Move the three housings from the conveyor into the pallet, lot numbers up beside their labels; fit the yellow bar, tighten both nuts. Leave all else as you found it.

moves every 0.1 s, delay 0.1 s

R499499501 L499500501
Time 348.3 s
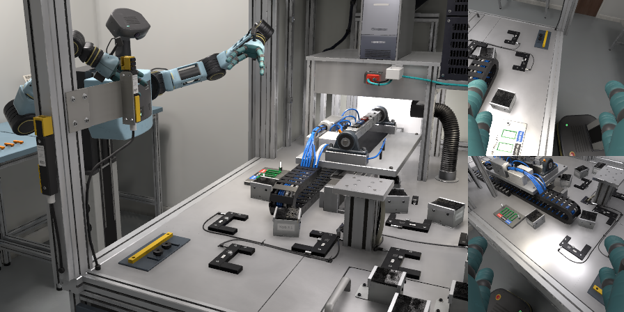C517 R427565655580556523523507403112t519434631i519566631m481566631r481434631e335591659 L512565760466555424406488533112t519566631i519434631m481434631r481566631e478576840

L496500502
L491500503
L481499506
L469499509
L459499512
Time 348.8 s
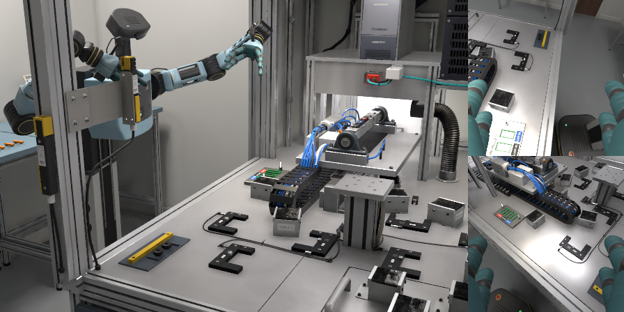C517 R427565655580556523523507403112t519434631i519566631m481566631r481434631e335591659 L508565761466555424406487533112t519566631i519434631m481434631r481566631e477577844

L452499514
L448500515
L446499515
R499500501 L447499514e480504532
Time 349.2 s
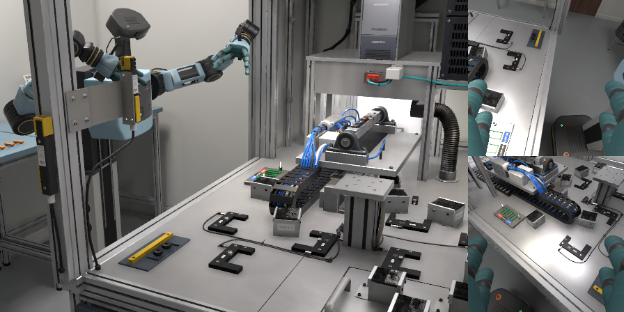C517 R427565655580556523523507403112t519434631i519566631m481566631r481434631e335591659 L493565765467555424406488532112t519566631i519434631m481434631r481566631e472580855

L450499514
L458500512
L468500509
L480500506
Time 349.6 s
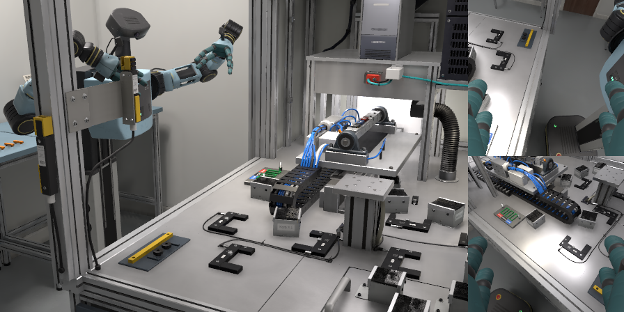C517 R427565655580556523523507403112t519434631i519566631m481566631r481434631e335591659 L480565768467555424406488532112t519566631i519434631m481434631r481566631e467581862

hold
L495500502
hold
hold
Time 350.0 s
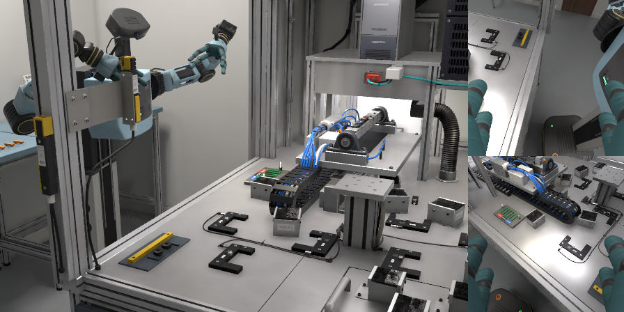C517 R427565655580556523523507403112t519434631i519566631m481566631r481434631e335591659 L475565769466555424406487533112t519566631i519434631m481434631r481566631e465581865

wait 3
L498499501
L498498502
hold
hold
L499500501
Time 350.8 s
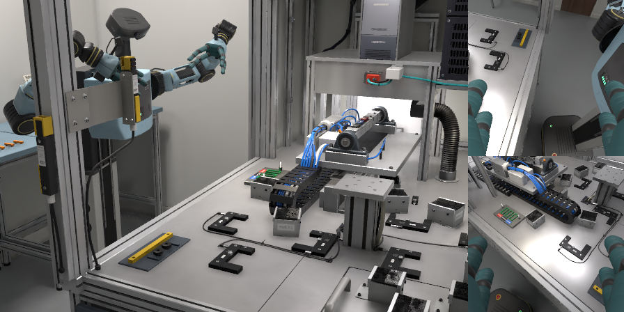C517 R427565655580556523523507403112t519434631i519566631m481566631r481434631e335591659 L474564770466555424406487533112t519566631i519434631m481434631r481566631e465581865

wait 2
B500500502
B502500508
B504499517
B506499526
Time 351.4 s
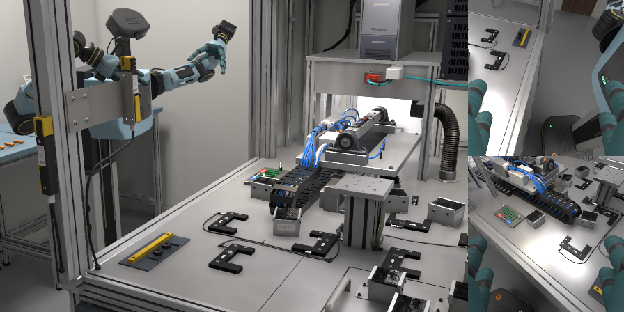C517 R428565656579556524524507403112t519434631i519566631m481566631r481434631e336591658 L474564770466555424406487532112t519566631i519434631m481434631r481566631e464581865

B507499535
B509499543
B510498550
B511498556
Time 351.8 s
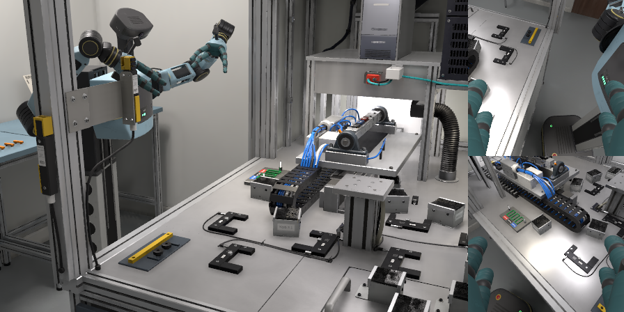C517 R444565660576556533535507407112t519434631i519566631m481566631r481434631e355591651 L477564780476555420403487521112t519566631i519434631m481434631r481566631e454581874

B513498563
B515498569
B515498573
B516498577
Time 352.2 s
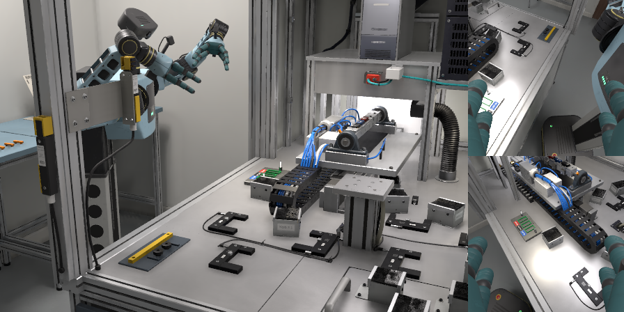C517 R469565672568556547553507415112t519434631i519566631m481566631r481434631e384591646 L478564795491555417401487502112t519566631i519434631m481434631r481566631e437581884

B517498580
B517498582
B517498583
B518498584
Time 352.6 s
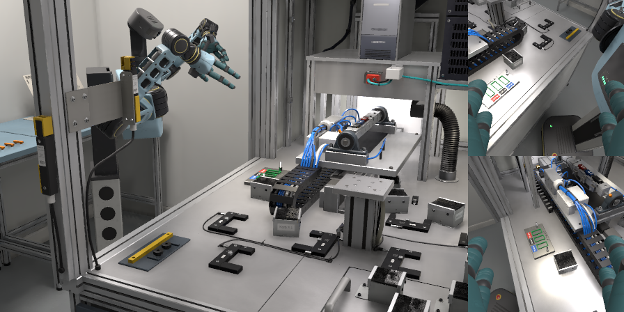C517 R492565690557556560569507428112t519434631i519566631m481566631r481434631e411591646 L476565812509555417403487481112t519566631i519434631m481434631r481566631e420581890

B518498584
B517498582
B516498579
B516498575
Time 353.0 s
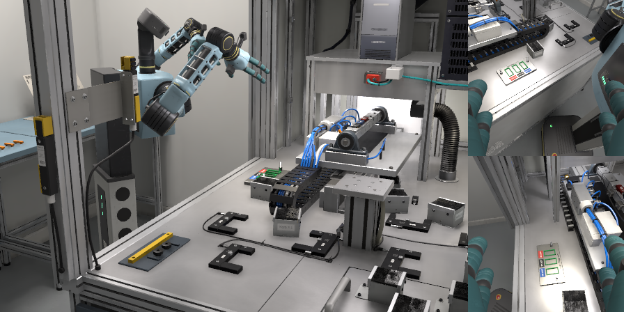C517 R515565717540556572585507447112t519434631i519566631m481566631r481434631e447591655 L469565832529555422410487458112t519566631i519434631m481434631r481566631e395581893

B515498571
B514499566
B512499560
B511498554
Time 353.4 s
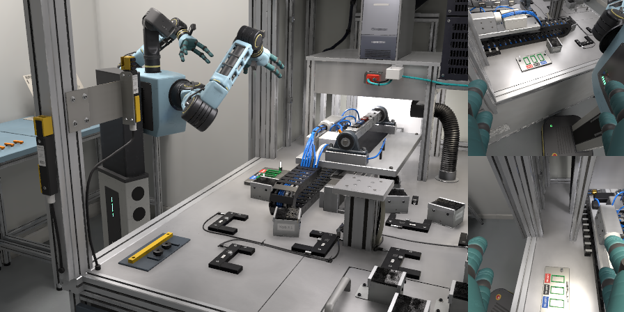C517 R530565747522556580595507469112t519434631i519566631m481566631r481434631e480591672 L458565848546555431423487438112t519566631i519434631m481434631r481566631e370581890

B510498547
B508499539
B506499530
B505499522
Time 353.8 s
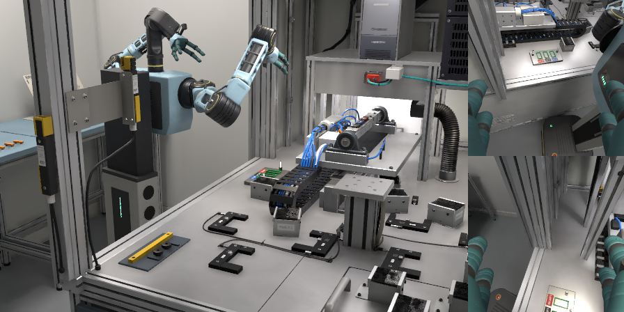C517 R535565765511556582598507481112t519434631i519566631m481566631r481434631e494591683 L450565855555555437431487428112t519566631i519434631m481434631r481566631e358581886

B503500514
hold
hold
hold
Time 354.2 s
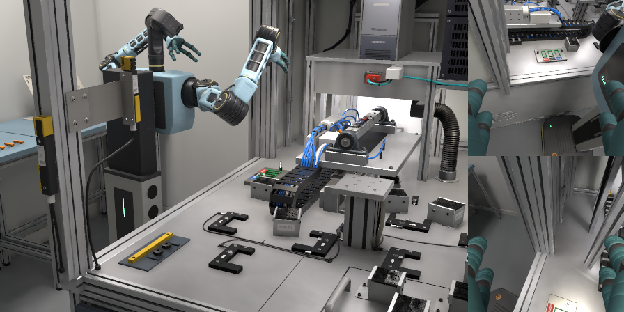C517 R535565770509556582599507485112t519434631i519566631m481566631r481434631e497591686 L448565857557555439434487426112t519566631i519434631m481434631r481566631e356581885

hold
hold
hold
hold
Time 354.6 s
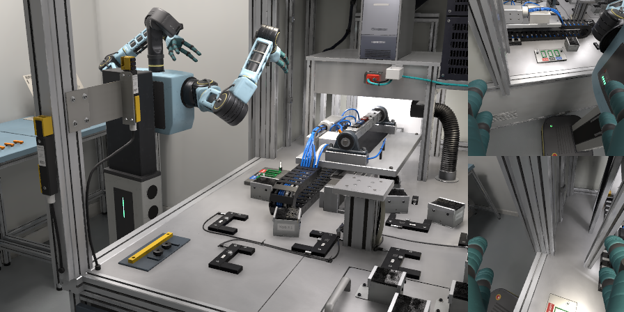C517 R535565770509556582599507485112t519434631i519566631m481566631r481434631e497591686 L448565857557555439434487426112t519566631i519434631m481434631r481566631e356581885

hold
hold
R499496499e500497500 L499496499e500497500
R499491499e500491500 L499491499e500491500
R499484499e500484500 L499484499e500484500
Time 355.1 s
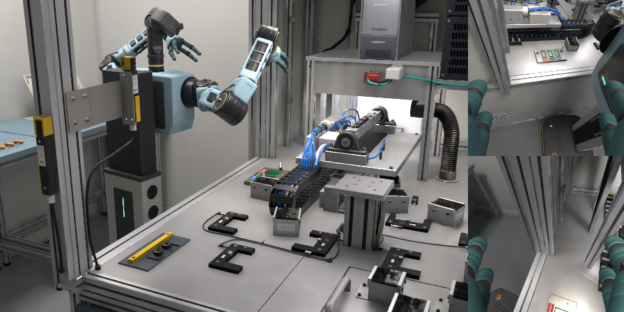C517 R535564770509556582599507485112t519434631i519566631m481566631r481434631e497591686 L448564857557555439434487426112t519566631i519434631m481434631r481566631e356581885

R498477499e500478500 L499477499e500478500
R498471499e502473501 L498471499e501473500
R498467500e504471501 L498468500e503472501
R499467500e503470501 L498468500e502471501
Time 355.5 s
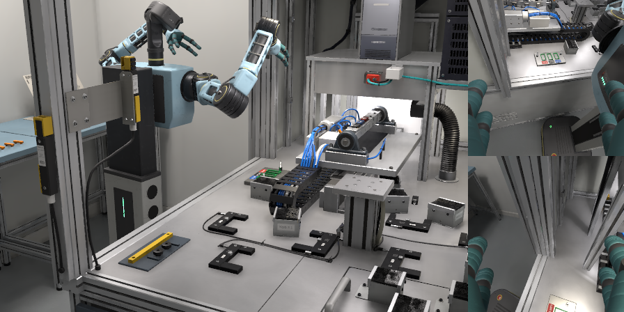C517 R535555770509556582599507485112t519434631i519566631m481566631r481434631e498582686 L448555857557555439434487426112t519566631i519434631m481434631r481566631e357572885

R499468500e502469501 L499468499e501470500
R499473499e499473500 L499473499e500473500
R499473499e499474500 L499473499e500473500
R499473499e499473500 L498473499e500473500
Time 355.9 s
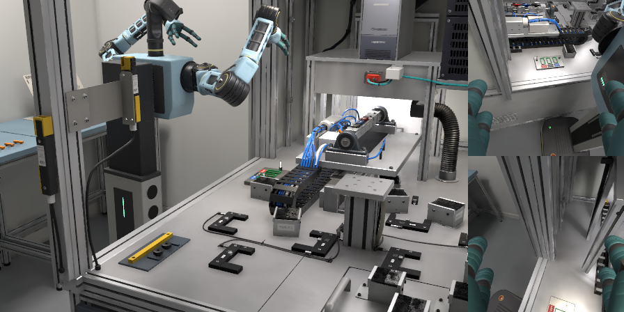C517 R535546770509556582599507485112t519434631i519566631m481566631r481434631e498573686 L448546857557555439434487426112t519566631i519434631m481434631r481566631e357563885

R499471499e500472500 L498471499e500472500
R498471499e500472500 L499471499e500472500
R498472499e500473500 L499472499e500472500
R498473499e500473500 L499473499e500473500
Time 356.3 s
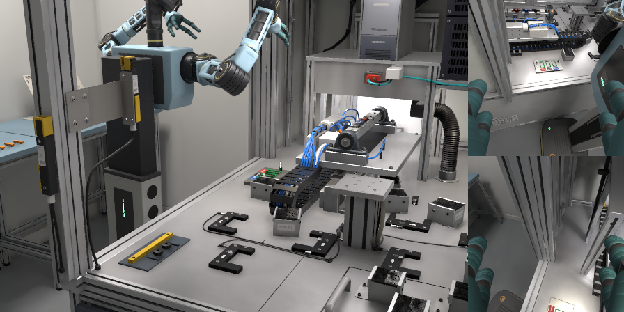C517 R535537770509556582599507485112t519434631i519566631m481566631r481434631e498563686 L448536857557555439434487426112t519566631i519434631m481434631r481566631e357554885

R499473499e500473500 L498473499e500473500
R499472499e500472500 L498472500e500473500
R499473499e500473500 L498473500e500473500
R498472500e500473500 L499473499e500473500
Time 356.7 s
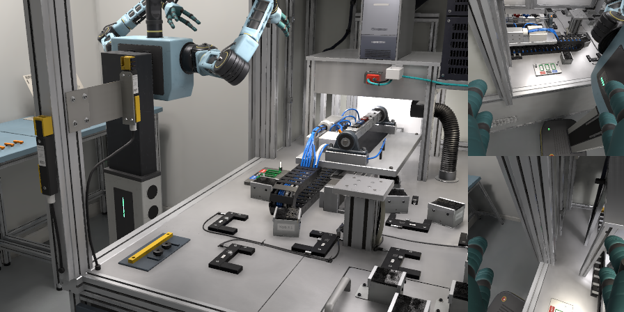C517 R535528770509556582599507485112t519434631i519566631m481566631r481434631e498555686 L448528857557555439434487426112t519566631i519434631m481434631r481566631e357545885

R498473500e500473500 L499474499e500473500
R498473499e499473500 L499474499e499473500
R499477499e496474499 L498476499e497473499
R499482499e496479498 L498481499e497478499
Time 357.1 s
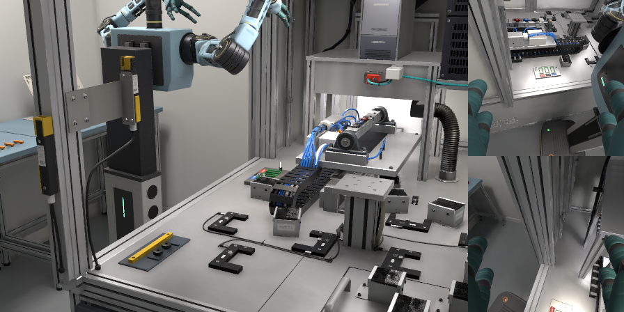C517 R535520770509556582599507485112t519434631i519566631m481566631r481434631e498546686 L448519857557555439434487426112t519566631i519434631m481434631r481566631e357537885

R499489499e497486499 Le497485499
R498494499
hold
L499498500
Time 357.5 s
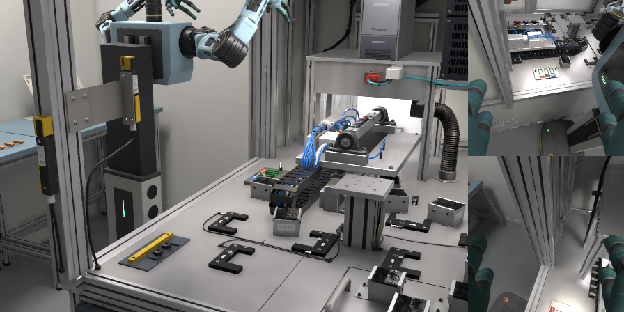C517 R535517770509556582599507485112t519434631i519566631m481566631r481434631e497543686 L448517857557555439434487426112t519566631i519434631m481434631r481566631e356533885

hold
hold
hold
R507497497500502502500t500508500i500492500m500492500r500508500
R518496493501505506500t500512500i500488500m500488500r500512500
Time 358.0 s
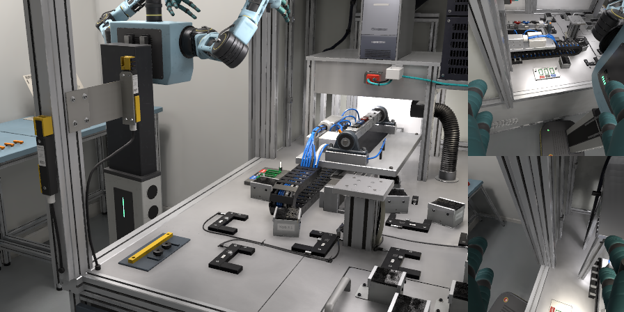C517 R535517770509556582599507485112t519434631i519566631m481566631r481434631e497543686 L448517857557555439434487426112t519566631i519434631m481434631r481566631e356533885

R537494487501510512500t500511500
R554494481502515517500t500511499i500489499m500489499r500511499
R567498475501519520500t500511500i500489500m500489500r500511500
R574502471501522522500t500511500i500489500m500489500r500511500
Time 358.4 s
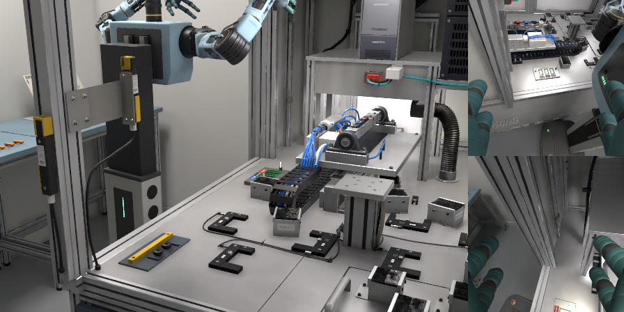C517 R545515767510556582596518477090t519447631i519554631m481554631r481446631e500539687 L447517857557555439434487426112t519566631i519434631m481434631r481566631e356533885

R575509468500524523500t500512500i500488500m500488500r500512500
R574514465499525522500t500512500i500489500m500489500r500511500
R572519462499527521500t500512500i500489500m500489500r500511500
R569522460498528521500t500512500i500488500m500488500r500512500
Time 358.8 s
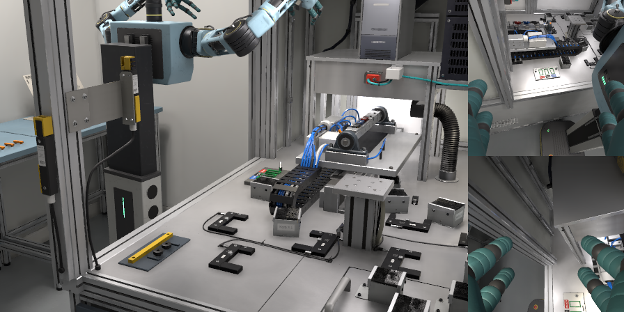C517 R573518756515559579577544453060t519463631i519539631m481539631r481461631e509532692 L448517857557555439434487426112t519566631i519434631m481434631r481566631e356533885

R566526457498529520500t500512500i500488500m500488500r500512500
R564529455497530519500t500507500i500488500m500488500r500512500
R561531453497532517500t500505500i500494500m500494500r500505500
R559533451498533515500t500504500i500494500m500494500r500506500
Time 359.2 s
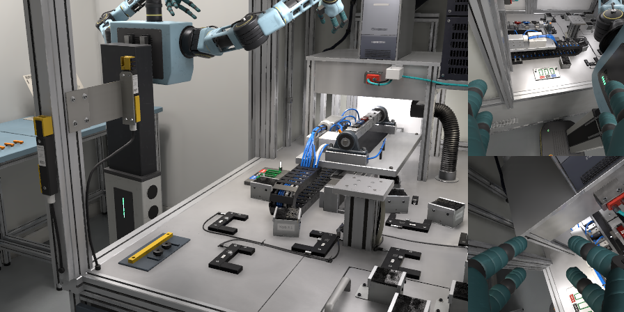C517 R595527742524565572547557433035t519475631i519526631m481526631r481474631e517529698 L448516857557555439434487426112t519566631i519434631m481434631r481566631e356533885

R558533451499534512500t500504499i500495499m500495499r500505499
R558532451499535508500t500509497i500486496m500486496r500514496
R557529456501535504500t500501500i500498500m500498500r500502500
R556526462503534500500t500498501
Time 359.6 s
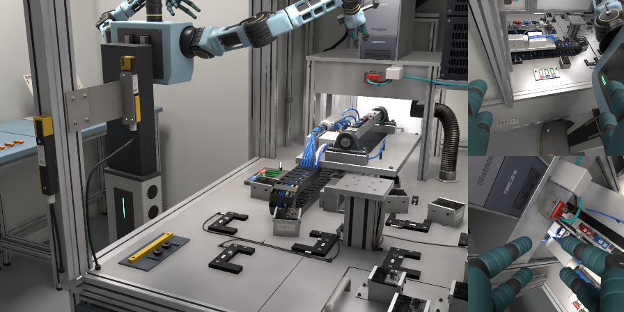C517 R615538727538570561512561422020t519482630i519518630m481518630r481482630e525529706 L448516857557555439434487426112t519566631i519434631m481434631r481566631e356533885

R555521471506530494500
R554515479508528490500
R555508487511525485500e513511517
R555501493515524481500e512512515
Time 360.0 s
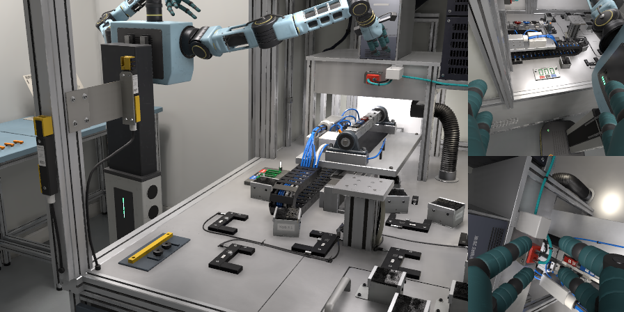C517 R633544718560563550490567427026t519479631i519521631m481521631r481479631e530531712 L448516857557555439434487426112t519566631i519434631m481434631r481566631e356533885

R553495498518523478500e511515511
R549490500521522477500e506516509
R542485500522521476500e506516504
R536483497523521477500e504514504
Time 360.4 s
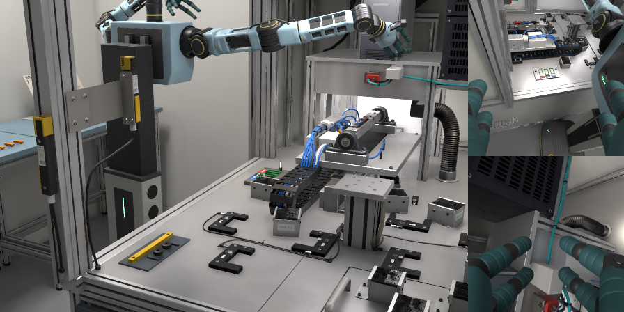C517 R648543718579542544490580441026t519478631i519521631m481521631r481479631e532534715 L448516857557555439434487426112t519566631i519434631m481434631r481566631e356533885

R529482494524522479500
R523482491526522481500e502514501 Le501500499
R518485486526523484500
R513489483526523487500
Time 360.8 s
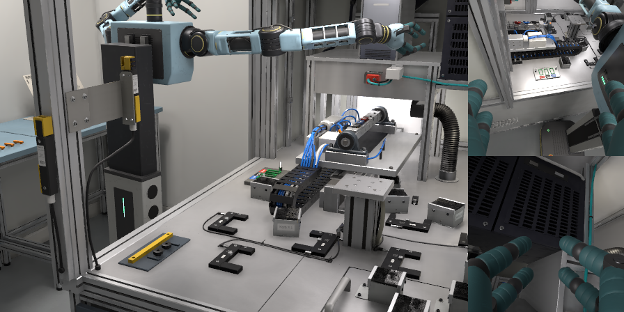C517 R661537716596509528500595469026t519478631i519521631m481521631r481479631e533540716 L448516857557555439434487426112t519566631i519434631m481434631r481566631e356533885

R507494483522521491500
R503498484518517495500
R500500487514513497500
R498499491510509498500
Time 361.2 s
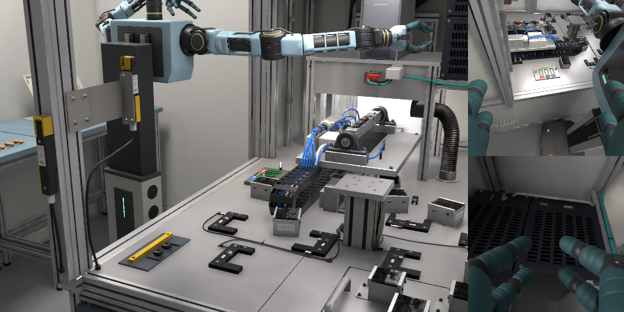C517 R664535710600496507505600492026t519478631i519521631m481521631r481479631e533542716 L448516857557555439434487426112t519566631i519434631m481434631r481566631e355532885

Le504503502
hold
hold
hold
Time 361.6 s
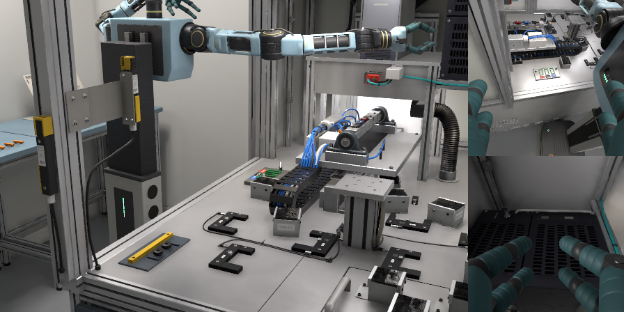C517 R664535708600495501505600498026t519478631i519521631m481521631r481479631e533541715 L448517857557555439434487426112t519566631i519434631m481434631r481566631e356533885

hold
hold
hold
R496499497503503499500
R496500494506506498500 Le501500500
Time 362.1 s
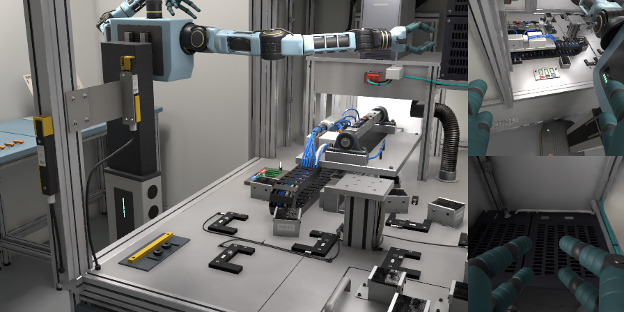C517 R665535708600494501506600498026t519478631i519521631m481521631r481479631e533541715 L448516857557555439434487426112t519566631i519434631m481434631r481566631e356533885

R495504488511511498500
R494511483514516498500
R493517481517519501500
R491525481518520505500
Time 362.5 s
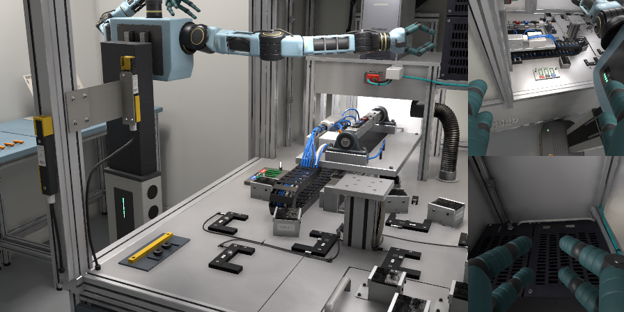C517 R664537704599493487508599510026t519478631i519521631m481521631r481479631e533542715 L448516857557555439434487426112t519566631i519434631m481434631r481566631e356533885

R487534484519520510500
R484542488519519515500
R480549494519517520500
R477552500519514524500
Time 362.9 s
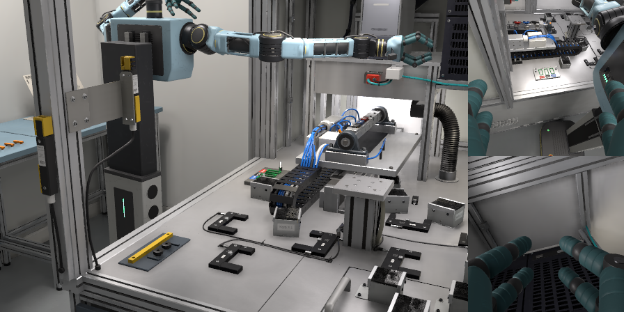C517 R661549698594508466502596529026t519478631i519521631m481521631r481479631e532544714 L448516857557555439434487426112t519566631i519434631m481434631r481566631e356533885

R474553508519511527500
R471551515518507529500
R469546522518503531500
R466539527518499531500
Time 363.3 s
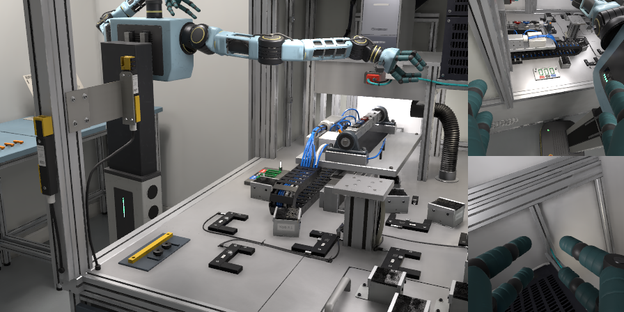C517 R654565700583537459484587546027t519478631i519521631m481521631r481479631e532546714 L448516857557555439434487426112t519566631i519434631m481434631r481566631e356533885

R464528529518494530500
R462518529519490529500
R461505523520486525500
R460498514522483522500
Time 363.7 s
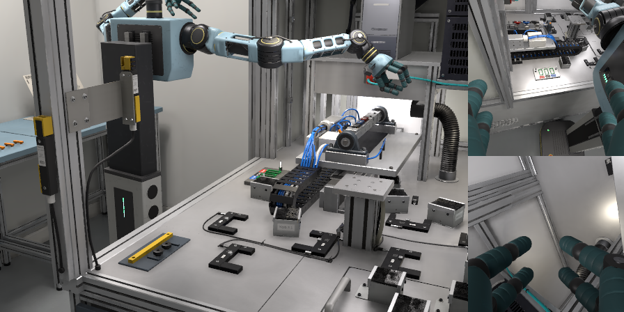C517 R643577709567569473456566560027t519478631i519521631m481521631r481479631e531548713 L448516857557555439434487426112t519566631i519434631m481434631r481566631e356533885

R458507506524482518500
R458524501525481516500
R457542505525481514500e485531493
R457551511524481513500e485532495
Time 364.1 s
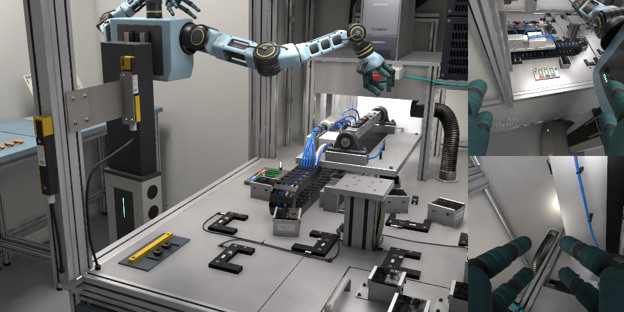C517 R628581713549587508429534562027t519478631i519521631m481521631r481479631e527557711 L448516857557555439434487426112t519566631i519434631m481434631r481566631e356533885

R460550517521483511500
R465544520518485509500
R472534518514488507500
R479527515510491505500
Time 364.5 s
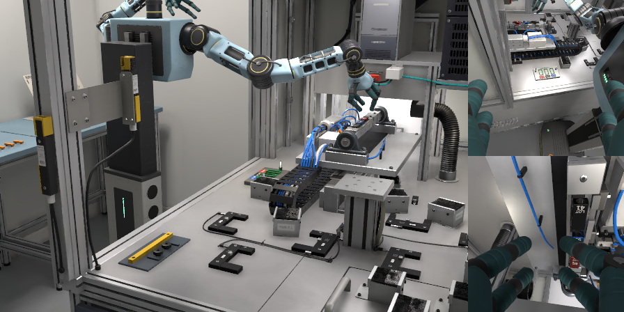C517 R616597720534587537415512552027t519478631i519521631m481521631r481479631e522567710 L448516857557555439434487426112t519566631i519434631m481434631r481566631e356533885

R486519509506494503500
R492512505
R495506502502498501500
hold
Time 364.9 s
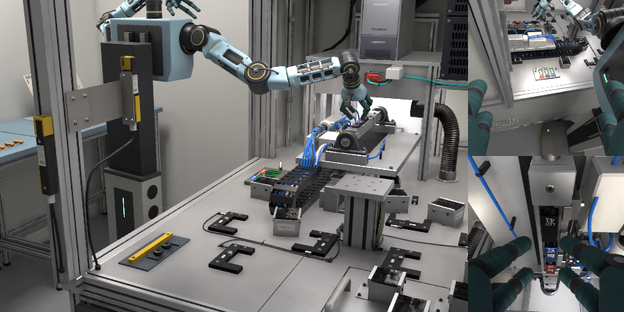C517 R612604723529585545412505547027t519478631i519521631m481521631r481479631e521569711 L448516857557555439434487426112t519566631i519434631m481434631r481566631e356533885

R498500500
hold
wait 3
R498498500
R497498499
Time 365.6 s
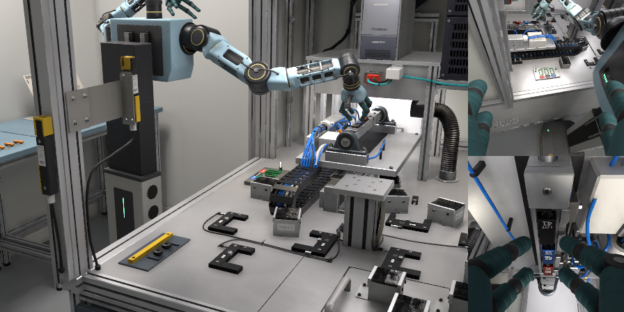C517 R612604723528585546411504546027t519478631i519521631m481521631r481479631e522569711 L448516857557555439434487426112t519566631i519434631m481434631r481566631e356533885

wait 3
R498499500
hold
hold
R499500501
R500503503
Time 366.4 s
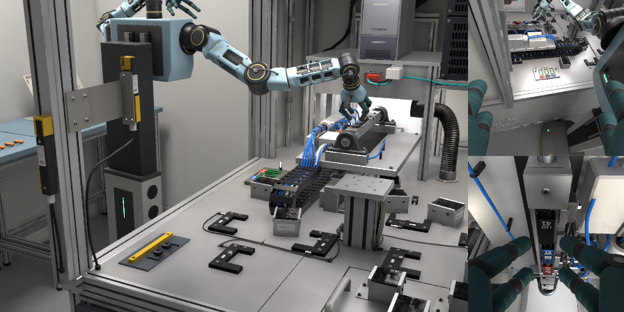C517 R611604723528585546411504546027t519478631i519521631m481521631r481479631e521570711 L448516857557555439434487426112t519566631i519434631m481434631r481566631e356533885

R501507506
R503511508
R503514509
R503514508499500500500
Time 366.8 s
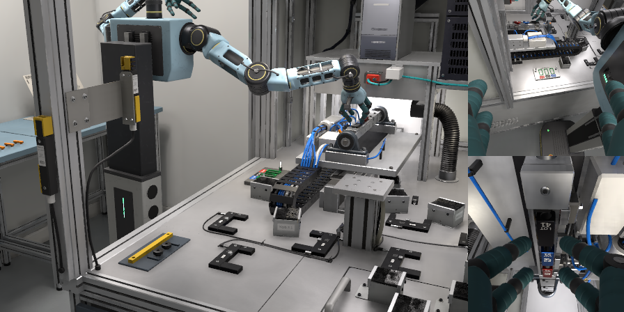C517 R612606725528585546411504546027t519478631i519521631m481521631r481479631e522570712 L448516857557555439434487426112t519566631i519434631m481434631r481566631e356533885

R501511505
R500508502
hold
hold
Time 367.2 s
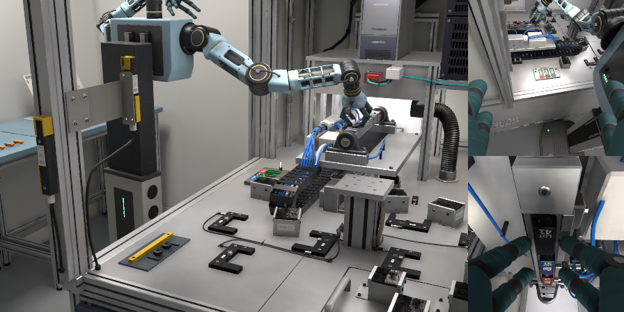C517 R613610727527585545411504546027t519478631i519521631m481521631r481479631e522571713 L448516857557555439434487426112t519566631i519434631m481434631r481566631e356533885

hold
hold
R498500500i500495500m500494500r500506500
hold
R498501500i500494500
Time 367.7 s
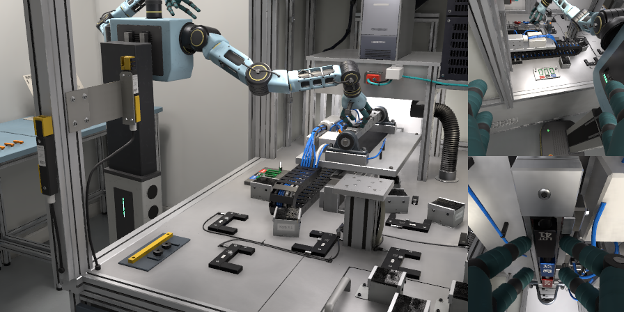C517 R613611727528585545411504546025t519478631i519520631m481519631r481481631e522571713 L448516857557555439434487426112t519566631i519434631m481434631r481566631e356533885

Rt500501500i500494500m500494500r500506500
R499502499i500495500r500505500
Rt500511497i500485494m500485494r500515494
Rt500522491i500472484m500472484r500528484
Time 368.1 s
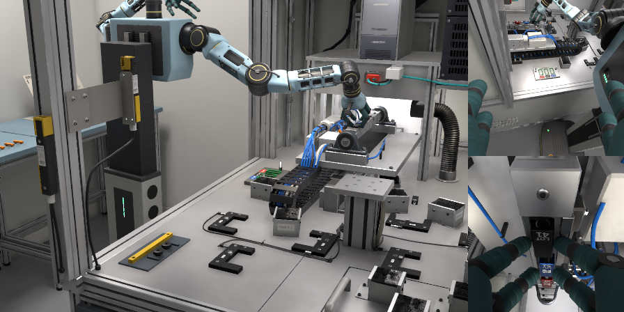C517 R613611727528585545411505546020t518478631i519515631m481513631r481486631e522571713 L448516857557555439434487426112t519566631i519434631m481434631r481566631e356533885

Rt500528486i500463475m500465475r500535475
Rm500472479r500528479
Rt500525488i500464475m500472479r500528479
R499498500r500528480
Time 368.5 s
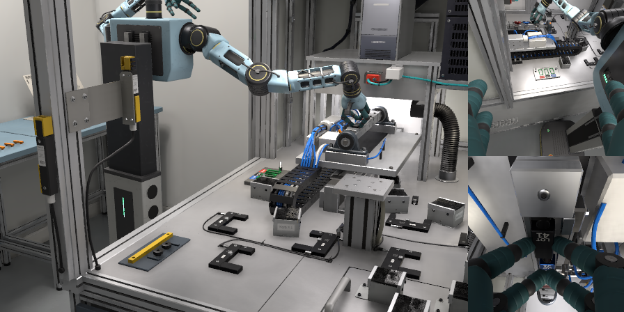C517 R613611727528585545411505546014t518483630i519512630m481505628r481495628e522571713 L448516857557555439434487426112t519566631i519434631m481434631r481566631e356533885

R499493500
R499483500
R497473501500501500500t500522490i500467478m500475483r500525483
R492464509499504501500t500524488i500464475m500472479r500528479
R485462520497508503500t501522490i500466478m500474483r500525483
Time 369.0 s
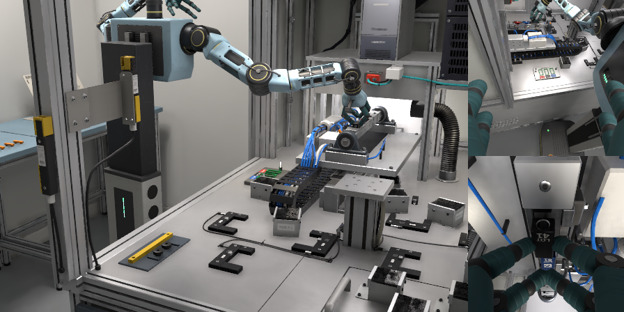C517 R613606727528585544412504547013t518483630i519512630m481505628r481495628e522570712 L448516857557555439434487426112t519566631i519434631m481434631r481566631e356533885

R478464531496511504500t501523489i500465476m500473481r500527481
R472470539494513505500t500524489i500463475m500472480r500528480
R467479544493515505500
R464486547492516505500
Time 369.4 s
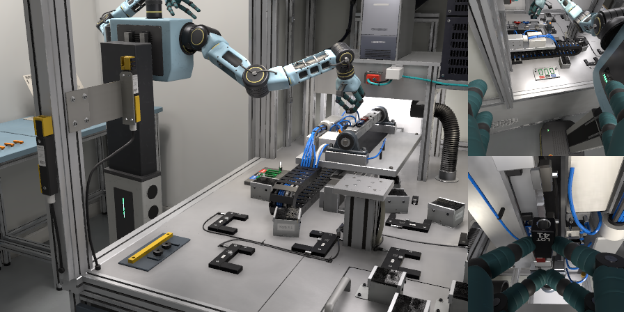C517 R607595736529589536418504557013t519483630i519512630m481505628r481495628e518574711 L448516857557555439434487426112t519566631i519434631m481434631r481566631e356533885

R462494548492517504500
R461501547491518503500
R460508545491519502500
R458514542491520500500
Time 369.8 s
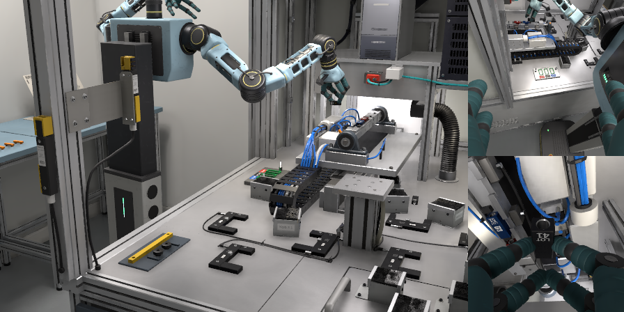C517 R595594751532593520431508572013t518483630i519512630m481505628r481495628e515577711 L448516857557555439434487426112t519566631i519434631m481434631r481566631e356533885

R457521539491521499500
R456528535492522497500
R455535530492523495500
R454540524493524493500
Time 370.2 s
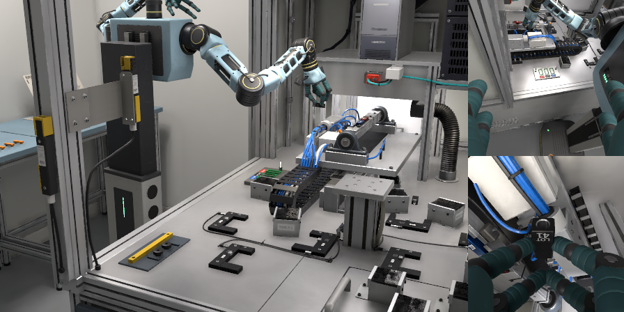C517 R582601763536593502450518585013t518483630i519512630m481505628r481495628e512581712 L448516857557555439434487426112t519566631i519434631m481434631r481566631e356533885

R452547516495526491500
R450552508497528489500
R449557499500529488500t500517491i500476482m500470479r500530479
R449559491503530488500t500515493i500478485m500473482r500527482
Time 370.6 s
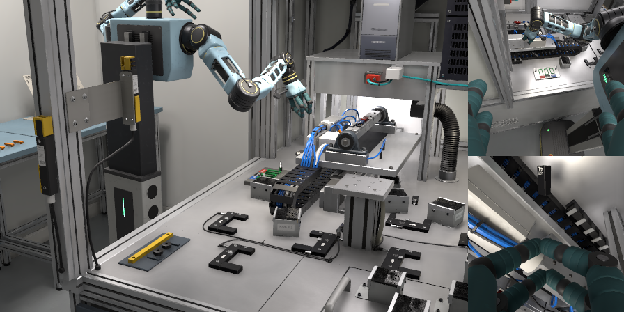C517 R567617768544588484480527594000t518491627i519501626m481505628r481495628e504587711 L448516857557555439434487426112t519566631i519434631m481434631r481566631e356533885

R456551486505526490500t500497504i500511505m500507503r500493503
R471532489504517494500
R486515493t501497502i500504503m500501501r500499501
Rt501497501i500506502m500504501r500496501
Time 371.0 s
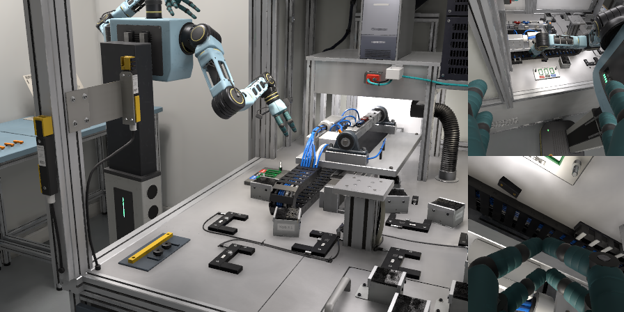C517 R554631764548584475508524597003t518489630i519508629m481509630r481491630e493591710 L447516857557555439434487426112t519566631i519434631m481434631r481566631e356533885

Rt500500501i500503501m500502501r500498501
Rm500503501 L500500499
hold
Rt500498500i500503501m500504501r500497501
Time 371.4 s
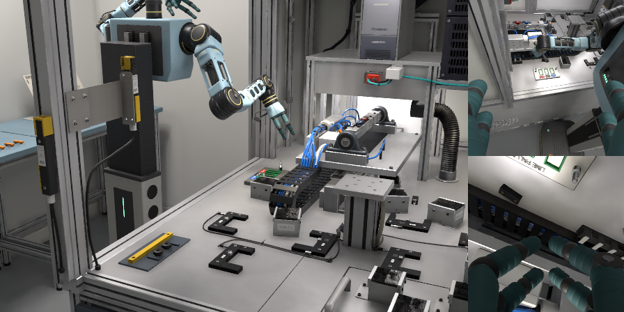C517 R554632764548584475509523597007t518488631i519511631m481511631r481489631e493591710 L448517858557555439434487426112t519566631i519434631m481434631r481566631e356533885

R499500499499498501500t500486499i500515500m500515500r500485500
R499501498497495502500t500474499i500526500m500526500r500474500
R499503498493489504500t500477500
R498506497488483507500
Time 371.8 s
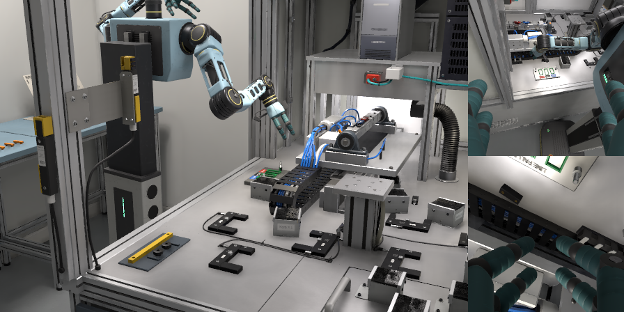C517 R554632764547585475506525597039t518471631i519527631m481527631r481473631e494590709 L448517857557555439434487426112t519566631i519434631m481434631r481566631e356533885

R498507496484478509500
R498508495482475510500r500497500
R497509494481473510500
R497509494481473510500
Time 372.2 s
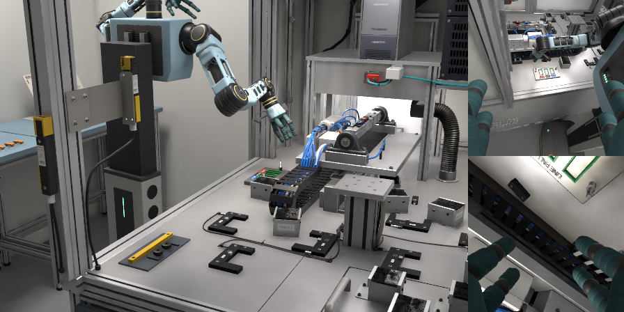C517 R554635763546584471480541589058t518462631i519537631m481537631r481463631e500586707 L448517857557555439434487426112t519566631i519434631m481434631r481566631e356533885

R496508494481473510500
R496508494480473510500
R496508493480472510500
R496508493480472510500
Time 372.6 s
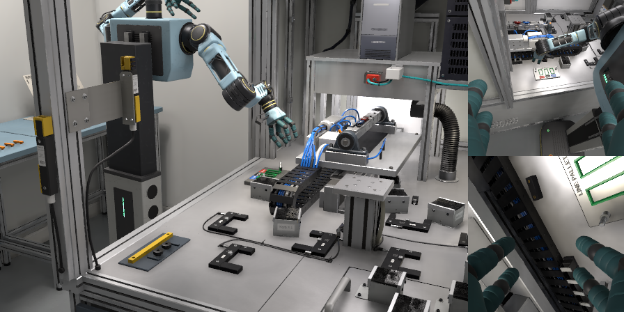C517 R553638761546583468454554571059t518462631i519537631m481537631r481463631e505581706 L448517857557555439434487426112t519566631i519434631m481434631r481566631e356533885

R496508492480473510500
R496509491479473510500
R496509490479473509500
R497510489479474510500
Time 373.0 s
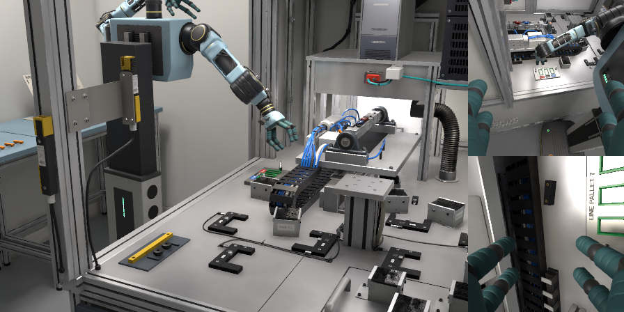C517 R552641758549579463428560534059t518462631i519537631m481537631r481463631e513575707 L448517857557555439434487426112t519566631i519434631m481434631r481566631e356533885

R497510488479474510500
R498510487478474510500
R499511485478474510500
R501511483478475511500
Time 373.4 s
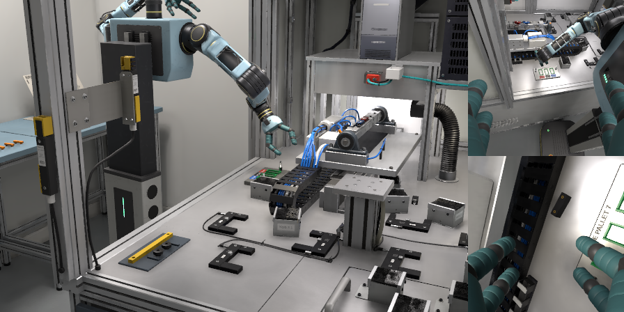C517 R551644755552575459418557501059t518462631i519537631m481537631r481463631e517572708 L448517857557555439434487426112t519566631i519434631m481434631r481566631e356533885

R502512481478475511500
R503514480478476512500
R505516478478476512500
R507517476477476513500
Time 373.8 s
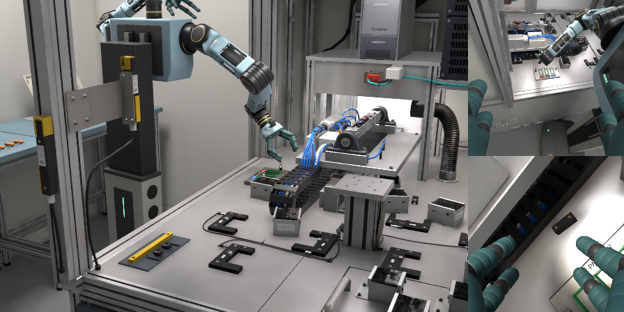C517 R552648750555571456417542464059t518462631i519537631m481537631r481463631e520568709 L448517857557555439434487426112t519566631i519434631m481434631r481566631e356533885

R510519472478476514500
R512522470479477514500
R514522471482480513500
R513521474486484510500
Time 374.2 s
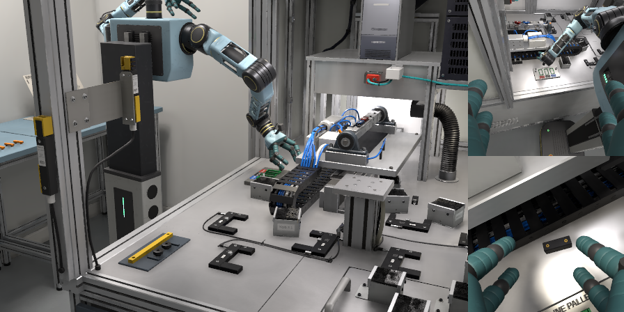C517 R556655740557568453428514432059t518462631i519537631m481537631r481463631e522566709 L448517857557555439434487426112t519566631i519434631m481434631r481566631e356533885

R510516480491489507500
R506511487495494504500
R503506493
hold
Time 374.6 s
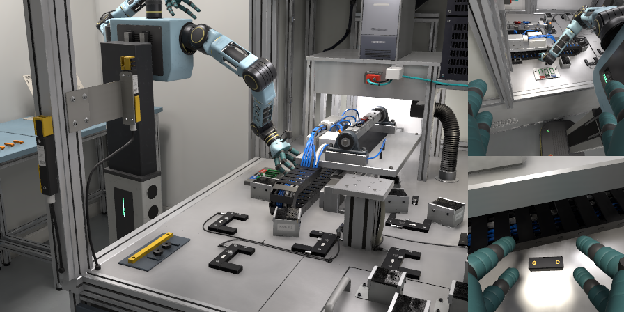C517 R560660734557567453436501423059t518462631i519537631m481537631r481463631e522566709 L448517857557555439434487426112t519566631i519434631m481434631r481566631e356533885

hold
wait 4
R500500499
hold
hold
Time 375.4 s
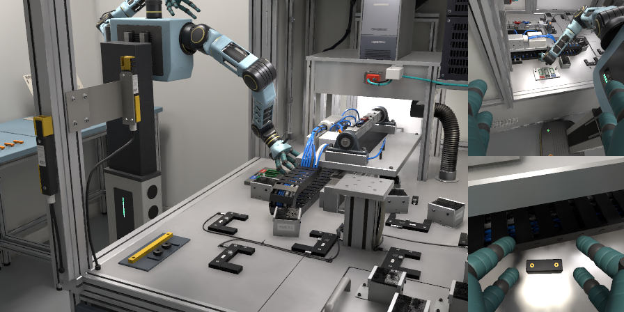C517 R560661733557567453436500423059t518462631i519537631m481537631r481463631e522566709 L448517857557555439434487426112t519566631i519434631m481434631r481566631e356533885

hold
R500501499t500502500i500497500m500497500r500503500 Le504505501
R502504498499499500500t500505499i500492499m500492499r500508499
R505509497t500501500i500499500m500499500r500501500
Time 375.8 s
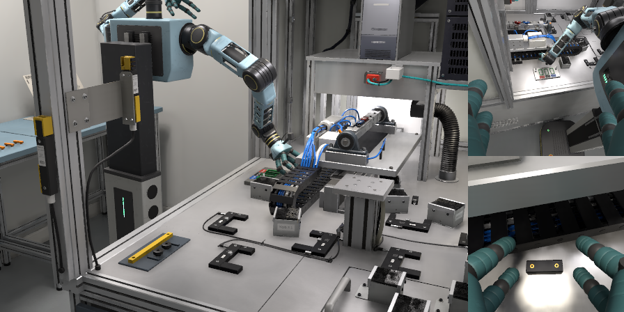C517 R560662733557567453436500423055t518464631i519535631m481535631r481465631e522567709 L448517857557555439434487426112t519566631i519434631m481434631r481566631e357534885

R508512495
R508515495
R506515496500499500500
R503512497
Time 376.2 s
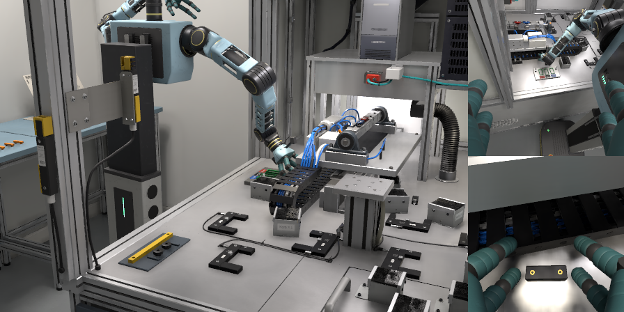C517 R563666732557567453437499423055t518464631i519535631m481535631r481465631e521570710 L448516857557555439434487426112t519566631i519434631m481434631r481566631e357535885

R501508498m500501500r500499500
Ri500501500
hold
R499500500
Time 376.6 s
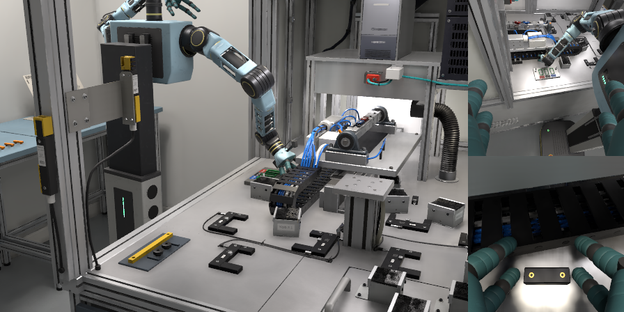C517 R564668732558567453437499422056t518464631i519536631m481536631r481464631e520572710 L448517857557555439434487426112t519566631i519434631m481434631r481566631e357535885

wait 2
R499500499t500512500i500488500m500488500r500512500
R499501499t500507499i500489499m500490499r500511499
Rt500504500i500496500m500496500r500504500
R499501500t500505500i500495500
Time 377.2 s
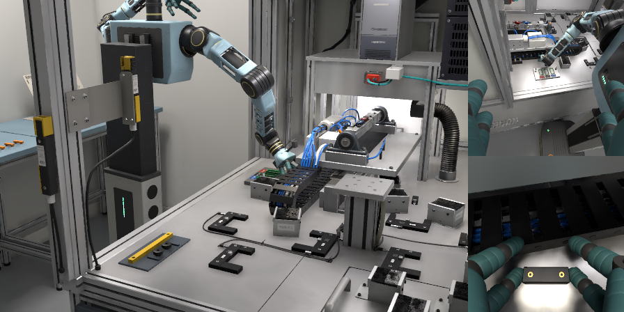C517 R564669732558567453437499422040t518471631i519528631m481530631r481470631e520572710 L448517857557555439434487426112t519566631i519434631m481434631r481566631e357535885

R499501500t500508499i500490498m500489498r500512498
Rt500519494i500474491m500472491r500528491
Rt500525489i500463482m500460482r500541481
Rt500516493i500474488m500465486r500535485
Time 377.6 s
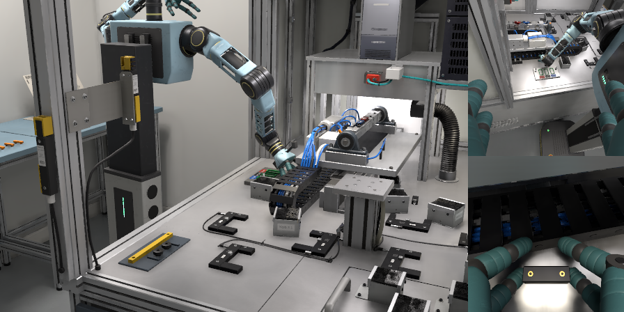C517 R564669732558567453437499422014t518483628i519514627m481528630r481473631e520573710 L448517857557555439434487426112t519566631i519434631m481434631r481566631e357535885

Rt500488505i500517507m500496501r500503501
Rm500496501r500503501
R499496499i500521508m500495501r500504501
R499492500m500493500r500506500
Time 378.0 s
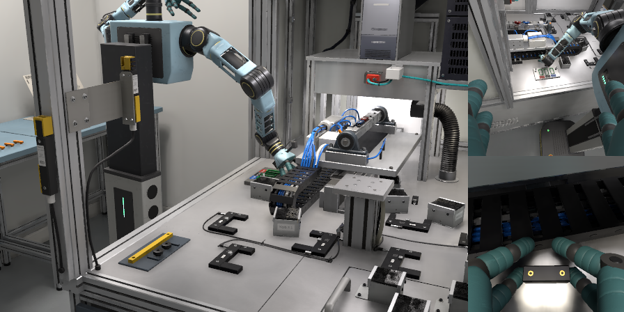C517 R563669732558567453438499422026t518478631i519520630m481529632r481471632e520573710 L448517857557555439434487426112t519566631i519434631m481434631r481566631e357535885

R499485503m500492499r500507499
R498479509499500501500m500491499r500508499
R497477522498500502500m500491498r500509498
R496477536497499503500m500490498r500510498
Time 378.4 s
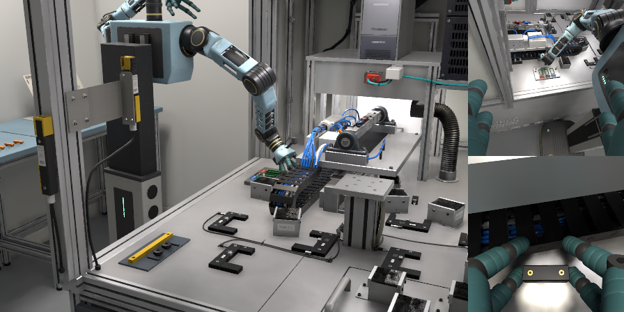C517 R563663734557567453438498422031t518476631i519524631m481528632r481471632e522569710 L448517857557555439434487426112t519566631i519434631m481434631r481566631e357535885

R498478553498497503500r500511497
R500477564500494503500m500489497r500512497
R504477572505491502500m500488497r500512497
R508477575509488500500m500487497r500513497
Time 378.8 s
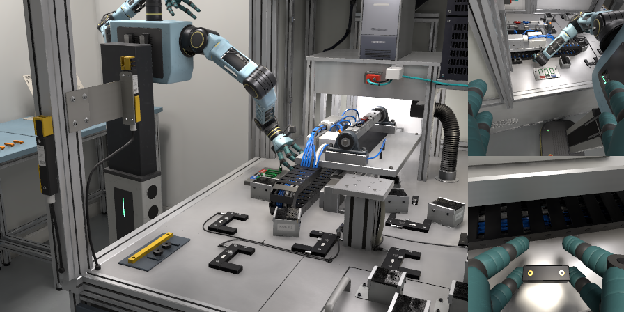C517 R563656753557569455442496419032t518476631i519524631m481528632r481472632e522575715 L448517857557555439434487426112t519566631i519434631m481434631r481566631e357535885

R506480576514488496500m500487497
R501484574515490494500m500486496r500514496
R484499564509499494500m500485496r500515496
R467515553499509496500
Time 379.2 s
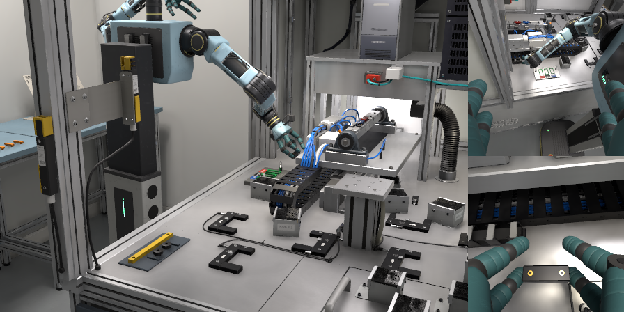C517 R564651777564571471450509414032t518476631i519524631m481528632r481472632e522582723 L448516857557555439434487426112t519566631i519434631m481434631r481566631e357535885

R460530540492514498500m500484496r500516496
R462536529490514500500m500484495r500517495
R473536518492509501500m500483495
R483532509495505501500r500518495
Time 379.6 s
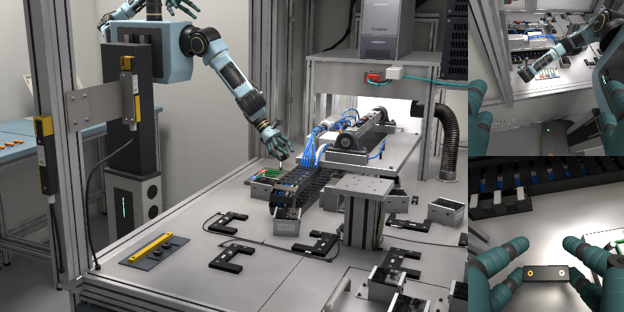C517 R552662788559567455438502422032t518476631i519524631m481528632r481472632e514597741 L448517858557555439434487426112t519566631i519434631m481434631r481566631e357535885

R492524502m500482495r500518495
R497516500m500481494r500519494
hold
Rm500480494r500520494
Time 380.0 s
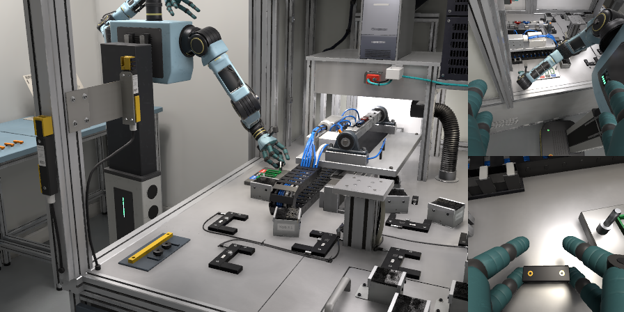C517 R550668789558566452436500423032t518476631i519524631m481528631r481472631e511599746 L447516857557555439434487426112t519566631i519434631m481434631r481566631e357535885

Rr500521494
Rm500479494
Rm500478493r500522493
hold
Rm500477493r500523493
hold
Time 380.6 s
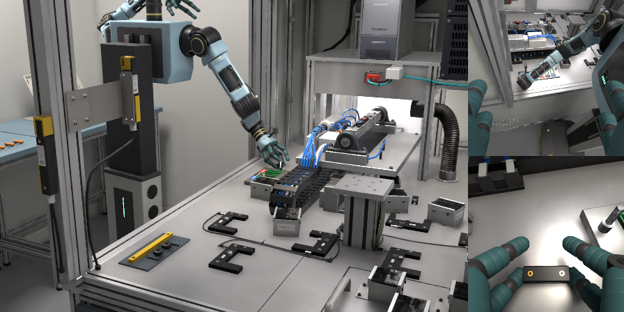C517 R551669789558567453437500423032t518476631i519524631m481527631r481473631e511599746 L448517857557555439434487426112t519566631i519434631m481434631r481566631e357535885

R500500498m500476493r500524493
Rm500476492
Rm500475492r500525492
hold
Rm500474492r500526492
Rm500473491
Rr500527491
Rt500487500i500513500m500485495r500515495
Rm500487495r500513495
Rm500489496r500511496
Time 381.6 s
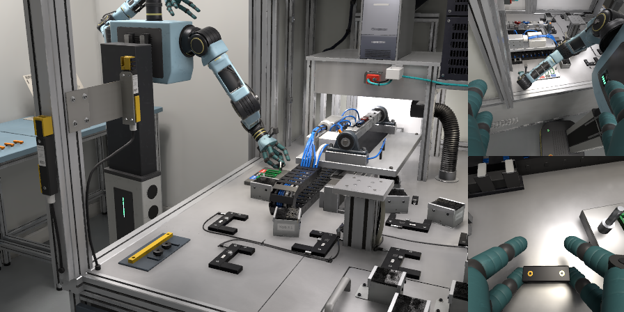C517 R551669789558567453437500423042t518471631i519528631m481528631r481472631e511599746 L448517857557555439434487426112t519566631i519434631m481434631r481566631e357535885

Rm500490497r500510497
Rm500492497r500508497
Rm500493498r500507498
Rm500495498r500505498
Rm500497499r500503499
Rm500498500r500502500
Rm500499500r500501500
Rm500501500r500499500
Rm500502500r500498500
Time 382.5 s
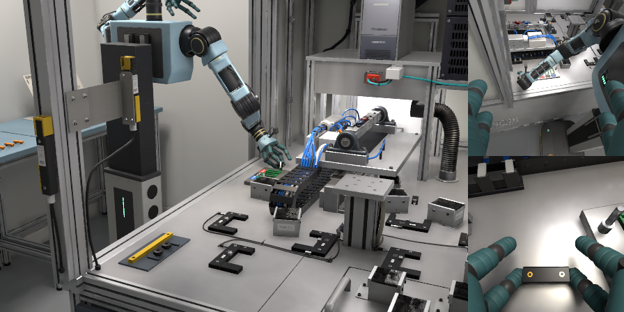C517 R551669789558567453437500423057t518463631i519536631m481529630r481471630e511599746 L448517857557555439434487426112t519566631i519434631m481434631r481566631e357535885

Rm500504501r500496501
Rm500505501r500496501
Rm500506501r500495501
Rr500495500
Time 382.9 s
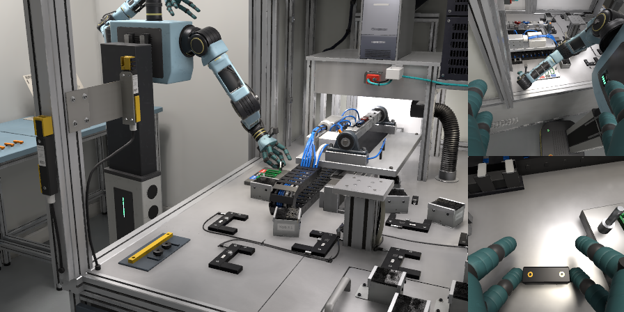C517 R551669789558567453437500423057t518463631i519536631m481534631r481467631e511599746 L448517857557555439434487426112t519566631i519434631m481434631r481566631e357535885

R500499499501501501500
R500499499502501502500r500498500
R501499498504500505500e499499494
R501500498506500507500
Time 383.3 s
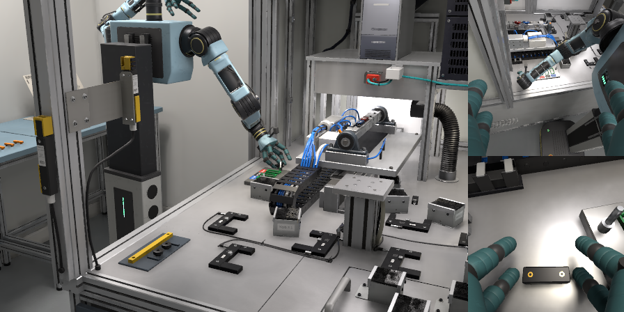C517 R551669789556569454436500423057t518463631i519536631m481536631r481463631e511599745 L448517858557555439434487426112t519566631i519434631m481434631r481566631e357535885

R502500497509500510500
R502500497511500513500
R503500497513500515500
R503500496514500517500
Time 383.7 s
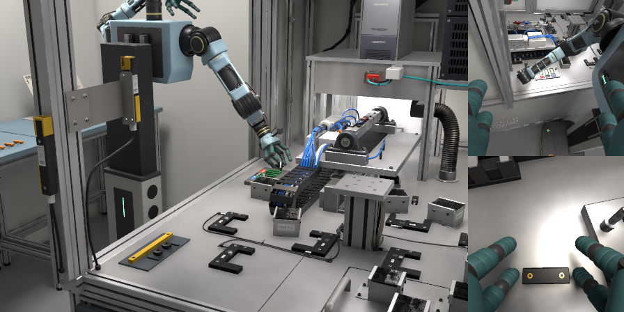C517 R551669788546580462436500423057t518463631i519536631m481536631r481463631e512597739 L447517857557555439434487426112t519566631i519434631m481434631r481566631e357534885

R504500496515500518500
R503501497515500518500
R503501497515500518500
R502501498515500517500
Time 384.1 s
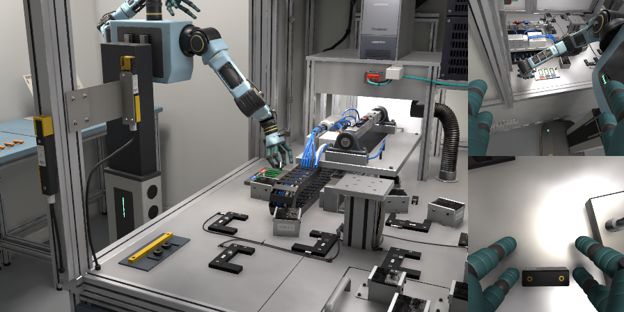C517 R552670788531591474436500423057t518463631i519536631m481536631r481463631e515594733 L448517857557555439434487426112t519566631i519434631m481434631r481566631e357534885

R502501497514500516500
R502500498512500514500
R502500498510500511500
R501500498507500508500
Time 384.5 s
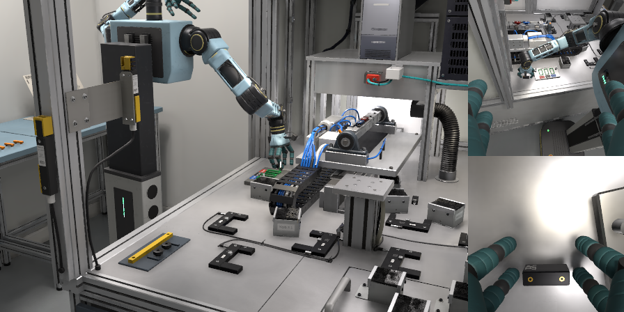C517 R552671787513599489436500423057t518463631i519536631m481536631r481463631e516590727 L448517857557555439434487426112t519566631i519434631m481434631r481566631e357534885

R500500499505500505500
hold
hold
hold
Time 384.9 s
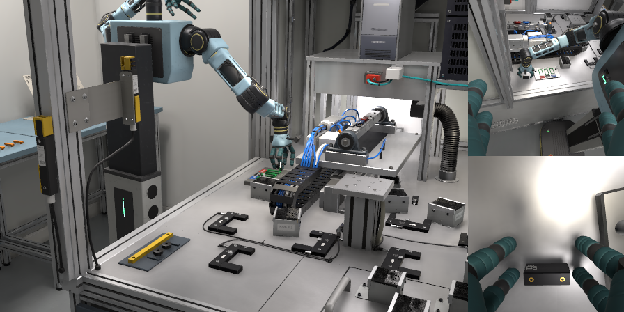C517 R552671787508599494436500423057t518463631i519536631m481536631r481463631e517589726 L448517857557555439434487426112t519566631i519434631m481434631r481566631e357534885

hold
R499500499t500512500i500488500m500488500r500512500
R499501499
Rt500505500i500496500m500496500r500505500
R500501499t500506498i500489497m500489497r500511497
R500501499t500513495i500478492m500476492r500525492
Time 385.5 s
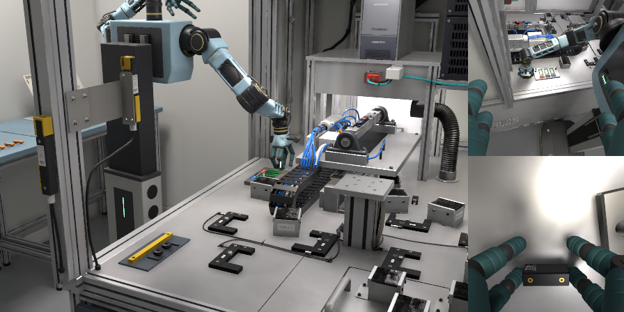C517 R552671787508599493436500423038t518473631i519528631m481529631r481470631e517589726 L448517857557555439434487426112t519566631i519434631m481434631r481566631e357534885

Rt500522492i500466486m500463485r500536485
Rt500518493i500472487m500464485r500536485
Rt500491504i500514506m500497501r500503501
Rm500497501r500504501
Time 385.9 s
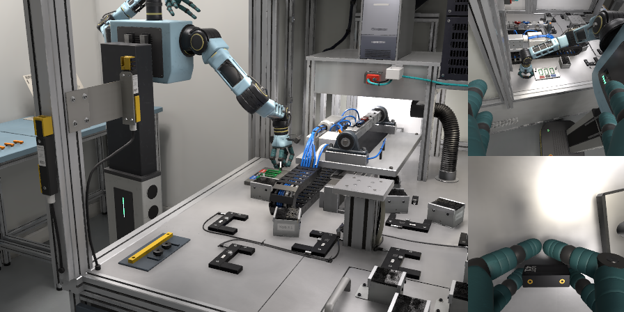C517 R553672787508599493436500423000t518490625i519502621m481527631r481473630e517589726 L448517857557555439434487426112t519566631i519434631m481434631r481566631e357534885

Rm500496501
Ri500511503m500494500r500506500
R499499500499500500500m500493499r500508499
R499497500498499498500m500492499
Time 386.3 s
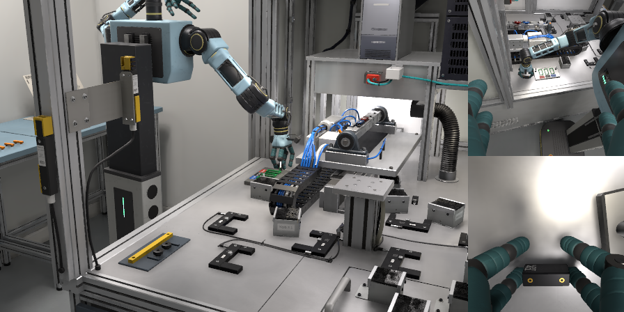C517 R553671787508599494436500423031t518476631i519523631m481529632r481471632e517589726 L448517857557555439434487426112t519566631i519434631m481434631r481566631e357534885

R499495501496498496500m500491499r500509499
R498493501494498493500m500490498r500510498
R498493502493497490500r500511498
R497494502491497488500m500489498
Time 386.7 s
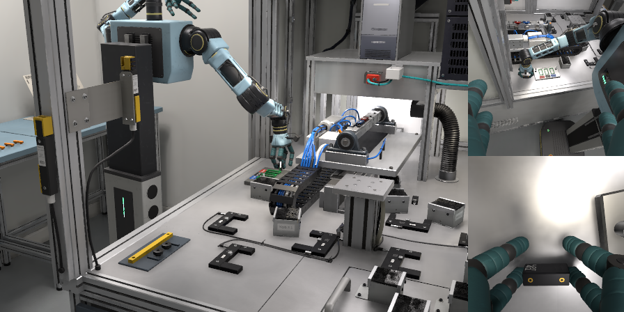C517 R553670788513599489438500422032t518476631i519524631m481528632r481472632e517589727 L448517857557555439434487426112t519566631i519434631m481434631r481566631e357534885

R497496502489496486500m500488497r500512497
R497497503488496484500r500513497
R496497503487495483500m500487497
R496497503487495482500m500486496r500514497
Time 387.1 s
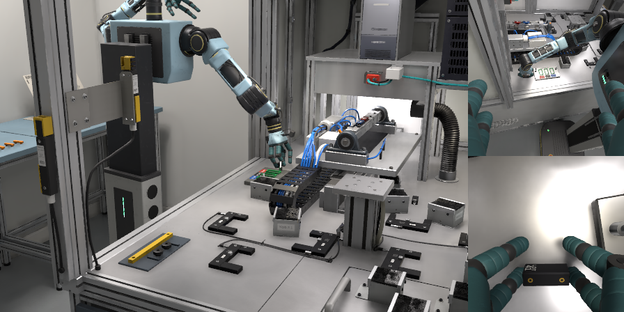C517 R552669788529593478441500419032t518476631i519524631m481528632r481472632e516592731 L448517857557555439434487426112t519566631i519434631m481434631r481566631e357534885

R496497503487495481500r500515496
R496497504487495480500m500485496
R495498504487495480500m500484496r500516496
R495498504488495480500r500517496e488514520
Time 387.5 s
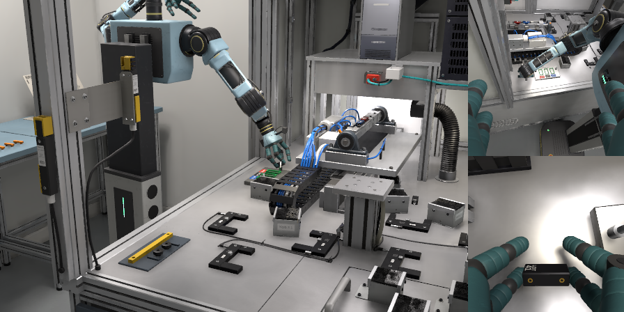C517 R552668789549581468446500416032t518476631i519524631m481528632r481472632e514595737 L448517857557555439434487426112t519566631i519434631m481434631r481566631e357534885

R496498503489495480500m500483495r500517495
R495499503490495482500m500482495r500518495
R495499503490496483500
R496501503492496485500m500481494r500519494
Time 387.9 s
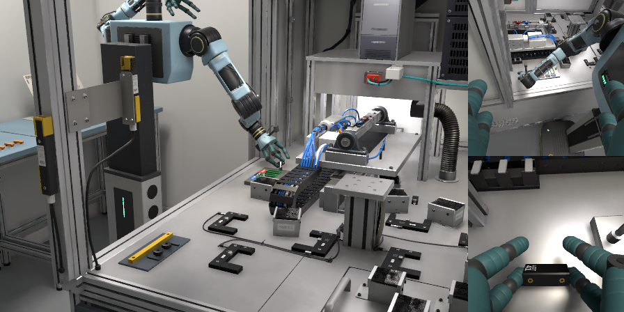C517 R551667790567564462450500413032t518476631i519524631m481528632r481472632e511599743 L448517857557555439434487426112t519566631i519434631m481434631r481566631e357534885

R497502502493496486500
R497503501495496489500m500480494r500520494
R498504501496497492500m500479494
R498503500r500521494
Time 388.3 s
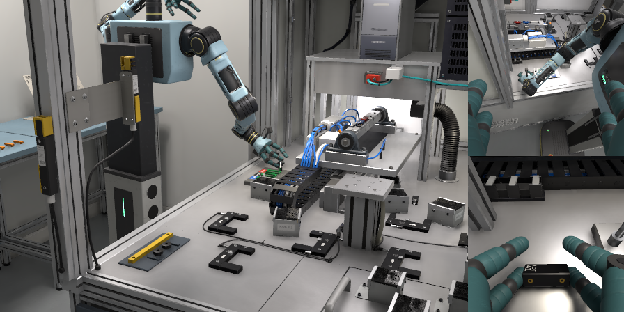C517 R550668791577550460454500411032t518476631i519524631m481528631r481473632e508601747 L448517858557555439434487426112t519566631i519434631m481434631r481566631e357534885

R499503499499499498500m500478493r500522493
hold
Rm500477493r500523493
hold
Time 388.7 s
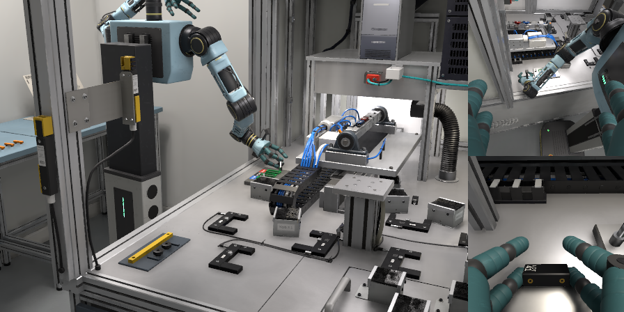C517 R550668791579547460455500411032t518476631i519524631m481527631r481473631e507601748 L447517858557555439434487426112t519566631i519434631m481434631r481566631e357534885

Rm500476492r500524492
hold
Rm500475492r500525492
Rt500488500i500512500m500487495r500513495
Rm500489496r500511496
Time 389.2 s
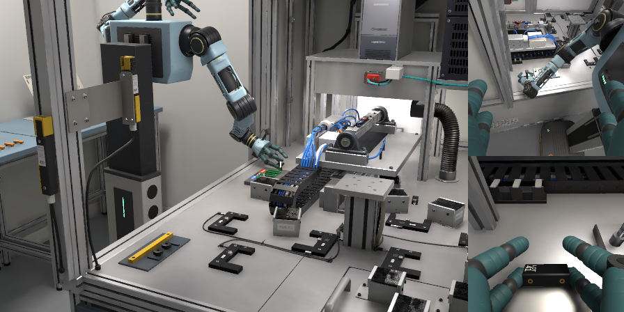C517 R550668791579547460455500411036t518474631i519526631m481527631r481473631e507601748 L447517858557555439434487426112t519566631i519434631m481434631r481566631e357534885

Ri500511500m500491496r500509496
Rm500492497r500508497
Rm500493498r500507498
R499500499m500495499r500505498
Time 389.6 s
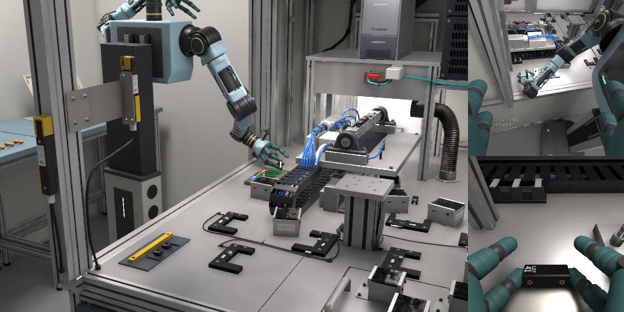C517 R550668791579547460455500411056t518464631i519536631m481528630r481472630e507601748 L448517857557555439434487426112t519566631i519434631m481434631r481566631e357534885

Rm500497499r500504499
Rm500498500r500503499
Rm500499500r500501500
Rm500501500r500500501
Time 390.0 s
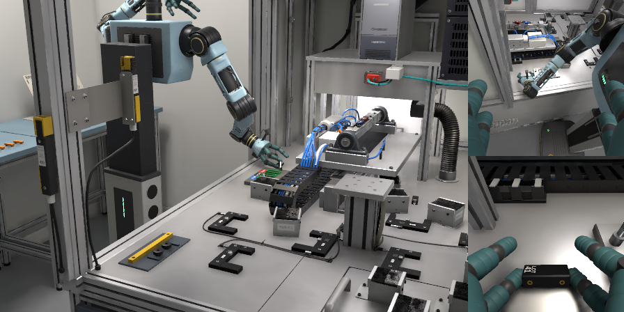C517 R550668791579547460455500411056t518464631i519536631m481529630r481471630e507601748 L447517857557555439434487426112t519566631i519434631m481434631r481566631e357534885

Rm500502501r500499501
Rm500503501r500498501
Rm500504501r500497501
Rm500505501r500495501
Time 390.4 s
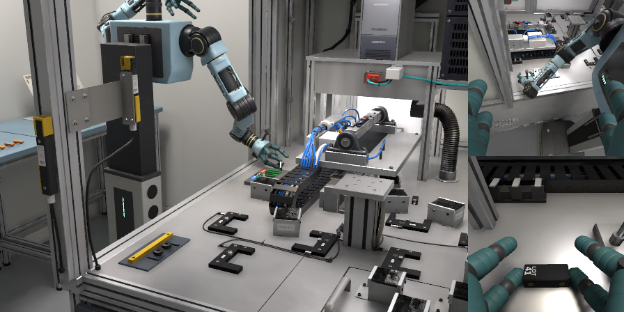C517 R550669791579547460455500411056t518464631i519536631m481531631r481469631e507601748 L447517857557555439434487426112t519566631i519434631m481434631r481566631e357534885

R500498499r500495500
R500496499m500504500r500496500
R500490499m500502500
R500482499
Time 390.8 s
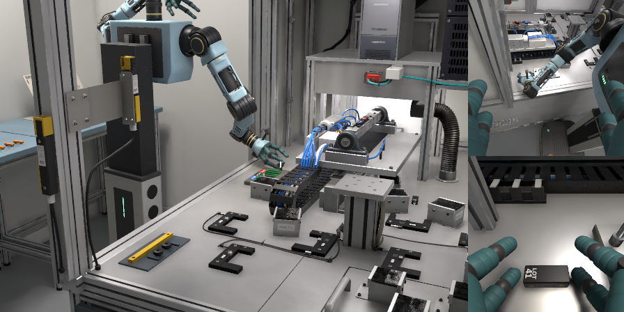C517 R550668791579548460455500411056t518464631i519536631m481536631r481464631e508601748 L448517857557555439434487426112t519566631i519434631m481434631r481566631e357534885

R500475500504500500500
R500470503511500499500
R501473505519500500500
R502480507526500501500
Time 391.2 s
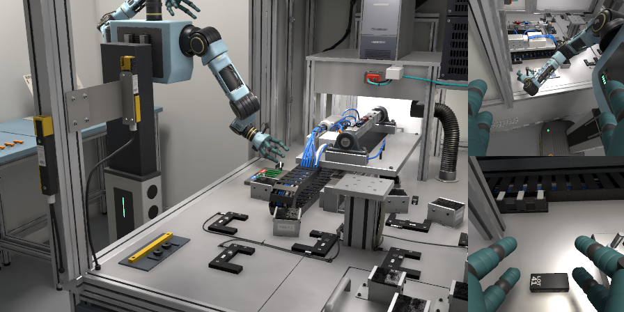C517 R550659792579551466455509411056t518464631i519536631m481536631r481464631e511598742 L448517858557555439434487426112t519566631i519434631m481434631r481566631e357534885

R503488506531501503500
R504495505533502506500
R504500503533504510500
R505503501532506513500
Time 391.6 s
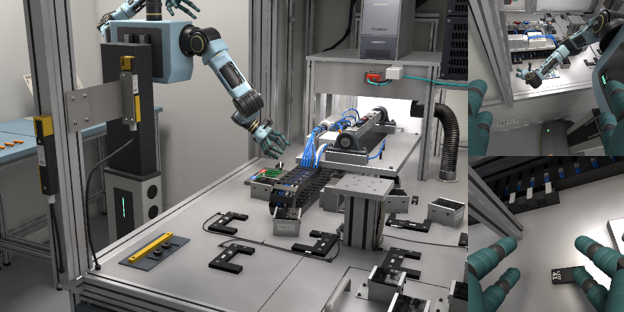C517 R551657794576563482453533418056t518464631i519536631m481536631r481464631e513595734 L448517857557555439434487426112t519566631i519434631m481434631r481566631e357534885

R505504499530509516500
R506505497527511519500
R506505495523514522500
R506504494520516524500
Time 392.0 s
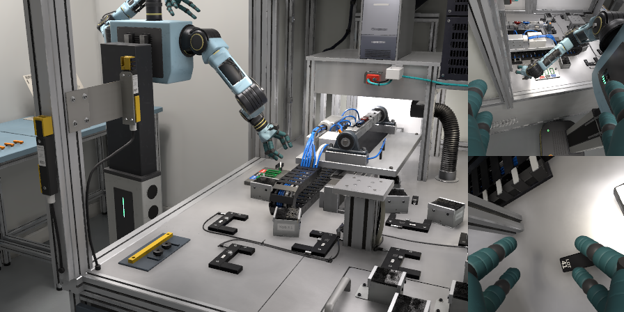C517 R552659795562579498438547437056t518464631i519536631m481536631r481464631e516589725 L448517857557555439434487426112t519566631i519434631m481434631r481566631e357534885

R505503493515519526500
R504502492511521526500e504494496
R504501492506523525500
R502501492502524525500
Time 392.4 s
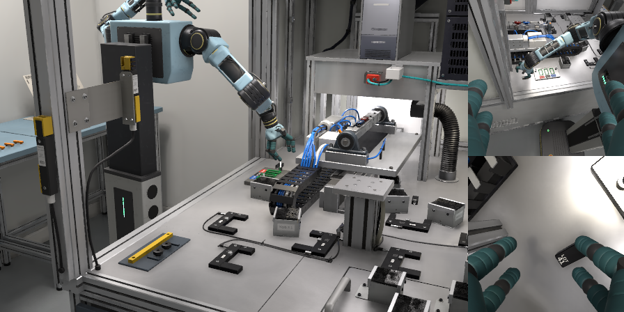C517 R554661792537593502415535460056t518464631i519536631m481536631r481464631e518585720 L448517857557555439434487426112t519566631i519434631m481434631r481566631e357534885

R500500493498526523500
R498499494494527522500
R496498496491528519500
R495498498488528516500
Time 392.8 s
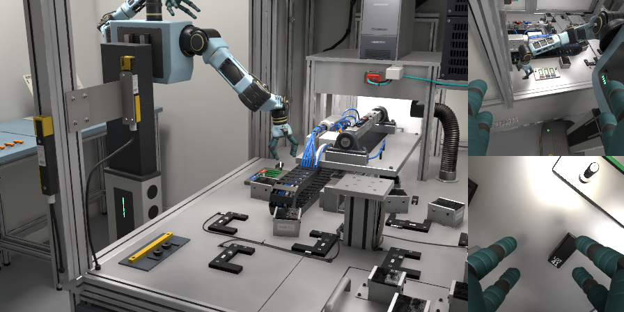C517 R553661790509599491401508491056t518464631i519536631m481536631r481464631e519588727 L448517857557555439434487426112t519566631i519434631m481434631r481566631e357535885

R493498499485529513500
R491498501483529510500
R490499502481528507500
R488500504480527504500
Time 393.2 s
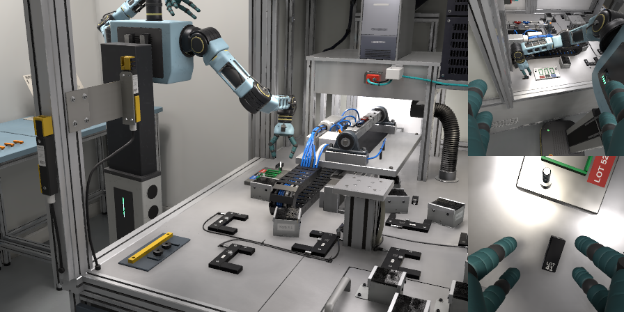C517 R551661790490596474403496524056t518464631i519536631m481536631r481464631e519592738 L448517857557555439434487426112t519566631i519434631m481434631r481566631e357534885

R489502503483523502500
R490503502488516501500
R494503500493510500500
R496502499
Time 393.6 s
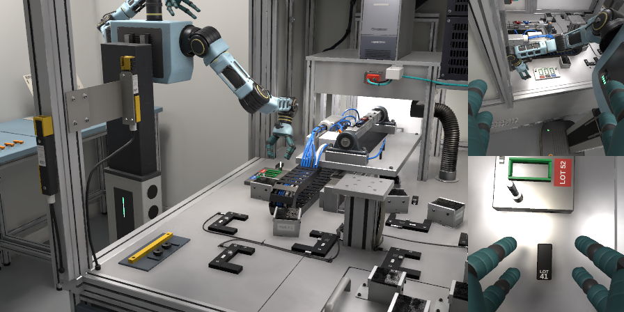C517 R548662790481591463410499543056t518464631i519536631m481536631r481464631e519593746 L448517858557555439434487426112t519566631i519434631m481434631r481566631e357534885

hold
hold
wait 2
R500501499t500512500i500488500m500488500r500512500
R500503498
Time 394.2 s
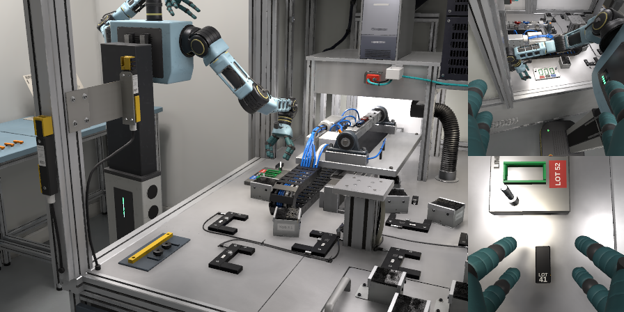C517 R547662790480590462411500546056t518464631i519536631m481536631r481464631e519594748 L448517857557555439434487426112t519566631i519434631m481434631r481566631e357535885

R500506497t500512500i500488500m500488500r500512500
R500509495501499499500t500504499i500494499m500494499r500506499
R500512494t500512496i500481494m500481494r500519494
R500514494t500504499i500494498m500494498r500506498
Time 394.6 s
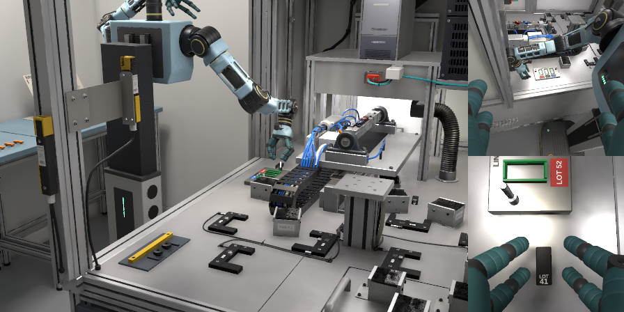C517 R547664789481590462411500545031t518476631i519524631m481524631r481476631e518594748 L448517857557555439434487426112t519566631i519434631m481434631r481566631e357535885

R500513495t500511497i500484495m500483495r500516495
R499511497t500496503i500506503m500506503r500494503
R499508498t500496502m500507503
R499507498m500511503r500490503
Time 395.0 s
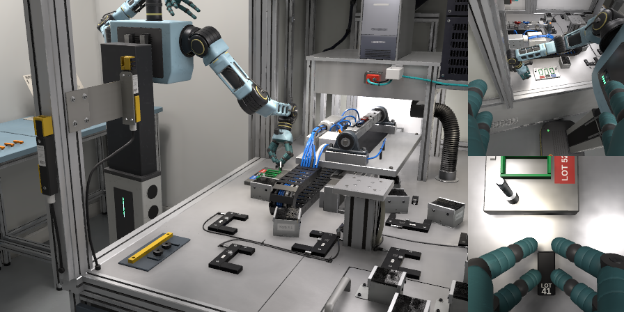C517 R548668788481591462411500545015t518483630i519514629m481513628r481486628e518594748 L447516857557555439434487426112t519566631i519434631m481434631r481566631e357534885

Rm500508502r500492502
Rm500503501r500497501
Ri500501500m500501500r500499500
Rm500499500r500501500
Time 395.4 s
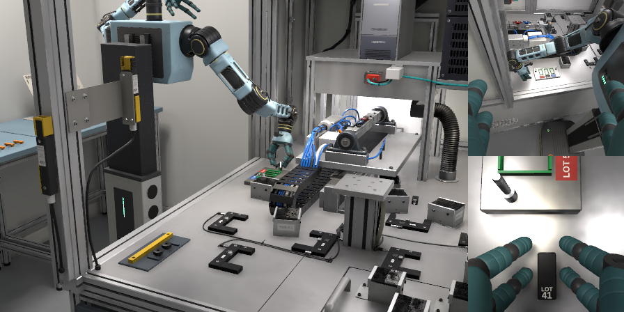C517 R548670788481591462411500545026t518479631i519521631m481523631r481477631e517595748 L448517857557555439434487426112t519566631i519434631m481434631r481566631e357535885

hold
hold
R500500500t500505500i500495500m500489500r500511500
Rm500495500
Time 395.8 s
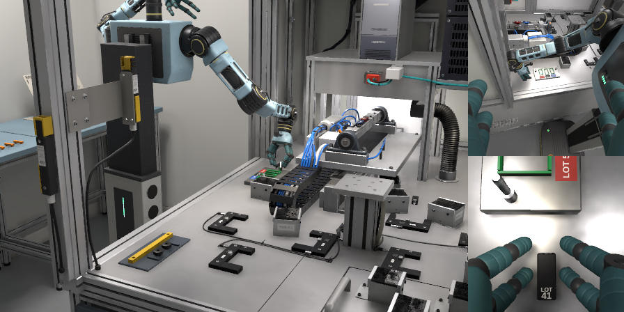C517 R547670788481591462411500545026t518479631i519521631m481522631r481478631e517595748 L448517857557555439434487426112t519566631i519434631m481434631r481566631e357535885

R500501500t500505500i500495500m500494500r500505500
Rt500505500i500495500m500499500r500500499
R499501499t500505500i500495500r500499499
R499502499t500503499i500495498m500493497r500508497
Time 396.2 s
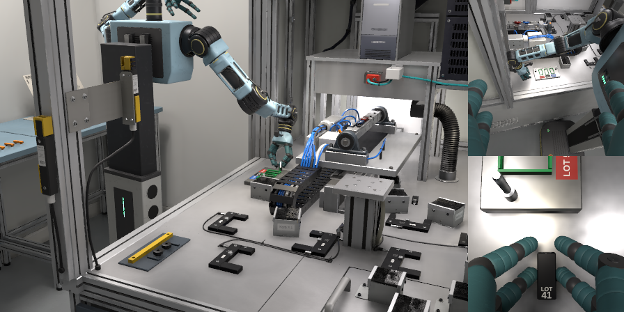C517 R548670788481591462411500545012t518486631i519515631m481517632r481483631e517595749 L447517857557555439434487426112t519566631i519434631m481434631r481566631e357535885

R499501499t500509495i500485493m500481492r500520492
Rt500514492i500476487m500472486r500530486
Rt500515492i500477486m500470484r500531483
Rt500508496i500486492m500472486r500528486
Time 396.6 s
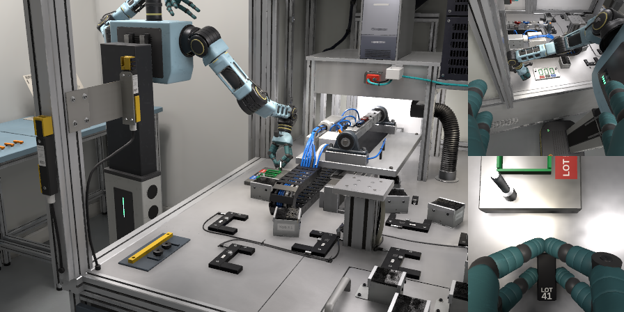C517 R548670788481591462411500545000t518493627i519504627m481516631r481486631e517595749 L448517857557555439434487426112t519566631i519434631m481434631r481566631e357535885

R500497499t500502499i500496497m500481492r500519492
R500492499t500495502i500506502m500491497r500509497
R500483499t500493502i500509503m500494498r500506498
R500475498501498500500t500494502
R506469497503490498500t500504498i500493497m500481492r500519492
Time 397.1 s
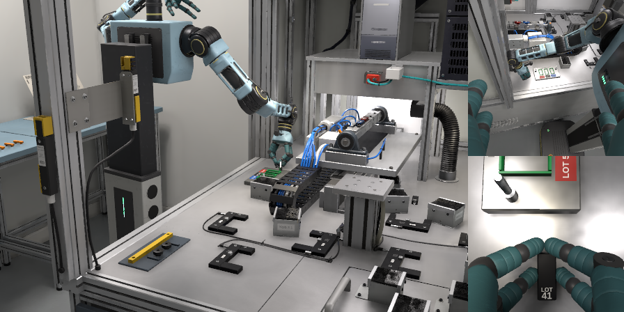C517 R548668788481591462411500545002t518489629i519508628m481517631r481485631e518594748 L448517857557555439434487426112t519566631i519434631m481434631r481566631e357535885

R511466495506481496500t500516492i500477487m500468483r500532482
R514467491507474494500t500522488i500469479m500461475r500539474
R512470486506470493500t500516491i500477483m500461475
R504474478503467493500t500510495i500485490m500468482r500532481e506480460
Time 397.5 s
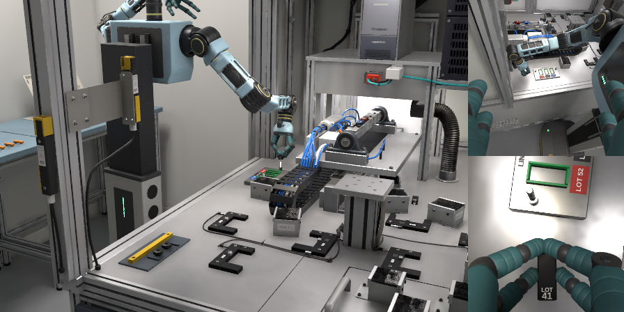C517 R551658787491593465405502530000t518493627i519503626m481516631r481486631e520591740 L448517857557555439434487426112t519566631i519434631m481434631r481566631e357535885

R495476471500466495500t500503498i500494496m500476488r500524488e504476457
R485479465497466497500t500497501i500503501m500485494r500515494
R478481461494466499500t500491503i500511504m500495498r500506498
R474486459492466500500t500492503i500511504r500506498
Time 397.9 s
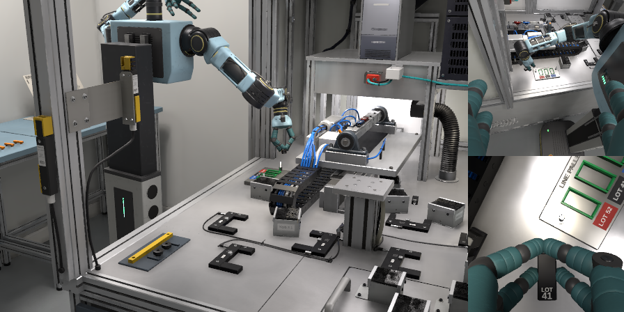C517 R551649777513594467401509488000t518491627i519505626m481516631r481486631e522580722 L448517857557555439434487426112t519566631i519434631m481434631r481566631e357534885

R474490457492466502500t500499501i500502501m500487496r500512495
R475496457492466503500t500513495i500483491m500472487r500527486
R478501458493466503500t500523488i500469480m500461476r500538475
R481507461495466503500m500461475r500539474
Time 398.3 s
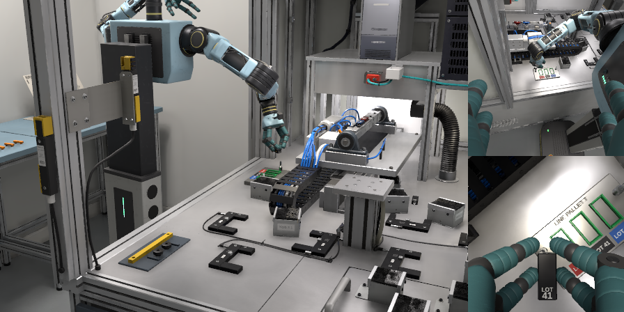C517 R543646764525591467413506451000t518492627i519505626m481516631r481486631e526563712 L448517857557555439434487426112t519566631i519434631m481434631r481566631e357534885

R484514463496466503500t500512493i500482488m500464478r500536477
R488523467497467503500t500506497i500490494m500472485r500528485
R492531472499470503500t500499500i500499499m500480491r500519491
R495533480500476502500t500493502i500508503m500490496r500510496
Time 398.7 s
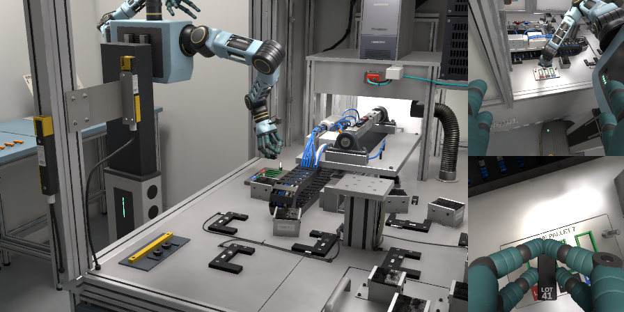C517 R539652753535590474438501422000t518492627i519503625m481516631r481486631e530550712 L448517857557555439434487426112t519566631i519434631m481434631r481566631e357534885

R497530487500484501500t500491503i500512504m500494498r500506498
R498522493500491500500i500511504m500494498r500506498
R499514497t500506498i500493497m500480491r500520491
R499507499t500518491i500476486m500466481r500533480
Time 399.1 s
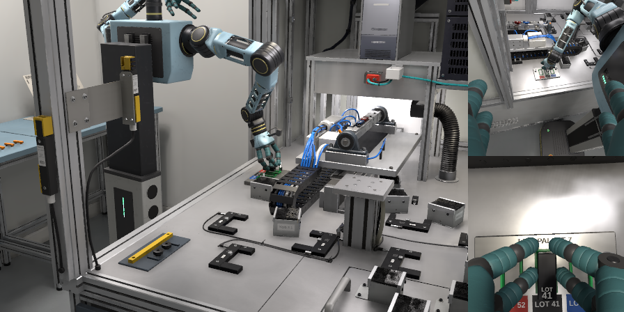C517 R538661749537591480452500412011t518485629i519512628m481517631r481485631e528554710 L448516857557555439434487426112t519566631i519434631m481434631r481566631e357534885

Rt500523487i500468479m500460474r500539473
Rt500516492i500477485m500461475r500539474
Rt500509496i500486492m500468482r500532481
Rt500502500i500495498m500476489r500524489
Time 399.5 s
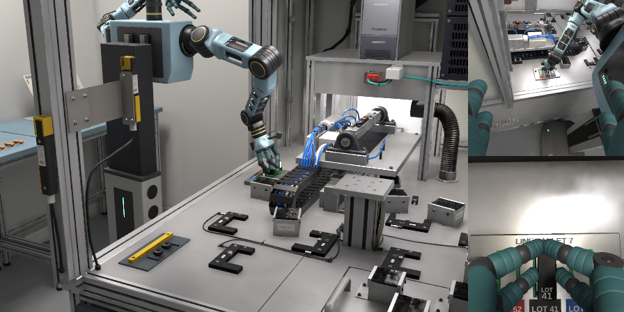C517 R538662749538591481454501411000t518493626i519503624m481516631r481486631e527556709 L448517857557555439434487426112t519566631i519434631m481434631r481566631e357534885

Rt500496502i500504502m500485494r500515494
Rt500491504i500513505m500495499r500506499
Rr500506498
Rt500501500i500500499m500485494r500516494
R499500500t500515492i500480489m500470484r500530483
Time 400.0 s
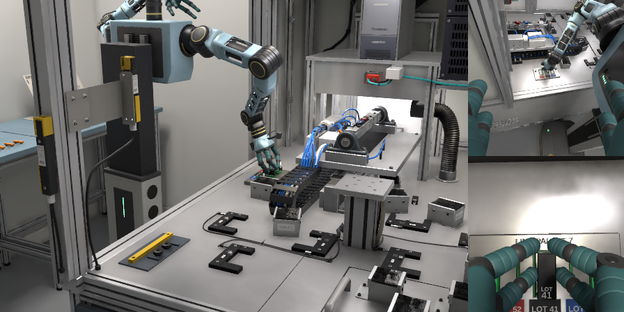C517 R538662749538591481453501411012t518485630i519513629m481517632r481485632e527556709 L448517857557555439434487426112t519566631i519434631m481434631r481566631e357534885

R499501501500499501500t501523487i500468479m500460474r500540473
R499502502i500474483r500539473
R499504502500499501500t500512494i500482489m500464478r500536477
R499506502t500505497i500491495m500472485r500528484
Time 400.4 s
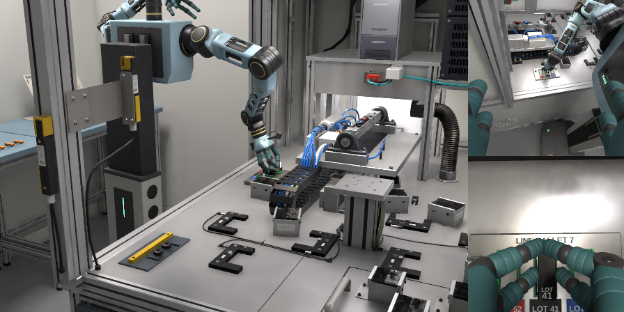C517 R538663749537591481454500411000t519493626i519503624m481516631r481486631e526557709 L448517857557555439434487426112t519566631i519434631m481434631r481566631e357534885

R500506501t500499500i500499500m500480491r500519491
R500505500t500493503i500509504m500490496r500510496
R499504499t500491504i500513505m500494498r500506498
Rr500506498
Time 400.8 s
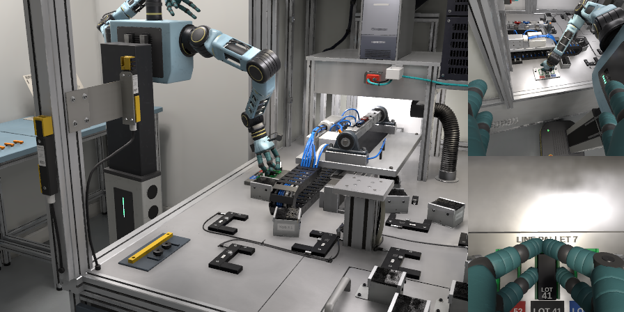C517 R539665750537591481454500411001t519489628i519506626m481517631r481485631e525559708 L448517857557555439434487426112t519566631i519434631m481434631r481566631e357534885

R499502499t500506498i500493497m500480492r500520491
Rt500519490i500475485m500467481r500533480
Rt500523487i500468479m500461474r500539473
Rt500516491i500477485m500461475r500539474
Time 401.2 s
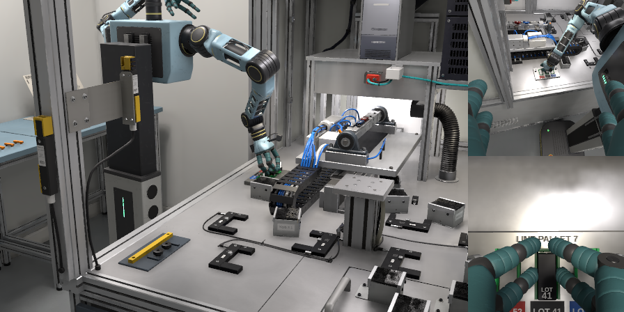C517 R538665750537591481454500411000t519493626i519503624m481516631r481486631e525559708 L448517857557555439434487426112t519566631i519434631m481434631r481566631e357534885

Rt500508496i500487492m500468482r500532481
Rt500502499i500495498m500476489r500524488
Rt500496502i500504502m500485495r500515494
Rt500490504i500513506m500495499r500505499
Ri500512505
Rt500501500i500501500m500485495r500516494
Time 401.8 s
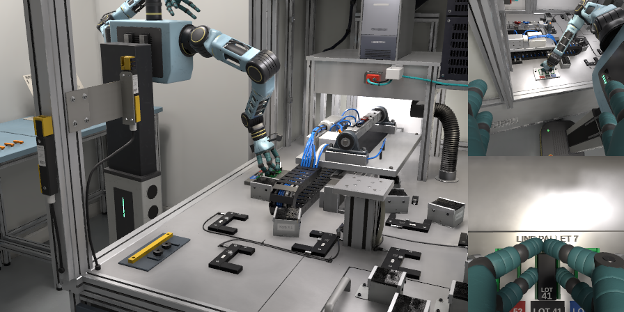C517 R538665750537591481454500411001t519489628i519506626m481516631r481485631e525559708 L448517857557555439434487426112t519566631i519434631m481434631r481566631e357534885

Rt500515493i500480489m500471485r500530483
Rt500524487i500468479m500461475r500540473
Rt500518489i500474482
Rt500511494i500484490m500466480r500535479
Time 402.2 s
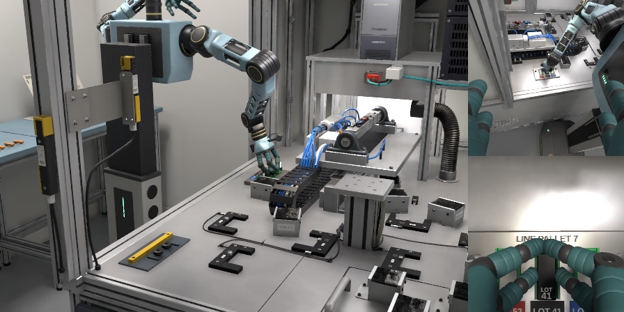C517 R538665750537591481454500411000t519493626i519503624m481515631r481486631e525559708 L448517857557555439434487426112t519566631i519434631m481434631r481566631e357534885

Rt500504498i500493496m500474487r500527486
Rt500498501i500501501m500483493r500518492
Rt500492504i500511505m500492498r500508497
Rt500491504i500513505m500495499r500506498
Rt500495502i500509503m500493498r500508497
Rt500509496i500488494m500478490r500524489
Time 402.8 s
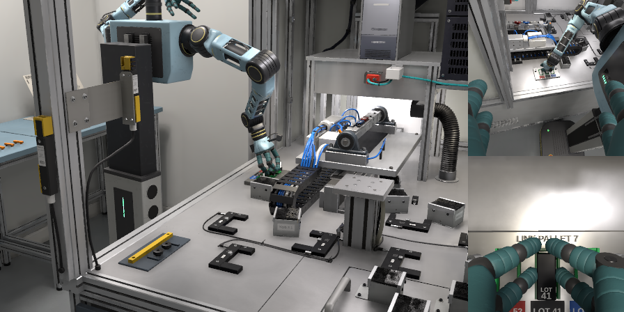C517 R538665750537591481454500411011t519485630i519512628m481516631r481484631e525559708 L448517857557555439434487426112t519566631i519434631m481434631r481566631e357534885

Rt500521489i500472483m500465480r500536478
Rt500522488i500469480m500462475r500540473
Rt500514492i500479486m500462476r500539474
Rt500507496i500488493m500470483r500531482
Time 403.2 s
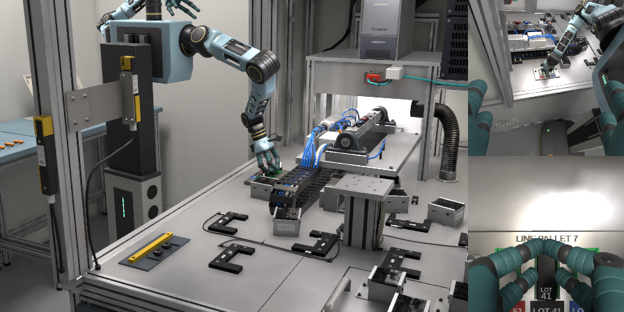C517 R538665750537591481454500411000t519492626i519503624m481515631r481486631e525559708 L448517857557555439434487426112t519566631i519434631m481434631r481566631e357534885

Rt500501499i500497498m500478490r500523489
Rt500495502i500506503m500488496r500513495
Rt500491504i500513505m500495499r500506498
Ri500512505
R500500499t500501500i500499500m500485495r500516494
Rt500515493i500480489m500471485r500530484
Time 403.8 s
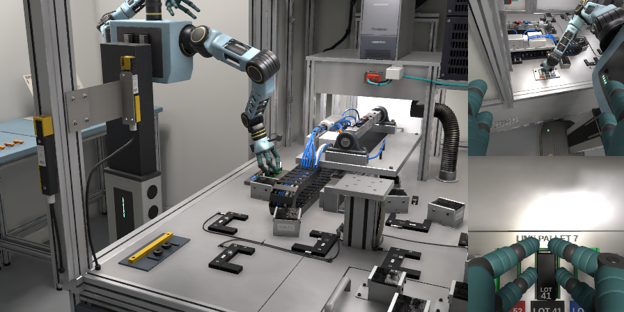C517 R538665750537591481454500411013t519484630i519513628m481516631r481484631e525559708 L447517857557555439434487426112t519566631i519434631m481434631r481566631e357534885

Rt500524487i500468479m500461475r500540473
Rt500519489i500474482
Rt500514492i500480486m500462475
Rt500513492i500481487
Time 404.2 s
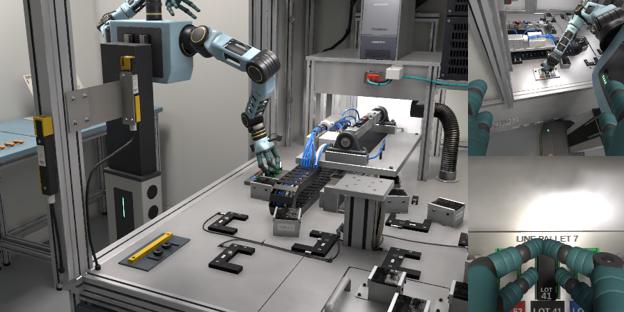C517 R538665750537591481454500411000t519493626i519502624m481515631r481486631e525559708 L448517857557555439434487426112t519566631i519434631m481434631r481566631e357534885

Ri500482487
Rt500512492i500483487
hold
Rt500507495i500489491m500467480r500533479
Rt500495502i500505501m500484493r500516492
Rt500482506i500522507m500502500r500497499
Rt500480506i500526508m500507501r500492500
Rt500485504i500521506m500507500r500492500
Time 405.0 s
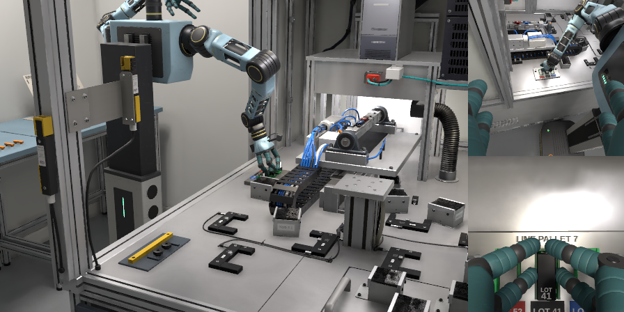C517 R538665750537591481454500411022t519479631i519517628m481518631r481483631e525559708 L448517857557555439434487426112t519566631i519434631m481434631r481566631e357534885

R499499500t500495501i500510503m500507500r500493500
R499498499t500501500i500502501m500504500r500497500
R499496499i500499501m500501500r500499500
R499489499t500502500i500498500m500499500r500501500
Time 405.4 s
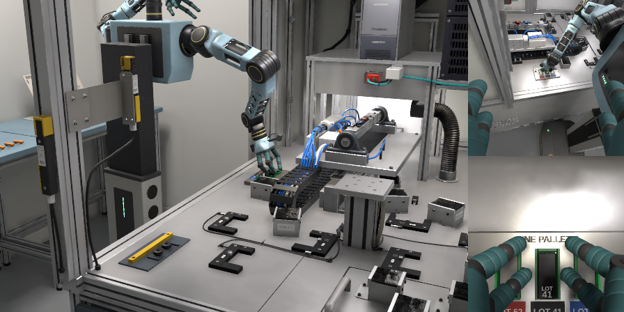C517 R539665750537591481454500411036t519474631i519526631m481523631r481477631e525559708 L448517857557555439434487426112t519566631i519434631m481434631r481566631e357534885

R500480500t500502500i500498500
R504468506500504500500i500498500
R509457513500510499500t500502500i500498500
R518449524500518498500
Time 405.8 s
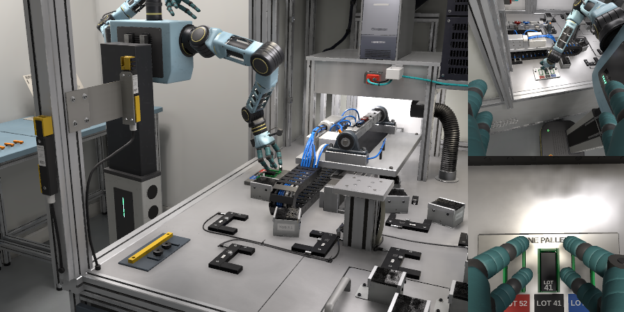C517 R540656751537591480451501413032t519476631i519524631m481522631r481478631e530549712 L448516857557555439434487426112t519566631i519434631m481434631r481566631e357534885

R527444534500525497500
R534441538500530496500i500499500
R539440537502533496500t500501500i500499500
R542440530505534496500
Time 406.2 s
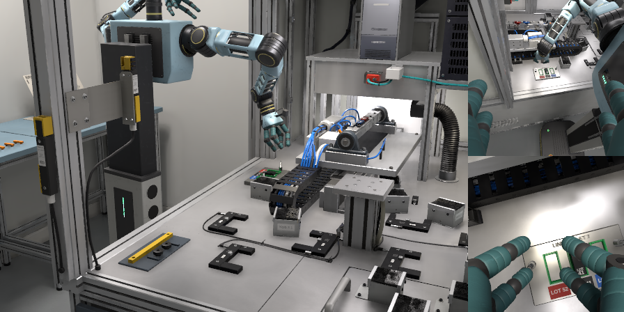C517 R550638762533590470428504431029t519477631i519523631m481522631r481478631e532548714 L448517858557555439434487426112t519566631i519434631m481434631r481566631e357534885

R543440522508534497500e500509502
R538448512509530497500e506481506
R531459505509523498500e509448511
R528464498510519498500e505427512
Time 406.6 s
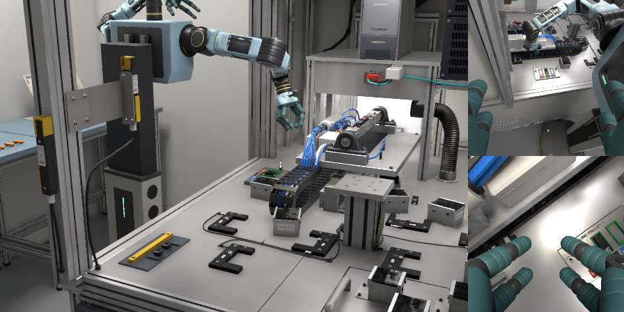C517 R563621768525592469409511460028t519478631i519522631m481522631r481478631e533544715 L448517857557555439434487426112t519566631i519434631m481434631r481566631e357534885

R530463492513519498500e496424508
R536459483518522498500
R543456473522524499500
R548459465526524499500
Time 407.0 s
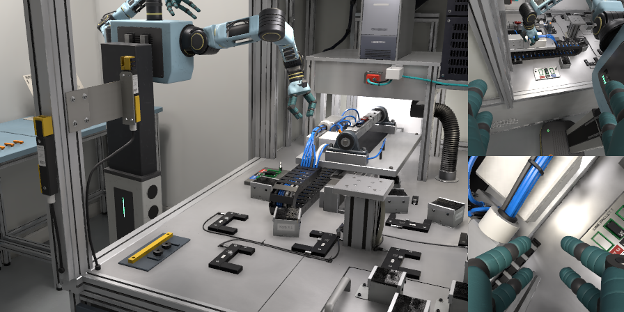C517 R573610765520596480403517484028t519478631i519522631m481522631r481478631e530520716 L448517858557555439434487426112t519566631i519434631m481434631r481566631e357534885

R551463459528522499500
R553470456530521499500
R555477455530519500500
R556486457530518500500
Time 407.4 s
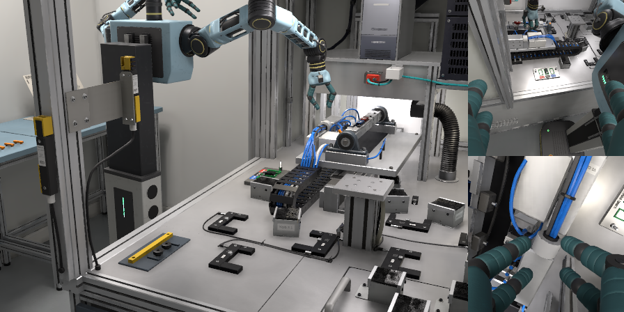C517 R591599752518598507402517514028t519478631i519522631m481522631r481478631e522516709 L448516857557555439434487426112t519566631i519434631m481434631r481566631e357534885

R557494460529517499500
R555502466527516498500
R551509472525514498500
R541514480520512498500
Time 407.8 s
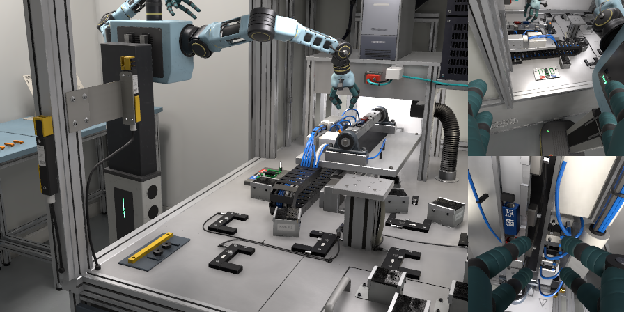C517 R609598741522591534407509535028t519478631i519522631m481522631r481478631e525528706 L448516857557555439434487426112t519566631i519434631m481434631r481566631e357534885

R531517487515510498500
R520516493510508498500
R510513497
R503508499503503499500
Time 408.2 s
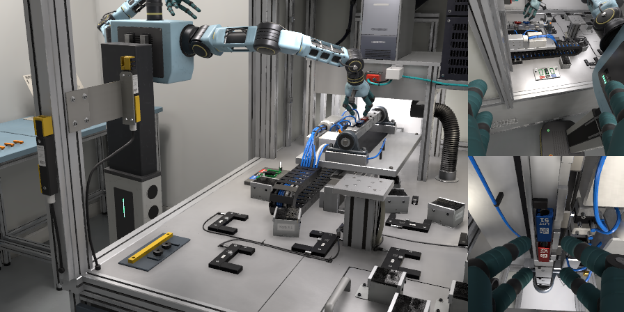C517 R618603738527585545411504545028t519478631i519522631m481522631r481478631e529537710 L448517857557555439434487426112t519566631i519434631m481434631r481566631e357534885

hold
hold
hold
hold
hold
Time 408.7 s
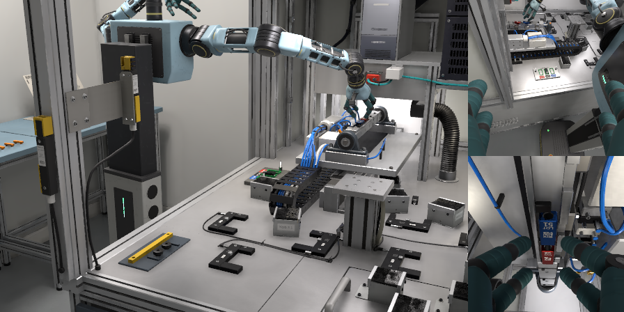C517 R619605738528585546411504546028t519478631i519522631m481522631r481478631e530537710 L448517857557555439434487426112t519566631i519434631m481434631r481566631e357534885

hold
R497499500
hold
R497499500
hold
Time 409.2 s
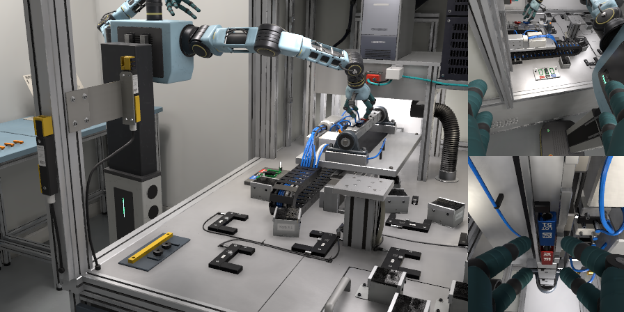C517 R619605738528585546411504546028t519478631i519522631m481522631r481478631e529537710 L448517857557555439434487426112t519566631i519434631m481434631r481566631e357534885

hold
Ri500499500m500499500r500501500
R499500501
R499502503
R501506506
R502510508
R502513508
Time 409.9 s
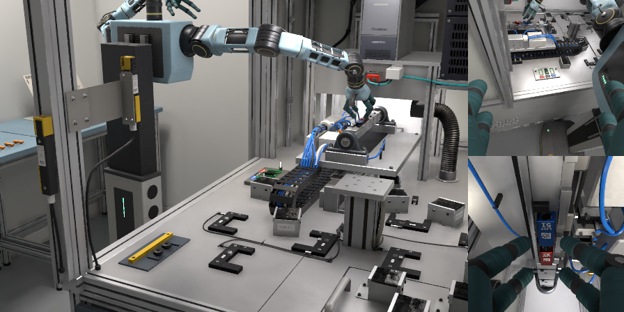C517 R619606739528585546411504546027t519478631i519521631m481521631r481479631e530539711 L448516857557555439434487426112t519566631i519434631m481434631r481566631e357534885

R502513507
R501510504
R500507502
hold
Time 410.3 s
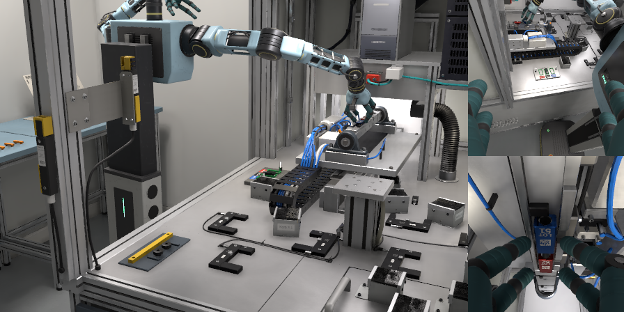C517 R620610741527585546411504546027t519478631i519521631m481521631r481479631e532541713 L448517857557555439434487426112t519566631i519434631m481434631r481566631e357534885

hold
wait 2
Rt500501499
hold
R498500500t500506500i500490500m500490500r500510500
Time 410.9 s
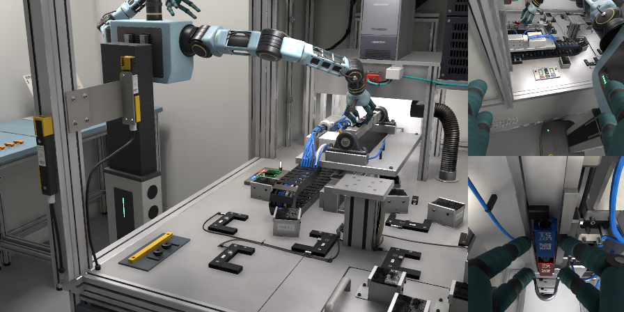C517 R620611741528585546411504546027t519478631i519521631m481521631r481479631e532541713 L448517857557555439434487426112t519566631i519434631m481434631r481566631e357534885

Rt500502499i500496499m500496499r500504499
R498500500t500511496i500484494m500484494r500516494
R498501500t500522491i500472485m500472485r500528485
R498502500t500527487i500464478m500465478r500535478
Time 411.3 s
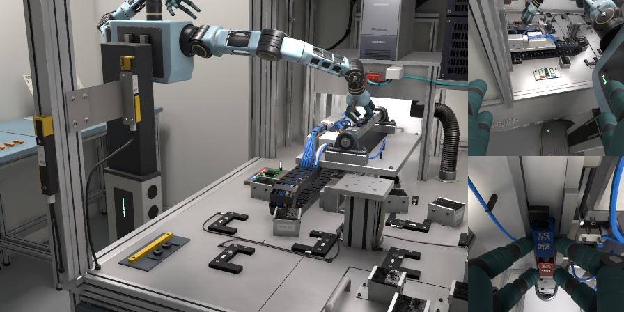C517 R620611741528585545411504546016t518482630i519514629m481512628r481489628e532541713 L448517857557555439434487426112t519566631i519434631m481434631r481566631e357534885

Rt500527487i500468480m500474483r500526483
R497502500500500500500m500476484r500524484
R497501501
hold
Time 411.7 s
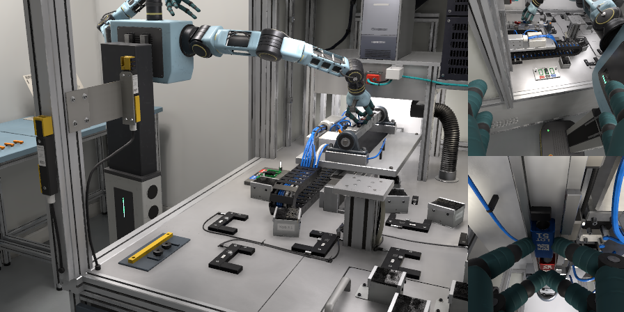C517 R621611741528585545412505546014t518483630i519512629m481505626r481495626e532541713 L448517857557555439434487426112t519566631i519434631m481434631r481566631e357534885

hold
R497499501
R497495501
R497488501500500501500
R496478501
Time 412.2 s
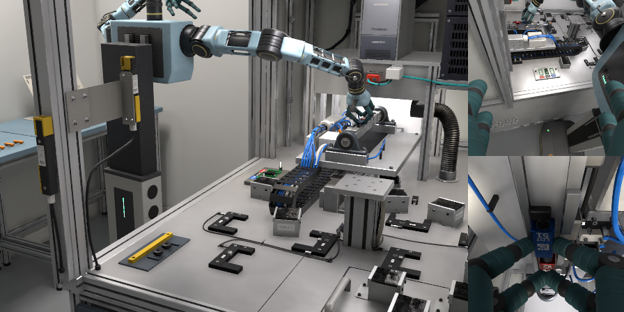C517 R621610741528585545412505546014t518483630i519513629m481505626r481495626e531541713 L448517857557555439434487426112t519566631i519434631m481434631r481566631e357534885

R492468502498503500500
R484462503496506501500t500523489i500470482m500479487r500521487
R477463506493510501500t500517493i500478489m500487493r500513493
R471469509491511502500t500516494i500479490m500488494r500512494
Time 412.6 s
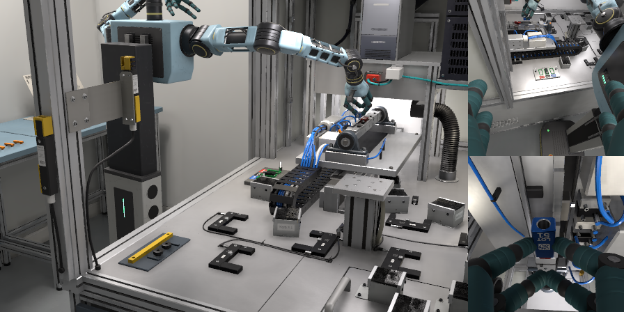C517 R617600742530587540414506551014t518484630i519513629m481505626r481495626e527533708 L448516857557555439434487426112t519566631i519434631m481434631r481566631e357534885

R468476512489512503500t500519492i500475487m500484491r500516491
R466483515488512504500t501521490i500471483m500480488r500520488
R466489517488513503500t501523489i500467480m500477485r500523485
R465493519488513503500t500524488i500466478m500476484r500524484
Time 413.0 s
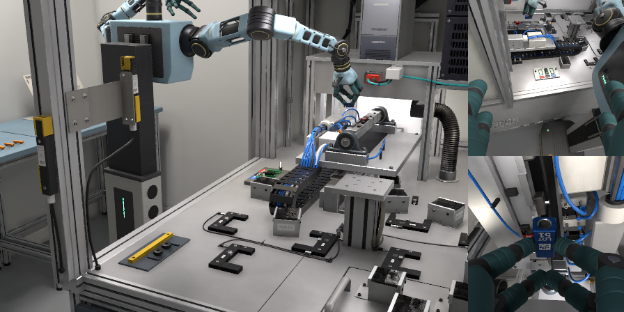C517 R608594745531591526421510560014t519484629i519514630m481505626r481495626e522523705 L448516857557555439434487426112t519566631i519434631m481434631r481566631e357534885

R465497520488513502500
R465501521488513502500
R466505521488513502500
R466509522489514502500e506481522
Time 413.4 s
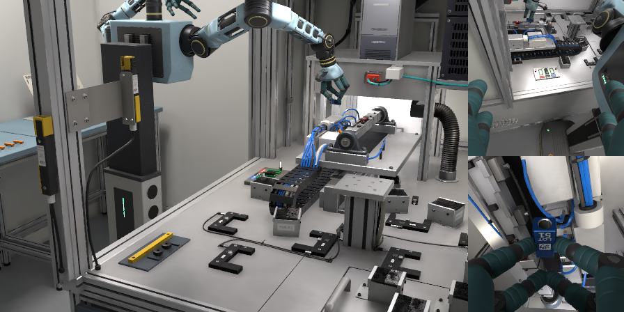C517 R596594752532595506432519571013t518484629i519514630m481505626r481495626e520511709 L448517857557555439434487426112t519566631i519434631m481434631r481566631e357534885

R466512523489514501500
R466516523490515500500
R465520523491515499500
R465523522492516499500
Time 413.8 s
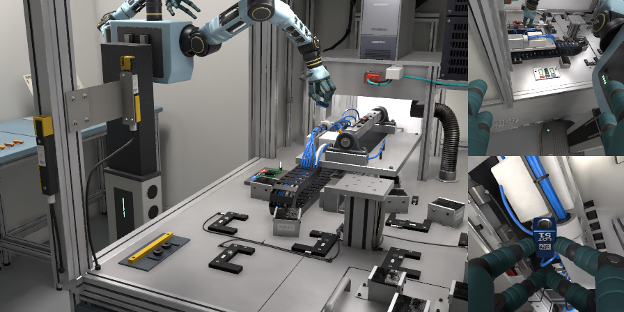C517 R587598758531595491442526577013t518484629i519514630m481505626r481495626e522507715 L448517857557555439434487426112t519566631i519434631m481434631r481566631e357534885

R465526519493516498500
R465530517494517497500
R465533514496517495500
R465535510498518494500
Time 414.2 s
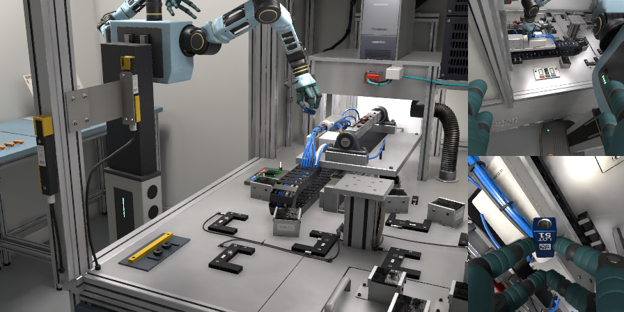C517 R575608765531592476460535585013t518485629i519514630m481505626r481495626e530511724 L448517857557555439434487426112t519566631i519434631m481434631r481566631e357534885

R464536505500518493500e517523515
R464537500502519492500
R464537495503519491500
R463537490505519490500
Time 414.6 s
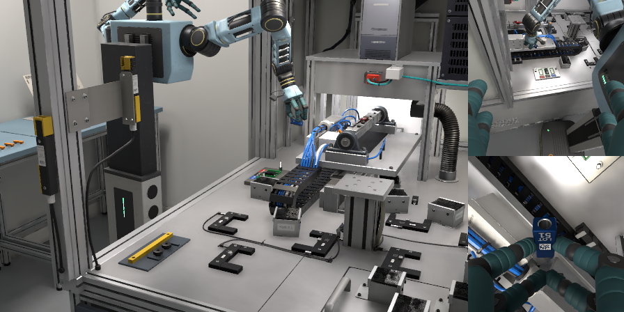C517 R563620766533589470482538591013t518484629i519514630m481505626r481495626e535519728 L448517857557555439434487426112t519566631i519434631m481434631r481566631e357534885

R463537484507519489500
R462537479509520488500
R462537474510520488500
R461537469511521488500
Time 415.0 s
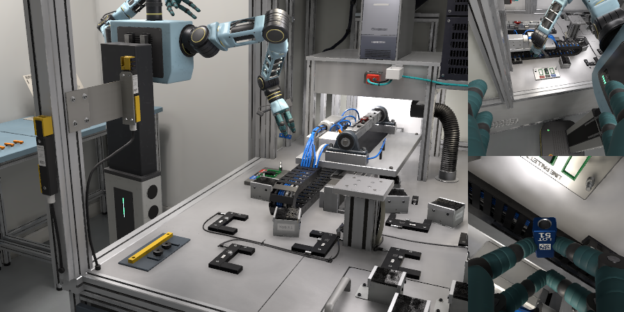C517 R552633760538587469507531595013t518485629i519514630m481505626r481495626e537529725 L448517857557555439434487426112t519566631i519434631m481434631r481566631e357534885

R460538464512521488500
R459540460513521487500
R461542461513520488500
R466542465511517490500
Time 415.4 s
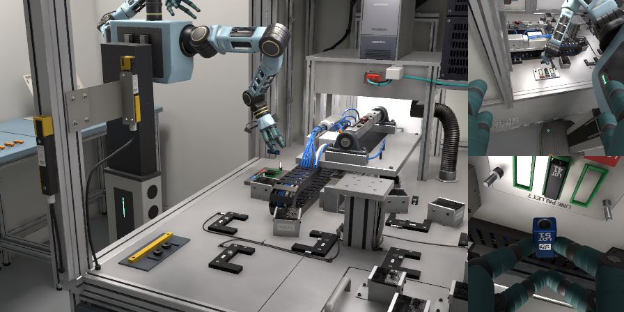C517 R540646748543585471532515593013t518485629i519514630m481505626r481495626e534542717 L448517857557555439434487426112t519566631i519434631m481434631r481566631e357534885

R474539472509513492500
R483534481506509495500
R490527489503506497500e475533478
R494519495
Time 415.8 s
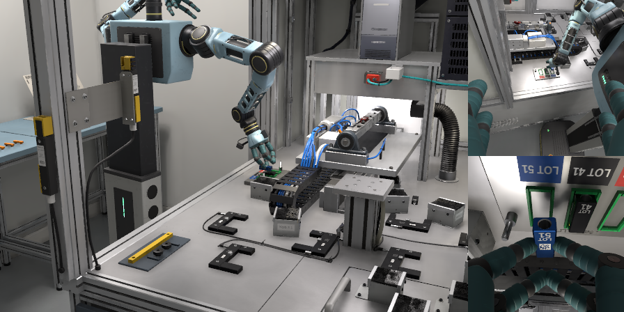C517 R534658741546585472545505589013t518485629i519514630m481505626r481495626e526555708 L448516857557555439434487426112t519566631i519434631m481434631r481566631e357534885

R497511497
hold
R499501499501500500500t501518492i499472484m500483490r500517490
R499500500t501512495i499480490m500491495r500509495
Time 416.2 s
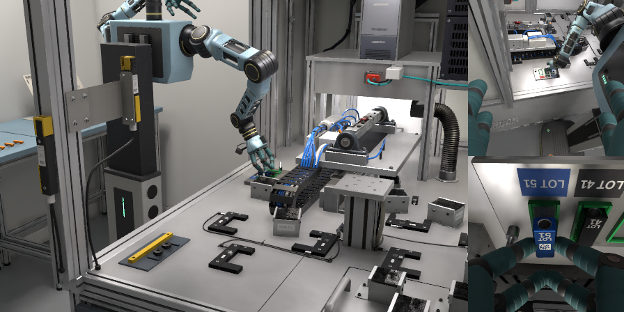C517 R533661740546584472546505589013t518484629i519514630m481505626r481495626e523559706 L448517857557555439434487426112t519566631i519434631m481434631r481566631e357534885

Rt500510497i499484493m500495498r500505498
Rt500510497i499484493
Ri499484493r500506497
hold
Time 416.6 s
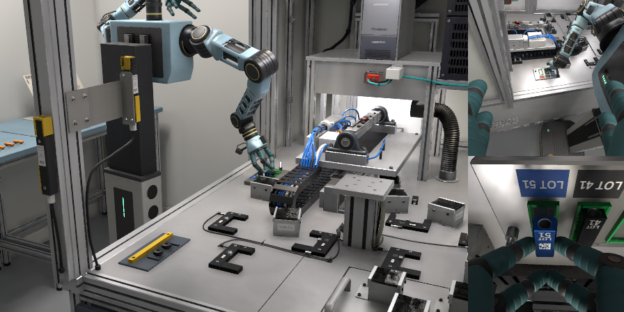C517 R533661740545585472546504589015t519484630i519514630m481506627r481494627e523558706 L448517857557555439434487426112t519566631i519434631m481434631r481566631e357534885

R500500499
hold
hold
R500499499
hold
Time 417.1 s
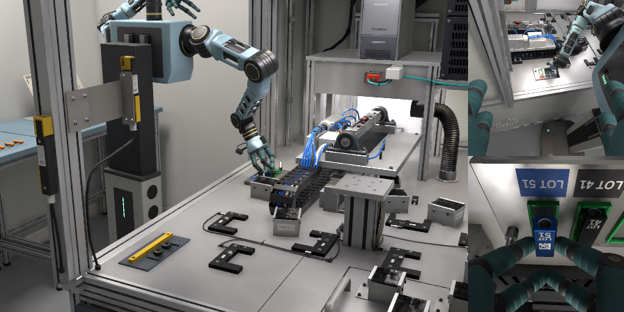C517 R533661740545585472546504589015t519484630i519514630m481506627r481494627e523558706 L448517857557555439434487426112t519566631i519434631m481434631r481566631e357534885

hold
hold
R498501499
R498502499500500499500
R497505499500499499500
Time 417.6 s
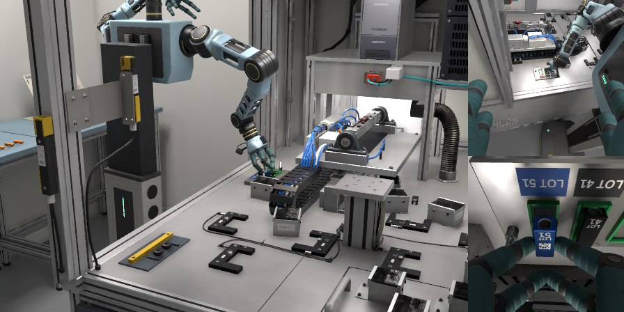C517 R533661740545585472546504589015t519484630i519514630m481506627r481494627e523558706 L448517857557555439434487426112t519566631i519434631m481434631r481566631e357534885

R497506499
R497507499500499499500
R498507499
R499506500
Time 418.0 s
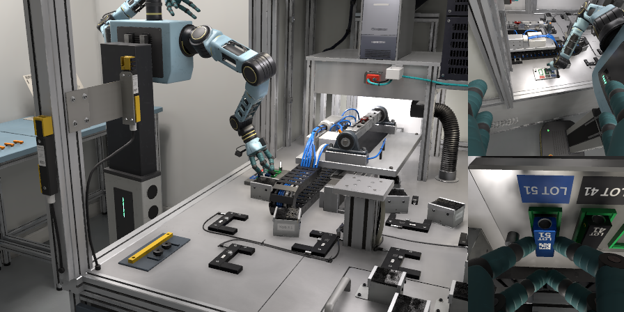C517 R533663740547584472545504589015t519484630i519514630m481506627r481494627e520562704 L448517857557555439434487426112t519566631i519434631m481434631r481566631e357534885

hold
R499502500
hold
R499500499
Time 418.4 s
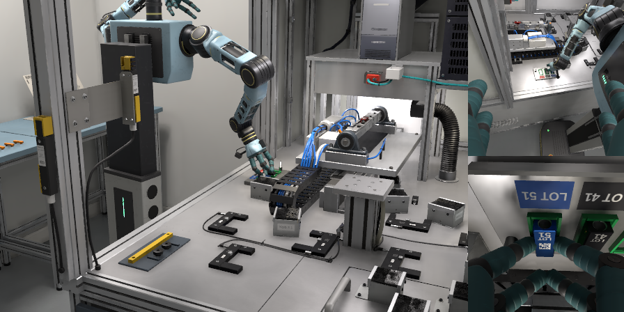C517 R533664740547584472545504589015t519484630i519514630m481506627r481494627e520563704 L448517857557555439434487426112t519566631i519434631m481434631r481566631e357534885

hold
hold
Rt500505499i500492497m500497499r500503499
Rt500499500i500499500m500501500r500501500
Rt500498500i500502500m500502500r500498500
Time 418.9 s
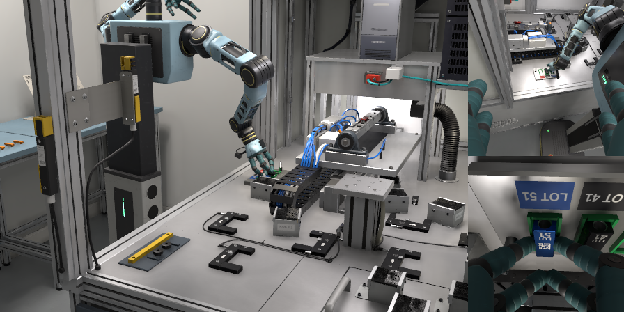C517 R533664740547584473545504589017t519482630i519515630m481507628r481494627e520563704 L448517857557555439434487426112t519566631i519434631m481434631r481566631e357534885

Rt500496500i500504500m500504500r500496500
Rr500496500
hold
Ri500503500m500507502r500492502
Rm500509503r500491503
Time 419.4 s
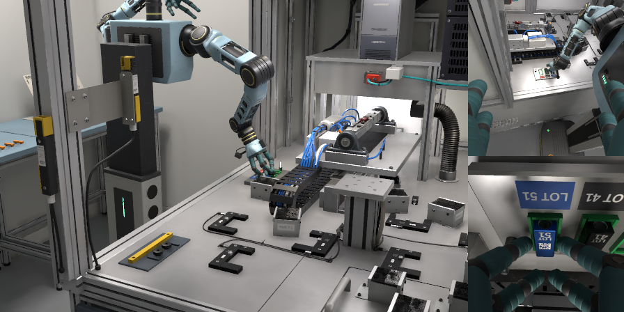C517 R533665740547584473545504589023t519479630i519519630m481511628r481490628e520563704 L448517857557555439434487426112t519566631i519434631m481434631r481566631e357534885

R499498500i500503501m500509503r500491503
R499495500m500507502r500493502
R499489500t500499501
R500480500500499500500r500497501
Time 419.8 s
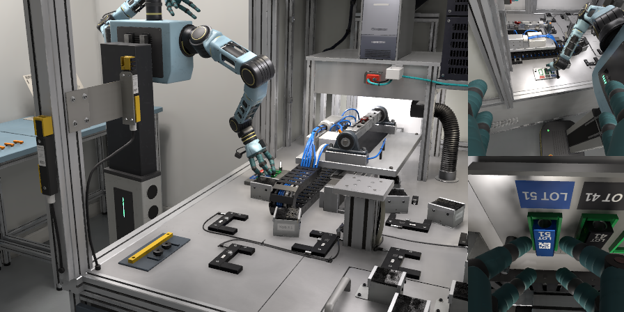C517 R533664740547584473545504589026t519479630i519521631m481520630r481481630e521561704 L448517857557555439434487426112t519566631i519434631m481434631r481566631e357534885

R504470505497498502500
R510462513493496506500m500501500
R516458521489493511500
R520457525486492515500
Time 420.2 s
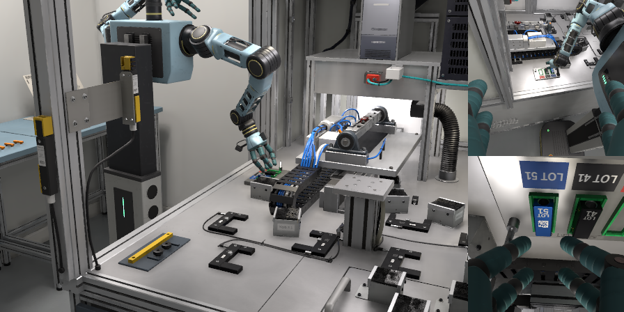C517 R534654742545584471542509590028t519478631i519522631m481521631r481478631e529551710 L448517857557555439434487426112t519566631i519434631m481434631r481566631e357534885

R522457525484490518500
R523457523485490520500
R523458520486489522500
R524458516487488524500
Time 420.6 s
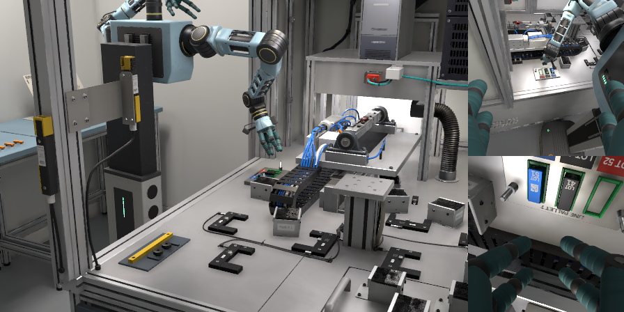C517 R541641750532586460528531591028t519478631i519522631m481522631r481478631e535539718 L448517857557555439434487426112t519566631i519434631m481434631r481566631e357534885

R524459512490488525500
R524460508492488525500
R523461504494488525500
R522463500496488525500
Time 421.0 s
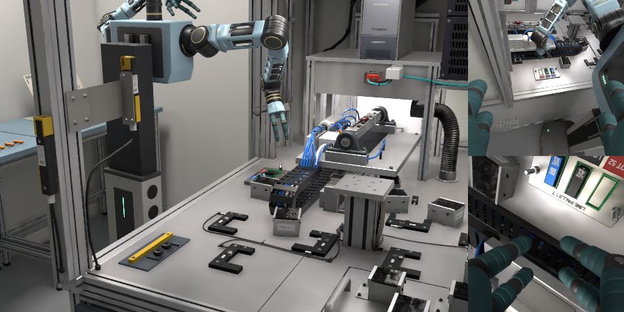C517 R548630754516587454508545589028t519478631i519522631m481522631r481478631e536530722 L448517857557555439434487426112t519566631i519434631m481434631r481566631e357534885

R521465496498488524500
R521467492500488524500
R521469488502488523500
R522470485504488523500
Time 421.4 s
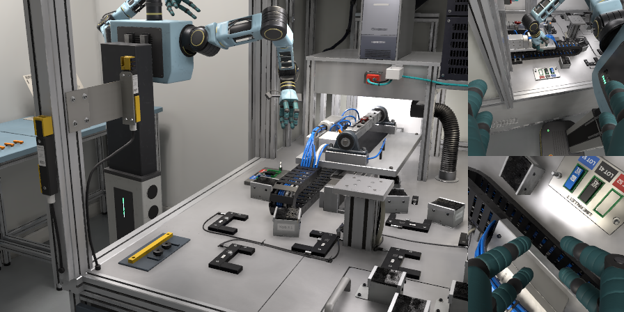C517 R556617753497588452480546586028t519478631i519522631m481522631r481478631e534522722 L448517857557555439434487426112t519566631i519434631m481434631r481566631e357534885

R522471482506488522500
R523472480508488521500
R524473478511488520500
R525475476513489518500
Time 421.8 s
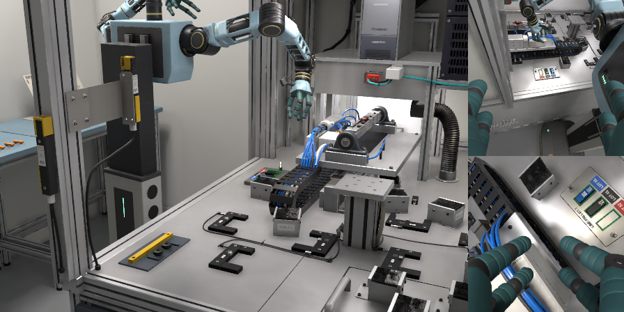C517 R563608747481588457459532585028t519478631i519522631m481522631r481478631e532520719 L448517857557555439434487426112t519566631i519434631m481434631r481566631e357534885

R527477474515489516500
R529479473518488513500
R532482473521488510500
R536484475523488507500
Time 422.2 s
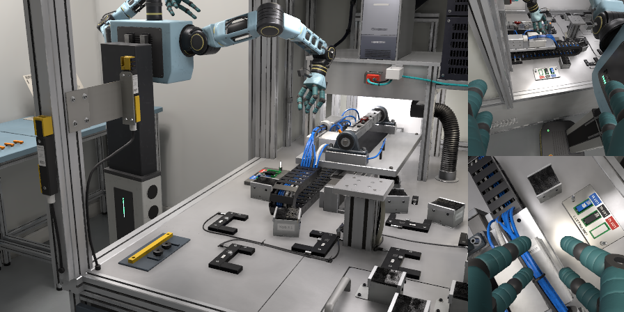C517 R572600740469590470445508583028t519478631i519522631m481522631r481478631e530522716 L448517857557555439434487426112t519566631i519434631m481434631r481566631e357534885

R540487478526487502500
R545490483529487496500
R547494489529487490500e506528499
R548498496528488486500e507533503
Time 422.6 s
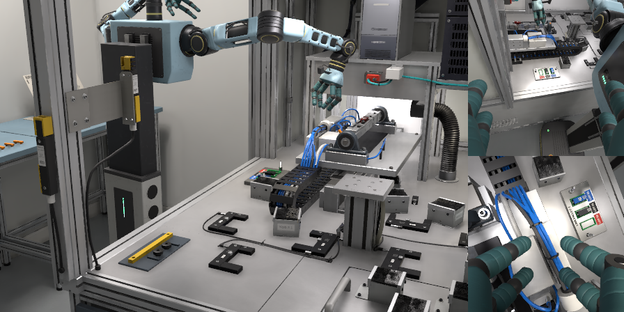C517 R584597734468594491435485575028t519478631i519522631m481522631r481478631e531528715 L448516857557555439434487426112t519566631i519434631m481434631r481566631e357534885

R546502502525490482500e506536504 Le501500501
R544505507522492480500e506542505
R543507514520493477500e504540507
R546509522519494474500e503534508
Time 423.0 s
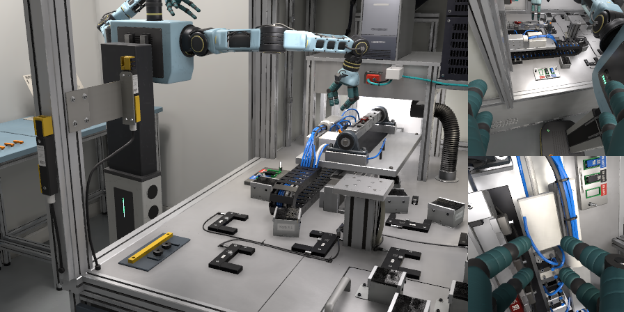C517 R602597735486597519422477558028t519478631i519522631m481522631r481478631e533542716 L448517857557555439434487426112t519566631i519434631m481434631r481566631e357534885

R547511528518494472500e502527509
R546512532516495471500e501524508
R541511532512496473500e499521507
R533510529509497476500e500519505
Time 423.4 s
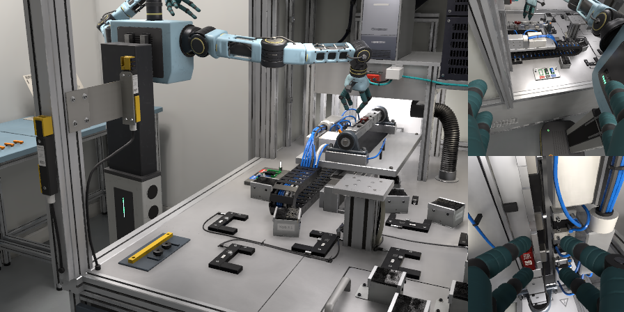C517 R617601744511592538414489549028t519478631i519522631m481522631r481478631e534551719 L448517857557555439434487426112t519566631i519434631m481434631r481566631e357534885

R524508522506498482500
R515506515504499488500
R509503509502499493500
hold
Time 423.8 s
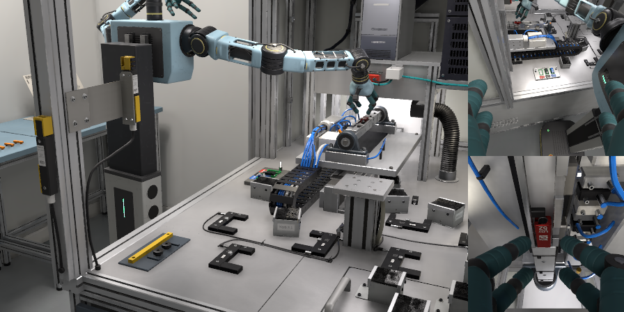C517 R625604751526586545411502546028t519478631i519522631m481522631r481478631e534555721 L448517857557555439434487426112t519566631i519434631m481434631r481566631e357534885

hold
hold
hold
hold
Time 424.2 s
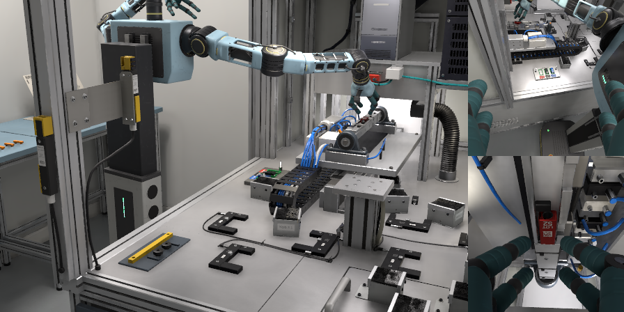C517 R626604752527585546411504546028t519478631i519522631m481522631r481478631e535555721 L448517857557555439434487426112t519566631i519434631m481434631r481566631e357534885

hold
hold
R496499500
hold
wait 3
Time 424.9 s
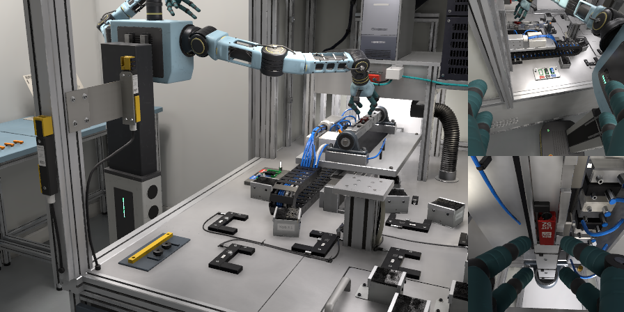C517 R626604752527585545411504546028t519478631i519522631m481522631r481478631e534555720 L448516857557555439434487426112t519566631i519434631m481434631r481566631e357534885

hold
R499500501t500501500
R499502502
R501507505500501499500
R502511507
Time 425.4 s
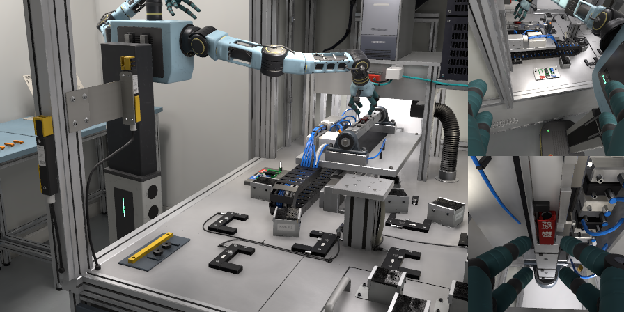C517 R626605752527585546411504546027t519479631i519522631m481522631r481478631e534556721 L448517857557555439434487426112t519566631i519434631m481434631r481566631e357534885

R503513508
R502513507
R500511505
R499507503
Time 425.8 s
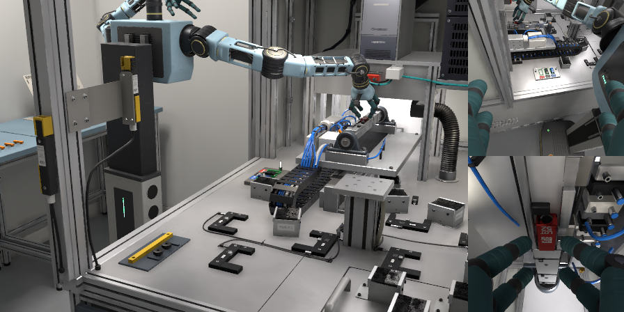C517 R627609755528585545412504547027t519479631i519522631m481522631r481478631e535558725 L448517857557555439434487426112t519566631i519434631m481434631r481566631e357534885

R498504501
hold
hold
hold
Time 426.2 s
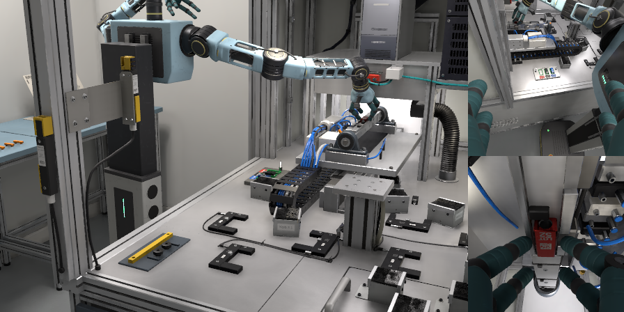C517 R627611755528585545412505547027t519479631i519522631m481522631r481478631e535559725 L448516857557555439434487426112t519566631i519434631m481434631r481566631e357534885

hold
Rt500506500i500490500m500490501r500506500
R498500500
R498501500t500506500i500495500m500495500
Rt500502500m500496500r500506500
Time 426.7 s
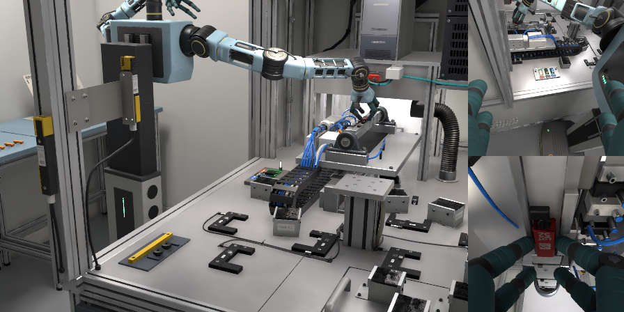C517 R628610755529585545412505547018t518482632i519516632m481514632r481483631e535559725 L448516857557555439434487426112t519566631i519434631m481434631r481566631e357534885

R498502500t500506498i500492497m500492497r500507498
R498503500t500516493i500476489m500478489r500520490
Rt500524488i500465480m500468480r500530481
R497501501t501525487i500466479m500472481r500527482
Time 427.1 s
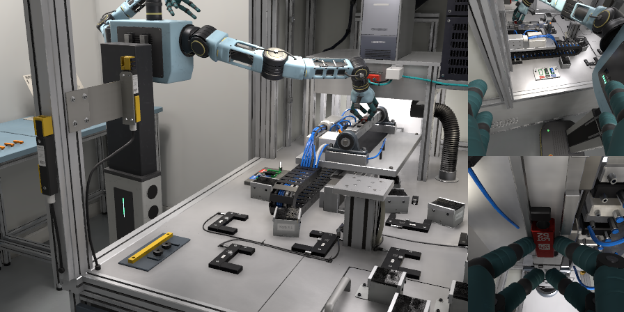C517 R628611755529585545412505547014t518483631i519513631m481504627r481493628e535559726 L448517857557555439434487426112t519566631i519434631m481434631r481566631e357534885

R497501501i500467480m500476484r500524485
Rt501525488i500466479
R497498500t500526487i500466478m500475483r500525483
R496493500i500465477m500475482
R496485500
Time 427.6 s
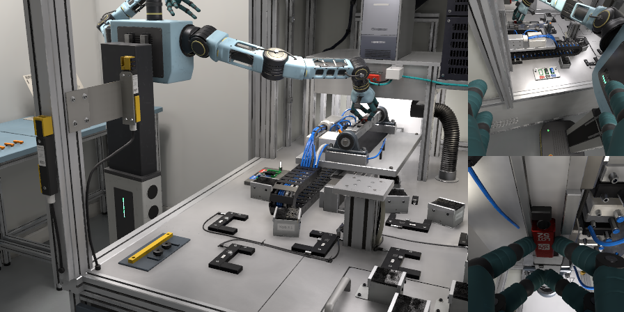C517 R628611755529585545412505547014t518483631i519513631m481503627r481493628e535559725 L448517857557555439434487426112t519566631i519434631m481434631r481566631e357534885

R494478498501502501500
R489478494501504502500
R485485489502505504500t500520491i500472484m500482489r500519489
R483492487503506505500t500516494i500477489m500487493r500513493
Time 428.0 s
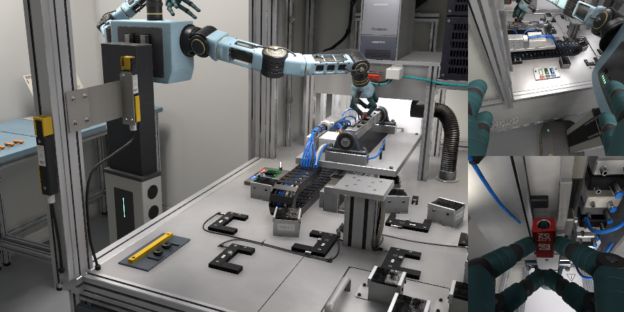C517 R626605754528585545413503550013t518484631i519513631m481503627r481493628e534556720 L448516857557555439434487426112t519566631i519434631m481434631r481566631e356534885

R484495487503505505500t500512496i500483493m500492497r500508497
R483496489502505505500t500514495i500481491m500490495r500510495
R482495490502505505500t500512496i500482492m500492496r500508496
R478495487503506506500
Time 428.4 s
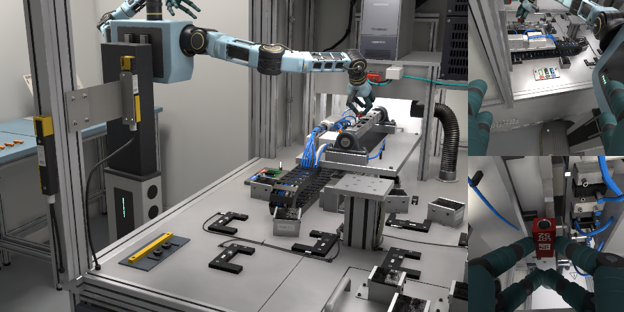C517 R621604750526585545417497555014t518484631i519514631m481504628r481492628e531554714 L448516857557555439434487426112t519566631i519434631m481434631r481566631e357534885

R473494482504508508500t501514495i500479490m500489494r500511494
R464492474505511511500t501516493i500476488m500486492r500514492
R455491468506514514500t500518492i500473486m500483490r500517491e469524475
R443490463506518518500t500520491i500471483m500481488r500519489e462526472
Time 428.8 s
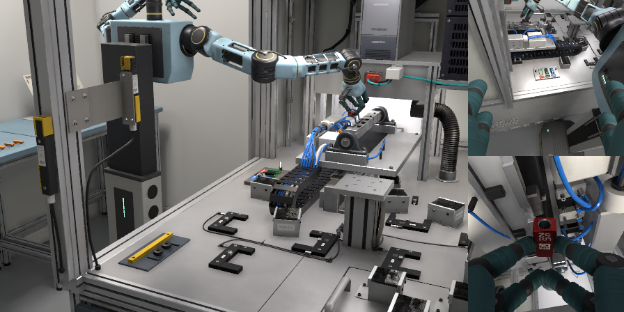C517 R611602743523585547424485563014t519484631i519514631m481504628r481493628e523561707 L448517857557555439434487426112t519566631i519434631m481434631r481566631e357534885

R434488461506522521500t500522490i500467480m500478485r500522486e456525472
R427488467505524523500t500523489i500466479m500477484r500524485
R425489477503525523500
R429495495500524520500
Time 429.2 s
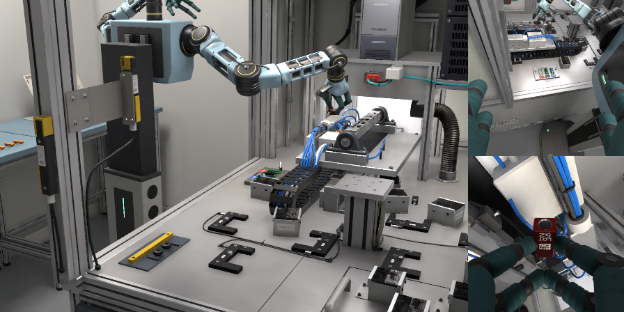C517 R590598732516587547448466579013t519484630i519514631m481503627r481493628e507570698 L448516857557555439434487426112t519566631i519434631m481434631r481566631e357534885

R436501512497523515500
R446511530493522509500
R455520543490521503500
R463530549488520498500
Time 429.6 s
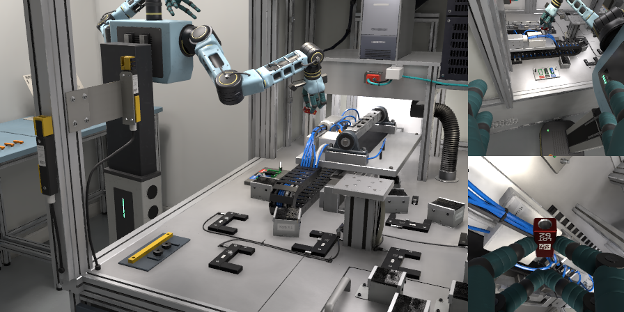C517 R572601738517592537475468591013t519484630i519514631m481503627r481493628e494576695 L448517857557555439434487426112t519566631i519434631m481434631r481566631e357534885

R468536551487519494500e483506498
R472541547488519492500
R474543542488518490500
R475545535489517490500
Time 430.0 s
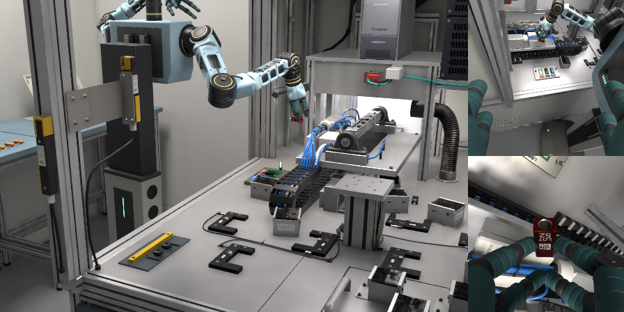C517 R563614753530594517495484599013t519484630i519514631m481503627r481493628e490578694 L448517857557555439434487426112t519566631i519434631m481434631r481566631e357534885

R476546529490517490500
R475549523491518491500
R473552518491519491500
R470558512491520491500
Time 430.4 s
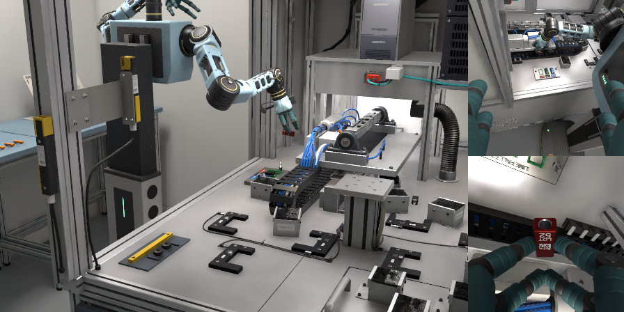C517 R556630760541591498514496599013t519484630i519514631m481503627r481493628e491581697 L448517857557555439434487426112t519566631i519434631m481434631r481566631e357534885

R469562507491521492500
R470561502492520493500
R472555499494518495500
R478545498496514496500
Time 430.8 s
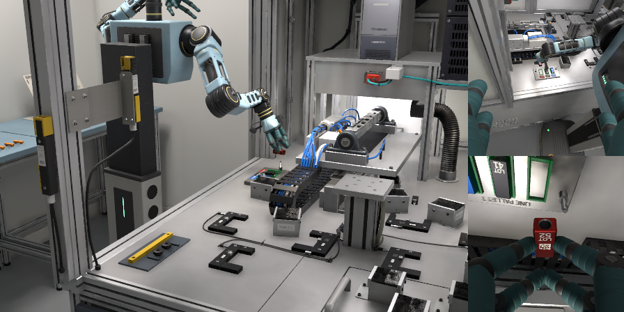C517 R547650761546586479537503593013t519484630i519514631m481503627r481493628e489590704 L448517857557555439434487426112t519566631i519434631m481434631r481566631e357534885

R484536497497511498500
R490525497
R494516498499504500500
hold
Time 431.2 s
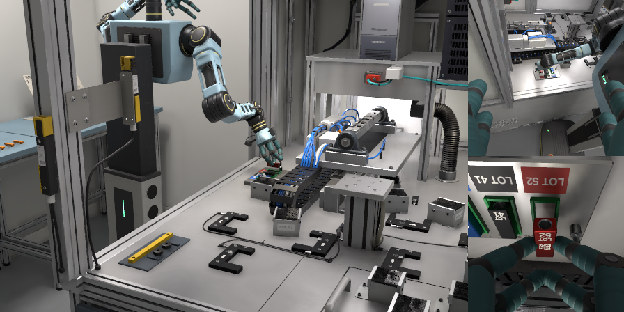C517 R543659761545585472546505589013t519484630i519514631m481503627r481493628e486594709 L448517857557555439434487426112t519566631i519434631m481434631r481566631e357534885

R499503499t500517494i500472485m500484491r500517491
Rt500510497i500481491m500492496r500508496
Ri500482492m500493497r500507497
hold
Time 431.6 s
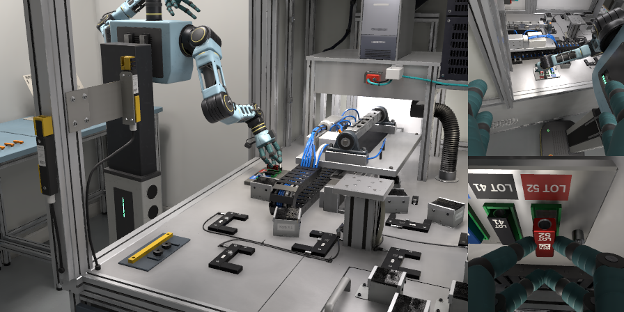C517 R542660761545585472546505588014t519484631i519514631m481504628r481493628e486595709 L448517857557555439434487426112t519566631i519434631m481434631r481566631e357534885

Ri500483492m500493497r500507497
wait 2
R501501499
hold
Rt500510497m500494497r500506497
hold
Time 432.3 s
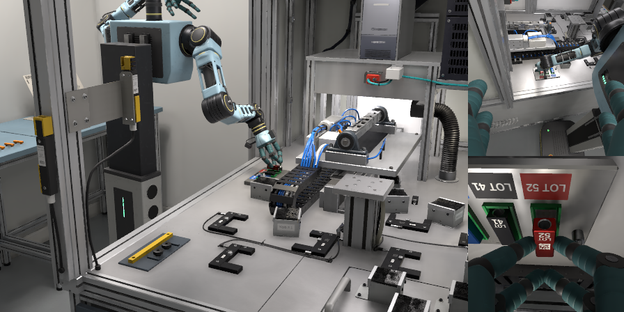C517 R543661760545585472546505589015t519483631i519514631m481504628r481492628e486595709 L448517857557555439434487426112t519566631i519434631m481434631r481566631e357534885

Ri501484493
hold
hold
R499501499
R500502500500500499500
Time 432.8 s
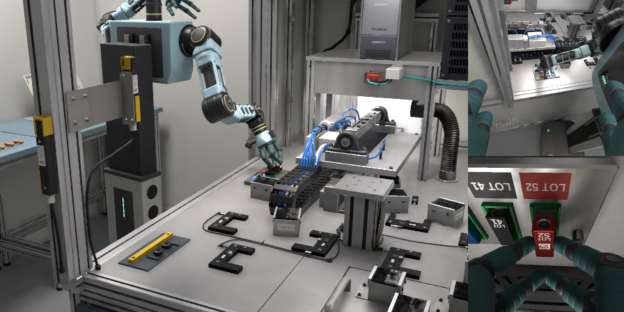C517 R543661760545585472546505589015t519483631i519514631m481504628r481492628e486595709 L448517857557555439434487426112t519566631i519434631m481434631r481566631e357534885

R500505500
R500507500
R499507499
R499507499
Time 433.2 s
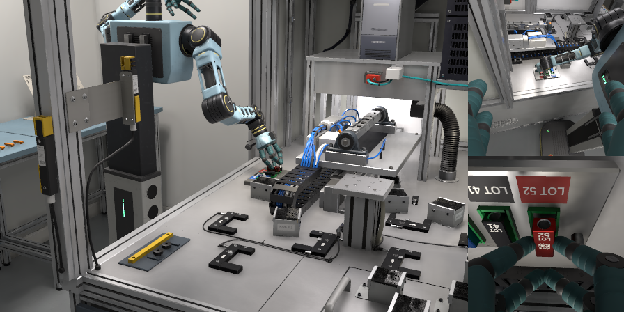C517 R543663761546584472546505589015t519483631i519514631m481504628r481492628e486595710 L448517857557555439434487426112t519566631i519434631m481434631r481566631e357534885

R499506499
hold
hold
hold
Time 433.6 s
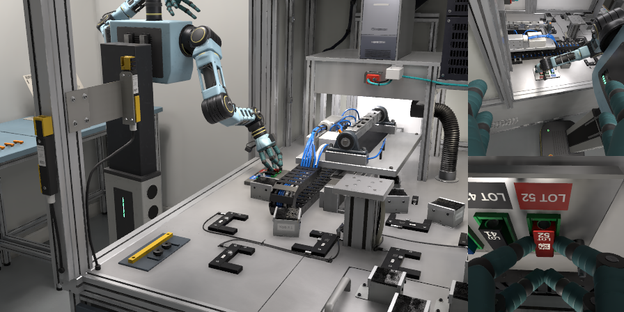C517 R543664761546584472546505589015t519483631i519514631m481504628r481492628e486596710 L448517857557555439434487426112t519566631i519434631m481434631r481566631e357534885

R500501499t500507498i501488495m500496498r500504498
Rt500503499i500496498m500499499r500501499
Rt500499500i500501500m500501500r500499500
Rt500497500i500503500m500503500r500497500
R500500499t500495500i500505500m500505500r500495500
Rt500494500i500508500m500513502r500491502
Rt500496500m500514502r500491502
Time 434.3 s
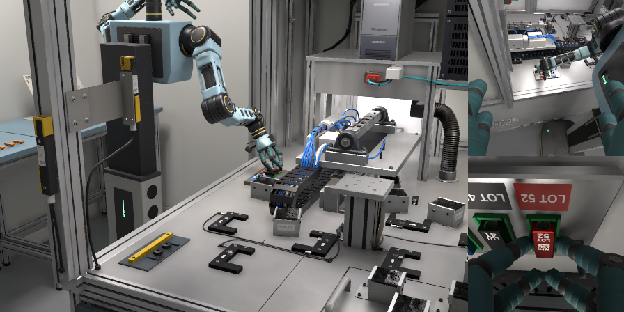C517 R543665761546584472546505589025t519478631i519519631m481509629r481487629e486596710 L448517857557555439434487426112t519566631i519434631m481434631r481566631e357534885

Rt500500499i500504500r500492502
Ri500501500m500507501
R499497499t500502500r500497501
R499493499m500503501
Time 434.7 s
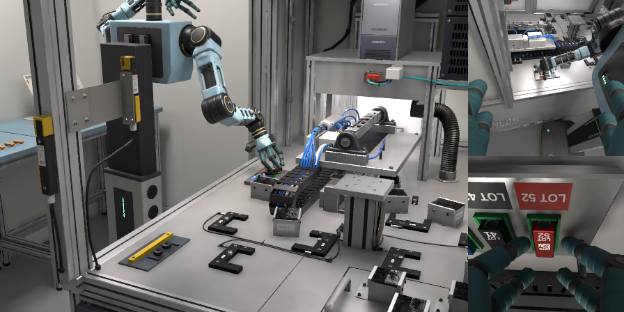C517 R543664761546584472546505589029t519478631i519523631m481520630r481480631e486596710 L448517857557555439434487426112t519566631i519434631m481434631r481566631e357534885

R499484499
R499475499501502499500r500499500
R498467495504510496500
R497465491507518493500
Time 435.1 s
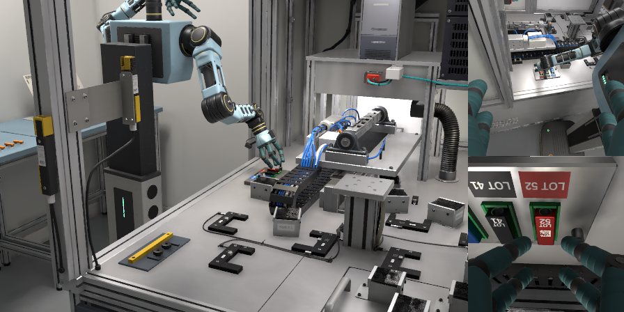C517 R543658760546584472549503587028t519478631i519523631m481522631r481478631e485594708 L448517857557555439434487426112t519566631i519434631m481434631r481566631e357534885

R495470485509526490500
R494477482510530489500
R494485478510533489500
R494490477510533488500
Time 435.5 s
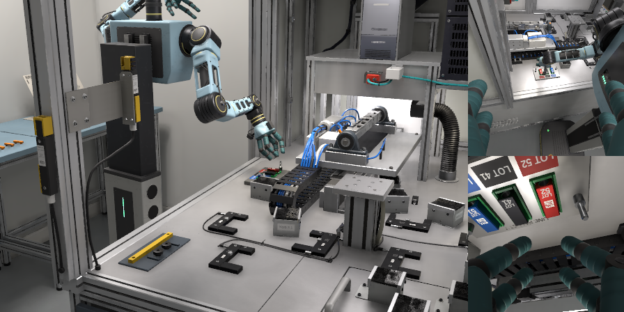C517 R541650756546583468569490572028t519478631i519523631m481522631r481478631e480595708 L448517857557555439434487426112t519566631i519434631m481434631r481566631e357534885

R494493475510533488500
R494495474510533488500
R495496473510533488500
R496496472510533488500
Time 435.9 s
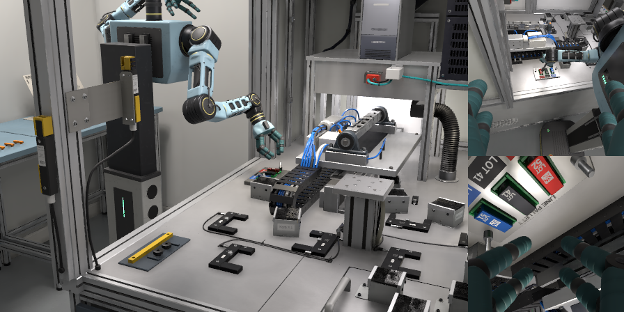C517 R540647748543582461588473540028t519478631i519523631m481522631r481478631e470596709 L448517857557555439434487426112t519566631i519434631m481434631r481566631e357534885

R496496471509533488500
R497496470509533488500
R497496469508533487500e479502512
R497496468508533487500e481502512
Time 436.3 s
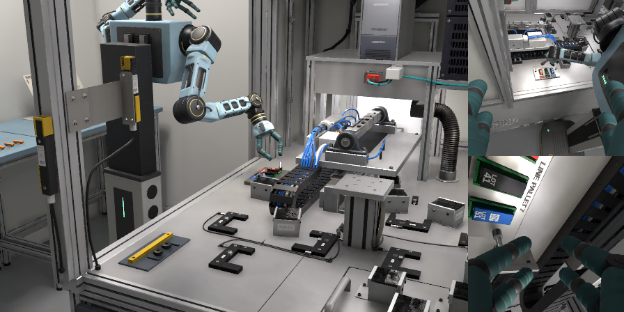C517 R539646738537581455590457497028t519478631i519523631m481522631r481478631e459597714 L448517858557555439434487426112t519566631i519434631m481434631r481566631e357534885

R497495468508533487500e483502513
R498494468508533487500
R499493468508533487500
R499493468508532486500
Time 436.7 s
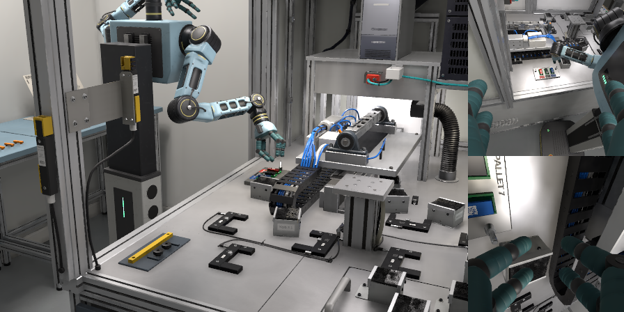C517 R538644729532581450578448465028t519478631i519523631m481522631r481478631e455598717 L448517857557555439434487426112t519566631i519434631m481434631r481566631e357534885

R499492468508532486500
R499492468507532486500
R499491468507532486500e497506516
R498491468507533486500e500506515
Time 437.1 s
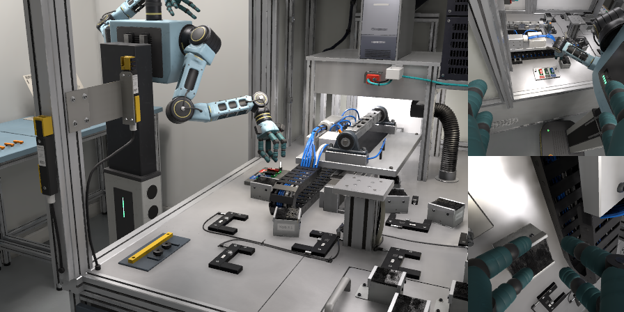C517 R538642718525581447551443436028t519478631i519523631m481522631r481478631e451600723 L448517858557555439434487426112t519566631i519434631m481434631r481566631e357534885

R498490469507532485500
R498490469507532485500
R498489470507532485500
R497489471507532485500
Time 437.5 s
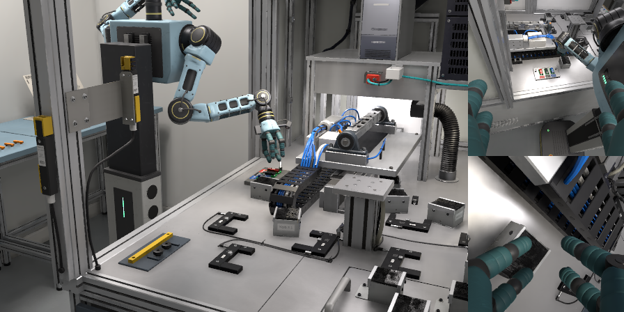C517 R537638707519582447510444418028t519478631i519523631m481522631r481478631e452602730 L448517857557555439434487426112t519566631i519434631m481434631r481566631e357534885

R496490473506532485500
R496490474506532485500
R495491476506532484500e509507514
R494491477506532484500e509506513
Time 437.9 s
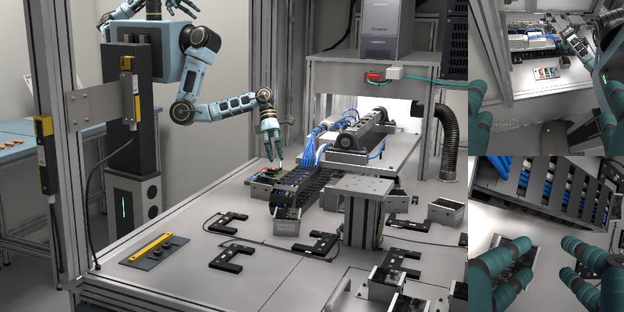C517 R536635699514584447471453417028t519478631i519523631m481522631r481478631e454605735 L448517857557555439434487426112t519566631i519434631m481434631r481566631e357534885

R493491478505532484500e509506513
R492492479505532483500e509505515
R492493481505531483500
R491493482505531483500
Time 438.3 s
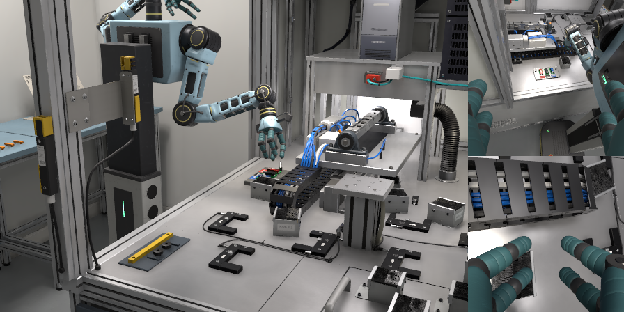C517 R534633693511585449439465429028t519478631i519523631m481522631r481478631e457606738 L448517857557555439434487426112t519566631i519434631m481434631r481566631e357534885

R490494483505531483500
R490495484505531482500
R489496485505530482500
R489497487504528483500e506502515
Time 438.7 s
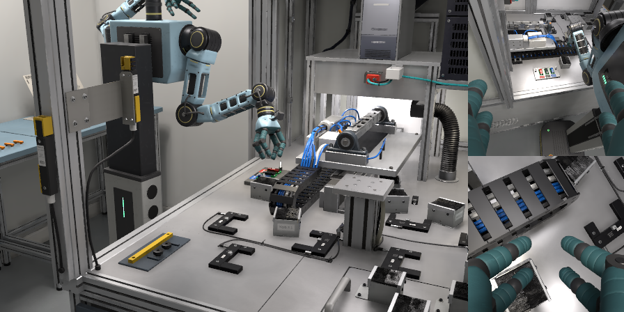C517 R531631687511586451411487457028t519478631i519523631m481522631r481478631e460608746 L448517857557555439434487426112t519566631i519434631m481434631r481566631e357534885

R491498490503522487500
R493498492502516491500
R496499495501509495500
hold
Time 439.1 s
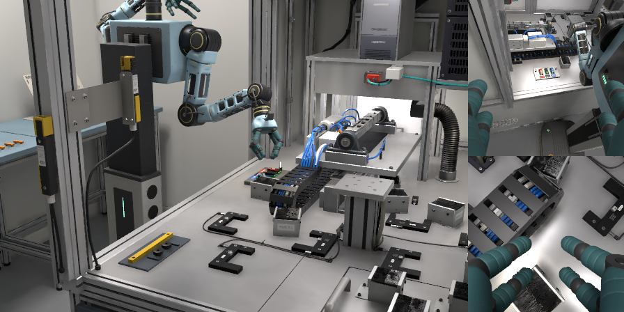C517 R529630685511587451403499476028t519478631i519523631m481522631r481478631e462609749 L448517857557555439434487426112t519566631i519434631m481434631r481566631e357534885

R499500499500502499500
hold
hold
hold
Re495499492
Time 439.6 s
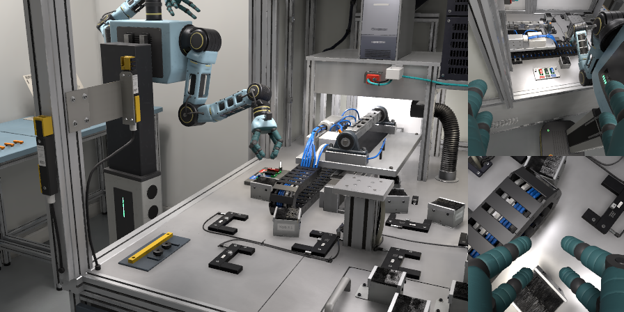C517 R528630685511587451402500478028t519478631i519523631m481522631r481478631e462609750 L448517857557555439434487426112t519566631i519434631m481434631r481566631e357534885

R500500498e487496479
Re480492466
Re476489459
R499500499e476485457
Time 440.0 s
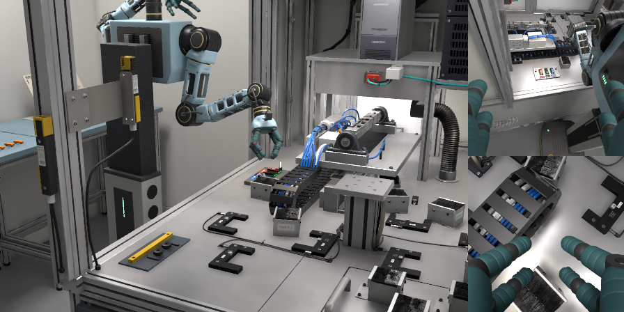C517 R529630684511586451402500478028t519478631i519523631m481522631r481478631e457607741 L448517858557555439434487426112t519566631i519434631m481434631r481566631e357534885

Re480485462
hold
hold
hold
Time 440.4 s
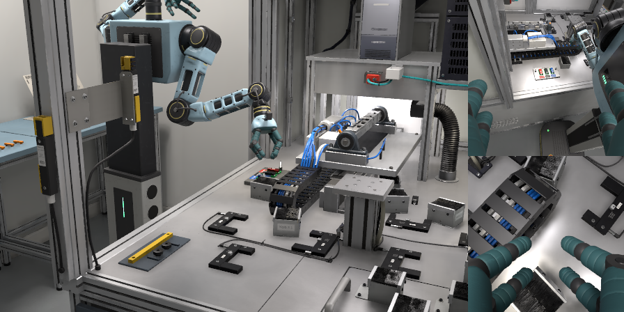C517 R529630684511586451402500478028t519478631i519523631m481522631r481478631e452603732 L447516857557555439434487426112t519566631i519434631m481434631r481566631e357534885

hold
hold
hold
B500500499
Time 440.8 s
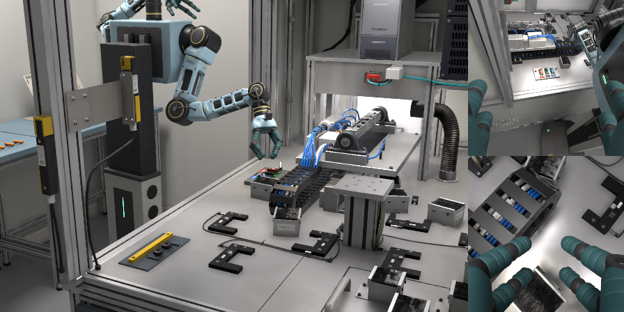C517 R529630685511587451402500478028t519478631i519523631m481522631r481478631e452603731 L448517857557555439434487426112t519566631i519434631m481434631r481566631e357534885

B496499492
B488498478
B480497461
B473496447
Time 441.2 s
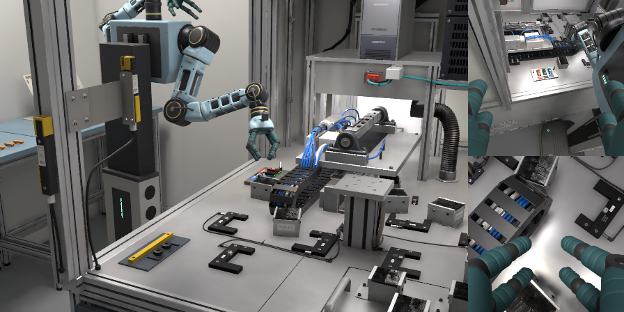C517 R521630675508586450401500484028t519478631i519523631m481522631r481478631e447603725 L451517853553555436429487430112t519566631i519434631m481434631r481566631e362534885

B467495437
B464495431
B463495429
B464495431
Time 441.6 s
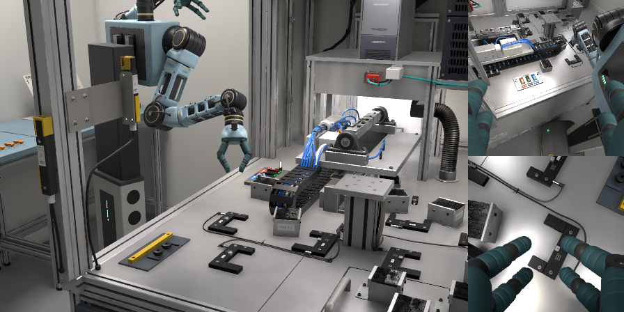C517 R492630641498587450400500504028t519478631i519523631m481522631r481478631e430603707 L458516829540555427417488446112t519566631i519434631m481434631r481566631e378534880

B467495437
B473496446
B480497459
B487498475
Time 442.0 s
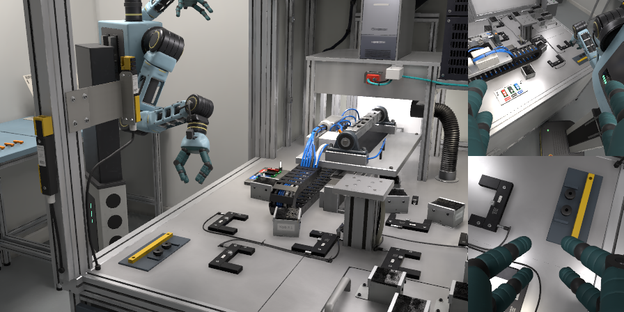C517 R464630620490587451402500520028t519478631i519523631m481522631r481478631e413603695 L461516811527555421409488460112t519566631i519434631m481434631r481566631e390534875

hold
hold
hold
hold
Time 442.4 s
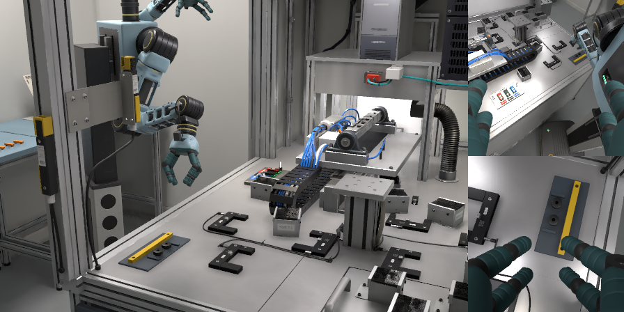C517 R461630619489587451402500522028t519478631i519523631m481522631r481478631e412603694 L461517810526555421409487461112t519566631i519434631m481434631r481566631e391534874

hold
hold
hold
hold
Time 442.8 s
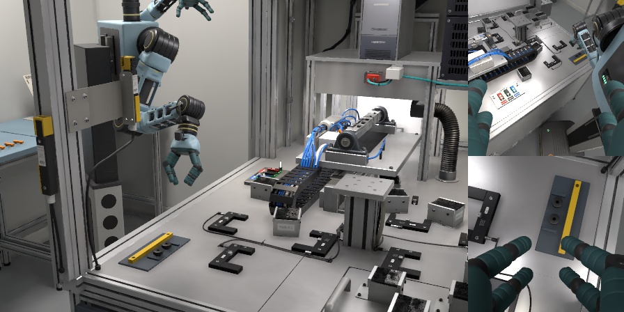C517 R461630619489587451402500522028t519478631i519523631m481522631r481478631e412603694 L461516810526555421409487461112t519566631i519434631m481434631r481566631e391534874

hold
hold
R499503500e500503500 L499503499e500503500
R499510499e500510500 L499510499e500510500
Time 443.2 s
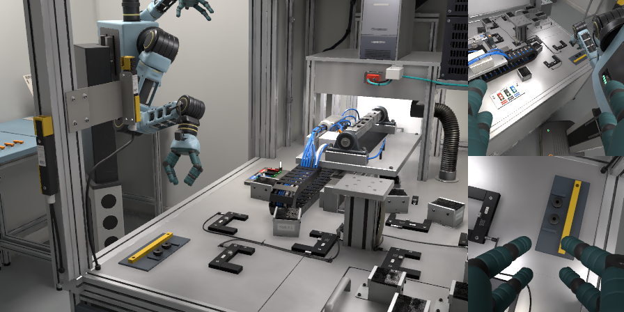C517 R461630619489587451402500522028t519478631i519523631m481522631r481478631e412603694 L461517810526555421409487461112t519566631i519434631m481434631r481566631e391534874

R499520499e500518501 L498519499e499519500
R499528499e500524502 L499528499e498526500
R499531500e500527502 L499530499e498528500
R499532500e500528501 L499531500e498529500
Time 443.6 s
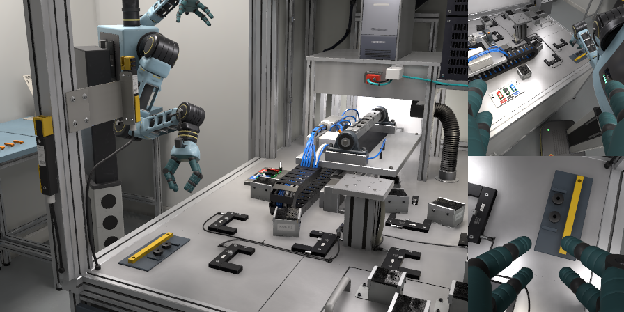C517 R461638619489587451402500522028t519478631i519523631m481522631r481478631e412610695 L461525810526555421409487461112t519566631i519434631m481434631r481566631e390541874

R500530500e500528501 L499529500e499529500
R499525499e500527499 L499525500e501527500
R499516499e500523497 L499516499e503521499
R499508499
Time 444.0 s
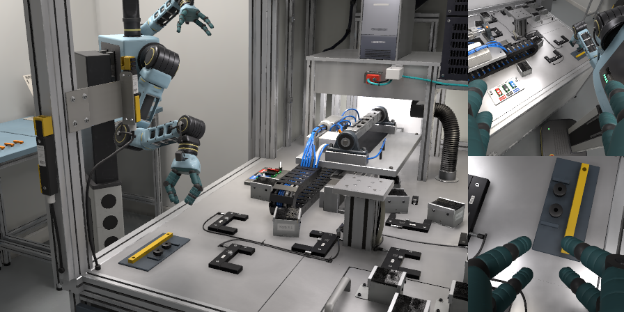C517 R461646619489587451402500522028t519478631i519523631m481522631r481478631e412618695 L461533810526555421409487461112t519566631i519434631m481434631r481566631e390550874

hold
hold
hold
R497497495500502499500i500499500
R492493489499504499500
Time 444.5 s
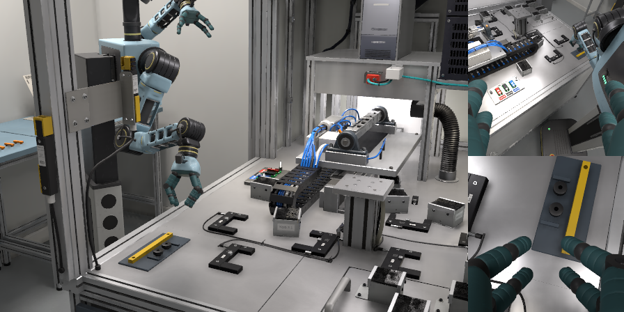C517 R461647619489587451402500522028t519478631i519523631m481522631r481478631e412620694 L461533810526555421409487461112t519566631i519434631m481434631r481566631e391551874

R483492476498508498500
R473497465498511499500 L499500499
R465511460499512500500e500497485
R462526460501513501500e499497486
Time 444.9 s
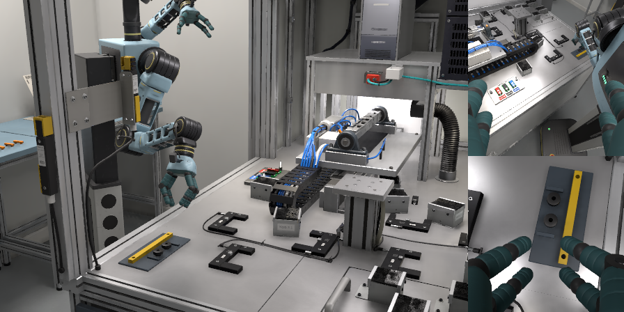C517 R456645611486586451405502530027t519478631i519522631m481522631r481478631e412620690 L461534810526555421409487461112t519566631i519434631m481434631r481566631e391551874

R463533465502512502500
R467533470501512501500
R475528477500509501500
R483523483500506500500
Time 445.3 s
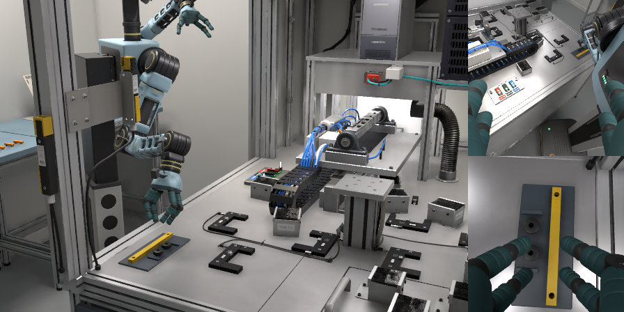C517 R444655600479587455410500543027t519478631i519522631m481522631r481478631e413619686 L461534810526555421409487461112t519566631i519434631m481434631r481566631e391551874

R489516489
R494511494
hold
R498503499
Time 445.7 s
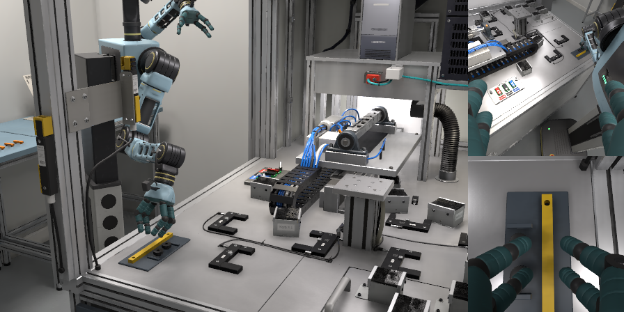C517 R441661596477587456411500546027t519478631i519522631m481522631r481478631e414619686 L461534810526555421409487461112t519566631i519434631m481434631r481566631e391551874

hold
hold
R498502498
R498504496499500500500
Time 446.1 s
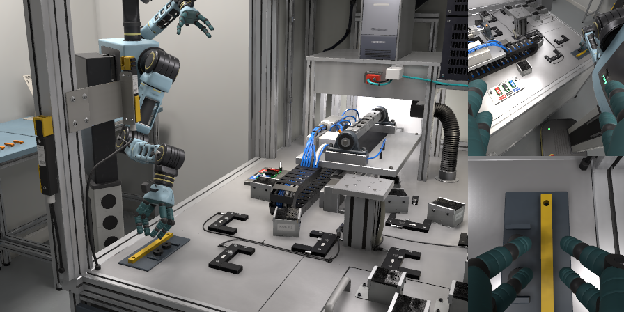C517 R441661596477587456411500546027t519478631i519522631m481522631r481478631e414619686 L461534810526555421409487461112t519566631i519434631m481434631r481566631e391551874

R496509494
R495513492
R495516493
R497515496
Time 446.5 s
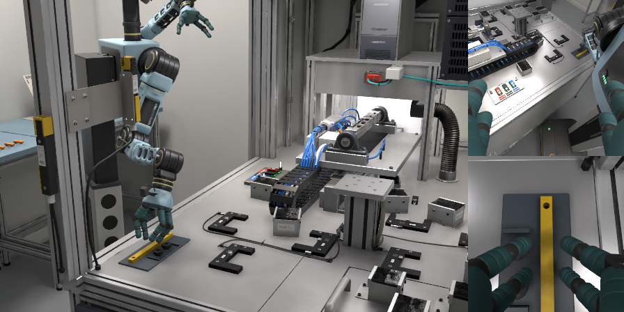C517 R439665594477587456411500546027t519478631i519522631m481522631r481478631e414620685 L461534810526555421409487461112t519566631i519434631m481434631r481566631e391551874

R499512498
R499509500
hold
hold
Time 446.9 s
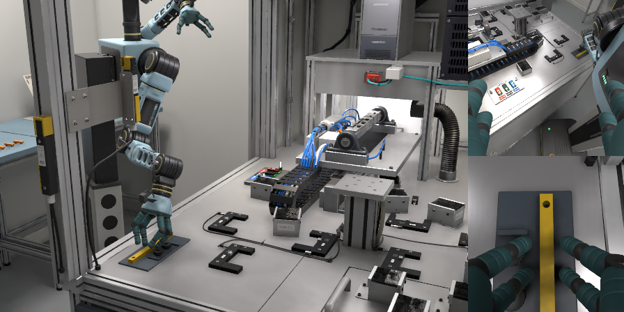C517 R439668594477586455411500546027t519478631i519522631m481522631r481478631e415620685 L461534810526555421409487461112t519566631i519434631m481434631r481566631e391551874

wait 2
Rr500501500
hold
R500501500
Re497499498
hold
Rm500499500
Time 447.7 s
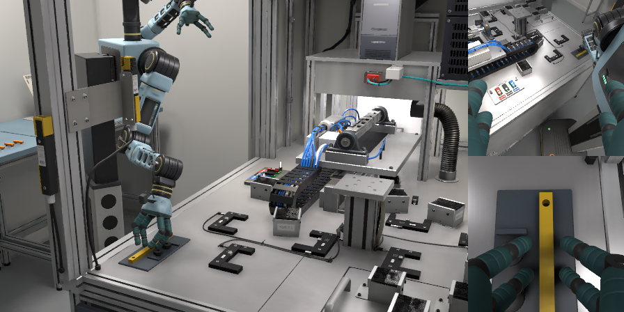C517 R439668594477586455411500546027t519478631i519522631m481522631r481479631e415620685 L461534810526555421409487461112t519566631i519434631m481434631r481566631e391551874

hold
hold
Rt500511500i500489500m500489500r500510500
R499501500t500507498i500490497m500489497r500510497
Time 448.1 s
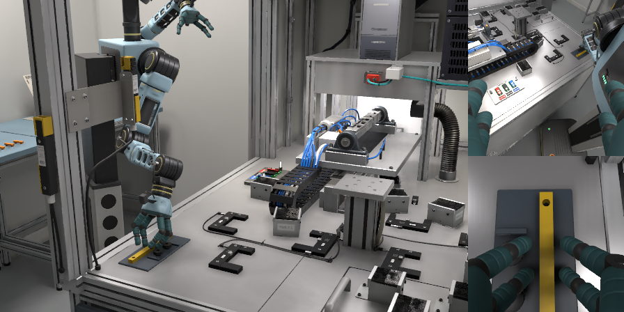C517 R439668594477586455411500546027t519479631i519522631m481522631r481479631e414620685 L461534810526555421409487461112t519566631i519434631m481434631r481566631e391551874

R500502500t500517493i500476490m500474489r500524490
Rt500524487i500465479m500463478r500535479
R500502499t500523487i500467478m500463476r500536476
Rt500515493i500478487m500467480r500533480
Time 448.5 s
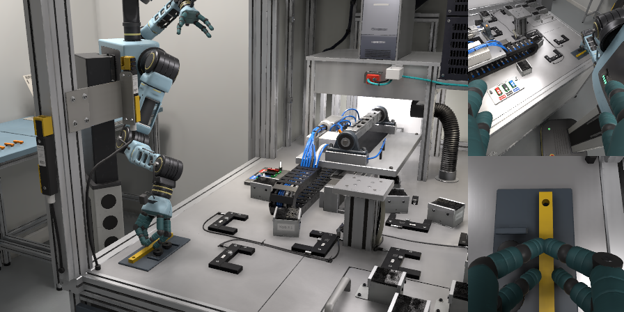C517 R439669594477586455411500546000t519493627i519503625m481513630r481488629e414620685 L461534810526555421409487461112t519566631i519434631m481434631r481566631e391551874

Rt500508496i500488493m500474487r500525487
Rt500502499i500497498m500483493r500516493
Rt500495502i500506502m500493498r500507498
Rt500493503i500510504m500497500r500503500
R499500500i500509503
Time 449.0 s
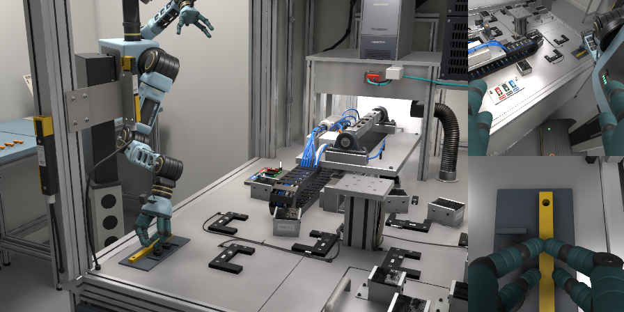C517 R439669594477586455411500546002t519489629i519507627m481514630r481487630e414620685 L461534810526555421409487461112t519566631i519434631m481434631r481566631e391551874

R499497500t500506498i500492497m500482493r500517493
Rt500518491i500475485m500469482r500531482
R499497499t500522487i500469479m500463475r500537475
Rt500516490i500477483m500464476r500536476
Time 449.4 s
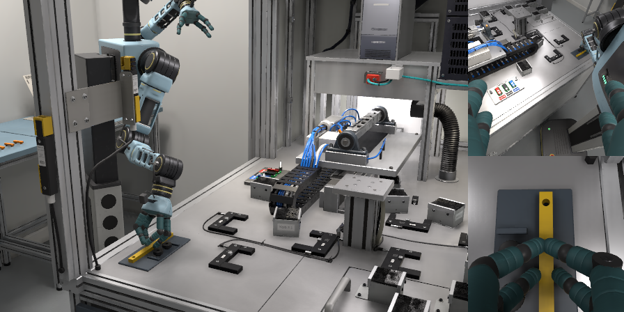C517 R439668594477587455411500546000t519493627i519503626m481513630r481487630e414620685 L461534810526555421409487461112t519566631i519434631m481434631r481566631e391551874

Rt500509494i500485490m500471483r500529483
Rt500503498i500494496m500479490r500521490
Rt500497501i500503501m500488495r500511495
Rt500492503i500512504m500497499r500503499
Rt500493503i500510504m500486494r500514494
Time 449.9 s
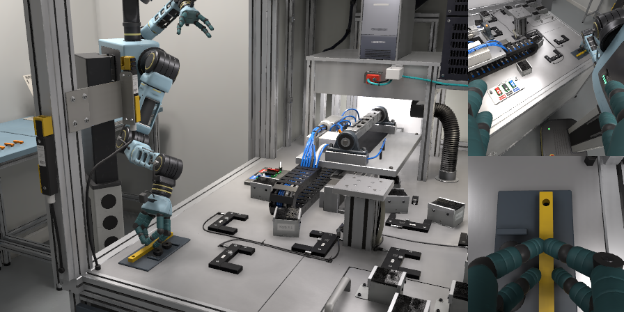C517 R439668594477586455411500546000t519490628i519506626m481514631r481486631e414620685 L461534810526555421409487461112t519566631i519434631m481434631r481566631e391551874

Ri500507503
Rt500499501
Ri500500501
hold
Rt500501500i500499500
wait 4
R499497500
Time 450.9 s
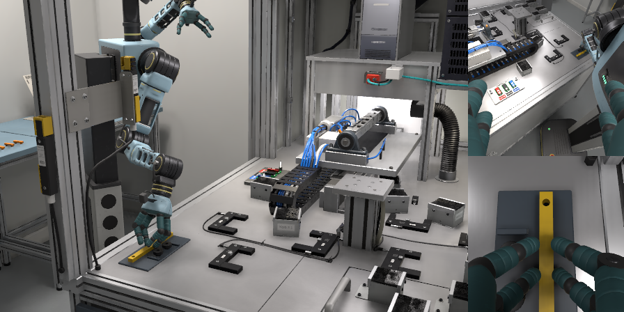C517 R439668594477586455411500546010t519486630i519513629m481514631r481487631e414620685 L461534810526555421409487461112t519566631i519434631m481434631r481566631e391551874

R500493500
R501485499500498501500
R504477497499495502500
R515470490499488506500
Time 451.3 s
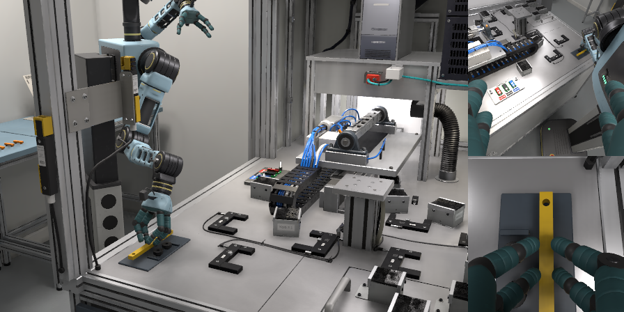C517 R439665594477586455411500545010t519486630i519513629m481514631r481487631e414619685 L461534810526555421409487461112t519566631i519434631m481434631r481566631e391551874

R528465483499481509500
R541463479500475512500e505488465
R550462480501470514500e507485460
R556463485503468513500e509483460
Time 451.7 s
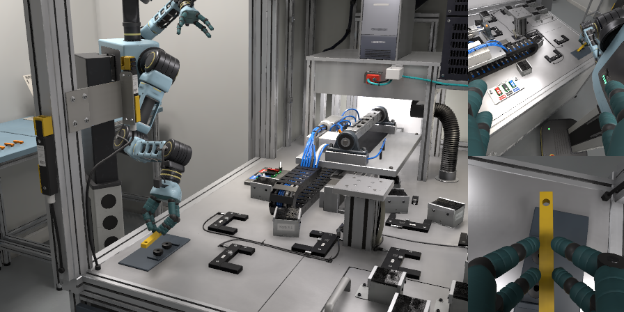C517 R451652588479583449403489521010t519486630i519513629m481514631r481487631e415616675 L461534810526555421409487461112t519566631i519434631m481434631r481566631e391551874

R558464493504466511500
R559467502506465509500
R558470511508465506500
R556473519510465504500e511488477
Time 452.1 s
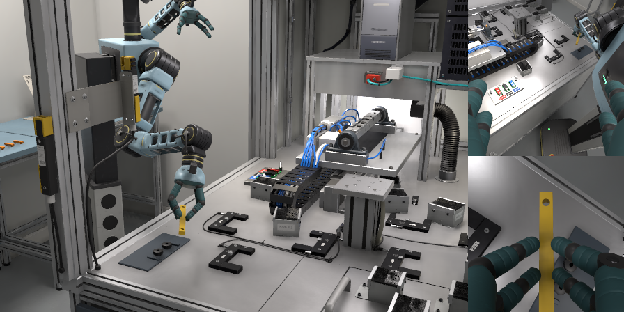C517 R470641587489584447404477483010t519486630i519513629m481514631r481487631e419611664 L461534810526555421409487461112t519566631i519434631m481434631r481566631e391551874

R554476527511465502500e510490481
R552479535511465499500e508492486
R550482542512465497500
R548484550512465496500
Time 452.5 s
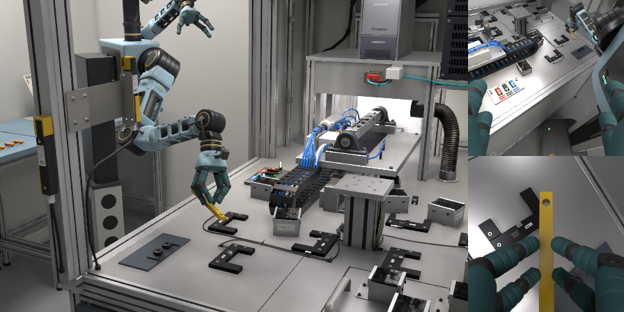C517 R488635597507590457419480445010t519486630i519512629m481514631r481487631e422608659 L461534810526555421409487461112t519566631i519434631m481434631r481566631e391551874

R546487556512465494500
R543490562511465493500e506504503
R541492567511466492500e504506506
R538494571510466491500e503507508
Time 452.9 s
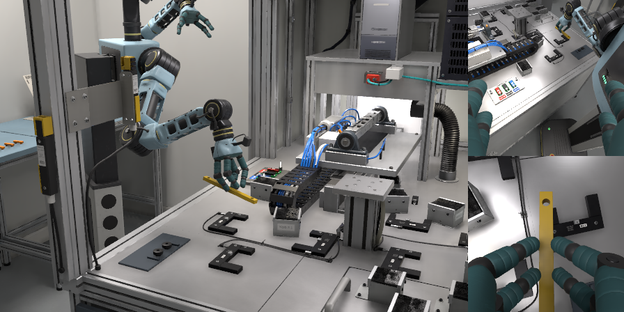C517 R502631614523593471441490420010t519486630i519512629m481514631r481487631e424609659 L461534810526555421409487461112t519566631i519434631m481434631r481566631e391551874

R536496574509467490500e503509510
R533499576508468490500
R530501577508469490500
R528502578507470491500
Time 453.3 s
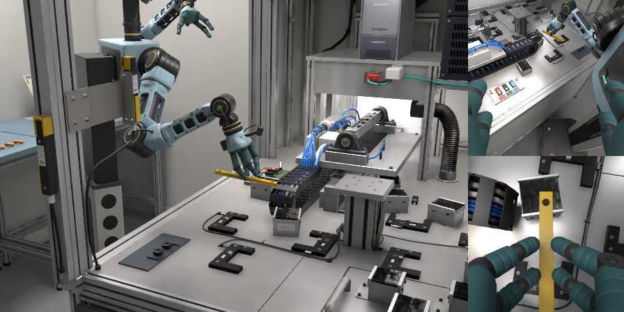C517 R515631641540591493478502402010t519486630i519512629m481514631r481487631e425612662 L461534810526555421409487461112t519566631i519434631m481434631r481566631e391551874

R527503580506471491500
R525504580505472491500
R523505581504472491500e508507508
R521507581503473492500e511505505
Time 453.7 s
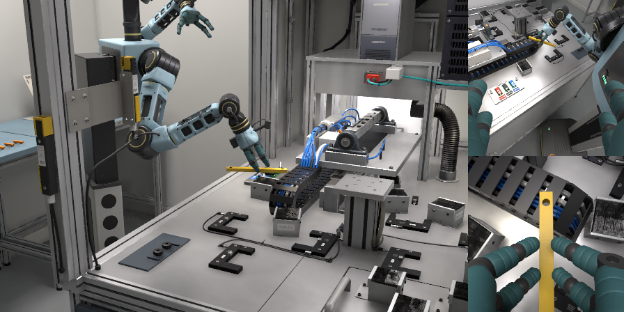C517 R524632667547587511511507401010t519486630i519512629m481514631r481487631e428615666 L461534810526555421409487461112t519566631i519434631m481434631r481566631e391551874

R520508581502473492500
R519509581501474493500
R518509581501474494500
R517511582500474495500
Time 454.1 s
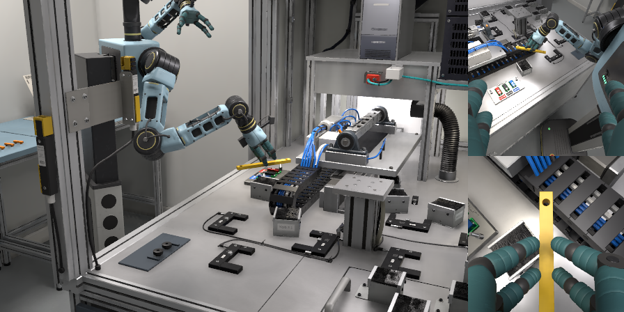C517 R530635690548584524536506407010t519486630i519512629m481514631r481487631e432616666 L461534810526555421409487461112t519566631i519434631m481434631r481566631e391551874

R515512582499474496500
R514514582498475497500
R513515582498475498500
R513517580497475499500
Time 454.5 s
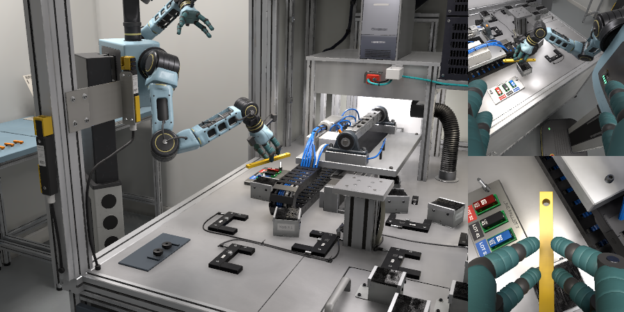C517 R535639717542583535561502421010t519486630i519512629m481514631r481487631e443618669 L461534810526555421409487461112t519566631i519434631m481434631r481566631e391551874

R512520578497475500500
R510522569497477501500
R508522559497480502500
R505522545498483502500
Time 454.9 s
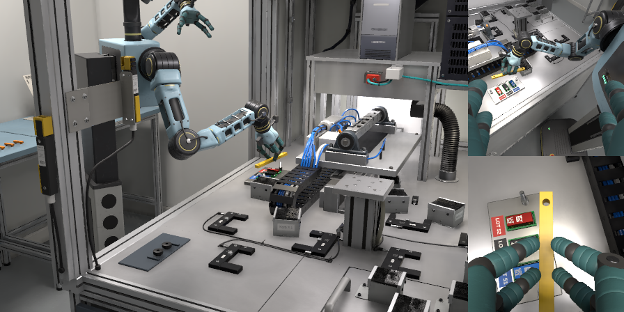C517 R539648744530586542582500442010t519486630i519512629m481514631r481487631e461619679 L461534810526555421409487461112t519566631i519434631m481434631r481566631e391551874

R504520532499487501500
R502516519500491501500
R501511509500495500500
hold
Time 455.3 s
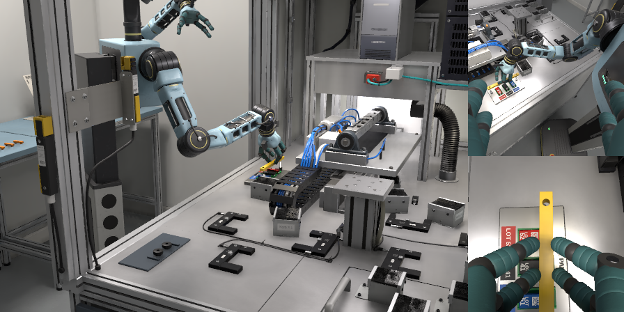C517 R540654752523587543588500453010t519486630i519512629m481514631r481487631e466619684 L461534810526555421409487461112t519566631i519434631m481434631r481566631e391551874

R500502501
hold
hold
hold
hold
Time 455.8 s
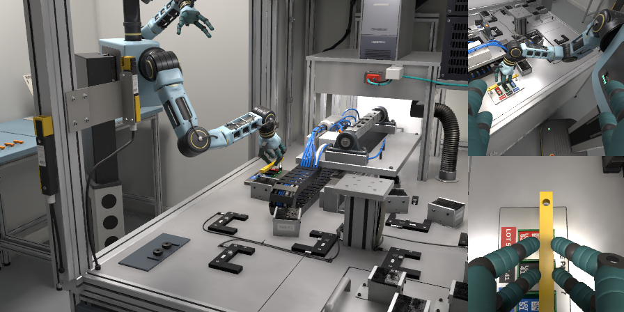C517 R540655752523587544588500453010t519486630i519512629m481514631r481487631e466619684 L461534810526555421409487461112t519566631i519434631m481434631r481566631e391551874

hold
hold
R498499499
hold
hold
R499499499
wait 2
R500500499500499500500
R500501499
R500503500500499501500
R500505500
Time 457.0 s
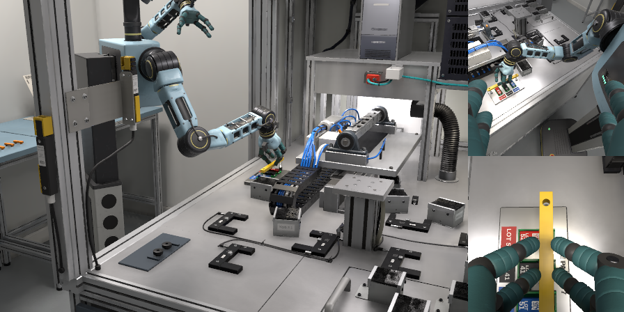C517 R540655752522587544589500454010t519486630i519512629m481514631r481487631e466619684 L461534810526555421409487461112t519566631i519434631m481434631r481566631e391551874

R500507500
R500509499
R499510499
R499510499
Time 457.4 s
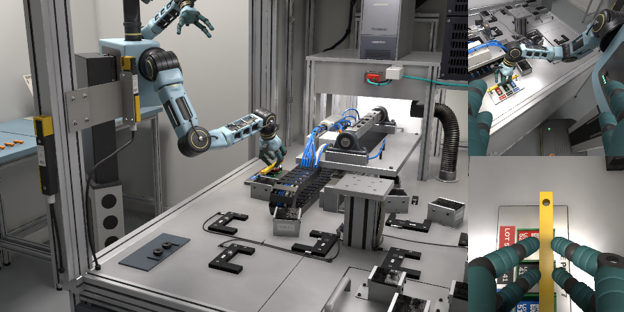C517 R540657752521587544589501454010t519486630i519512629m481514631r481487631e466619684 L461534810526555421409487461112t519566631i519434631m481434631r481566631e391551874

R499510499
R499510499
R499508499
R499505500
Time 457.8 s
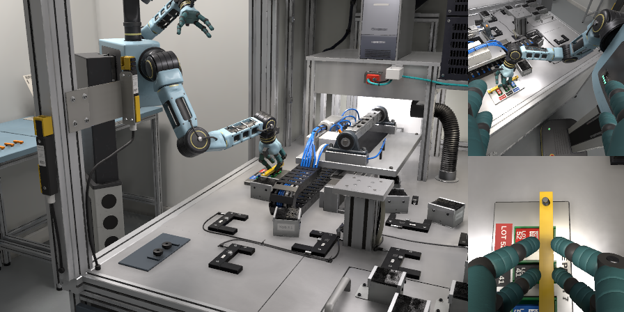C517 R540660752521587544589501454010t519486630i519512629m481514631r481487631e465619685 L461534810526555421409487461112t519566631i519434631m481434631r481566631e391551874

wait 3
Rm500489496r500511496
Rm500496499r500504499
R499501499t500499500i500501500m500501500r500499500
Rt500496500i500504500m500503500r500497500
Rt500494500i500506500m500505500r500495500
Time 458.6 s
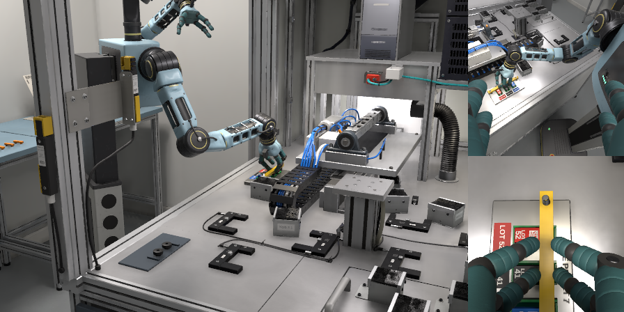C517 R540661752522587544589501454011t519486630i519513629m481515631r481486631e465620685 L461534810526555421409487461112t519566631i519434631m481434631r481566631e391551874

Rt500490501i500511501m500511500r500487500
Rt500491501i500510501r500485501
Rm500507500r500484501
Rr500487501
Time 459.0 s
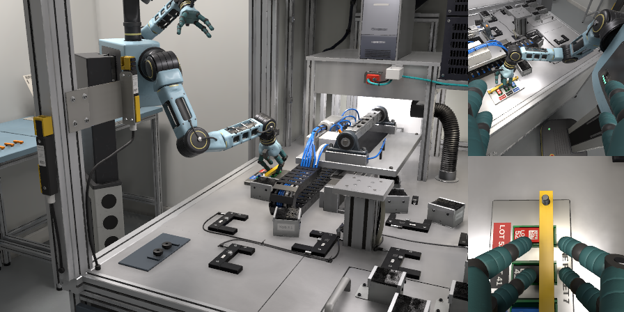C517 R540662752522587544589501454028t519477631i519521630m481523631r481479630e465620685 L461534810526555421409487461112t519566631i519434631m481434631r481566631e391551874

Ri500502501r500490501
Ri500502501
R499498500
R499495500r500497501
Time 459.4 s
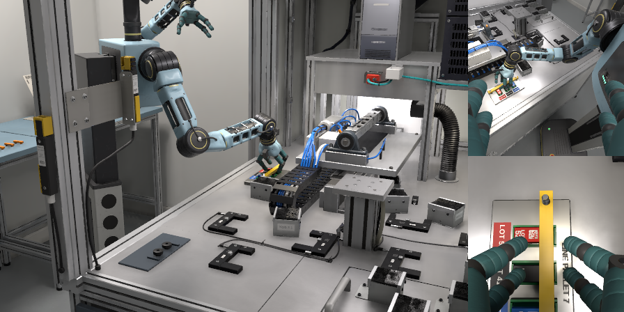C517 R540662752522587544589501454035t519475631i519526631m481526631r481469631e465620685 L461534810526555421409487461112t519566631i519434631m481434631r481566631e391551874

R499486499r500499501
R499477496501502500500r500505500
R497471484502509500500r500507500
R495471468503517502500
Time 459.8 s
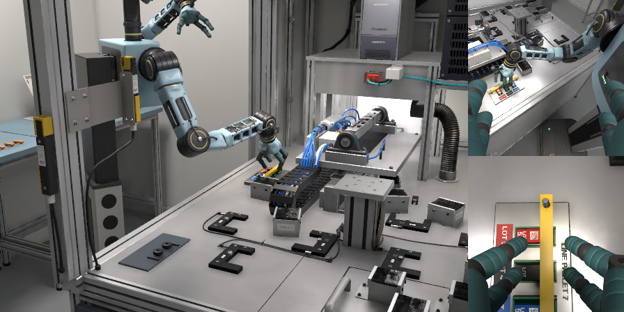C517 R540658752522587544589501454035t519475631i519526631m481526631r481468632e465619684 L461534810526555421409487461112t519566631i519434631m481434631r481566631e391551874

R492475449504524503500
R489480435505529503500
R486484426504531503500
R484487421503531503500
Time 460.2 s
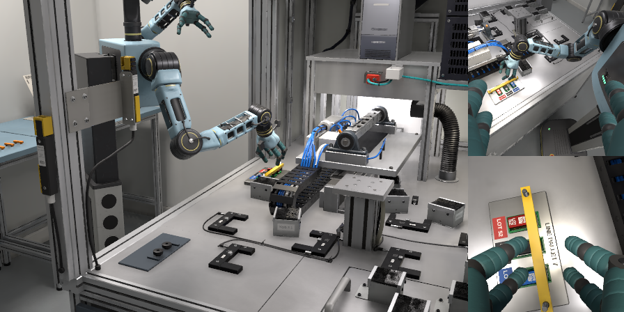C517 R538650739529586542576505435036t519474631i519526631m481526631r481473631e458620677 L461534810526555421409487461112t519566631i519434631m481434631r481566631e391551874

R482489420502531503500
R480491420502531503500
R478492420501530502500
R476492421500530502500
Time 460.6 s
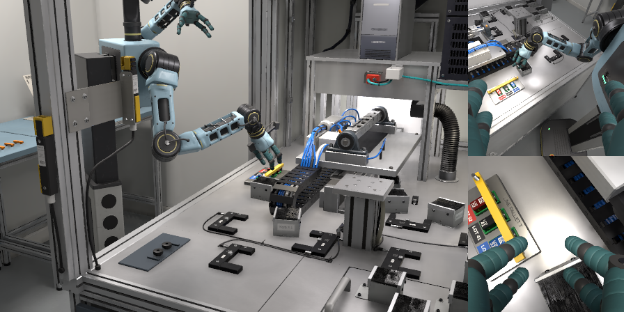C517 R533645710541585532546511412036t519474631i519526631m481526631r481473631e438618669 L461534810526555421409487461112t519566631i519434631m481434631r481566631e391551874

R475492421499530502500
R473492422499530502500
R471493422499530502500
R469494423499530501500
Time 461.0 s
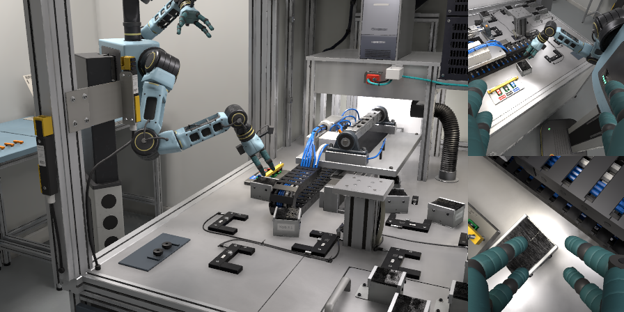C517 R525643685548586518515512402036t519474631i519526631m481526631r481473631e424616669 L461534810526555421409487461112t519566631i519434631m481434631r481566631e391551874

R467494424498530501500e467492507
R465495425498531501500e470492507
R462495426497531501500
R460496427497531501500
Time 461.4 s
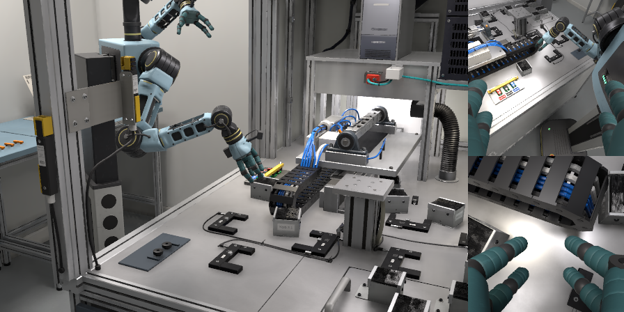C517 R515641660550587501482512402036t519474631i519526631m481526631r481473631e414614672 L461534810526555421409487461112t519566631i519434631m481434631r481566631e391551874

R458497429497532501500
R455499430498532501500
R452502432498533500500
R449504434497533500500e485497512
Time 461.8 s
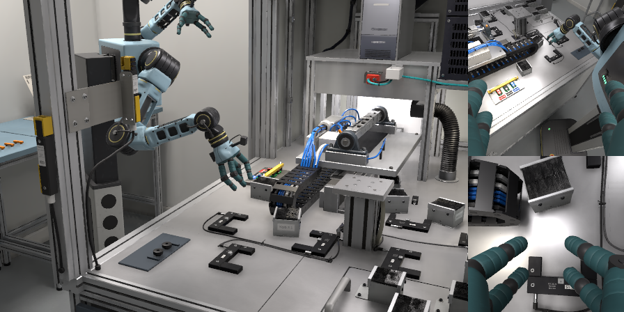C517 R502640637547587483450510414036t519474631i519526631m481526631r481473631e408613676 L461534810526555421409487461112t519566631i519434631m481434631r481566631e391551874

R446507438497534501500e487497512
R443510440497534501500e490498512
R440514445498535502500e493500513
R438519449498535502500e495502514
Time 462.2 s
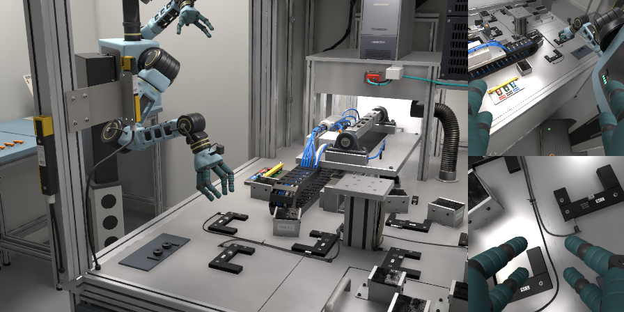C517 R485642617537586465422508438036t519474631i519526631m481526631r481473631e404612680 L461534810526555421409487461112t519566631i519434631m481434631r481566631e391551874

R436526456498536503500e497504515
R437531463498535504500
R442534471498531504500
R450534479499527504500
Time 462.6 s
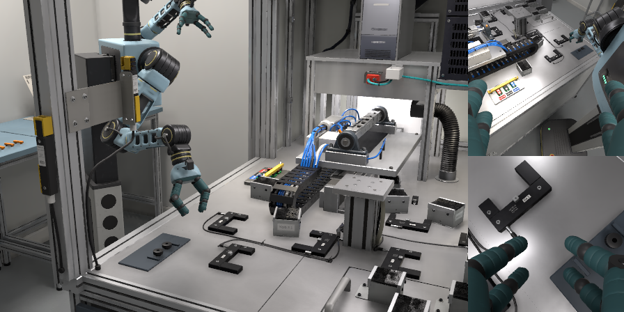C517 R465650602518587453404505471036t519474631i519526631m481526631r481473631e404614684 L461534810526555421409487461112t519566631i519434631m481434631r481566631e391551874

R462532485499522504500
R473528490500517504500
R483521493500511503500
R490514495500507502500
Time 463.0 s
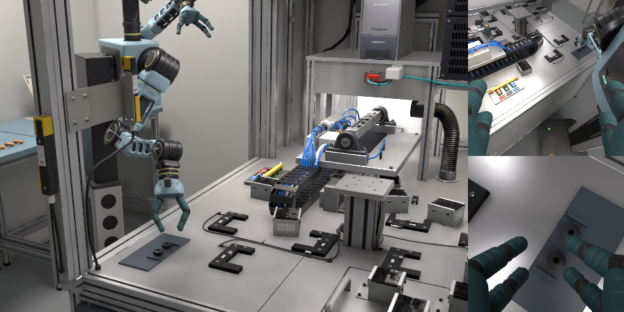C517 R453660597504587450400501494036t519474631i519526631m481526631r481473631e406616686 L461534810526555421409487461112t519566631i519434631m481434631r481566631e391551874

R495508497
hold
hold
hold
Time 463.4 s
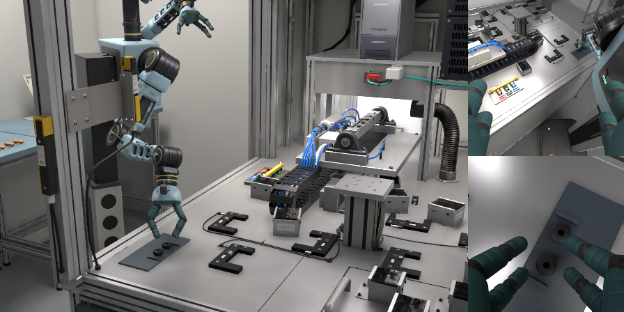C517 R452662596501587450400500499036t519474631i519526631m481526631r481473631e407616686 L461534810526555421409487461112t519566631i519434631m481434631r481566631e391551874

hold
hold
hold
R500501500
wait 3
R499501499
R499503497
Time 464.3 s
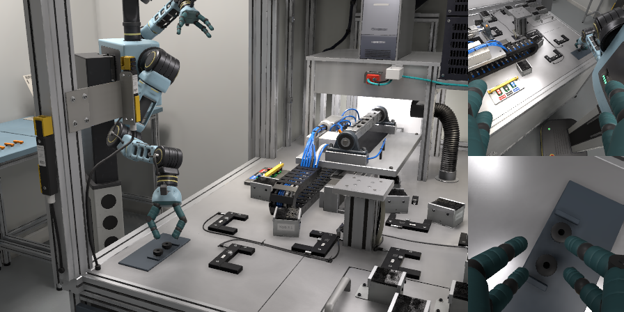C517 R452663596501587450400500499036t519474631i519526631m481526631r481473631e407616686 L461534810526555421409487461112t519566631i519434631m481434631r481566631e391551874

R499506495
R500509493
R500511494500501500500
R500512496
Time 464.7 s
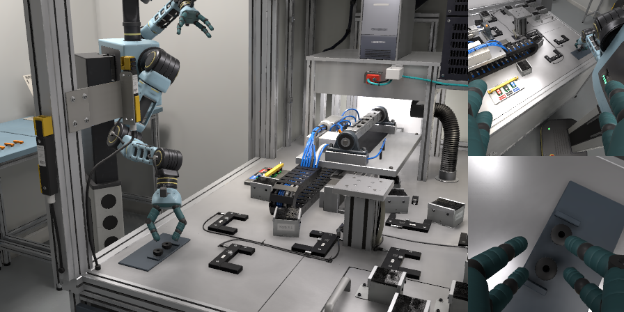C517 R451665595500587450400500499036t519474631i519526631m481526631r481473631e408617685 L461534810526555421409487461112t519566631i519434631m481434631r481566631e391551874

R500510498
R500507499e499499499
hold
hold
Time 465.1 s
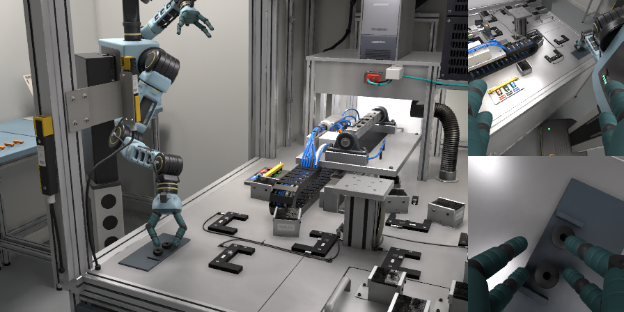C517 R452668594500587450400500500036t519474631i519526631m481526631r481473631e409617685 L461534810526555421409487461112t519566631i519434631m481434631r481566631e391551874

hold
hold
Rm500493502r500508501
Rm500485496r500515496
Rm500485496r500515496
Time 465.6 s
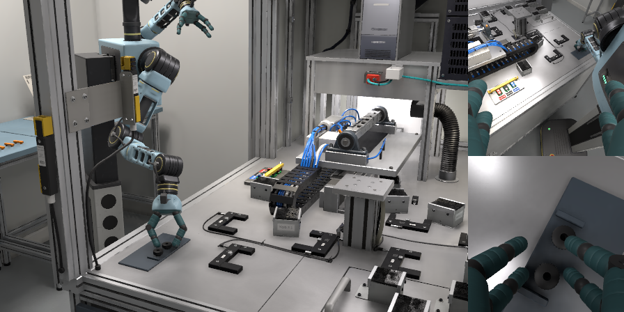C517 R452668594500587450400500500036t519474631i519526631m481524632r481476632e409617684 L461534810526555421409487461112t519566631i519434631m481434631r481566631e391551874

Rm500485495r500515495
Rm500485495r500515495
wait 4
R499497500
R500493500
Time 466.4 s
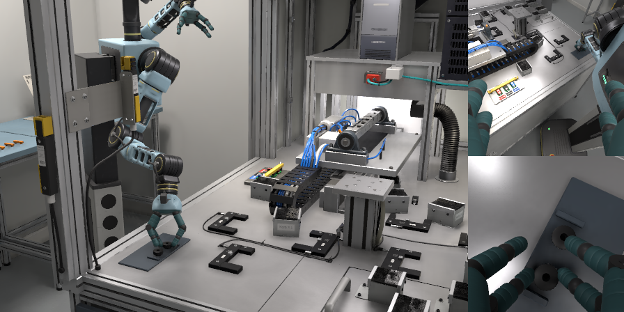C517 R452668594500587450400500500036t519474631i519526631m481519631r481481631e409617684 L461534810526555421409487461112t519566631i519434631m481434631r481566631e391551874

R500485501500498500500
R503476502500496501500
R512466507499491503500
R524460514499485505500
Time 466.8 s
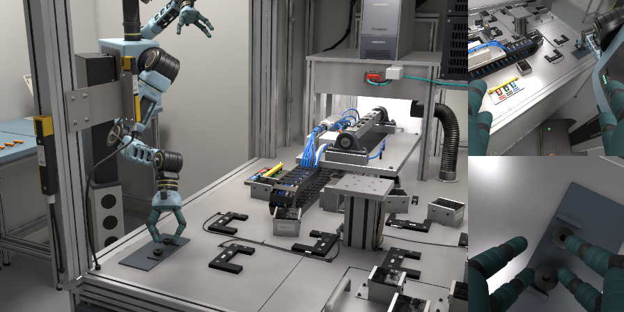C517 R452663594501587450400499497036t519474631i519526631m481519631r481481631e407616684 L461534810526555421409487461112t519566631i519434631m481434631r481566631e391551874

R539458525500478507500e494493489
R549458533501473508500e496492484
R556463541503470508500e501493481
R558468547505468507500e506495479
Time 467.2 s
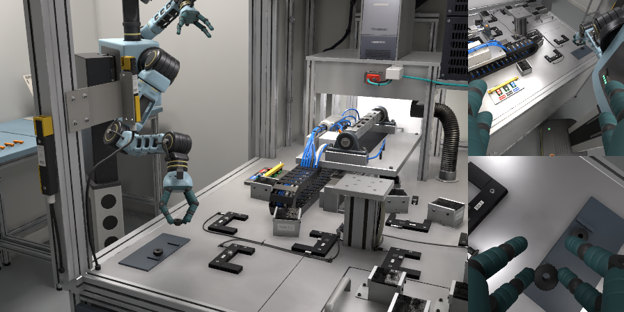C517 R465649602506586450404492474036t519474631i519526631m481519631r481481631e406613680 L461534810526555421409487461112t519566631i519434631m481434631r481566631e391551874

R558475552507466506500e509497479
R557480556508465504500e512498479
R555485559509465502500e515499482
R553489562510465501500e517501484
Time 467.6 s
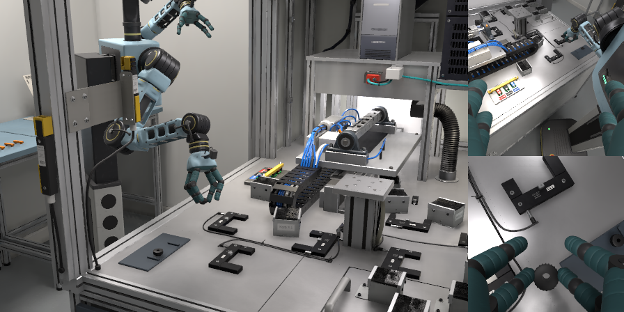C517 R484641619517590460421488440036t519474631i519526631m481519630r481481631e409613674 L461534810526555421409487461112t519566631i519434631m481434631r481566631e391551874

R551493565510465499500e518502488
R548497567510465498500e519504490
R545499569510466496500e519505493
R543501571510466496500e520506495
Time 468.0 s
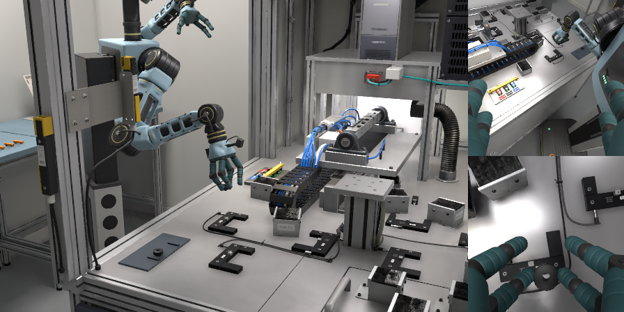C517 R500639641529593478449496414036t519474631i519526631m481519630r481481631e415614670 L461534810526555421409487461112t519566631i519434631m481434631r481566631e391551874

R540502573510467495500e520506497
R538504574509467494500e521506498
R536505574508468493500
R534506575507468493500
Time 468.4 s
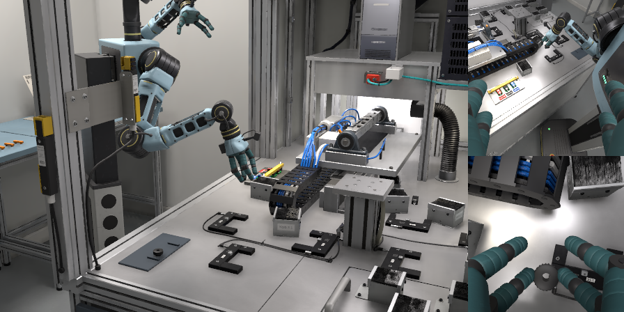C517 R514640665538593499483506402036t519474631i519526631m481519630r481481631e422616669 L461534810526555421409487461112t519566631i519434631m481434631r481566631e391551874

R533506576506469493500
R531506577506469493500
R530506578505470493500
R528506578504471493500
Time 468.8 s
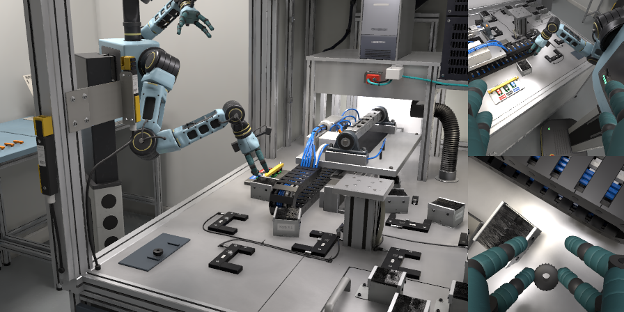C517 R525642690541590518518512402036t519474631i519526631m481519630r481481631e432618670 L461534810526555421409487461112t519566631i519434631m481434631r481566631e391551874

R527505579503471493500
R526505579502472493500
R525505580501472493500
R525505580500473493500
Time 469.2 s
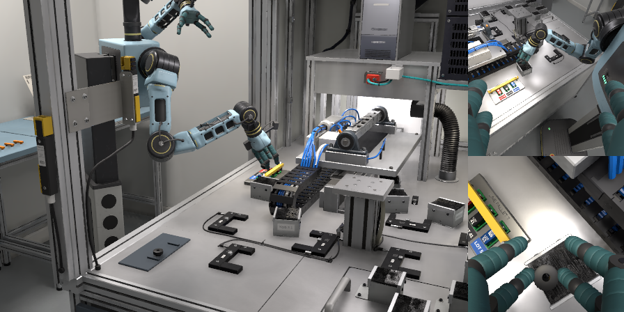C517 R533644716538586533548511413036t519474631i519526631m481519630r481481631e445620673 L461534810526555421409487461112t519566631i519434631m481434631r481566631e391551874

R524505580499473494500
R523505580498473494500
R522505579498474495500
R521505577497474496500
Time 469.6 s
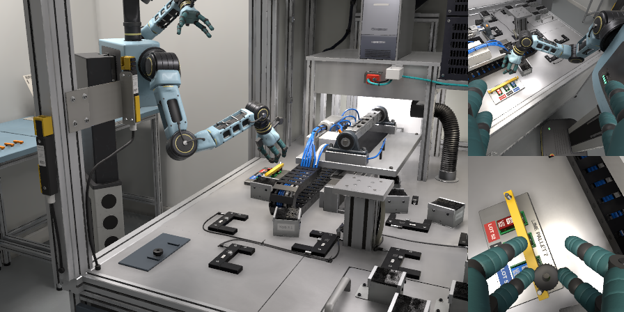C517 R541647742532585542573506431036t519474631i519526631m481519630r481481631e462620683 L461534810526555421409487461112t519566631i519434631m481434631r481566631e391551874

R518506570496477497500
R515508561496479497500
R511511547497483498500
R508512534498486498500
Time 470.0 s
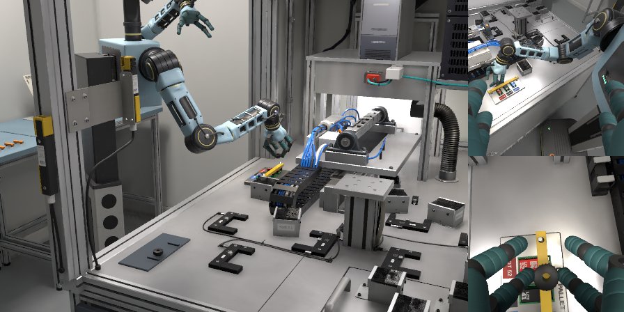C517 R547649764523586545588502452036t519474631i519526631m481519630r481481631e475617696 L461534810526555421409487461112t519566631i519434631m481434631r481566631e391551874

R505512521499491499500
R503509511499494499500
R501506504
hold
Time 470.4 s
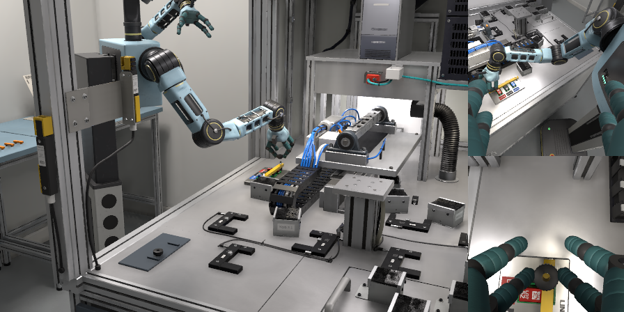C517 R549653772519587546592500462036t519474631i519526631m481519630r481481631e478615700 L461534810526555421409487461112t519566631i519434631m481434631r481566631e391551874

hold
hold
R500500499
R500501498
R501502498501500500500
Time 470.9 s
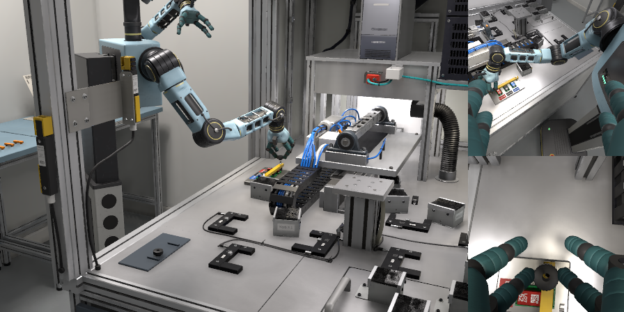C517 R549654772519587546593500462036t519474631i519526631m481519630r481481631e478615700 L461534810526555421409487461112t519566631i519434631m481434631r481566631e391551874

R502503497
R502505498
R501507498
R500508499
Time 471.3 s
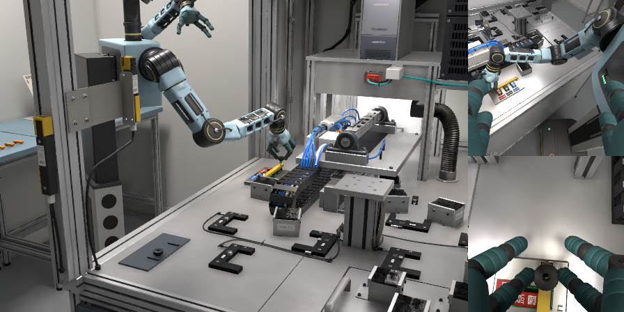C517 R550655771519587546593500462036t519474631i519526631m481519630r481481631e478615700 L461534810526555421409487461112t519566631i519434631m481434631r481566631e391551874

R499507499
R499507499
R499507499
hold
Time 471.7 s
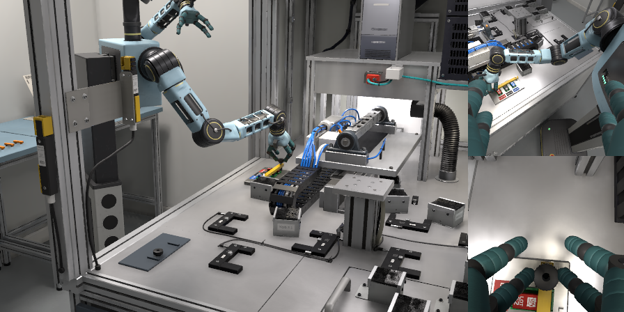C517 R550658771519587546593500462036t519474631i519526631m481519630r481481631e477616701 L461534810526555421409487461112t519566631i519434631m481434631r481566631e391551874

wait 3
Rm500489497r500511497
Rm500496499r500504499
R500500499500500500500t500499500i500501500m500501500r500499500
Rt500496500i500504500m500503500r500497500
Rt500498500i500502500m500503500
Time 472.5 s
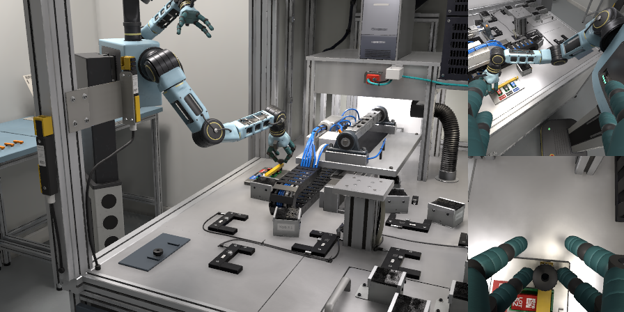C517 R550658771519587546593500462036t519474631i519526631m481519631r481479631e477616701 L461534810526555421409487461112t519566631i519434631m481434631r481566631e391551874

hold
hold
Rm500501500
R499499499500499500500
R499498499500495500500m500505500r500496500
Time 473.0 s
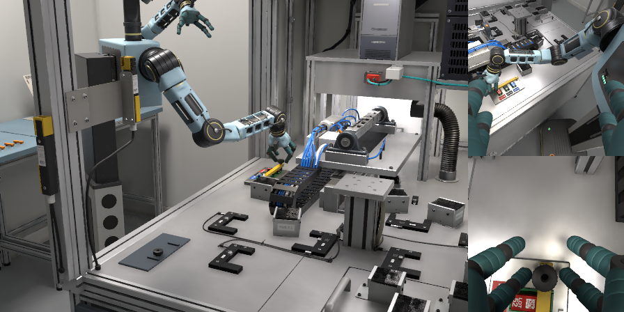C517 R550658771519587546593500462040t519472631i519528631m481522631r481477631e477616701 L461534810526555421409487461112t519566631i519434631m481434631r481566631e391551874

R498496500500488500500m500505500
R497492500499475500500m500505500r500496500
R496489500497462500500
R496491499493448500500
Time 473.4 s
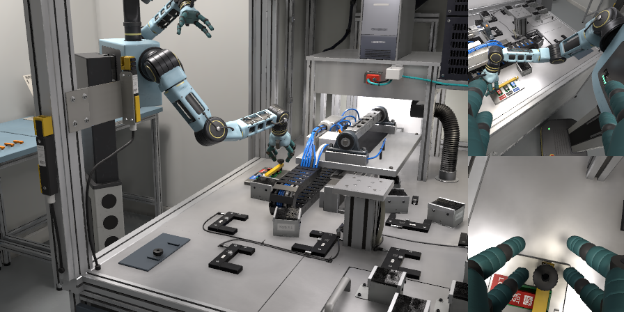C517 R549656772508587548599500484040t519472631i519528631m481527631r481473631e482613701 L461534810526555421409487461112t519566631i519434631m481434631r481566631e391551874

R495494499488438499500
R496497496484432495500
R498498493481429491500
R502499490481428485500
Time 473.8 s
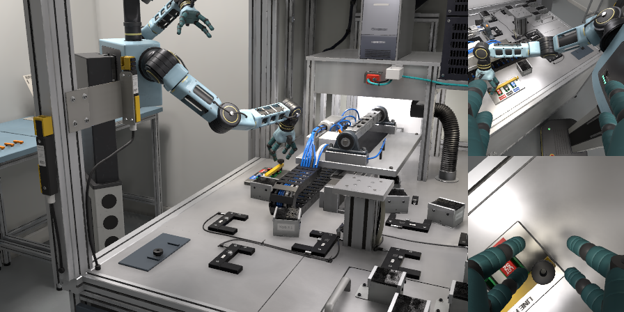C517 R547656771483594529585498553040t519472631i519528631m481528631r481473631e493600710 L461534810526555421409487461112t519566631i519434631m481434631r481566631e391551874

R506499490483428482500
R510500493488428480500
R511500498493428481500
R510500503498427485500
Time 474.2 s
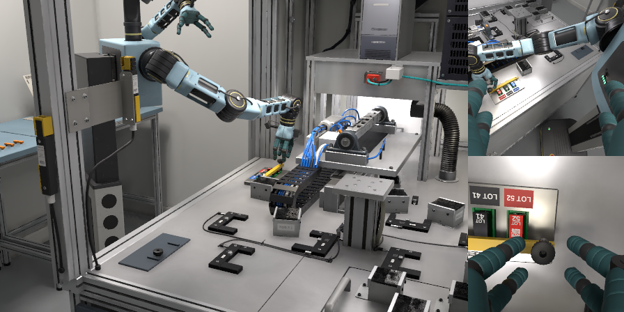C517 R550656768490599505529499596040t519472631i519528631m481528631r481473631e496594716 L461534810526555421409487461112t519566631i519434631m481434631r481566631e391551874

R506500507500427490500
R502500509501427495500
R497500509501428498500
R493499507500428499500
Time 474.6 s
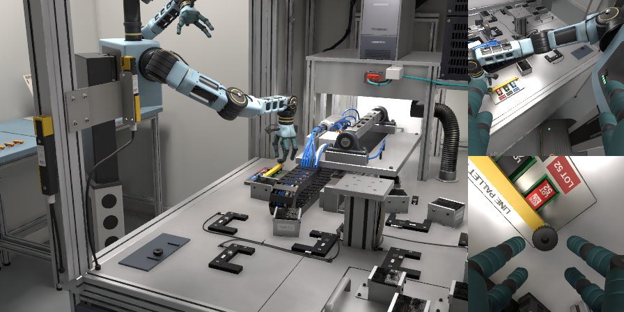C517 R552656771499600500441500581040t519472631i519528631m481528631r481472631e497592717 L461534810526555421409487461112t519566631i519434631m481434631r481566631e391551874

R490499506500428500500
R488501503500428500500
R488504501501427500500
R488507499501427500500
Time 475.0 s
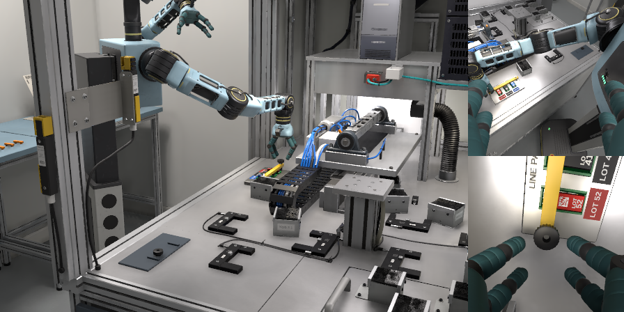C517 R549657773500600499401500513040t519472631i519528631m481528631r481472631e498592716 L461534810526555421409487461112t519566631i519434631m481434631r481566631e391551874

R488508498501429500500e503499491
R490507496500439500500
R492504496500452500500
R495502496500470501500
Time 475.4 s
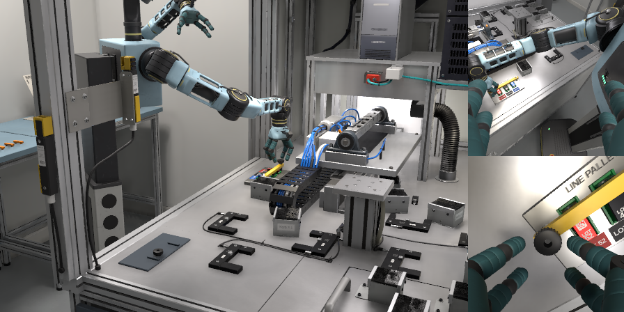C517 R546659772500600500417500445040t519472631i519528631m481528631r481472631e499592712 L461534810526555421409487461112t519566631i519434631m481434631r481566631e391551874

hold
hold
hold
hold
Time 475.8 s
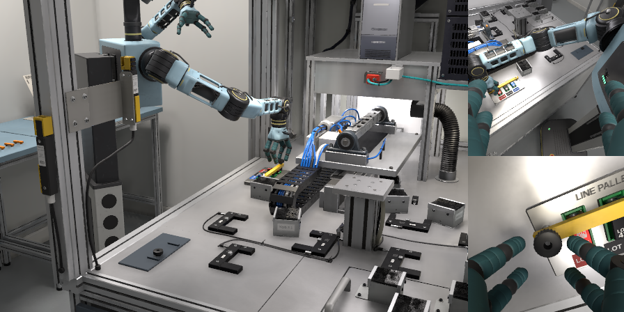C517 R545659772500600500425500434040t519472631i519528631m481528631r481472631e499592712 L461534810526555421409487461112t519566631i519434631m481434631r481566631e391551874

hold
hold
hold
R498499498
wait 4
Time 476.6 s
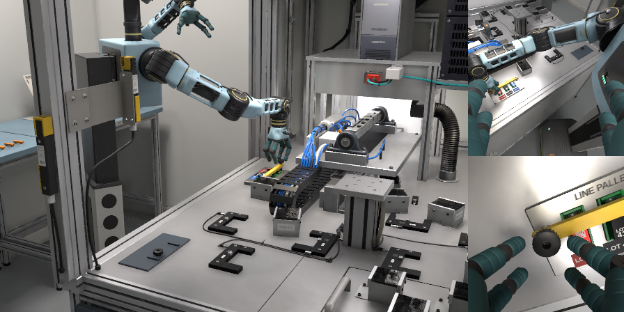C517 R545659771500600500425500434040t519472631i519528631m481528631r481472631e499592711 L461534810526555421409487461112t519566631i519434631m481434631r481566631e391551874

R499499500500503499500t500511500i500489500m500489500r500510500
R500499500500509499500t500506499i500489498m500490499r500510498
R503499502500528499500t500503500i500496500m500497500r500504500
R506499503501548500500t500504500i500495500m500496500r500505500
R509499503501564500500t500510498i500486496m500487496r500513496
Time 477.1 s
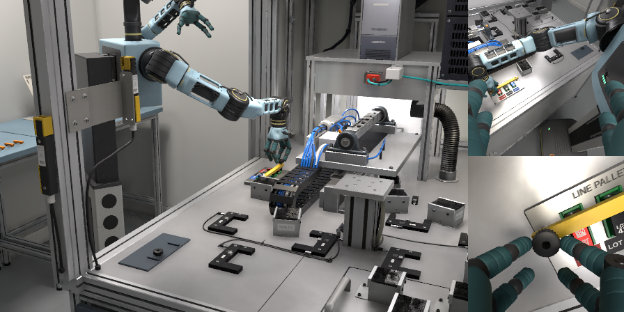C517 R546659772500600500414500448027t519478631i519521631m481520630r481480631e498592713 L461534810526555421409487461112t519566631i519434631m481434631r481566631e391551874

R510500501500571500500t500520492i500470486m500472487r500528487
R510500499500574500500t500524487i500462477m500466479r500534479
R510500497500574499500t500520490i500467482m500479488r500521488
R509499495500574499500t500519493i500470486m500486494r500514493
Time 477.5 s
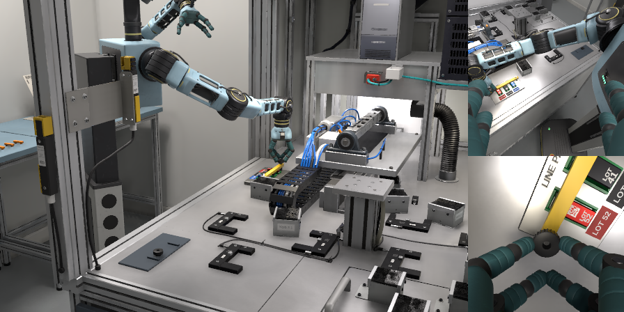C517 R549660772500600500401500513021t518482630i519519631m481505625r481495626e498593716 L461534810526555421409487461112t519566631i519434631m481434631r481566631e391551874

R508499492500574499500t500517494i500472487m500488495r500512494
R506499491500575500500i500473488m500489495r500512495
R504500490500575500500t500516494i500474489m500490495r500510495
R502500489500575500500t500515495i500477490m500492496r500508496
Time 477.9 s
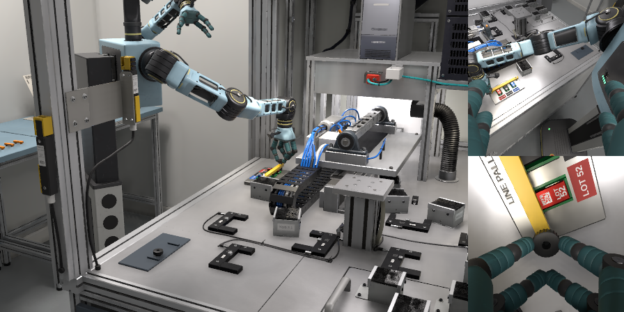C517 R552660770500600500452500588021t518482630i519519631m481505626r481494626e496594717 L461534810526555421409487461112t519566631i519434631m481434631r481566631e391551874

R500500488500574500500t500513495i500479492m500494497r500506497e498506492
R497500488500574500500t500512496i500481493m500496498r500505498e497508490
R495500489500574500500i500483494m500497499r500504499
R493500490500575500500t500511497m500497499r500503499
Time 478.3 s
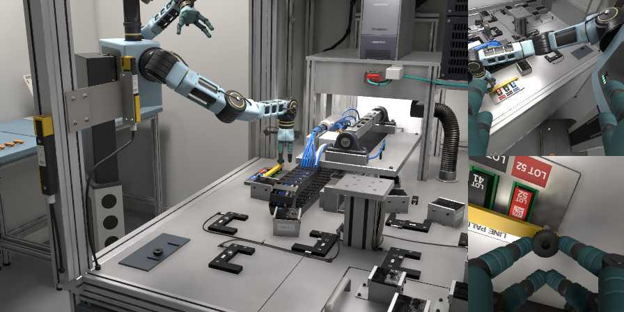C517 R552660766500600500533500594021t518481631i519519631m481506627r481494627e496596714 L461534810526555421409487461112t519566631i519434631m481434631r481566631e391551874

R491500491500575500500i500484495m500498499
R489500493500575500500i500485495m500498499r500502499
R488500495500574500500t500510497i500486495m500499499
R488500498500574500500i500487496m500499500r500501500
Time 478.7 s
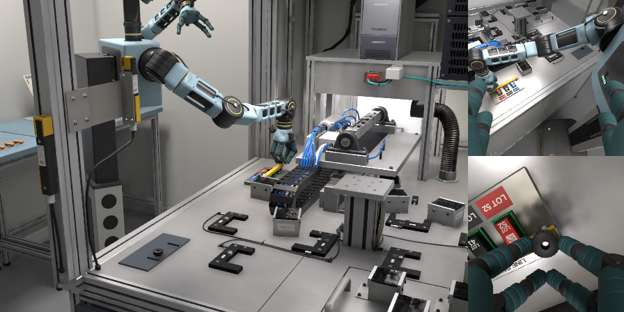C517 R550660764500600500588500548022t518481631i519519631m481507627r481494627e493600712 L461534810526555421409487461112t519566631i519434631m481434631r481566631e391551874

R487500500500574500500t501509497m500501500r500499500
R488500502500575500500i500488496
R488500504500575500500t501508498
R490500507500575500500
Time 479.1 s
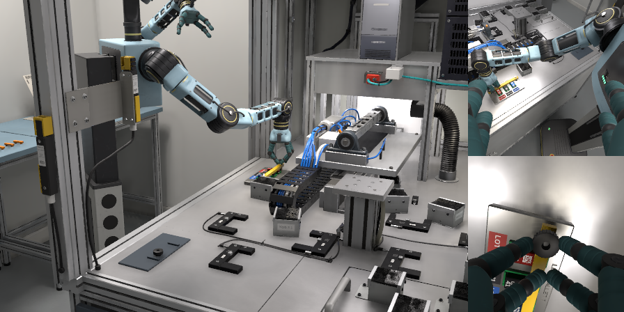C517 R546660764500600500595500468022t518481631i519519631m481508627r481493628e489605712 L461534810526555421409487461112t519566631i519434631m481434631r481566631e391551874

R491500509500575500500t500509498i500486496m500499500r500501500e488507516
R493500510500574500500t500510497i500486495e490504518
R496500511500574500500t500509497
R498500511500574500500t500508497i500487495m500500501r500499500
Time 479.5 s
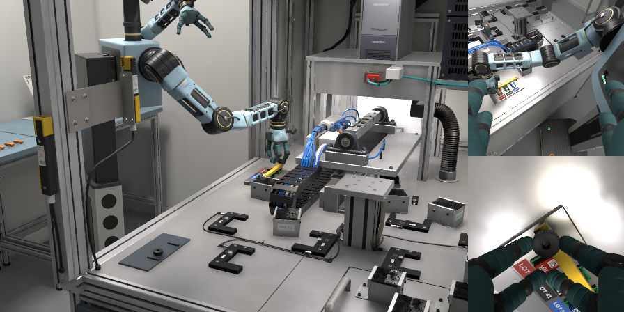C517 R544660767500600501529501404022t518481631i519520631m481508627r481493628e484608718 L461534810526555421409487461112t519566631i519434631m481434631r481566631e391551874

R500500511500573500500t500506498i500489496m500502501r500498501
R502500509500564500500i499490497m500503501r500497501
R502500507499551500500t500505499
R501500504499532500500t500506498m500501500r500499500
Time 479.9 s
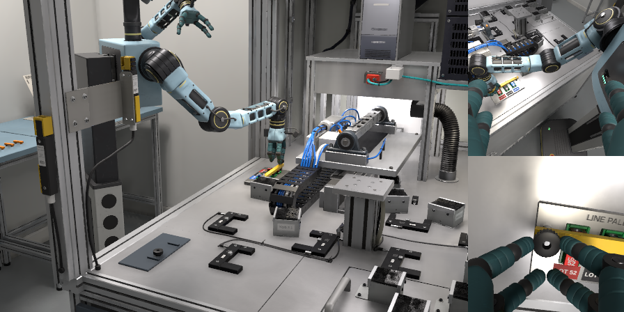C517 R544660770500600501454501411022t518482631i519520631m481509628r481491628e481608725 L461534810526555421409487461112t519566631i519434631m481434631r481566631e391551874

Rt500507498i499487496m500499499r500501499
R499500500500506500500i499486496m500498499r500502499
Rt500508498i499485495m500497499r500503499
Ri499485495
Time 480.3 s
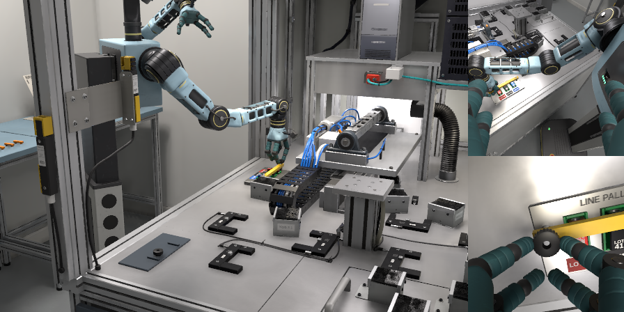C517 R544660771500600500436500423022t518482631i519520631m481509628r481491628e481607727 L461534810526555421409487461112t519566631i519434631m481434631r481566631e391551874

Ri499486495
R499500499500498500500t500504499i500493498r500501500
R498500499500496500500t500500499i500501500m500501500r500499500
R497499497501482500500t500498500i500502500m500503500r500497500
R496500494501461500500t500496500i500504500m500506501r500494501
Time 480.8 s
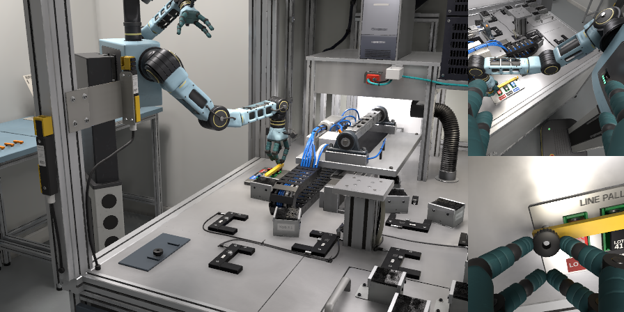C517 R544660771500600500438500421024t518481631i519521631m481508628r481492628e481607726 L461534810526555421409487461112t519566631i519434631m481434631r481566631e391551874

R496499490500443500500t500495500i500504500m500506501r500494501e506503480
R497500488500432500500t500497500
R499499487500427500500i500501500m500506501r500494501
R501500487500426500500m500507502r500492502
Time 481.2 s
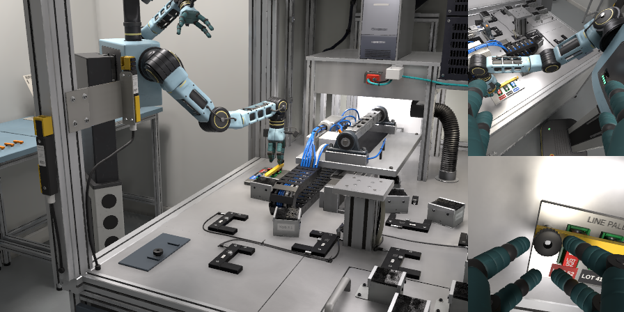C517 R543660769501600500495500400033t518476631i519525631m481514628r481487628e483608720 L461534810526555421409487461112t519566631i519434631m481434631r481566631e391551874

R503499488500426500500i500499500m500508502r500492502
R505500489500426500500m500507502r500493502
R507499491500426501500
R509499492500426501500r500497501
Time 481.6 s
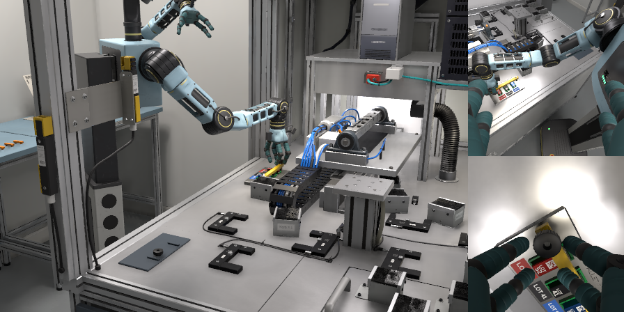C517 R545660765501600500571499429032t518476631i519524631m481522630r481479630e487607714 L461534810526555421409487461112t519566631i519434631m481434631r481566631e391551874

R510499494500426501500
R511499496501425500500m500501500
R511500499501425500500r500499500
R511499502501425500500
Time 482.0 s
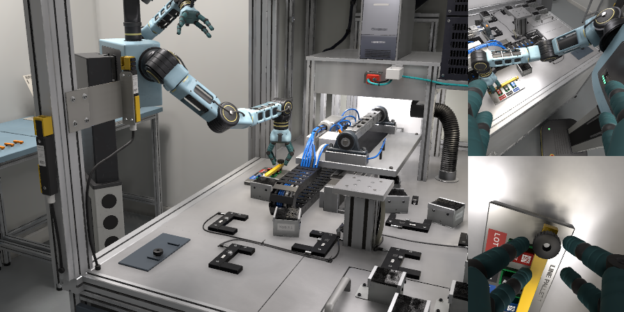C517 R548660764500600500600500494032t518476631i519524631m481523631r481477631e490604712 L461534810526555421409487461112t519566631i519434631m481434631r481566631e391551874

R510499504500426500500
R508499506500426500500
R506499507500426500500
R504499509500426500500
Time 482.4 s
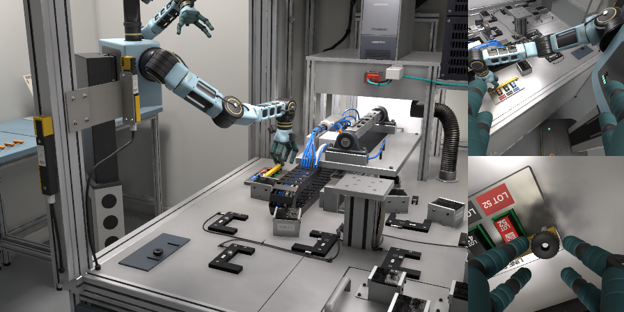C517 R551660765500600500571500570032t518476631i519524631m481524631r481476631e494599713 L461534810526555421409487461112t519566631i519434631m481434631r481566631e391551874

R502499510500426499500
R500498511500425499500
R497499510500425500500
R495499510500425500500
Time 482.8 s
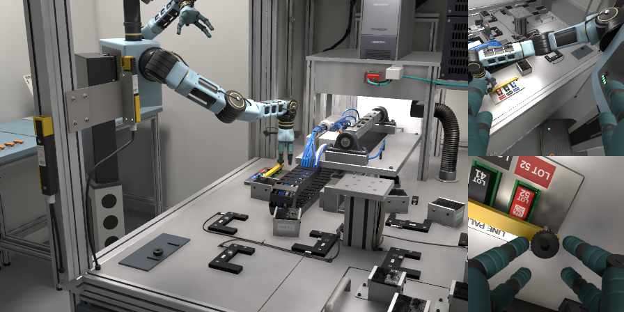C517 R552660769500600500485500599032t518476631i519524631m481524631r481476631e496594717 L461534810526555421409487461112t519566631i519434631m481434631r481566631e391551874

R493499509500426500500e504492503
R491499507500426500500e504494500
R490499505500426500500e502496497
R488499503500426500500e502498495
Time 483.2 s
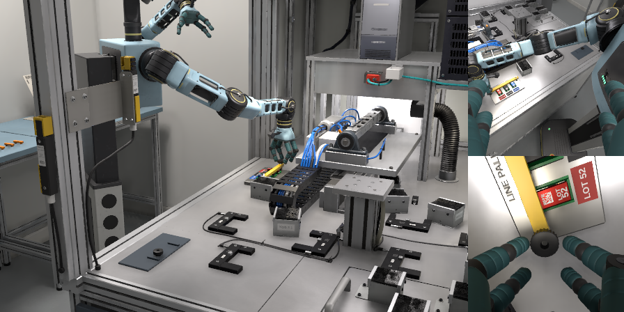C517 R550660772500600500417500555032t518476631i519524631m481524631r481476631e497593717 L461534810526555421409487461112t519566631i519434631m481434631r481566631e391551874

R488499500500426500500
R487499498500426500500
R488499497500431500500
R490500496500442500500
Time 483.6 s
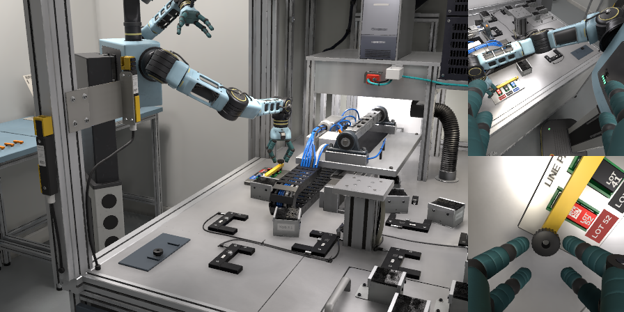C517 R547660773501600500401501486032t518476631i519524631m481524631r481476631e498593714 L461534810526555421409487461112t519566631i519434631m481434631r481566631e391551874

R493500496500458501500
R496500497500476501500
R498499498
hold
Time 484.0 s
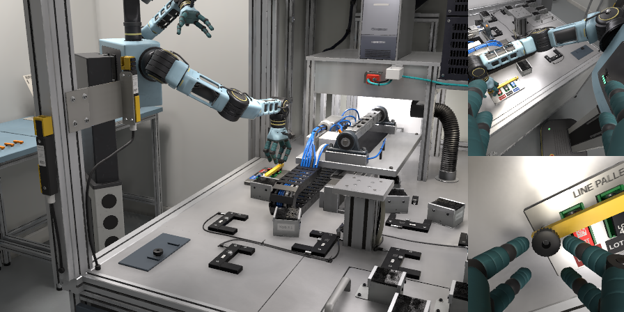C517 R545660772500600500424500435032t518476631i519524631m481524631r481476631e499592711 L461534810526555421409487461112t519566631i519434631m481434631r481566631e391551874

hold
hold
R499499499500503500500t500504500i500494500m500496500r500505500
R500499499500509500500
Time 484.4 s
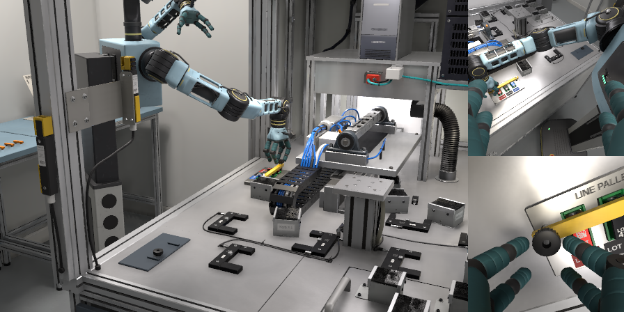C517 R545660772500600500424500435030t518477631i519523631m481523631r481477631e499592711 L461534810526555421409487461112t519566631i519434631m481434631r481566631e391551874

R503499500500528500500t500504500i500494500m500496500r500505500
R506499502500549500500t500504500i500499499m500496500r500504500
R509499502500564500500t500509497i500484494m500487495r500514495
R510499501500571499500t500519492i500470486m500474488r500526487
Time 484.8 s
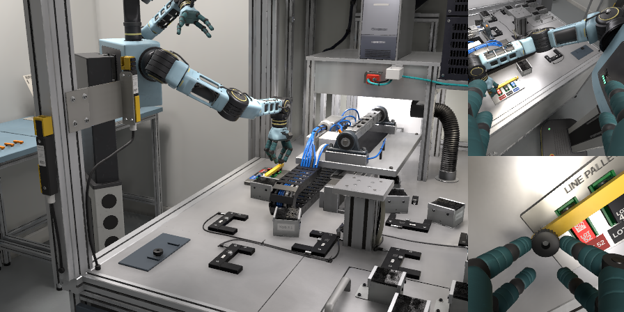C517 R546660772500600500407500463025t518480631i519521632m481519631r481482631e498593713 L461534810526555421409487461112t519566631i519434631m481434631r481566631e391551874

R510499499500573499500t500522490i500465481m500470484r500530483
R510499496500574499500t500518492i500469484m500482490r500518490
R509499494500575500500t501518493i500471486m500488494r500512494
R508499492500575500500t501516494i500474488m500490496r500510496
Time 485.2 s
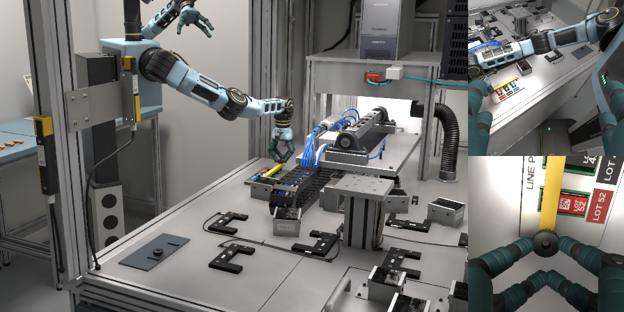C517 R550660772500600500415500552021t518482630i519519631m481506626r481495626e497593717 L461534810526555421409487461112t519566631i519434631m481434631r481566631e391551874

R506499490500575500500t501515495i500475490m500492497r500508497
R504499489500574500500t500513495i500477491m500493497r500507497e499502498
R501499488500574500500t500513496i500479492m500495498r500505498e499504494
R499499487500574500500t500511496i500481493m500496498r500504498
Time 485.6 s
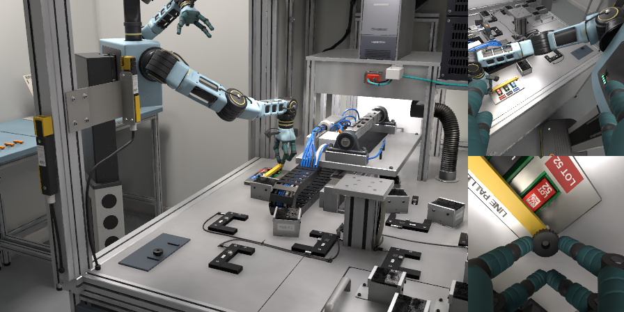C517 R552660769500600500481500598021t519481631i519519631m481506627r481494627e497594716 L461534810526555421409487461112t519566631i519434631m481434631r481566631e391551874

R497499488500575500500t500510497i500482494m500498499r500502499
R495499488500575500500t500510497i500484495m500499500r500501500
R492499489500575500500t500509497i500485495m500499500
R490500491500574500500i500486495m500501500r500500501
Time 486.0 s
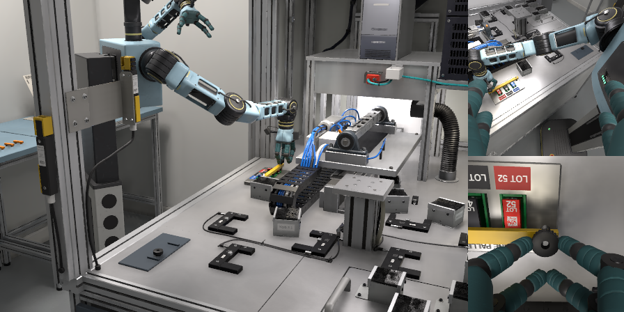C517 R552660765500600501561499580022t518481631i519519632m481507627r481493627e495598713 L461534810526555421409487461112t519566631i519434631m481434631r481566631e391551874

R489500493500574500500t500508497i500487495m500501500r500499500
R488500495500575501500t500507498i500487496
R487499498500575501500i500488496m500501501r500498500
R487499500500575500500t500508498i500486495m500499500r500500499
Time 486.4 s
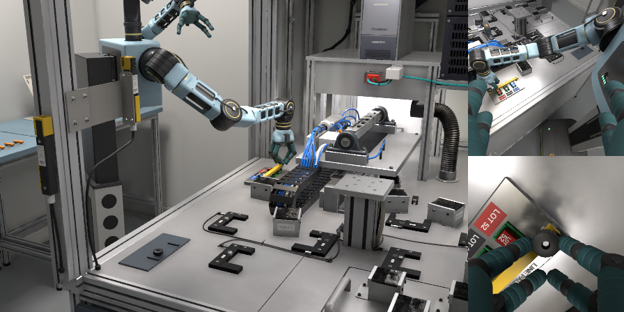C517 R548660763500600501600500508022t518481631i519519632m481508628r481492628e491603712 L461534810526555421409487461112t519566631i519434631m481434631r481566631e391551874

R487499502500574500500r500501500
R488500505500574500500t500509497i500485495m500498499e488510509
R489500507500574500500
R491500509500575500500i500486496m500500499
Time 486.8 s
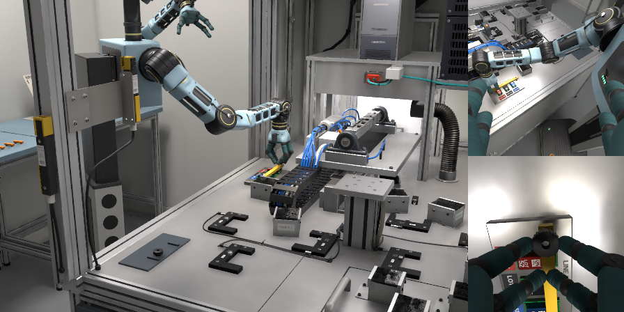C517 R545660764500600500580500440022t518481631i519519632m481508628r481493628e487606713 L461534810526555421409487461112t519566631i519434631m481434631r481566631e391551874

R493500510500575500500t501508498i500487496m500501500r500499500
R496499511500575500500t501507498
R498499511500574500500m500501501
R500500511500572500500
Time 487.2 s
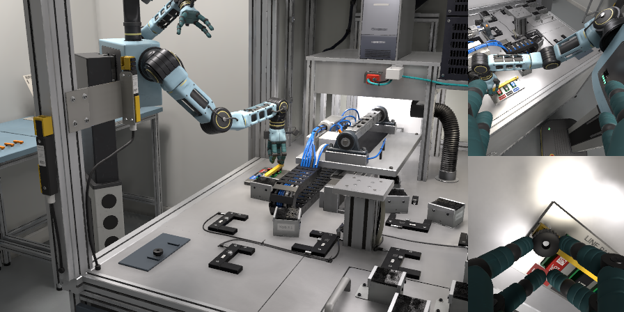C517 R543660768500600500498500400022t519481631i519519632m481509627r481492628e483609720 L461534810526555421409487461112t519566631i519434631m481434631r481566631e391551874

R502500509500563500500i500487496
R502500507500551500500e500494515
R502499504500532500500
R501499501500517500500
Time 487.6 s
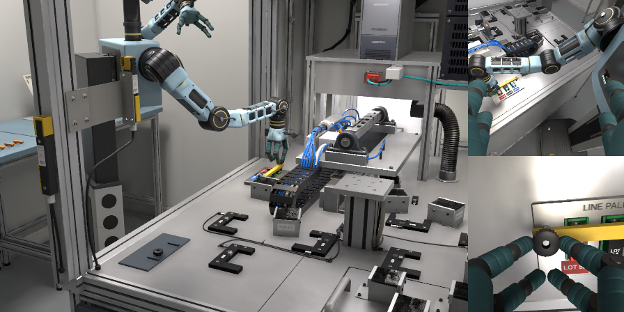C517 R544660771500600500444500417022t519481631i519519632m481509628r481492628e481608725 L461534810526555421409487461112t519566631i519434631m481434631r481566631e391551874

R500499500
hold
hold
hold
R499500499500497500500t500503499i500494498
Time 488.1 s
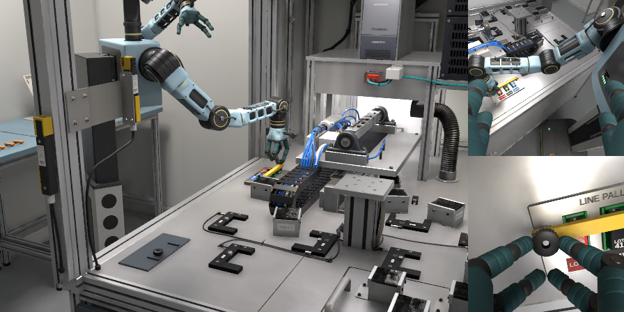C517 R544660771500600500436500423022t519481631i519519632m481509628r481492628e482607726 L461534810526555421409487461112t519566631i519434631m481434631r481566631e391551874

R498500499500491500500t500499500i500499500
R497500496500472499500t500498500i500502500m500502500r500498500
R496500492500451499500t500496500i500504500m500505500r500495500
R496500489500435500500t500495500i500505499m500510501r500490501
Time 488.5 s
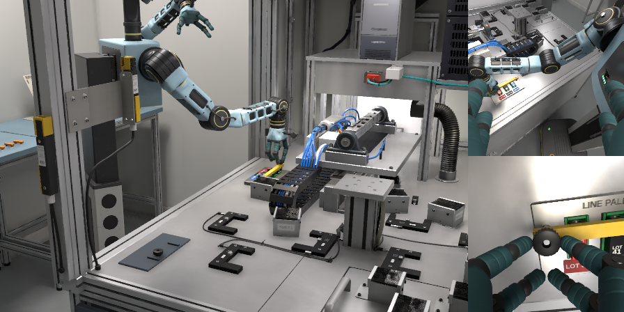C517 R544660770501600500457500410028t519479631i519522632m481511628r481490628e482608724 L461534810526555421409487461112t519566631i519434631m481434631r481566631e391551874

R498500487500428500500t500497500m500511502r500489502
R500499487500426500500t500499500i500501499m500509502r500490503
R502499487500426500500m500507502r500493502
R504499488500426501500i500499500r500495502
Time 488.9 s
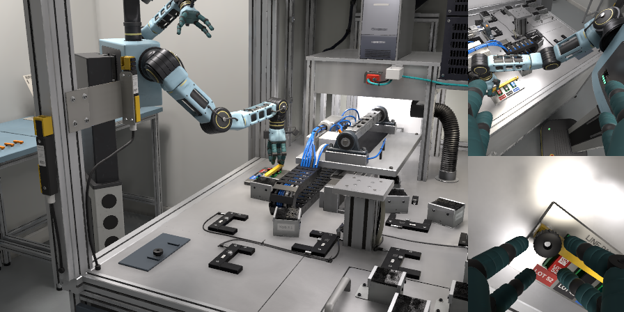C517 R544660767501600500536500407033t519476631i519525631m481521630r481479630e484608717 L461534810526555421409487461112t519566631i519434631m481434631r481566631e391551874

R506500490500426501500e516489483
R508500492500426501500
R510500493500426500500
R511499495500426500500r500499500
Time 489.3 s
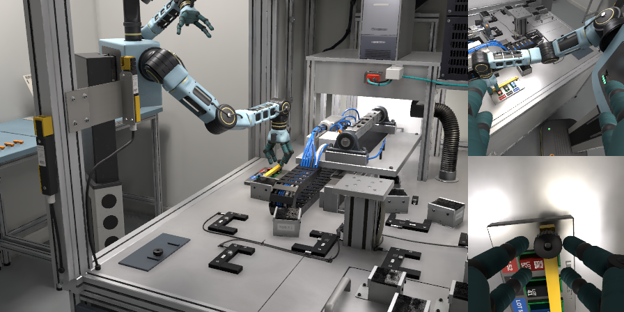C517 R546660764501600500593499464032t519476631i519524631m481523631r481477631e489605712 L461534810526555421409487461112t519566631i519434631m481434631r481566631e391551874

R511499497500426500500
R510499500500426501500
R510499503500426501500
R509499505500426500500
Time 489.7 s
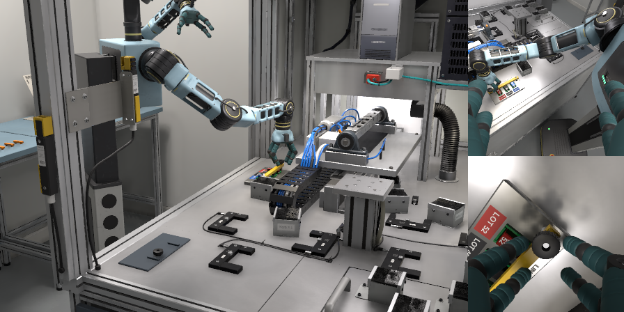C517 R550660764500600500589500545032t519476631i519524631m481523631r481476631e493600712 L461534810526555421409487461112t519566631i519434631m481434631r481566631e391551874

R508499507500425500500
R506499508500425500500
R503498509500425500500
R501498510500426500500
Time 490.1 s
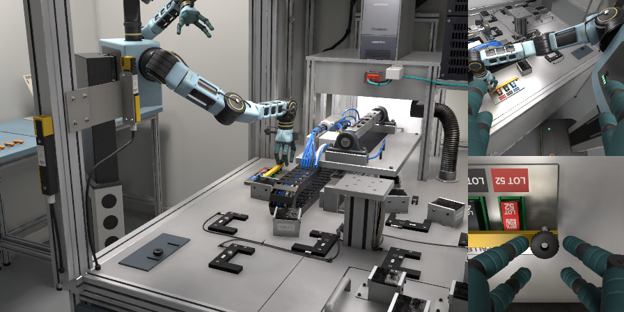C517 R552660767500600500526500597032t519476631i519524631m481523631r481476631e496596715 L461534810526555421409487461112t519566631i519434631m481434631r481566631e391551874

R498499510500426500500
R496499510500426500500
R494499510500426500500
R492499509500426500500
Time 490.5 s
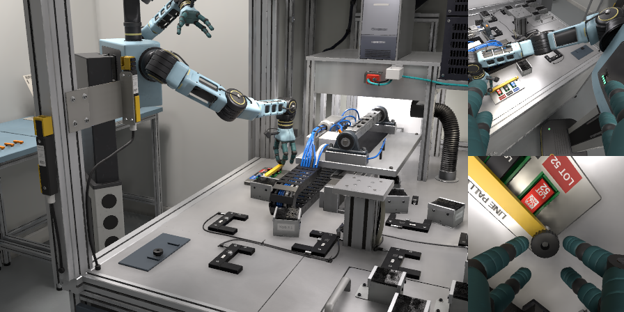C517 R552660771501600500446500584032t519476631i519524631m481523631r481476631e497593717 L461534810526555421409487461112t519566631i519434631m481434631r481566631e391551874

R490499507500425500500
R489499504500425500500
R488499502500425500500
R487499499500426501500e504497490
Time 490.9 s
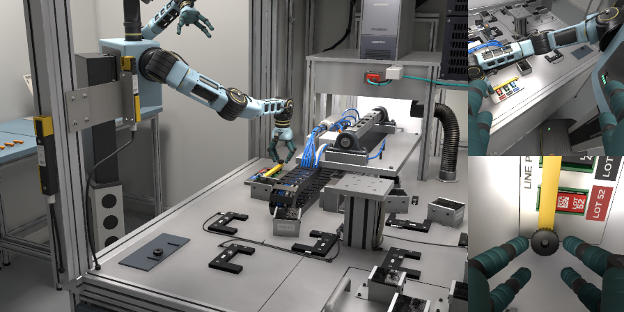C517 R549660773501600500404501526032t519476631i519524631m481523631r481476631e497593717 L461534810526555421409487461112t519566631i519434631m481434631r481566631e391551874

R488500497500428501500e504496489
R490499495500437501500
R492500495500449500500
R494499496500468500500
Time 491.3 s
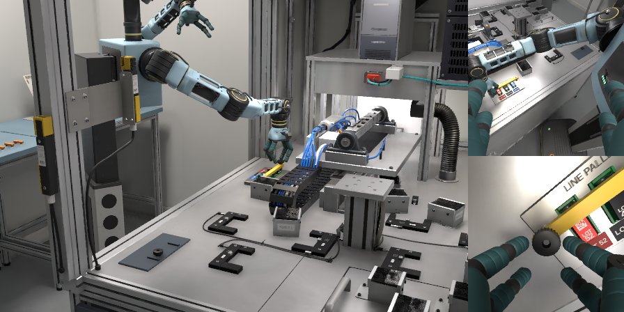C517 R546660772500600500416500446032t519476631i519524631m481523631r481476631e499592712 L461534810526555421409487461112t519566631i519434631m481434631r481566631e391551874

R496500498500483500500
hold
hold
R499499499
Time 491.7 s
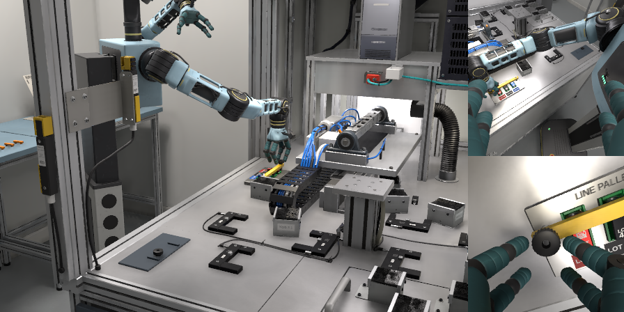C517 R545660772500600500425500434032t519476631i519524631m481523631r481476631e499592711 L461534810526555421409487461112t519566631i519434631m481434631r481566631e391551874

hold
R499499499500502500500t500505500i500495500m500495500r500505500
R500498499500505500500
R502498500500518500500t500505500i500495500r500505500
R505499501500538500500t500501500i500498500m500499500r500502500
R508499502500557500500t500509497i500484495m500486495r500514495
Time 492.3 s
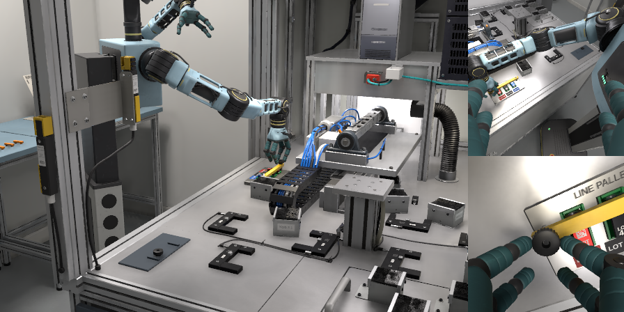C517 R545660772500600500418500443025t519480631i519521632m481519631r481481631e499592712 L461534810526555421409487461112t519566631i519434631m481434631r481566631e391551874

R509499502500568500500t500518493i500472487m500474488r500526488
R510499500500572500500t500521490i500468483m500471484r500529484
R510499498500573500500t500518493i500471486m500483491r500517491
R509499495500574500500i500473488m500489495r500512495
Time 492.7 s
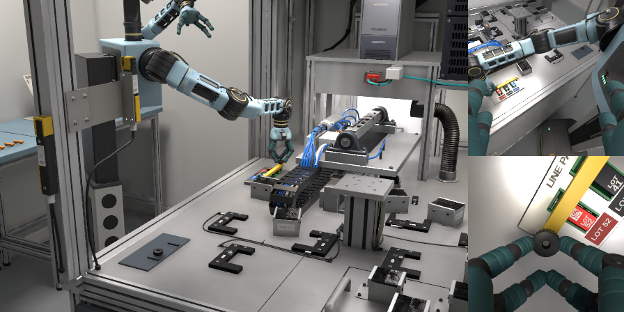C517 R549660772500600500401500513021t519482630i519519631m481505626r481495626e497592717 L461534810526555421409487461112t519566631i519434631m481434631r481566631e391551874

R508499493500574499500t500515494i500475489m500491496r500509496
R507499491500574499500t500514495i500477491m500493497r500508497
R505499490500574499500t500513496i500479492m500494498r500506497
R503499489500574500500t500512496i500481493m500495498r500505498
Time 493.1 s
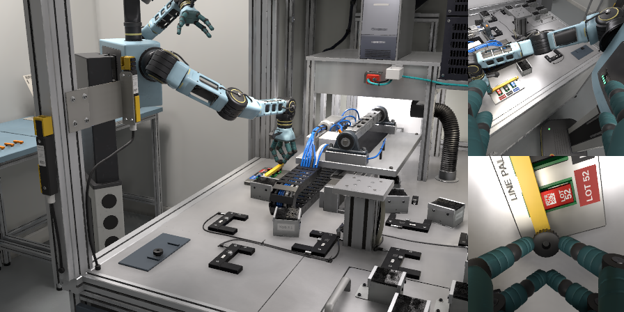C517 R552660770500600500442500582021t519482630i519519631m481506626r481494627e497594717 L461534810526555421409487461112t519566631i519434631m481434631r481566631e391551874

R501499488500574500500t500511497i500482494m500497499r500503499e499504496
R498499488500574500500t500510497i500484494m500498499r500502499e499506493
R496499488500574500500i500485495m500499500r500501500
R494500489500574500500t500509497i500487495m500500501r500500499
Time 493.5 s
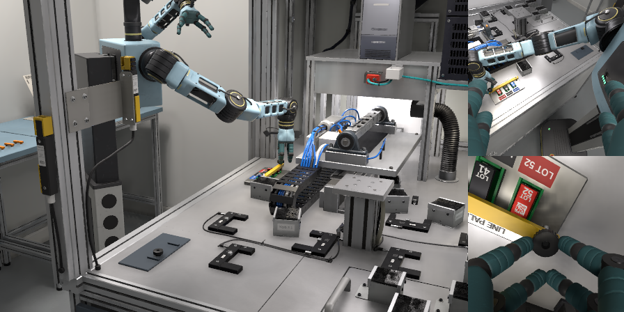C517 R552660767500600500521500598022t518481631i519519631m481507627r481493627e496596714 L461534810526555421409487461112t519566631i519434631m481434631r481566631e391551874

R492500490500574500500i500488496m500501500r500499500
R490500492500574500500t500508498i500489496m500501500
R489500494500574500500t500507498i500489497m500501500r500499501
R488500496500574501500t500508498i500488496
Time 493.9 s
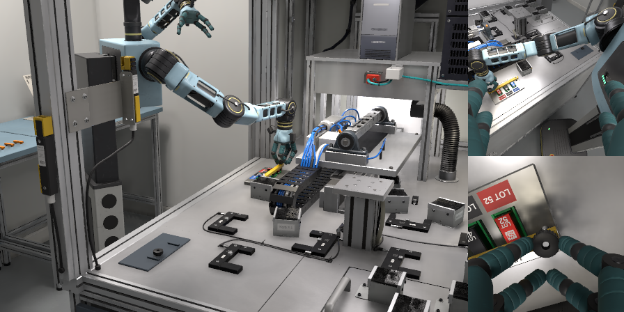C517 R550660764500600500586500550022t518481631i519519631m481508628r481492627e493601712 L461534810526555421409487461112t519566631i519434631m481434631r481566631e391551874

R487499498500574501500m500499500r500501500
R487499501500575500500
R488499503499574500500
R489500505499574500500t501507498i499489496m500501500r500499500e489509511
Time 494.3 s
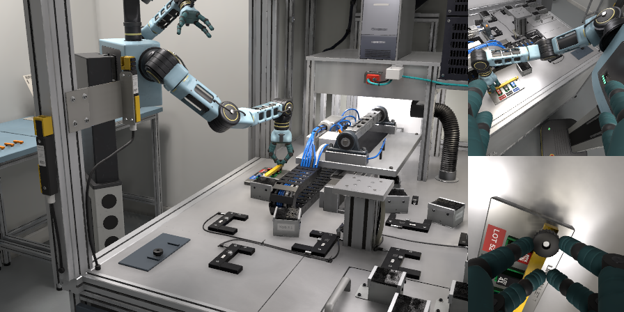C517 R546660764500600500595500470022t518481631i519520631m481508628r481492628e489605712 L461534810526555421409487461112t519566631i519434631m481434631r481566631e391551874

R490500507500574500500t501506498i499490497m500503501r500498501
R492500509500574500500i499491497r500497501
R494500510500574500500t500505498i499491497m500503501r500497501
R497500511499574500500i499490497
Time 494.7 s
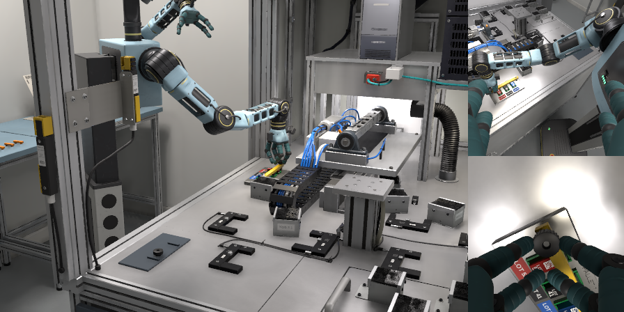C517 R544660766500600500551501414023t519481631i519520631m481509628r481491628e486608715 L461534810526555421409487461112t519566631i519434631m481434631r481566631e391551874

R499500511499574500500t500506499i499488497m500499500r500501500
R501499510499568500500t500509497i499485495m500496498r500504498
R501499508500558500500t500510497i499483494m500493497r500507497
R501500505500541499500t500509497i499484494m500495498r500505498
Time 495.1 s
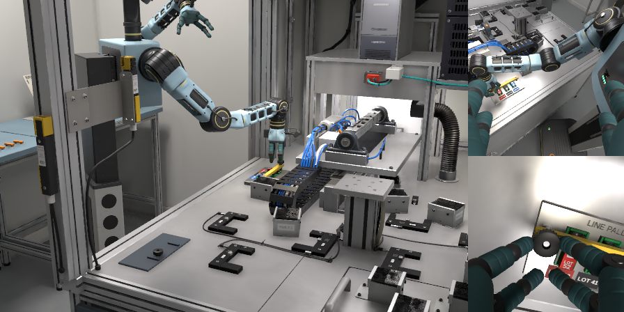C517 R544660770499600500464500407022t518482631i519520631m481509628r481491628e482607724 L461534810526555421409487461112t519566631i519434631m481434631r481566631e391551874

R500500503500524499500t500508498i499486495m500499500r500501500
Rt500507498i499487496m500501501r500499501
R499499500i499488496r500498501
Rt500506498i499489497m500502501r500498501
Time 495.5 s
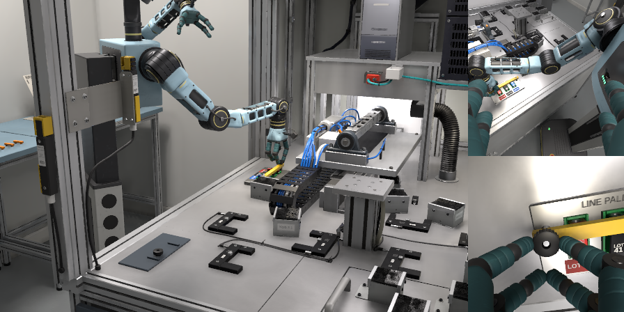C517 R544660771500600500439500420022t518481631i519520631m481508628r481492628e481607726 L461534810526555421409487461112t519566631i519434631m481434631r481566631e391551874

Ri499490497m500503501r500497501
Rt500504499i499493498m500502501
Rt500501500i500497499m500500499r500500499
Rt500499500i500501500m500499500
Rt500497500i500503500m500502500r500498500
Rt500495500i500505500m500505501r500495501
Rt500492500i500508500m500513502r500487503
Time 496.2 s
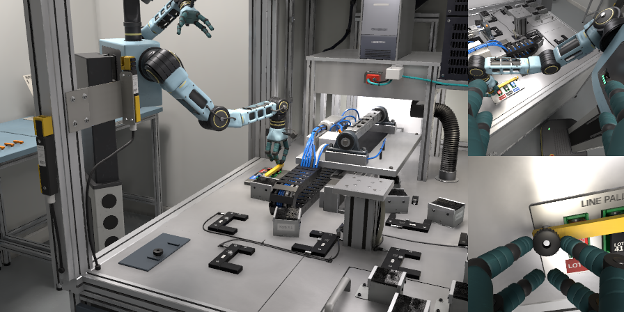C517 R544660771500600500439500420027t518479631i519522632m481510628r481490628e481607726 L461534810526555421409487461112t519566631i519434631m481434631r481566631e391551874

Rt500495500i500504500m500513502r500487503
Rt500498500i500501500m500511502r500489502
Rm500507501r500493501
Rm500504501
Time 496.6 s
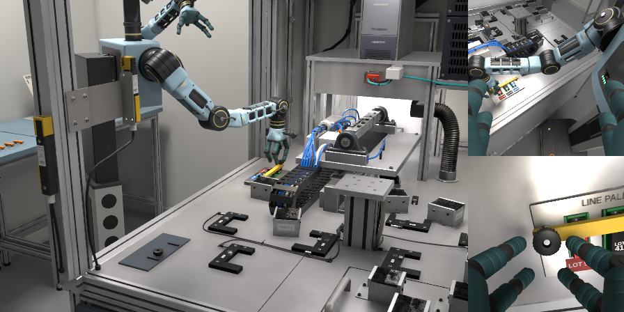C517 R544660771500600500439500420038t518473631i519527632m481521630r481478631e481607726 L461534810526555421409487461112t519566631i519434631m481434631r481566631e391551874

Rm500503500
R499497498r500498500
R499493498m500501500
R499484498e504497497
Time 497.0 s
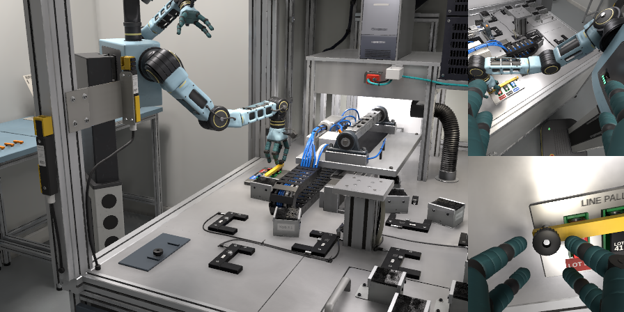C517 R544659771500600500439500420036t518474631i519526632m481526631r481474631e481607726 L461534810526555421409487461112t519566631i519434631m481434631r481566631e391551874

R499476495500500499500
R497474484501499496500
R495476471502497492500
R492480455503495488500
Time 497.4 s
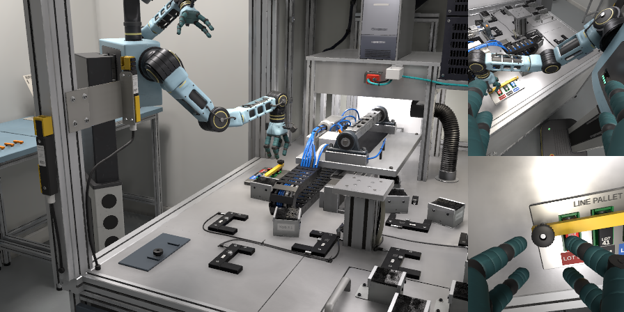C517 R544652767504600501440504420036t518474631i519526632m481526631r481474631e480610722 L461534810526555421409487461112t519566631i519434631m481434631r481566631e391551874

R490484443503495486500
R488487431502495486500
R488488423501497486500e467522437
R487488418500499487500e466516436
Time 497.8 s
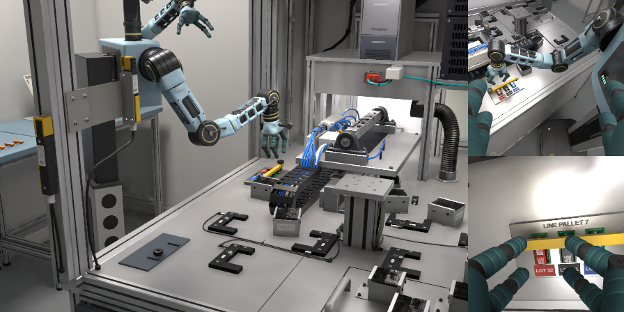C517 R541647748520598505446516417036t518474631i519526632m481526631r481474631e470620704 L461534810526555421409487461112t519566631i519434631m481434631r481566631e391551874

R487488417498501488500e465509439
R487489416497503490500e464504445
R486489416496506492500e464499451
R485489417495508494500
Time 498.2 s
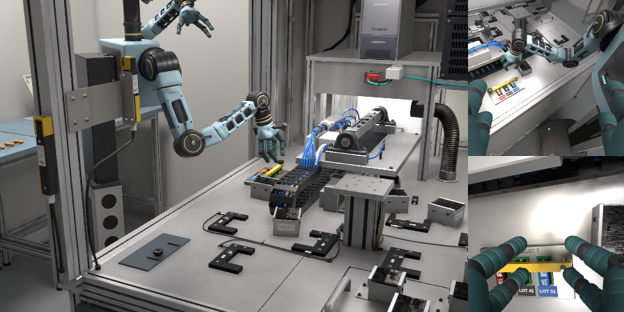C517 R537643721532595504446522419036t518474631i519526632m481526631r481474631e458622685 L461534810526555421409487461112t519566631i519434631m481434631r481566631e391551874

R484489417493510496500
R482489417492513497500
R480490418491514499500e470492472
R477491419491516500500e471492476
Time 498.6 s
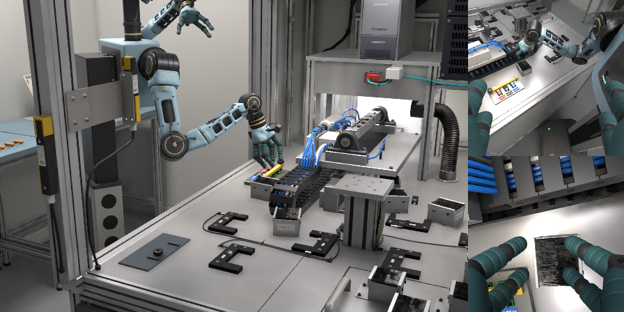C517 R532640694536593493437519424036t518474631i519526632m481526631r481474631e447620674 L461534810526555421409487461112t519566631i519434631m481434631r481566631e391551874

R475492419490518501500e473491479
R472493420490519502500e473492483
R469494421489520503500e473491485
R465496423489520503500e473491488
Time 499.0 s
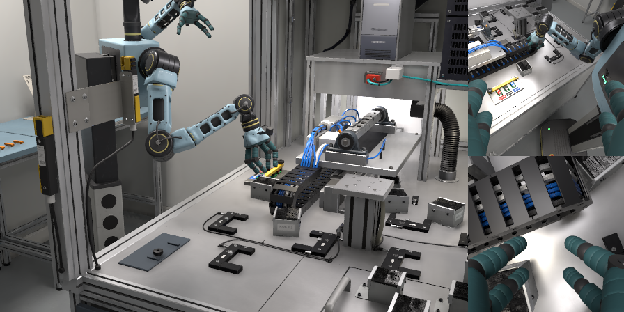C517 R524638669532592478423511437036t518474631i519526632m481526631r481474631e437618668 L461534810526555421409487461112t519566631i519434631m481434631r481566631e391551874

R461498424489521504500e472491490
R458500426489521504500e471492493
R454502428489521504500e470492495
R451505430490520504500e468491498
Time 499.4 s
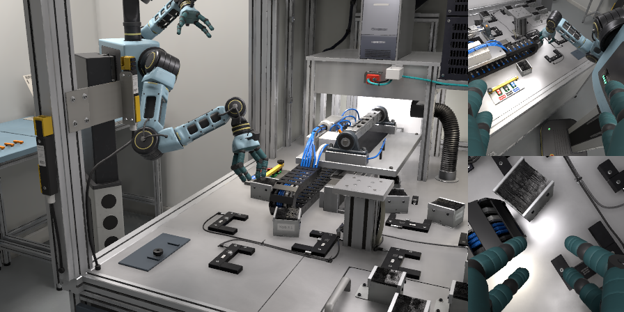C517 R513637647523590463412503452036t518474631i519526632m481526631r481474631e430616666 L461534810526555421409487461112t519566631i519434631m481434631r481566631e391551874

R448508433491519504500e467491501
R445510435491518503500e467491504
R442513438492517503500e467491506
R440515441494516502500e467491509
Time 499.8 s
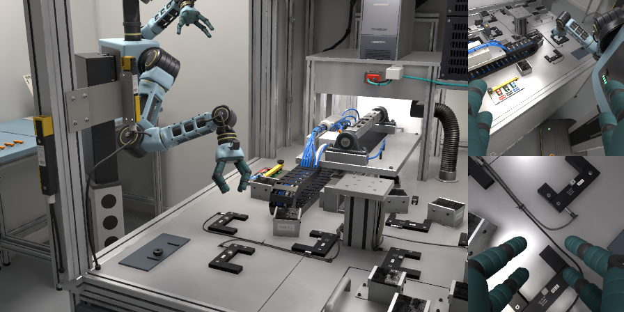C517 R495641623510587451404496473036t518474631i519526632m481526631r481474631e417612667 L461534810526555421409487461112t519566631i519434631m481434631r481566631e391551874

R438518443495515501500e468490510
R436521445497513501500e469490512
R434523448498511500500e471490512
R433525450499510499500e474490513
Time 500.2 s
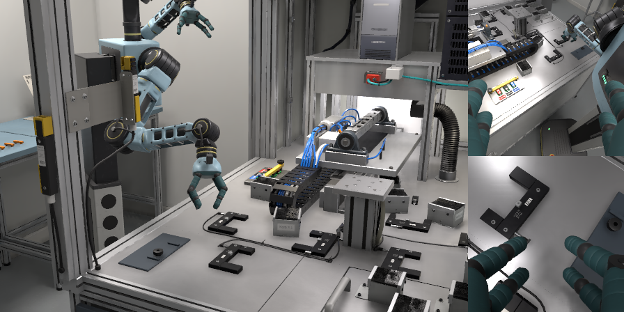C517 R475647606501585447401494488036t518474631i519526632m481526631r481474631e407609670 L461534810526555421409487461112t519566631i519434631m481434631r481566631e391551874

R434526453500509498500e477491511
R439526459501507497500e481491509
R446525466502505497500
R457522473502503497500
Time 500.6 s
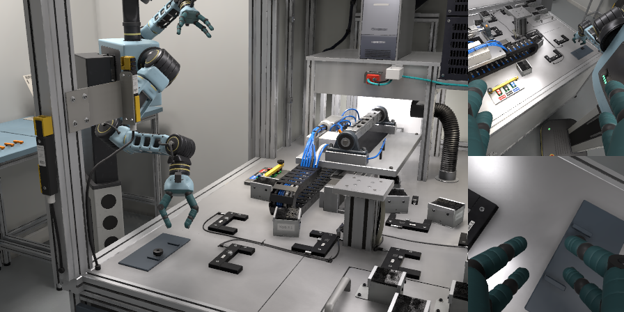C517 R458654593499586448400496496036t518474631i519526632m481526631r481474631e402607672 L461534810526555421409487461112t519566631i519434631m481434631r481566631e391551874

R467518480501503497500
R477513486
R486509492
R493505496500501499500
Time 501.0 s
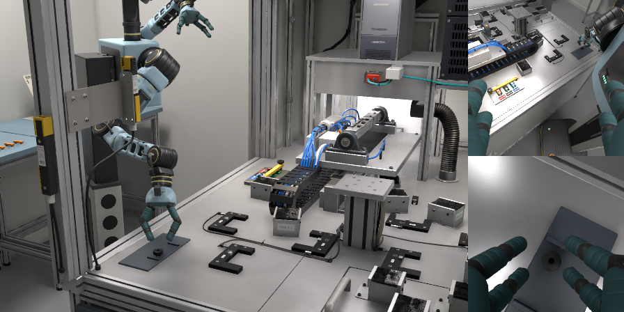C517 R448660586500587450400499499036t518474631i519526632m481526631r481474631e400606673 L461534810526555421409487461112t519566631i519434631m481434631r481566631e391551874

hold
hold
R499500499500500500500
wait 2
R500502499
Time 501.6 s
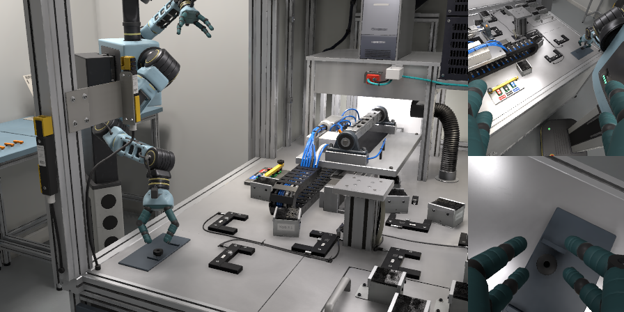C517 R447661586500587450400500499036t518474631i519526632m481526631r481474631e400606673 L461534810526555421409487461112t519566631i519434631m481434631r481566631e391551874

R500504498
R500509495
R499512493
R500514494
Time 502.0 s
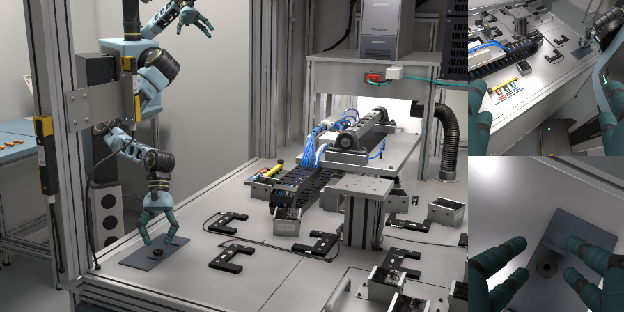C517 R447663584500587450400500499036t518474631i519526632m481526631r481474631e401606672 L461534810526555421409487461112t519566631i519434631m481434631r481566631e391551874

R500514496
R500512498
R500508499
hold
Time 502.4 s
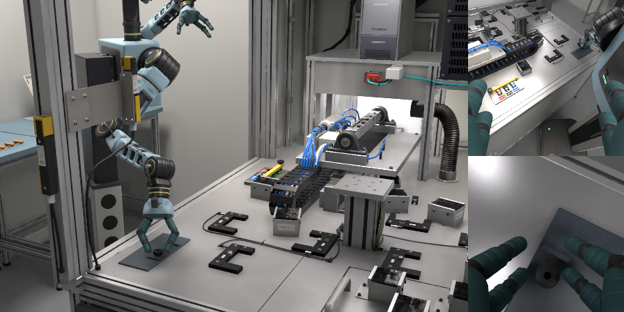C517 R447667583500587450400500499036t518474631i519526632m481526631r481474631e403607672 L461534810526555421409487461112t519566631i519434631m481434631r481566631e391551874

R499502500
hold
hold
hold
hold
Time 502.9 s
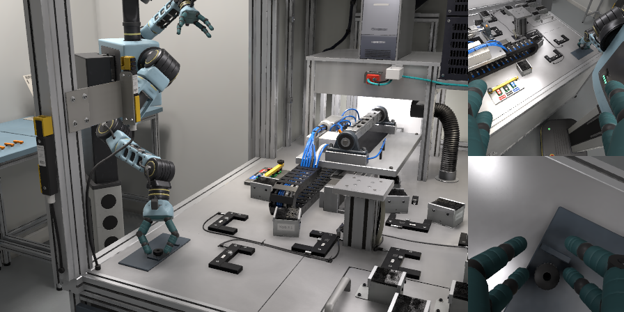C517 R447668583500587450400500499036t518474631i519526632m481526631r481474631e403608672 L461534810526555421409487461112t519566631i519434631m481434631r481566631e391551874

hold
hold
R500500501
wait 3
Rm500492500r500508500
Rm500488498r500513498
Rm500485496r500515496
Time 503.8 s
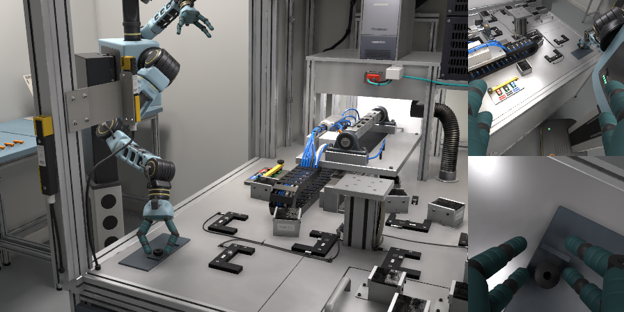C517 R447668584500587450400500499036t518474631i519526632m481523631r481477631e403608672 L461534810526555421409487461112t519566631i519434631m481434631r481566631e391551874

Rm500485495r500515495
Rm500485495r500515495
hold
Rr500515495
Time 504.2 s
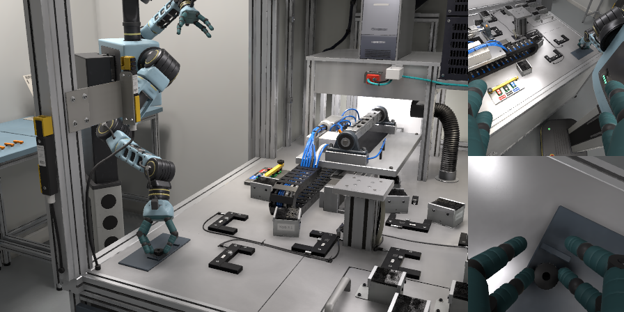C517 R447668584500587450400500499036t518474631i519526632m481519630r481481630e403608672 L461534810526555421409487461112t519566631i519434631m481434631r481566631e391551874

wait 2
R500497500r500514495
R500494500
R502486501500498501500e494494497
R506479502499496502500e493492496
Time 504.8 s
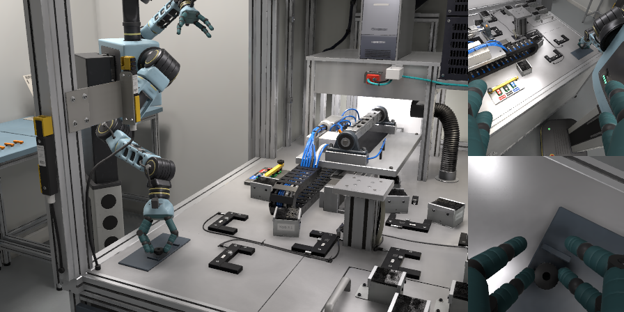C517 R447666584500587450400500499036t518474631i519526632m481519630r481481630e402607672 L461534810526555421409487461112t519566631i519434631m481434631r481566631e391551874

R519474507498491506500e496492493
R533473512496487511500e502494489
R549471520496482515500e508495483
R559470527496478518500e515495477
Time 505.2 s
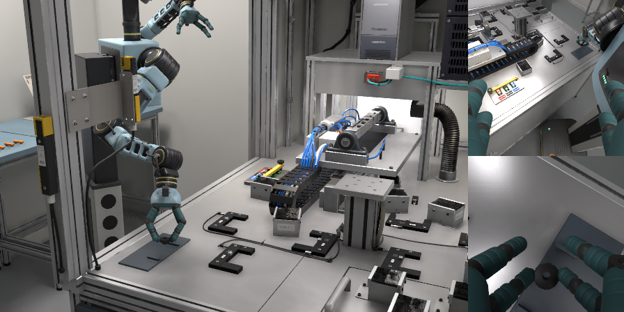C517 R456658587498585447402490486036t518474631i519526632m481519630r481481630e402605669 L461534810526555421409487461112t519566631i519434631m481434631r481566631e391551874

R565469533498476519500e520494472
R565469538501474519500e525492469
R563470543504473517500e528491468
R561471548508472515500e531491470
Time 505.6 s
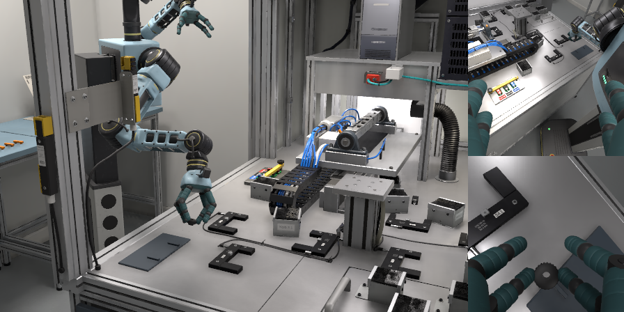C517 R477648599496583445413470460036t518474631i519526632m481519630r481481630e409603660 L461534810526555421409487461112t519566631i519434631m481434631r481566631e391551874

R557473552511471512500e531492473
R553475556514470509500e531493478
R548478560516469506500e528495483
R543481563517468504500e525498488
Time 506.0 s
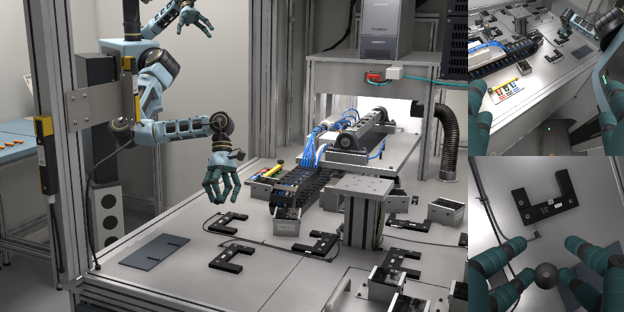C517 R493640614501589454432467435036t518474631i519526632m481519630r481481630e416601654 L461534810526555421409487461112t519566631i519434631m481434631r481566631e391551874

R537484564518468501500e521501493
R533487565519468498500e517503497
R528490566519469496500
R525492566519469494500
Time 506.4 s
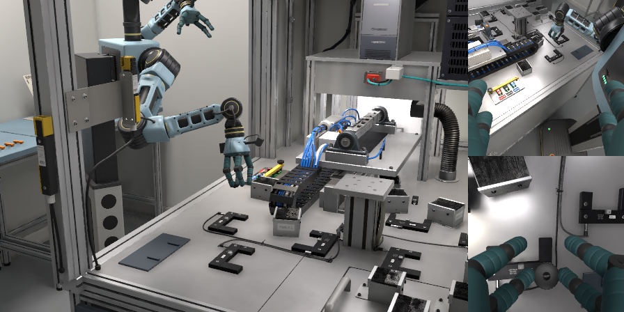C517 R507635638514596476464483408036t518474631i519526632m481519630r481481630e425601650 L461534810526555421409487461112t519566631i519434631m481434631r481566631e391551874

R521495567518469492500
R519497568517468490500
R516500569516468489500e500509508
R515502570515468488500
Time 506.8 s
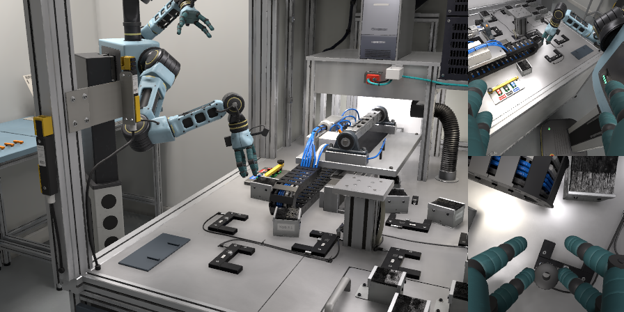C517 R514635660527596501498501400036t518474631i519526632m481519630r481481630e426604653 L461534810526555421409487461112t519566631i519434631m481434631r481566631e391551874

R513504571514468487500
R513506572512468487500
R512508574510467487500
R513510575508467487500
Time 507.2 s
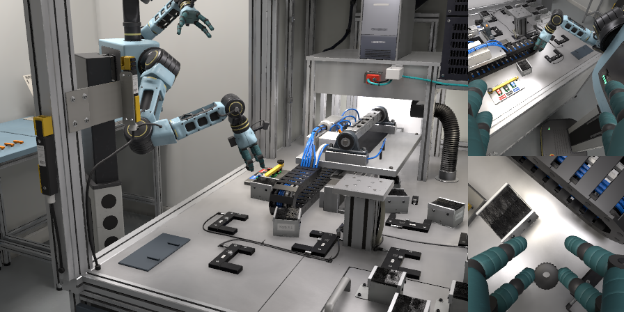C517 R518636684534591524534512407036t518474631i519526632m481519630r481481630e427607655 L461534810526555421409487461112t519566631i519434631m481434631r481566631e391551874

R513512576506466487500
R514514577504466487500
R516517577501465489500
R517520575499466491500
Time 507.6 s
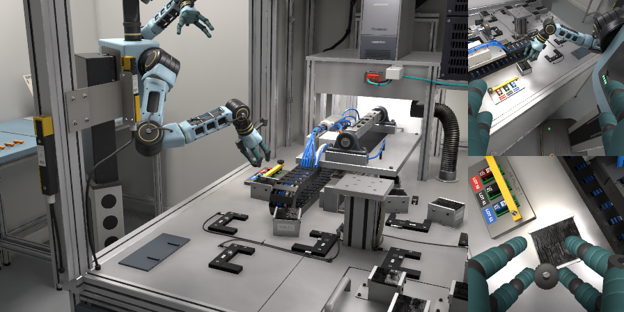C517 R523641709533585540567508427036t518474631i519526632m481519630r481481630e436609657 L461534810526555421409487461112t519566631i519434631m481434631r481566631e391551874

R517522567497469493500
R515522556496472495500
R513521542496478497500
R510520530496483499500
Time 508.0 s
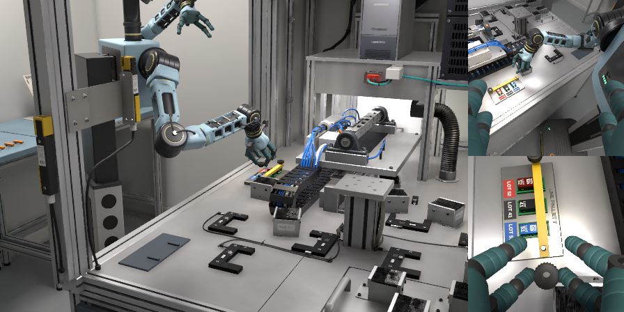C517 R528649729524586546588501452036t518474631i519526632m481519630r481481630e453611660 L462534810526555421409487461112t519566631i519434631m481434631r481566631e391551874

R506516518498488499500
R503511509
R501506503500496500500
hold
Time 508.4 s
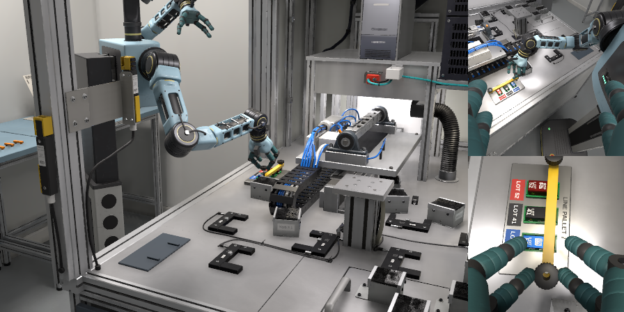C517 R530653734520587546592500461036t518474631i519526632m481519630r481481630e457611662 L461534810526555421409487461112t519566631i519434631m481434631r481566631e391551874

R500501500
hold
hold
hold
R499500500
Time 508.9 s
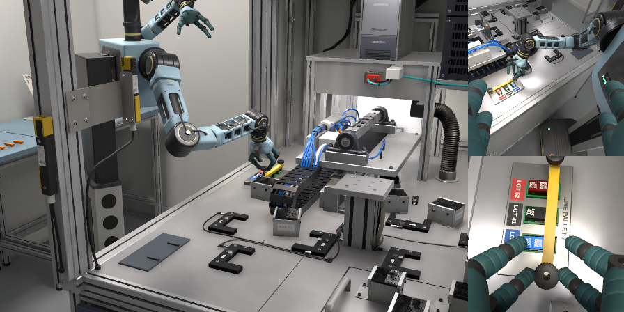C517 R530653734519587546593500462036t518474631i519526632m481519630r481481630e458611663 L461534810526555421409487461112t519566631i519434631m481434631r481566631e391551874

R499501500
R499503501
R499505501
R499507501
R499507500
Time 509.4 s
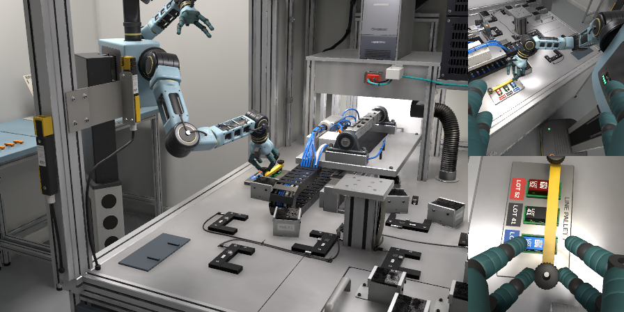C517 R530655734519587546593500462036t518474631i519526632m481519630r481481630e458612663 L461534810526555421409487461112t519566631i519434631m481434631r481566631e391551874

R499508499
R499508499
hold
R499504500
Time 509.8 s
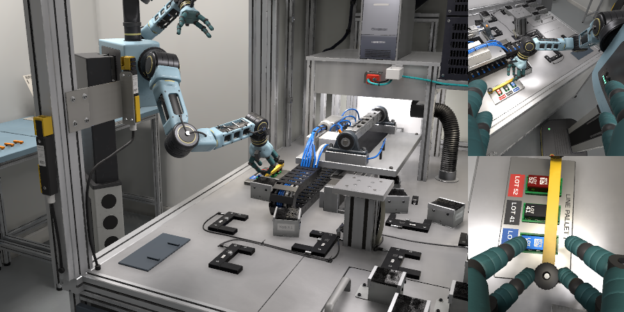C517 R530658734519587546592500462036t518474631i519526632m481519631r481481630e457612664 L461534810526555421409487461112t519566631i519434631m481434631r481566631e391551874

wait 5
Rm500493498r500507498
Rm500501500r500501500
Rt500498500i500502500m500502500r500498500
R499501500t500497500i500503500m500503500r500497500
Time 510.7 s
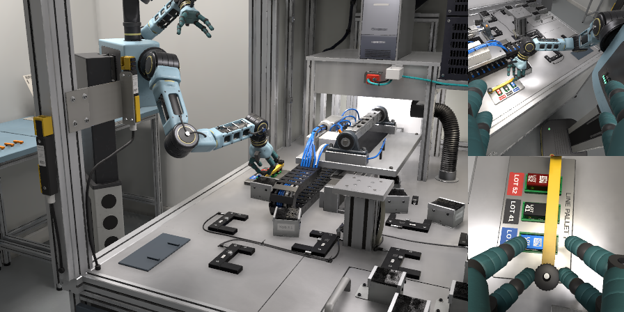C517 R530658734519587546592500462036t518474631i519526632m481521631r481481630e457612664 L461534810526555421409487461112t519566631i519434631m481434631r481566631e391551874

Rt500498500r500497500
hold
Rm500504500r500495500
Ri500499500m500504500r500495500
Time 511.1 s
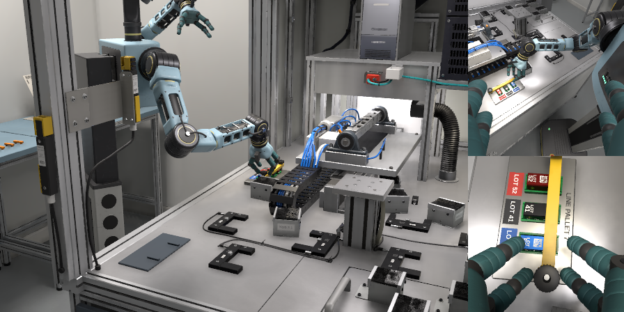C517 R530658734519587546592500462041t518472631i519529632m481523631r481478630e457612664 L461534810526555421409487461112t519566631i519434631m481434631r481566631e391551874

R499498500500497500500
R499497500500492500500r500497501
R498494500499481500500
R497491500498469500500m500501501
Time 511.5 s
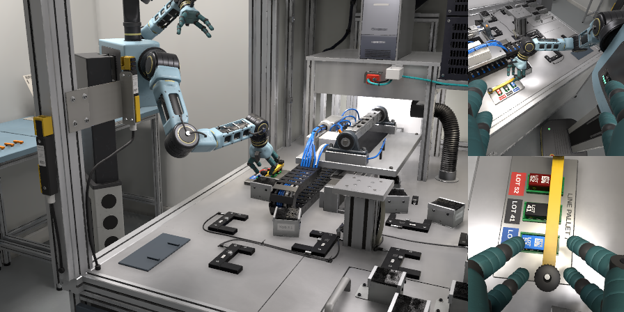C517 R530658734517587547594500465040t518472631i519528632m481527631r481474631e458612664 L461534810526555421409487461112t519566631i519434631m481434631r481566631e391551874

R496490500495456500500m500501500
R495492500491444499500
R496496498486437497500
R497498495483433494500
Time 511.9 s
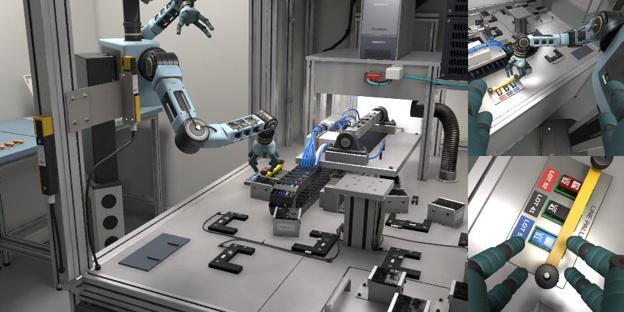C517 R528656735498589545600499507040t518472631i519528632m481528631r481472631e468608664 L461534810526555421409487461112t519566631i519434631m481434631r481566631e391551874

R500499492482432490500
R503499491482432485500
R507500493486432482500
R510501496490432481500
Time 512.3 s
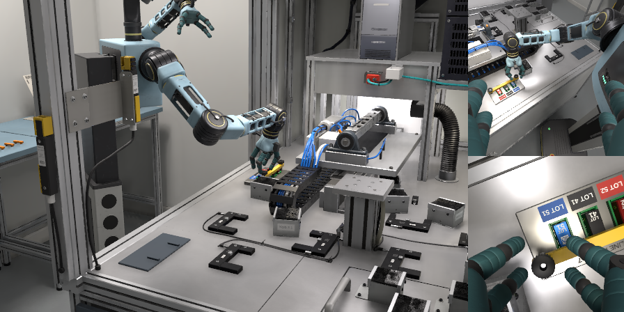C517 R528656732484598515560498580040t518472631i519528632m481528631r481472631e483601670 L461534810526555421409487461112t519566631i519434631m481434631r481566631e391551874

R511501499494431483500
R509501504498431486500
R506500507500431491500
R501500509501431495500
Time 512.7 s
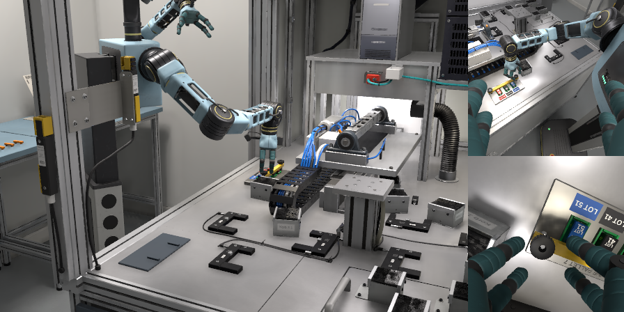C517 R531656732496600501497499600040t518472631i519528632m481528631r481472631e486598671 L461534810526555421409487461112t519566631i519434631m481434631r481566631e391551874

R497499509501431498500
R493499508500432499500
R491499506500432500500
R490499505500432500500
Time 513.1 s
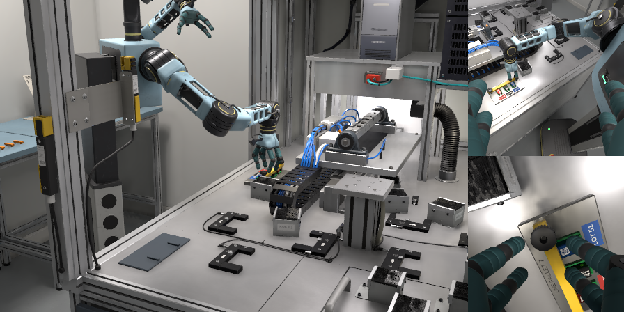C517 R531657734500600500428500569040t518472631i519528632m481528631r481472631e488596671 L461534810526555421409487461112t519566631i519434631m481434631r481566631e391551874

R489501503500431500500
R488503501501431500500
R488505498501431500500
R488507496500431500500
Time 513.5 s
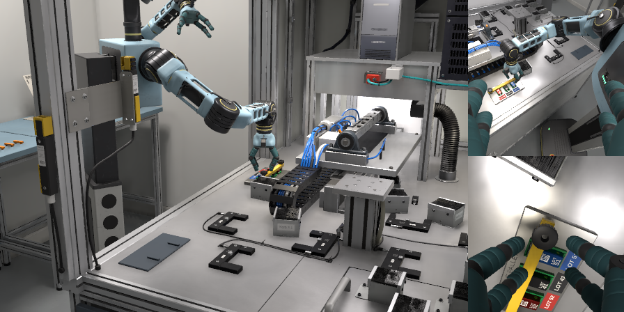C517 R528657736500600500401500489040t518472631i519528632m481528631r481472631e490592669 L461534810526555421409487461112t519566631i519434631m481434631r481566631e391551874

R490507495500437500500
R492506495500447500500
R495504496500462500500
R497501497500478500500
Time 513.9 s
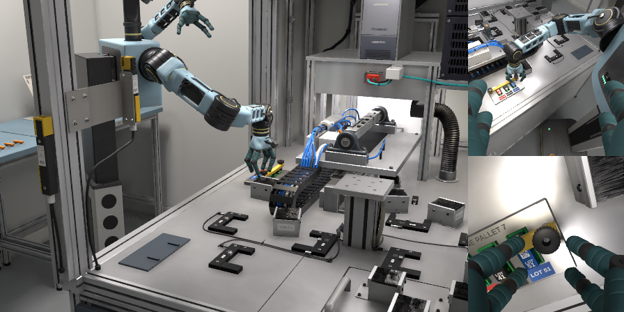C517 R525660734500600500429500429040t518472631i519528632m481528631r481472631e490590668 L461534810526555421409487461112t519566631i519434631m481434631r481566631e391551874

hold
hold
hold
hold
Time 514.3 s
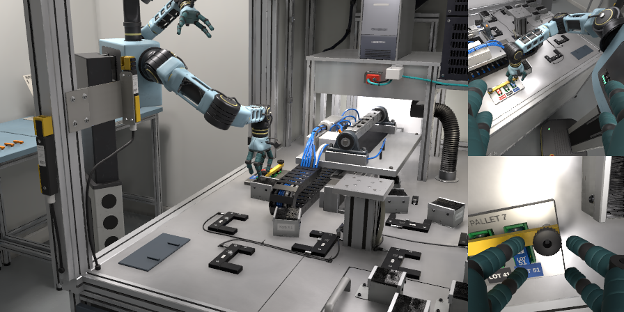C517 R525660734500600500439500420040t518472631i519528632m481528631r481472631e490590667 L461534810526555421409487461112t519566631i519434631m481434631r481566631e391551874

R499499500500503500500t500506500i500494500m500495501r500506500
R500499500500509500500t500511500m500489501
R502499502500529500500i500494500m500490500
R505499504500550500500t500505500i500494500m500494500r500506500
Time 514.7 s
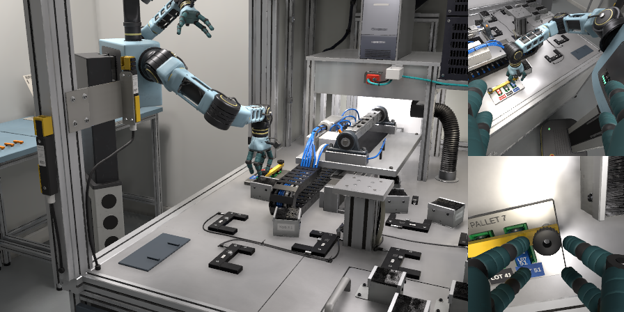C517 R525660734500600500435500424028t518479631i519523632m481522632r481477631e490590667 L461534810526555421409487461112t519566631i519434631m481434631r481566631e391551874

R508499504500566500500i500497500r500503500
R510500502500573500500t500507497i500489496m500490496r500510496
R511500501500576500500t500514495i500481492m500481492r500518493
R511500498500577500500t500516494i500478491m500479491r500520492
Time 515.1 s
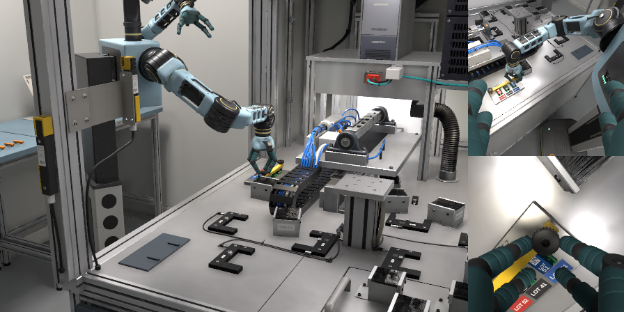C517 R528660736500600500400500495022t518481631i519520631m481511629r481486629e489594670 L461534810526555421409487461112t519566631i519434631m481434631r481566631e391551874

R510500496500577500500t500514495i500481492m500487494r500513495
R509500493500576500500t501512495i500483493m500496498r500504498
R506500491500576500500t501510496i500486494m500499499r500501499
R504500489499576500500t501509497i500488496m500500501r500499500
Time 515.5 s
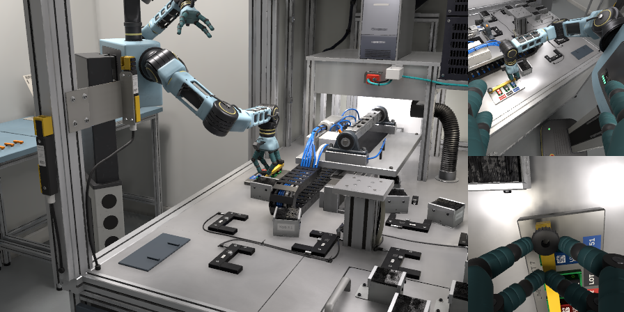C517 R532660734500600501431499572022t518481631i519519631m481505626r481492627e488597671 L462534810526555421409487461112t519566631i519434631m481434631r481566631e391551874

R502500488499577500500
R500500488500577500500t500512496i500485495m500497499r500503499
R497500488500577500500m500496498
R494500489500577500500
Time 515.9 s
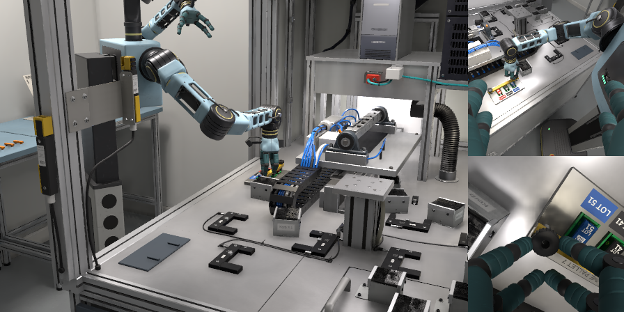C517 R534660730500600500510500600022t518481631i519519631m481505627r481492627e485599671 L462534810526555421409487461112t519566631i519434631m481434631r481566631e391551874

R492499490500576500500m500497499
R490500492500576501500
R488500494500576500500
R487500496500577500500t501510497i500486495m500498499r500502499
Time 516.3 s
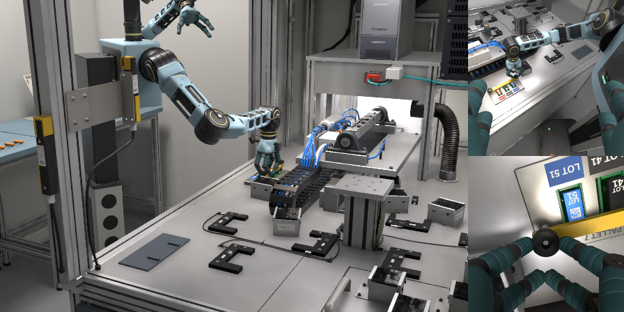C517 R531660727500600500582500558022t518481631i519519631m481505627r481492627e480603669 L461534810526555421409487461112t519566631i519434631m481434631r481566631e391551874

R486499498499577500500
R486499501500577500500
R486499504500576500500i500487495m500499499r500501499
R487500506500576500500
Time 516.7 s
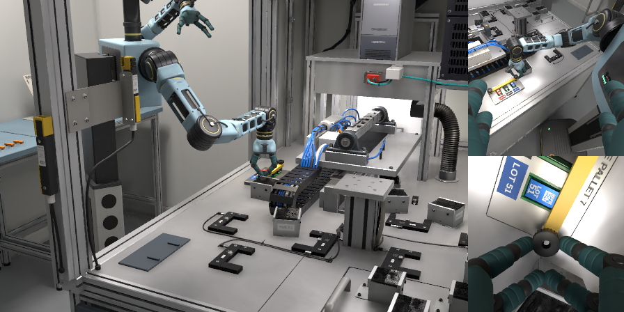C517 R527660726500600500597500476022t519481631i519520631m481505627r481492627e474609671 L461534810526555421409487461112t519566631i519434631m481434631r481566631e391551874

R489500509500577500500
R491500510500577500500i500486495
R493499512499577500500
R496499512499576500500t500510497i500484495m500498499r500503499
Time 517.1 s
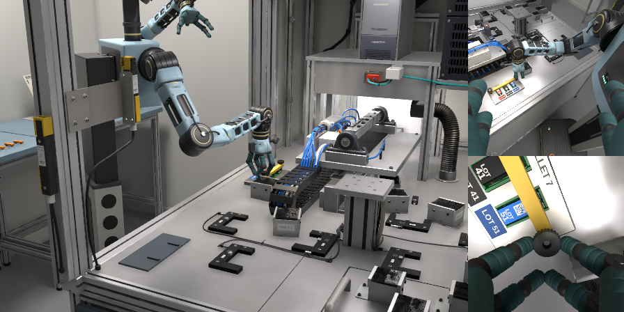C517 R524660729500600501545501411022t519482631i519520631m481505627r481491627e467617679 L461534810526555421409487461112t519566631i519434631m481434631r481566631e391551874

R499499513499576500500
R501499512500575500500
R502500510500565500500
R502500508500552500500t500509497i500485495m500499499r500501500
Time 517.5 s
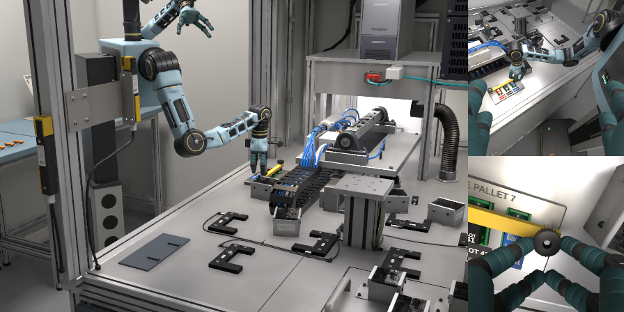C517 R524660732499600501473500404022t518482631i519520631m481505627r481492627e462622689 L461534810526555421409487461112t519566631i519434631m481434631r481566631e391551874

R502500505499533500500
Rt500508497i500487495m500501500r500500501
hold
Rt500505499i500491498m500504502r500496502
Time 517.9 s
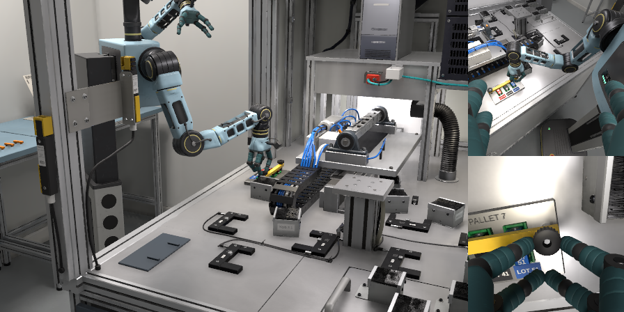C517 R525660734499600500439500420022t518482630i519521631m481506627r481491628e460624698 L461534810526555421409487461112t519566631i519434631m481434631r481566631e391551874

Rt500502500i500494499m500506503r500493502
Rt500503499r500494501
R499499499500498499500t500502499i500496499m500501500r500499500
R499499498500496499500t500501500i500499500m500496498r500504499
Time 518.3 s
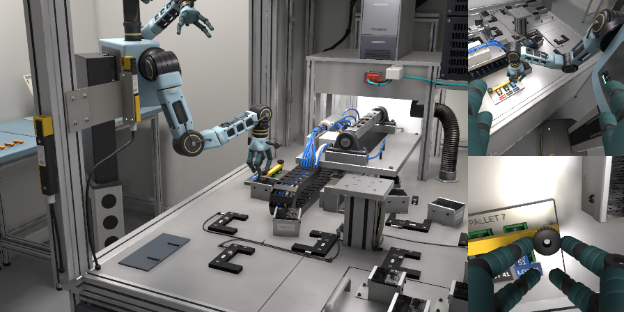C517 R525660734500600500440500420024t518482631i519521631m481511629r481486629e460624698 L461534810526555421409487461112t519566631i519434631m481434631r481566631e391551874

R498498496500482499500t500498500i500502500m500498498r500503499
R497498492500460499500t500496500i500504500m500501499r500499500e508494474
R497495489500441500500t500496500i500504500m500504500r500497500e514489463
R497490487500430500500m500505500r500495500e518485459
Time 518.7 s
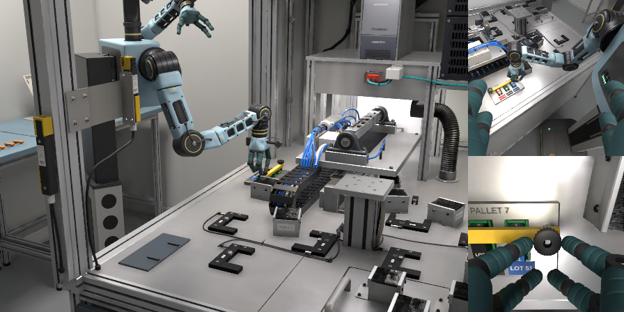C517 R524659732501600500470500404030t518478631i519524631m481510627r481487629e461622691 L461534810526555421409487461112t519566631i519434631m481434631r481566631e391551874

R499488487500425501500i500499499m500509502r500492501e520482460
R501489488500424501500i500499500m500510503r500492502e521479462
R504493489500423501500t500499500m500509503r500493502
R506496489501423501500m500507502r500495502
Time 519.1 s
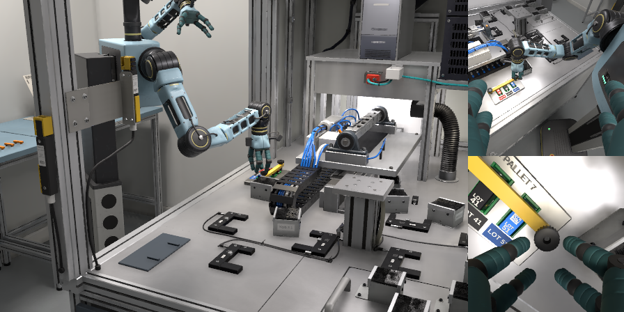C517 R525656729501600499551499414031t518477631i519524631m481520630r481479630e468616679 L461534810526555421409487461112t519566631i519434631m481434631r481566631e391551874

R509498491501423501500
R510498493501424501500
R511499496500424500500
R511499498500424500500r500499500
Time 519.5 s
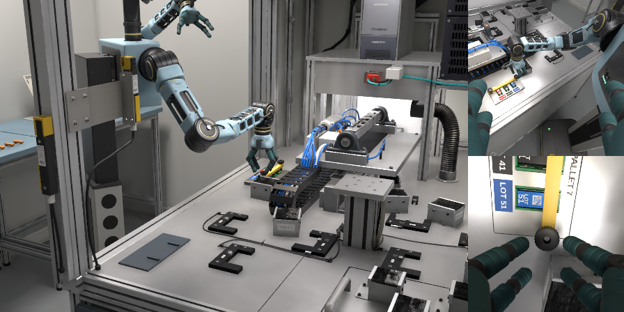C517 R528656726500600500599500483032t518476631i519524631m481523631r481477631e475608671 L461534810526555421409487461112t519566631i519434631m481434631r481566631e391551874

R511499501500424500500
R510500503500424500500
R509501506501424500500
R507504507500424500500
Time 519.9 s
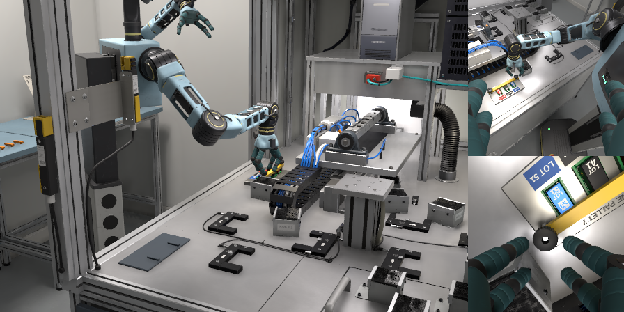C517 R531656727501600500577500564032t518476631i519524631m481523631r481476631e481602669 L461534810526555421409487461112t519566631i519434631m481434631r481566631e391551874

R505507509500423500500
R503509510500423500500
R501508511500423500500
R498506511500424500500
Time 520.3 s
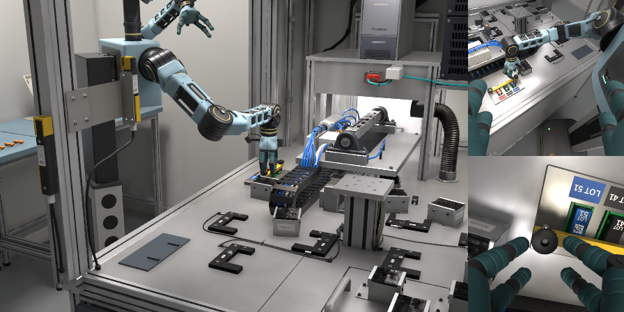C517 R533659731500600500502500600032t518476631i519524631m481523631r481476631e485599671 L461534810526555421409487461112t519566631i519434631m481434631r481566631e391551874

R496503511500424500500
R493501510500424500500
R491500508500424500500
R489500506500423500500
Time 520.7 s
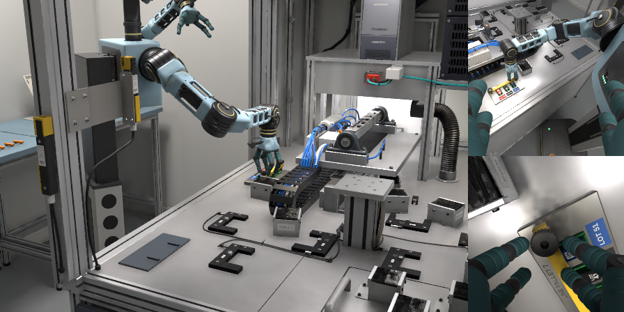C517 R532660734500600500426500567032t518476631i519524631m481523631r481476631e488596671 L461534810526555421409487461112t519566631i519434631m481434631r481566631e391551874

R488500504500423500500
R488499502500423500500
R487499500500424500500
R488499497500424500500
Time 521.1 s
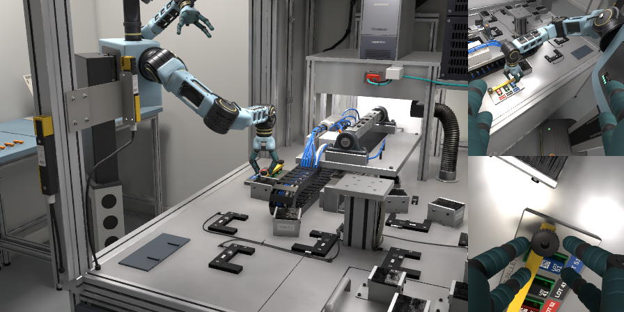C517 R528660735501600500400501498032t518476631i519524631m481523631r481476631e489594670 L461534810526555421409487461112t519566631i519434631m481434631r481566631e391551874

R489500495500430500500
R491500494500441500500
R493500495500458500500
R496499497500476500500
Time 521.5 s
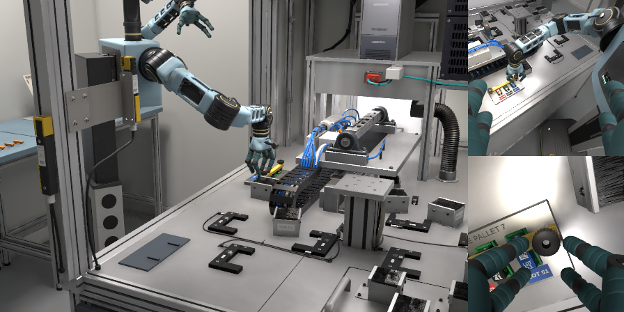C517 R525660734501600500432501427032t518476631i519524631m481523631r481476631e490590667 L461534810526555421409487461112t519566631i519434631m481434631r481566631e391551874

R498499499
hold
hold
hold
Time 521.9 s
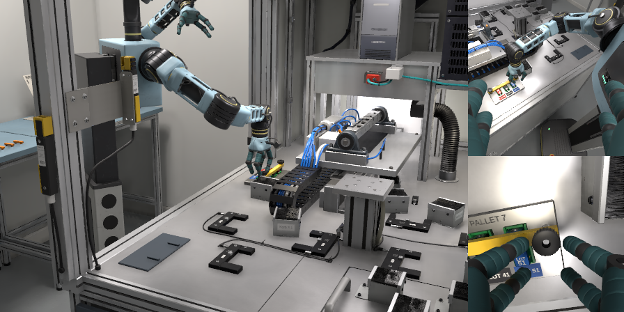C517 R525660734501600500439501420032t518476631i519524631m481523631r481476631e490589667 L461534810526555421409487461112t519566631i519434631m481434631r481566631e391551874

R500499500500503501500t500505500i500494500m500496500r500505500
R500499501500509501500
R503500503500529501500t500505500m500496500r500505500
R505500505500550500500t501500500i500499500m500496500r500504500
R508500505500566500500t500509497i500484494m500487496r500514495
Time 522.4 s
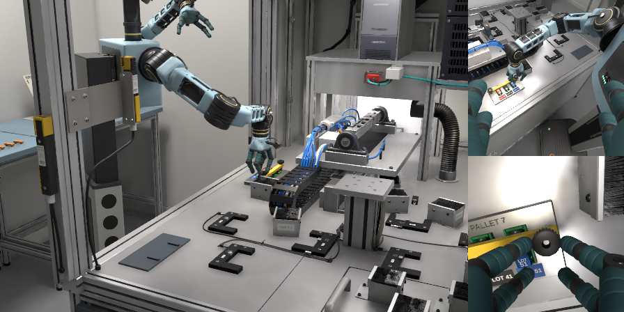C517 R525660734500600500427500432025t518480631i519521632m481520631r481481631e490591668 L461534810526555421409487461112t519566631i519434631m481434631r481566631e391551874

R510500503500573500500t500518492i500471486m500475488r500526487
R511500501500575500500t500522490i500467483m500472485r500529484
R511499499499576500500t500519492i500471486m500483491r500517491
R510499497499577500500t500517494i500472488m500489495r500511495
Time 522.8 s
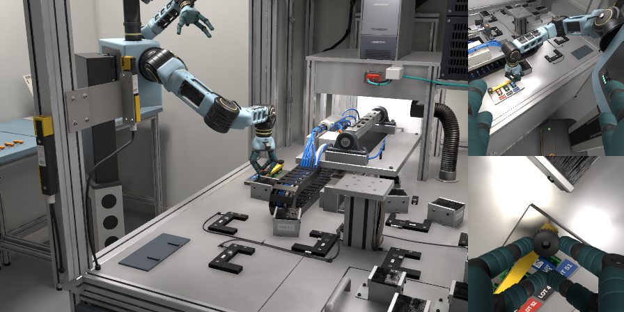C517 R528660735500600501400500495021t518482630i519519631m481506626r481495625e489593670 L461534810526555421409487461112t519566631i519434631m481434631r481566631e391551874

R509499494499577500500t500516494i500474489m500490496r500509496
R507499492500577500500t500515495i500476490m500492497r500508497
R506499490499576500500t500514495i500478491m500493497r500506497
R503499489499576500500t500513496i500480492m500495498r500505498
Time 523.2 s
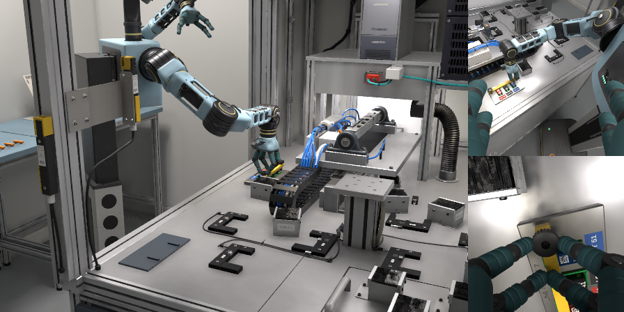C517 R532660734499600500431499573021t518481630i519519631m481506627r481495626e488596671 L461534810526555421409487461112t519566631i519434631m481434631r481566631e391551874

R501499489499576500500t500512496i500482493m500496498r500503498
R498499488499577500500t501511497i500483494m500498499r500502499
R496499488499577500500i500485495r500501500
R493499489499577500500t501510497m500499500r500501500
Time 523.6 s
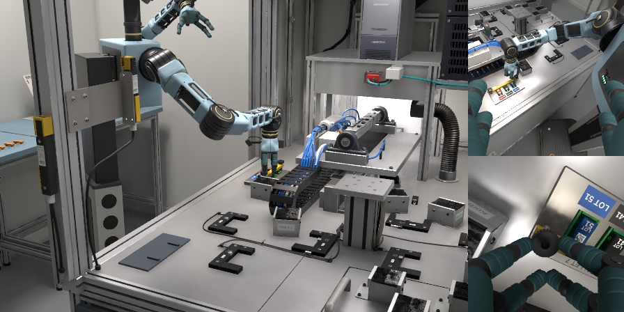C517 R533660730499600500510500600022t518481631i519519631m481507627r481494627e485599671 L461534810526555421409487461112t519566631i519434631m481434631r481566631e391551874

R491499491499577499500i500485495
R489500493500576499500t500509497i500486495m500501500r500499500
R488500495500576500500t500508498i500488496
R487500498500576500500m500502501r500498501
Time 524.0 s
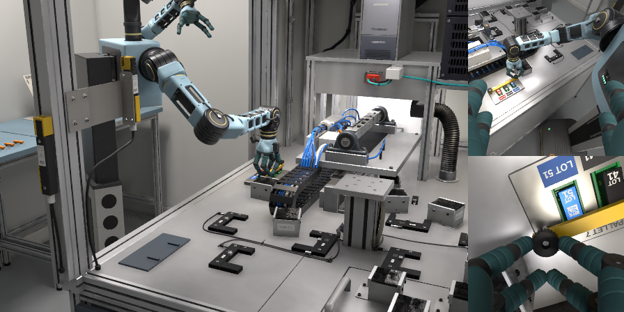C517 R531660726500600500587500548022t519481631i519519631m481508627r481493627e479604669 L461534810526555421409487461112t519566631i519434631m481434631r481566631e391551874

R487499500499577500500i500489496
R487500503499577500500i500488496
R487500505499577500500m500501500
R489500507500577500500t500507498i500489497m500501500r500499500
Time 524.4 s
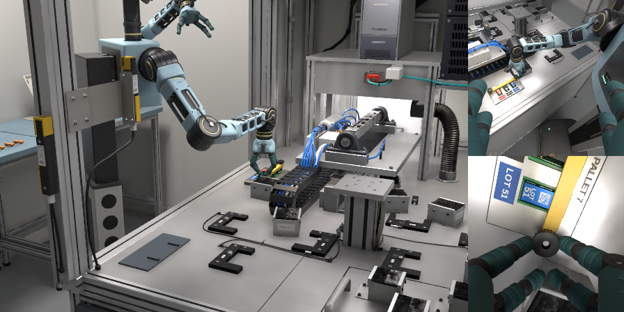C517 R527660726500600500594500465022t518481631i519519631m481509628r481492628e473611672 L461534810526555421409487461112t519566631i519434631m481434631r481566631e391551874

R491499509500576500500i500490497m500502500r500498500
R493500511499576500500t500506498
R495500512499576500500r500498501
R498500513499577500500t500507498i500489496m500499500r500501500
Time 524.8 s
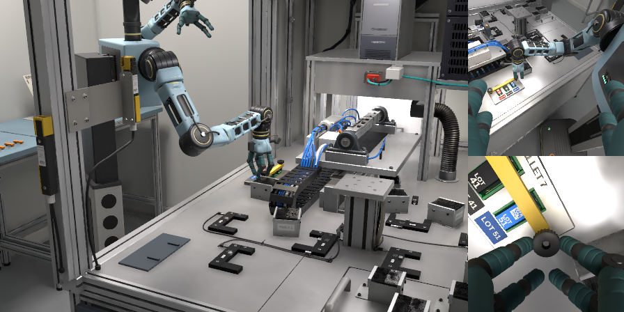C517 R524660729500600500535501406023t518481631i519520631m481511628r481490628e466618682 L461534810526555421409487461112t519566631i519434631m481434631r481566631e391551874

R500500512499575500500t500508497i500486495m500497499r500503499
R501500510499565500500t500509497i500485495m500496499
R502500508499551500500r500503499
R501499505499532499500t501508498i500486496m500499500
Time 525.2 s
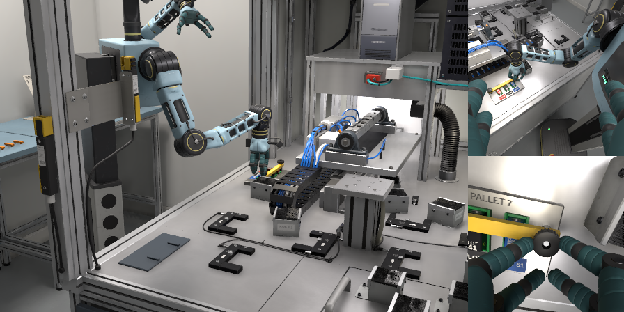C517 R524660733499600500457500409022t518481631i519520631m481509628r481492628e461623694 L461534810526555421409487461112t519566631i519434631m481434631r481566631e391551874

R500499503500517499500
Ri500487496m500501500r500499500
Rt500506498i500489497m500503501r500497501
R499499500500500500500t500503499i500493498m500507502r500493502
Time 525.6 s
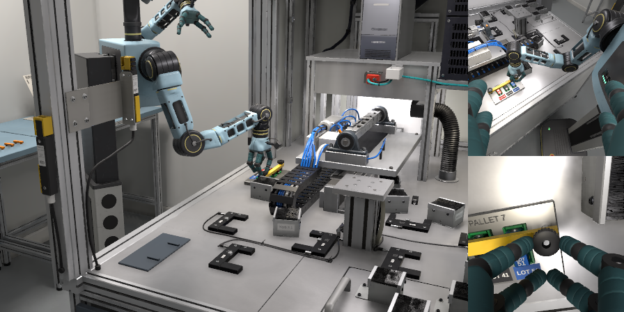C517 R525660734500600500439500421022t519481631i519520632m481508628r481492627e460623697 L461534810526555421409487461112t519566631i519434631m481434631r481566631e391551874

Rm500506502r500494502
R499500500500498500500t500502500i500496499m500501501r500499501
R499500500500496500500t500501500i500499500m500496499r500504499
R498500498500482500500t500498500i500502500m500498499r500502499
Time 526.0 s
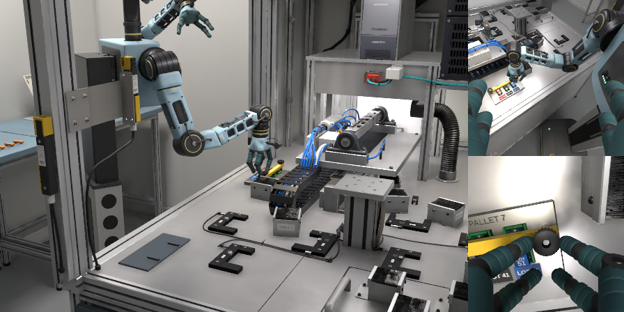C517 R525660734500600500440500420024t519481631i519520632m481513629r481488629e460623697 L461534810526555421409487461112t519566631i519434631m481434631r481566631e391551874

R497499494500460500500t500496500i500504500m500501499r500499499e509494476
R496496490500441500500t500494500i500505500m500508501r500492501e514490465
R498490488500430500500t500497500i500504499m500510502r500489502e518485460
R500487487501425500500i500501499m500510502r500490502e520481461
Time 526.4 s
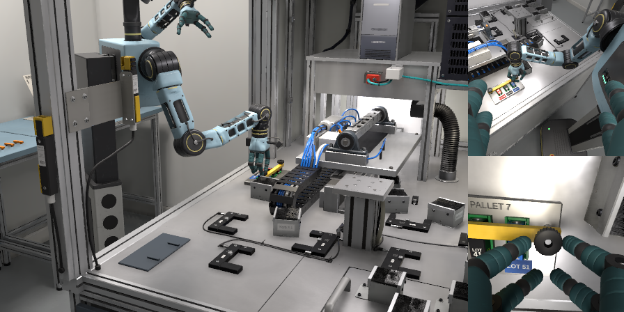C517 R524659732500600499480499402033t519476631i519525632m481515629r481486629e464621688 L461534810526555421409487461112t519566631i519434631m481434631r481566631e391551874

R502489487501423501500i500499500r500492502e521478463
R504493488501423501500i500498500m500504501e522477466
R506496489500423501500m500503501
R508498491501423501500
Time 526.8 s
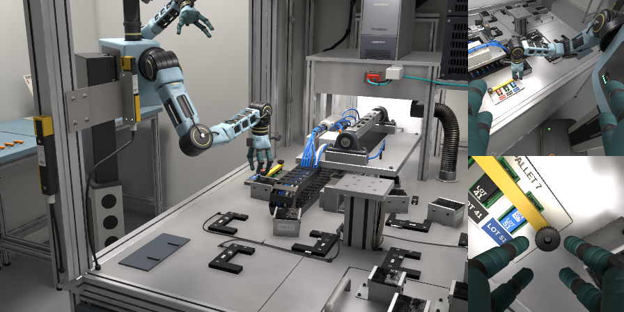C517 R525656728500600499560499420033t519476631i519525631m481522631r481477631e470614676 L461534810526555421409487461112t519566631i519434631m481434631r481566631e391551874

R510499493501423501500r500499500
R511499495501424501500
R511499498501424500500
R511499501501424500500
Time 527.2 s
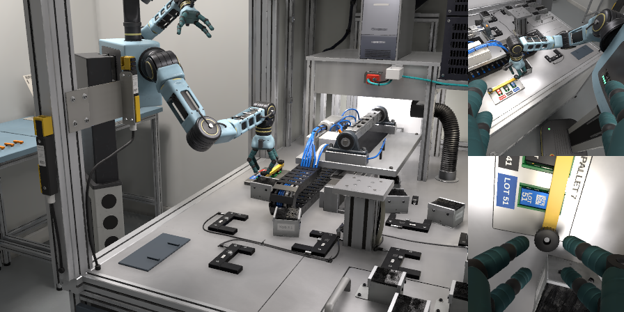C517 R528656727500600499600500494032t519476631i519524631m481524631r481476631e477606670 L461534810526555421409487461112t519566631i519434631m481434631r481566631e391551874

R510499503501424500500
R509501506501424500500
R507504508501424500500
R505507509500424500500
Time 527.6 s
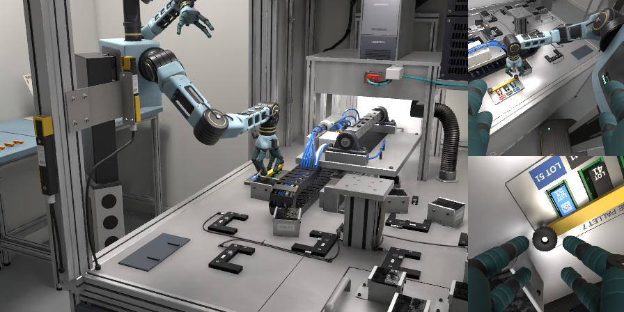C517 R532656728500600500570500571032t519476631i519524631m481524631r481476631e483601670 L461534810526555421409487461112t519566631i519434631m481434631r481566631e391551874

R503509510500423500500
R501508511500423500500
R499506511501423500500
R496503511501424500500
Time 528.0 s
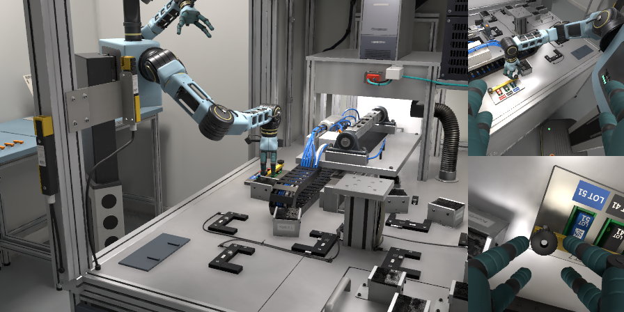C517 R533659731500600499491501600032t519476631i519524631m481524631r481476631e486598671 L461534810526555421409487461112t519566631i519434631m481434631r481566631e391551874

R493501510501424500500
R491500508500424500500
R489499507500424500500
R488499504500424500500
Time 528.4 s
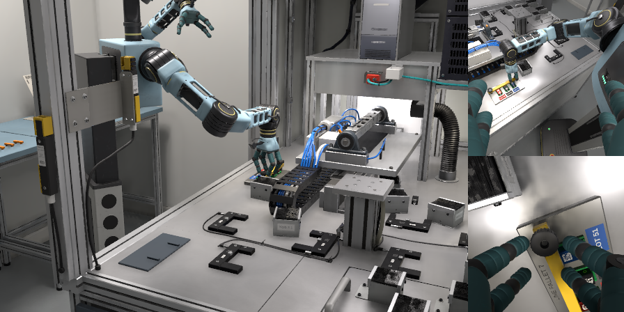C517 R531660735500600500419500559032t519476631i519524631m481524631r481476631e489596672 L461534810526555421409487461112t519566631i519434631m481434631r481566631e391551874

R488499502501423500500
R488499499501423501500
R488500497500424501500
R489500495500430500500
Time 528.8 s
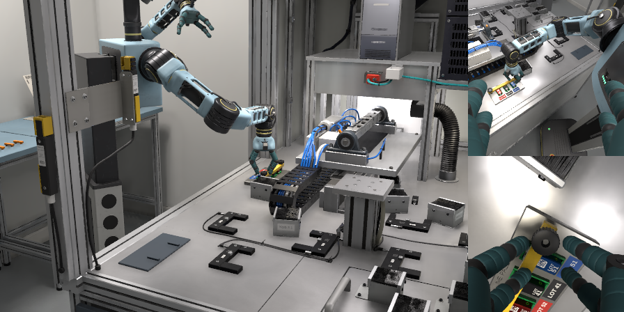C517 R528660735500600500403500477032t519476631i519524631m481524631r481476631e490592670 L461534810526555421409487461112t519566631i519434631m481434631r481566631e391551874

R491500495500441500500
R493499495501458500500
R496499497500476500500
hold
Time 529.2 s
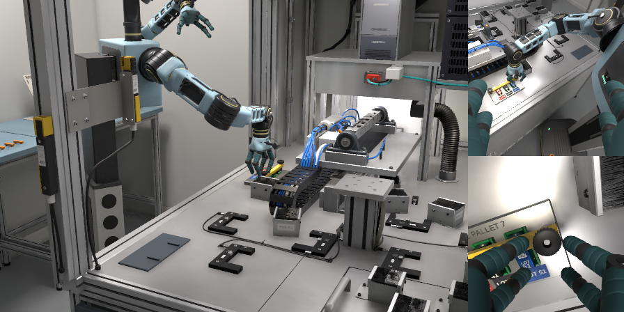C517 R525660734500600500435500424032t519476631i519524631m481524631r481476631e490590667 L461534810526555421409487461112t519566631i519434631m481434631r481566631e391551874

hold
hold
hold
R499499500501503500500t500505500i500494500m500494500r500505500
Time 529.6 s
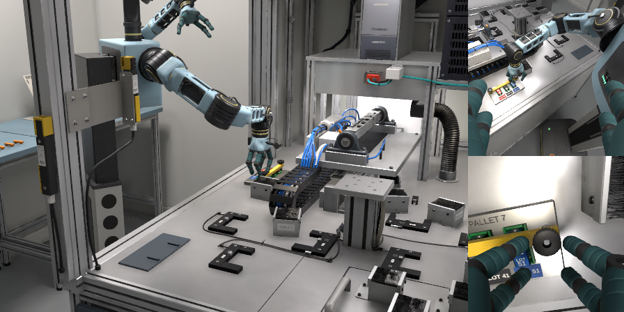C517 R525660734500600499439500421032t519476631i519524631m481524631r481476631e490590667 L461534810526555421409487461112t519566631i519434631m481434631r481566631e391551874

R500499500501509500500
R503499502501528500500t500505500i500494500
R506499504500549500500t500501499i500497499m500498499r500501499
R508500505500565500500t500508497i500487495m500489496r500510496
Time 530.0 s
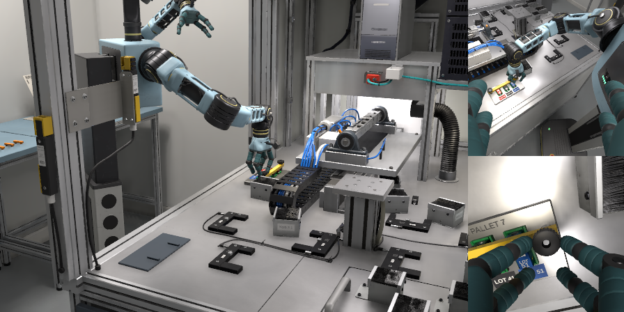C517 R526660734500600501421500438025t519480631i519521632m481518631r481481631e490591668 L461534810526555421409487461112t519566631i519434631m481434631r481566631e391551874

R510500503499573500500t500514494i500477490m500480491r500520492
R510500501500575500500t500518493i500472487m500476488r500524489
R511499499500576500500i500472487
R510499496500576500500i500473488m500489495r500512495
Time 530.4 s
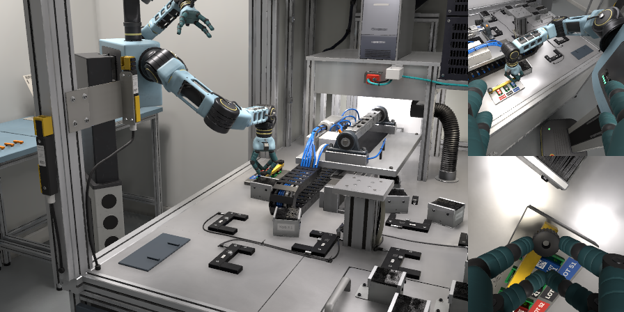C517 R529660735500600501401500516021t519481630i519519631m481505626r481494626e489594670 L461534810526555421409487461112t519566631i519434631m481434631r481566631e391551874

R509499494499576500500t500516494i500475489m500491496r500510496
R507499492499576500500t500515495i500476490m500492497r500508497
R505499491499576500500i500477491m500492497r500507497
R503499490500576500500t500514495i500479491m500493497r500506497
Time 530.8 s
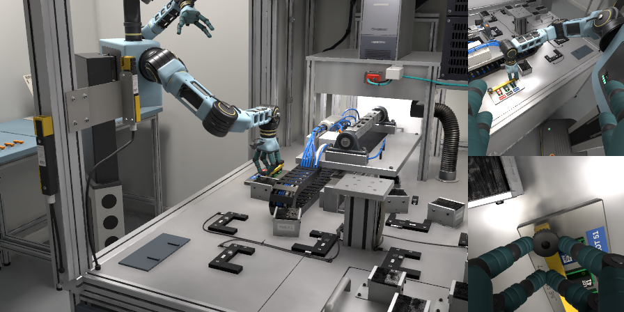C517 R533660733500600500447500585022t519481630i519519631m481505627r481494627e487597671 L461534810526555421409487461112t519566631i519434631m481434631r481566631e391551874

R501499489500576500500t500513496i500481493m500495498r500505498
R498499488500576500500t500512496i500483493m500496498r500503498
R496499489500576500500t500511497i500484494m500497499r500502499
R493499490499576500500m500498499r500501499
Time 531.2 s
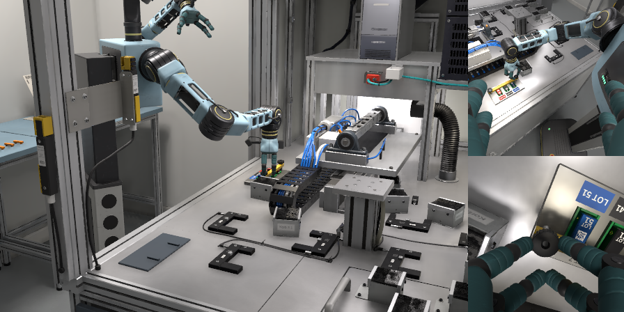C517 R533660730500600501518499598022t518481631i519519631m481506627r481493627e485599671 L461534810526555421409487461112t519566631i519434631m481434631r481566631e391551874

R491499491499576501500t500510497i500485495m500499499
R489499493500576501500i500486495r500501500
R488499495500576500500m500499500r500501500
R487500497499576500500t500509497m500499500
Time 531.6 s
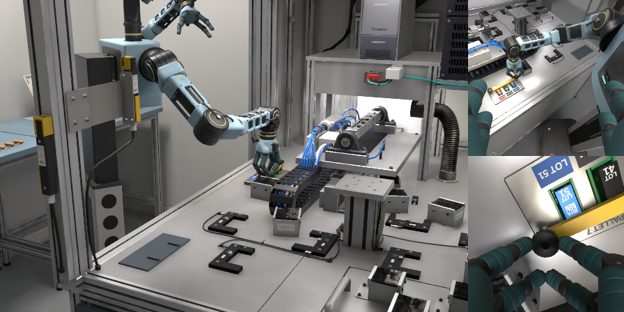C517 R531660727499600501586500551022t518481631i519519631m481506627r481492627e481603669 L461534810526555421409487461112t519566631i519434631m481434631r481566631e391551874

R486499500499576500500
R487499503499576500500
R487499505499576500500
R489500507500576500500i499486496m500500499r500501500
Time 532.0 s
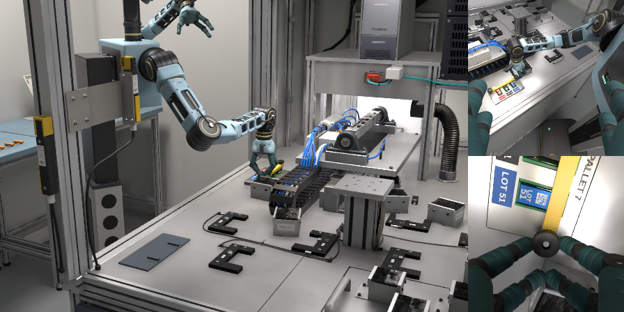C517 R527660726499600500591501459022t518481631i519519631m481506627r481492627e473610672 L461534810526555421409487461112t519566631i519434631m481434631r481566631e391551874

R490500509500576500500i499486496
R492499511500576500500i499486496
R495499512499576500500i499486495
R497500513499576500500i499485494m500499500
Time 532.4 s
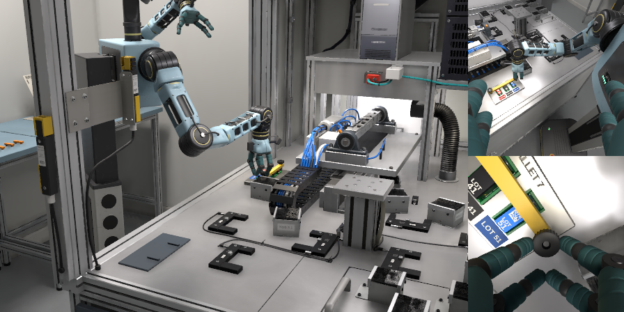C517 R524660729499600501529501404023t518481631i519520632m481507627r481492628e466618681 L461534810526555421409487461112t519566631i519434631m481434631r481566631e391551874

R499500512499574500500
R501499511499565500500i499485494r500501499
R502499508499552500500i499484495m500498500e492508529
R501499505499533500500i499484495
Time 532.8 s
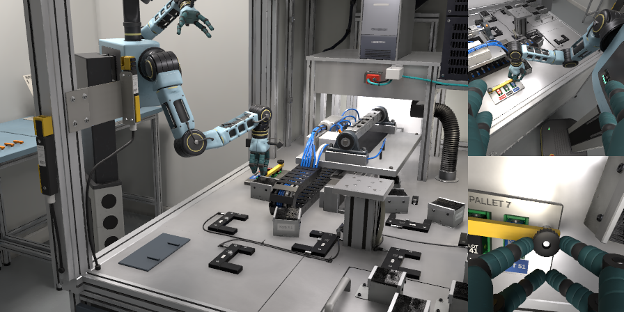C517 R524660733499600500455500411022t518481631i519520631m481507627r481492627e462623693 L461534810526555421409487461112t519566631i519434631m481434631r481566631e391551874

Rt501509497i499484494m500498499r500502499
Ri498484494
Ri498484494r500501499
Ri498485495m500499500
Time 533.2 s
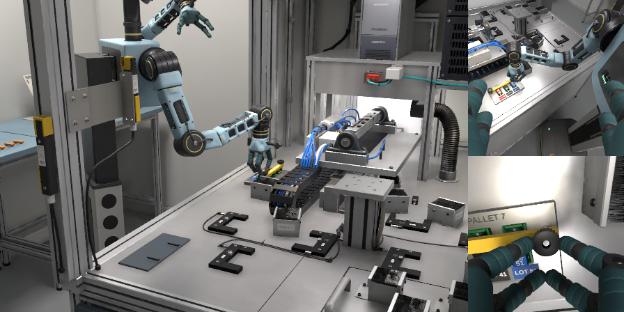C517 R525660733499600500443500418022t519481631i519520631m481506627r481492627e461623695 L461534810526555421409487461112t519566631i519434631m481434631r481566631e391551874

Ri498484495
Ri498484494r500502499
Ri498484494m500498499
Ri498484494
Ri498484494m500499499
Ri498484495r500501500
Ri498484495
Ri498484494
Ri498484494r500502499
Ri499484494
R499499500501499500500t500505499i499492498r500501500
R500499499501496499500t500501500i500500501m500499500r500499500
R499499496500482499500t500498500i500502500m500502500r500497500
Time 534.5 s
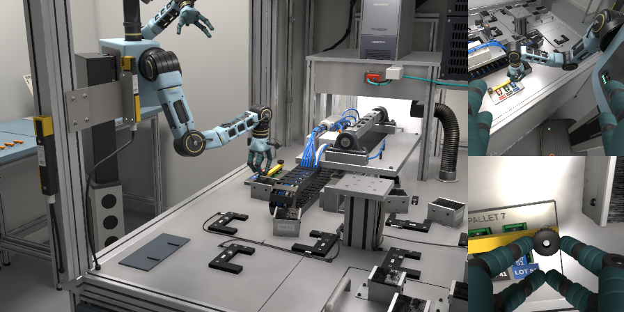C517 R525660733500600501444500417024t519481631i519521632m481506627r481492627e461623694 L461534810526555421409487461112t519566631i519434631m481434631r481566631e391551874

R498498493500460499500t500496500i500504500m500505501r500495501
R498495490500440499500t500495499i500504499e514488466
R499489488500428500500t500497500m500504500e519483460
R500487486500423500500t500499500r500498500
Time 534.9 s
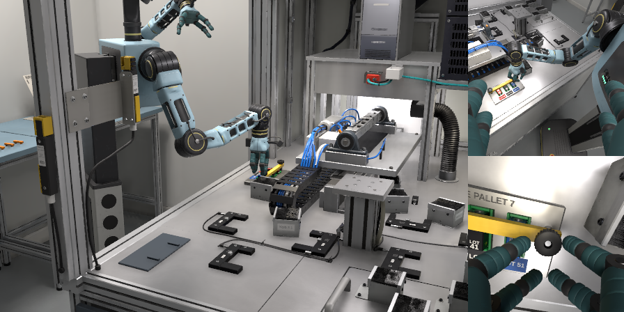C517 R524659731501600500495500400032t519477630i519525632m481511628r481488628e464620686 L461534810526555421409487461112t519566631i519434631m481434631r481566631e391551874

R502489486500422500500i500499500m500508502r500493502
R505494488500422501500i500499500m500510503r500491502
R507497490500422501500m500510503r500491502
R509498492501422501500m500507502r500494502
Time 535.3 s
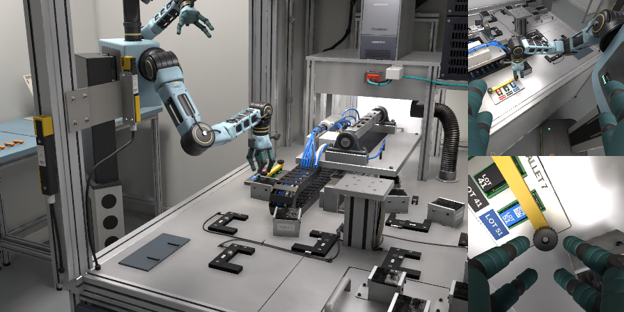C517 R526656728501600500574499432032t519477631i519524631m481519630r481480630e471613675 L461534810526555421409487461112t519566631i519434631m481434631r481566631e391551874

R510499494501422500500t500499500m500505501r500496501
R511499496501422500500
R511499499500423500500
R511500502500423500500
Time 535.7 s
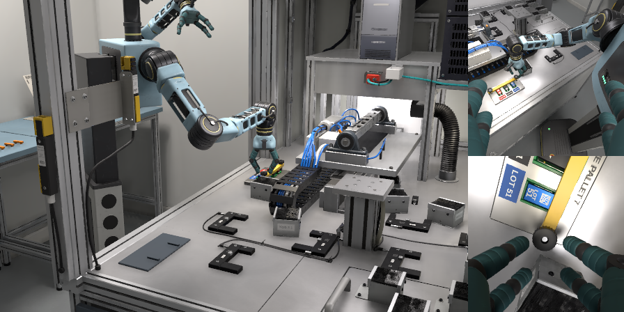C517 R530656726501600500599499513032t519476631i519524631m481523631r481477631e478605669 L461534810526555421409487461112t519566631i519434631m481434631r481566631e391551874

R510500505500422500500
R509503507500422500500
R507506508500422500500
R504508510500422500500
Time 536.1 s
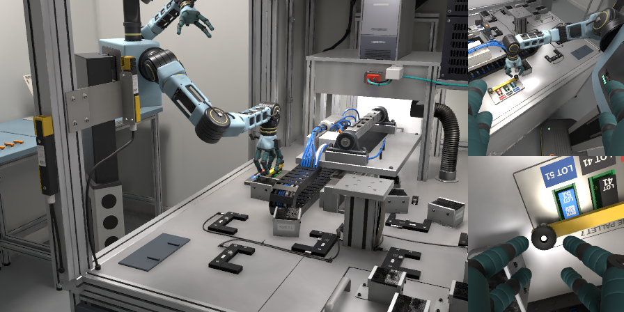C517 R533657728500600500562500578033t519476631i519524631m481524631r481477631e482601669 L461534810526555421409487461112t519566631i519434631m481434631r481566631e391551874

R502509511501422500500
R499507511501422500500
R497504511500422500500
R494502510500422499500
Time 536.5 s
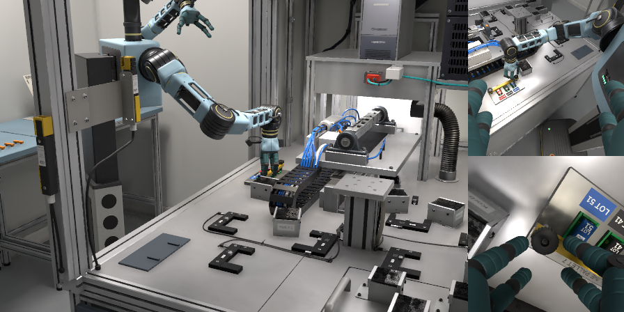C517 R533660732500600500469500595033t519476631i519524631m481524631r481477631e487598671 L461534810526555421409487461112t519566631i519434631m481434631r481566631e391551874

R492500509500422499500
R490500507500422500500
R488499505500422500500
R487499502500423500500
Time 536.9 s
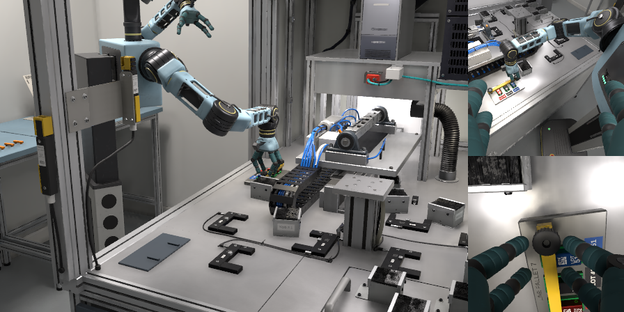C517 R531660735500600500407500537033t519476631i519524631m481524631r481477631e489595671 L461534810526555421409487461112t519566631i519434631m481434631r481566631e391551874

R487499501500423500500
R488500498500429500500
R490500497500440500500
R493499497500457500500
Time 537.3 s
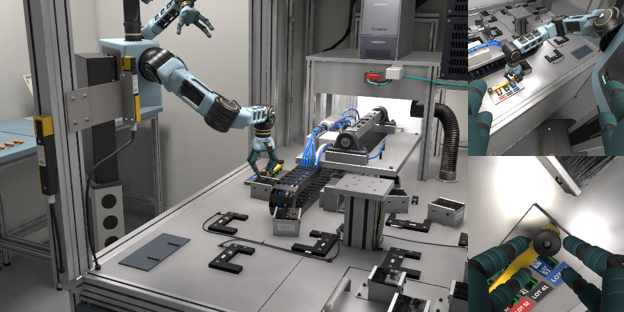C517 R527660735501600500406501466033t519476631i519524631m481524631r481477631e490592669 L461534810526555421409487461112t519566631i519434631m481434631r481566631e391551874

hold
R497499499500489500500
hold
hold
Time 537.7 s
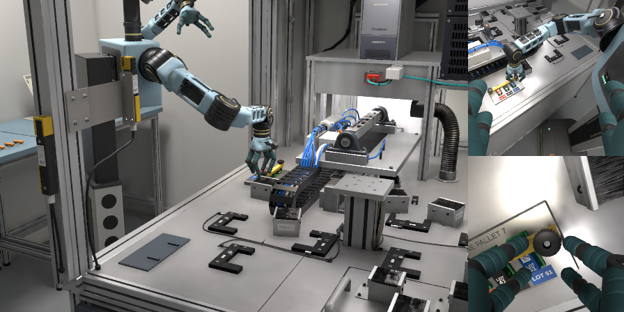C517 R526660734501600500420501440033t519476631i519524631m481524631r481477631e490591668 L461534810526555421409487461112t519566631i519434631m481434631r481566631e391551874

hold
R500500499500503501500t499505500i500493499m500495500r500505500
R501501499500506501500t499503500i500495499m500497500r500503500
R501501500500510501500t500510497i500483494m500484495r500516495
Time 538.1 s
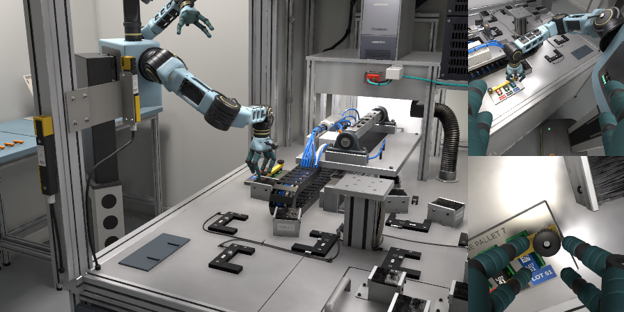C517 R526660734500600500418500442027t518479631i519521631m481521631r481479631e490591668 L461534810526555421409487461112t519566631i519434631m481434631r481566631e391551874

R502500501500515500500t500504500i500501500m500496500r500504500
R503500502500523500500t500500501i500501501m500497501r500503501
R504499502500530500500t500497501m500500502r500500502
R504500501500535500500t500500501i500499500r500500501
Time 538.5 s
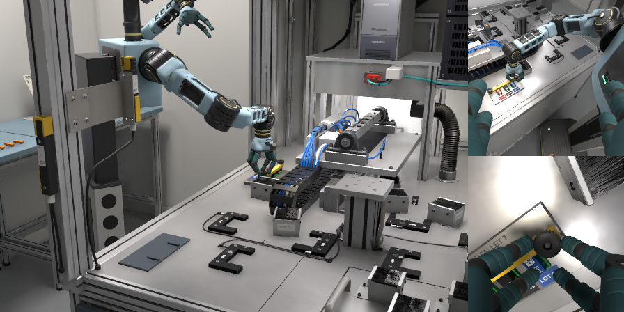C517 R527660735499600500408499462026t518480631i519523631m481516631r481485631e490592669 L461534810526555421409487461112t519566631i519434631m481434631r481566631e391551874

R504500501500537500500t500511496i500482494m500485494r500515494
R505500501500537500500t500522490i500467484m500472484r500528484
R505499501500537500500t500526486i500460477m500467477r500534477
R505499500500537500500t500524487m500475482r500525482
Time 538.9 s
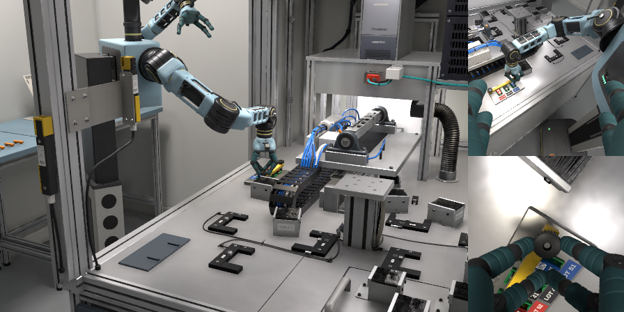C517 R529661735499600500400499502021t518483630i519520631m481505626r481495627e489594671 L461534810526555421409487461112t519566631i519434631m481434631r481566631e391551874

R505498499500537499500t500524488i500460476m500475482r500526482
R505498499500537499500m500475483
R505498498499537499500
R505498498499538500500
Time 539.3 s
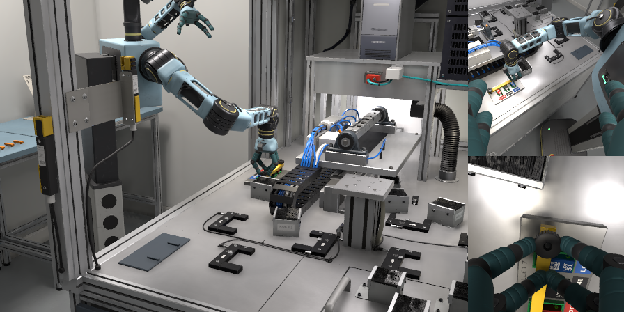C517 R531661734500600501410499543020t518484629i519520631m481505626r481495626e489595671 L461534810526555421409487461112t519566631i519434631m481434631r481566631e391551874

R504499498500538500500
R504498497500537500500
R504498497500537500500
R503498496499537500500
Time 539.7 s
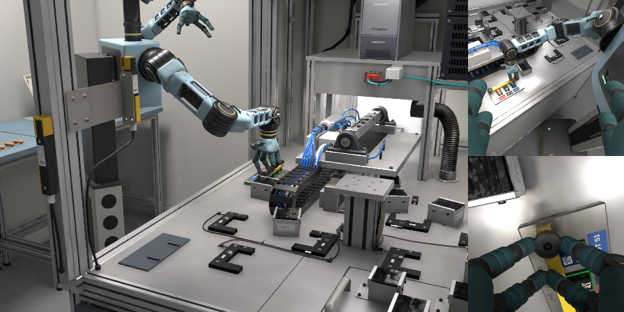C517 R532661733499600501435499576020t518484629i519520631m481505627r481495627e488597671 L461534810526555421409487461112t519566631i519434631m481434631r481566631e391551874

R503498496499538499500
R503498496499538499500
R502498496500538499500
R502498495500538500500
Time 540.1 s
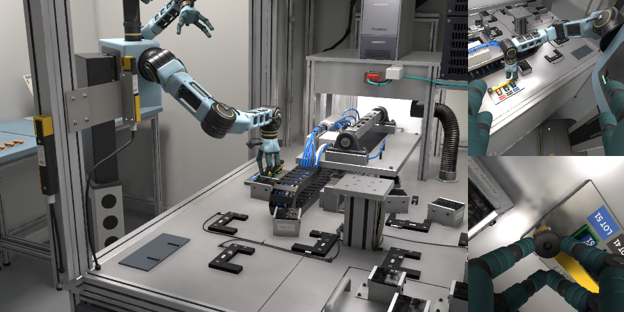C517 R533661731499600500472500596020t518483630i519520631m481505627r481495627e487598671 L461534810526555421409487461112t519566631i519434631m481434631r481566631e391551874

R501498495500536500500
R501498496500528500500
R501498498500518500500
R499499500500499500500
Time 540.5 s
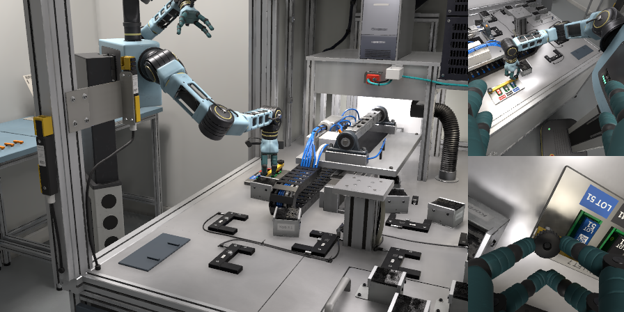C517 R533661730499600501505499600020t518483630i519519631m481505627r481495627e485599671 L461534810526555421409487461112t519566631i519434631m481434631r481566631e391551874

hold
hold
hold
hold
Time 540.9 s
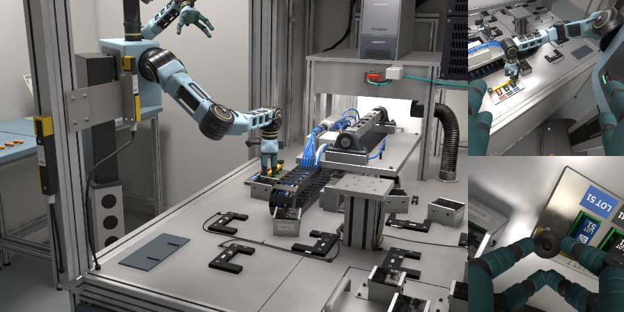C517 R533661730499600501500499600020t518483630i519519631m481505627r481495627e485599671 L461534810526555421409487461112t519566631i519434631m481434631r481566631e391551874

Rt501521491i500466481m500478486r500522486
Rt500509497i500484494m500490495r500510495
Rt500499500i500501500m500501500r500499500
Rt500497500i500503500m500503500r500497500
Rt500496500i500505500m500504500r500496500
R499500500t500489500i500510500m500516502r500484502
R499500500t500489501m500518503r500482503
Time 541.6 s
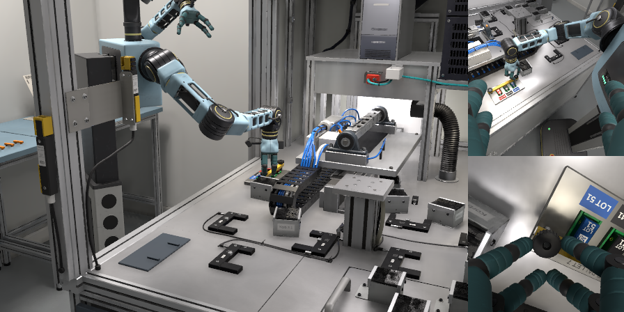C517 R533661730499600501499499600028t518479630i519523631m481509627r481492627e485599671 L461534810526555421409487461112t519566631i519434631m481434631r481566631e391551874

Rt500494501i500504500m500517503r500483503
Rr500489502
Rm500506501
Rm500503501
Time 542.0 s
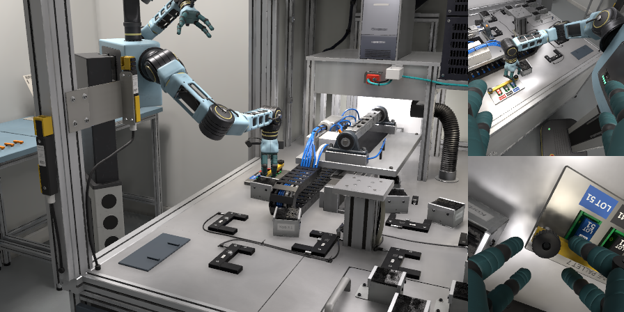C517 R533661730499600501499499600042t518471631i519529631m481526630r481474630e485599671 L461534810526555421409487461112t519566631i519434631m481434631r481566631e391551874

R499495499500500498500
R499490500500500496500r500499500
R500483503501500493500
R501478507502500491500
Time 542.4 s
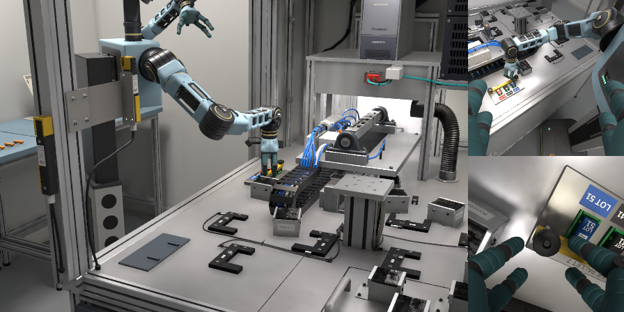C517 R533660730501600501500499600042t518471631i519529631m481528631r481472631e485598670 L461534810526555421409487461112t519566631i519434631m481434631r481566631e391551874

R506478515503500489500
R510483524504499489500
R516489535503499492500
R520494542502500495500
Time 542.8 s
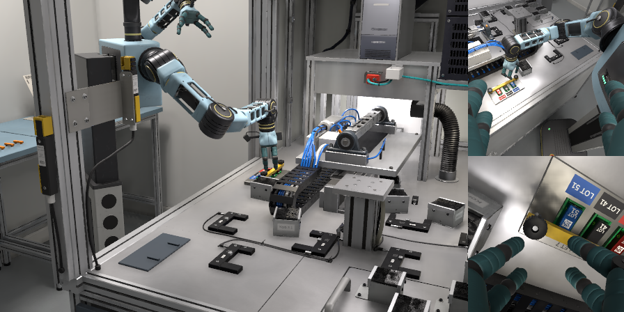C517 R536653736513599504499496600042t518471631i519529631m481529631r481472631e486598671 L461534810526555421409487461112t519566631i519434631m481434631r481566631e391551874

R523497548501500497500
R525498551
R525498551500500501500
R524499549499500503500
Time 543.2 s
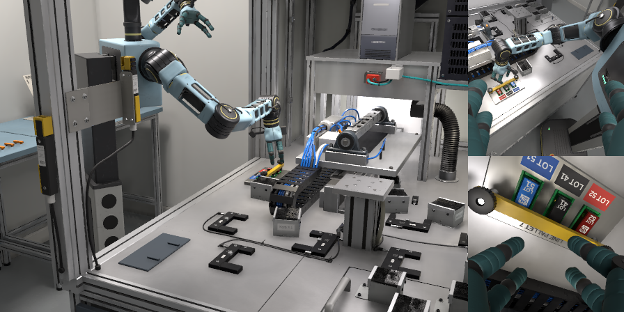C517 R544652751516599505499495600042t518471631i519529631m481529631r481472631e492601688 L461534810526555421409487461112t519566631i519434631m481434631r481566631e391551874

R521503543498500506500
R518508536498500507500
R513514526498500508500
R508518516498500508500
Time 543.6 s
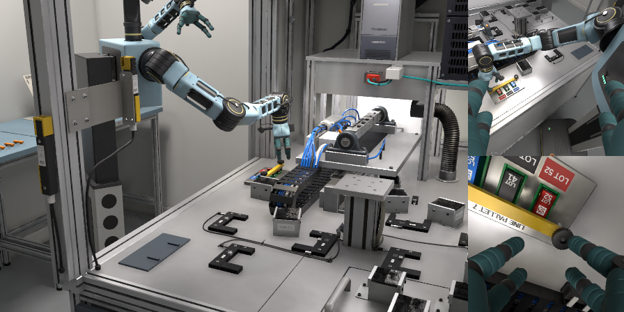C517 R551654765508600503499497600042t518471631i519529631m481529631r481472631e496597707 L461534810526555421409487461112t519566631i519434631m481434631r481566631e391551874

R504518508498500506500
R500515502498500505500
R499510500
hold
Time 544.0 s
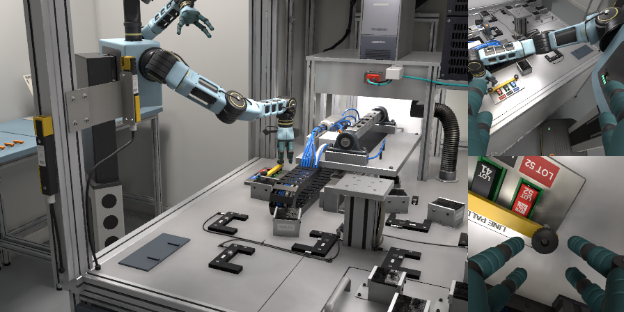C517 R552659768501600500500500600042t518471631i519529631m481529631r481472631e496595716 L461534810526555421409487461112t519566631i519434631m481434631r481566631e391551874

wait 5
R499500498
hold
hold
R499499498
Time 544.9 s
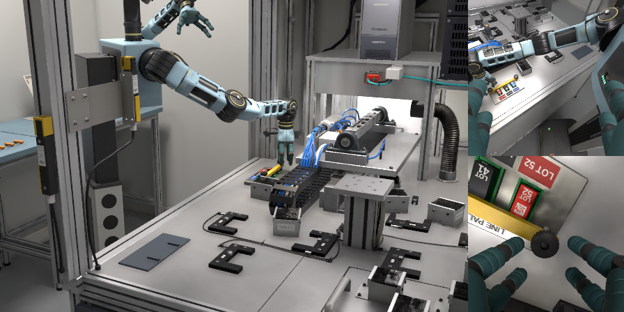C517 R552660768500600500499500600042t518471631i519529631m481529631r481472631e496595716 L461534810526555421409487461112t519566631i519434631m481434631r481566631e391551874

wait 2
R499500498500502500500t500504500i500497500m500496500r500503500
R499500497500505500500t500512500i500488500m500488500r500511500
R499500496500510500500t500512500m500488500
R498500496500515500500t500512500i500488500m500488500r500511500
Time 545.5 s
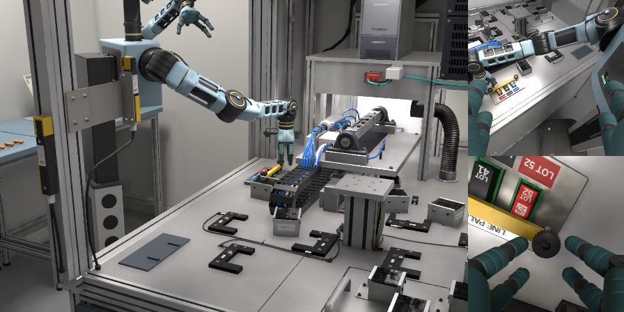C517 R552661767500600500504500600025t518480631i519522631m481521631r481479631e496595716 L461534810526555421409487461112t519566631i519434631m481434631r481566631e391551874

R498499495500523500500t500501500i500500499m500495500r500504500
R498499494500530500500i500500499m500496500r500504500
R497500493501535500500t501507498i500490497m500493498r500506499
R497500493500537500500t500518493i500475490m500479490r500520491
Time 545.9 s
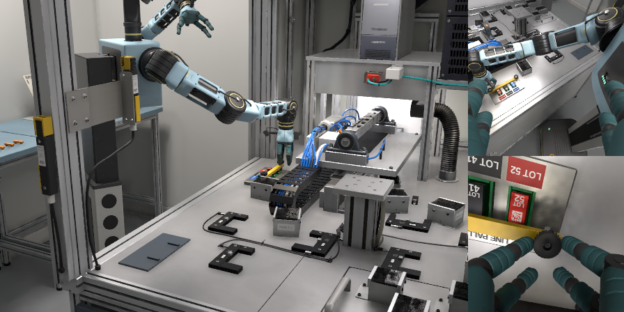C517 R552661766500600500533500594024t518481632i519522631m481514631r481485631e496596714 L461534810526555421409487461112t519566631i519434631m481434631r481566631e391551874

R496500493500538500500t500527487i500462480m500468480r500531481
R495499494500538500500t500528486i500459477m500470480r500530480
R495499495500538500500t501525487i500461479m500478485r500523485
R495499495500538500500t501524488i500463480m500479486r500521487
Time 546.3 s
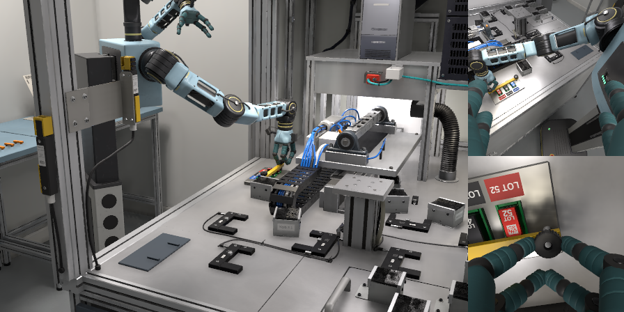C517 R551661764500600500565500576021t518484631i519521631m481504627r481494627e495598713 L461534810526555421409487461112t519566631i519434631m481434631r481566631e391551874

R494499495500538500500t501523489i500464481m500480487r500520488
R494499496500539500500t500523489i500465482m500481488
R494499496500539500500r500519488
R494499497500539500500
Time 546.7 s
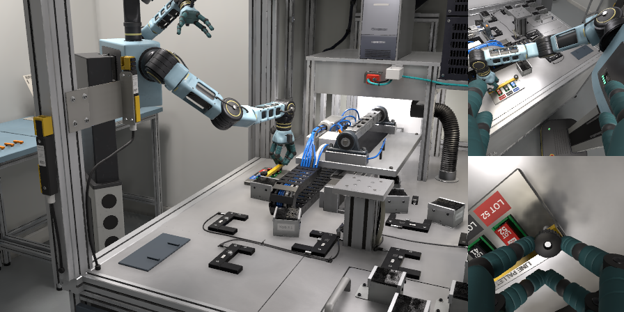C517 R549661763500600500591500542021t519484631i519520631m481504627r481494627e493601712 L461534810526555421409487461112t519566631i519434631m481434631r481566631e391551874

R494499497500538500500
R494499498500537500500t500522490i500466483m500482489r500519489
R495499498500531500500e497503500
R496499498500523500500
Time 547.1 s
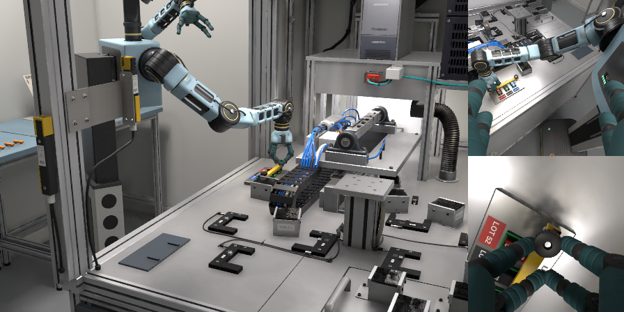C517 R547661763500600500600500497021t518483631i519520631m481504627r481494627e490604711 L461534810526555421409487461112t519566631i519434631m481434631r481566631e391551874

R497499498500517500500
R498499498500514500500
R498499498500513500500
R499499498500499500500
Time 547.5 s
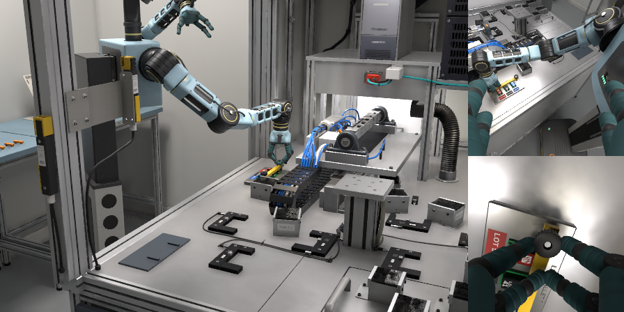C517 R547661763500600500598500481021t518483631i519520631m481504627r481494627e490604711 L461534810526555421409487461112t519566631i519434631m481434631r481566631e391551874

hold
hold
hold
hold
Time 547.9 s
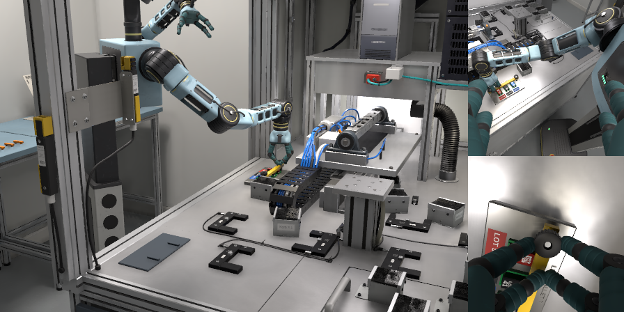C517 R547661763500600500599500483021t518484631i519521631m481504627r481494627e490604711 L461534810526555421409487461112t519566631i519434631m481434631r481566631e391551874

Rt501519492i500470487m500485491r500516491
Rt500508497i500487496m500493497r500507497
Rt500499500i500501500m500501500r500499500
Rt500497500i500503500m500503500r500497500
Rt500495500i500504500m500504500r500496500
Rt500488500i500512499m500517502r500485502
Ri500510499m500519503r500483503
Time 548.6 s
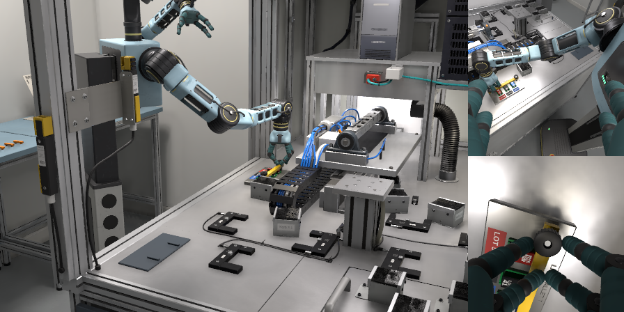C517 R547661763500600500599500483029t518479631i519524632m481508627r481490628e490604711 L461534810526555421409487461112t519566631i519434631m481434631r481566631e391551874

Rt500493500i500504500m500518503r500484503
Rt500499500i500499500m500511502
Ri500497500m500506501r500494501
hold
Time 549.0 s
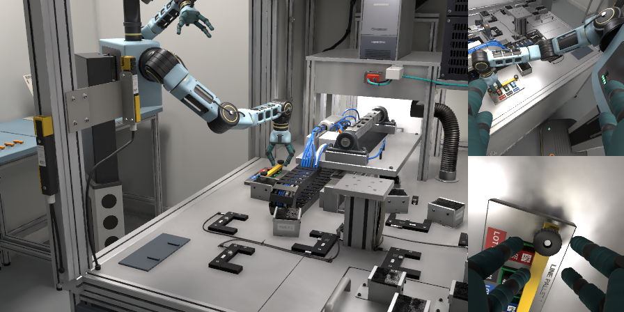C517 R547661763500600500599500484045t518470631i519531631m481525630r481474631e490604711 L461534810526555421409487461112t519566631i519434631m481434631r481566631e391551874

R499497499m500502500
R499493499
R499485499
R498476499501500499500
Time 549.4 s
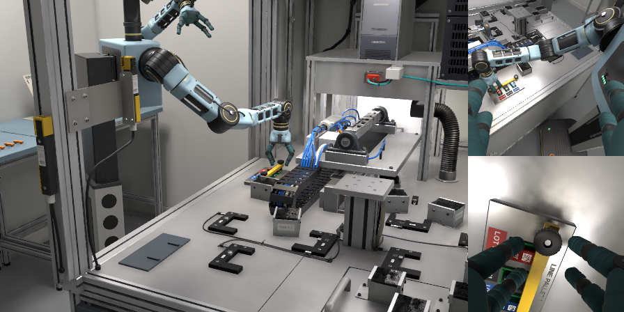C517 R547660763500600500599500484042t518471631i519529631m481528631r481471631e490604711 L461534810526555421409487461112t519566631i519434631m481434631r481566631e391551874

R494468496502500496500
R487462492505500492500
R480463487507500487500
R474467484509500484500
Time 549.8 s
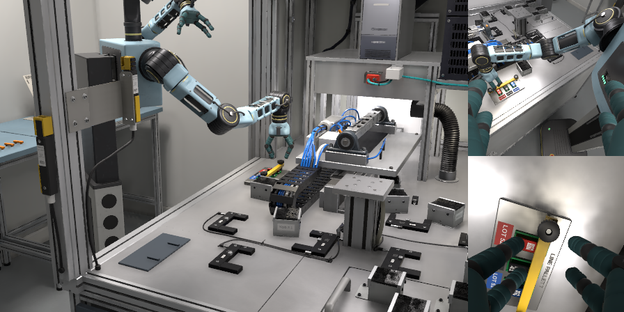C517 R545649762506600503599495484042t518471631i519529631m481529631r481471631e488607703 L461534810526555421409487461112t519566631i519434631m481434631r481566631e391551874

R471471482510500483500
R470474482511500482500
R471476483511500482500
R472478484510500483500
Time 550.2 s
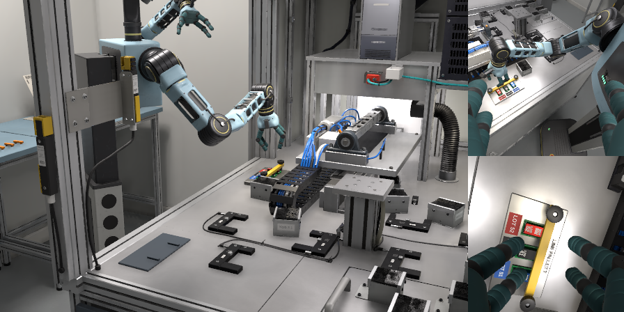C517 R536640757526596515596477482042t518471631i519529631m481529631r481471631e479613688 L461534810526555421409487461112t519566631i519434631m481434631r481566631e391551874

R477481487508500487500
R483486491506500490500
R489492495
hold
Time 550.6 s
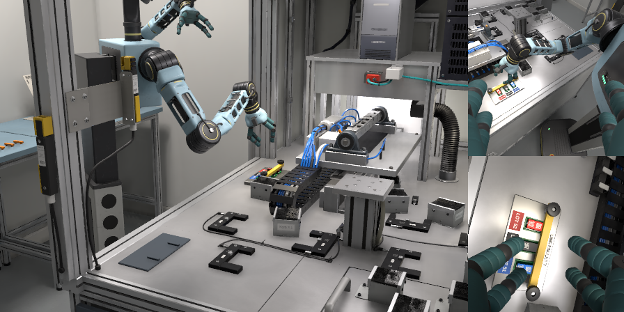C517 R530634753540589523591465479042t518471631i519529631m481529631r481471631e473614679 L461534810526555421409487461112t519566631i519434631m481434631r481566631e391551874

hold
hold
hold
hold
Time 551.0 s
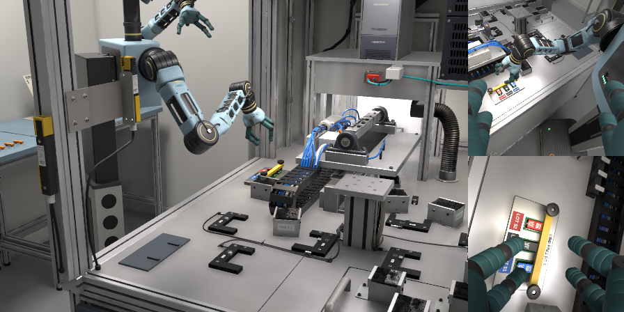C517 R529633753541588524591464479042t518471631i519529631m481529631r481471631e472614678 L461534810526555421409487461112t519566631i519434631m481434631r481566631e391551874

hold
hold
hold
hold
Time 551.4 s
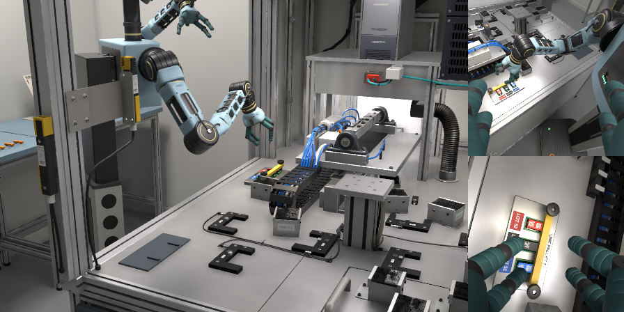C517 R529633753541588524591464479042t518471631i519529631m481529631r481471631e472614678 L461534810526555421409487461112t519566631i519434631m481434631r481566631e391551874

hold
hold
hold
hold
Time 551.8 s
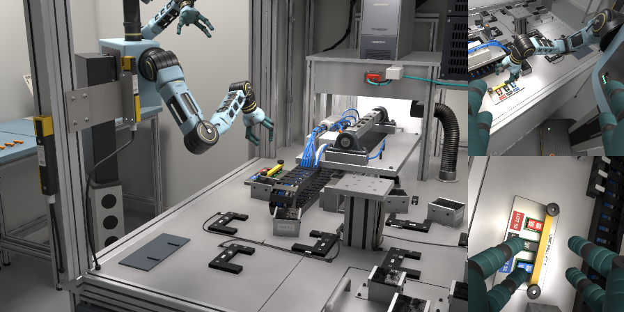C517 R529633753540588524591464479042t518471631i519529631m481529631r481471631e472614678 L461534810526555421409487461112t519566631i519434631m481434631r481566631e391551874

done
